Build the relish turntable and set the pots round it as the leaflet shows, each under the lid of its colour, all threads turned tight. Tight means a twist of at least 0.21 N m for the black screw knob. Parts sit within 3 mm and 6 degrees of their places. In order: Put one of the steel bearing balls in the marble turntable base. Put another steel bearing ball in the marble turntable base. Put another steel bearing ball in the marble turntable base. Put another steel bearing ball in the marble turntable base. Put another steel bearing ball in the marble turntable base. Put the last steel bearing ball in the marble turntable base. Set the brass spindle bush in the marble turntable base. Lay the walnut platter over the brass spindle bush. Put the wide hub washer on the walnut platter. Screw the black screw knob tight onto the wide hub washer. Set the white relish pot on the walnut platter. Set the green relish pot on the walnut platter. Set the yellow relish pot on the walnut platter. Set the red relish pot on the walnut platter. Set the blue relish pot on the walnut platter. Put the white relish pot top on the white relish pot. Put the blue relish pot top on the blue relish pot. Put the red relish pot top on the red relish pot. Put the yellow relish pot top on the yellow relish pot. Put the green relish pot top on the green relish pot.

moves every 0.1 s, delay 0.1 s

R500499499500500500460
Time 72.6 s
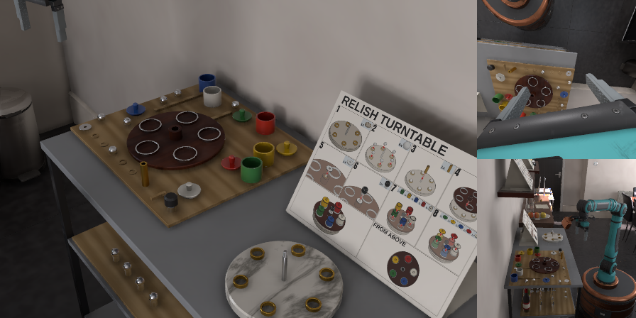C534 R383639579500600500417500556110

R507508499500499500460
R519522499500498500460
R530538499500496500460
R537549499500496500472
R538556499501496500500
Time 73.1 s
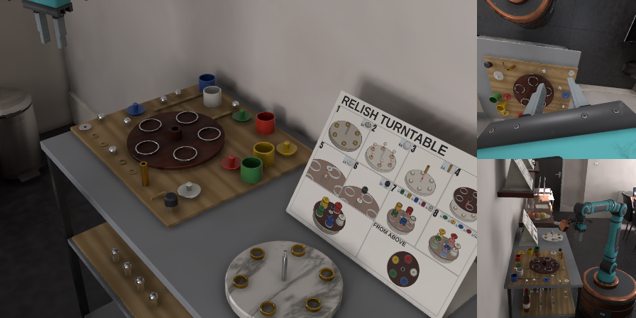C534 R391650579500600500415500553036

R537559499501496500500
R534560498501496499500
R532562499500495499500
R528563499500495499500
R524565499500495500500
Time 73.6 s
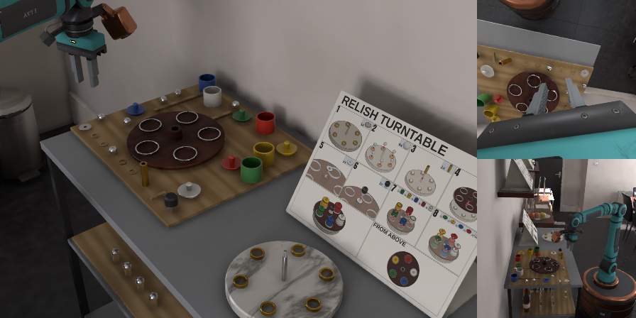C534 R406676579500600500412500547036

R520566499500496500500
R516567499500496499500
R512562499501496499500
R507553499501496499500
R503537499501496500500
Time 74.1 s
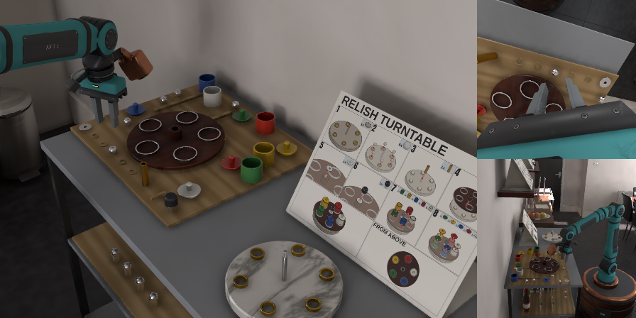C534 R412704579500600500409500541036

R501520499
hold
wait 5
R499498499
hold
hold
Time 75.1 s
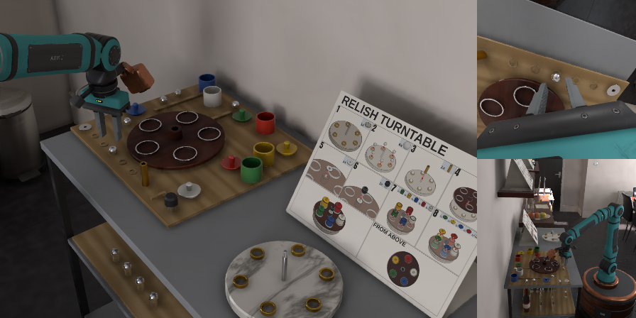C534 R412709579500600500408500539036

R500498499
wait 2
R500502499
R499517498
R499532498
R499533498
R500521499
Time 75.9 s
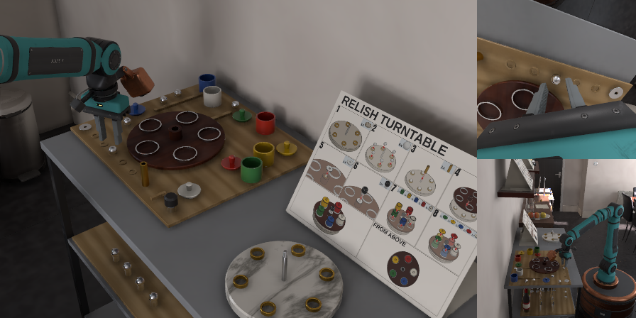C534 R412716579500600500408500539036

R500509499
hold
hold
R500499499500500500481
hold
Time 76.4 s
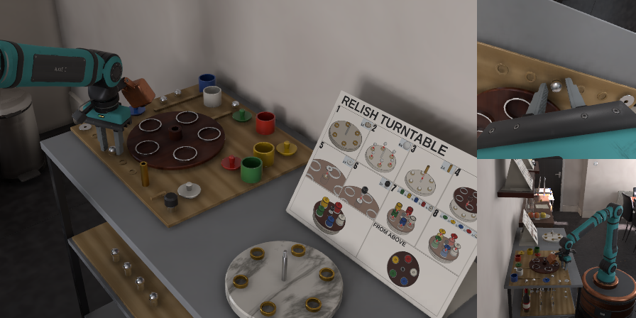C534 R412720579500600500408500539036

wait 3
R499498499500500500495
hold
hold
R500499499
R501496498
R505483494
R511468487
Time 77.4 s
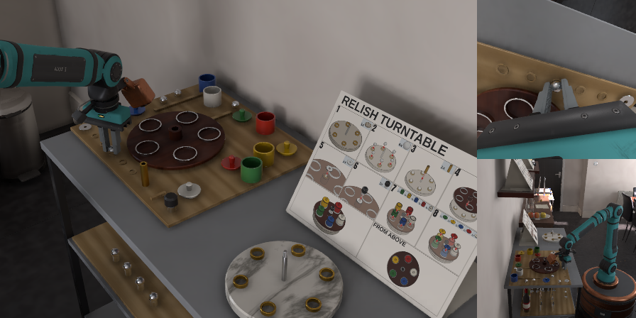C534 R413719578500600500408500539020

R522461474
R532463462
R539469453
R543474449
R545478448
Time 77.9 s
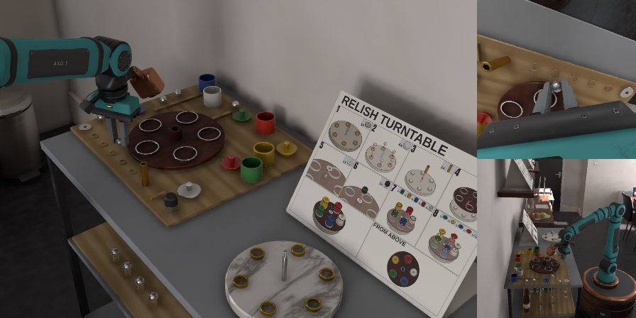C534 R424705565499600501408499539020

R545481447
R546484446
R546485446
R546487446
R546488446
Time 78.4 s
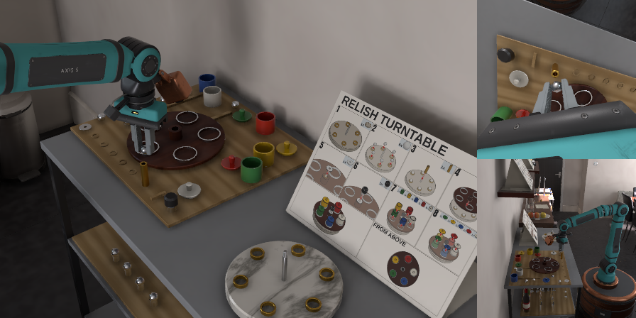C534 R443698543499600501408499539020

R546489446
R546489445
R546490445
R546491445
R547493445499500499500
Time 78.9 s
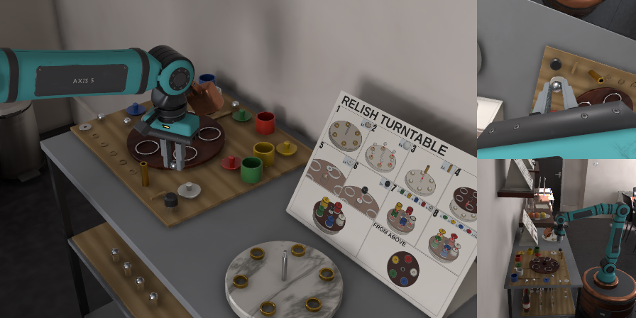C534 R463694521499600501408499539020

R547493445
R547494445
R546495445
R546496446
R547497446
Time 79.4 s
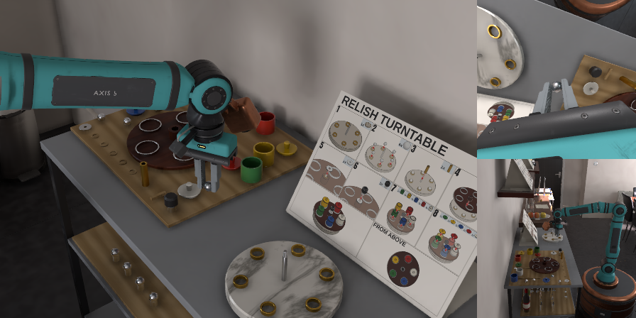C534 R482691498499600501408499540020

R547498445
R547499445
R546500445
R546502446
R546504446
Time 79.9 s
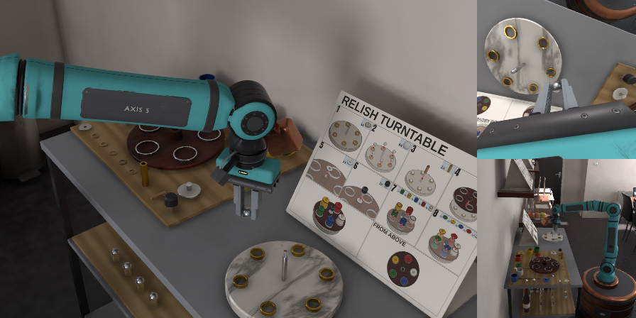C534 R502691475499600501408499539020

R546507446
R546510446
R545515448
R539527454
R532539462
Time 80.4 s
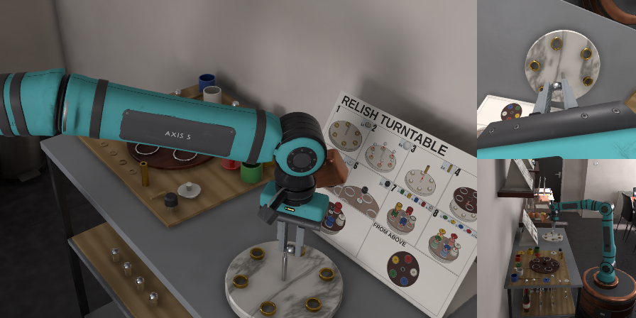C534 R522695452499600501408499540020

R520545476
R510542488
R502529497
hold
hold
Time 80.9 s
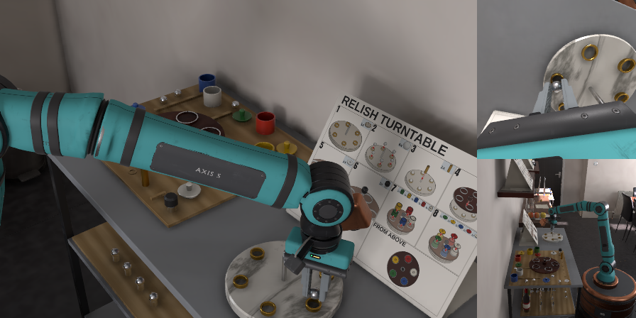C534 R529711445500600500408500539020

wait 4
R498499500
hold
hold
hold
R499501500
R500504501
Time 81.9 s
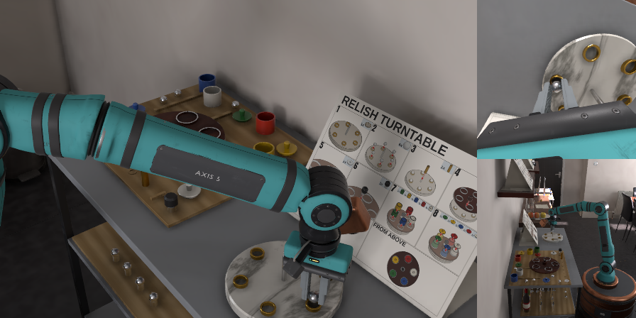C534 R528712445500600500408500539020

R500507501
R500507500
R499505500
hold
hold
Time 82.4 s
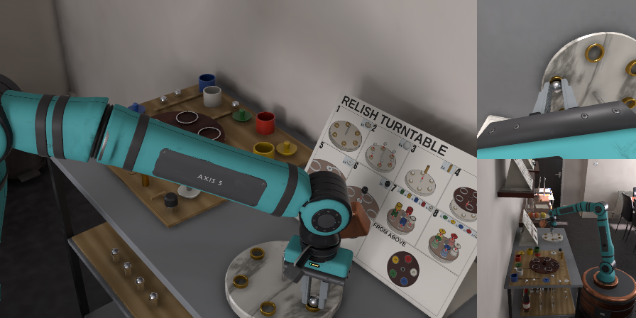C534 R529715445500600500408500539020

hold
R499499500500499500512
hold
hold
R499498499
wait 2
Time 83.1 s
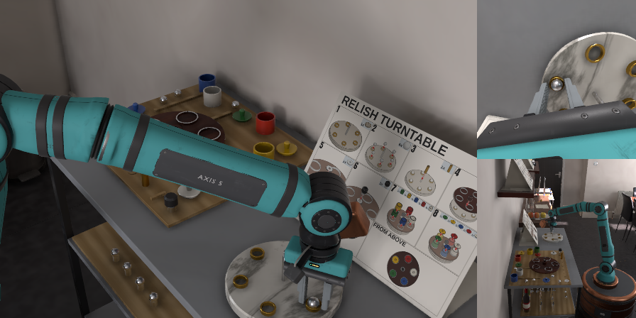C534 R529715445500600500408500539032

hold
R499480500
R497461502
R492446510
R484446521500501499504
R475456536
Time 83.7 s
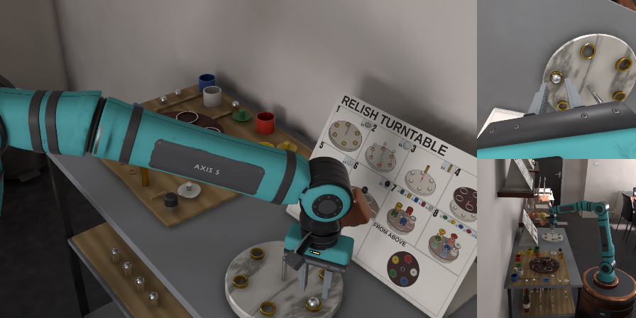C534 R527703447500600500408500539032

R467468547
R462479554
R460485557
R460490558
R460492559
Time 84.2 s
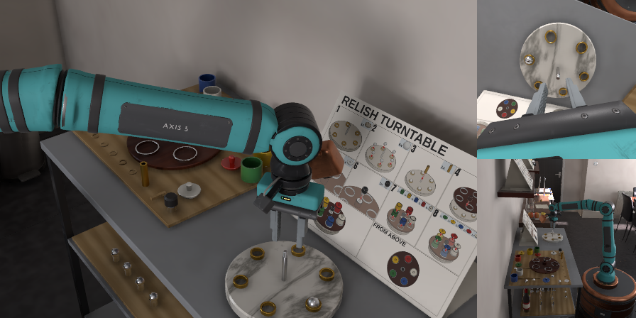C534 R514692467501600500408501539036

R460495559
R459496559
R459498559
R459498559
R460500559
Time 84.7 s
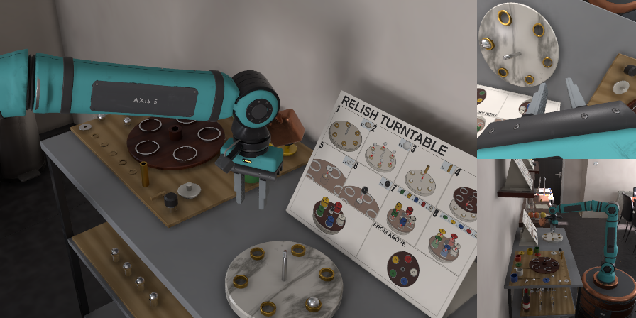C534 R497690492501600499408501539036

R460500559
R460501559
R459502559
R459503559
R459503559
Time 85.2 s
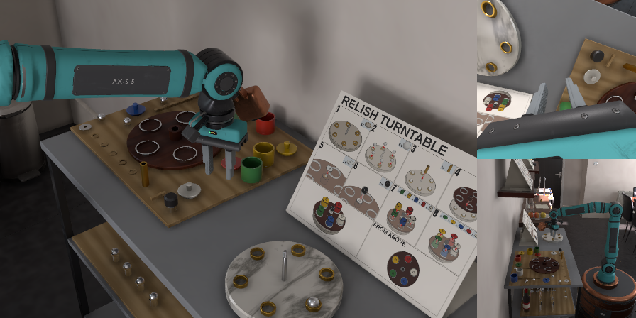C534 R481691517501600499408501539036

R460504559
R460504560
R460505559
R460505559
R460506559
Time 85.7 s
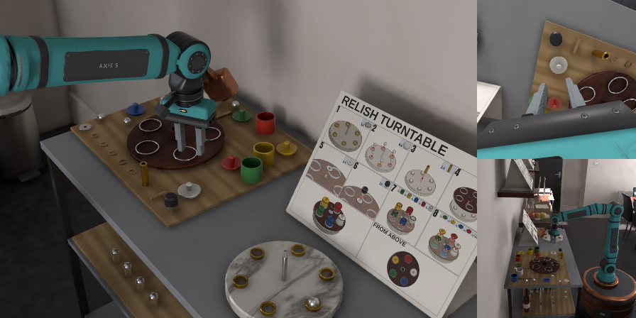C534 R464693543501600499408501539036

R460506559501501501500
R460507559
R460507559
R460508559
R460509559
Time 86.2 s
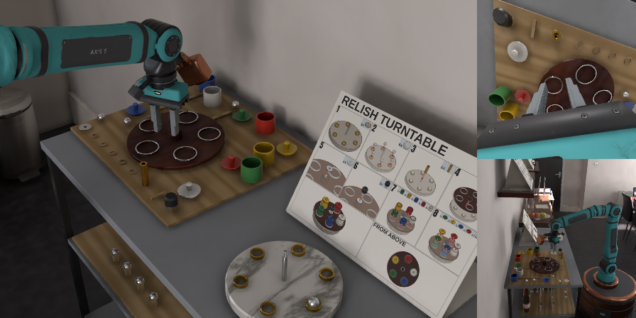C534 R447696567500600499408501540036

R461510559
R461511559
R461512559
R460512559
R461514558
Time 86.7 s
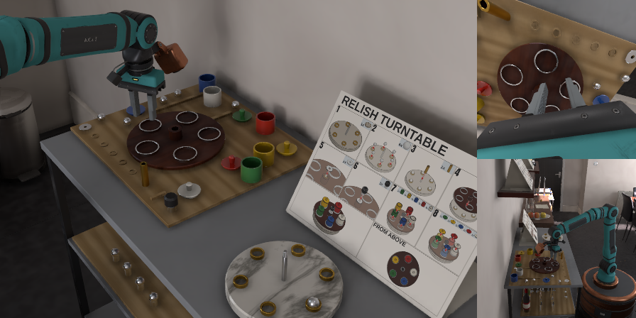C534 R431700592500600499408501540036

R462516556
R468519548
R475519538
R485514523
hold
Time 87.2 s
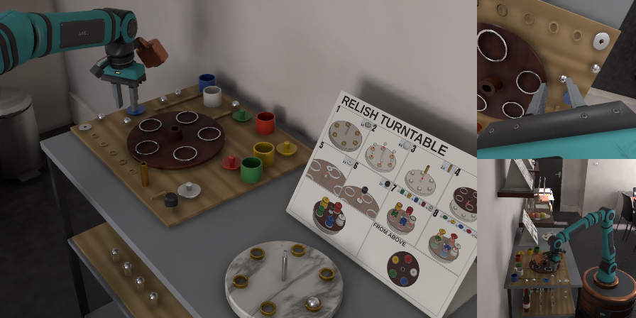C534 R417708613500600500408501540036

hold
hold
hold
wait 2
R501499498
hold
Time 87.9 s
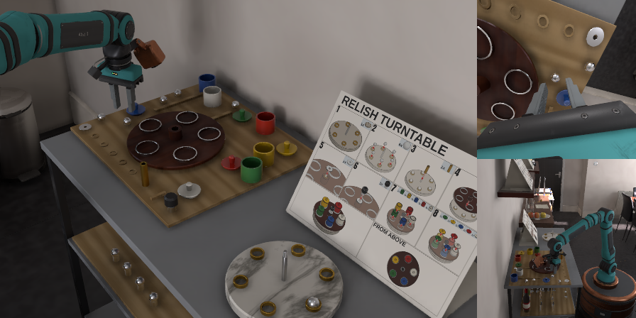C534 R416709615500600500408500540036

hold
hold
hold
R501516499
R502532499
R502534500
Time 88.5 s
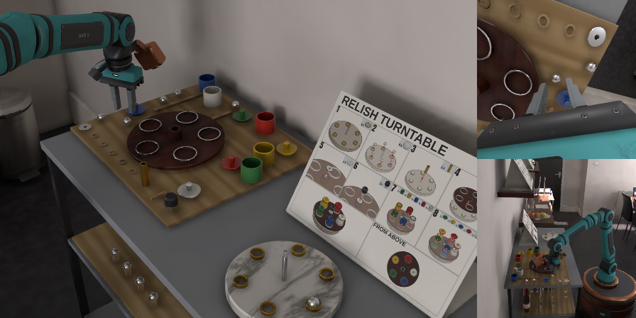C534 R417714615500600500408500540036

R501522500
R500508499
hold
hold
R500499499500500500481
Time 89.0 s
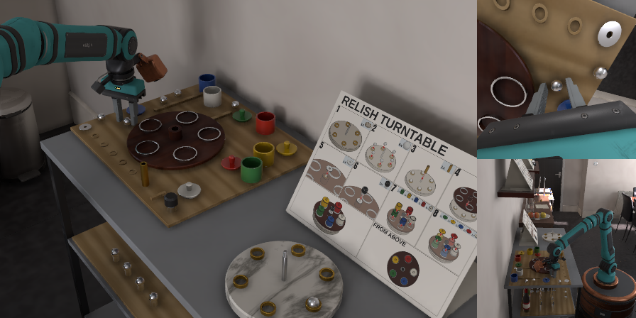C534 R417720615500600500408500540036

hold
hold
R500498499500500500494
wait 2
R504484492
R508470483
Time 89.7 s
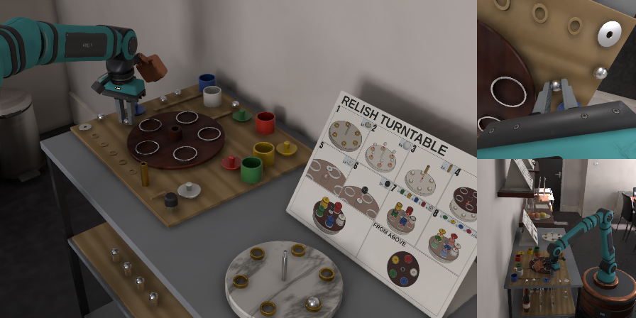C534 R417719614500600500408500540020

R517464467501503500500
R524469454500506500500
R530477444500508500500
R531483440500508500500
R532487438500508500500
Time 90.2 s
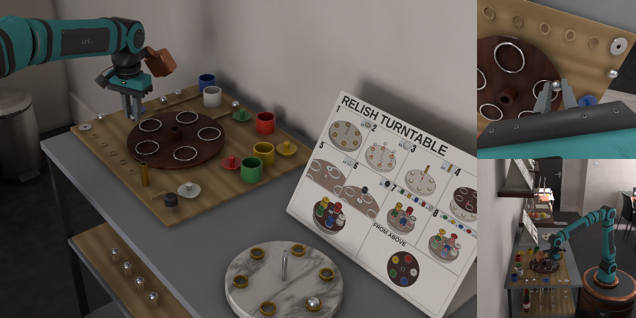C534 R427707596500600501412499547020

R532490438499508499500
R532492438499508499500
R532492438499508499500
R532494438500508500500
R532494438500509500500
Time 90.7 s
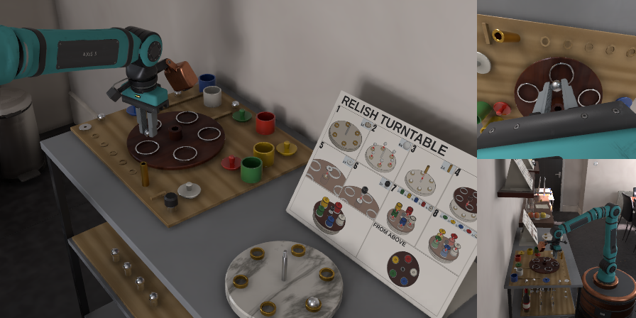C534 R440704570500600501418499557020

R532496438499509500500
R532497437499508499500
R533497437499508499500
R533497437499508499500
R533497438499508499500
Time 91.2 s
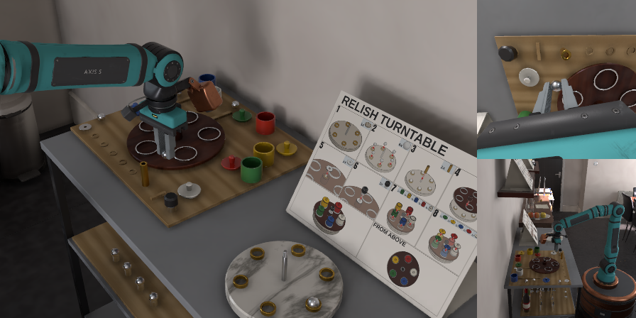C534 R454703544500600501426499567020

R532499438499508499500
R532499438499508499500
R532499438499508499500
R532500438499508500500
R532501438499509500500
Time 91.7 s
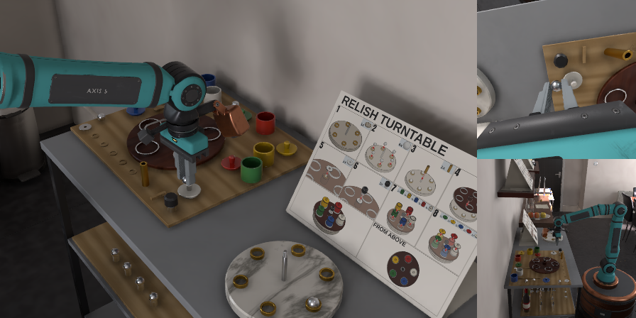C534 R468702518500600501435499576020

R532501437499509500500
R532501437499508499500
R532502437499508499500
R532503438499508499500
R533503438499508500500
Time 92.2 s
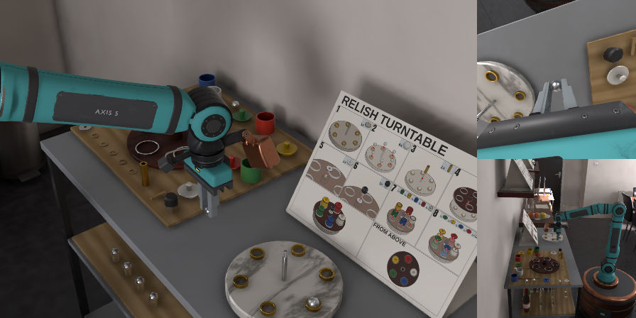C534 R481703492500600501445499583020

R533504438499508500500
R533504438499508500500
R532505438499508499500
R532506438499508499500
R531508438499509499500
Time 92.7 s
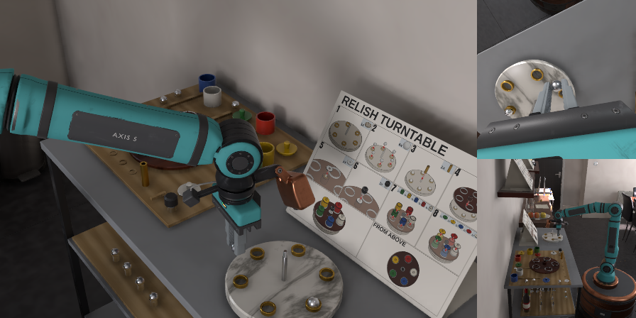C534 R495706466500600501455499589020

R531510438499509500500
R530513441499508500500
R524519454499508500500
R516523469499507499500
R508518484499505499500
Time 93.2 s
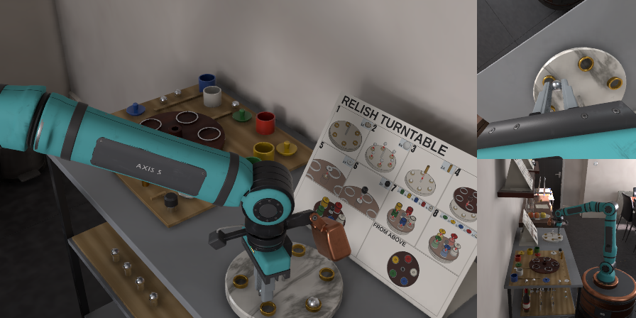C534 R507712444500600501467499594020

R503510493
hold
hold
R499500500500501500512
hold
hold
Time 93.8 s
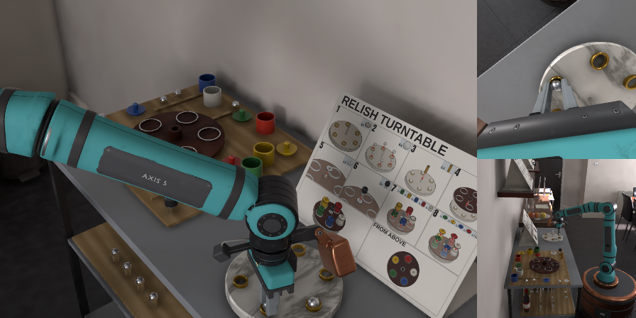C534 R508715443500600500469500595020

hold
hold
hold
hold
hold
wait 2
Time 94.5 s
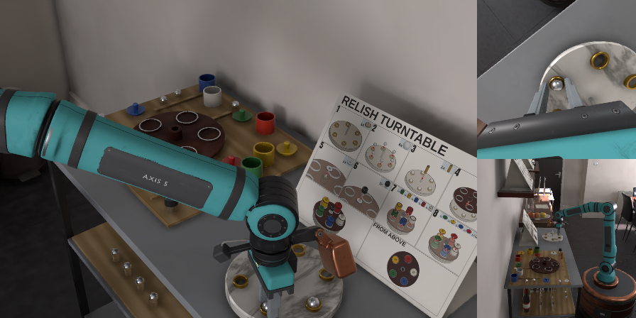C534 R507715443500600500469500595032

R498498500
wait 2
R495482505
R491467513
R482459528
R473464541500500500504
R467474551
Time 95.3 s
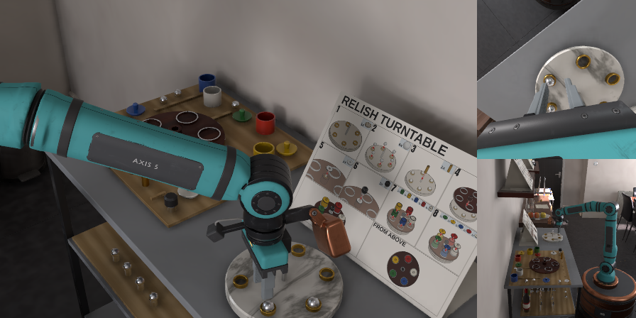C534 R503705450500600500469500595034

R464480555
R463484557
R462488558
R462490559
R462492559
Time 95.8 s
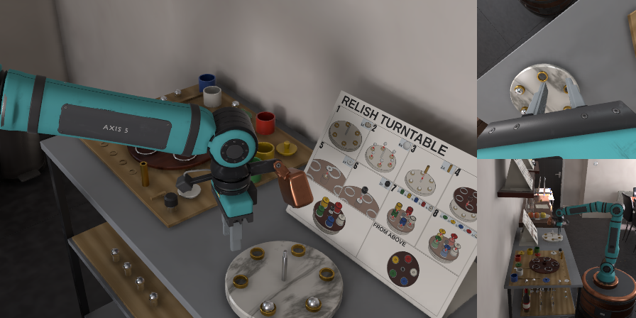C534 R488698475500600499469501595036

R462493559
R462495559
R462496560
R462497560501501500500
R462497560
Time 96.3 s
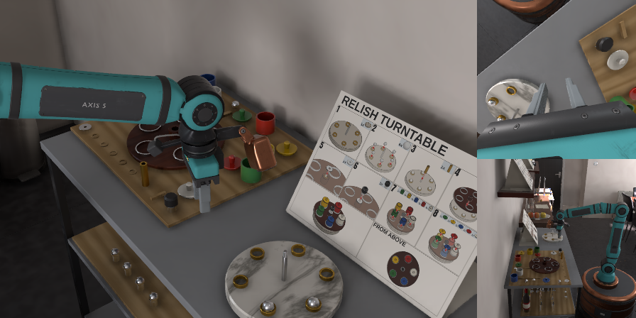C534 R472696500500600499469501595036

R462498559
R462499559
R462500560
R462500560
R462501560
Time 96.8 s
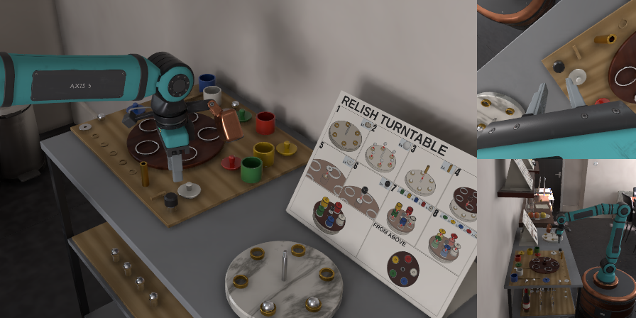C534 R457696525501600499470501595036

R462501560
R462501560
R462502560
R462503560
R462504559501501501500
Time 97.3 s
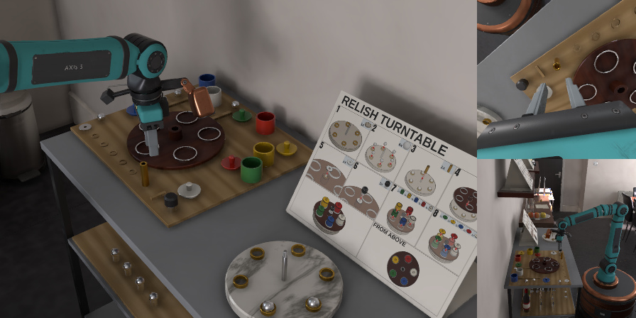C534 R441697550501600499470501595036

R462503559
R463504560
R463504560
R463505560
R462506559
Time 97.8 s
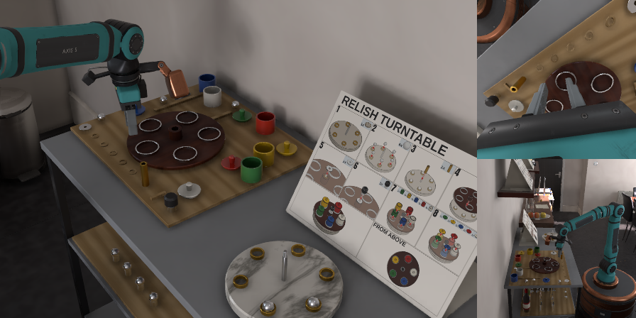C534 R425699576500600499471501596036

R462507560
R463508560
R463508560
R463509559
R463511559
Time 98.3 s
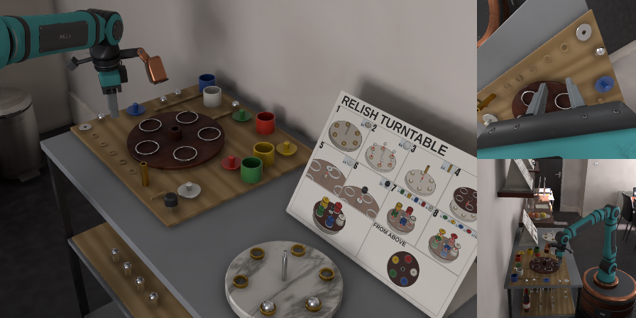C534 R410702601500600499471501596036

R465513557501501500500
R470516549
R476517538
R486513523
hold
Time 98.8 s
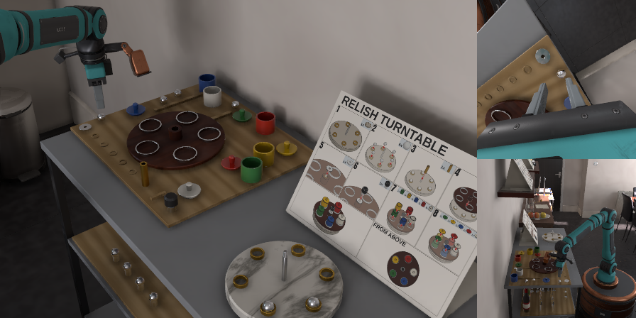C534 R398708620501600500472501596036

R499501502
hold
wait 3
R501499498
R502499498
hold
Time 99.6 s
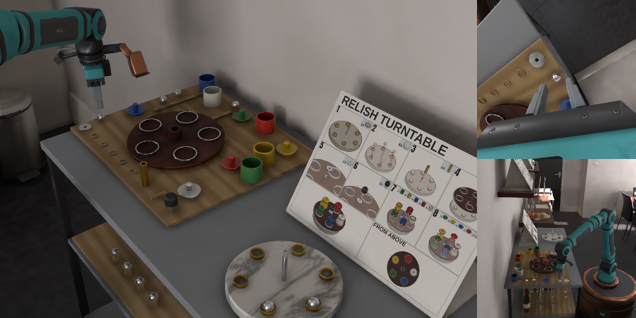C534 R397709621500600500472500596036

hold
hold
R500516499
R500531499
R501534499
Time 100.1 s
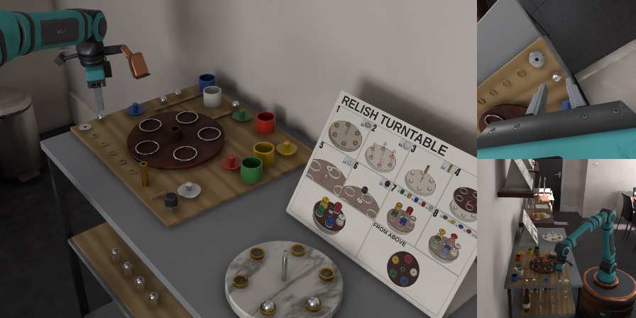C534 R398714621500600500472500596036

R501521499
R500508499
R500501499
hold
R501499499500500500481
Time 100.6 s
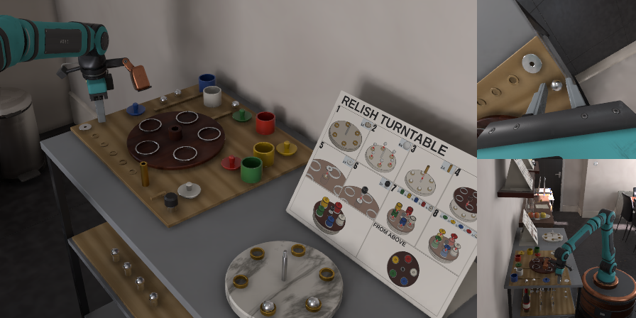C534 R398719621500600500472500596036

hold
hold
R500498499500500500495
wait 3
R507486492
R514474483
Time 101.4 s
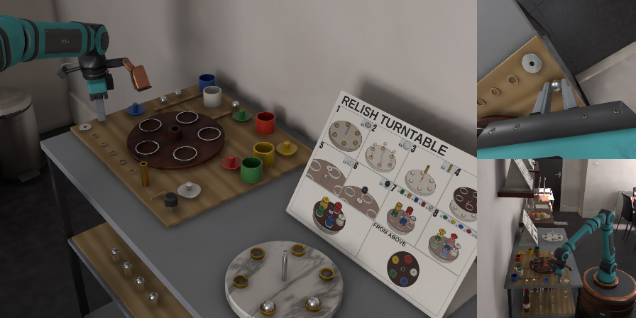C534 R398719621500600500472500596020

R527469468501502500500
R536475457500505500500
R543483451500507500500
R546488448499507500500
R546490447500507500500
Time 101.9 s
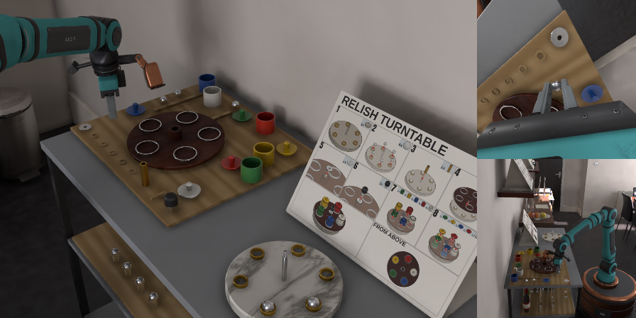C534 R413709604500600500478500598020

R547491446500507500500
R546492447500507500500
R547493447499507499500
R547494447499507499500
R547495446499507499500
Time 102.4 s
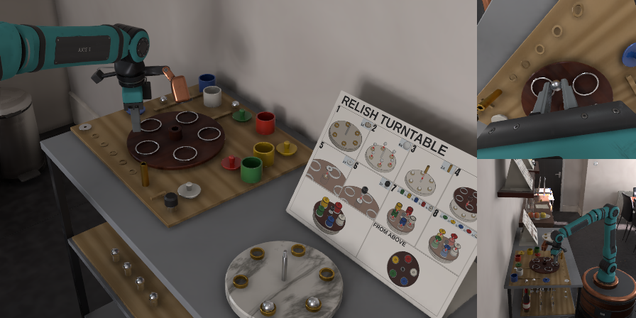C534 R432707582500600501488499599020

R546495446499507499500
R546496446499507499500
R546496447499507500500
R547497447500507500500
R547497447500507500500
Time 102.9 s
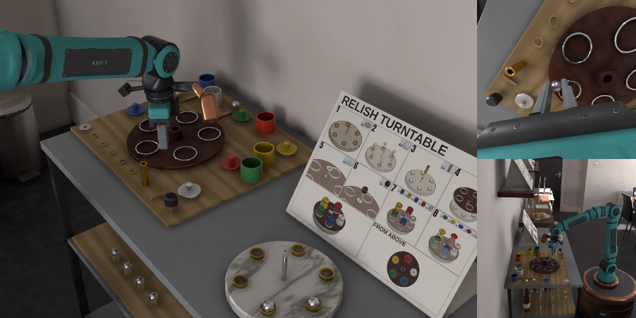C534 R452705560499600501499499600020

R547498447499507499500
R546498447499507499500
R546498447499507499500
R546498447499507499500
R547499447499507499500
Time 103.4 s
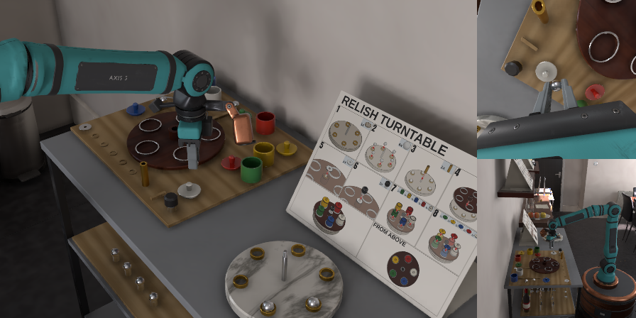C534 R472704538500600501509499600020

R547500447499507499500
R547500447499507500500
R546500447499507500500
R546500447499507499500
R546500447500507499500
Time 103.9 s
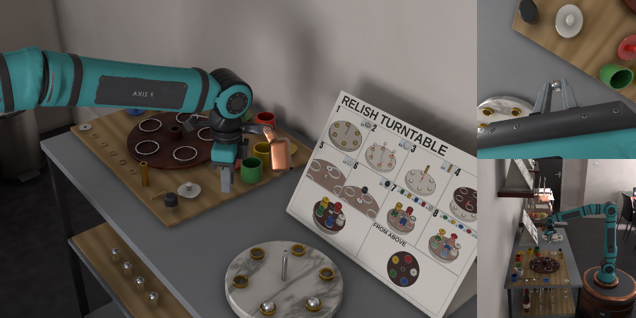C534 R492705515499600500519500598020

R547501447500507499500
R547501447500507500500
R547502447499507499500
R546503447499507499500
R546503447499507499500
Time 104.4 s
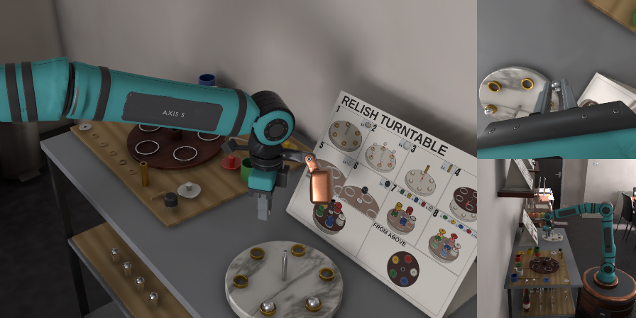C534 R512706493500600501529499596020

R546504447499507500500
R546505448499507500500
R546508448499507500500
R544511450499507499500
R535518460499507499500
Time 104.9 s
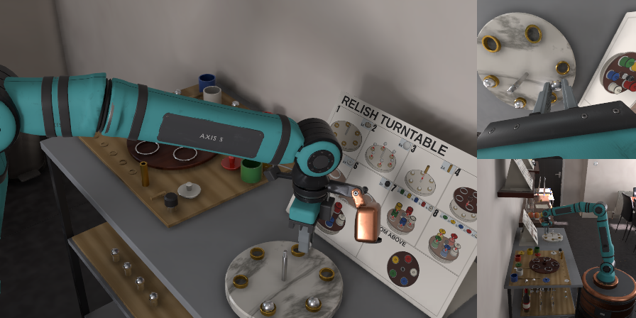C534 R531709471500600501539500592020

R524522473500507499500
R512518486
hold
R500502499499501500500
hold
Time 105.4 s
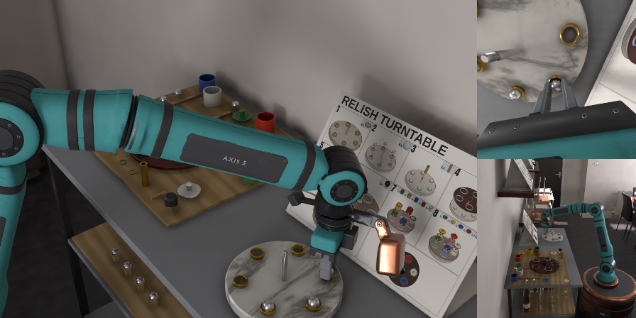C534 R537715464500600500545499589020

hold
hold
R499499499500500500512
hold
hold
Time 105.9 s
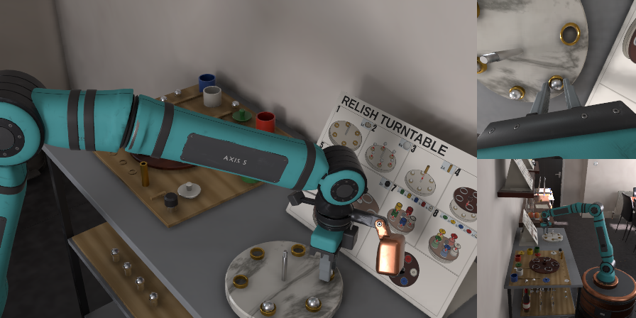C534 R537715464500600500545500589032

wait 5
R498498501
hold
hold
hold
R498499500
hold
hold
R495484507
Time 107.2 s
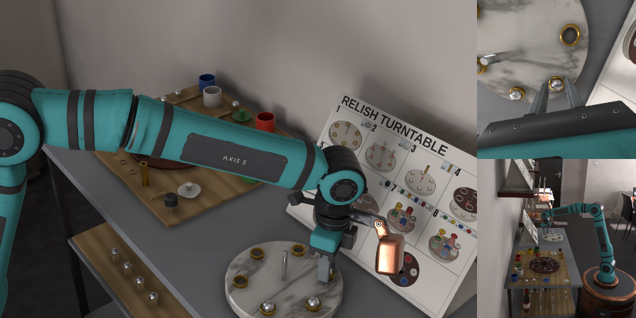C534 R537715464500600500545500589032

R490471515
R482465531
R475470544501501499504
R470479554501502500500
R467484558501503500500
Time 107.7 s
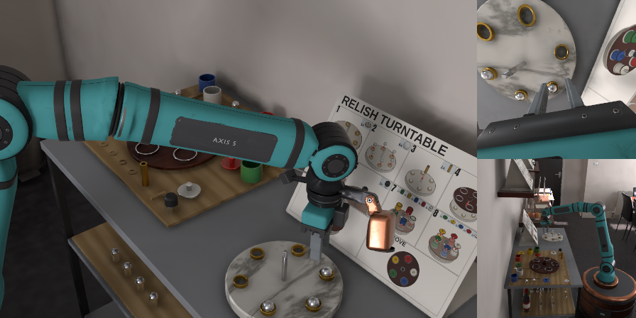C534 R531705475500600500546500589036

R466487559500503500500
R466490559
R466491559500502500500
R466493559501502500500
R466494559501502500500
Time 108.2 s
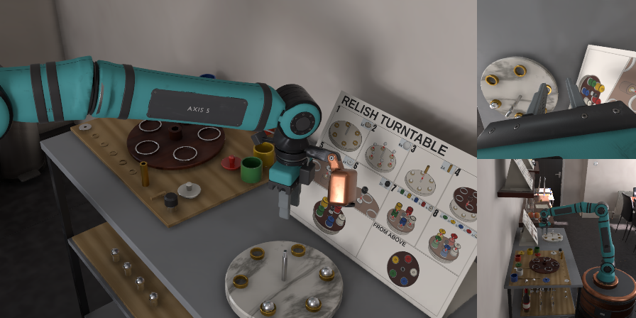C534 R518701500501600499549500587036

R466495559501502500500
R466496560501502501500
R466496560501503501500
R466496560
R466497559500502500500
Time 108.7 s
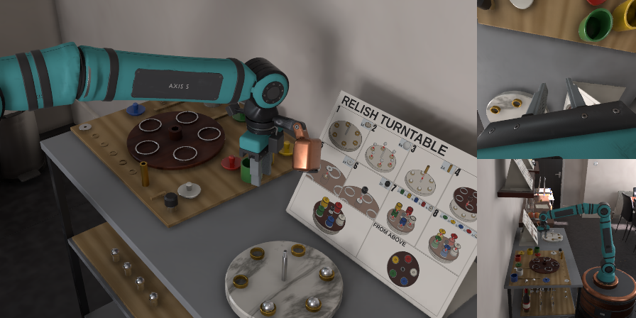C534 R504699526500600500552500585036

R466498559500502500500
R466499560
R467499560501502500500
R467499560501502500500
R467499560501503501500
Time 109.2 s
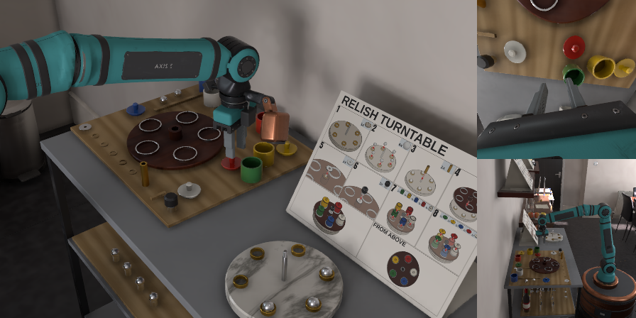C534 R490699551501600499554500584036

R466499560501503501500
R466500560
R466501560501502500500
R466501560501502500500
R466501559501502500500
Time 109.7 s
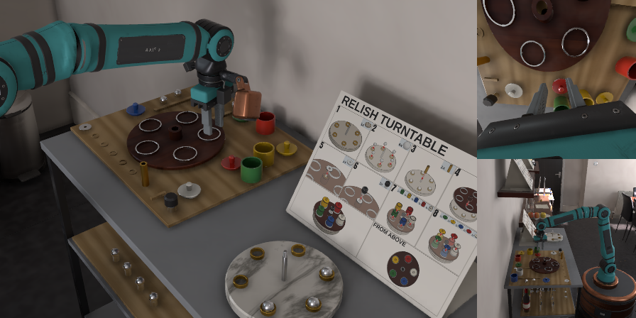C534 R476699577500600500557500582036

R467501559500502500500
R467502559500502500500
R467503560500503501500
R466504560
R467504559501502501500
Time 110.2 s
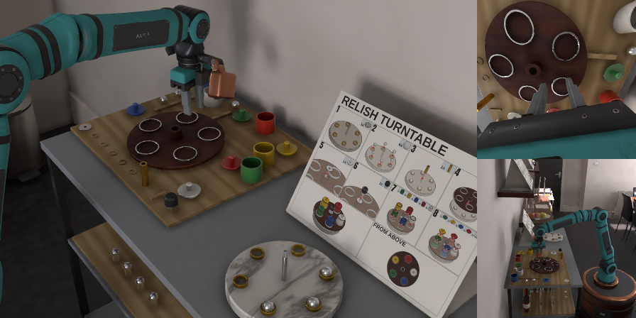C534 R462701602500600499560500580036

R467504559501502500500
R467505559501502500500
R467506559501502500500
R467508558501502500500
R468510556501503500500
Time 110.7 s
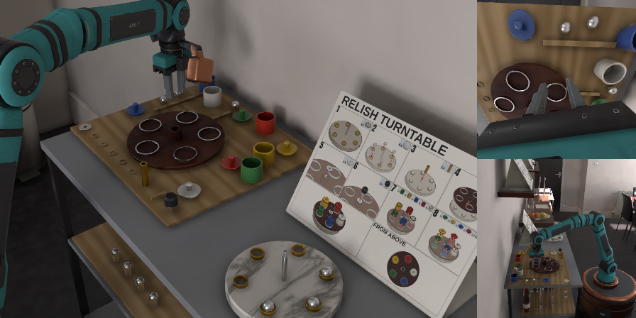C534 R448703628501600500563500578036

R472513549
R479514538501502501500
R487511522
R494505510
R498500502
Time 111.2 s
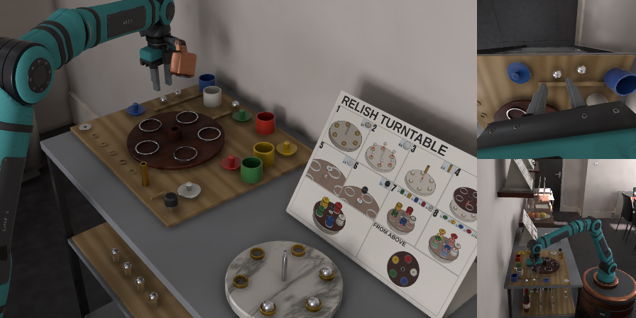C534 R439709645500600500565500576036

hold
hold
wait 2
R501498498
R502498498
hold
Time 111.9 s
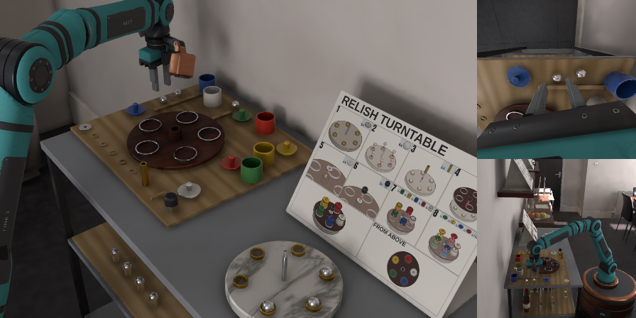C534 R439709646500600500565500576036

hold
R500499499
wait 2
R500517499
R500532499
R500534499
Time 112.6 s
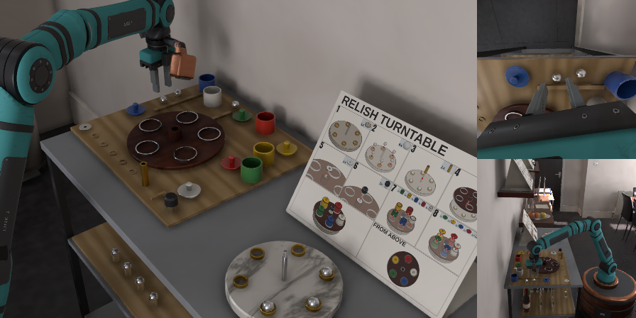C534 R439713645500600500565500576036

R500522499
hold
R500502499
hold
R500499499500500500481
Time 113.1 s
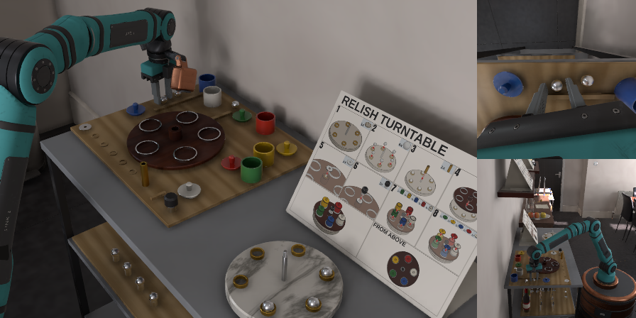C534 R439719646500600500565500576036

hold
hold
R500498499500500500495
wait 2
R503484492
R506470482
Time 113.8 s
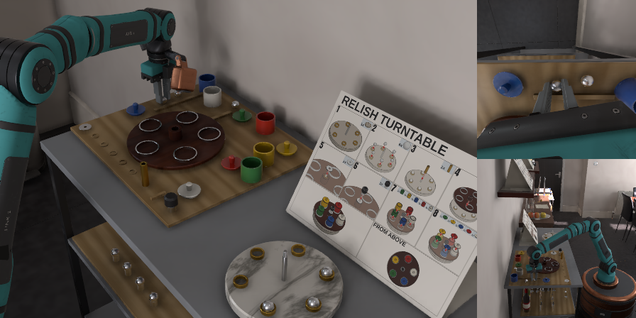C534 R439719645500600500565500576020

R511463465
R514468450
R518477439
R520483435
R520487434
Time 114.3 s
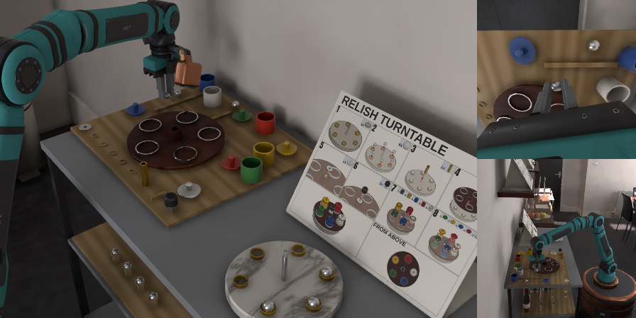C534 R445707626500600501565500576020

R520490433
R520491433
R519492433
R519493433
R520494433
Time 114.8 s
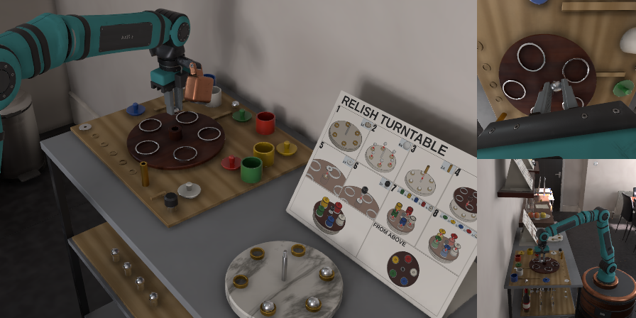C534 R453704598499600501565500576020

R520495433
R520496434499499499500
R519496434
R519497433
R520498433
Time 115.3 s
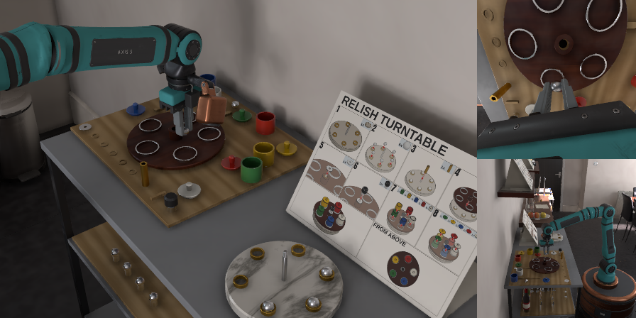C534 R462703569500600501564500577020

R520498433
R520498433
R519499433
R519500433
R519500434
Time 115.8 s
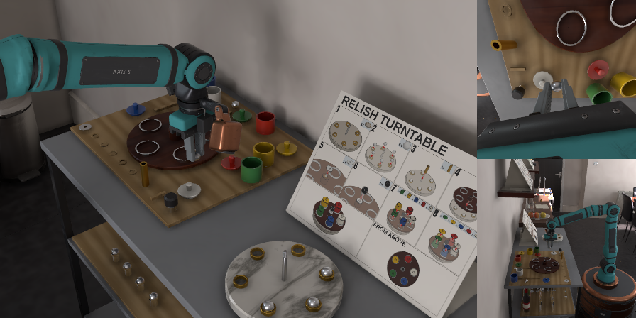C534 R470703541500600501564500577020

R520500434
R520501434
R520501433
R519502433499499500500
R519502433
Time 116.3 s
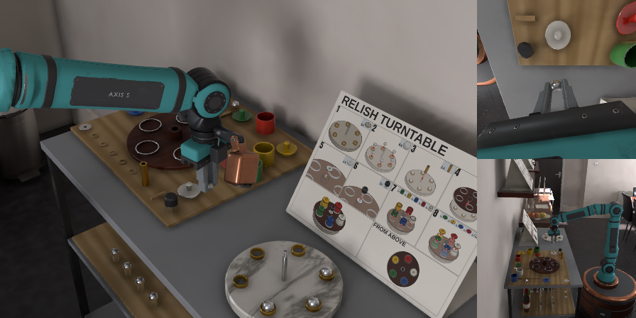C534 R479704513500600501564500577020

R520502434
R520504434
R520505434
R520506433
R520507434
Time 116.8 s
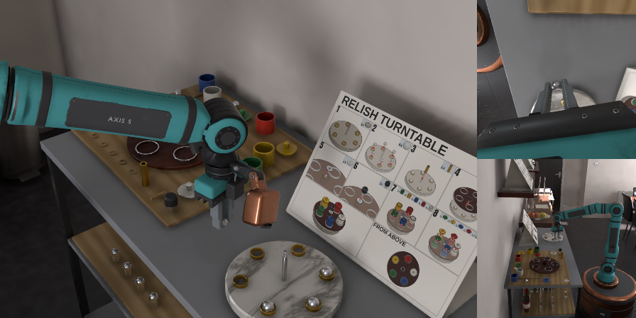C534 R487706485499600501564500577020

R519509434
R518512437
R514519450
R510523467499499499500
R505518483
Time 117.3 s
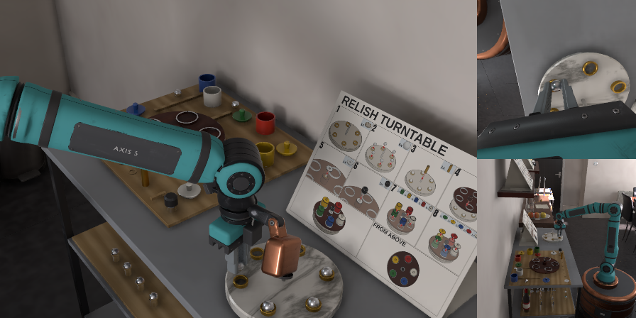C534 R494713461499600501563500577020

R502509493
R500502498
hold
hold
R499499500500500500512
hold
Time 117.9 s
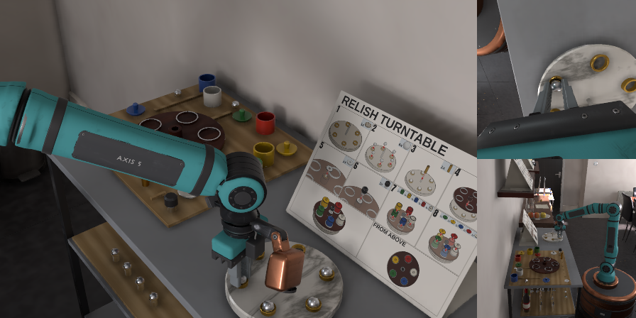C534 R495715460500600500563500578022

R499499500
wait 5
R498499500
hold
hold
R497484509
R495471519
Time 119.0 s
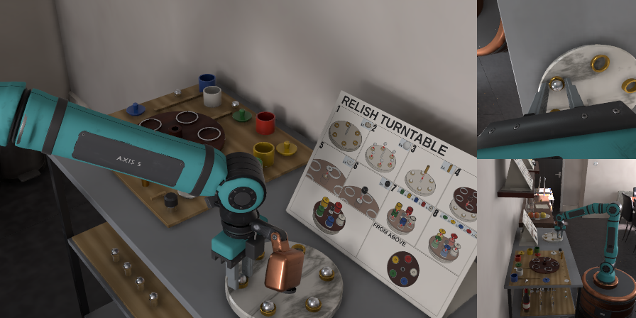C534 R495715460500600500563500578032

R490465537
R486470551500500500504
R484479562
R483484566
R482488567
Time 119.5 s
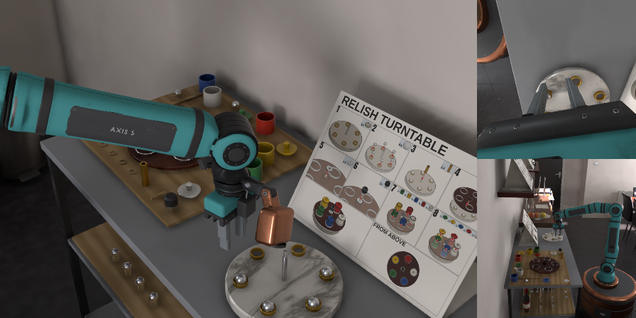C534 R490703481500600499563500578036

R482490568
R482492569
R483494569
R482495569
R482495569
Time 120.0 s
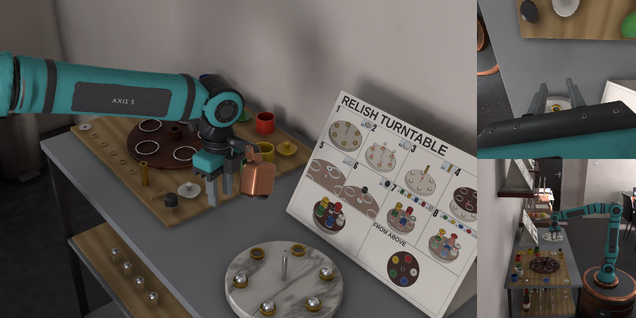C534 R483700510500600499563501578036

R482495569
R483497569
R483498569
R483498569501499500500
R482498569
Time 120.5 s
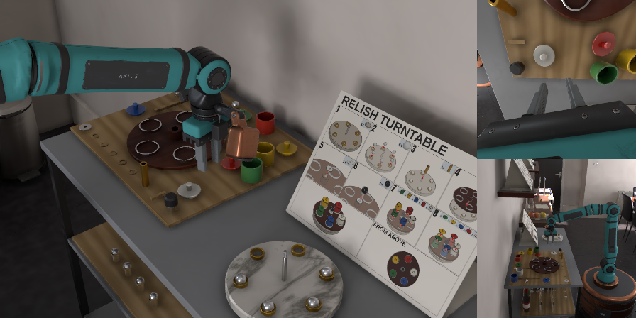C534 R476699539500600499563501578036

R482498569
R482499569
R483500569
R483501569
R483501569
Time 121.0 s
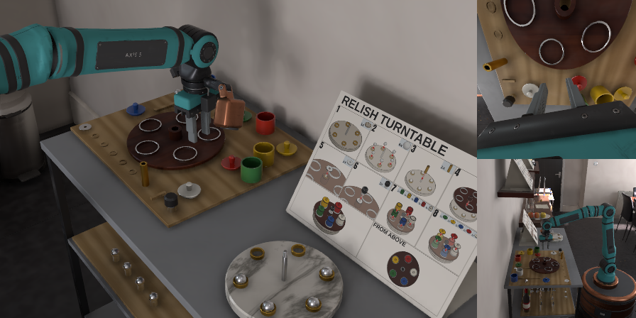C534 R469699569500600499562500578036

R483501569
R483502569
R483502569
R483503568
R483503568
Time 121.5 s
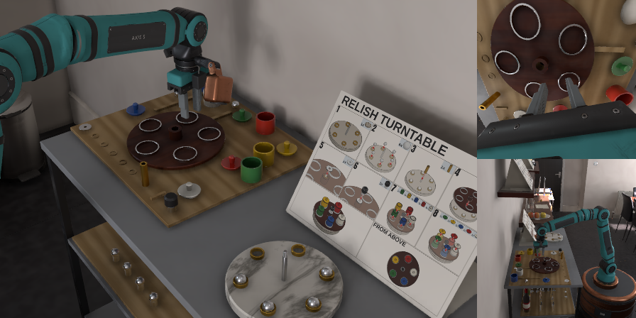C534 R462700598500600499562500578036

R483504568
R483504568
R483505568501499500500
R483505568
R483507568
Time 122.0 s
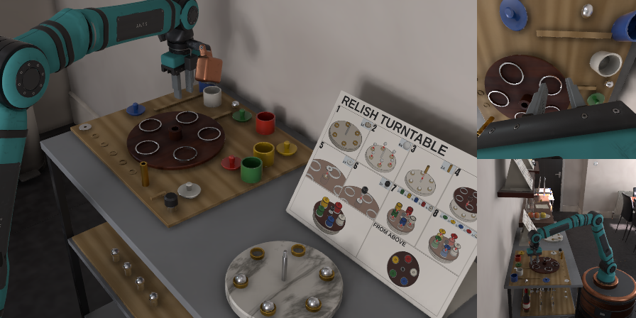C534 R455702627501600499562500579036

R483508567
R484511565
R486513556
R489515543
R493511526
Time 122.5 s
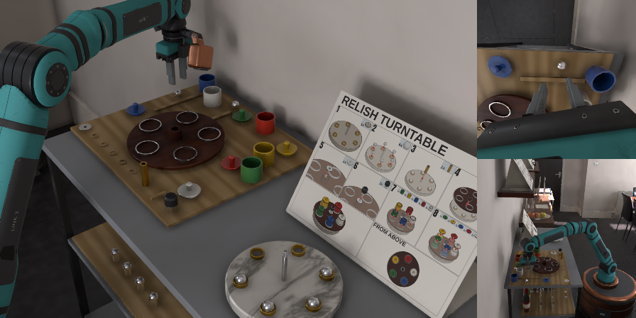C534 R449707653501600499562500579036

hold
hold
hold
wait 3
R501499498
hold
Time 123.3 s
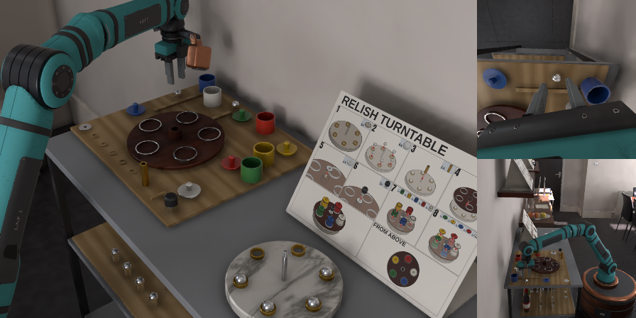C534 R448709656501600500562500579036

hold
R501498498
hold
hold
hold
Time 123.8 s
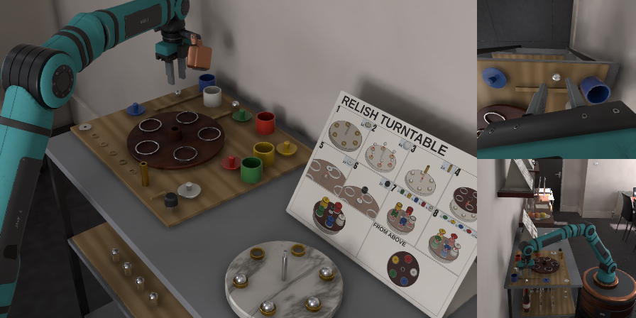C534 R449709656500600500562500579036

R500516499
R500532499
R500534499
R500522499
hold
hold
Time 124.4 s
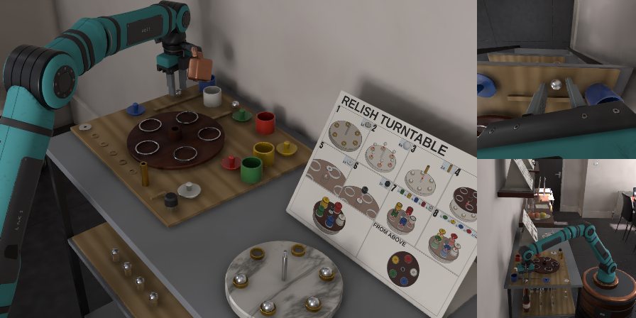C534 R449719656500600500562500579036

hold
R500499499500500500481
hold
hold
R500499499500500500494
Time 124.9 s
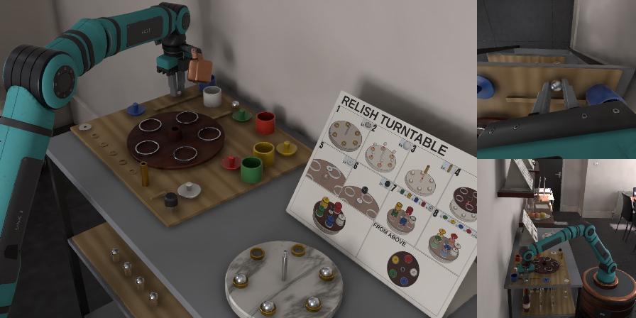C534 R449719656501600500562500579020

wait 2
R504486490
R509474479
R517468461501501500500
R523472447501502500500
R526481438500503500500
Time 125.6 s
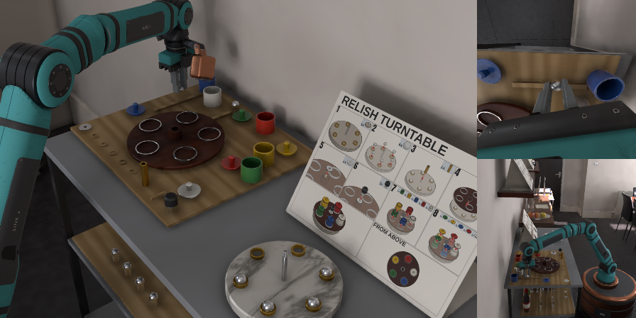C534 R453712646500600500562499578020

R528486435500503500500
R528489434499504500500
R529491434
R529492434499504500500
R528493434500503500500
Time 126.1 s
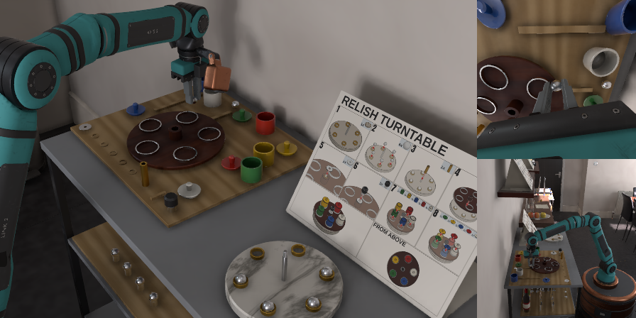C534 R465707618500600500566500575020

R528493433500504500500
R528494433500503500500
R528495434499504500500
R528496434499503499500
R528496434499504499500
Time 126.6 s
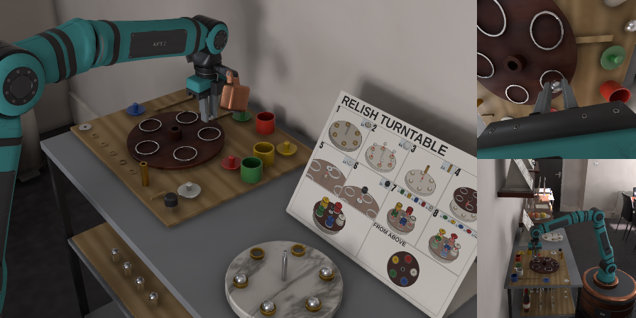C534 R477706590499600501570500571020

R528496434499503499500
R528497434499504500500
R528497434499503500500
R528498434500504500500
R528498434
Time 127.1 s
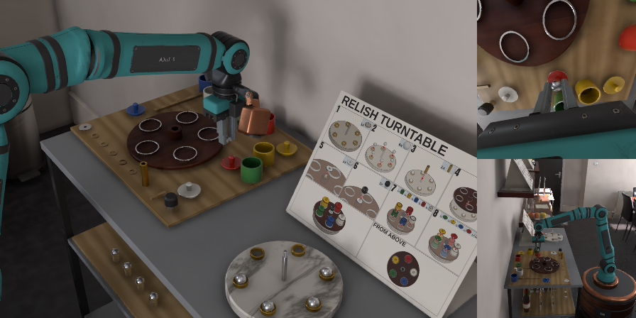C534 R490705562499600500573500568020

R528498434500504499500
R528499434499503499500
R528499434499504499500
R528500434499504500500
R528501434499504500500
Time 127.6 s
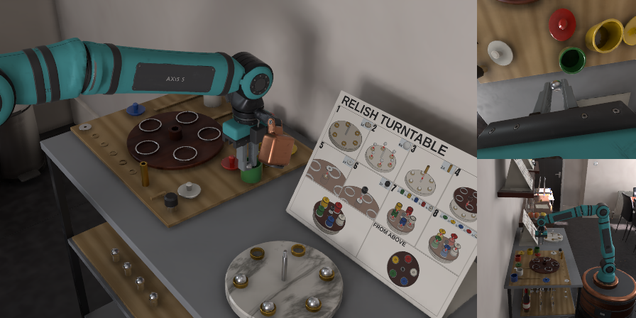C534 R502705534500600501577500564020

R528501434499503499500
R527501434499503499500
R527502435499503499500
R527503435499504500500
R528505435499504500500
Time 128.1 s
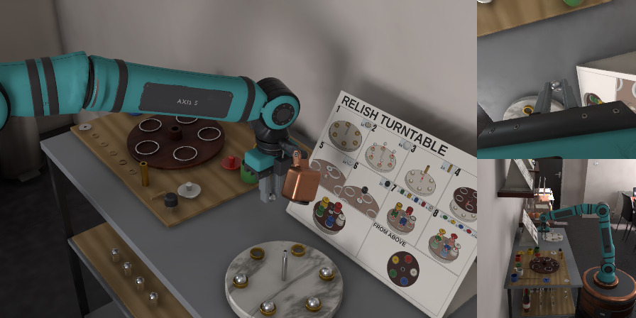C534 R514707507500600501580500560020

R528507434499504500500
R527511437499503499500
R521518450499503499500
R514523467500503499500
R507518483
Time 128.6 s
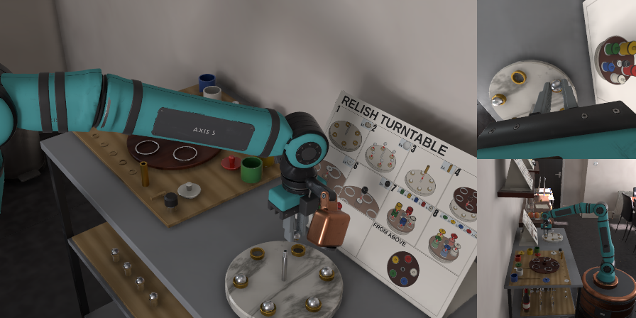C534 R524713483500600500583500556020

hold
R500501498
hold
hold
R499499500499500500512
hold
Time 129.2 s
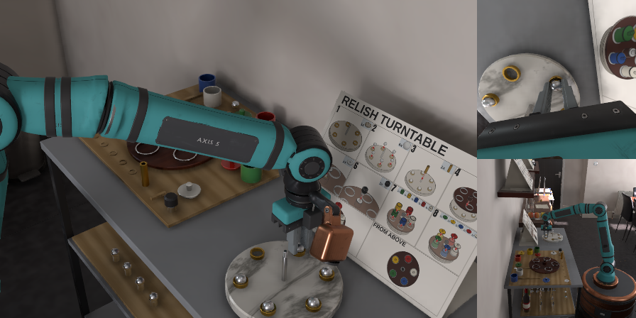C534 R525715482500600501583499555021

R499499500
hold
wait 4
R498499501
hold
R498498501
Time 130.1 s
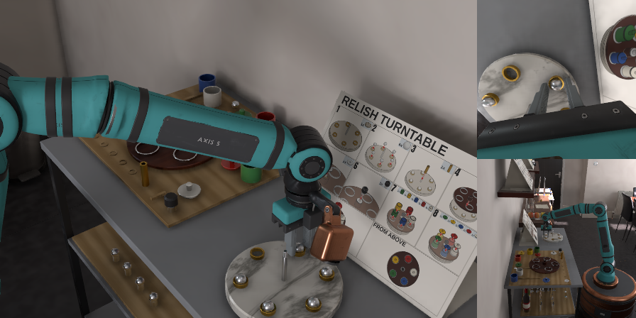C534 R525715482500600500583500555032

R498498500
hold
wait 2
R497485509
R494472520
R490466537
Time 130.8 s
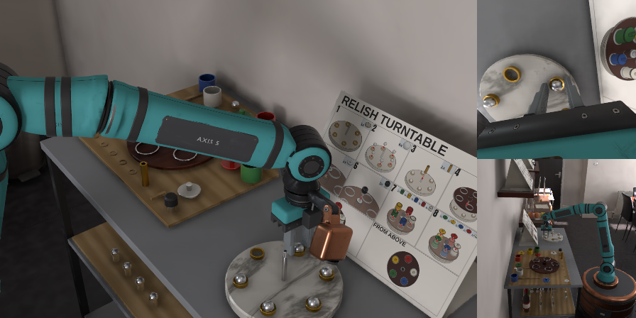C534 R524714483500600500583500555032

R487471551501500498496
R485478561501500498500
R485482565501499497500
R484485566501499497500
R484487566
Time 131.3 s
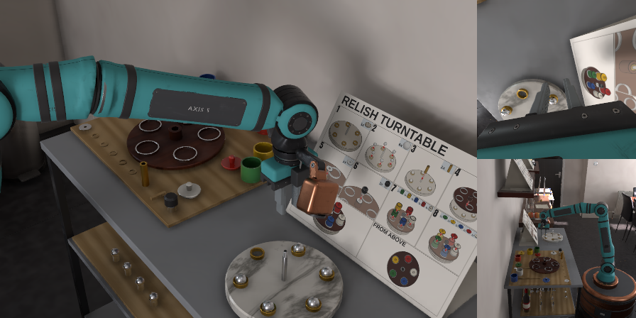C534 R519703506503600500583497555028

R483488567501499498500
R484490567501499498500
R483491567501499497500
R484491567502500497500
R483492567502500497500
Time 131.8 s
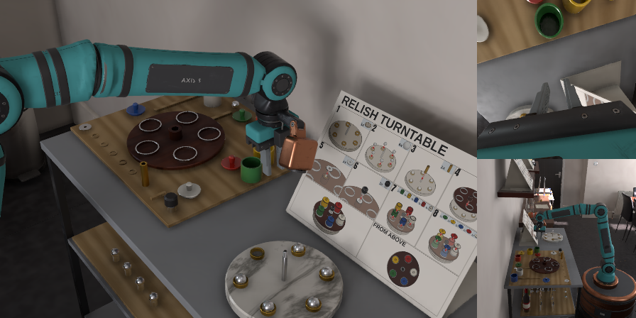C534 R513699534507600500582494556028

R483493567501499497500
R483494567501499497500
R484494568
R484495567501499498500
R484496568501499498500
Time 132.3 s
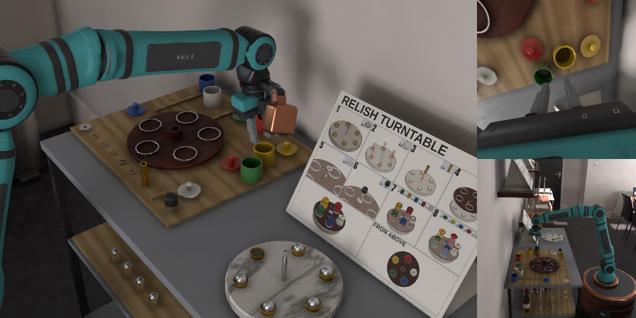C534 R506696563511599501582490557028

R483497567501499497500
R483498567502499497500
R483499567502499497500
R484501568502499497500
R483502568
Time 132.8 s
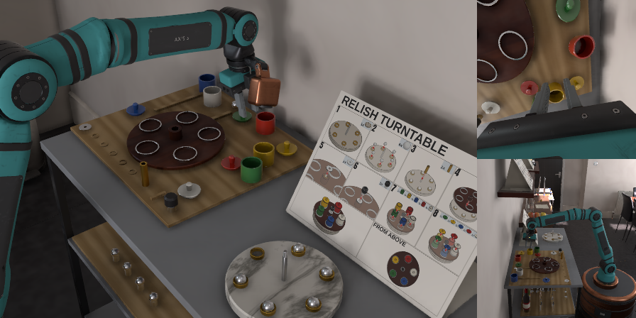C534 R500696592515599503580487558028

R484504567501499497500
R484506566
R484509566501500497500
R484514565501500497500
R485520561501499497500
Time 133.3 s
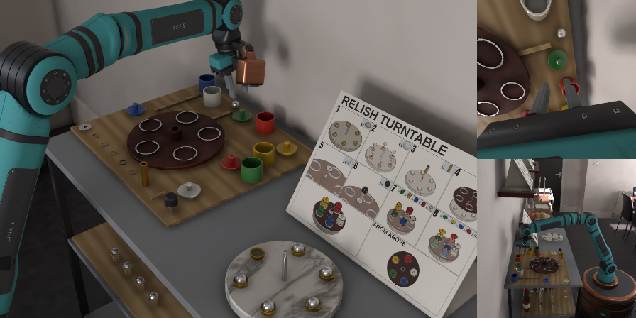C534 R493699620518598503579483558028

R488525548501499497500
R492528534
R495520518501499498500
hold
hold
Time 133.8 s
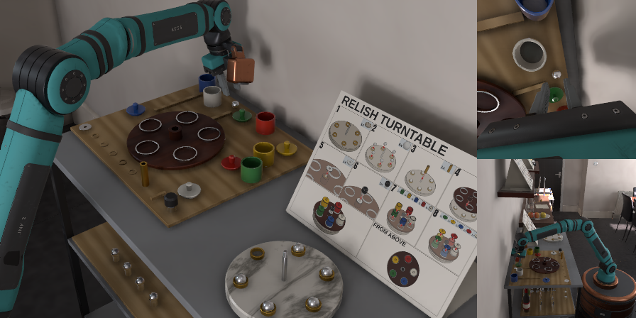C534 R490709637522598504578480559028

hold
hold
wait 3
R500499498
hold
hold
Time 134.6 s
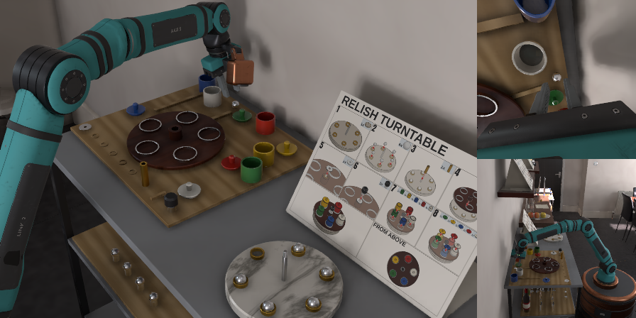C534 R490709637522597504578480559028

R500498499
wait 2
R504516500
R507531501
R508534501
R505522501
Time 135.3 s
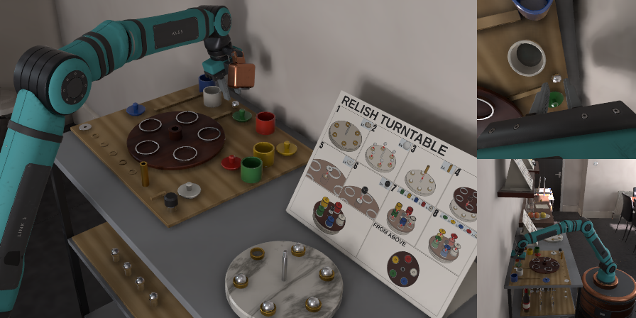C534 R491716638522597504578480559028

hold
R500501499
hold
R500499499500500500489
hold
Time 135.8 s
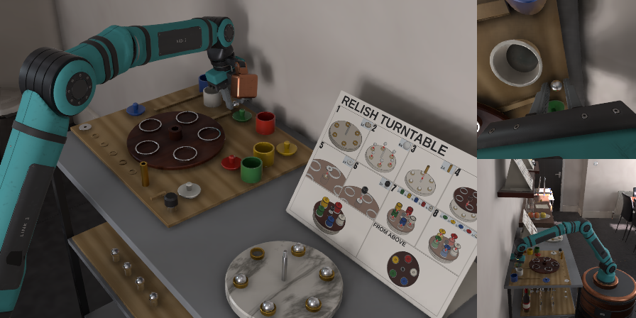C534 R492719638522597504578480559027

hold
R499498499500500500495
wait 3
R500485491
R501472480
R503466461500497501500
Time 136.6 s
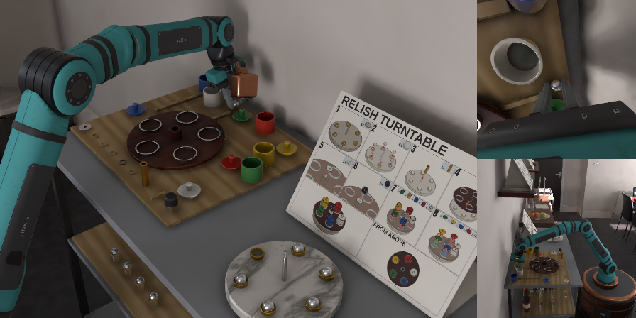C534 R492716636522597504578480559020

R504471446499494502500
R504479436498492502500
R504483432497491502500
R504486431497491502500
R505488431497491502500
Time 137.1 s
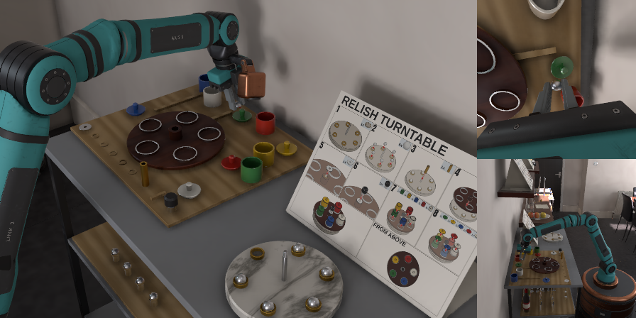C534 R494707610519598504571483568020

R505490431497491502500
R504491431497491502500
R504492430497491502500
R504493430497491502500
R504493430498491503500
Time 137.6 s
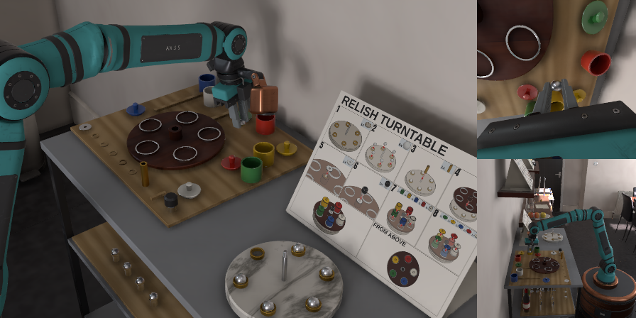C534 R496704581515599503562488578020

R504494431498490503500
R505495430498490502500
R504496431498490502500
R504496430498491502500
R504497430497491502500
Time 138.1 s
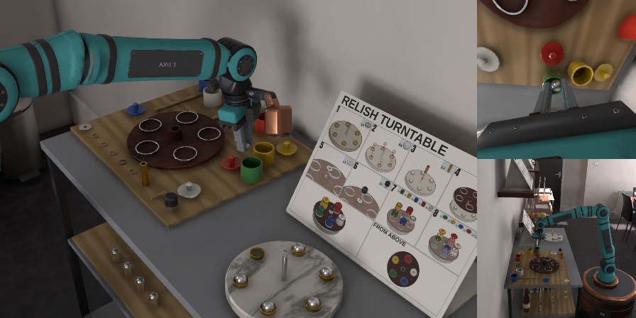C534 R498702551511599503550492586020

R504498430497491502500
R504498431498491502500
R504499431498491502500
R504500431498491502500
R504502430498490502500
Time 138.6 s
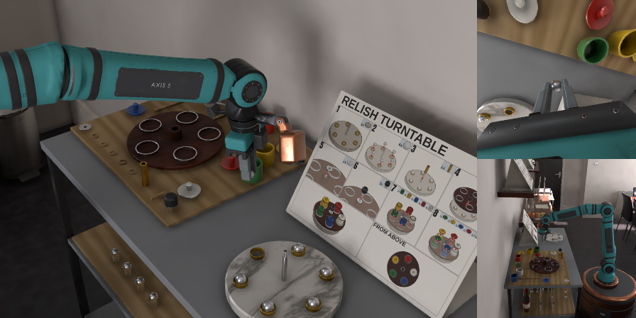C534 R501702522507600502538495592020

R504503430498490502500
R504505430498491503500
R504507431498491503500
R504512433498491503500
R504517437499490502500
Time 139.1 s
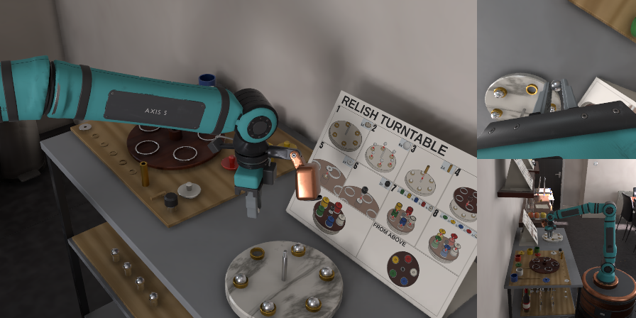C534 R503705493503600501525498597020

R503525451499490502500
R501528469499491502500
R500522485
R499511495499497500500
hold
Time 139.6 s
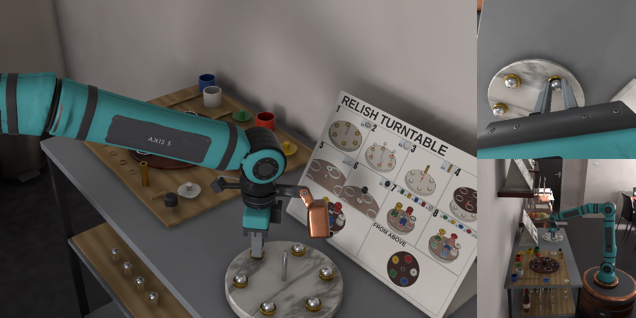C534 R504715479500600500514500599020

hold
R499499500
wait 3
R499499500
R498499501
hold
hold
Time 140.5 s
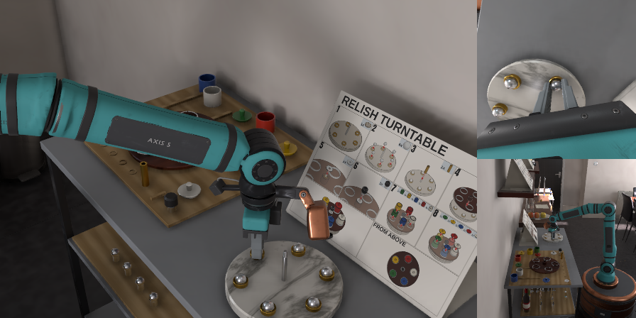C534 R503715479500600500514500599020

R499499500
hold
hold
R499499500500500500512
hold
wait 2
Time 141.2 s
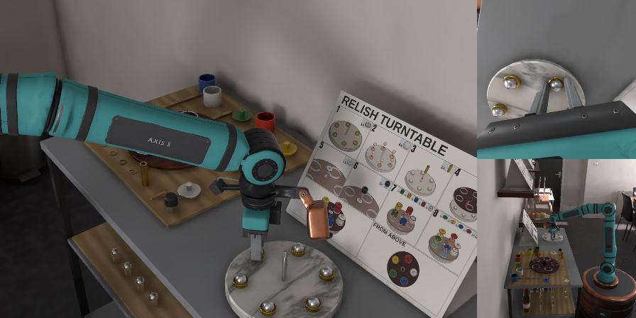C534 R503715480500600500514500599032

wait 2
R494482504
R487467511
R475459523500498500500
R464464535500496500500
R456473543500495500500
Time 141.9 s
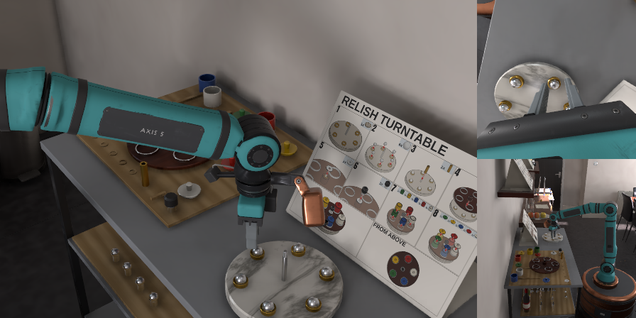C534 R499706484500600500513500599032

R451479547500495500500
R450483548500495500500
R449487549501495500500
R449490549501495501500
R449491550501495501500
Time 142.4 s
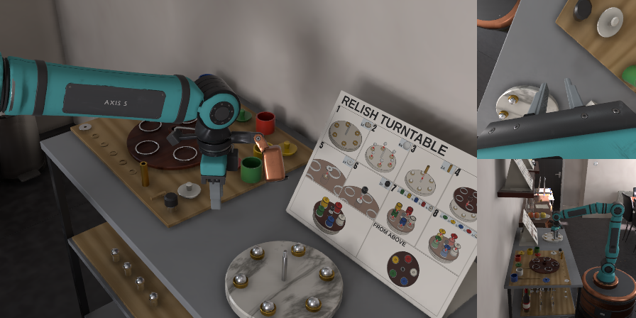C534 R479698504501600499506501600032

R449493550501495501500
R448495550501495500500
R448497549501495500500
R448499550500495501500
R448501550500495501500
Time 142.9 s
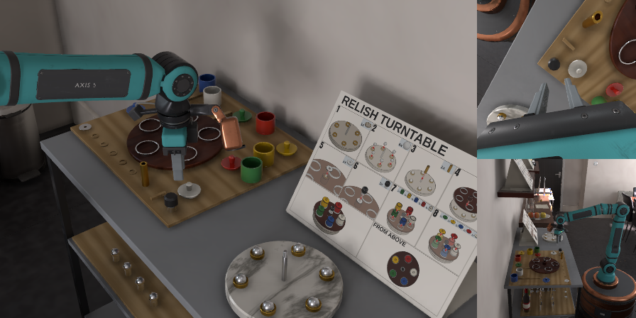C534 R457696525501600500498500600032

R450505549501495501500
R457509542501495500500
R466513532501495501500
R479510519
R490506509
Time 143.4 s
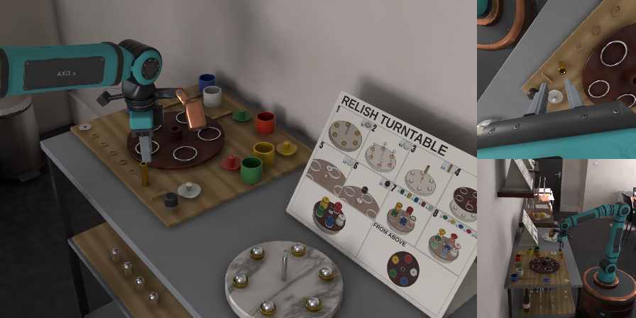C534 R439699543500600499491501600032

hold
hold
hold
R499517500
R499532501
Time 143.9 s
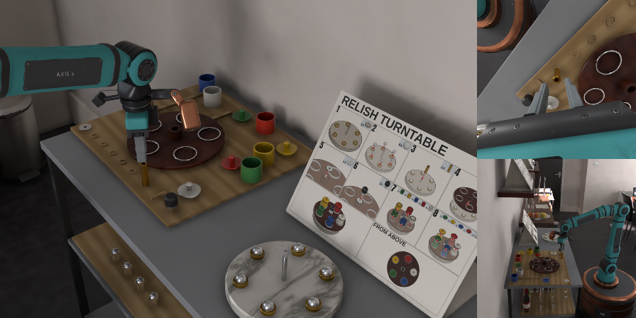C534 R438700545500600500490500599032

R499534500
R499522500
hold
R499502499
hold
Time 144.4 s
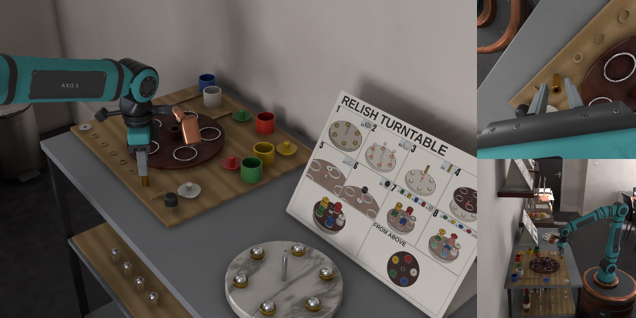C534 R438711545500600500490500599032

R500499500500500499479
hold
hold
R499499499500500500493
hold
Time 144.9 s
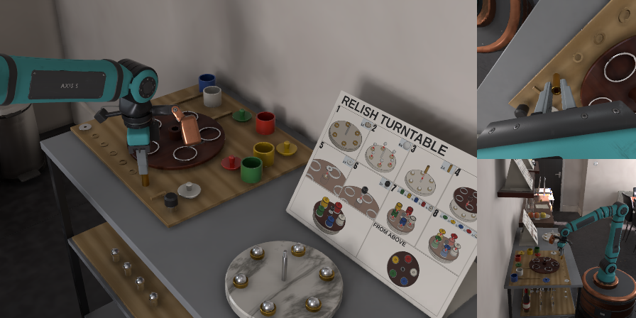C534 R438711545500600500490500599016

R499499499500500500493
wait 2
R500481499
R501463498
R508448490
R517447480
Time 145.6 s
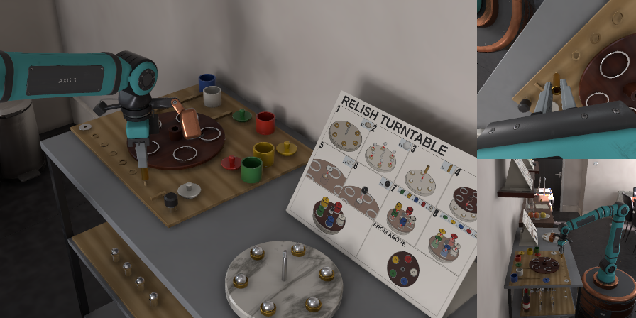C534 R438702544500600500490500599016

R528455469
R536464461
R542474455500500500500
R544479452
R545483451
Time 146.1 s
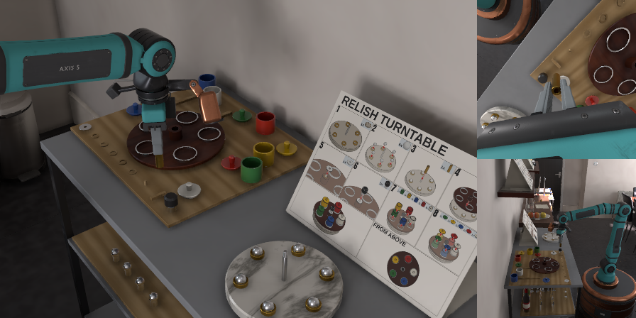C534 R453687529500600501490499599016

R545486450
R546488450
R546490450
R546492450
R547493450
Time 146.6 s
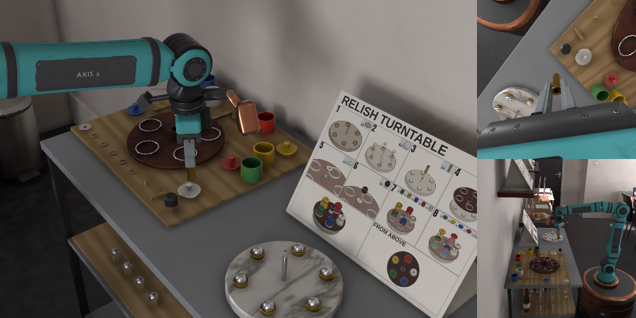C534 R473682508499600501490499599016

R547494449
R547495449
R546496449
R546498450499501499500
R546500450
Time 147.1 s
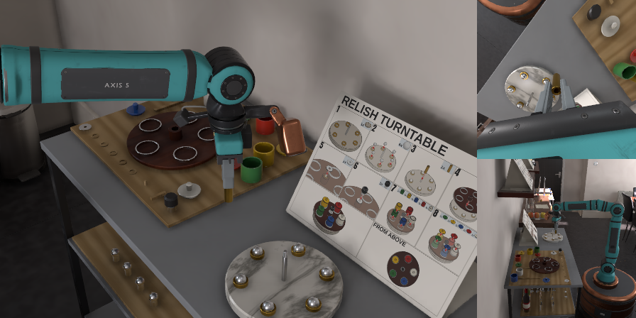C534 R493680487500600501490499600016

R546501450
R546504450
R544508451
R537513459
R527517470
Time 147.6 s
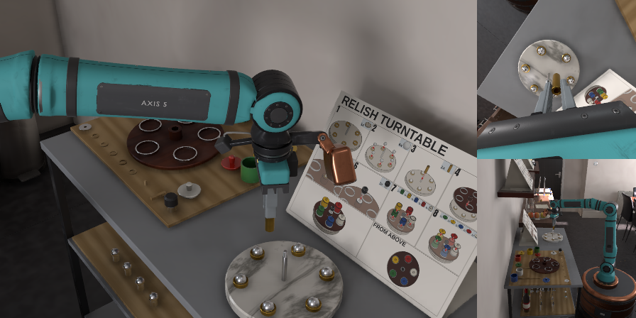C534 R512683466500600501491499600016

R515514483
hold
hold
R499499500500500500500
hold
hold
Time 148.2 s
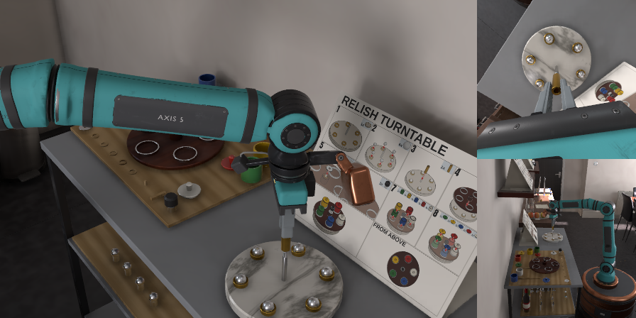C534 R516686462500600500491500600016

R499500500
R499502500
R499504500
R499505500
R498505500
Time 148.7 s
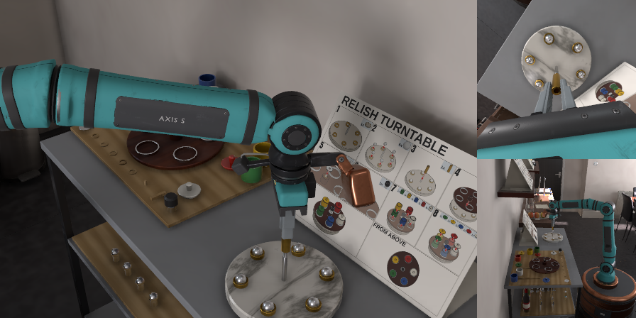C534 R516688462500600500491500600016

R498505500
R498506500
R499506499
R499506499
R499505499
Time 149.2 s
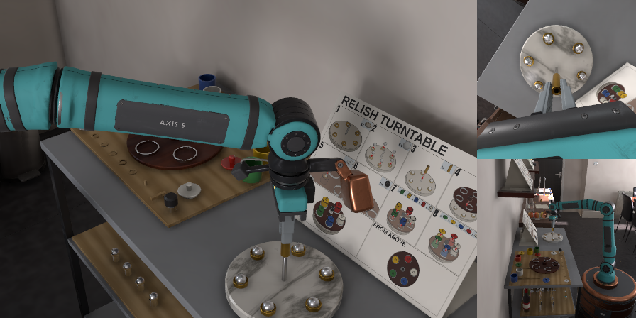C534 R516691462500600500491500600016

R499503500
R499501500
hold
hold
R498512500
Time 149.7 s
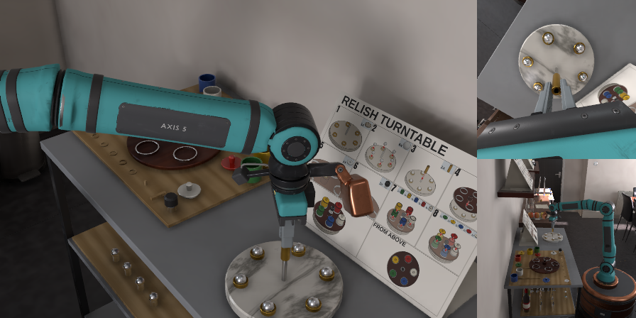C534 R516692462500600500491500600016

R498525500
R499535500
R499534500
R499525500
R499516500
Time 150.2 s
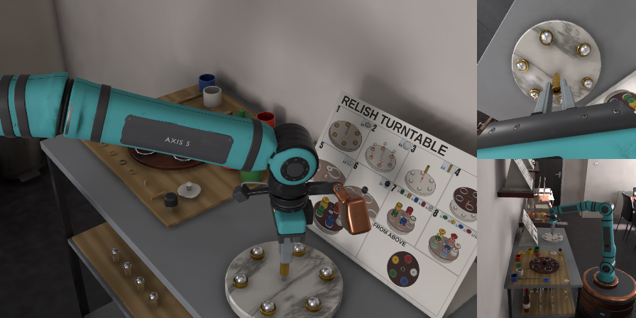C534 R516705462500600500491500600016

hold
hold
hold
hold
R499499499500500500512
hold
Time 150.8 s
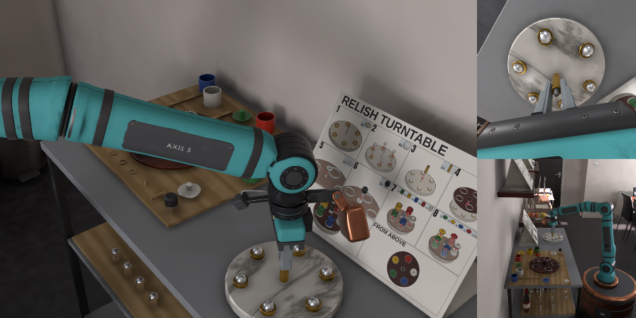C534 R516707462500600500491500600018

hold
R498499500
hold
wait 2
R499480500
R498463502
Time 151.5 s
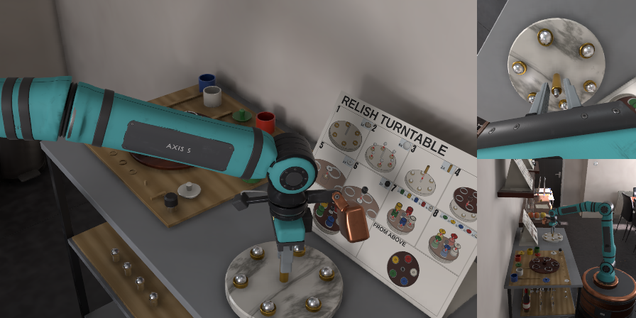C534 R516707462500600500491500600028

R492453514500497500500
R484458529500494500523
R476471545500492500500
R471482555501491500500
R469491560501491500500
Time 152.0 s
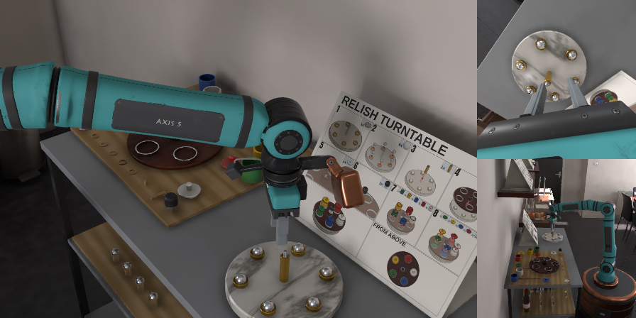C534 R511692473500600500484500599051

R468495562501491500500
R468498562501492500500
R468499562501492500500
R467500562502491500500
R467501563502491500500
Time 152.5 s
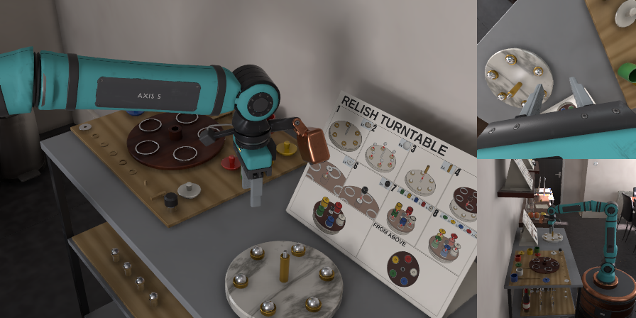C534 R498690499500600500472500596051

R467502563502491500500
R468503563501491500500
R468503562501492500500
R468504562501492500500
R468505562502492500500
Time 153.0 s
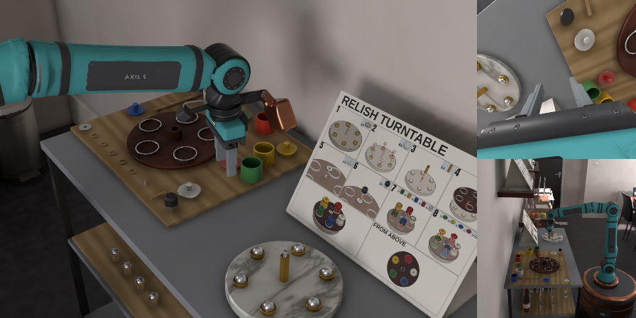C534 R485691525500600501459499591051

R468506563502491500500
R468506563501491500500
R468507562501491500500
R468507562501491499500
R468508562502491499500
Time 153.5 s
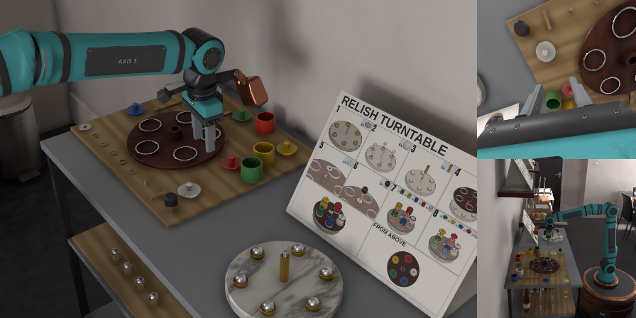C534 R472694552501600502448499585051

R468510562502491500500
R468511562501491500500
R469514561501492500500
R470516559501492500500
R475520550502492500500
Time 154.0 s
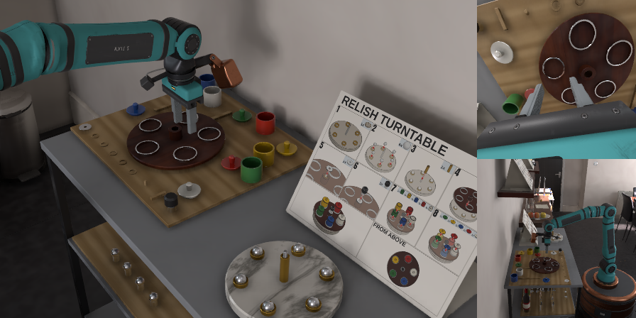C534 R459699578501600503437499578051

R481521538501492500500
R489515523501494500500
hold
hold
hold
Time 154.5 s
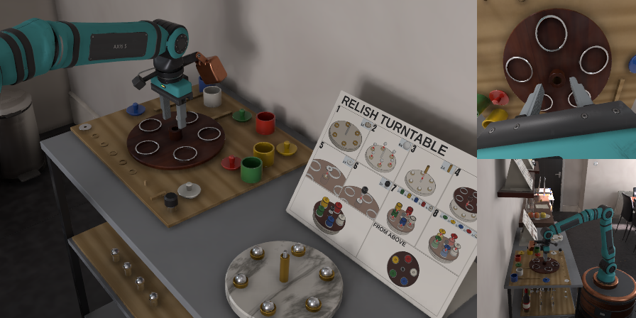C534 R452705591501600504431498572051

hold
hold
hold
R500500499
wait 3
R500517500
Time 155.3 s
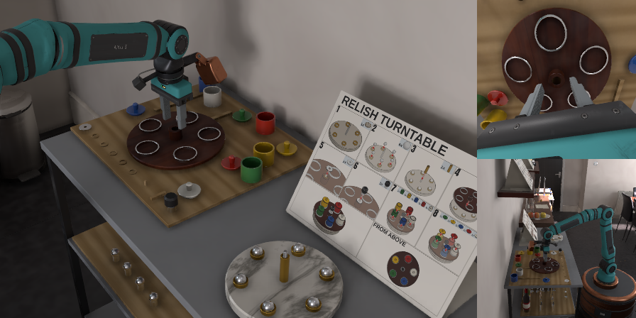C534 R453706591501600504431498572051

R500532501500500499500
R500534501
R500522500
R499508499
hold
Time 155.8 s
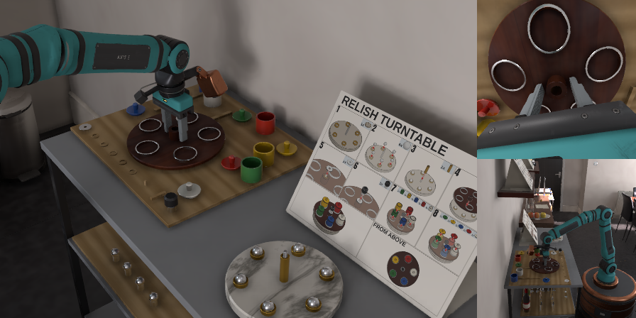C534 R453716591502600504431498572051

hold
R500499500500500500472
hold
hold
hold
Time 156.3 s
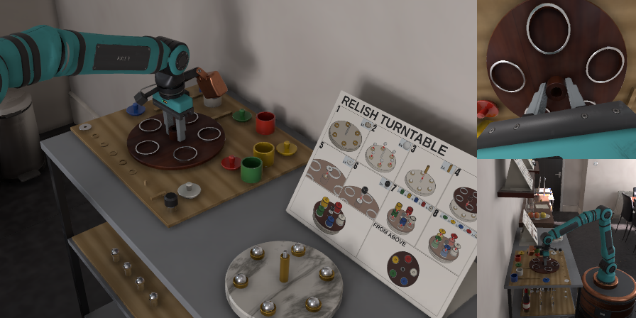C534 R453716591502600504431498572035

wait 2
R502481495
R505464488
R512452474500503500500
R518452459500505500500
R525460448500508500500
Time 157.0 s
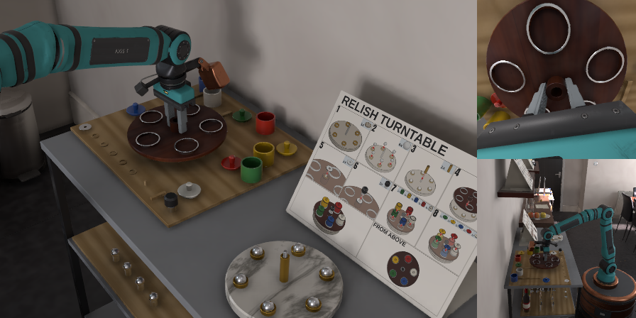C534 R456704584502600504432498574035

R527467443500508500500
R529474440500509500500
R529478438499509500500
R530481437499509500500
R530483437499508500500
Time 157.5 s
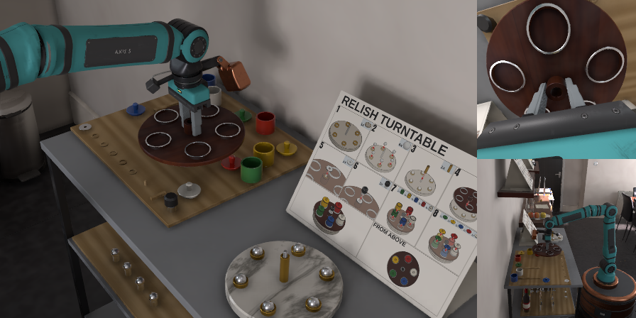C534 R468694560501600504442498582035

R530485437499508500500
R530486436499508500500
R531488436499509500500
R531489436499509500500
R531490436499509500500
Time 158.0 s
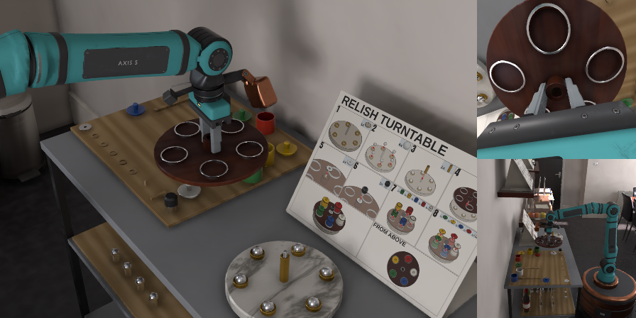C534 R481689533501600503453498588035

R530491436499508500500
R530492436499509500500
R530493436499509500500
R531494436499509500500
R531495435499508500500
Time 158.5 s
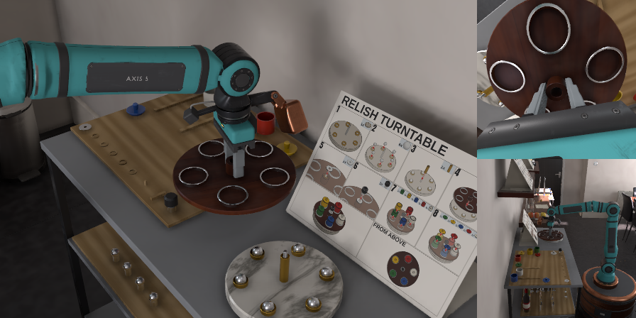C534 R495686506501600502465498594035

R531496435499508500500
R530498435499508500500
R530500436499509500500
R530502436499509500500
R530506436498509500500
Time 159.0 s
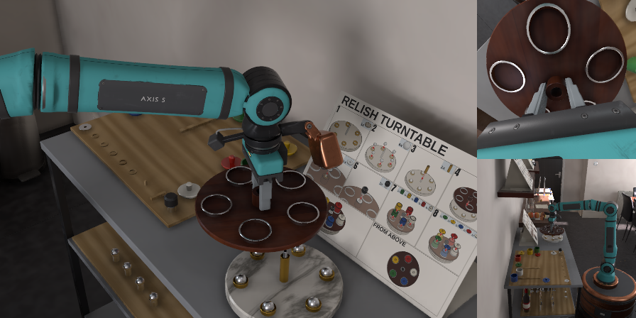C534 R508687479500600502477498597035

R529512440498509500500
R521522456499508500500
R512528475499508500500
R503522490
R500511498
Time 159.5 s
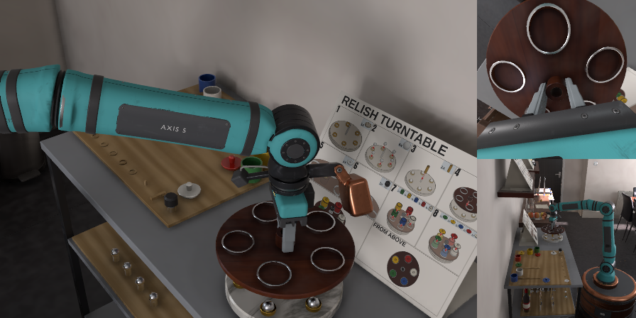C534 R516696462500600500489500599035

hold
R499498500
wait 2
R499498500
R499499500
R499501500500501500500
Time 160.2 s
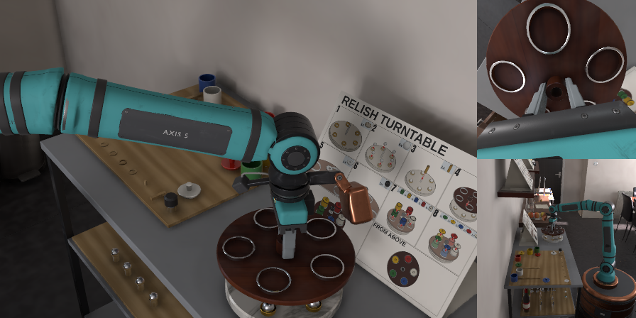C534 R516697462500600500489500599035

R499503500
R499504500
R498504500
R498504500
R498504499
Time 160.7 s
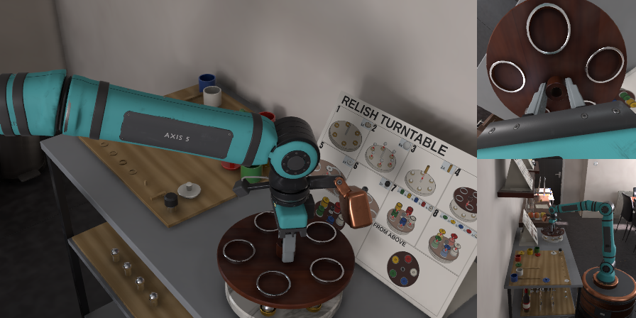C534 R516700462500600500490500599035

R499505499
R499505499
R499505500
R499504500
R499504500
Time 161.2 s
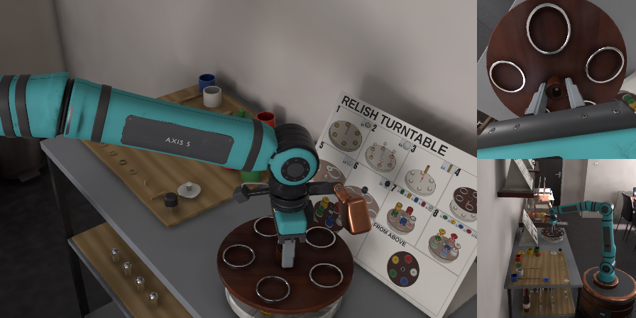C534 R516703462500600500490500599035

R499504500
R499504500
R499504500
R499504500
R498505500
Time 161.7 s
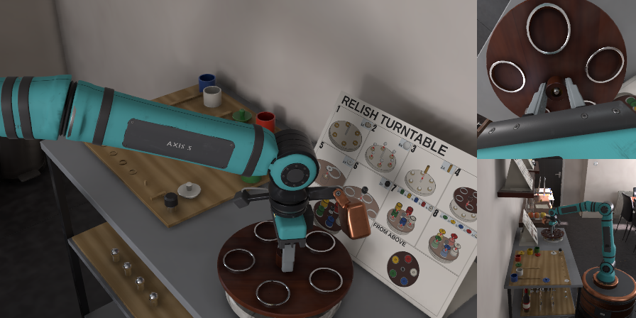C534 R516706462500600500490500599035

R498505499
R499505499
R499503499
R499501500
R499497500
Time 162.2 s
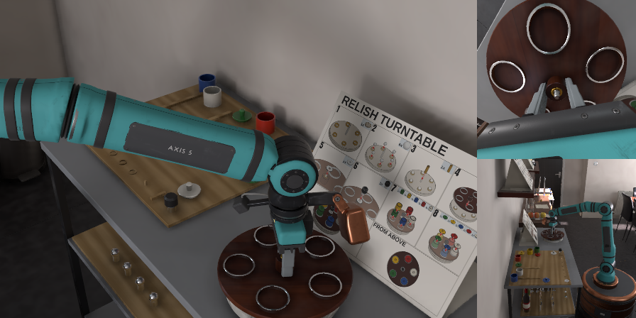C534 R516708462500600500490500599035

hold
hold
hold
hold
hold
R498499500500500500510
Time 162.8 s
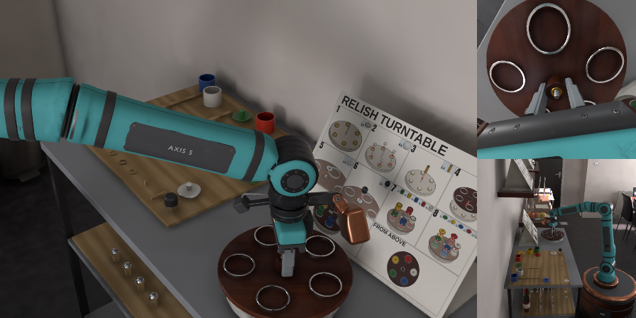C534 R516708462500600500490500599035

hold
hold
R499499500
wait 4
R498498500
hold
hold
R497480501
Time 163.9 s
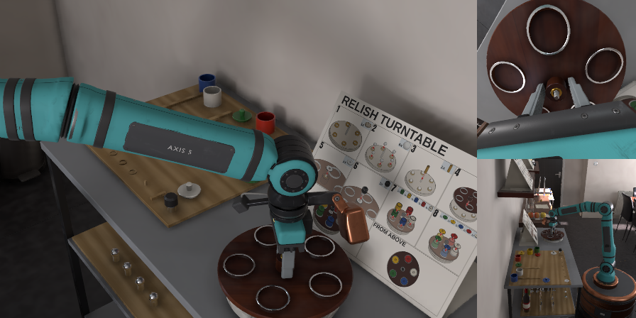C534 R516708462500600500490500599045

R494463505
R483454517500500499500
R471460531
R461470543
R456479549
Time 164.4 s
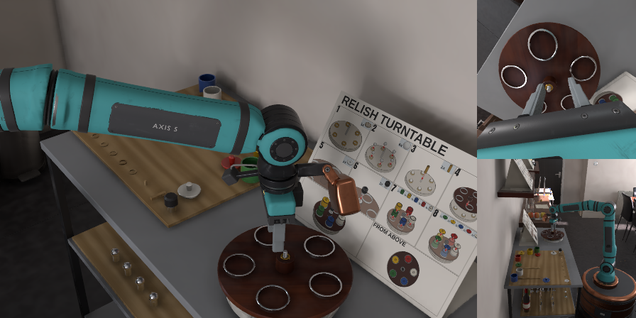C534 R508694471501600500490500599045

R454486551
R453490552
R453494553
R452495553
R452497553
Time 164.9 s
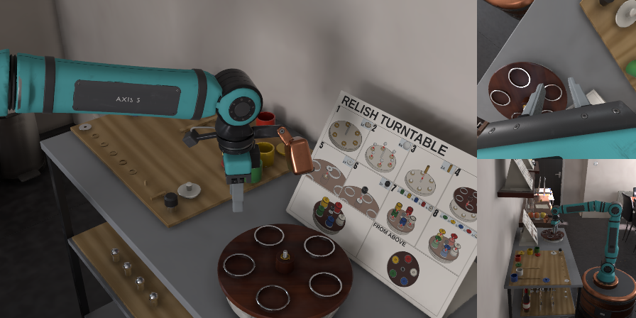C534 R489690493501600499490501599045

R452498553
R452500553
R453500553
R453501553501499501500
R453502553
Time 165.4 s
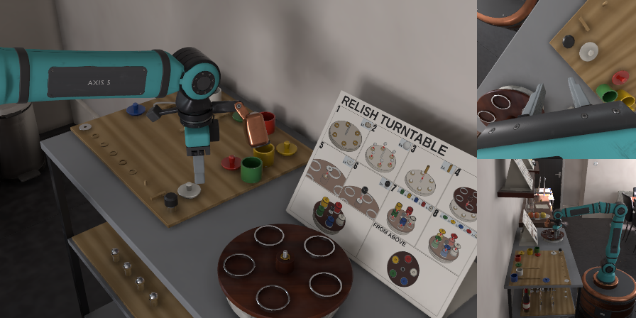C534 R469690516501600499490501599045

R452502554
R452503554
R452504554
R453505553
R453506553
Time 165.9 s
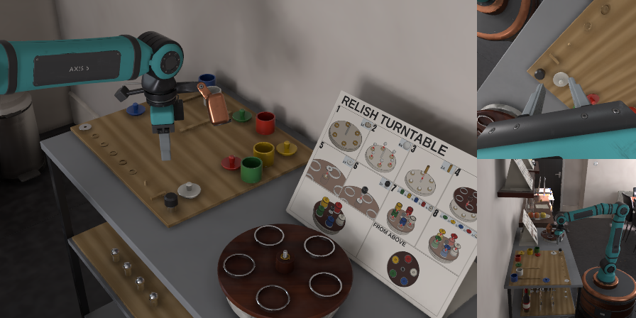C534 R450691539501600499489501599045

R453506553
R453507553
R453507553
R453508553
R453508553
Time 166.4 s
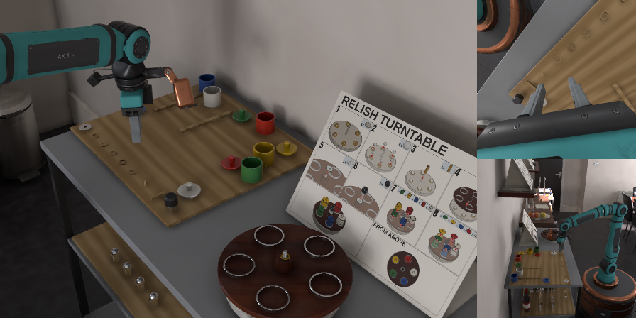C534 R430694561501600499489501599045

R453509553
R453509553
R453511553
R454512553
R454513553
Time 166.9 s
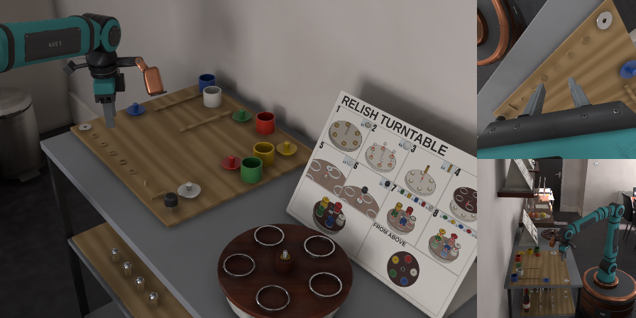C534 R411699584501600499489501599045

R454514552
R454516552
R456518550
R463521542
R472522532
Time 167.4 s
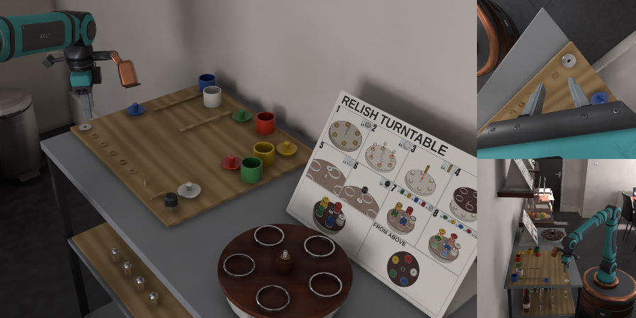C534 R392706605501600499489501599045

R484516519501499501500
hold
hold
hold
hold
hold
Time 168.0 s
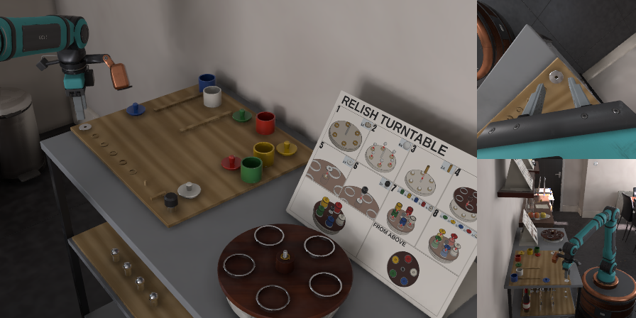C534 R388710610500600500488500599045

R501499499
hold
R501499498
R501499498
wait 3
R500517499
R500532499
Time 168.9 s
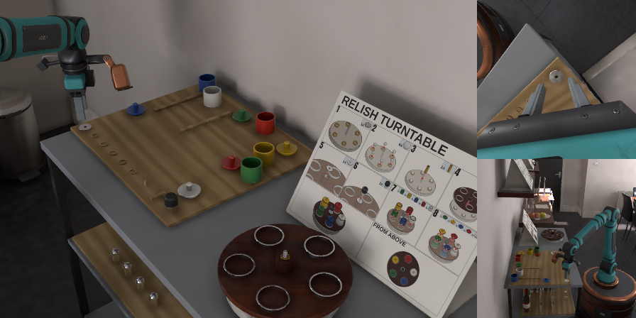C534 R388711610500600500488500599045

R501534499
R501522499
hold
hold
hold
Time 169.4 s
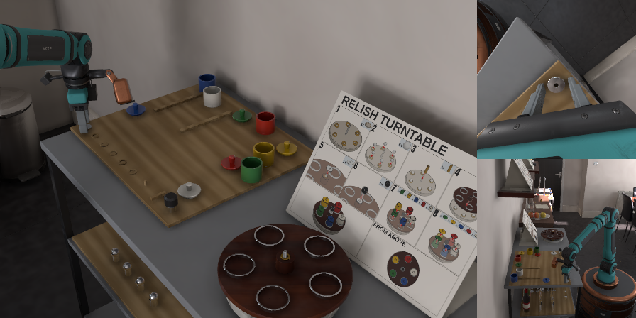C534 R388721610500600500488500599045

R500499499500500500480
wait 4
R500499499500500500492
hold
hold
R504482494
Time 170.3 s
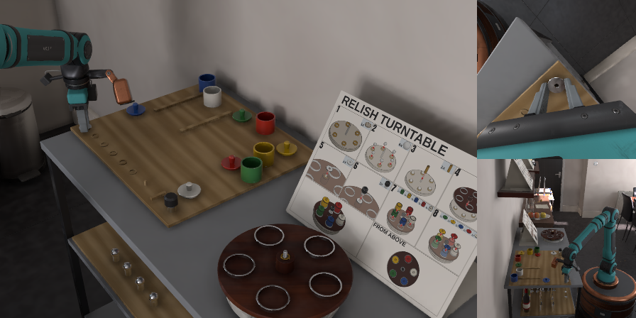C534 R388721610500600500488500599031

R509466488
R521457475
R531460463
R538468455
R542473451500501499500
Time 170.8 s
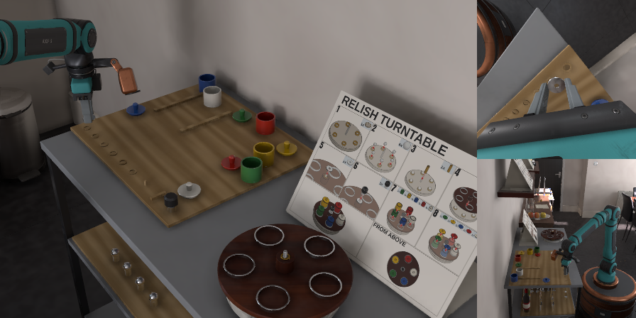C534 R397707600499600500488500599031

R544478448500501499495
R545482447
R545484447500500500493
R545486447499500500504
R545487447
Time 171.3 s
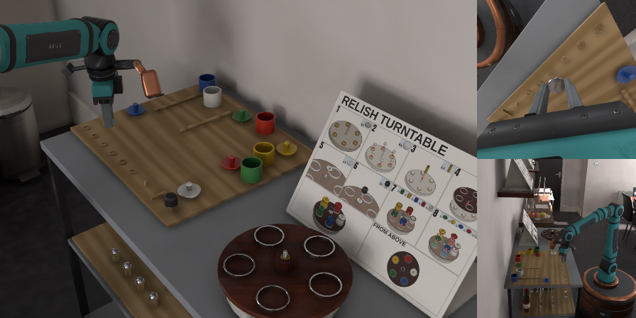C534 R416699578499600501489499599030

R545489447
R545489446
R546490446
R546491446
R546492446
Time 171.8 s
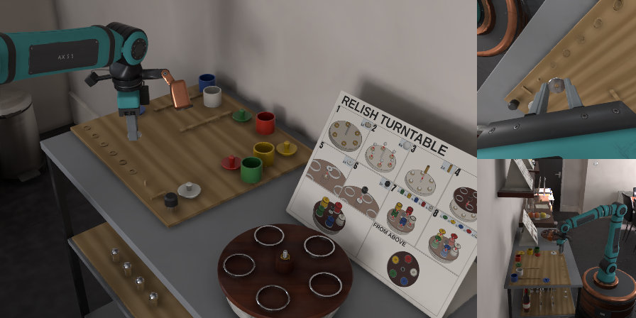C534 R435695556499600501489499599031

R546493446
R546493446499501499500
R546494446
R546494446
R546495446
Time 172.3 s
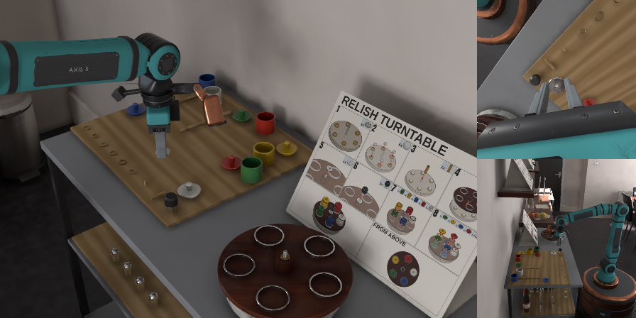C534 R455692533499600500490499599031

R546495446
R546496447
R546497447
R546497446
R546497446
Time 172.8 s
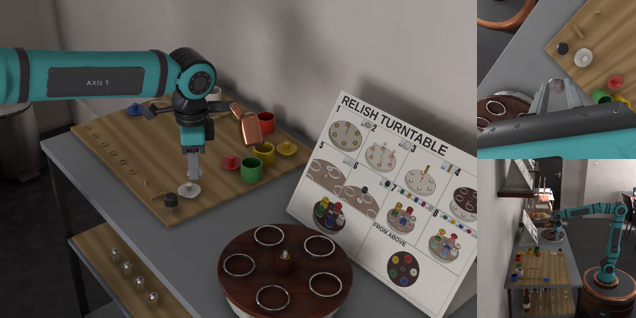C534 R474691511499600500490500599031

R546498446500501499500
R546499446
R546500446
R545500446499500499500
R545502446
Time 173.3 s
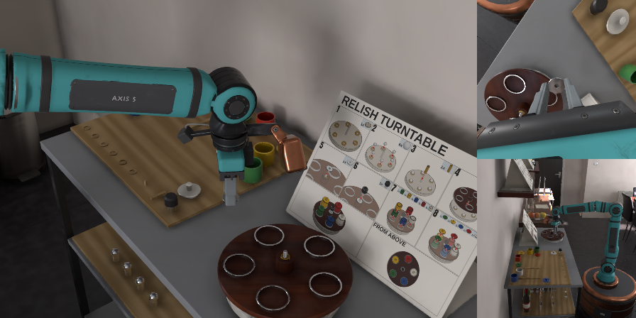C534 R493691488499600501491499600031

R546503447
R546505447
R544508449
R536513457
R526517468
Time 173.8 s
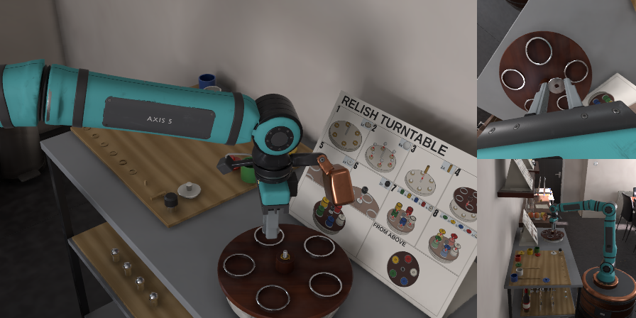C534 R512694466499600501491499600031

R515514482
hold
hold
hold
hold
hold
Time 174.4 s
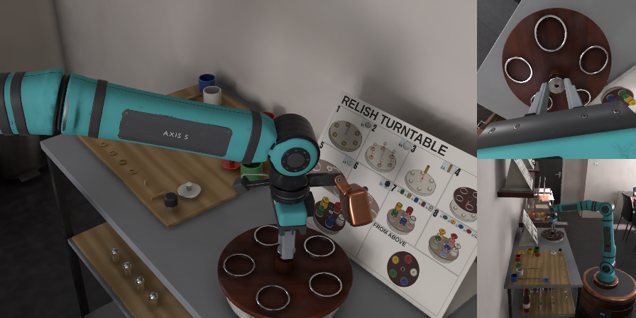C534 R516698462500600500491500600031

hold
R498498500
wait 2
R498499500
R498500500
R498502500
R498504500
R499505500
R499506500
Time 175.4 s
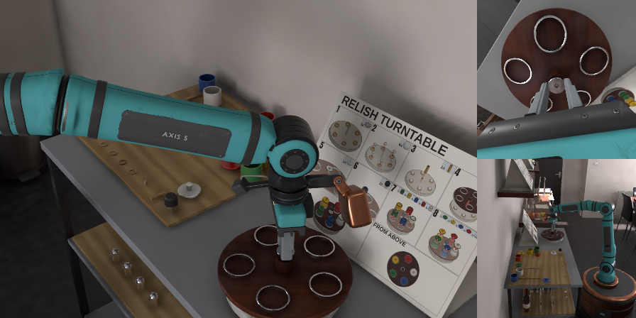C534 R516699462500600500491500600031

R499506500
R498506500
R498505500
hold
R499501500
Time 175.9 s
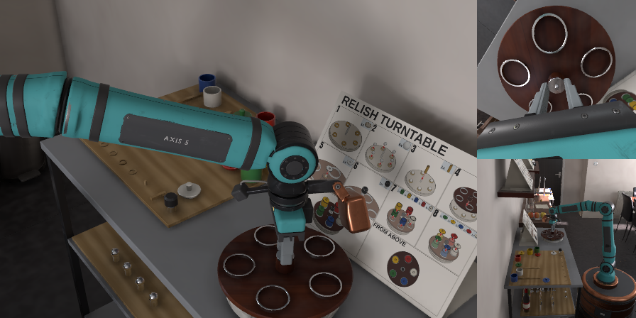C534 R515702462500600500491500600031

R499499500
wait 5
R499499500500500500513
hold
hold
R499498499
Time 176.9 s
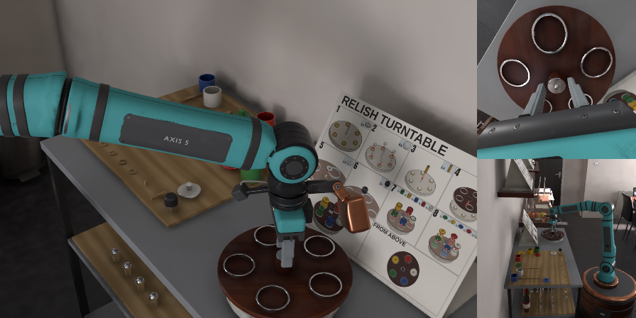C534 R516702462500600500491500600044

hold
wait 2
R492488506
R484478514
R472476526500495499500
R462483535500489500500
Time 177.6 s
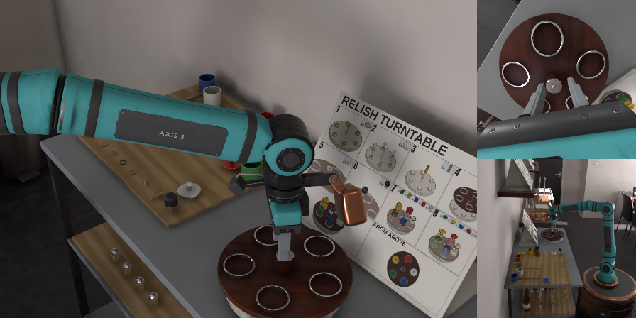C534 R512697466500600500489500599044

R457492541500484500500
R454495544500482500500
R454498544500482500500
R453500544501483500500
R454501544501483500500
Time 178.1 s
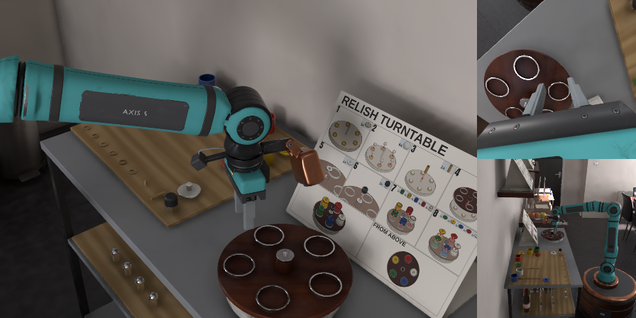C534 R493695484500600499466501594044

R453503544501482500500
R453504544501482501500
R453505544501482501500
R454507544500483501500
R454509544500483500500
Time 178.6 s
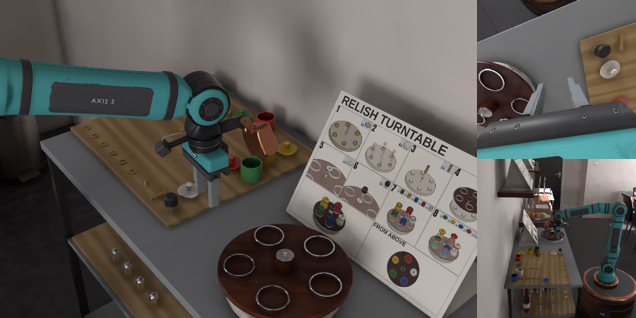C534 R474697503500600500442501582044

R454512543501482500500
R456515542501482500500
R463519534501482501500
R473521526501484501500
R484516514501488501500
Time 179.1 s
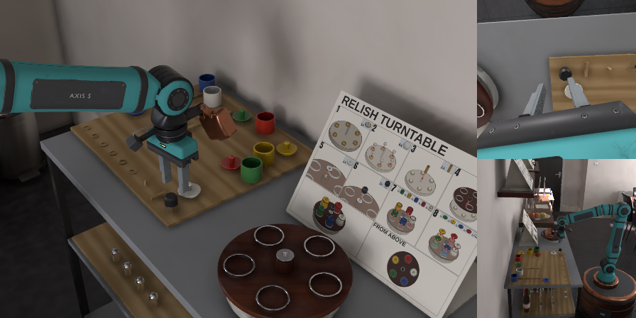C534 R457704519500600499423501564044

hold
hold
R499499500
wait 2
R499517500500498500500
R499532500500497500500
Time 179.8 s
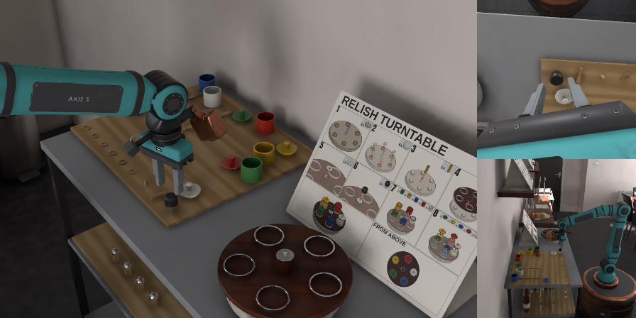C534 R456706521500600500420500560044

R499534500500497500500
R499522500
R499508499
hold
hold
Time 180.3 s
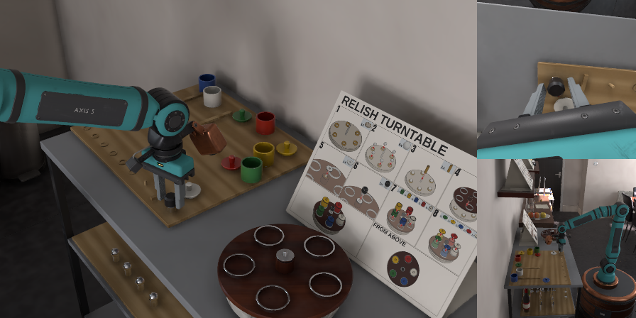C534 R456716521500600500418500557044

R500499500500500500478
hold
hold
hold
hold
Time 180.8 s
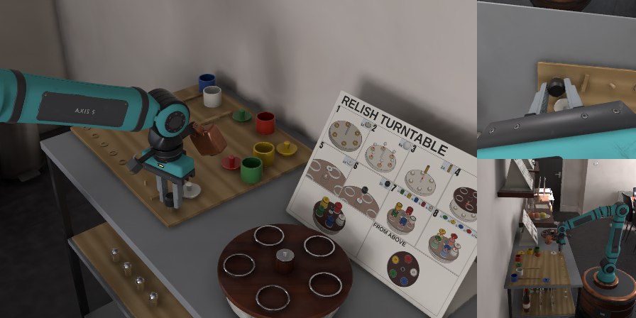C534 R456717521500600500418500557030

hold
R499480499
R500462498
R509447489
R520446479500499500500
R533455467
R541465460
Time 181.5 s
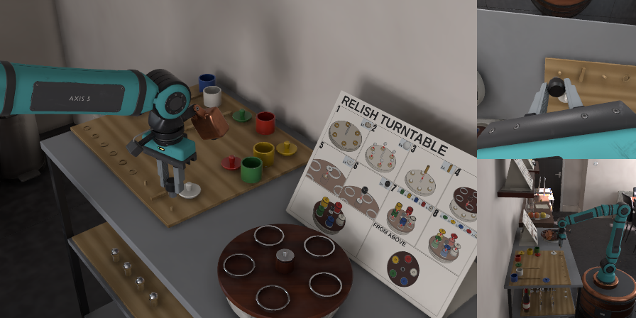C534 R460700517500600501418499557030

R546475454
R548480452499499499500
R549484450
R550487450499499499500
R550490449
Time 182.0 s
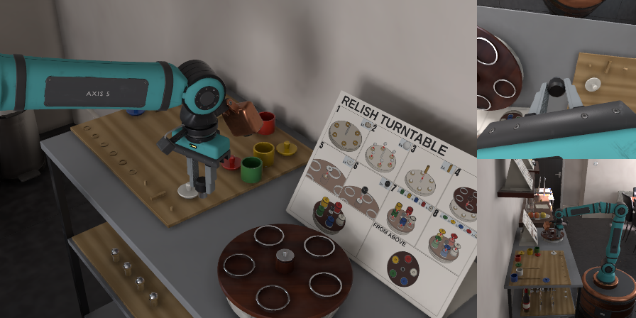C534 R480690498500600501417499556030

R550492449
R550494449499499499500
R550496449
R550499450499499500500
R549503451499499500500
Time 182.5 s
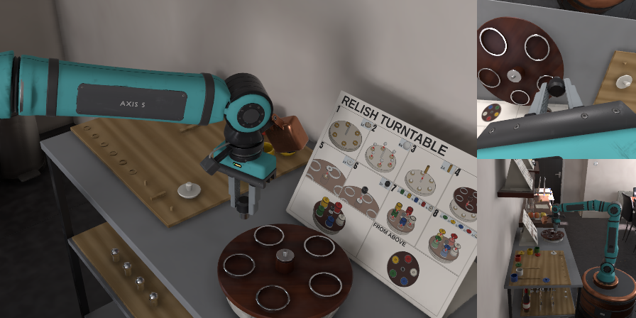C534 R501688477500600501417500555030

R541509459
R531514469
R517512482
hold
hold
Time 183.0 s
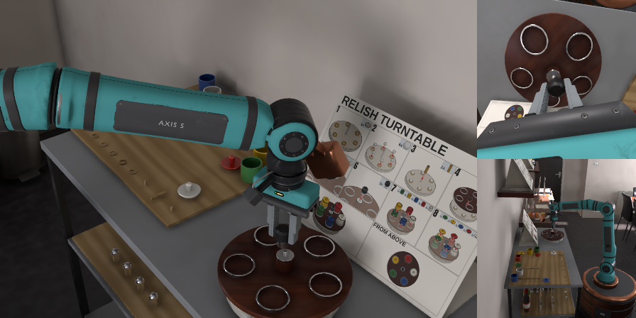C534 R516692462499600500416499555030

hold
R499499500
R500501499
R499502499
R499504499
R499505500
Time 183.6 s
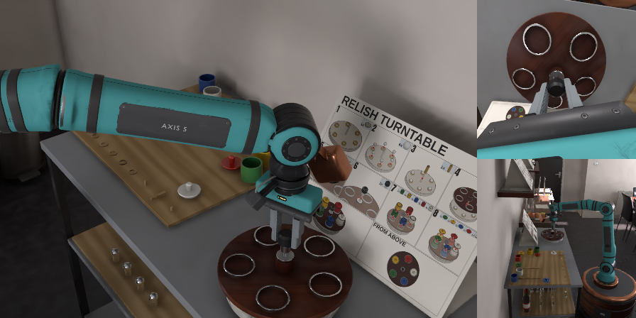C534 R516693462500600500416500555030

R499505500
R499506500
R499506499
R499498500
hold
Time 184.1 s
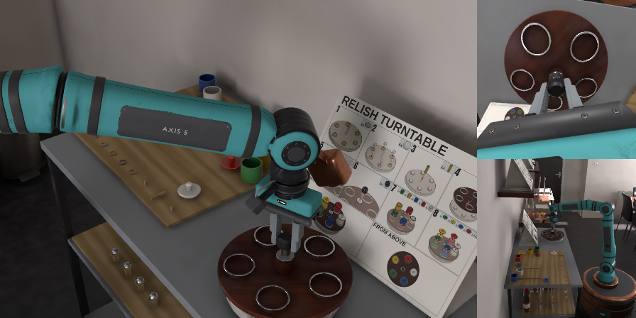C534 R516695462500600500416500555030

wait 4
R499498499500502500500
R499499499500515499500
R499500499500530499500
R499501500500541500500
R499502500500546500500
R499502500500547500500
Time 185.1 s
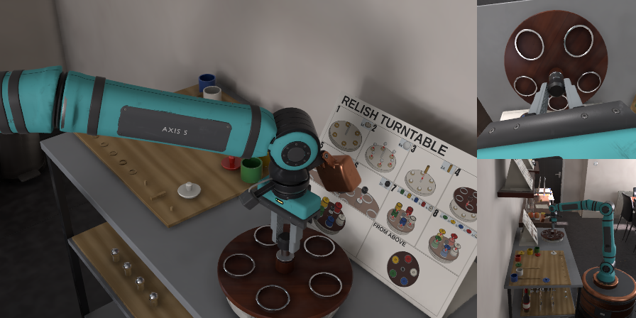C534 R516695462500600500439500579030

R499501500500547499500
R499500499500547500500
R499500499500547500500
R499500499500547500500
R499501499500547500500
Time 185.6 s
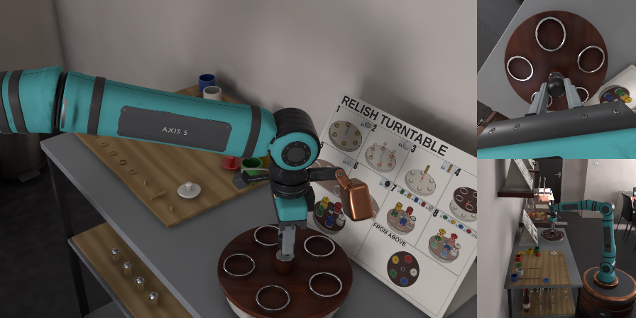C534 R516695462500600500504500600030

R499501499500547500500
R499500499500547500500
R499500499500547500500
R499500499500547500500
R499500499500547500500
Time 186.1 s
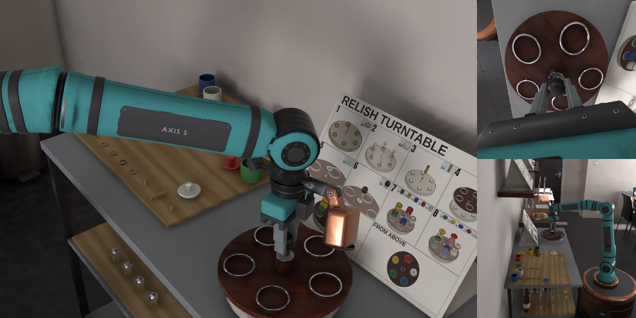C534 R516695462500600500567500574030

R499500499500547500500
R499501499500547500500
R499500499500548500500
R499500499500548500500
R499501499500547500500
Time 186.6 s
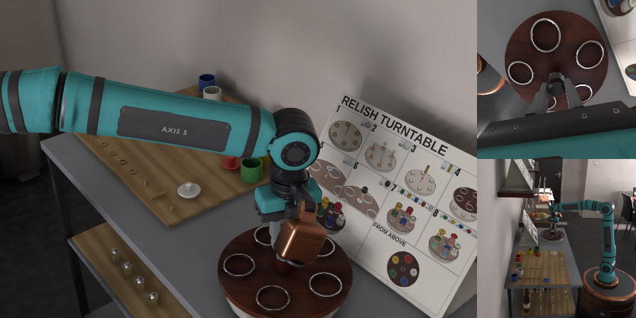C534 R516695462500600500599500514030

R499500499500547500500
R499500499500547500500
R499501499500547500500
R499501499500547500500
R499500499500547500500
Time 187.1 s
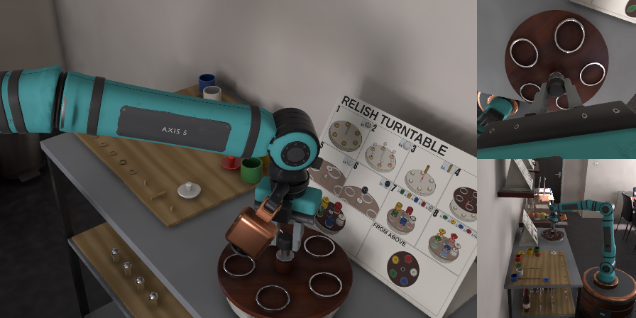C534 R516695462500600500585500447030

R499500499500547500500
R499500499500545500500
R499500499500532500500
hold
hold
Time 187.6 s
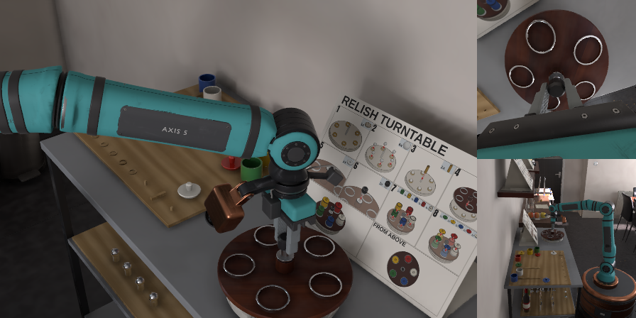C534 R516695462500600500540500408030

hold
hold
R499498500
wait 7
R499498500500500500510
hold
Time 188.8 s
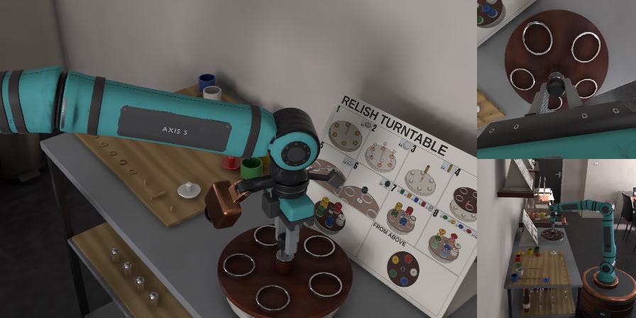C534 R516695462500600500538500408040

hold
R498500499500486500500
R498501499500464500500
R498501499500445500500
R499500500500435500500
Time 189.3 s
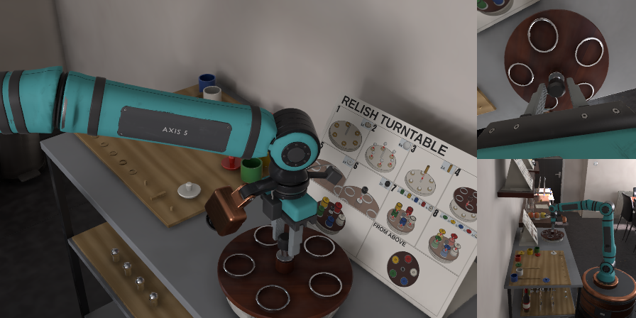C534 R516695462500600500566500425040

R499499500500433500500
R499498500500432499500
R499498500500432499500
R498498500500432499500
R499499499500432500500
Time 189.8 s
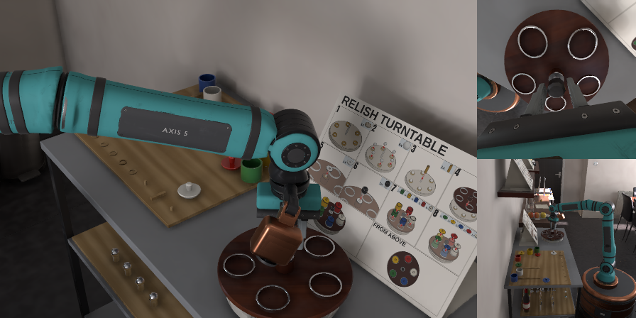C534 R516695462500600500599500515040

R499499499500432500500
R499499499500432500500
R498498500500432499500
R498498500500432499500
R498498500500432499500
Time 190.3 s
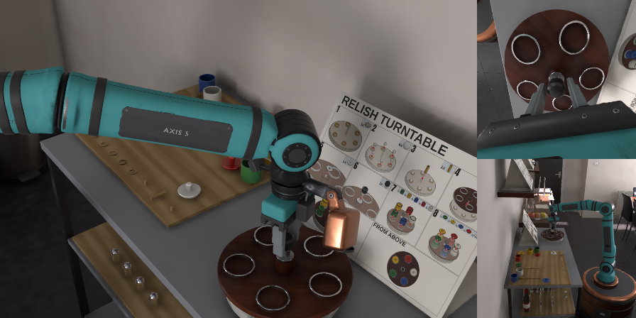C534 R516695462500600500540500592040

R499499500500432500500
R499499500500432500500
R499499500500432500500
R499498499501432500500
R499498499501432500500
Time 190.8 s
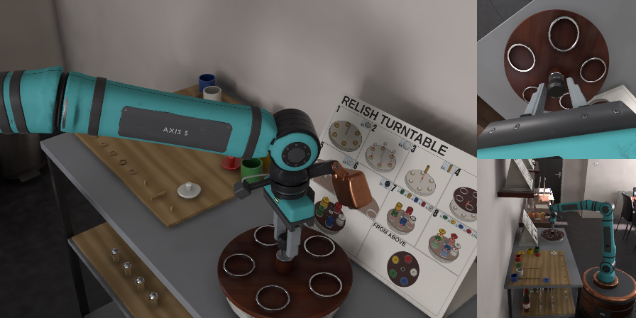C534 R516696462500600499444500583040

R499498499501432500500
R499499500500432500500
R498499500500432500500
R499499500500432500500
R499498500500432500500
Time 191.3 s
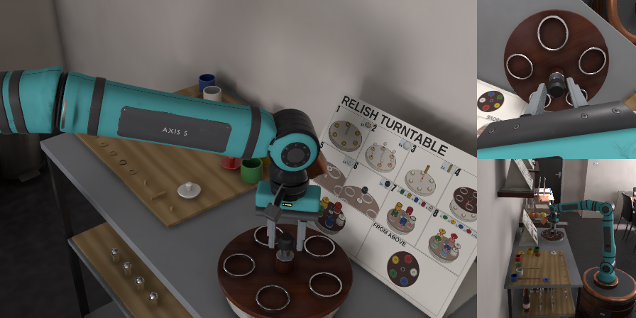C534 R516696462500600500400500496040

R499498500500432500500
R499498500500432500500
R499499500500432500500
R499499499500432500500
R499499499500446500500
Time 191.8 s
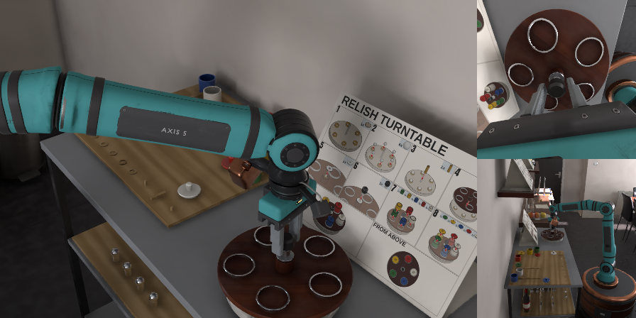C534 R516696462501600500450501413040

R499498499500468501500
R499498500
R499498500499497500481
R498499500
hold
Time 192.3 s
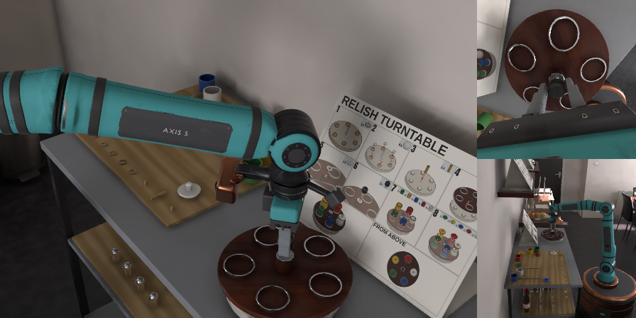C534 R516695462500600500477500403031

hold
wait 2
R498499500500523500500
R498499500500546500500
R498499500500563500500
R498499500500568500500
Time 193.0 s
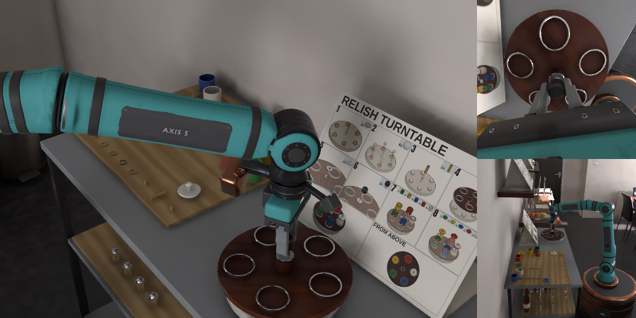C534 R516695462500600500440500420030

R498499500500569500500
R498499500500569500500
R498499500500569500500
R499499500500569500500
R499499500500569500500
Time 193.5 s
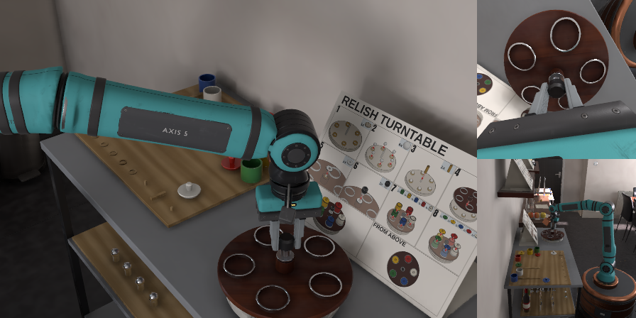C534 R516696462500600500400500509030

R499499500500568500500
R499499500500568500500
R499499500500568500500
R499499500500569500500
R500499500500569500500
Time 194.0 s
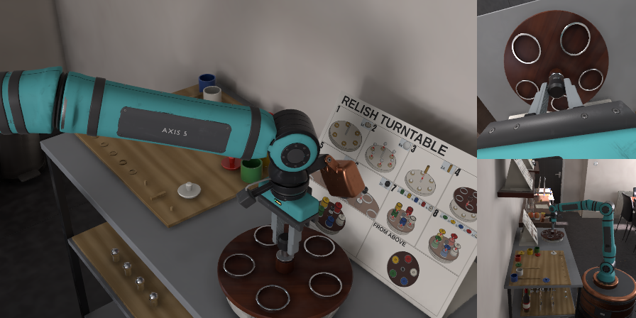C534 R516696462500600500454500589030

R500499500500569500500
R500499500500568500500
R500499500500568500500
R500499500500568500500
R500499499500569500500
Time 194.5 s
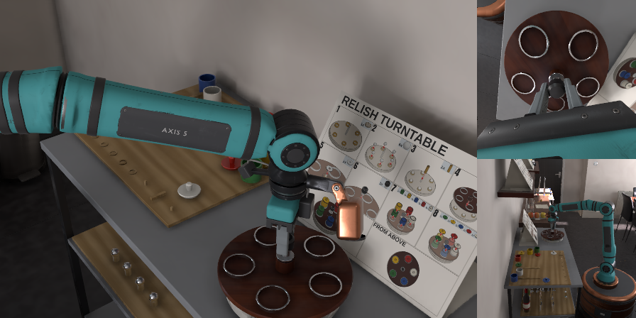C534 R516696462500600500551500586030

R500499499500569500500
R500499499500569500500
R499499499500568500500
R499499499500568500500
R499499499500568500500
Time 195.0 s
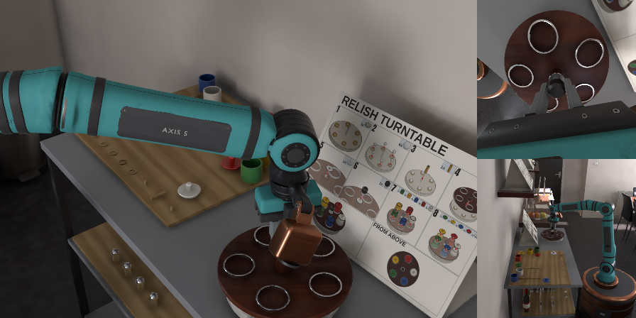C534 R516696463500600500600500502030

R499499499500569500500
R499499498500569500500
R499499498500569500500
R498499499500565500500
R498499499500546500500
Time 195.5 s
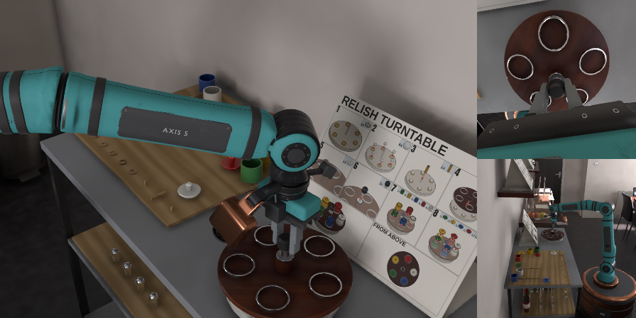C534 R516696462500600500555500416030

R498499499500524500500
hold
hold
hold
R499498500
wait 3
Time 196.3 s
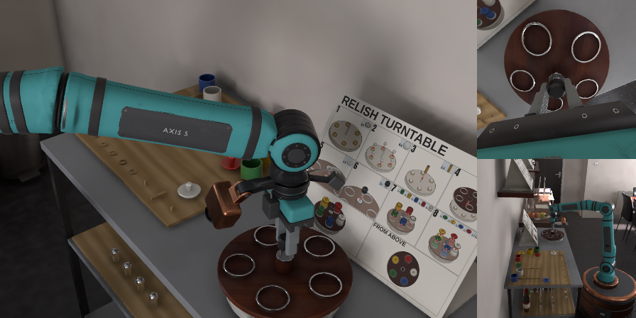C534 R516696462500600500536500407030

R499498500500500500510
hold
R498499500500499500500
R498499499500482500500
R498499499500460500500
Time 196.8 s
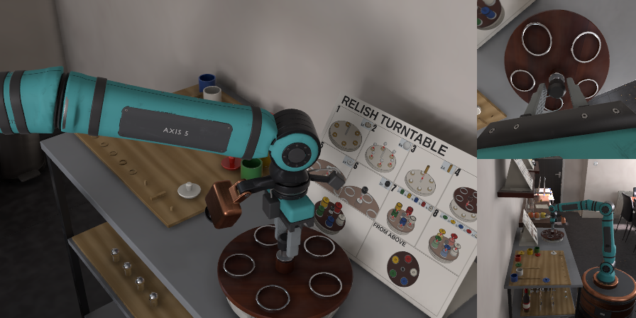C534 R516696462500600500540500408040

R498499499500442500500
R498499499500434500500
R498499499500432499500
R499498500500432499500
R499498500500432499500
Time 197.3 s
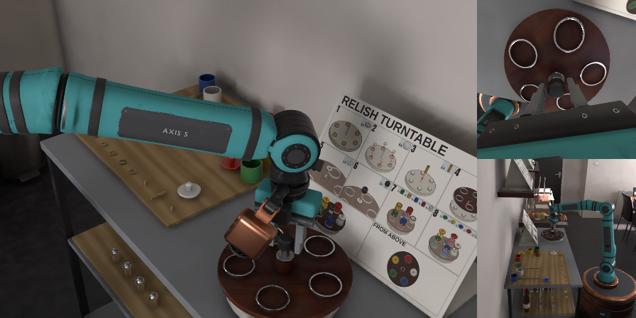C534 R516696462500600500597500477040

R499498500500432500500
R499499500500432500500
R499499500500432499500
R498498500500432499500
R498498499500432499500
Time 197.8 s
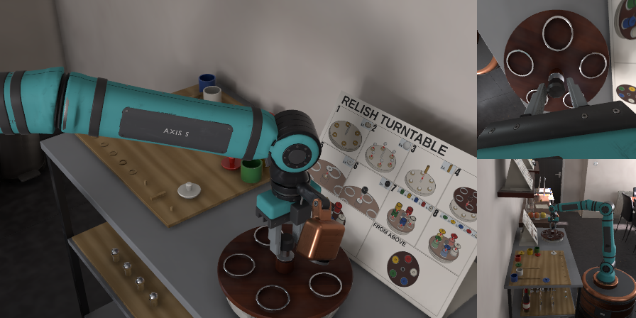C534 R516696462500600500571500570040

R498498499500432499500
R499499499500432499500
R499499500500432500500
R499498500500432500500
R499498500500432500500
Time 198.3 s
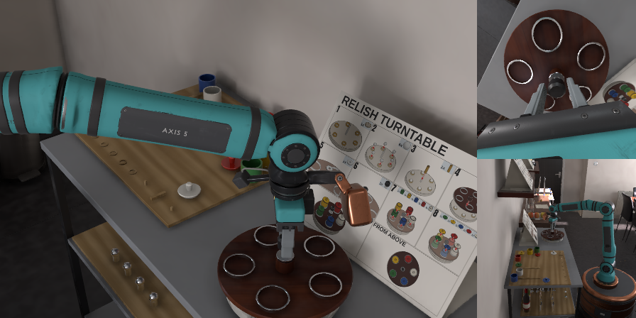C534 R516696462500600500479500598040

R499498500500432500500
R498499500500432500500
R499499500501432500500
R499499499501432500500
R499498499501432500500
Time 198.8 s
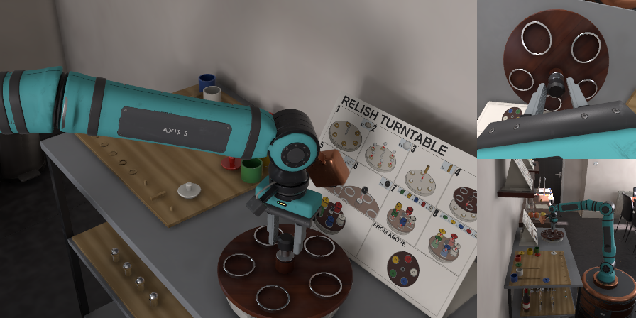C534 R516696462500600500406500534040

R499498499500432500500
R499498500500432500500
R499499500500432500500
R499499500500432500500
R499499500500432500500
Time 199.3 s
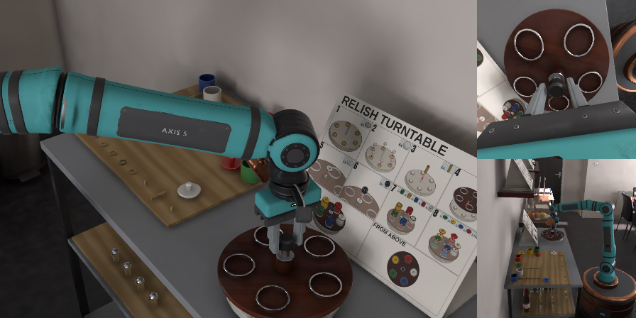C534 R516696462500600500421500438040

R499498500500433500500
R499498500500450500500
R499499499499472500500
R498499499
R498499500499498500481
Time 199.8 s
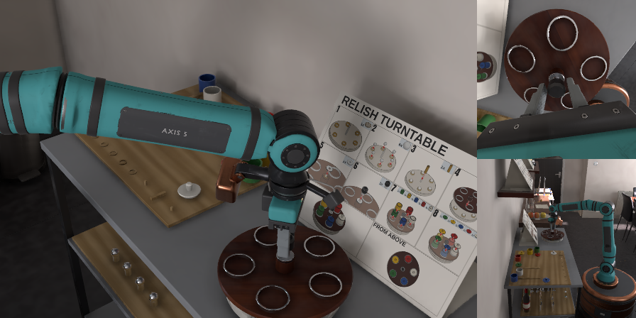C534 R516696462500600500475500403040

R498498500500500500500
hold
hold
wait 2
R499498500500523500500
R499498500500545500500
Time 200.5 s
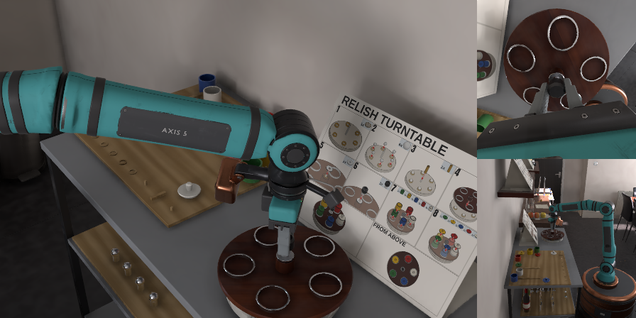C534 R516696462500600500474500403030

R499498500500562500500
R499498500501567500500
R499498499501568500500
R499498499501568500500
R499498499500568500500
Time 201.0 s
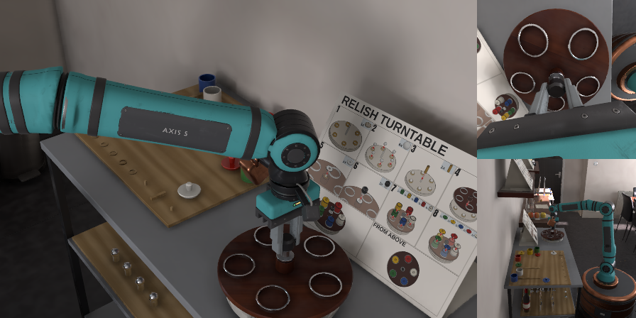C534 R516696462500600500408500461030

R499498500500568499500
R499498500500568499500
R499498500500568499500
R499498499500568499500
R499498499500568499500
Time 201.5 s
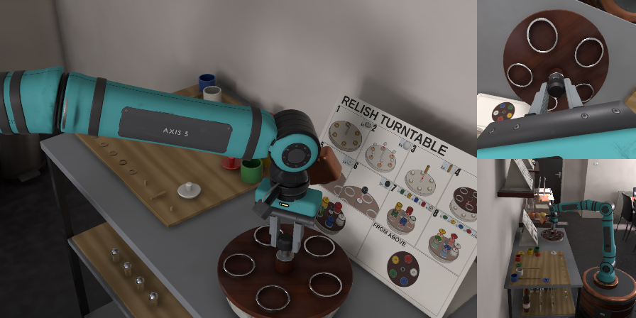C534 R516696462499600500418500557030

R499498499500568499500
R499498499500568499500
R499498500500568499500
R499498500500568499500
R499498500500568500500
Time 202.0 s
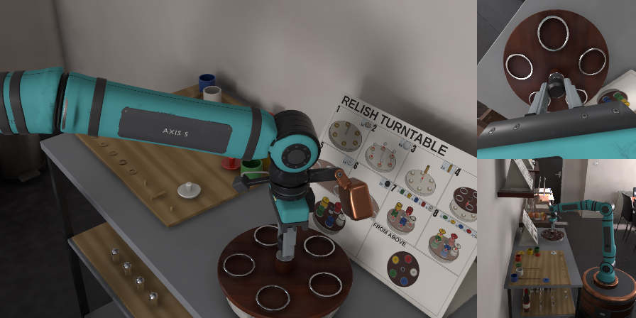C534 R516696462500600500504500600030

R499498500500568500500
R499498499500568500500
R499498499500568500500
R499498499500568500500
R499498500500568500500
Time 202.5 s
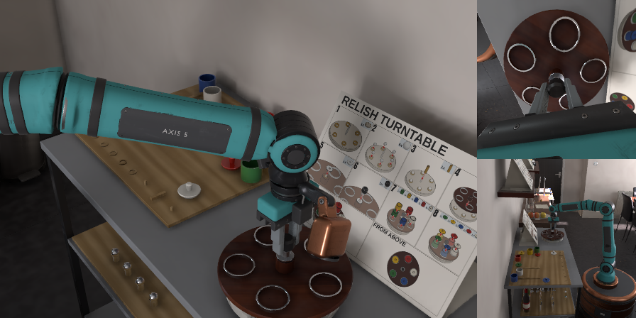C534 R516696462500600501587500550030

R499498500500568500500
R499498500500568500500
R499498500500569500500
R499498500500569500500
R499498500500568500500
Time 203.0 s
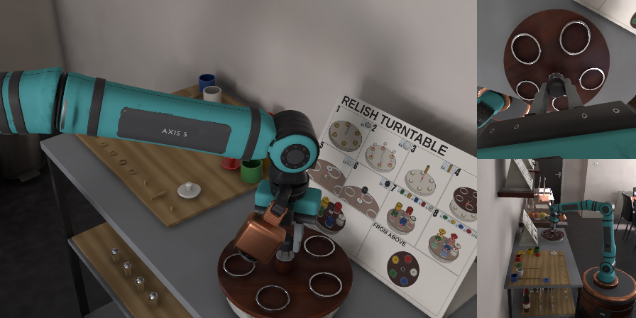C534 R516696462500600500588500453030

R499498500500564500500
R499498499500545500500
R499498499500524500500
hold
hold
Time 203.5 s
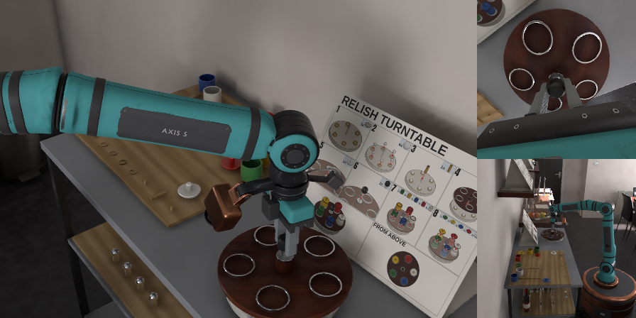C534 R516696462500600500537500407030

hold
hold
R499498500500500500510
hold
hold
hold
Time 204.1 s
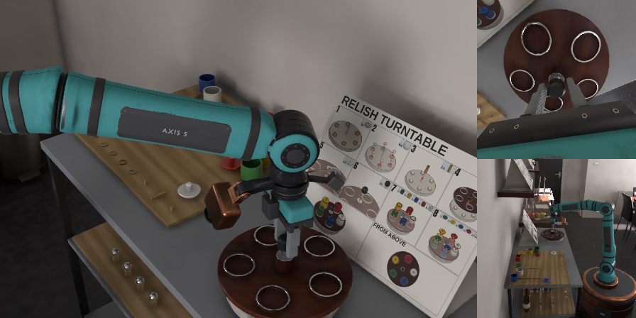C534 R516696462500600500536500407040

R498499500500488500500
R498499500500466500500
R498499499500447500500
R499499499500436500500
R499498500500433500500
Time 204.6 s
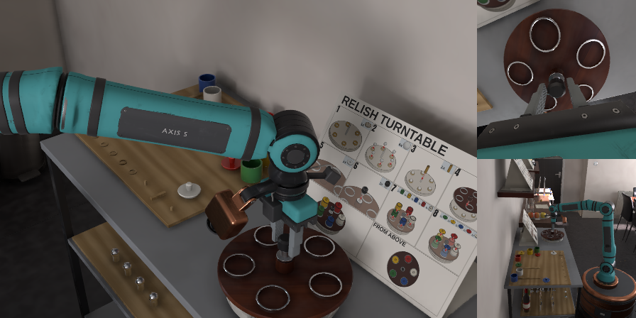C534 R516696462500600500570500428040

R499498500500432500500
R499498500500432499500
R499499500500432499500
R498499500500432499500
R498499500499432499500
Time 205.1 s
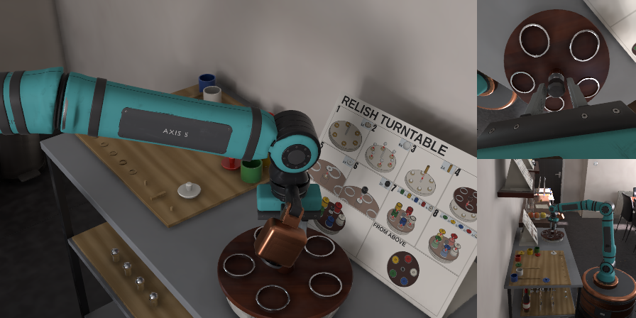C534 R516696462500600501598500521040

R498498499500432499500
R499498499500432500500
R499498499500432500500
R499499500500432500500
R499499500500432499500
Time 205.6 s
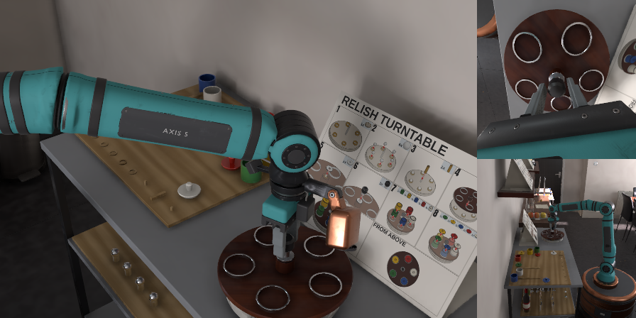C534 R516696462499600500535500594040

R499499500500432499500
R499498500500432499500
R498498500500432500500
R498498500500432500500
R499499499500432500500
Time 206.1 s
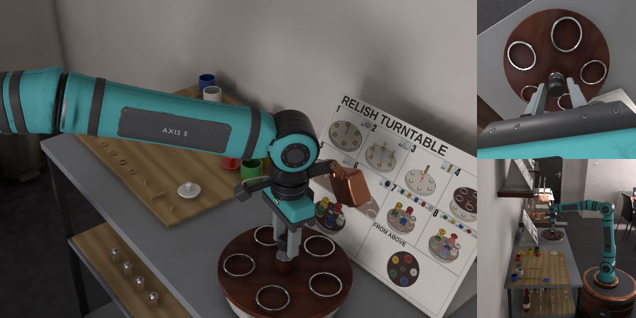C534 R516696462500600499439501579040

R499499499501432500500
R499499499500432500500
R499498500500432500500
R499498500500432500500
R499498500500432501500
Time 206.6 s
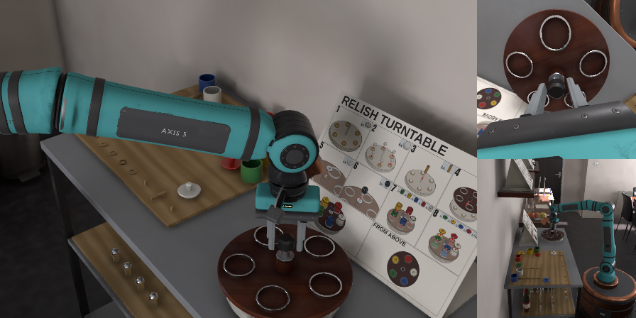C534 R516696462501600500400501490040

R499499500500432501500
R499499500500432500500
R499499500500432500500
R499498499500444500500
R499498499499465500500
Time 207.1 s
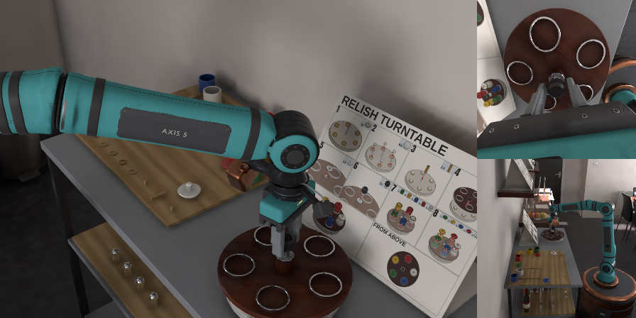C534 R516696462500600501455501411040

hold
hold
R498499500500500500481
hold
hold
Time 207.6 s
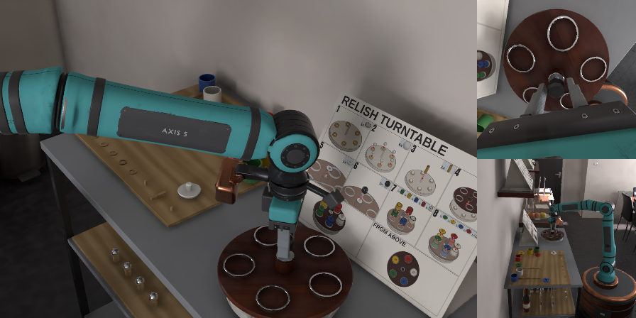C534 R516696462500600500475500403031

hold
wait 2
R499499500500523500500
R499499500500545500500
R499499500500562500500
R499499500500567500500
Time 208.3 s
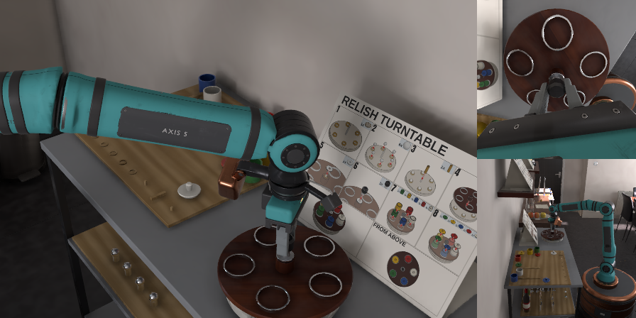C534 R516696462500600500446500416030

R499499500501568500500
R499499500501568500500
R499499500501568500500
R499499500501568500500
R499499500500568500500
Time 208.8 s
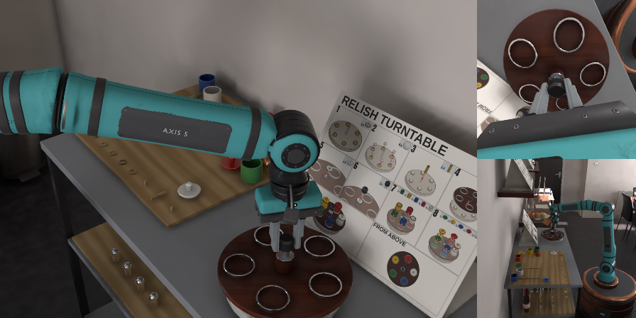C534 R516696462500600500400500500030

R499499500500568500500
R499499500500568499500
R499499500500568499500
R499499500500568499500
R499499500500568499500
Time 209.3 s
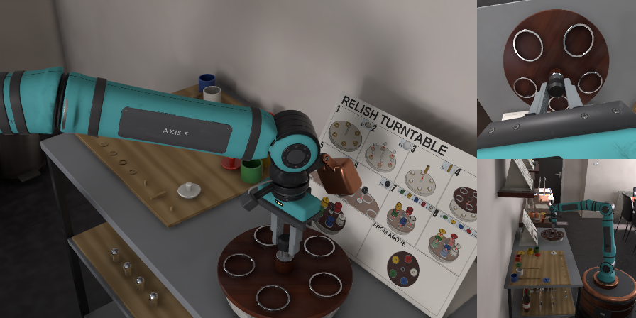C534 R516696462500600500447500585030

R499499500500568499500
R499499500500568499500
R499499500500568499500
R499499499500568499500
R499499499500568499500
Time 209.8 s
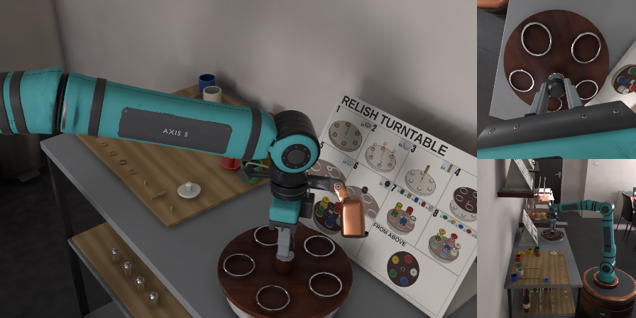C534 R516696462500600500543500590030

R499499499500568500500
R499499499500568500500
R499499500500568500500
R499499500500568500500
R499499500500568500500
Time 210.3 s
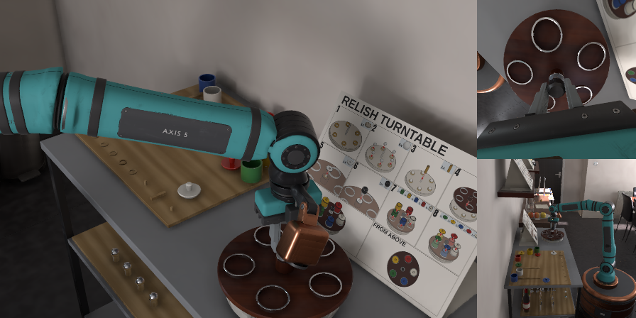C534 R516696462500600500599500512030

R499499499500568500500
R499499499500568500500
R499499499500569500500
R499499499500565500500
R499499499500546500500
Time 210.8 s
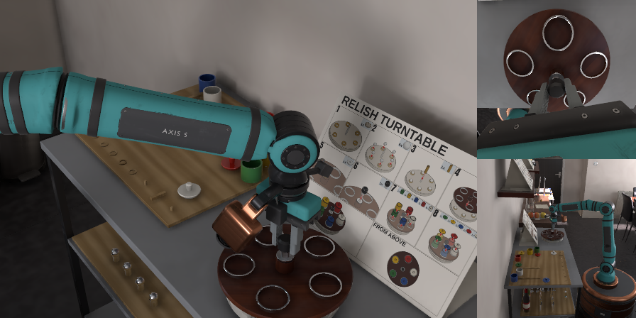C534 R516696462500600500562500422030

R499499499500524500500
hold
hold
hold
hold
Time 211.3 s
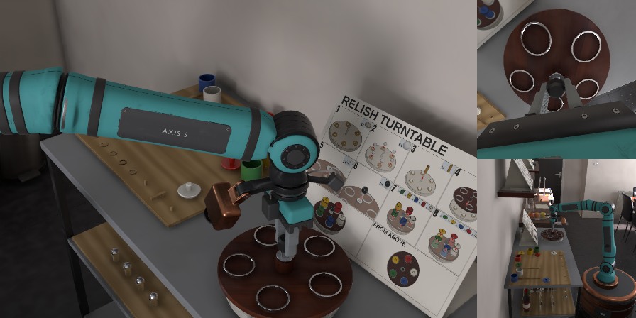C534 R516696462500600500536500407030

R499499500500499500510
hold
hold
R499499499500500500500
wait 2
R498498500500488500500
R498498500500466500500
R498498500500446500500
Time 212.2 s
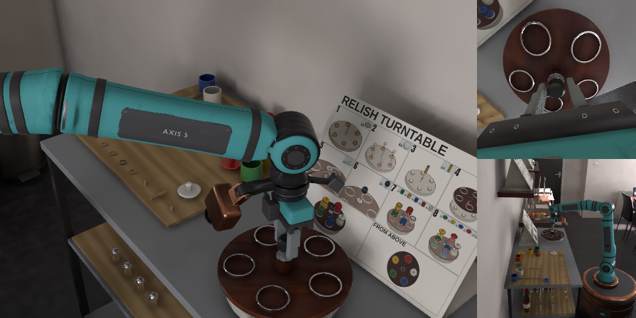C534 R516696462500600500542500409040

R499498500500436500500
R499498500500433500500
R499499500500432499500
R498499500500432499500
R498499500500432499500
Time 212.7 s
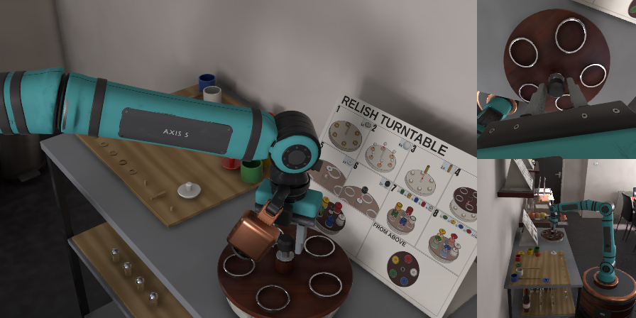C534 R516696462500600501598500481040

R499498500499432499500
R499498500499432499500
R499498499500432499500
R498499499500432500500
R499499499500432500500
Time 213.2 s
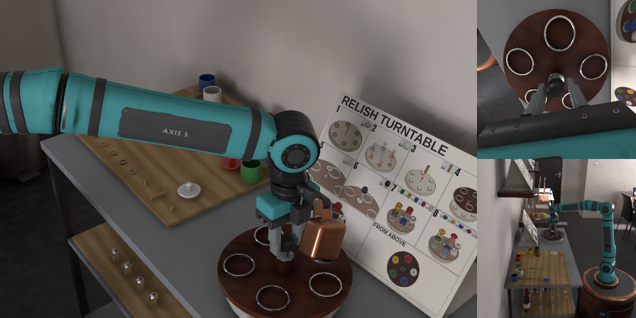C534 R516696462500600500569500573040

R499499500500432500500
R499498500500432500500
R498498500500432499500
R498498500500432499500
R498499500501432500500
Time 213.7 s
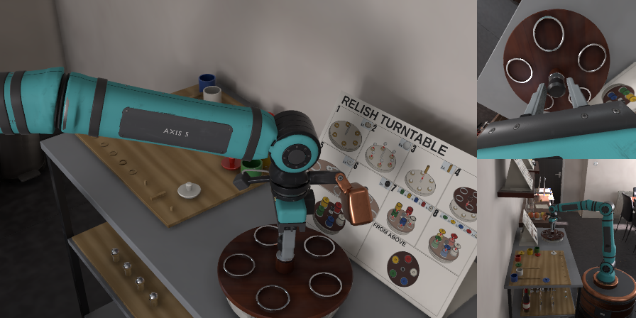C534 R516696462500600500475500597040

R499499500500432500500
R500499499500432500500
R499498499500432500500
R499498499500432500500
R499498500500432500500
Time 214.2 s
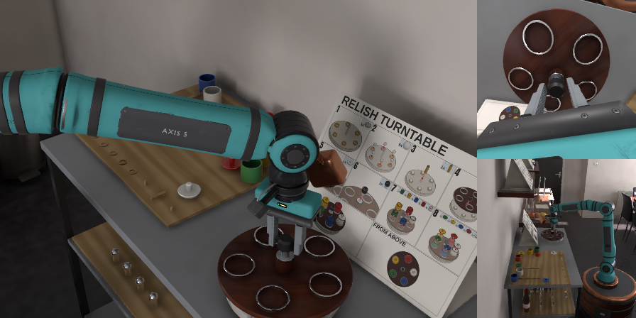C534 R516696462500600500405500530040

R499499500500432500500
R499499500500432501500
R499499500500432501500
R499498500500432501500
R499498500500432500500
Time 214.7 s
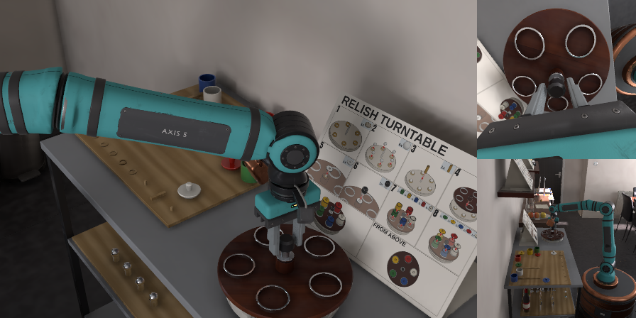C534 R516696462500600500424500435040

R498498500500444500500
R499499499500465500500
hold
R499499500
R498498500500500500481
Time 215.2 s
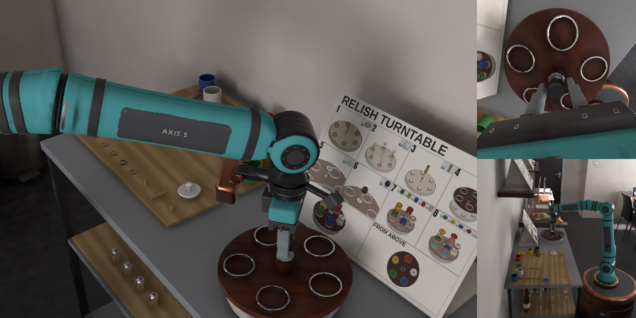C534 R516696462500600500475500403040

R498498500
hold
hold
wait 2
R499498500500523500500
R499498500500545500500
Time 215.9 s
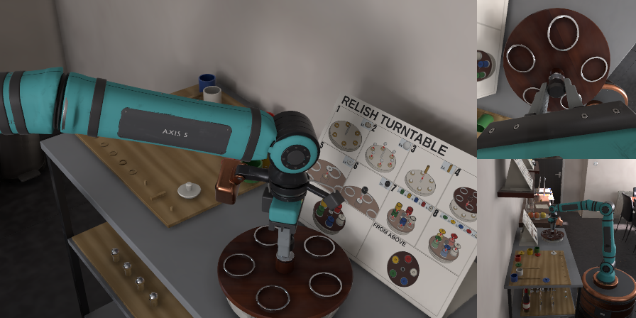C534 R516696462500600500474500403030

R499498500500562500500
R499498500500567500500
R499498500500568500500
R499498500500568500500
R499498500500568500500
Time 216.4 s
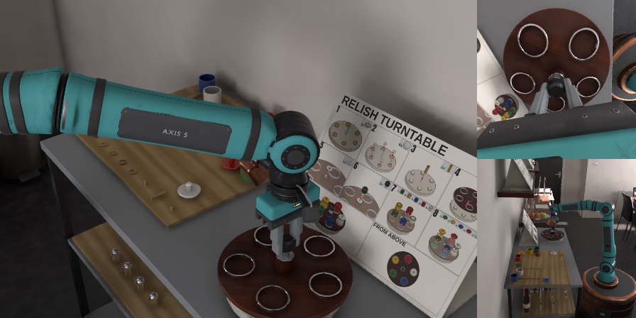C534 R516696462500600500408500461030

R499498500500568500500
R499498500500568500500
R499498500500568500500
R499498500500568500500
R499498500500568500500
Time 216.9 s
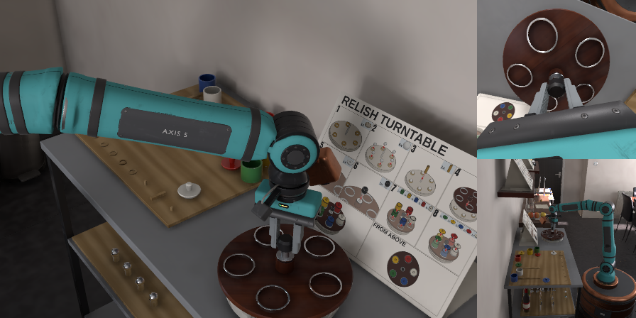C534 R516696462500600500418500557030

R499498500500568500500
R499498500500568500500
R499498500500568500500
R499498500500568500500
R499498500500568500500
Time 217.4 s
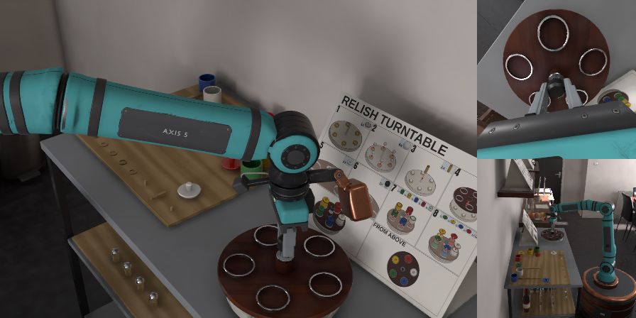C534 R516697462500600500504500600030

R499498500500568500500
R499498500500568500500
R499498499500568500500
R499498499500568500500
R499498499500568500500
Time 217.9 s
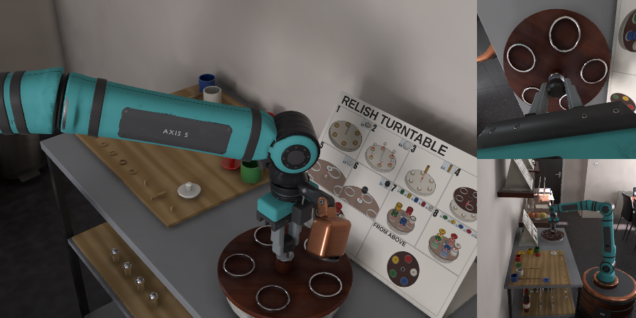C534 R516697462500600500587500550030

R499498499500568500500
R499498499500568500500
R499498499500569500500
R499498499500566500500
R499498500500482500500
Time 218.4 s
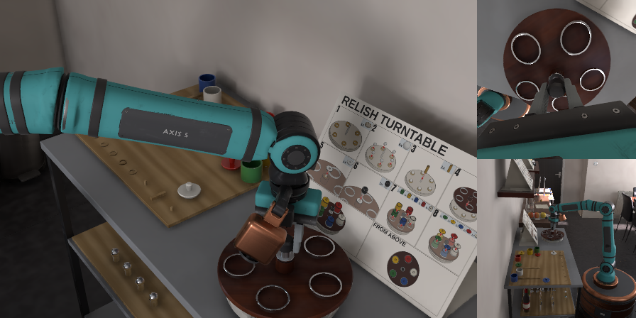C534 R516697462500600500589500454030

hold
hold
hold
R499499500
R499499500500503500500
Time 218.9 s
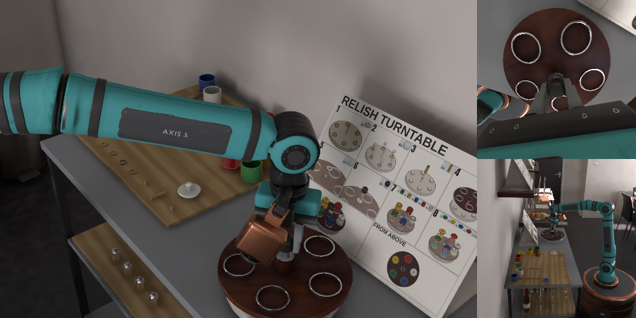C534 R516697462500600500597500477030

R499499500500515500500
R499499500500521500500
R499499500500517500500
hold
hold
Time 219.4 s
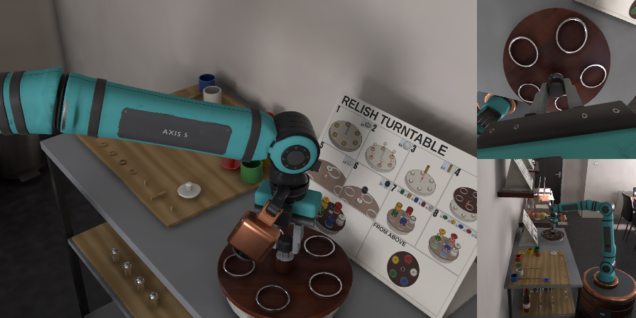C534 R516697462500600500592500460030

hold
R499499500500502500510
hold
hold
hold
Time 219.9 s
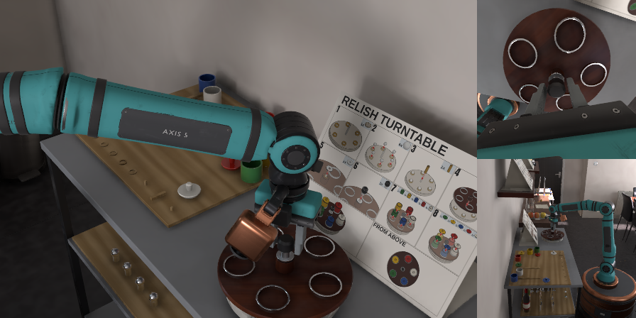C534 R516697462500600500591500459040

hold
hold
R498480501
R497464505500499500500
R494455521500496500500
R490460539500493500525
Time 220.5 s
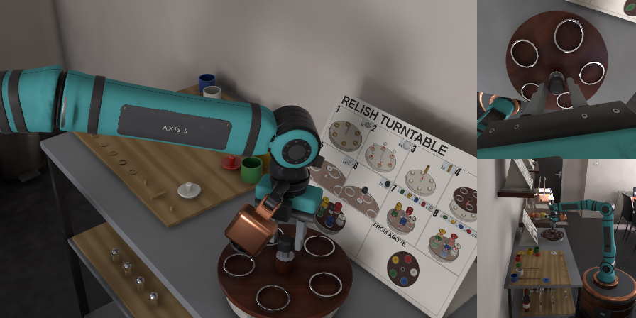C534 R516690463500600500591500459040

R487471554500490500500
R485480562500490500500
R484488564501489500500
R483492566501489500500
R483495566501489500500
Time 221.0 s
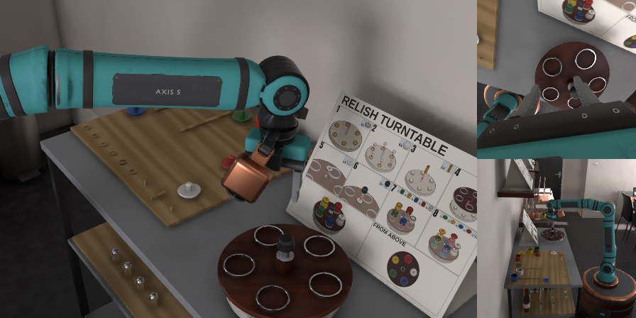C534 R511680487500600499596500471065

R483496567501489500500
R483498567501489500500
R483500567501489500500
R483501567501489500500
R484502567501489500500
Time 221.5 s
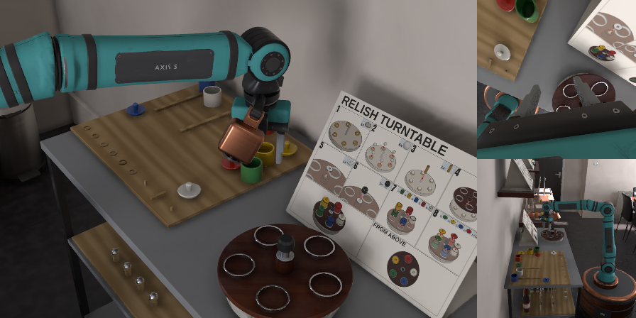C534 R504679515500600500599500487065

R483503566501489500500
R483504566501490500500
R483504567501490500500
R484505567501489500500
R484506567500489500500
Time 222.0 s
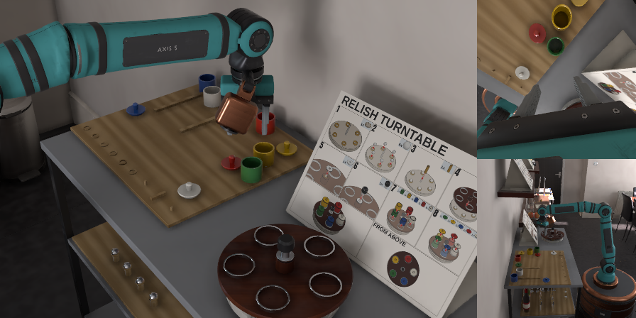C534 R497680543500600500600500502065

R484507566500489500500
R483507566501489500500
R483507566501489500500
R483508566501489500500
R483509566501489500500
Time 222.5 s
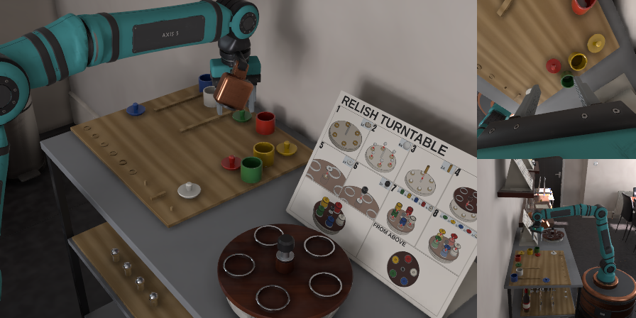C534 R491684571500600499598500519065

R484510566501490500500
R484510565501490500500
R484511565501489500500
R484511565501489500500
R484512565501489500500
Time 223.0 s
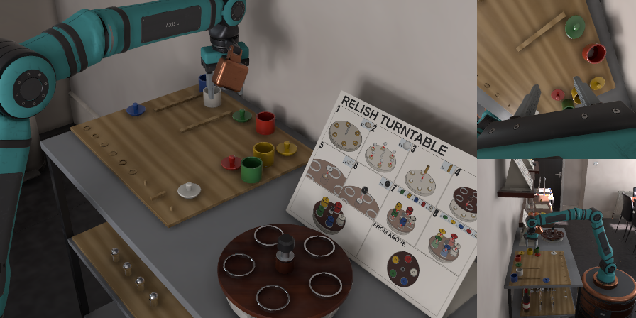C534 R485688599500600500594500534065

R484513565500490500500
R484515564500489500500
R484517564501489500500
R485520562501489500500
R485523559501490500500
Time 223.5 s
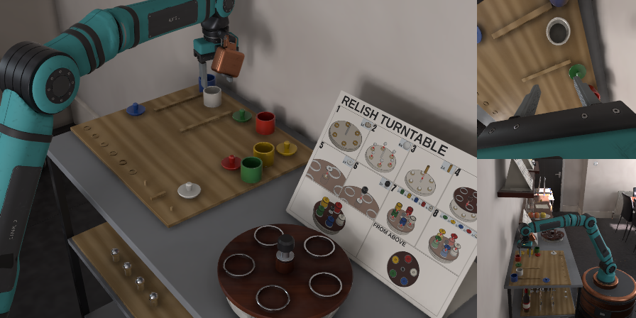C534 R478695627500600500587500549065

R487525549501490500500
R491525537501490500500
R495517521
hold
R499501501500499500500
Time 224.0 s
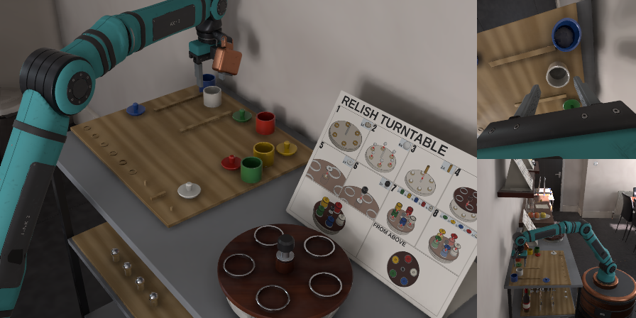C534 R474705645500600500580500560065

hold
hold
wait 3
R501499499
hold
hold
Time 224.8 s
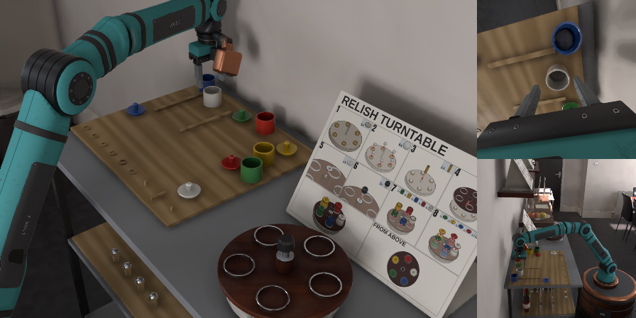C534 R474705645500600500580500560065

hold
hold
R500516498
R501532498
R501534498
R501522499
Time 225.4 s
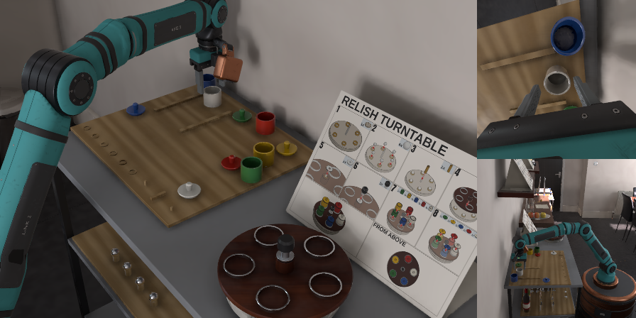C534 R475714645500600500580500560065

R500508499
hold
hold
R499499499500500500483
hold
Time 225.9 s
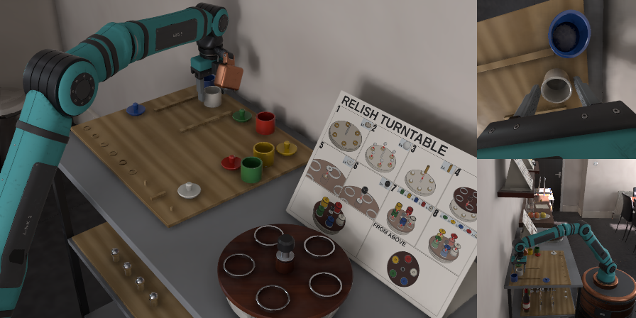C534 R475716645500600500580500560059

hold
R500498499500500500494
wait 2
R502482492
R504467483
R509456466
R514459452
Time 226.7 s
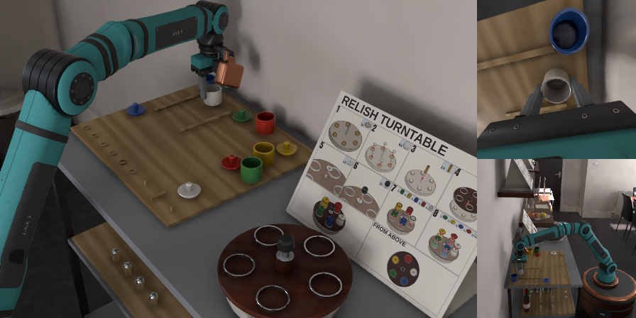C534 R476710641500600500580500560052

R518465442
R519470437
R519473435500500500500
R519476434
R519478434
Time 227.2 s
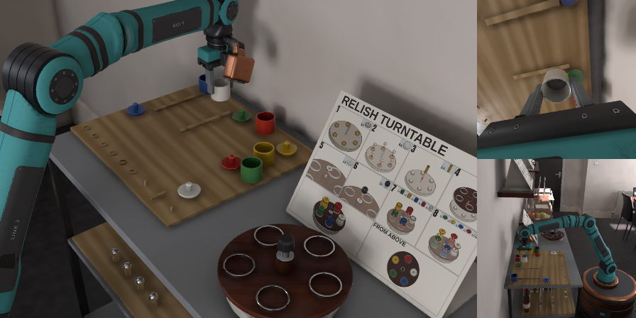C534 R483696617500600500580500560052

R519479433
R520480433
R520481433
R520483433
R519484432
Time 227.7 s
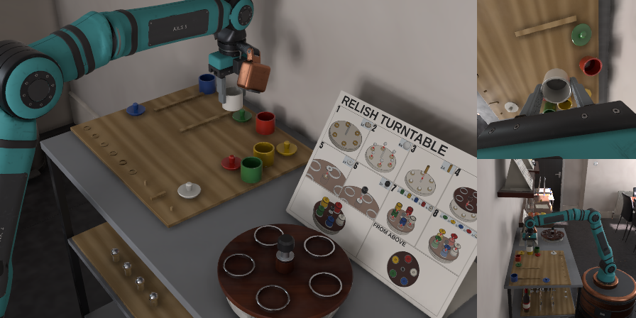C534 R492689589500600501580500560052

R519485432499499500500
R519485432
R520486432
R520487432
R519488431
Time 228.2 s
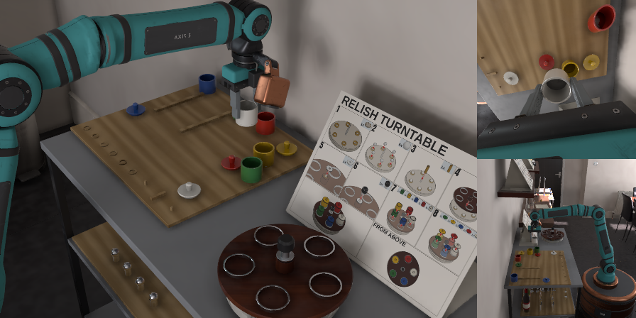C534 R501683560499600500579500561052

R519489432
R519490431
R520491432
R520491431
R520492431
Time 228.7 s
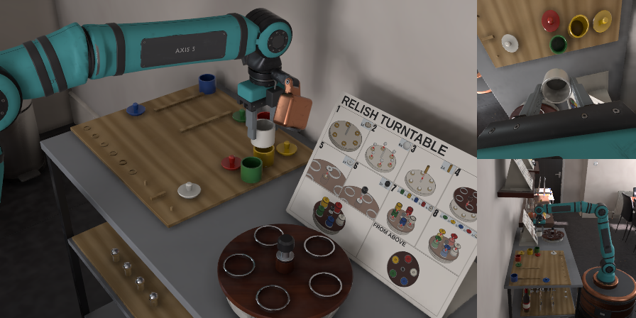C534 R509679531499600500579500561052

R520494431
R520495431
R520497431
R520498431
R520501432
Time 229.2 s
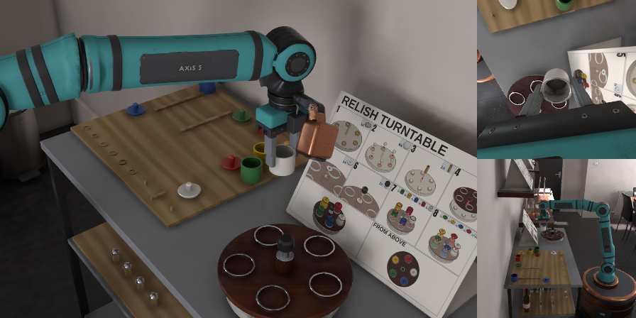C534 R518678502499600500579500561052

R520503432499499499500
R520506432
R520509432
R520514433
R519520435
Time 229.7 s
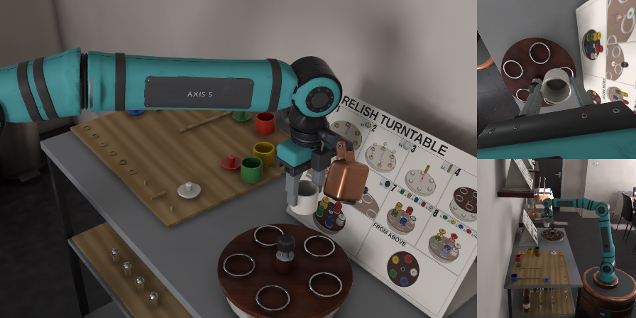C534 R527680473500600500579500562052

R517529440
R515538447
R511542462
R506540477
R502528491
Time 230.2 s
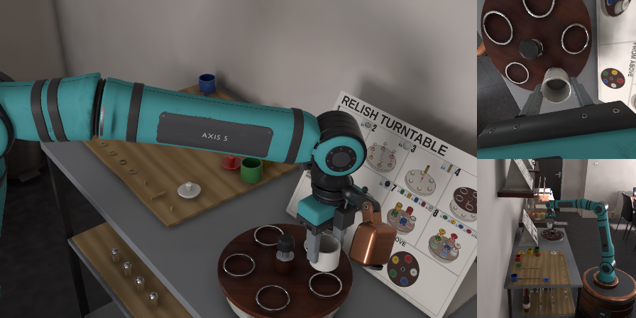C534 R534695450500600500579500562052

R500514497
hold
hold
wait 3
R498498501
hold
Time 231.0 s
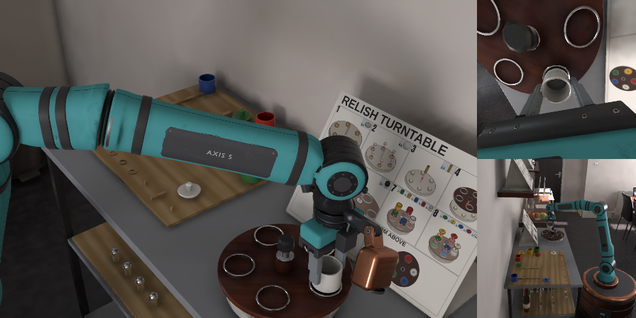C534 R534700449500600500579500562052

hold
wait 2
R499499499
R499501499
R499503500
R499504500
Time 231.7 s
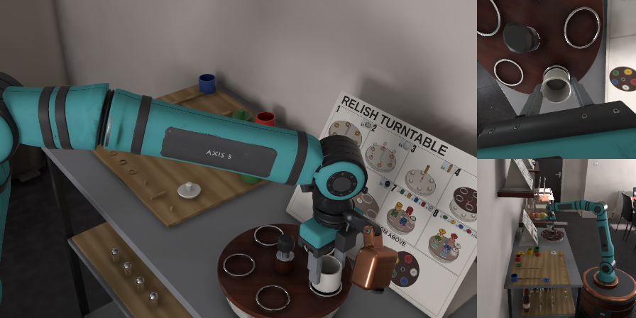C534 R534701449500600500579500562052

R498505500
R498505500
R498505500
hold
R499501500
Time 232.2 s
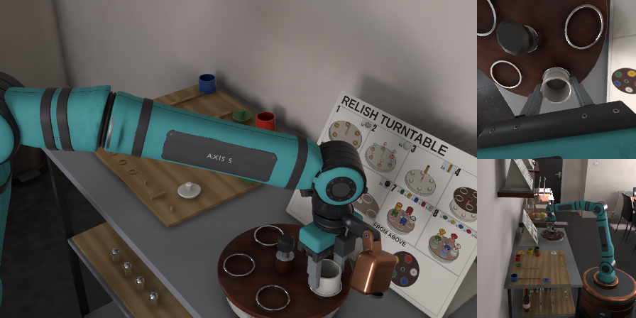C534 R534703449500600500579500562052

R499498500
hold
hold
hold
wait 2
R499499500500500500511
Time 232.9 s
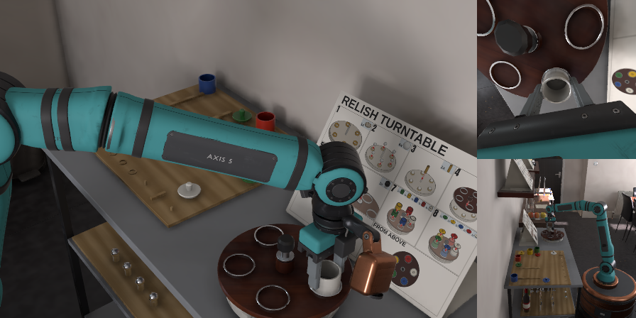C534 R534704449500600500579500562052

hold
hold
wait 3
R497480502
R495463508501499500500
R487452521501493500500
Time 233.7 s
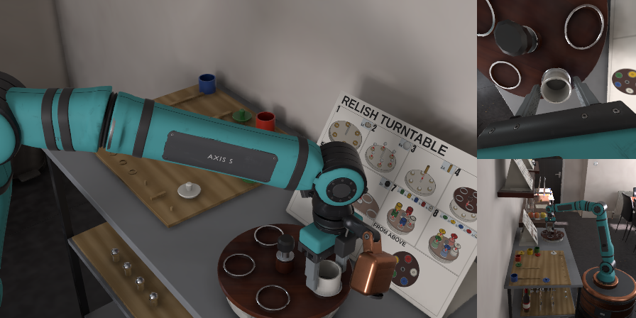C534 R534701450500600500579500562063

R479456534500487500503
R468467544500482500500
R460476548500481500500
R453485547500481500500
R449491545500481500500
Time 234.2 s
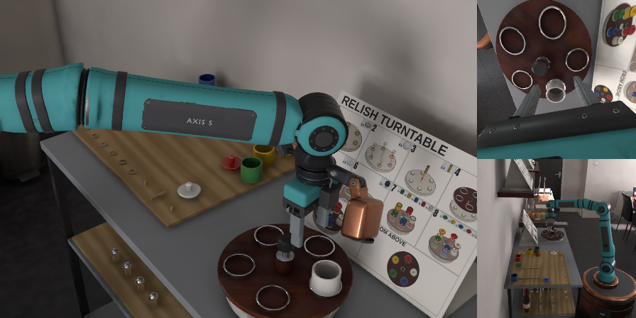C534 R523686465500600500564500577066

R446496544501481500500
R445499543501480500500
R445501543501480500500
R445503544501480500500
R447505546500481500500
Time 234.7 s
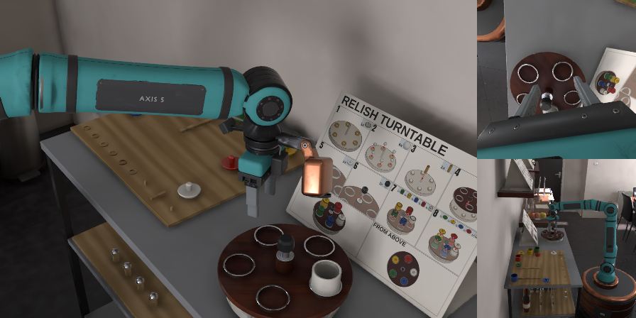C534 R501685484500600500540500592066

R450507548500481501500
R457509552500481501500
R464511556501481501500
R475514561501481500500
R487515564501481500500
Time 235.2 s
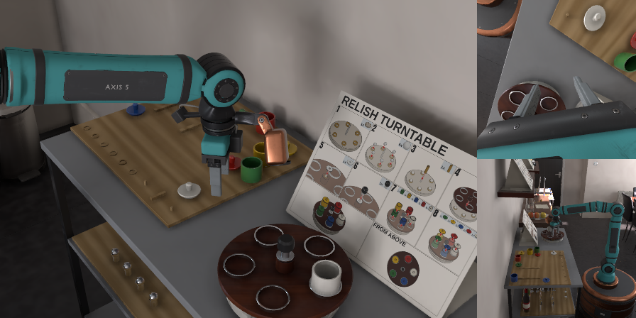C534 R482689506500600499512501599066

R501516565501481500500
R513517564501480501500
R524516561501480500500
R532517558501481500500
R538517555501481500500
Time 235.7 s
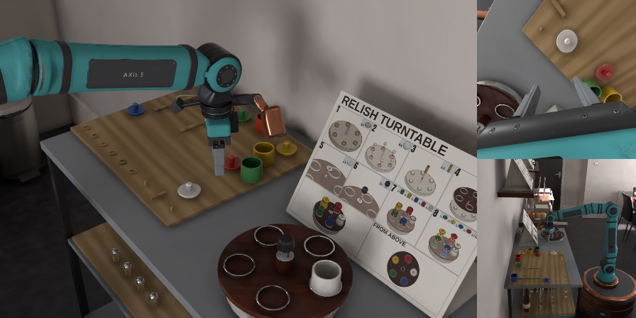C534 R485696533500600499483501599066

R541519551501481500500
R537520542501481500500
R530519531501482500500
R518513518501487500500
R509506509
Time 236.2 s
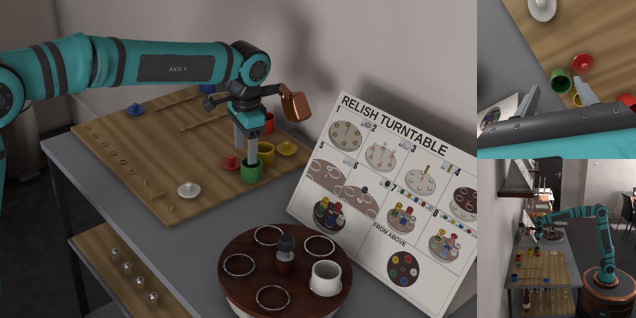C534 R500704551500600500457500590066

hold
R500499500
hold
hold
hold
R499517500
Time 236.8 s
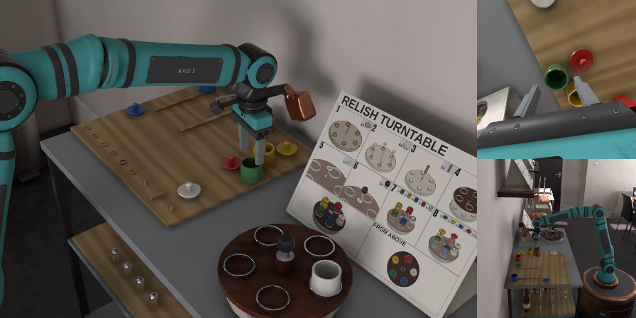C534 R502706552500600500453500588066

R499532500
R499534500
R499521500
R498508499500500499500
hold
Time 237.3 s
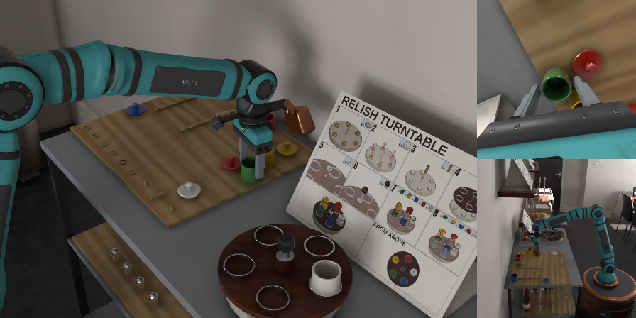C534 R502716552500600500453500589066

hold
R499498500500500500482
hold
hold
hold
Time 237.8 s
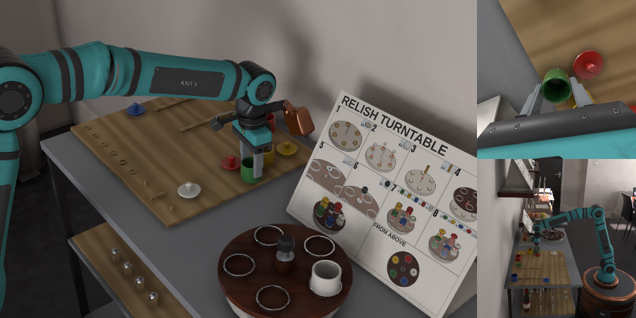C534 R502716552500600500453500588051

hold
R499499500500500500495
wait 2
R496482494
R493467485
R486457468500497499500
R482461453500495500500
R481470442500493500500
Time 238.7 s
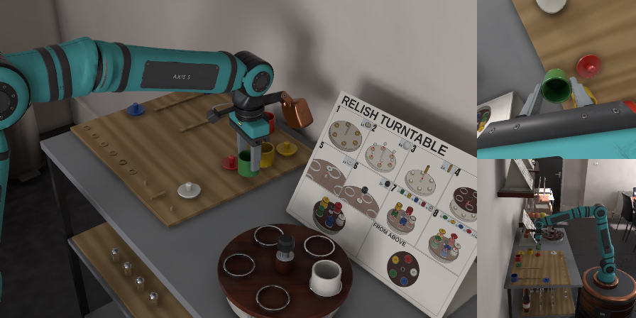C534 R498705544500600500451500587051

R483477436500492500500
R487482432500492500500
R491485430499492500500
R494487429499492500500
R497489429499492500500
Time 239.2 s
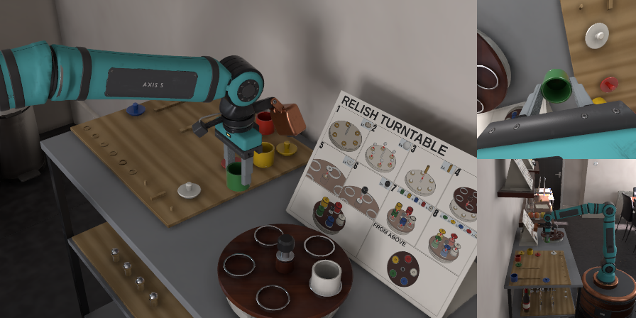C534 R494698516500600501441499581051

R499492429499492500500
R501494429499492500500
R502496428499492500500
R503497428499491500500
R502500428499491499500
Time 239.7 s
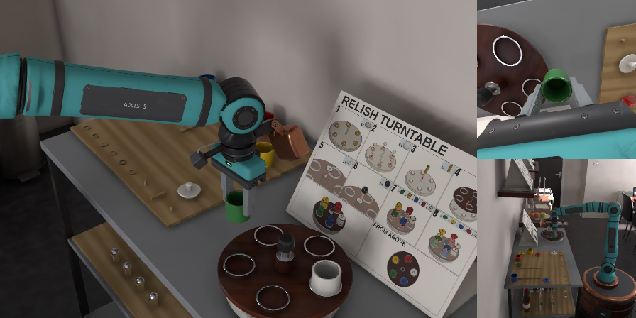C534 R494695486500600501432499573051

R500504431499492499500
R499510442499492499500
R498514456499493500500
R498513474499494500500
hold
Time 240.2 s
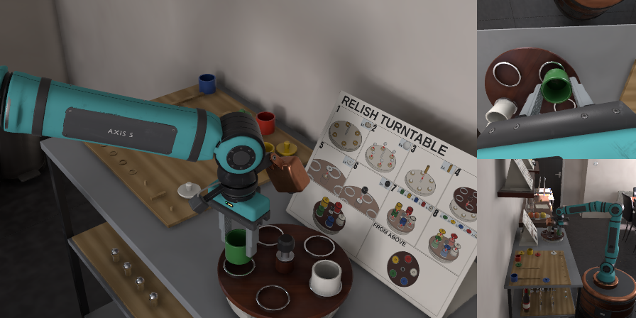C534 R494700463500600500424500565051

hold
R499499499500500500500
hold
hold
R499498500
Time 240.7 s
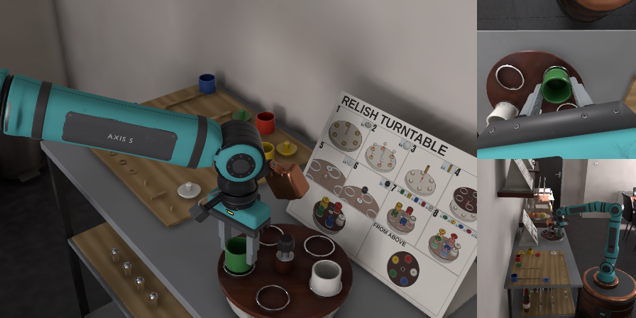C534 R494700462500600500423500564051

hold
R499500500
R499502500
R499504500
R499505500
R498505500
R498505500
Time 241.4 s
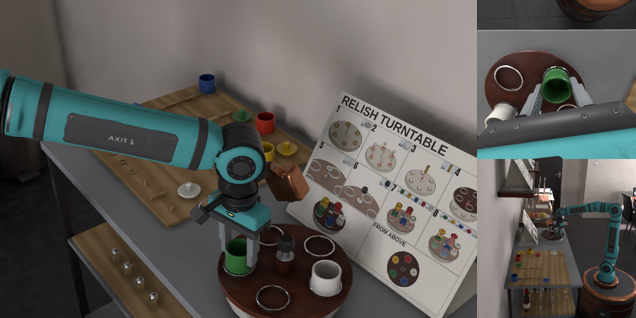C534 R494702462500600500423500564051

R498504500
hold
hold
R499500499500500500511
hold
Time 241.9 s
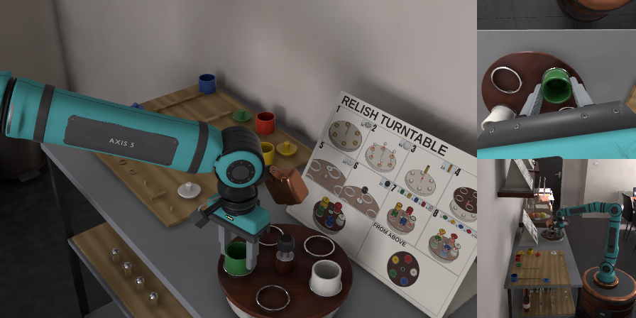C534 R494704462500600500423500564052

hold
hold
R499496500
R499481502
R500466507
R502460523500496500500
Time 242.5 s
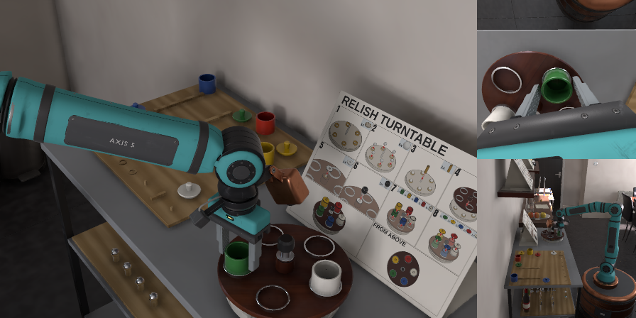C534 R494701462500600500423500564062

R505466542500492500503
R507478557500488500500
R508486564500487500500
R508493566500487500500
R509496567501487500500
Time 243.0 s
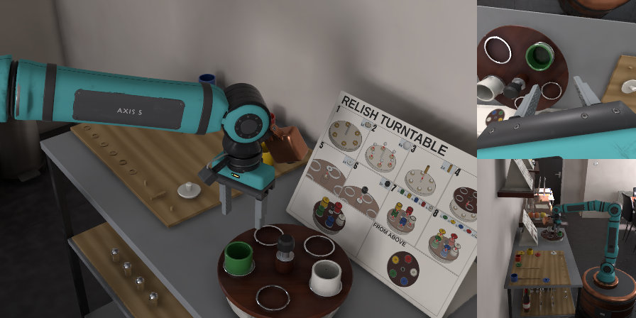C534 R497690482500600499415500553065

R509500568501487500500
R508501568501487500500
R508503568501487500500
R508504568501487500500
R509506567501487500500
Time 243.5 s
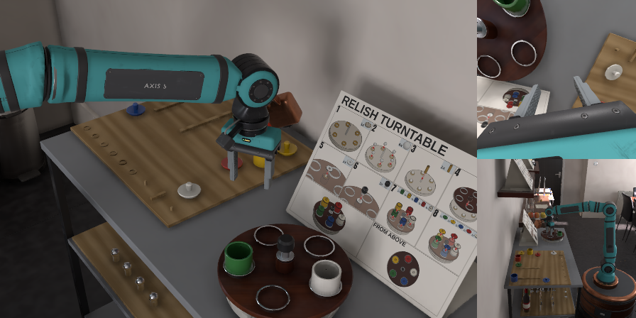C534 R501690510500600499407500536065

R509507567501487500500
R509509567501487500500
R508510567501487500500
R508511567500487500500
R508513566500487500500
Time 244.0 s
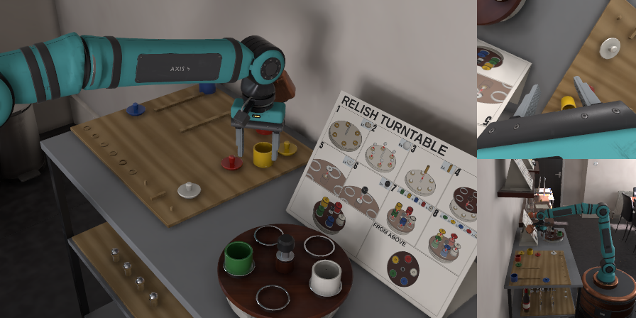C534 R506694539500600500402500518065

R508516565501487500500
R508519562501487500500
R507522552501487500500
R505523539501487500500
R502516522
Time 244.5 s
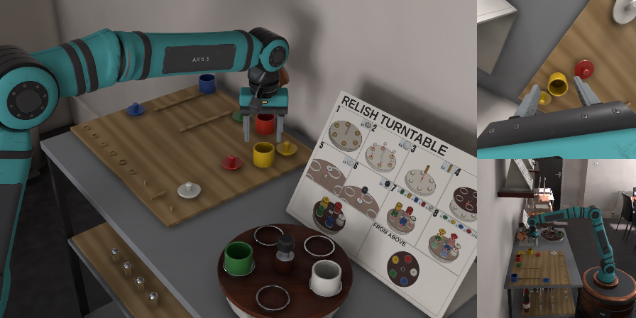C534 R509702565500600499400500499065

R500507510501495499500
hold
hold
hold
R499517500
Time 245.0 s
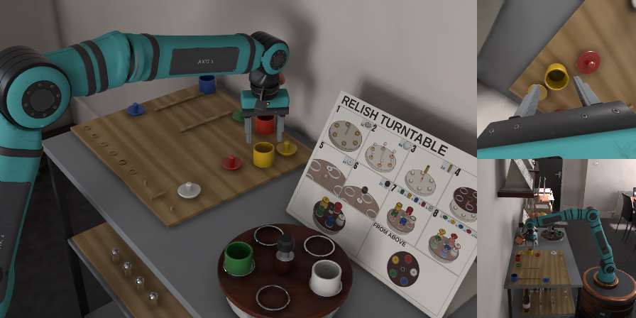C534 R510706569500600500400500492065

R499532500
R500534500
R499522499
hold
hold
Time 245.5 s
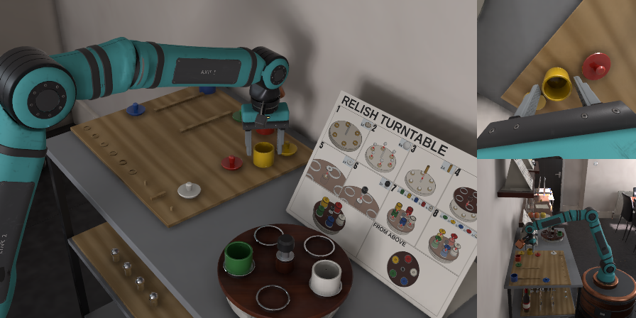C534 R510716569500600500400500492065

R499499500
R499499500500500500482
hold
hold
hold
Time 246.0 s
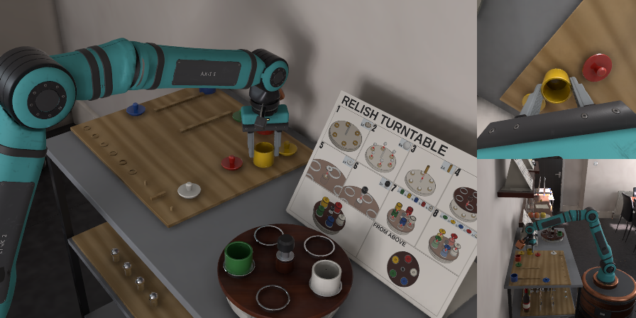C534 R510716569500600500400500492052

hold
R499498500500500500494
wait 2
R499483494
R499468486
R499459470
R498461455500501500500
R499470443
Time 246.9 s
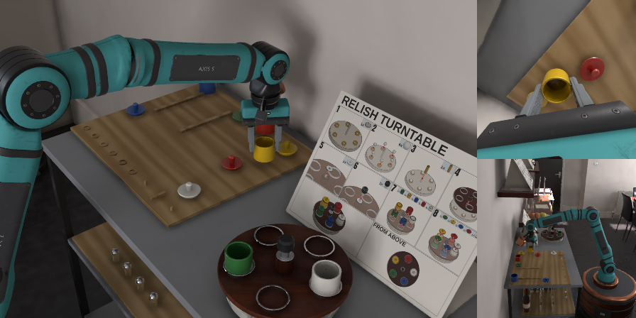C534 R510707563500600500400500492051

R499476438
R499482435
R498485434
R498487433
R498489433
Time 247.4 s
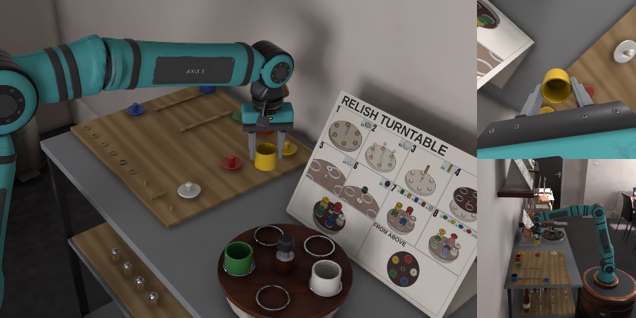C534 R510698536500600501400500493051

R499492433499501500500
R498494433
R499495433
R498497433
R499500433
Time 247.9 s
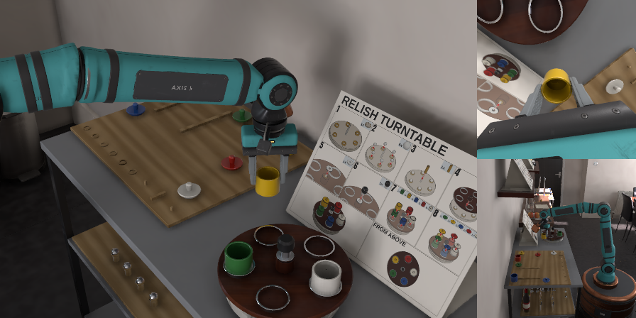C534 R510696508500600501400500494051

R498503435
R499509445499501500500
R499513459
R499512476
hold
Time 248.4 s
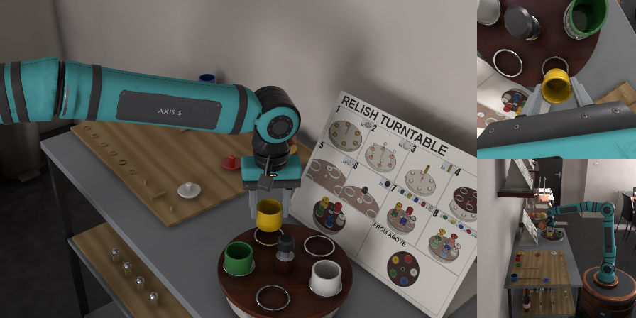C534 R509699485500600500400500495051

hold
hold
hold
R499499500
R499501500
R499503500
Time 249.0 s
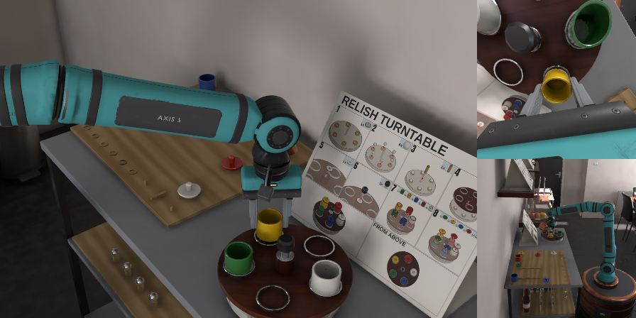C534 R509701483500600500400500495051

R499504499
R499505499
R498505499
R498505500
R498503500
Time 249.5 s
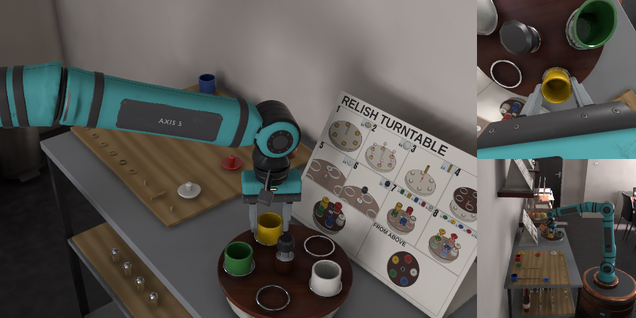C534 R509704483500600500400500495051

hold
R499498500
hold
hold
hold
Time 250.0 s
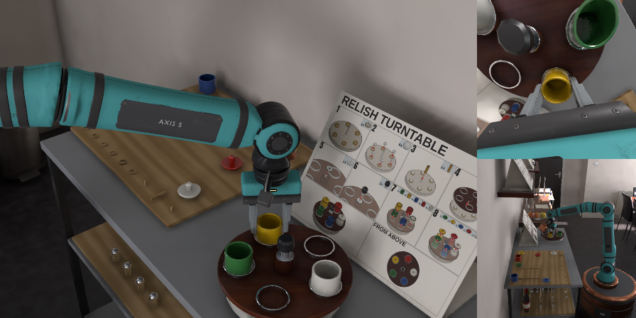C534 R509704483500600500400500495051

hold
hold
R499499500500500499511
hold
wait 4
R499486509
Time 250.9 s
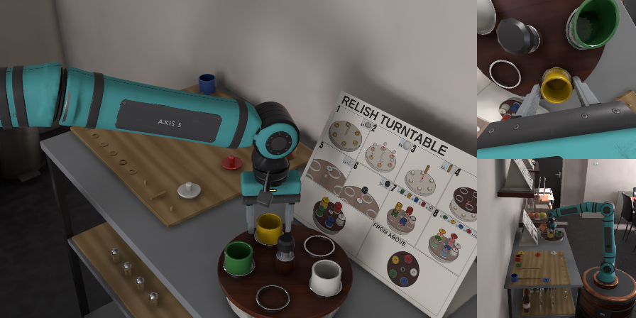C534 R509704483500600500400500495062

R499475520500499500500
R499472538500493500500
R499478552500487499500
R500486563500482499500
R500490567500480499503
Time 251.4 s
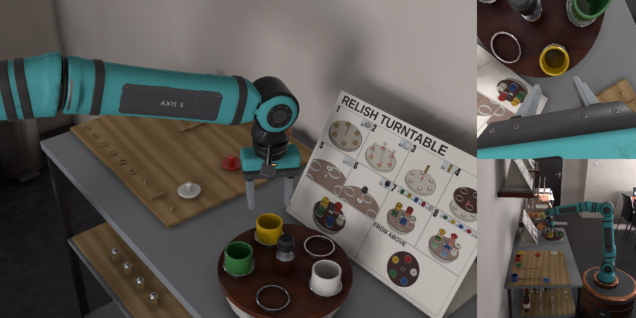C534 R510695499501600499401501483062

R500493567500479499500
R500495567500479499500
R499496567500479499500
R499497568500480499500
R500499568500480499500
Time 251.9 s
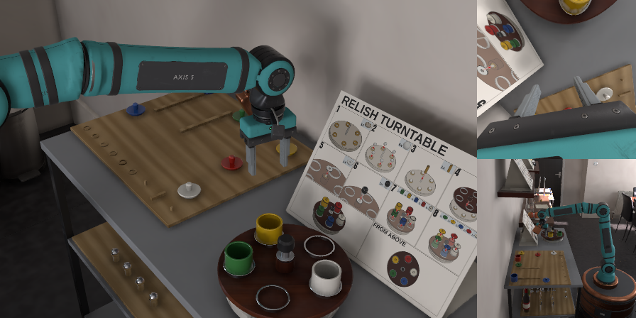C534 R510694528503600499411502454065

R500500568500480499500
R500501568500479499500
R500501568500479498500
R500501567500480498500
R500503567499480499500
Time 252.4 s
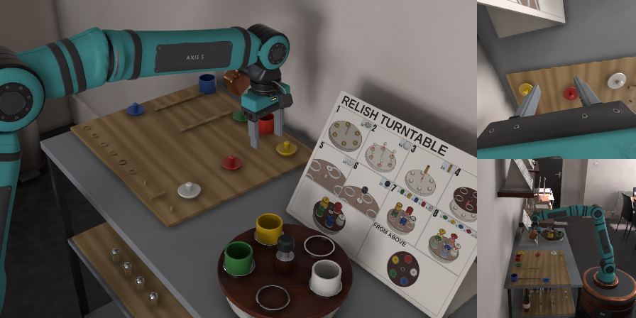C534 R511694557505600499429503429065

R500504567499480499500
R500505567499479499500
R499506567499479499500
R499508567499480499500
R500512566499480499500
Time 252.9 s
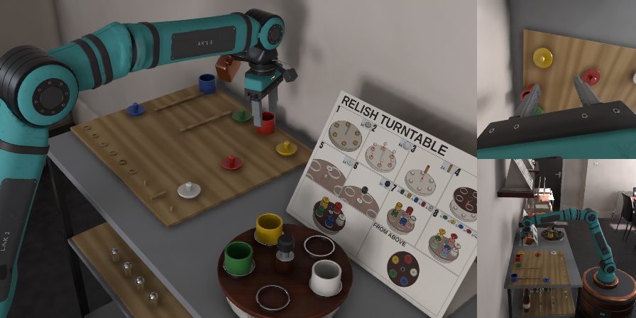C534 R511697585506600498454501411065

R500515564499480499500
R500518553499480499500
R500519539499481498500
R499514522499486499500
R499507510
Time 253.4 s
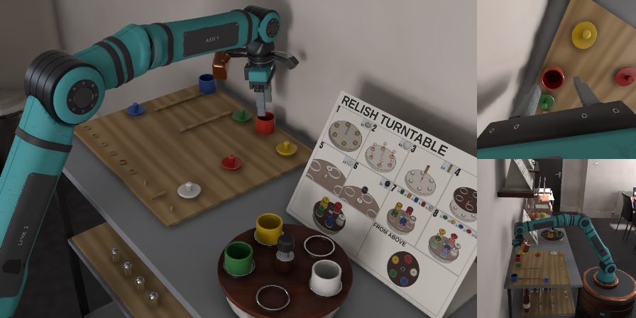C534 R512705606508600498480500402065

hold
hold
hold
R501517499
R502532499
R502534499
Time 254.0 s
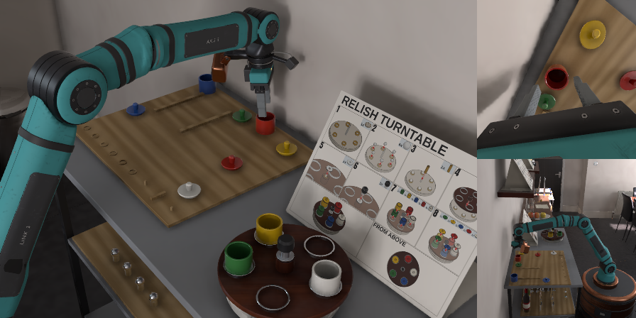C534 R512708607508600498482500402065

R501522499
hold
hold
hold
R499499500500500499482
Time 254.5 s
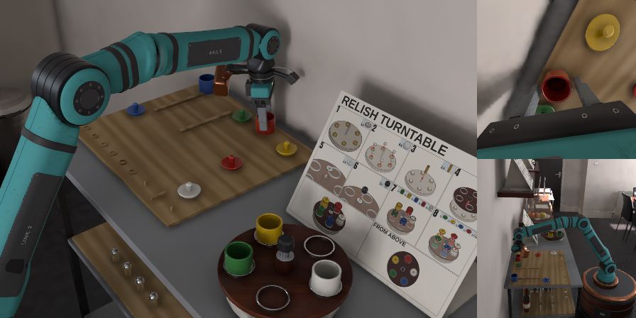C534 R513716607508600498482500402065

hold
hold
hold
R499499500501500500493
R499499500501500500504
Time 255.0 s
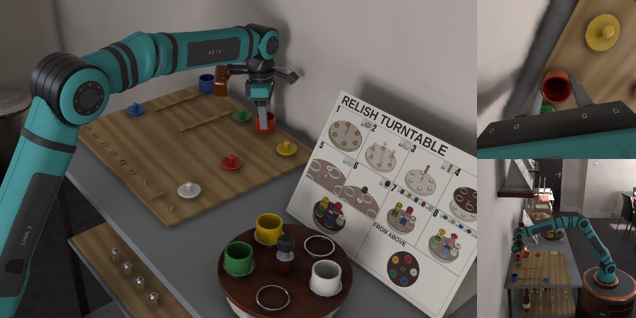C534 R513716607509600498482500402052

hold
R499499500500500500500
hold
hold
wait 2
R500481495
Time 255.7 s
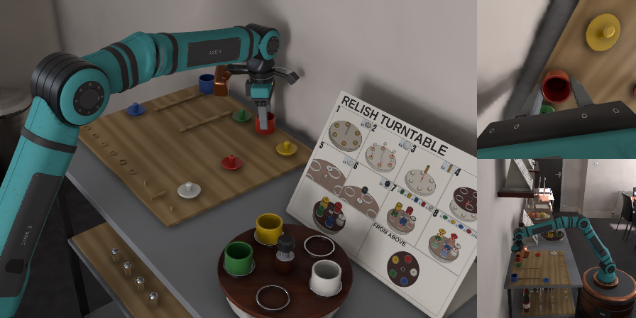C534 R513716607509600498482500402052

R501465488
R503452472500501500500
R504454456500502500500
R506462443
R506469437500502500500
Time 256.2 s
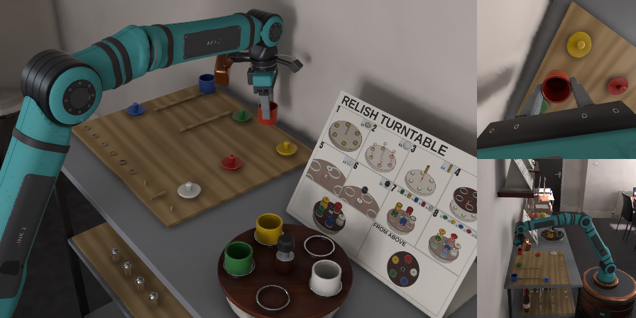C534 R514701595509600499481500402052

R506475434500502500500
R505479433499503500500
R504483431
R504485430499502500500
R504487430500502500500
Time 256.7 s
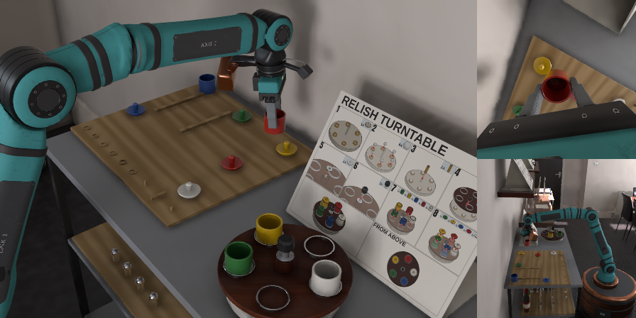C534 R517692566508600498478500403052

R503489430500503500500
R504491430
R504492430499502500500
R506493430499502500500
R507495430499503500500
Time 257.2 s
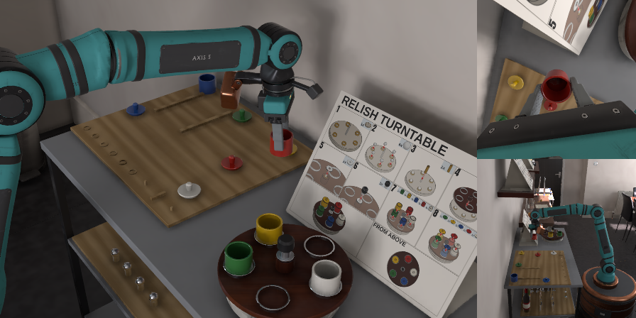C534 R519689536508600498475501403052

R508497430
R509498430499503499500
R511500430
R513501430499503499500
R515504431
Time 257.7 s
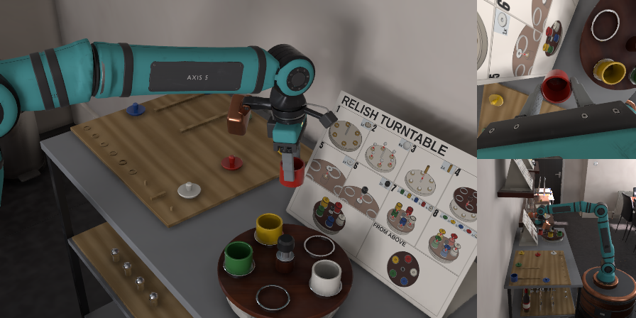C534 R524689507508600498471500404052

R518506432500502500500
R520511434500502500500
R521516437499503500500
R518522450
R513525466499502500500
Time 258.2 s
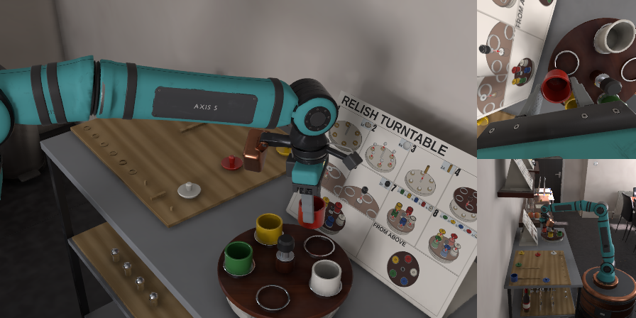C534 R532695480508600498468500405052

R507519482
hold
hold
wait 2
R499500500
R500501500
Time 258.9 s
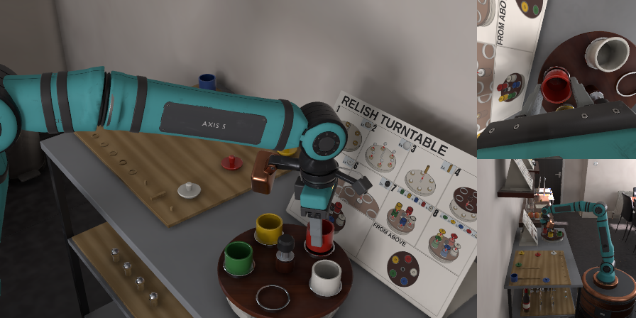C534 R534700475508600497467500406052

R499503500
R499504500
R498505499
R498505499
R499505499
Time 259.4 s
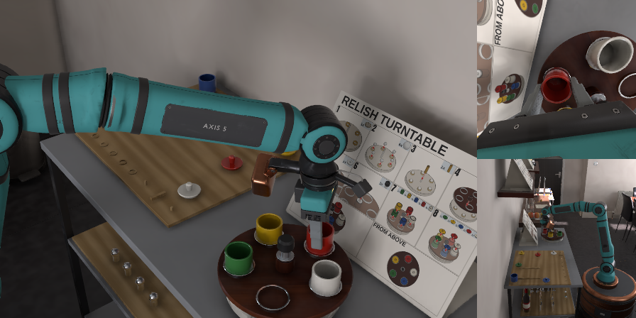C534 R534702475508600497467500406052

R499503500
hold
R499498500
hold
hold
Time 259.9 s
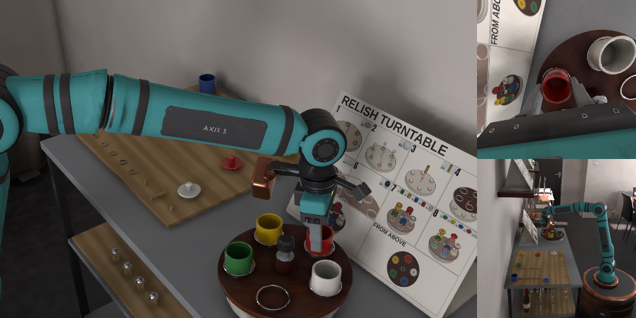C534 R534703475508600497467500406052

hold
hold
hold
R499499500500500500511
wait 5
R498481502
R496465507500500499500
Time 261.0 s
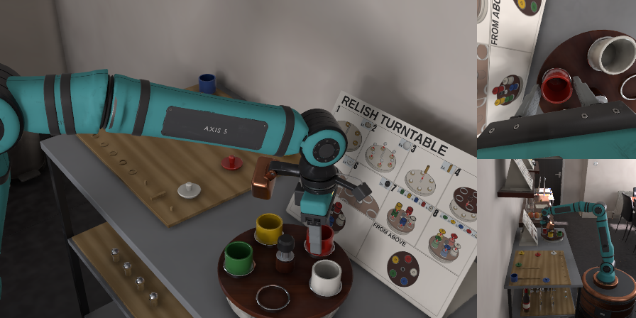C534 R534703475508600497467500406063

R490458523
R484465541500499499503
R480476555
R478484562
R477489563500498499500
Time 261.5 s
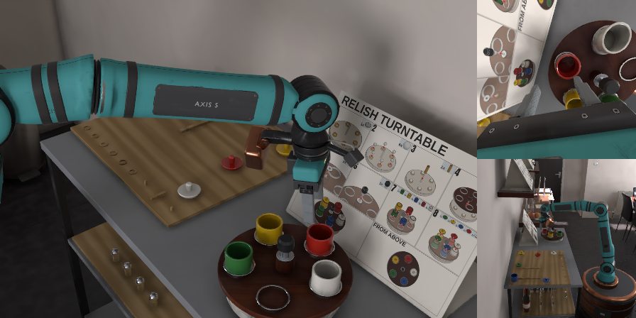C534 R529690489509600497468500405066

R476491564
R476492564
R476493564501498500500
R477495564501498500500
R477496564
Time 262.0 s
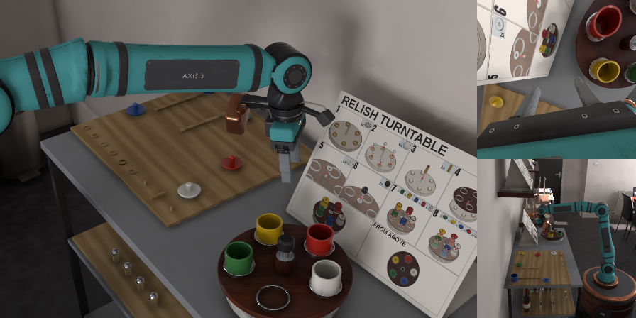C534 R520687516510599497470500405066

R477498565500498499500
R476498565
R476498565501498499500
R476498564
R477499564501498500500
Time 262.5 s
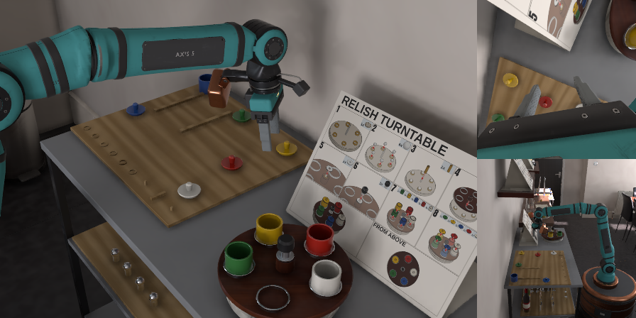C534 R511686544511599497472500404066

R477500564
R477501565500498499500
R476501564
R476502564500498499500
R476502564
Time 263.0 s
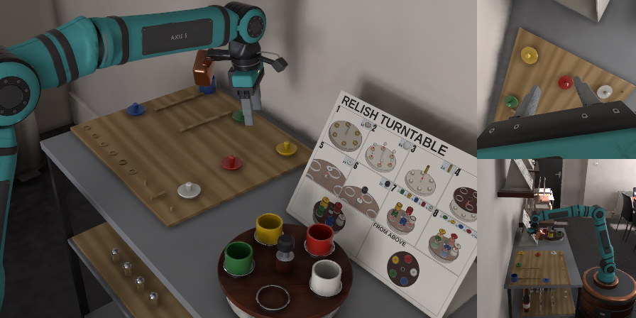C534 R501687571512599496474500403066

R477503564501498500500
R477503564501498499500
R477503564
R476504564500498499500
R477505564
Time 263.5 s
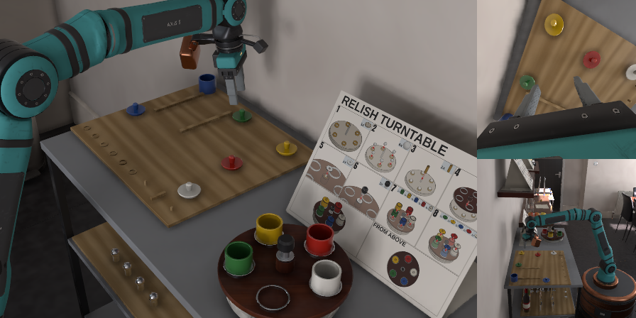C534 R492689599513599497477500403066

R477506564501498500500
R477506563501498500500
R477507563
R477508563500498499500
R478509563
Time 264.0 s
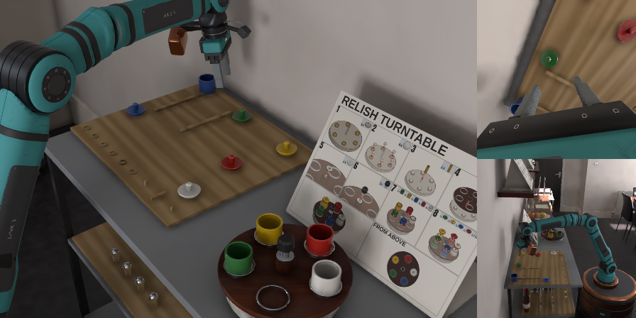C534 R482692626513599497479500402066

R478511562500498499500
R478513562
R478516561501498499500
R479519559
R482523548500498499500
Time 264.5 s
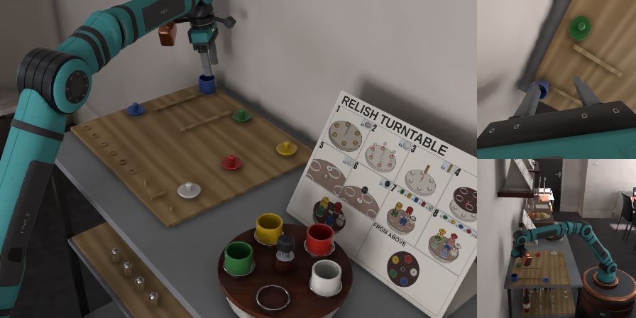C534 R473697653515599497481500402066

R487524535
R493518519
hold
hold
hold
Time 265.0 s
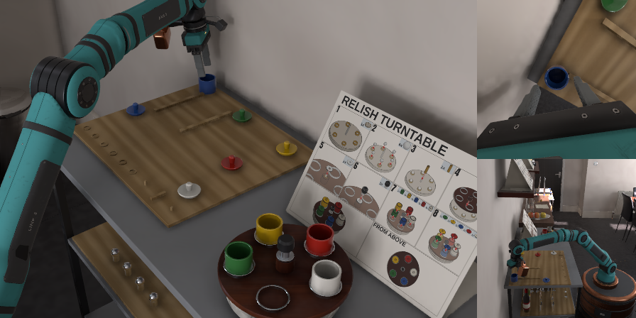C534 R469705665516599497483500402066

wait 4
R501499498
hold
hold
R500498498
hold
hold
R503516498
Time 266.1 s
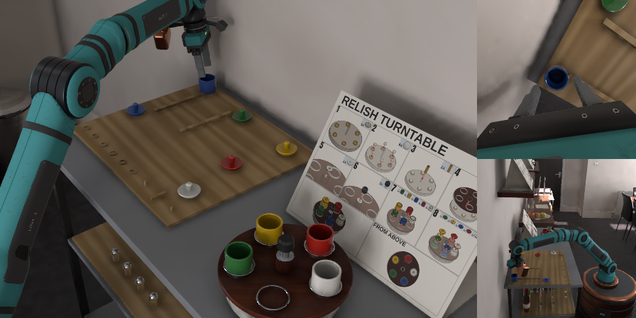C534 R469705665516599497483500402066

R505531498
R506533498
R504521498
hold
R500501498
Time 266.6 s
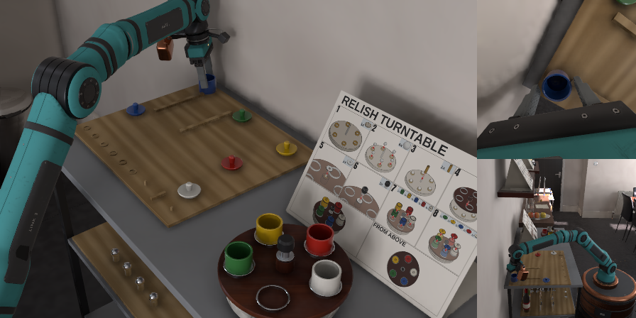C534 R471715665516599497483499402066

hold
R500499499501500500482
hold
hold
R500499499
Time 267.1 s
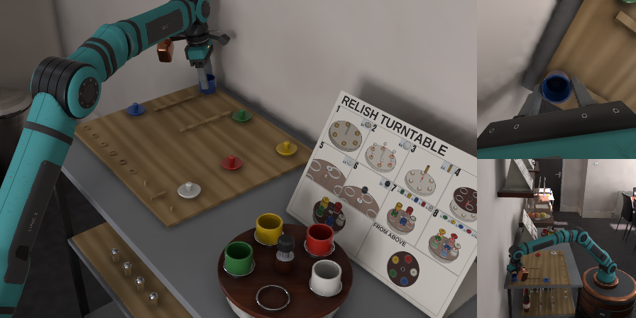C534 R471716664516599498483500402052

hold
R500499499500500500494
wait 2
R501482493
R502466486
R505454470
R507454455500501500500
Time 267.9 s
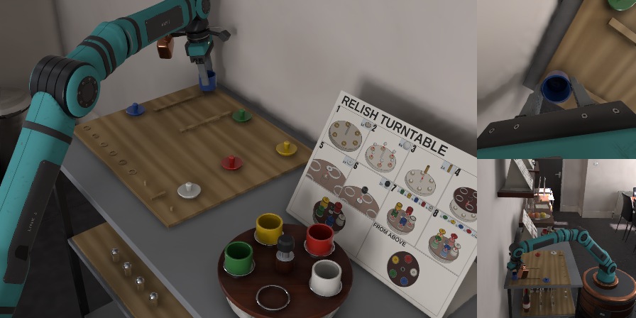C534 R472708661516599498483500402052

R510462444
R511467439500502500500
R511471436
R511474435499502500500
R511476434499502500500
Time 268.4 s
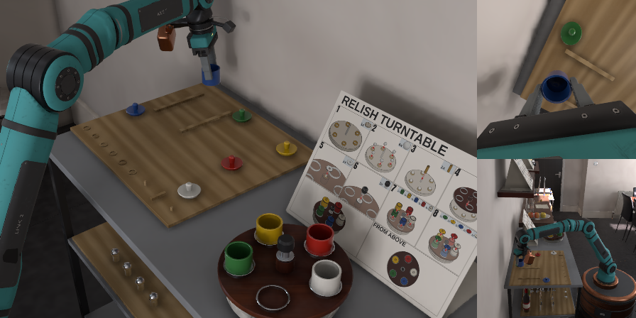C534 R476694636516599497481501402052

R511478434
R511480433500502500500
R511481433500502500500
R511482433
R511483433500502500500
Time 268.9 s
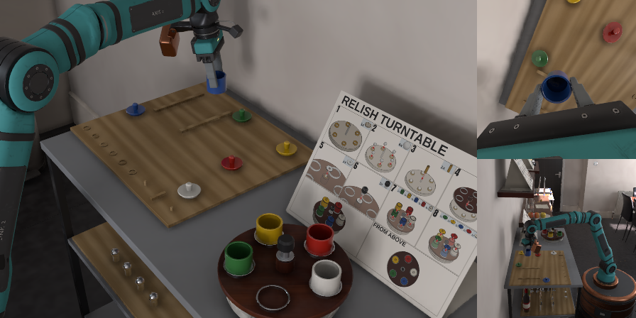C534 R481686608515599497478501402052

R511484433499502500500
R511484432499502500500
R511485432499502500500
R511486432500502500500
R511487432500502500500
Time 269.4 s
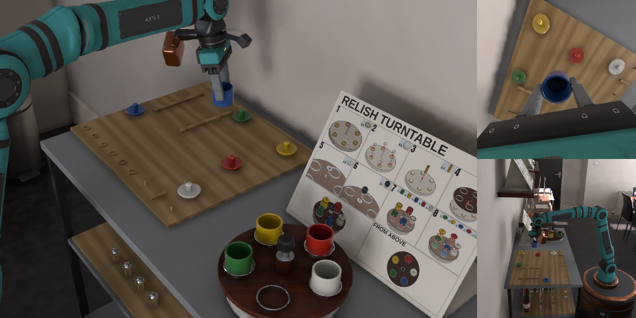C534 R486680579515599497476500403052

R511488432500502500500
R511489432499502500500
R511489432499502500500
R510490432499502500500
R511490432500502500500
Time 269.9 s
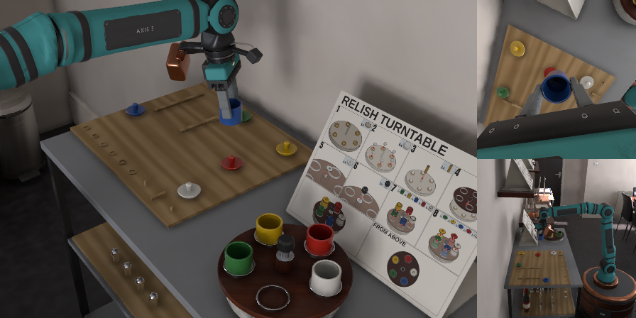C534 R491676550515599496473500404052

R511492432500502500500
R511492432500502499500
R511494432499502499500
R510494432499503499500
R511495432
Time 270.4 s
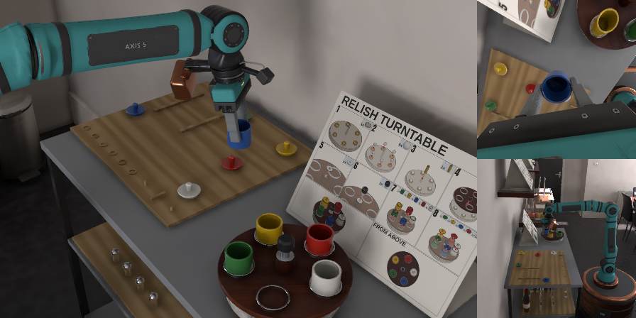C534 R496674521515599496471501404052

R511496432499502500500
R511497431499502500500
R511498431499502500500
R511500431499502500500
R511502432499502500500
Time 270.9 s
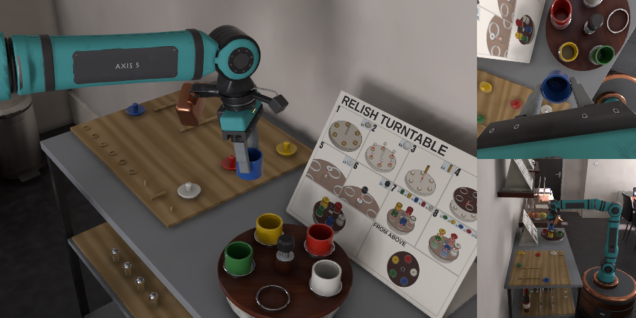C534 R501673492514599496468500405052

R511504432
R511506432499502499500
R511510432499502499500
R511513433499503500500
R511518435
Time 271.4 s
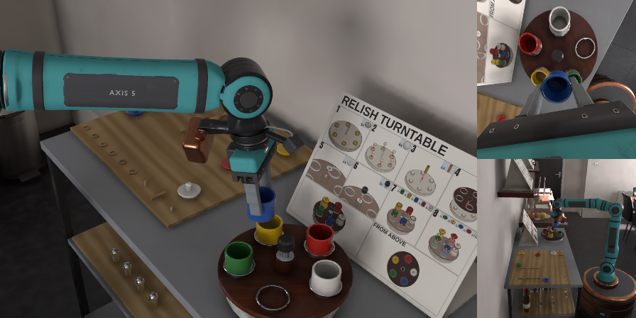C534 R506677464515599495466500406052

R511525438500502500500
R509536446500502500500
R507544455499502499500
R504546471499502499500
R502542485
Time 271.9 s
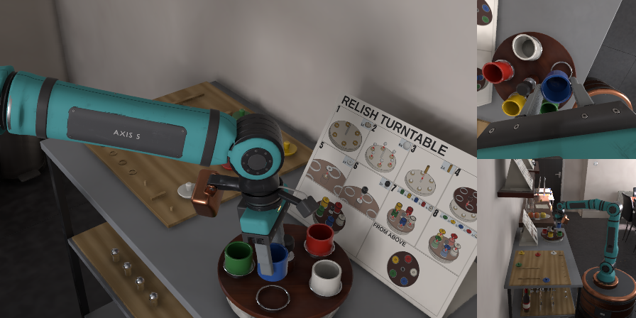C534 R510692442515599494463500407052

R500528496500501500500
R500514499
R499503500
R499499500
hold
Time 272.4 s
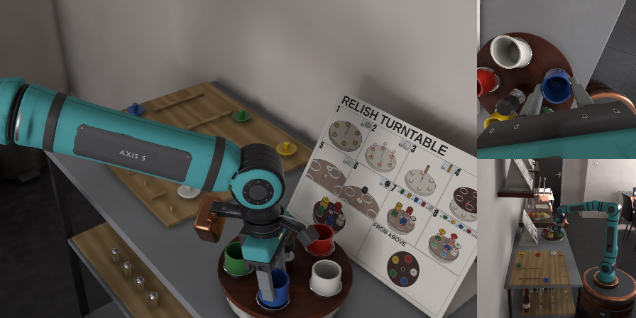C534 R510700441514599494462500408052

hold
hold
hold
R498498501
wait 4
R498500500
R498501500
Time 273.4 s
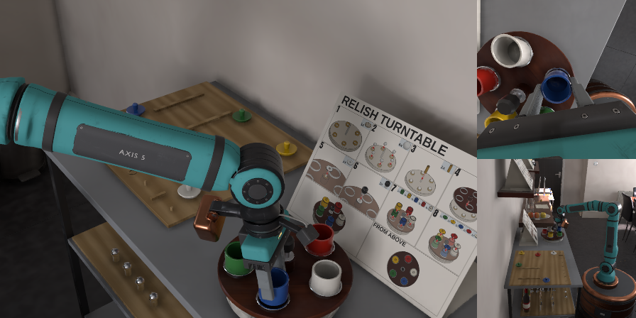C534 R510700441514599494462500408052

R498503500
R499504499
R499505499
R499506499
R498505500
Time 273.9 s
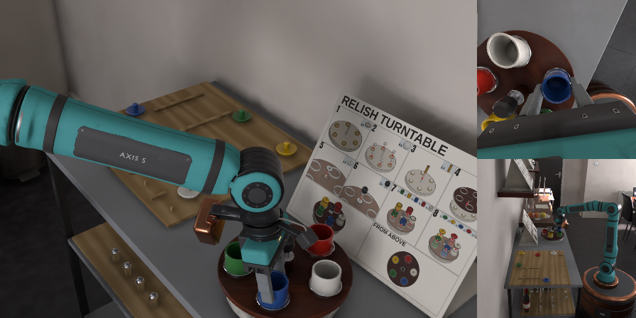C534 R510702441514599494462500408052

R498503500
hold
hold
R499498500
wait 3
R499499500500500500511
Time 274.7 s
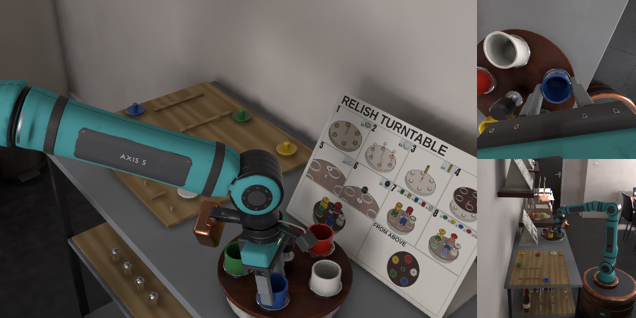C534 R510703441514599494462500408052

hold
hold
hold
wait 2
R498482501
R496466505500502500500
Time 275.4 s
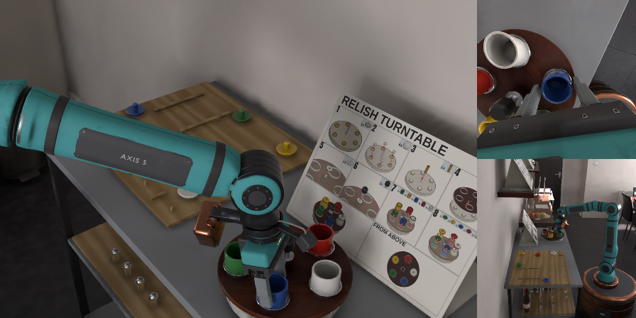C534 R510702441514599494462500408063

R488459520501508500500
R481465537503515500466
R474476552504520501500
R472485558504522501500
R470491561504523501500
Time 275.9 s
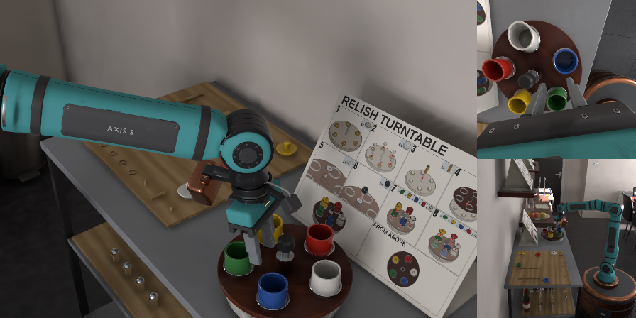C534 R502689457513599495444503417029

R470496561504523501500
R469498562504523502500
R469500562504522502500
R470503562504522502500
R470504561504522501500
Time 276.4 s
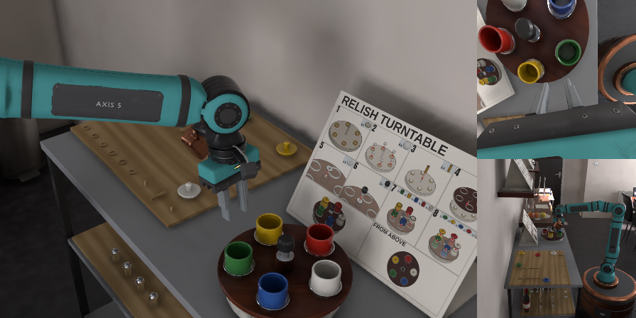C534 R490689483509600495419504441029

R470506561504523502500
R469507562504523502500
R469510562504523502500
R470512561503523502500
R470514560503523502500
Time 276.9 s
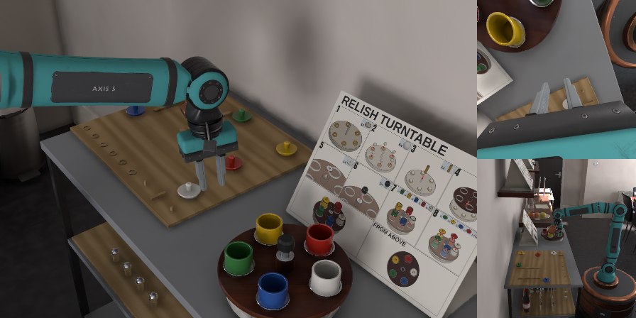C534 R478692509505600497404504471029

R471517560503523502500
R471522558503523502500
R473527555503523502500
R478531543503523503500
R484531530502521503500
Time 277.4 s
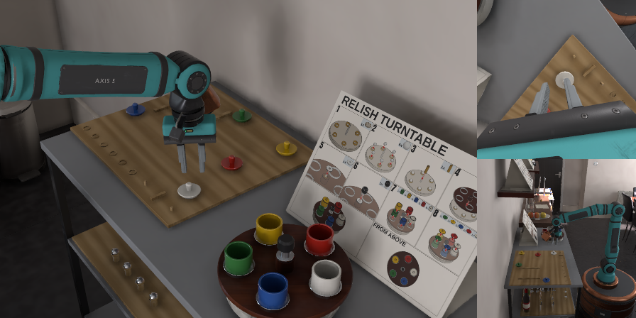C534 R467702532502600499400502505029

R492523516502515502500
hold
R498503502501503500500
hold
hold
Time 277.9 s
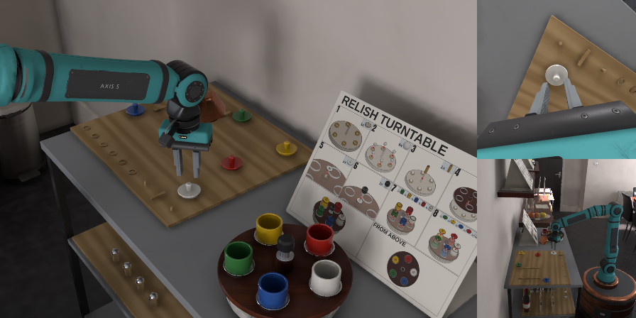C534 R465708537500600500402500519029

hold
R499517499
R499532499
R500534499
R500522500
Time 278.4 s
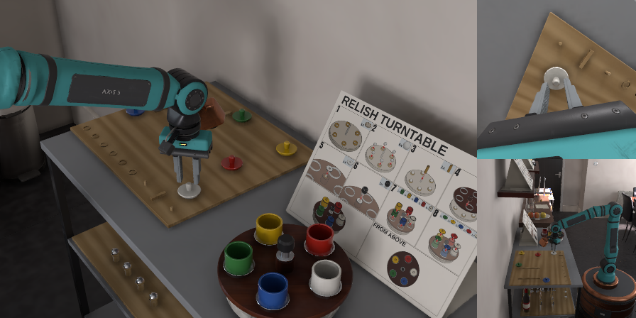C534 R465716536500600500402500519029

hold
hold
hold
R499499499500500500480
hold
hold
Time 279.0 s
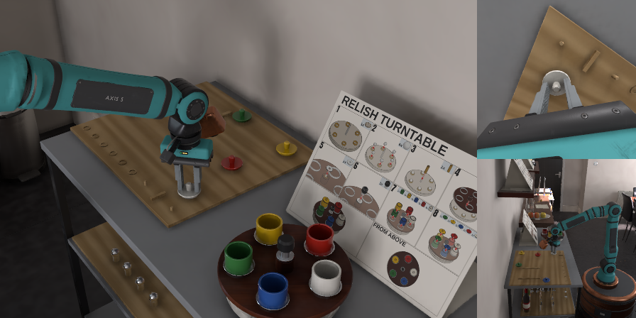C534 R465718536500600500402500519014

hold
hold
R499499500500500500494
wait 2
R501482497
R505465492
R513452482
R521451471
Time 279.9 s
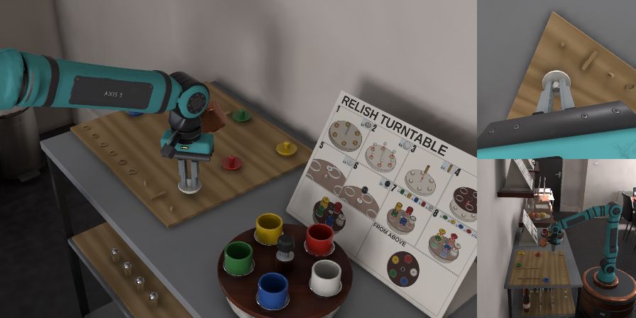C534 R467710534500600500402500519013

R529457463
R534463457499501500500
R536468453
R537471451
R538475450
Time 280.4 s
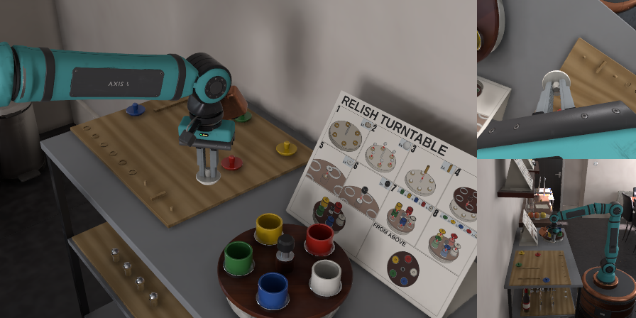C534 R481694517499600500402499520013

R539477450500501499500
R540480449
R540482448
R540484448
R540487448499501500500
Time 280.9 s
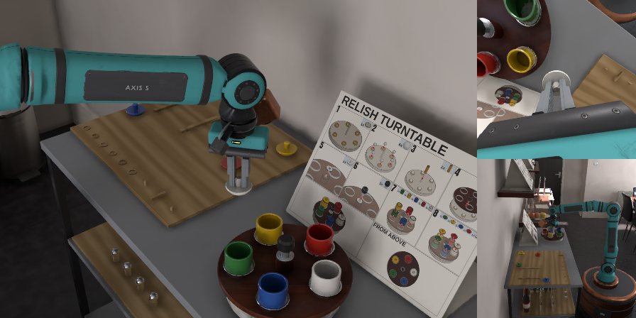C534 R498686495500600501402500520013

R540488447
R541491447
R541493447
R541496447499501499500
R541499447
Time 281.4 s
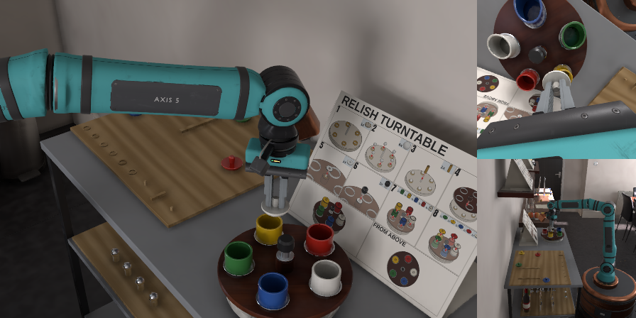C534 R515683473500600501402499522013

R541503447
R539510448
R537518452499501500500
R528526463
R518529476
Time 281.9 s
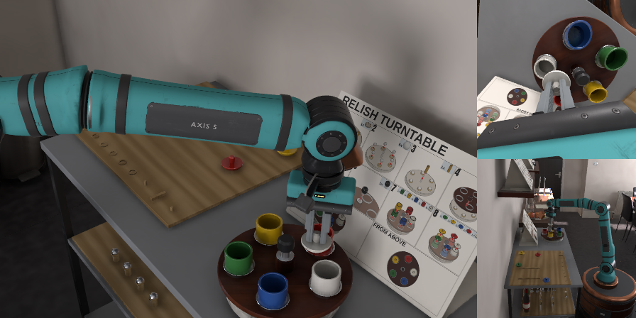C534 R532688452499600501403499523013

R508522489
hold
hold
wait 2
R499500500
R499501500
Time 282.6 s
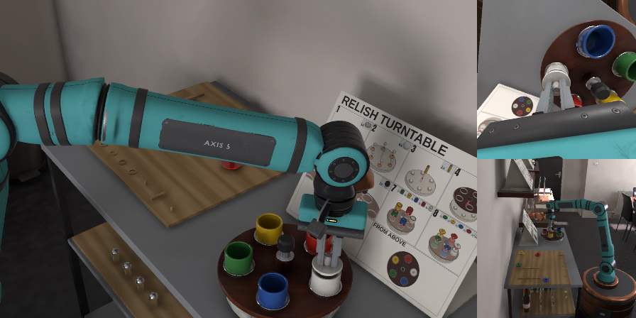C534 R534694449500600500403500523013

R499503500
R499504499
R498505499
R498506499
R498504500
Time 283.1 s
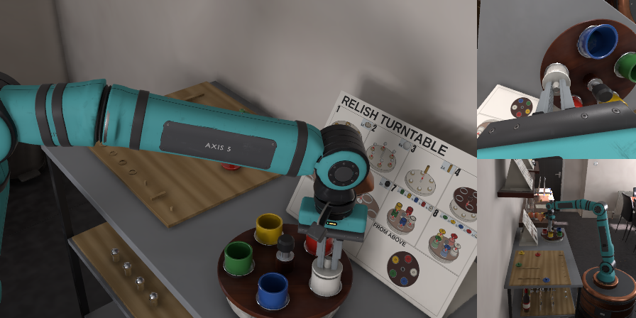C534 R534696449500600500403500523013

R499502500
hold
hold
R499500500500500500514
hold
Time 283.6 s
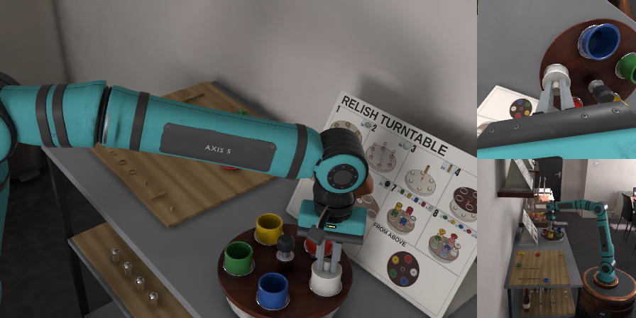C534 R534697449500600500403500523015

hold
hold
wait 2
R497483503
R493468508
R483465524
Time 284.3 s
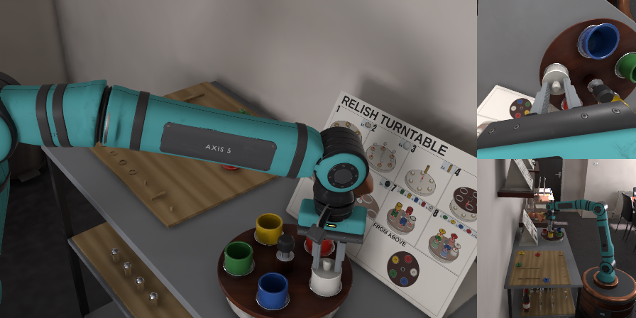C534 R533693450500600500403500523027

R473474540500501500503
R466485552
R463491557
R463494557
R462496558501501500500
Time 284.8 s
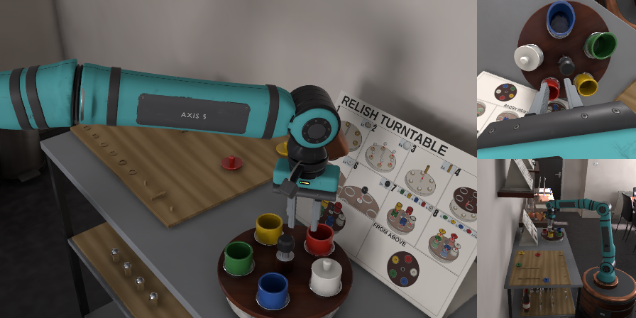C534 R521686471500600499403500524030

R462497558
R462498558501501500500
R462499558
R463500558500501500500
R463500558
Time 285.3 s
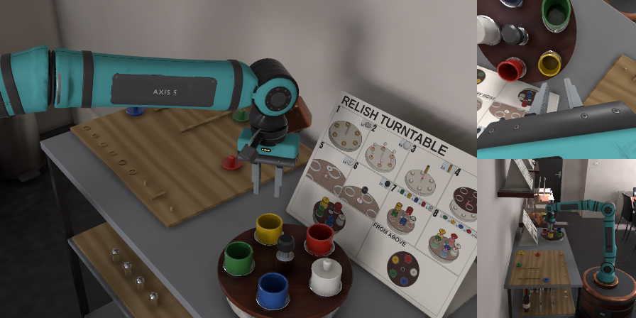C534 R505686495500600499403500525030

R462500558501501500500
R462501558501501500500
R462501558
R462502558501501500500
R463502558501501500500
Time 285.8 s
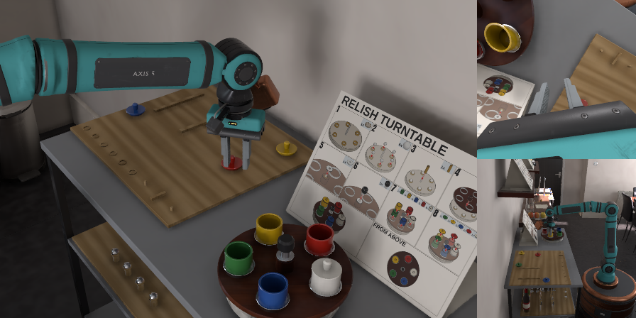C534 R490687520500600499404500527030

R463502558
R463502558501501500500
R462503558
R462503558501501500500
R463504558
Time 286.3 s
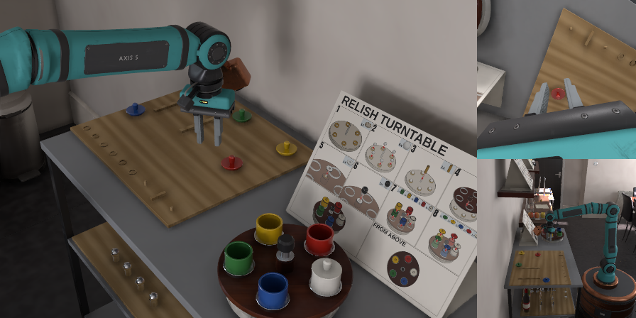C534 R474689545501600500404501528030

R463504558501501501500
R463504558501501501500
R463505558
R463505558500501500500
R463506558
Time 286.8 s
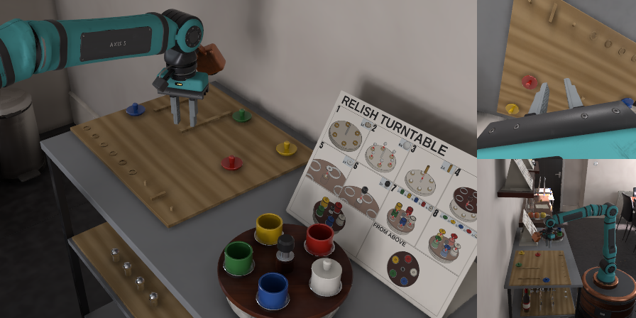C534 R459691569500600500404500529030

R463506558501501500500
R463507558
R463508558501501501500
R464509558
R464510557
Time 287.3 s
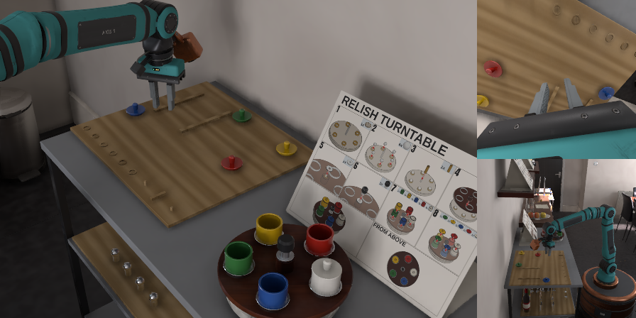C534 R444694594500600499405500530030

R464510557501501500500
R464511557
R464512557501502500500
R465516556
R466519553
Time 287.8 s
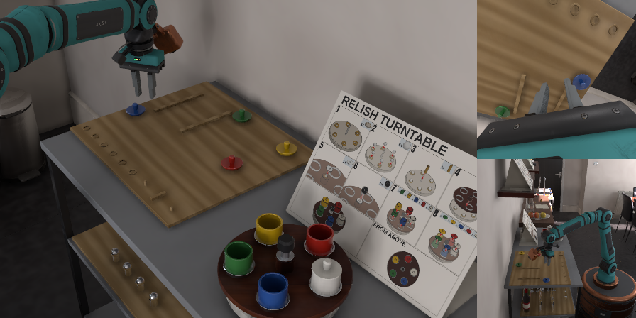C534 R429700618501600500405501532030

R472522544
R479523533
R488516518
hold
R498501501500501500500
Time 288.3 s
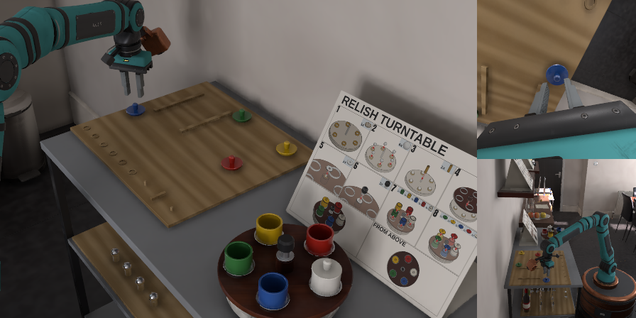C534 R420708632500600500405500532030

R500499499
hold
hold
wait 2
R502498498
hold
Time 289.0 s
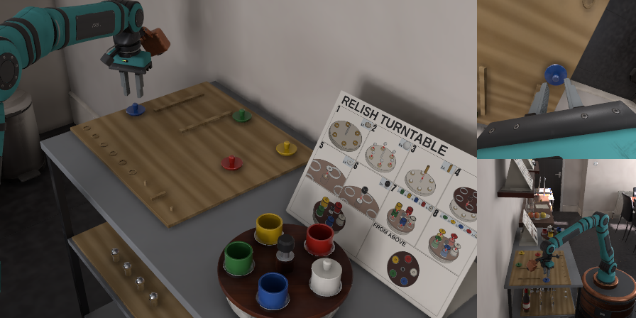C534 R420708632500600500406501533030

hold
hold
R500499498
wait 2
R500516499
R500532498
R500534498
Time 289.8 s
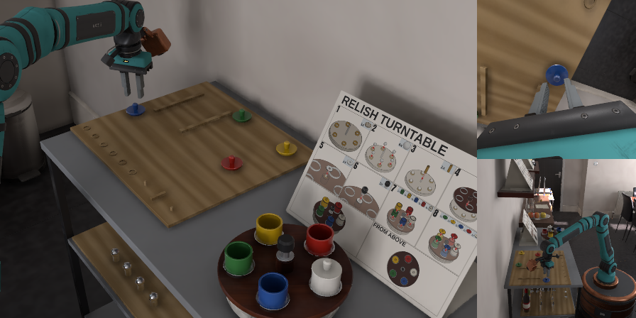C534 R421710632501600500406501533030

R500521499
R500507498
R500501499501500500500
hold
R500499499501500500479
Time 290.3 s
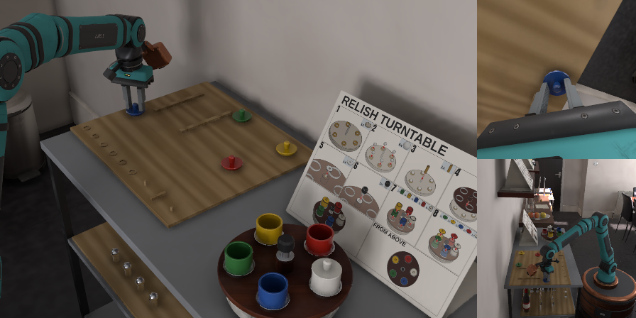C534 R421718632500600500406500533030

hold
hold
R500498499500500500494
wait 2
R503482493
R507466485
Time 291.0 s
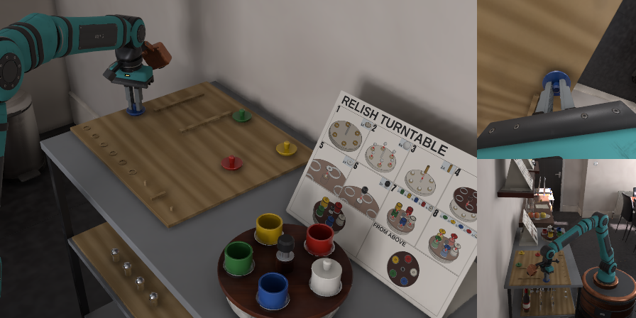C534 R420718632501600500406500533013

R514456470
R520459456
R525468445
R528474440
R529479438
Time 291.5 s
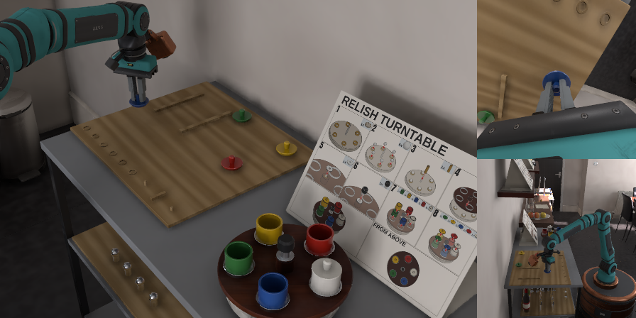C534 R428703616500600501406500533013

R529481437
R529483437
R529485436
R530487436
R530488436499501500500
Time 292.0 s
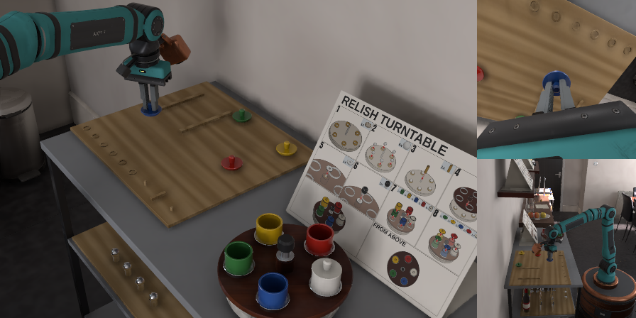C534 R440696590500600501406500533013

R530489436
R529490435
R529490435
R529491435
R530492436
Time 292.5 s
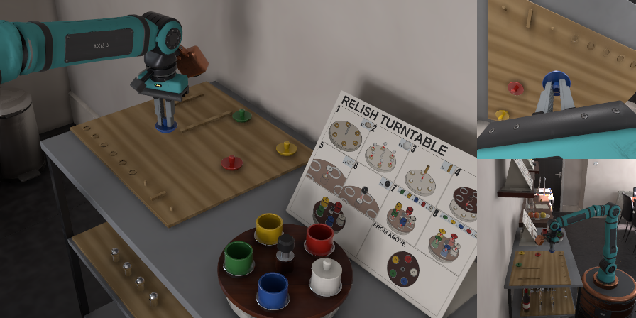C534 R453692563500600501406500534013

R530493436
R530493436
R530493435
R530494435
R530494435
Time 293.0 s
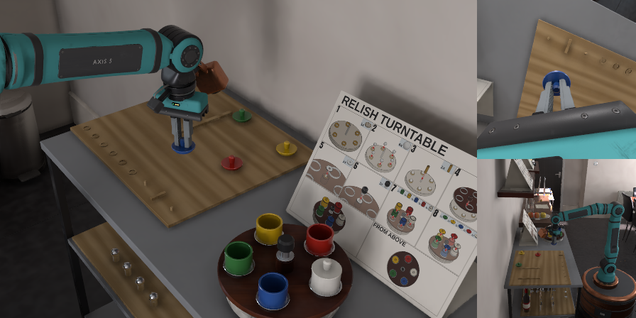C534 R465690536500600501406499534013

R530495436
R530495435
R529496435
R529497435
R529497435
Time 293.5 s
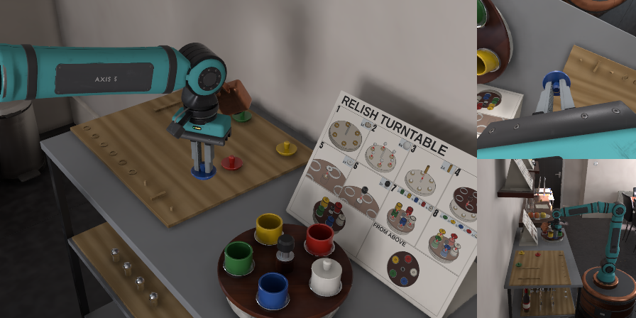C534 R478688508500600501406499534013

R530497435
R530498435499501500500
R530499435
R530500436
R530500435
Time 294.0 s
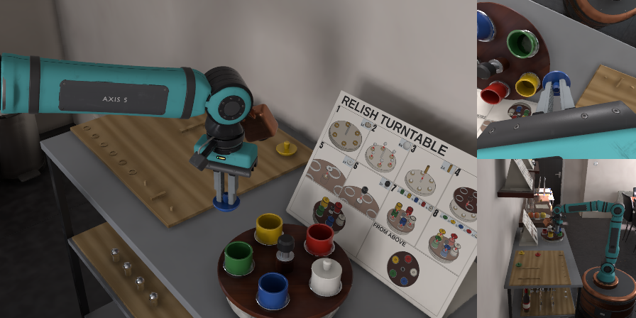C534 R491688481499600501406499535013

R530501435499500499500
R530502435
R530504436
R529506438
R524512447
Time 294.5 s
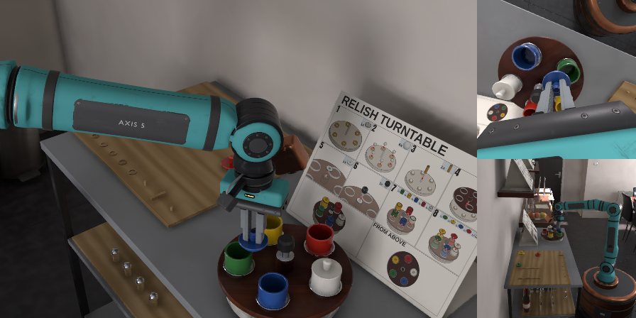C534 R503689454500600501406500535013

R518515460
R510512476
R505506489
hold
hold
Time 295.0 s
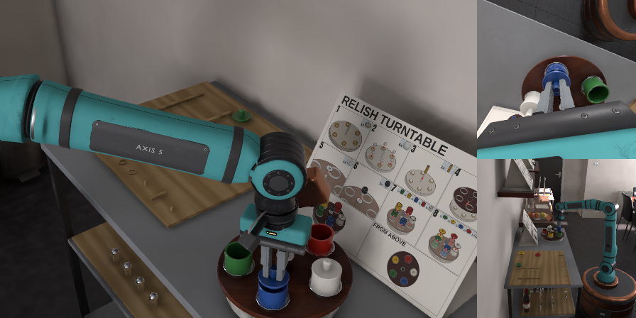C534 R509694441500600500406500535013

hold
hold
hold
R497499501
hold
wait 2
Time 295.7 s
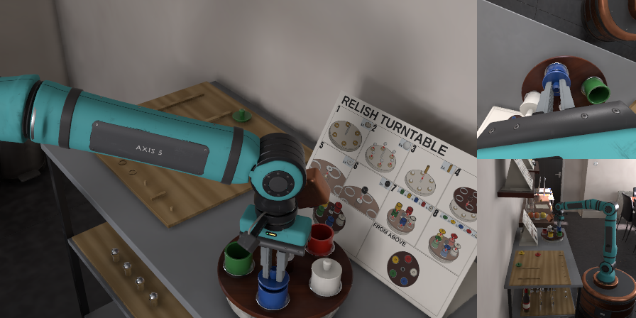C534 R509694441500600500406500535013

hold
R499499500
R499501500
R499503500
R499505499
R498505499
R498506499
R499504500
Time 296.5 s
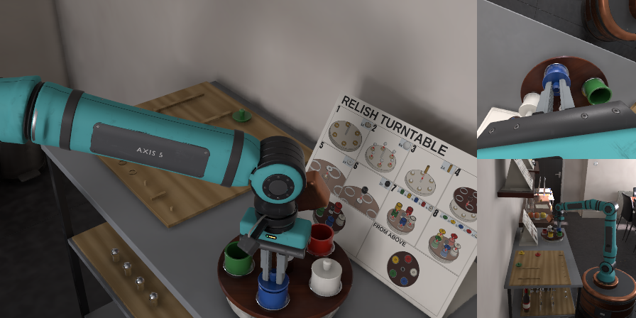C534 R509696441500600500406500535013

R499502500
R499498500
hold
hold
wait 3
R499499499500500500514
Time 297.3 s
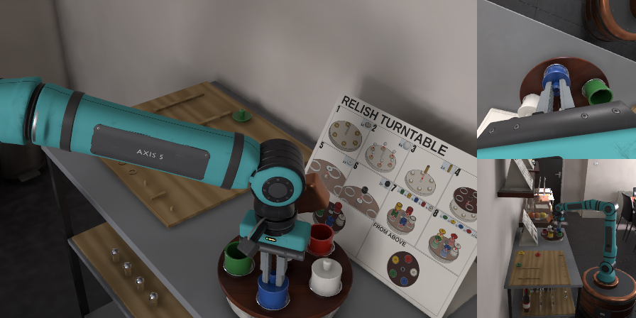C534 R509697441500600500406500535013

hold
hold
hold
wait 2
R498481504
R497466510
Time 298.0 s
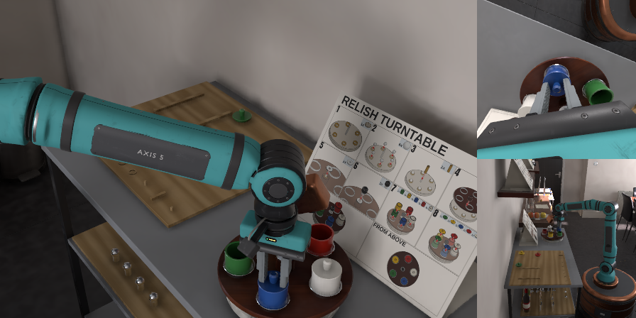C534 R509696441500600500406500535027

R494463529
R491473548500500500503
R488486564
R488492569
R487497570
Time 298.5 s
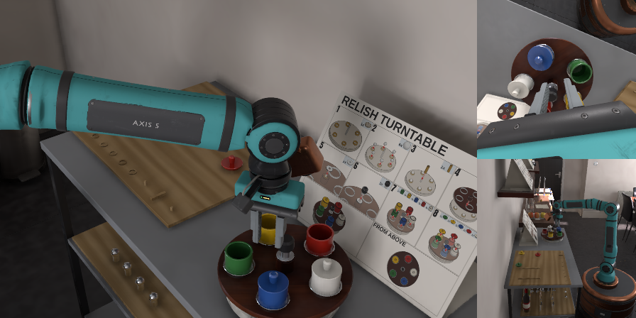C534 R506686461500600499406500535030

R488500570
R487502570
R487503571
R487504571
R488505571
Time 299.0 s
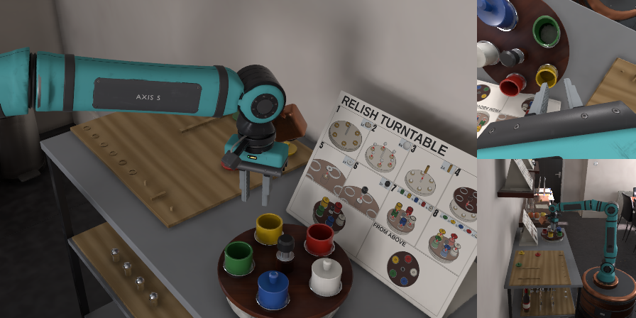C534 R501687491500600499406500535030

R488506570501501500500
R488507570
R488509570
R488511570
R488512570
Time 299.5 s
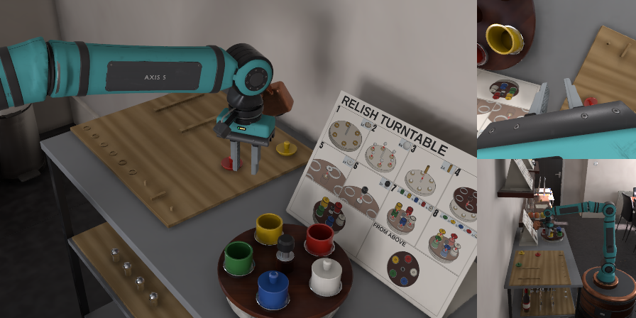C534 R497690520500600499407500536030

R487513569
R488515569
R488517568
R489522567
R489525563
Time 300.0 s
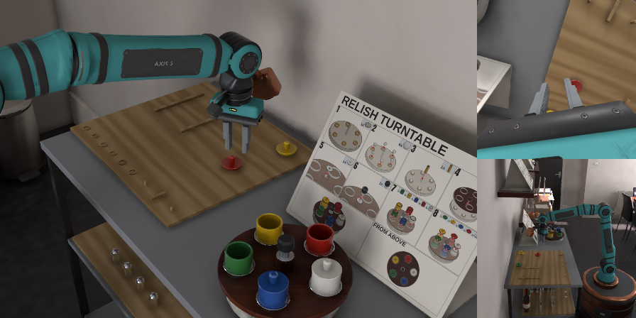C534 R492697549500600499407500536030

R490529551
R493529537
R496521521
hold
hold
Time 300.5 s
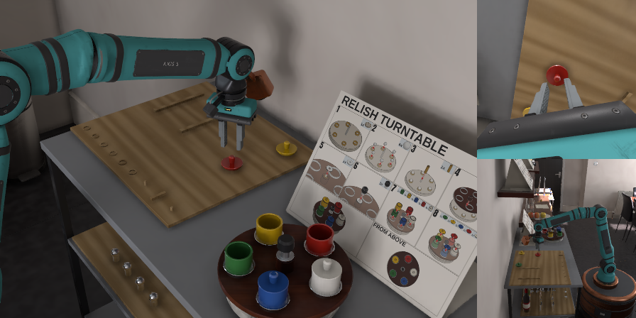C534 R490708565500600499407500536030

hold
R499517499
R499533500
R499535500
R499522500
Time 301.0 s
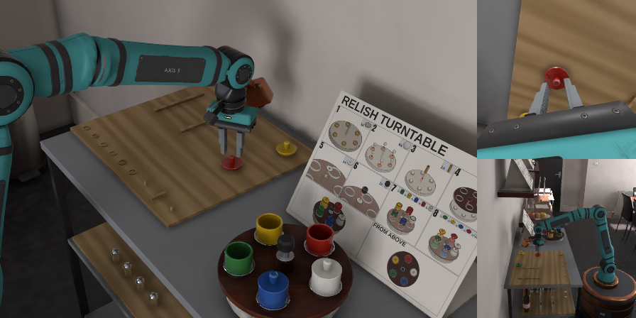C534 R490716565500600500407500536030

hold
hold
hold
R499499500500500500479
hold
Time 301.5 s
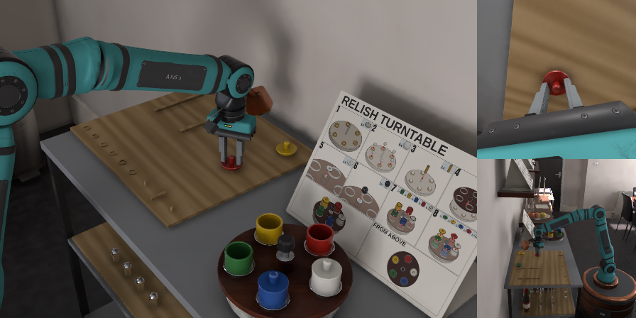C534 R490718565500600500407500536024

hold
R499499500500500499494
hold
hold
hold
R500482497
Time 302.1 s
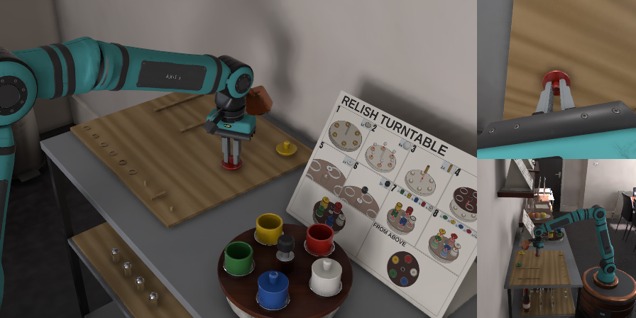C534 R490718565500600500407500536013

R502465493
R507451483500499500500
R513450471500498500500
R519455460500497500500
R522462453500497500500
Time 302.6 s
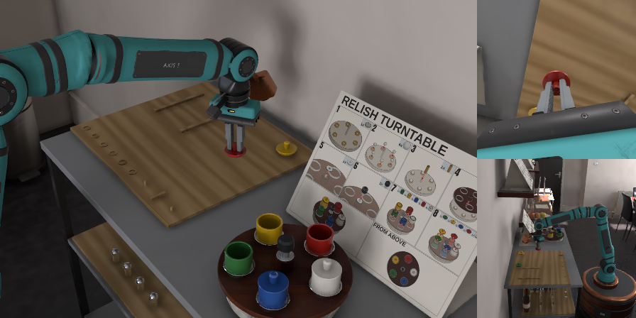C534 R494702556500600500406500534013

R524470448500497500500
R526475445500496500500
R526480443499496500500
R527483443499496500500
R527486443499497500500
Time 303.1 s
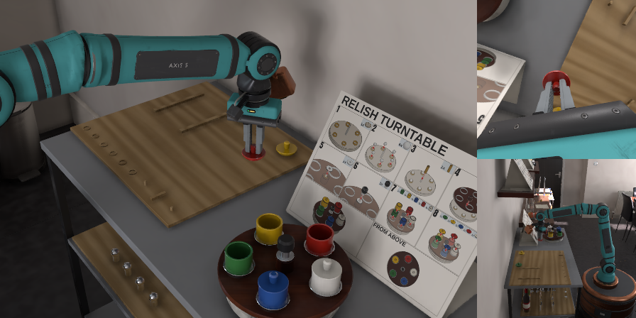C534 R505692534500600500404500529013

R527487442500497499500
R527490442500497499500
R527492441499497499500
R528494441499497500500
R528496441499497500500
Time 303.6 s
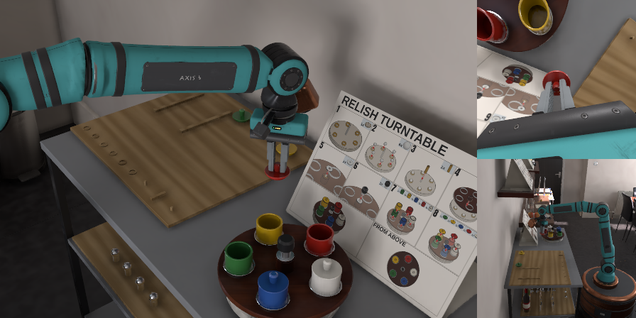C534 R517688509500600501403500524013

R528498441499496500500
R527500441499496500500
R527503441499496500500
R527507443500497499500
R522512453500497499500
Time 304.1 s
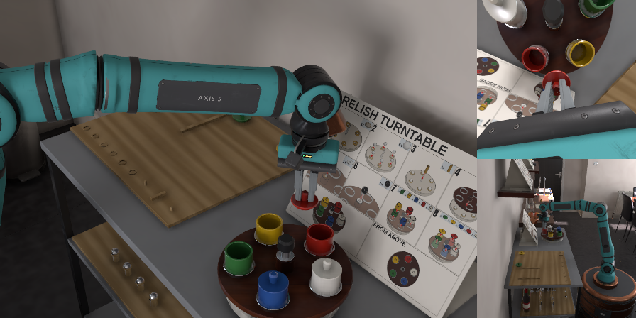C534 R529689484499600500402499519013

R516515466500497499500
R508512481
hold
hold
hold
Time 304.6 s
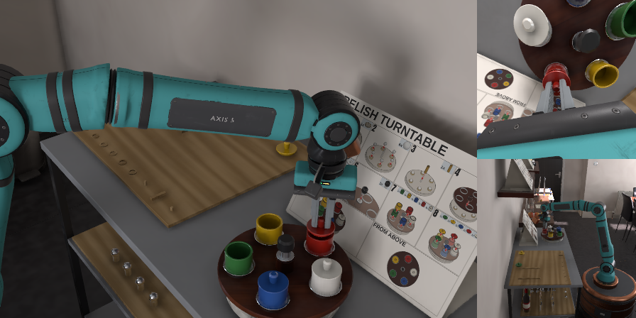C534 R534694475500600500401500516013

R499499500
R499501500
R499502500
R499504500
R499505500
R498506500
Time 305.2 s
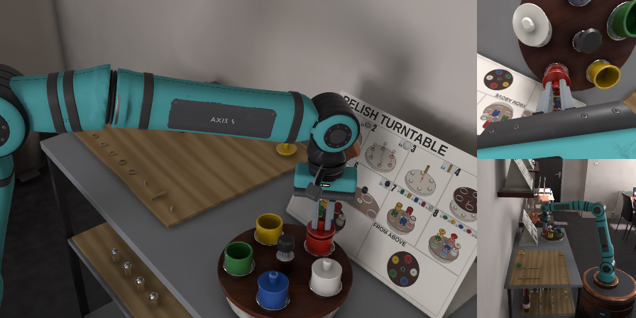C534 R534695475500600500401500516013

R498505500
hold
R499500499
R499498500
hold
hold
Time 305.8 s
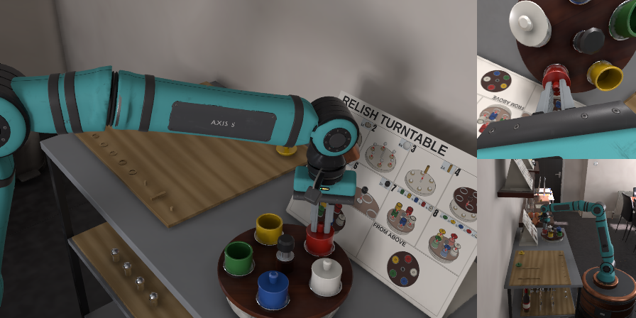C534 R534697475500600500401500516013

hold
hold
hold
R499499499500500500514
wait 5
R497482503
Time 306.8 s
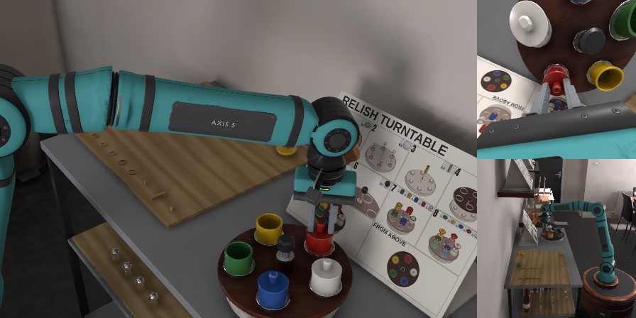C534 R534697475500600500401500516027

R495467509500499500500
R488464526500495500500
R481475544500490500503
R477489558500487500500
R477495563500486500500
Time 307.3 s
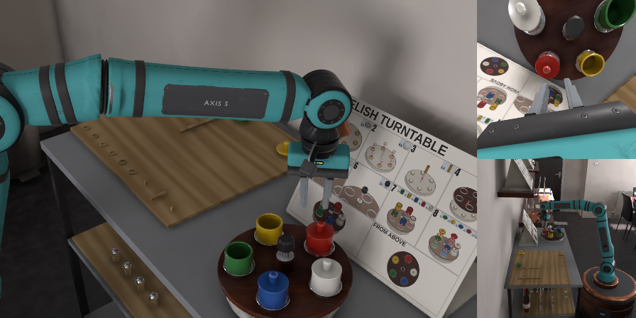C534 R529687487500600500400500507030

R479499564500486500500
R481501565500486500500
R484503566500485500500
R486505567501485500500
R489506567501485500500
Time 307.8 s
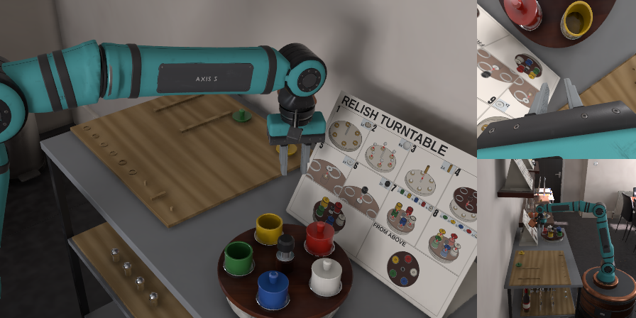C534 R522688515500600499401500486030

R491507567501486500500
R494508568501486500500
R496510568501486500500
R500512567501485500500
R502513566500485500500
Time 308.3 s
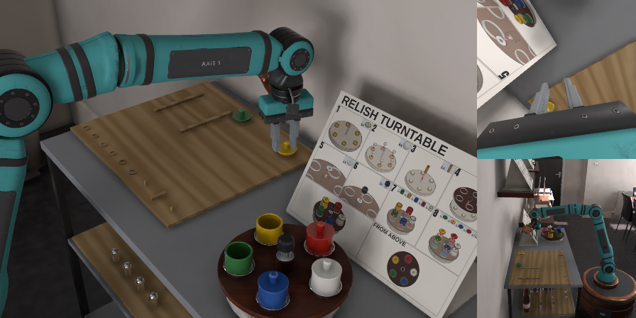C534 R520692544500600500406500465030

R505514566500485500500
R506517565500486500500
R508520564501486500500
R509524559501486500500
R509527548501485500500
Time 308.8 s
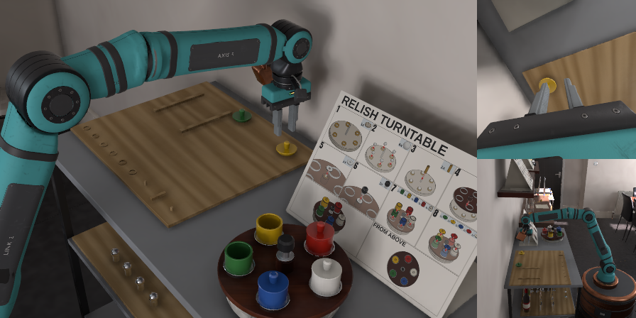C534 R523700571500600500416500446030

R507528535501486500500
R504519519501490500500
hold
hold
hold
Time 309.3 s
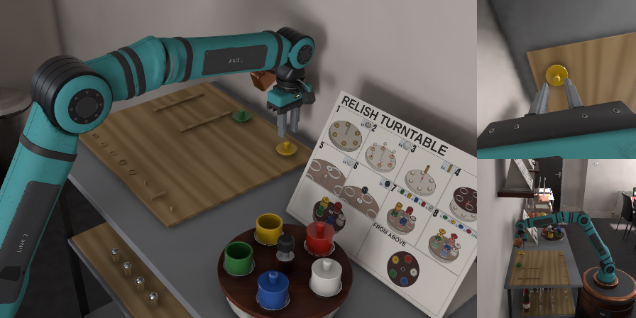C534 R525708580500600500424500435030

hold
R499517500
R499532500
R499534500
R499522500
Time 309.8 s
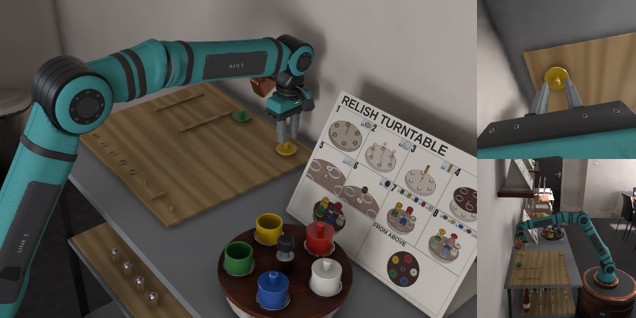C534 R525716581500600500424500435030

hold
hold
hold
R499499500500500500479
hold
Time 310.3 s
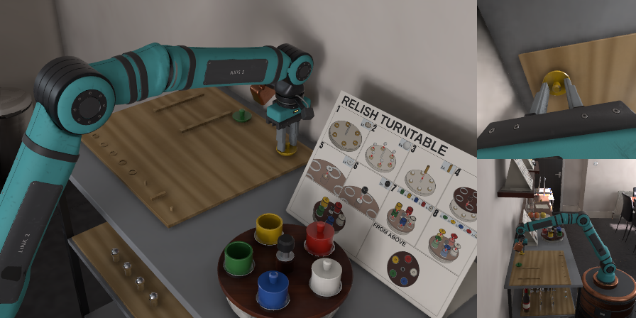C534 R525718581500600500424500435022

hold
R499499500500500500494
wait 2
R498481496
R497464489500500499500
R494451474
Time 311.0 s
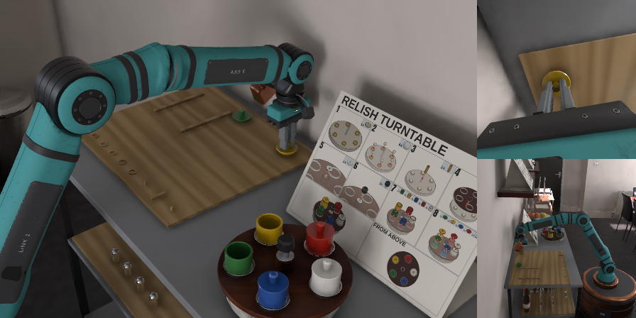C534 R525714580500600500424500435013

R492451459
R490459446
R490466439500501500500
R488473436
R488477434
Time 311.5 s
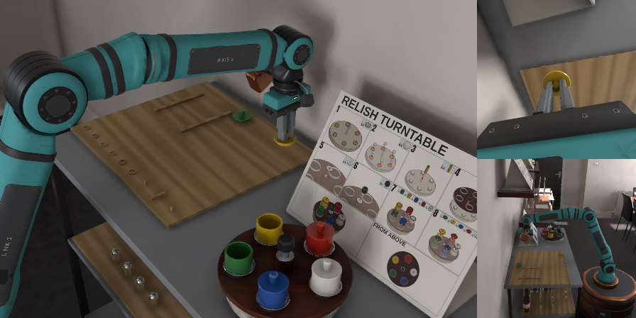C534 R522698558500600501423501436013

R488480433
R488483432
R488486431
R488488431499501500500
R487489431
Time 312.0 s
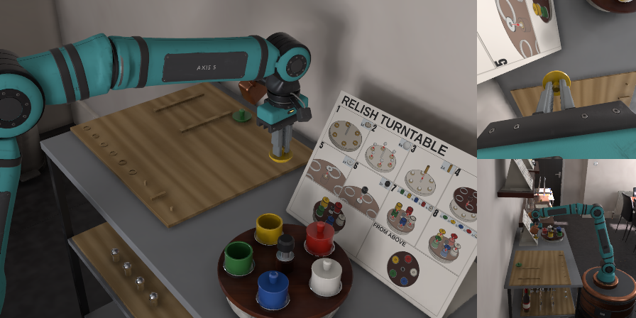C534 R517691529500600501423501436013

R487491431
R488493430
R488495430
R488499430
R488503432499501500500
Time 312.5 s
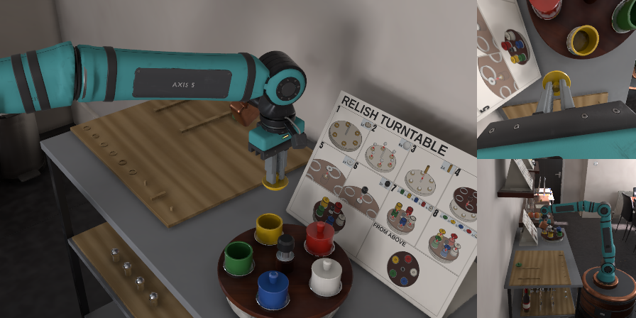C534 R512689500500600501423501436013

R490509443
R492513457
R495512476
hold
R499501497
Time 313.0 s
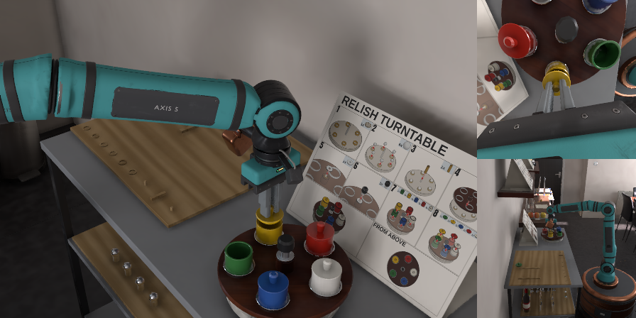C534 R509694483500600500422500437013

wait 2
R499499499
R499501500
R498503500
R498504500
R498505500
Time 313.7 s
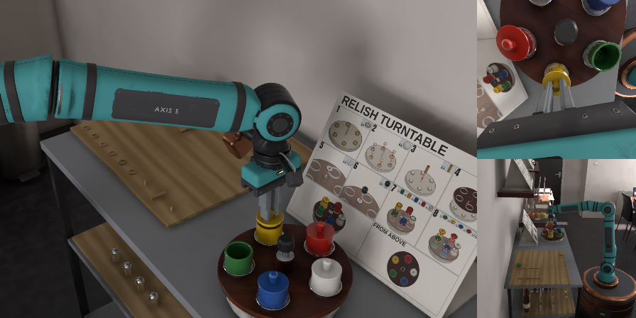C534 R509695483500600500422500437013

R498505499
R498505499
hold
R499500500
R499498500
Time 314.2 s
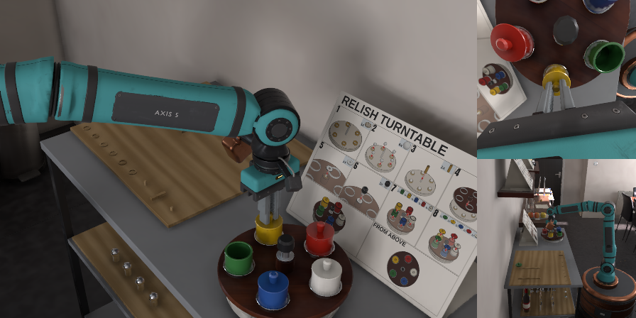C534 R509697483500600500422500437013

hold
hold
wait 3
R499499500500500500514
hold
hold
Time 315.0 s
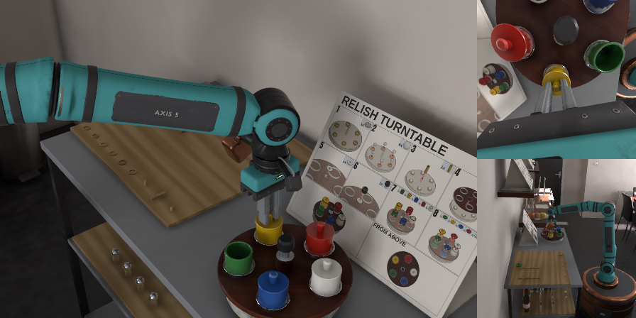C534 R509697483500600500422500437027

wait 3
R499482502
R498467508
R496464526500497500500
R494473545500494500503
R493485560500492500500
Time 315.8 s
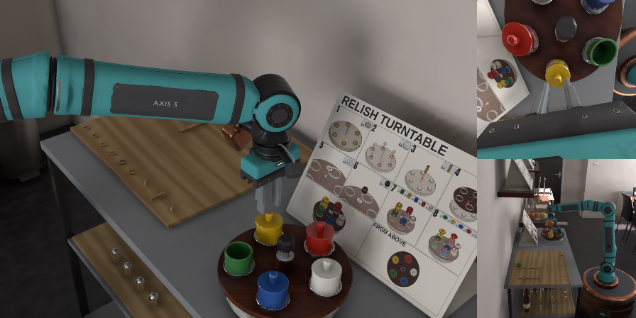C534 R509688488500600500423500436028

R493492565500492500500
R493496566500492500500
R493499566501491500500
R492500567501491500500
R492501567501491500500
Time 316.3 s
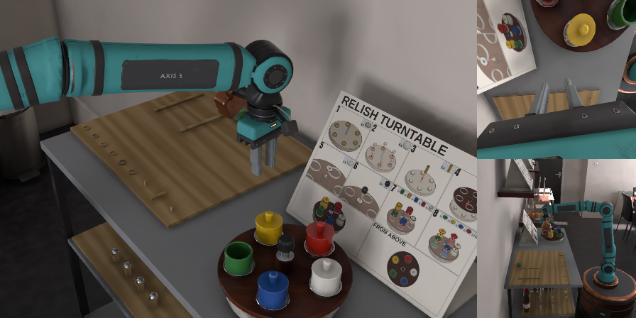C534 R507685515500600499432500427030

R492502567501491500500
R493502567501491500500
R493504567501491500500
R493504567500491500500
R492506566500491500500
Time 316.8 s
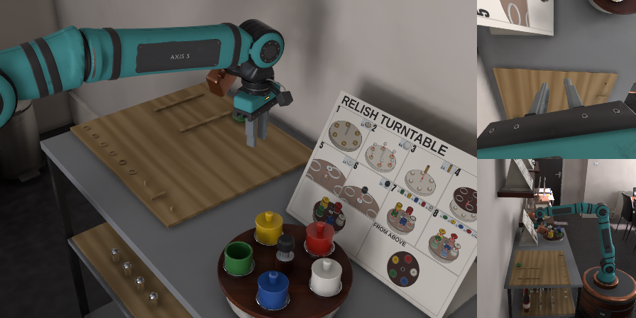C534 R504687544500600500442500419030

R492506566501492500500
R492507566501492500500
R493507566501492500500
R493509566501491500500
R493510565501491500500
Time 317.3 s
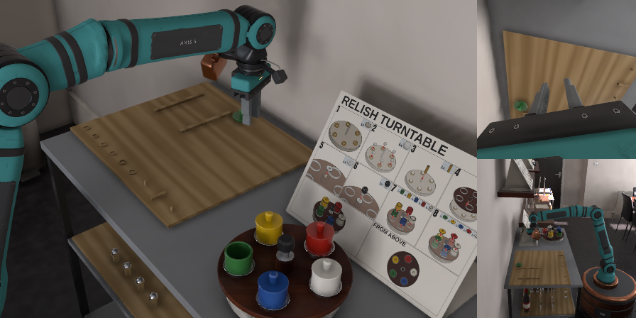C534 R501690572500600500452500412030

R492511565501491500500
R492511565500491500500
R492513565500491500500
R493516564500491500500
R493520563501492500500
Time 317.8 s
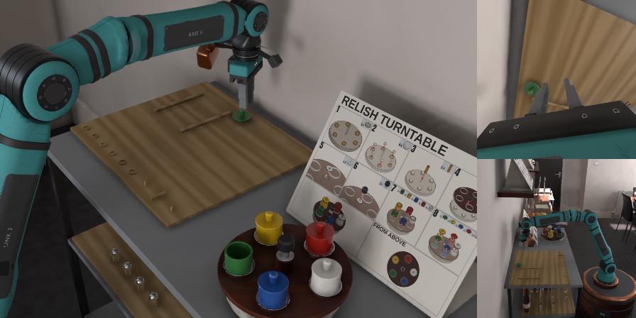C534 R499695600500600499464499407030

R493523560501492500500
R495526548501491500500
R496527535501491500500
R498519518
R498509508
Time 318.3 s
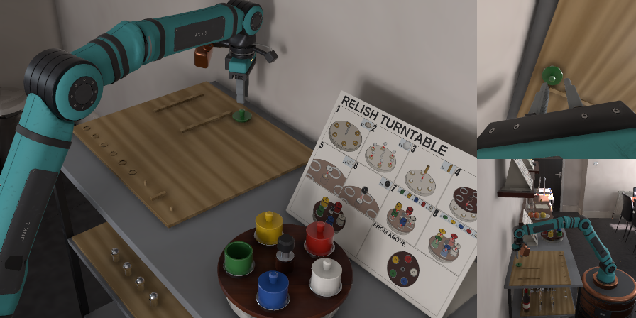C534 R497706621500600500477500403030

hold
hold
hold
R500517499
R500532499
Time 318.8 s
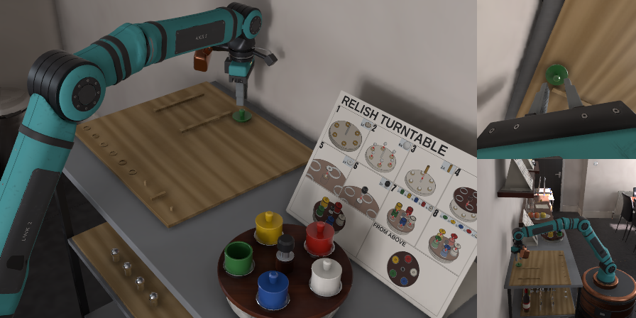C534 R497708623500600500478500403030

R499534500
R499522500
hold
hold
hold
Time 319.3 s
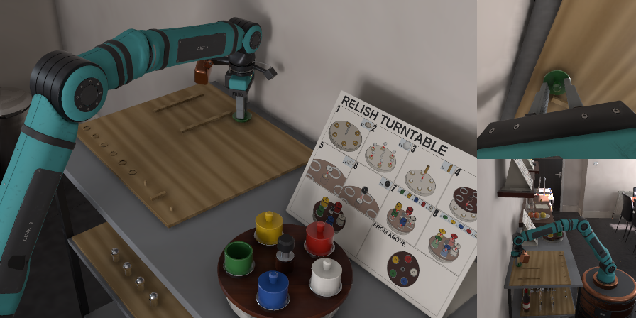C534 R497718623500600500478500403030

R499499499500500500479
hold
hold
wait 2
R500499500500500499495
hold
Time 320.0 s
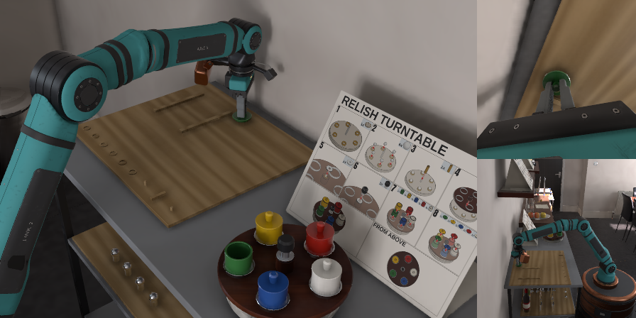C534 R497718622500600500478500403013

hold
R499499500500500500500
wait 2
R499482494
R499465486
R499453470
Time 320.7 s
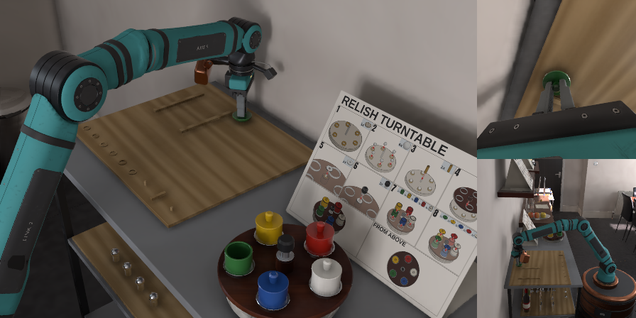C534 R497714621500600500478500403013

R499455455
R498464443
R498470436
R498476433
R498479432
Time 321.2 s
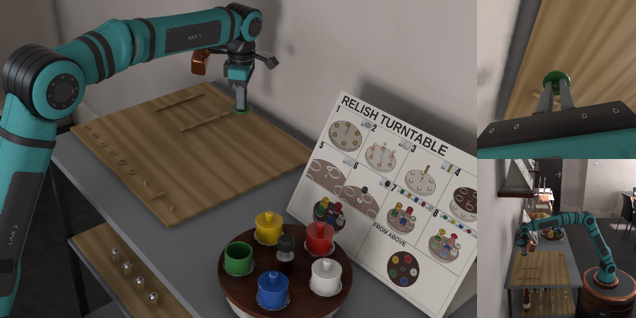C534 R496699598500600501478501403013

R498481431
R498483430499501500500
R498485430
R498487430
R498488430
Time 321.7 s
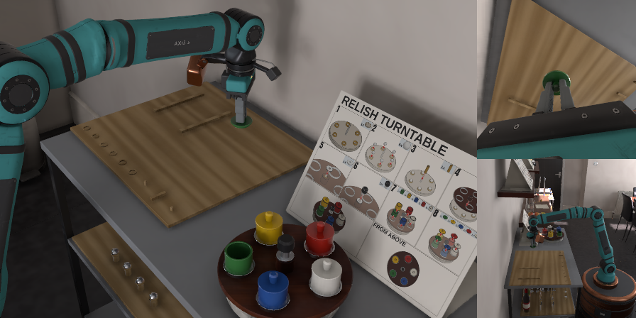C534 R496693569500600501477501403013

R498489430
R498490430
R498491430
R498492430
R498492429
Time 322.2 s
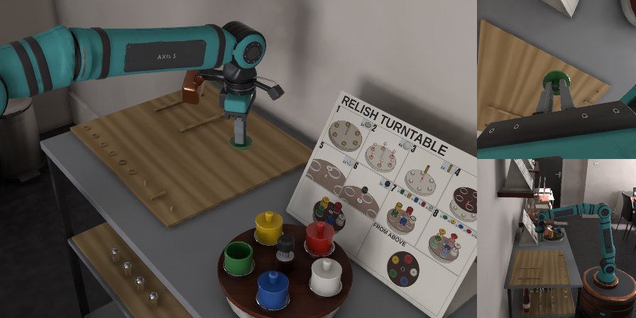C534 R495689539500600501477501403013

R498494429
R498494429499501500500
R498495429
R498496429
R498497429
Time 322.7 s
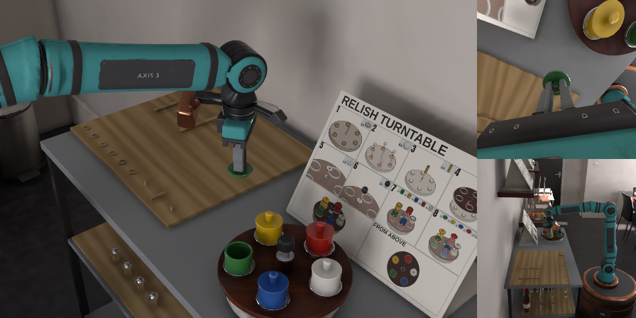C534 R495688509500600501477500403013

R499498429
R499500429
R499501429
R498503429
R498506432
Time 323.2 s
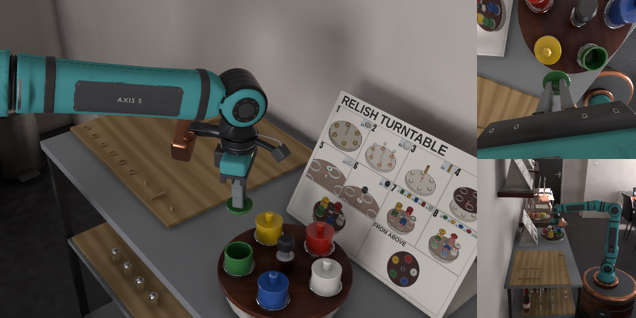C534 R494688479500600501477501403013

R498512443499501500500
R499516457
R499513475
hold
hold
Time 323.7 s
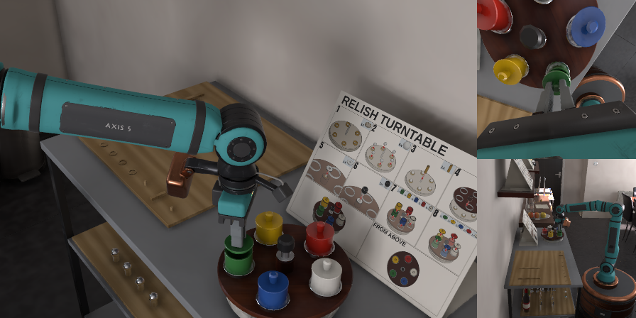C534 R494694462500600500476500403013

R499499499
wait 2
R499499500
R499501500
R499503500
R499505499
R498506499
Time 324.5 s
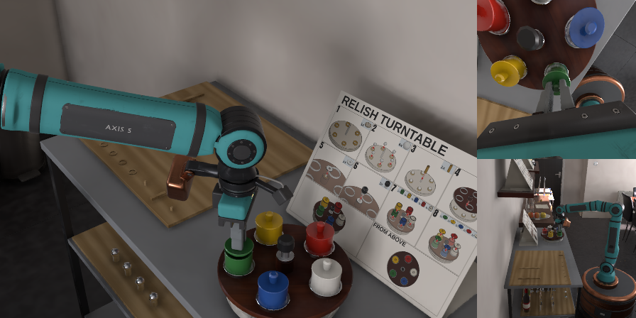C534 R494695462500600500476500403013

R498506499
R499498500
hold
hold
hold
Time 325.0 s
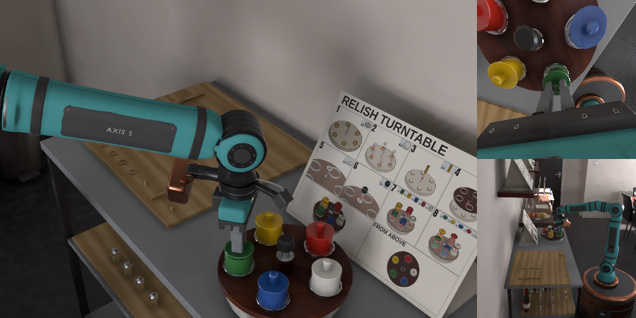C534 R494695462500600500476500403013

hold
hold
R498498500
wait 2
R498501499
R498504499
R498506499
R499505500
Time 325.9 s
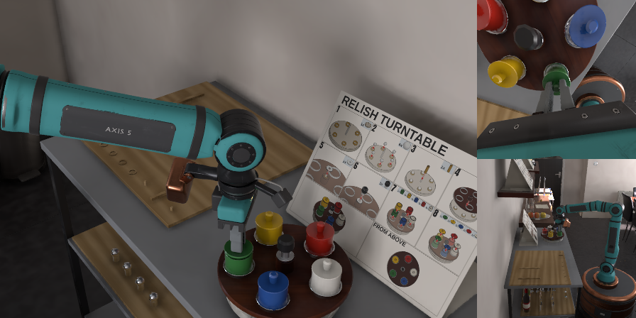C534 R494696462500600500476500403013

R499502500
R499498500
hold
hold
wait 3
R499499499500500500514
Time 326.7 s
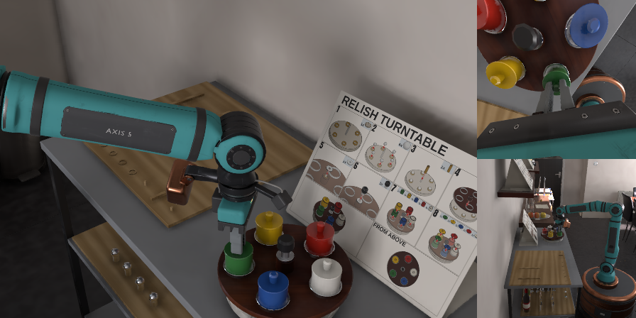C534 R494697462500600500476500403013

hold
hold
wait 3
R499480500
R501460500
R508442499500500499500
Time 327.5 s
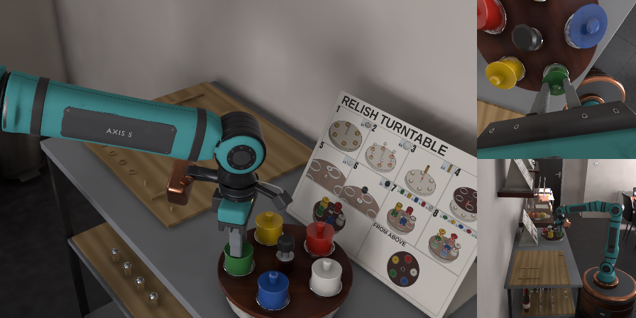C534 R494694462499600500476500403027

R518438498500500499532
R532441497
R543447497
R553455496
R558463496
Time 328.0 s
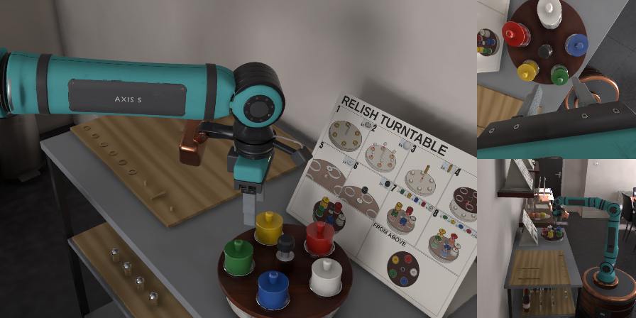C534 R505670461500600500476500403059

R555475495
R546486496
R529494497
hold
hold
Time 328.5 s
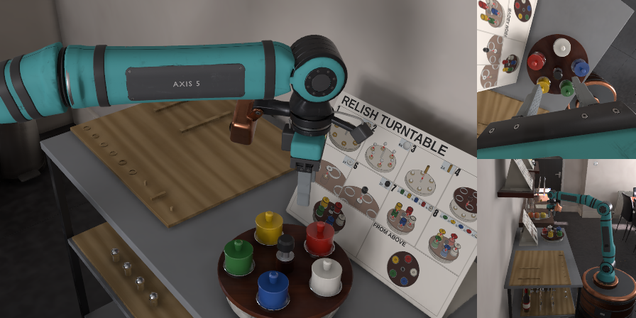C534 R525662460500600500476500403059

hold
hold
hold
hold
hold
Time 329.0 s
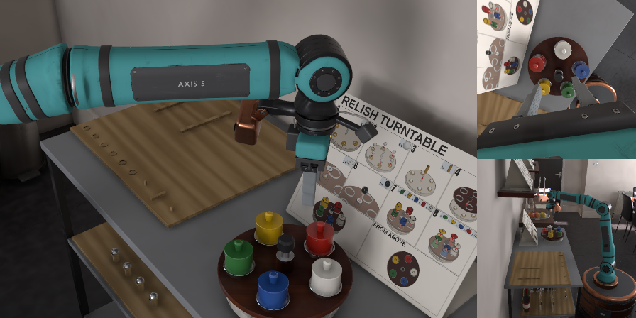C534 R525662460500600500476500403059

hold
hold
hold
hold
hold
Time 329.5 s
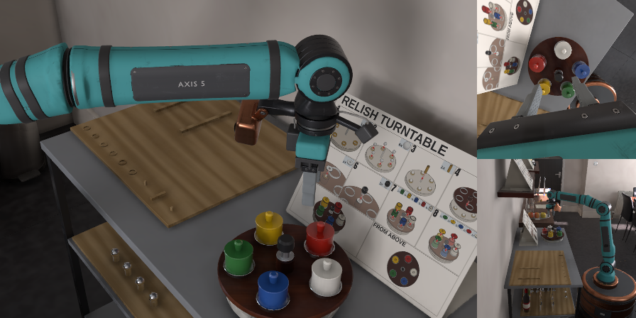C534 R525662460500600500476500403059

done
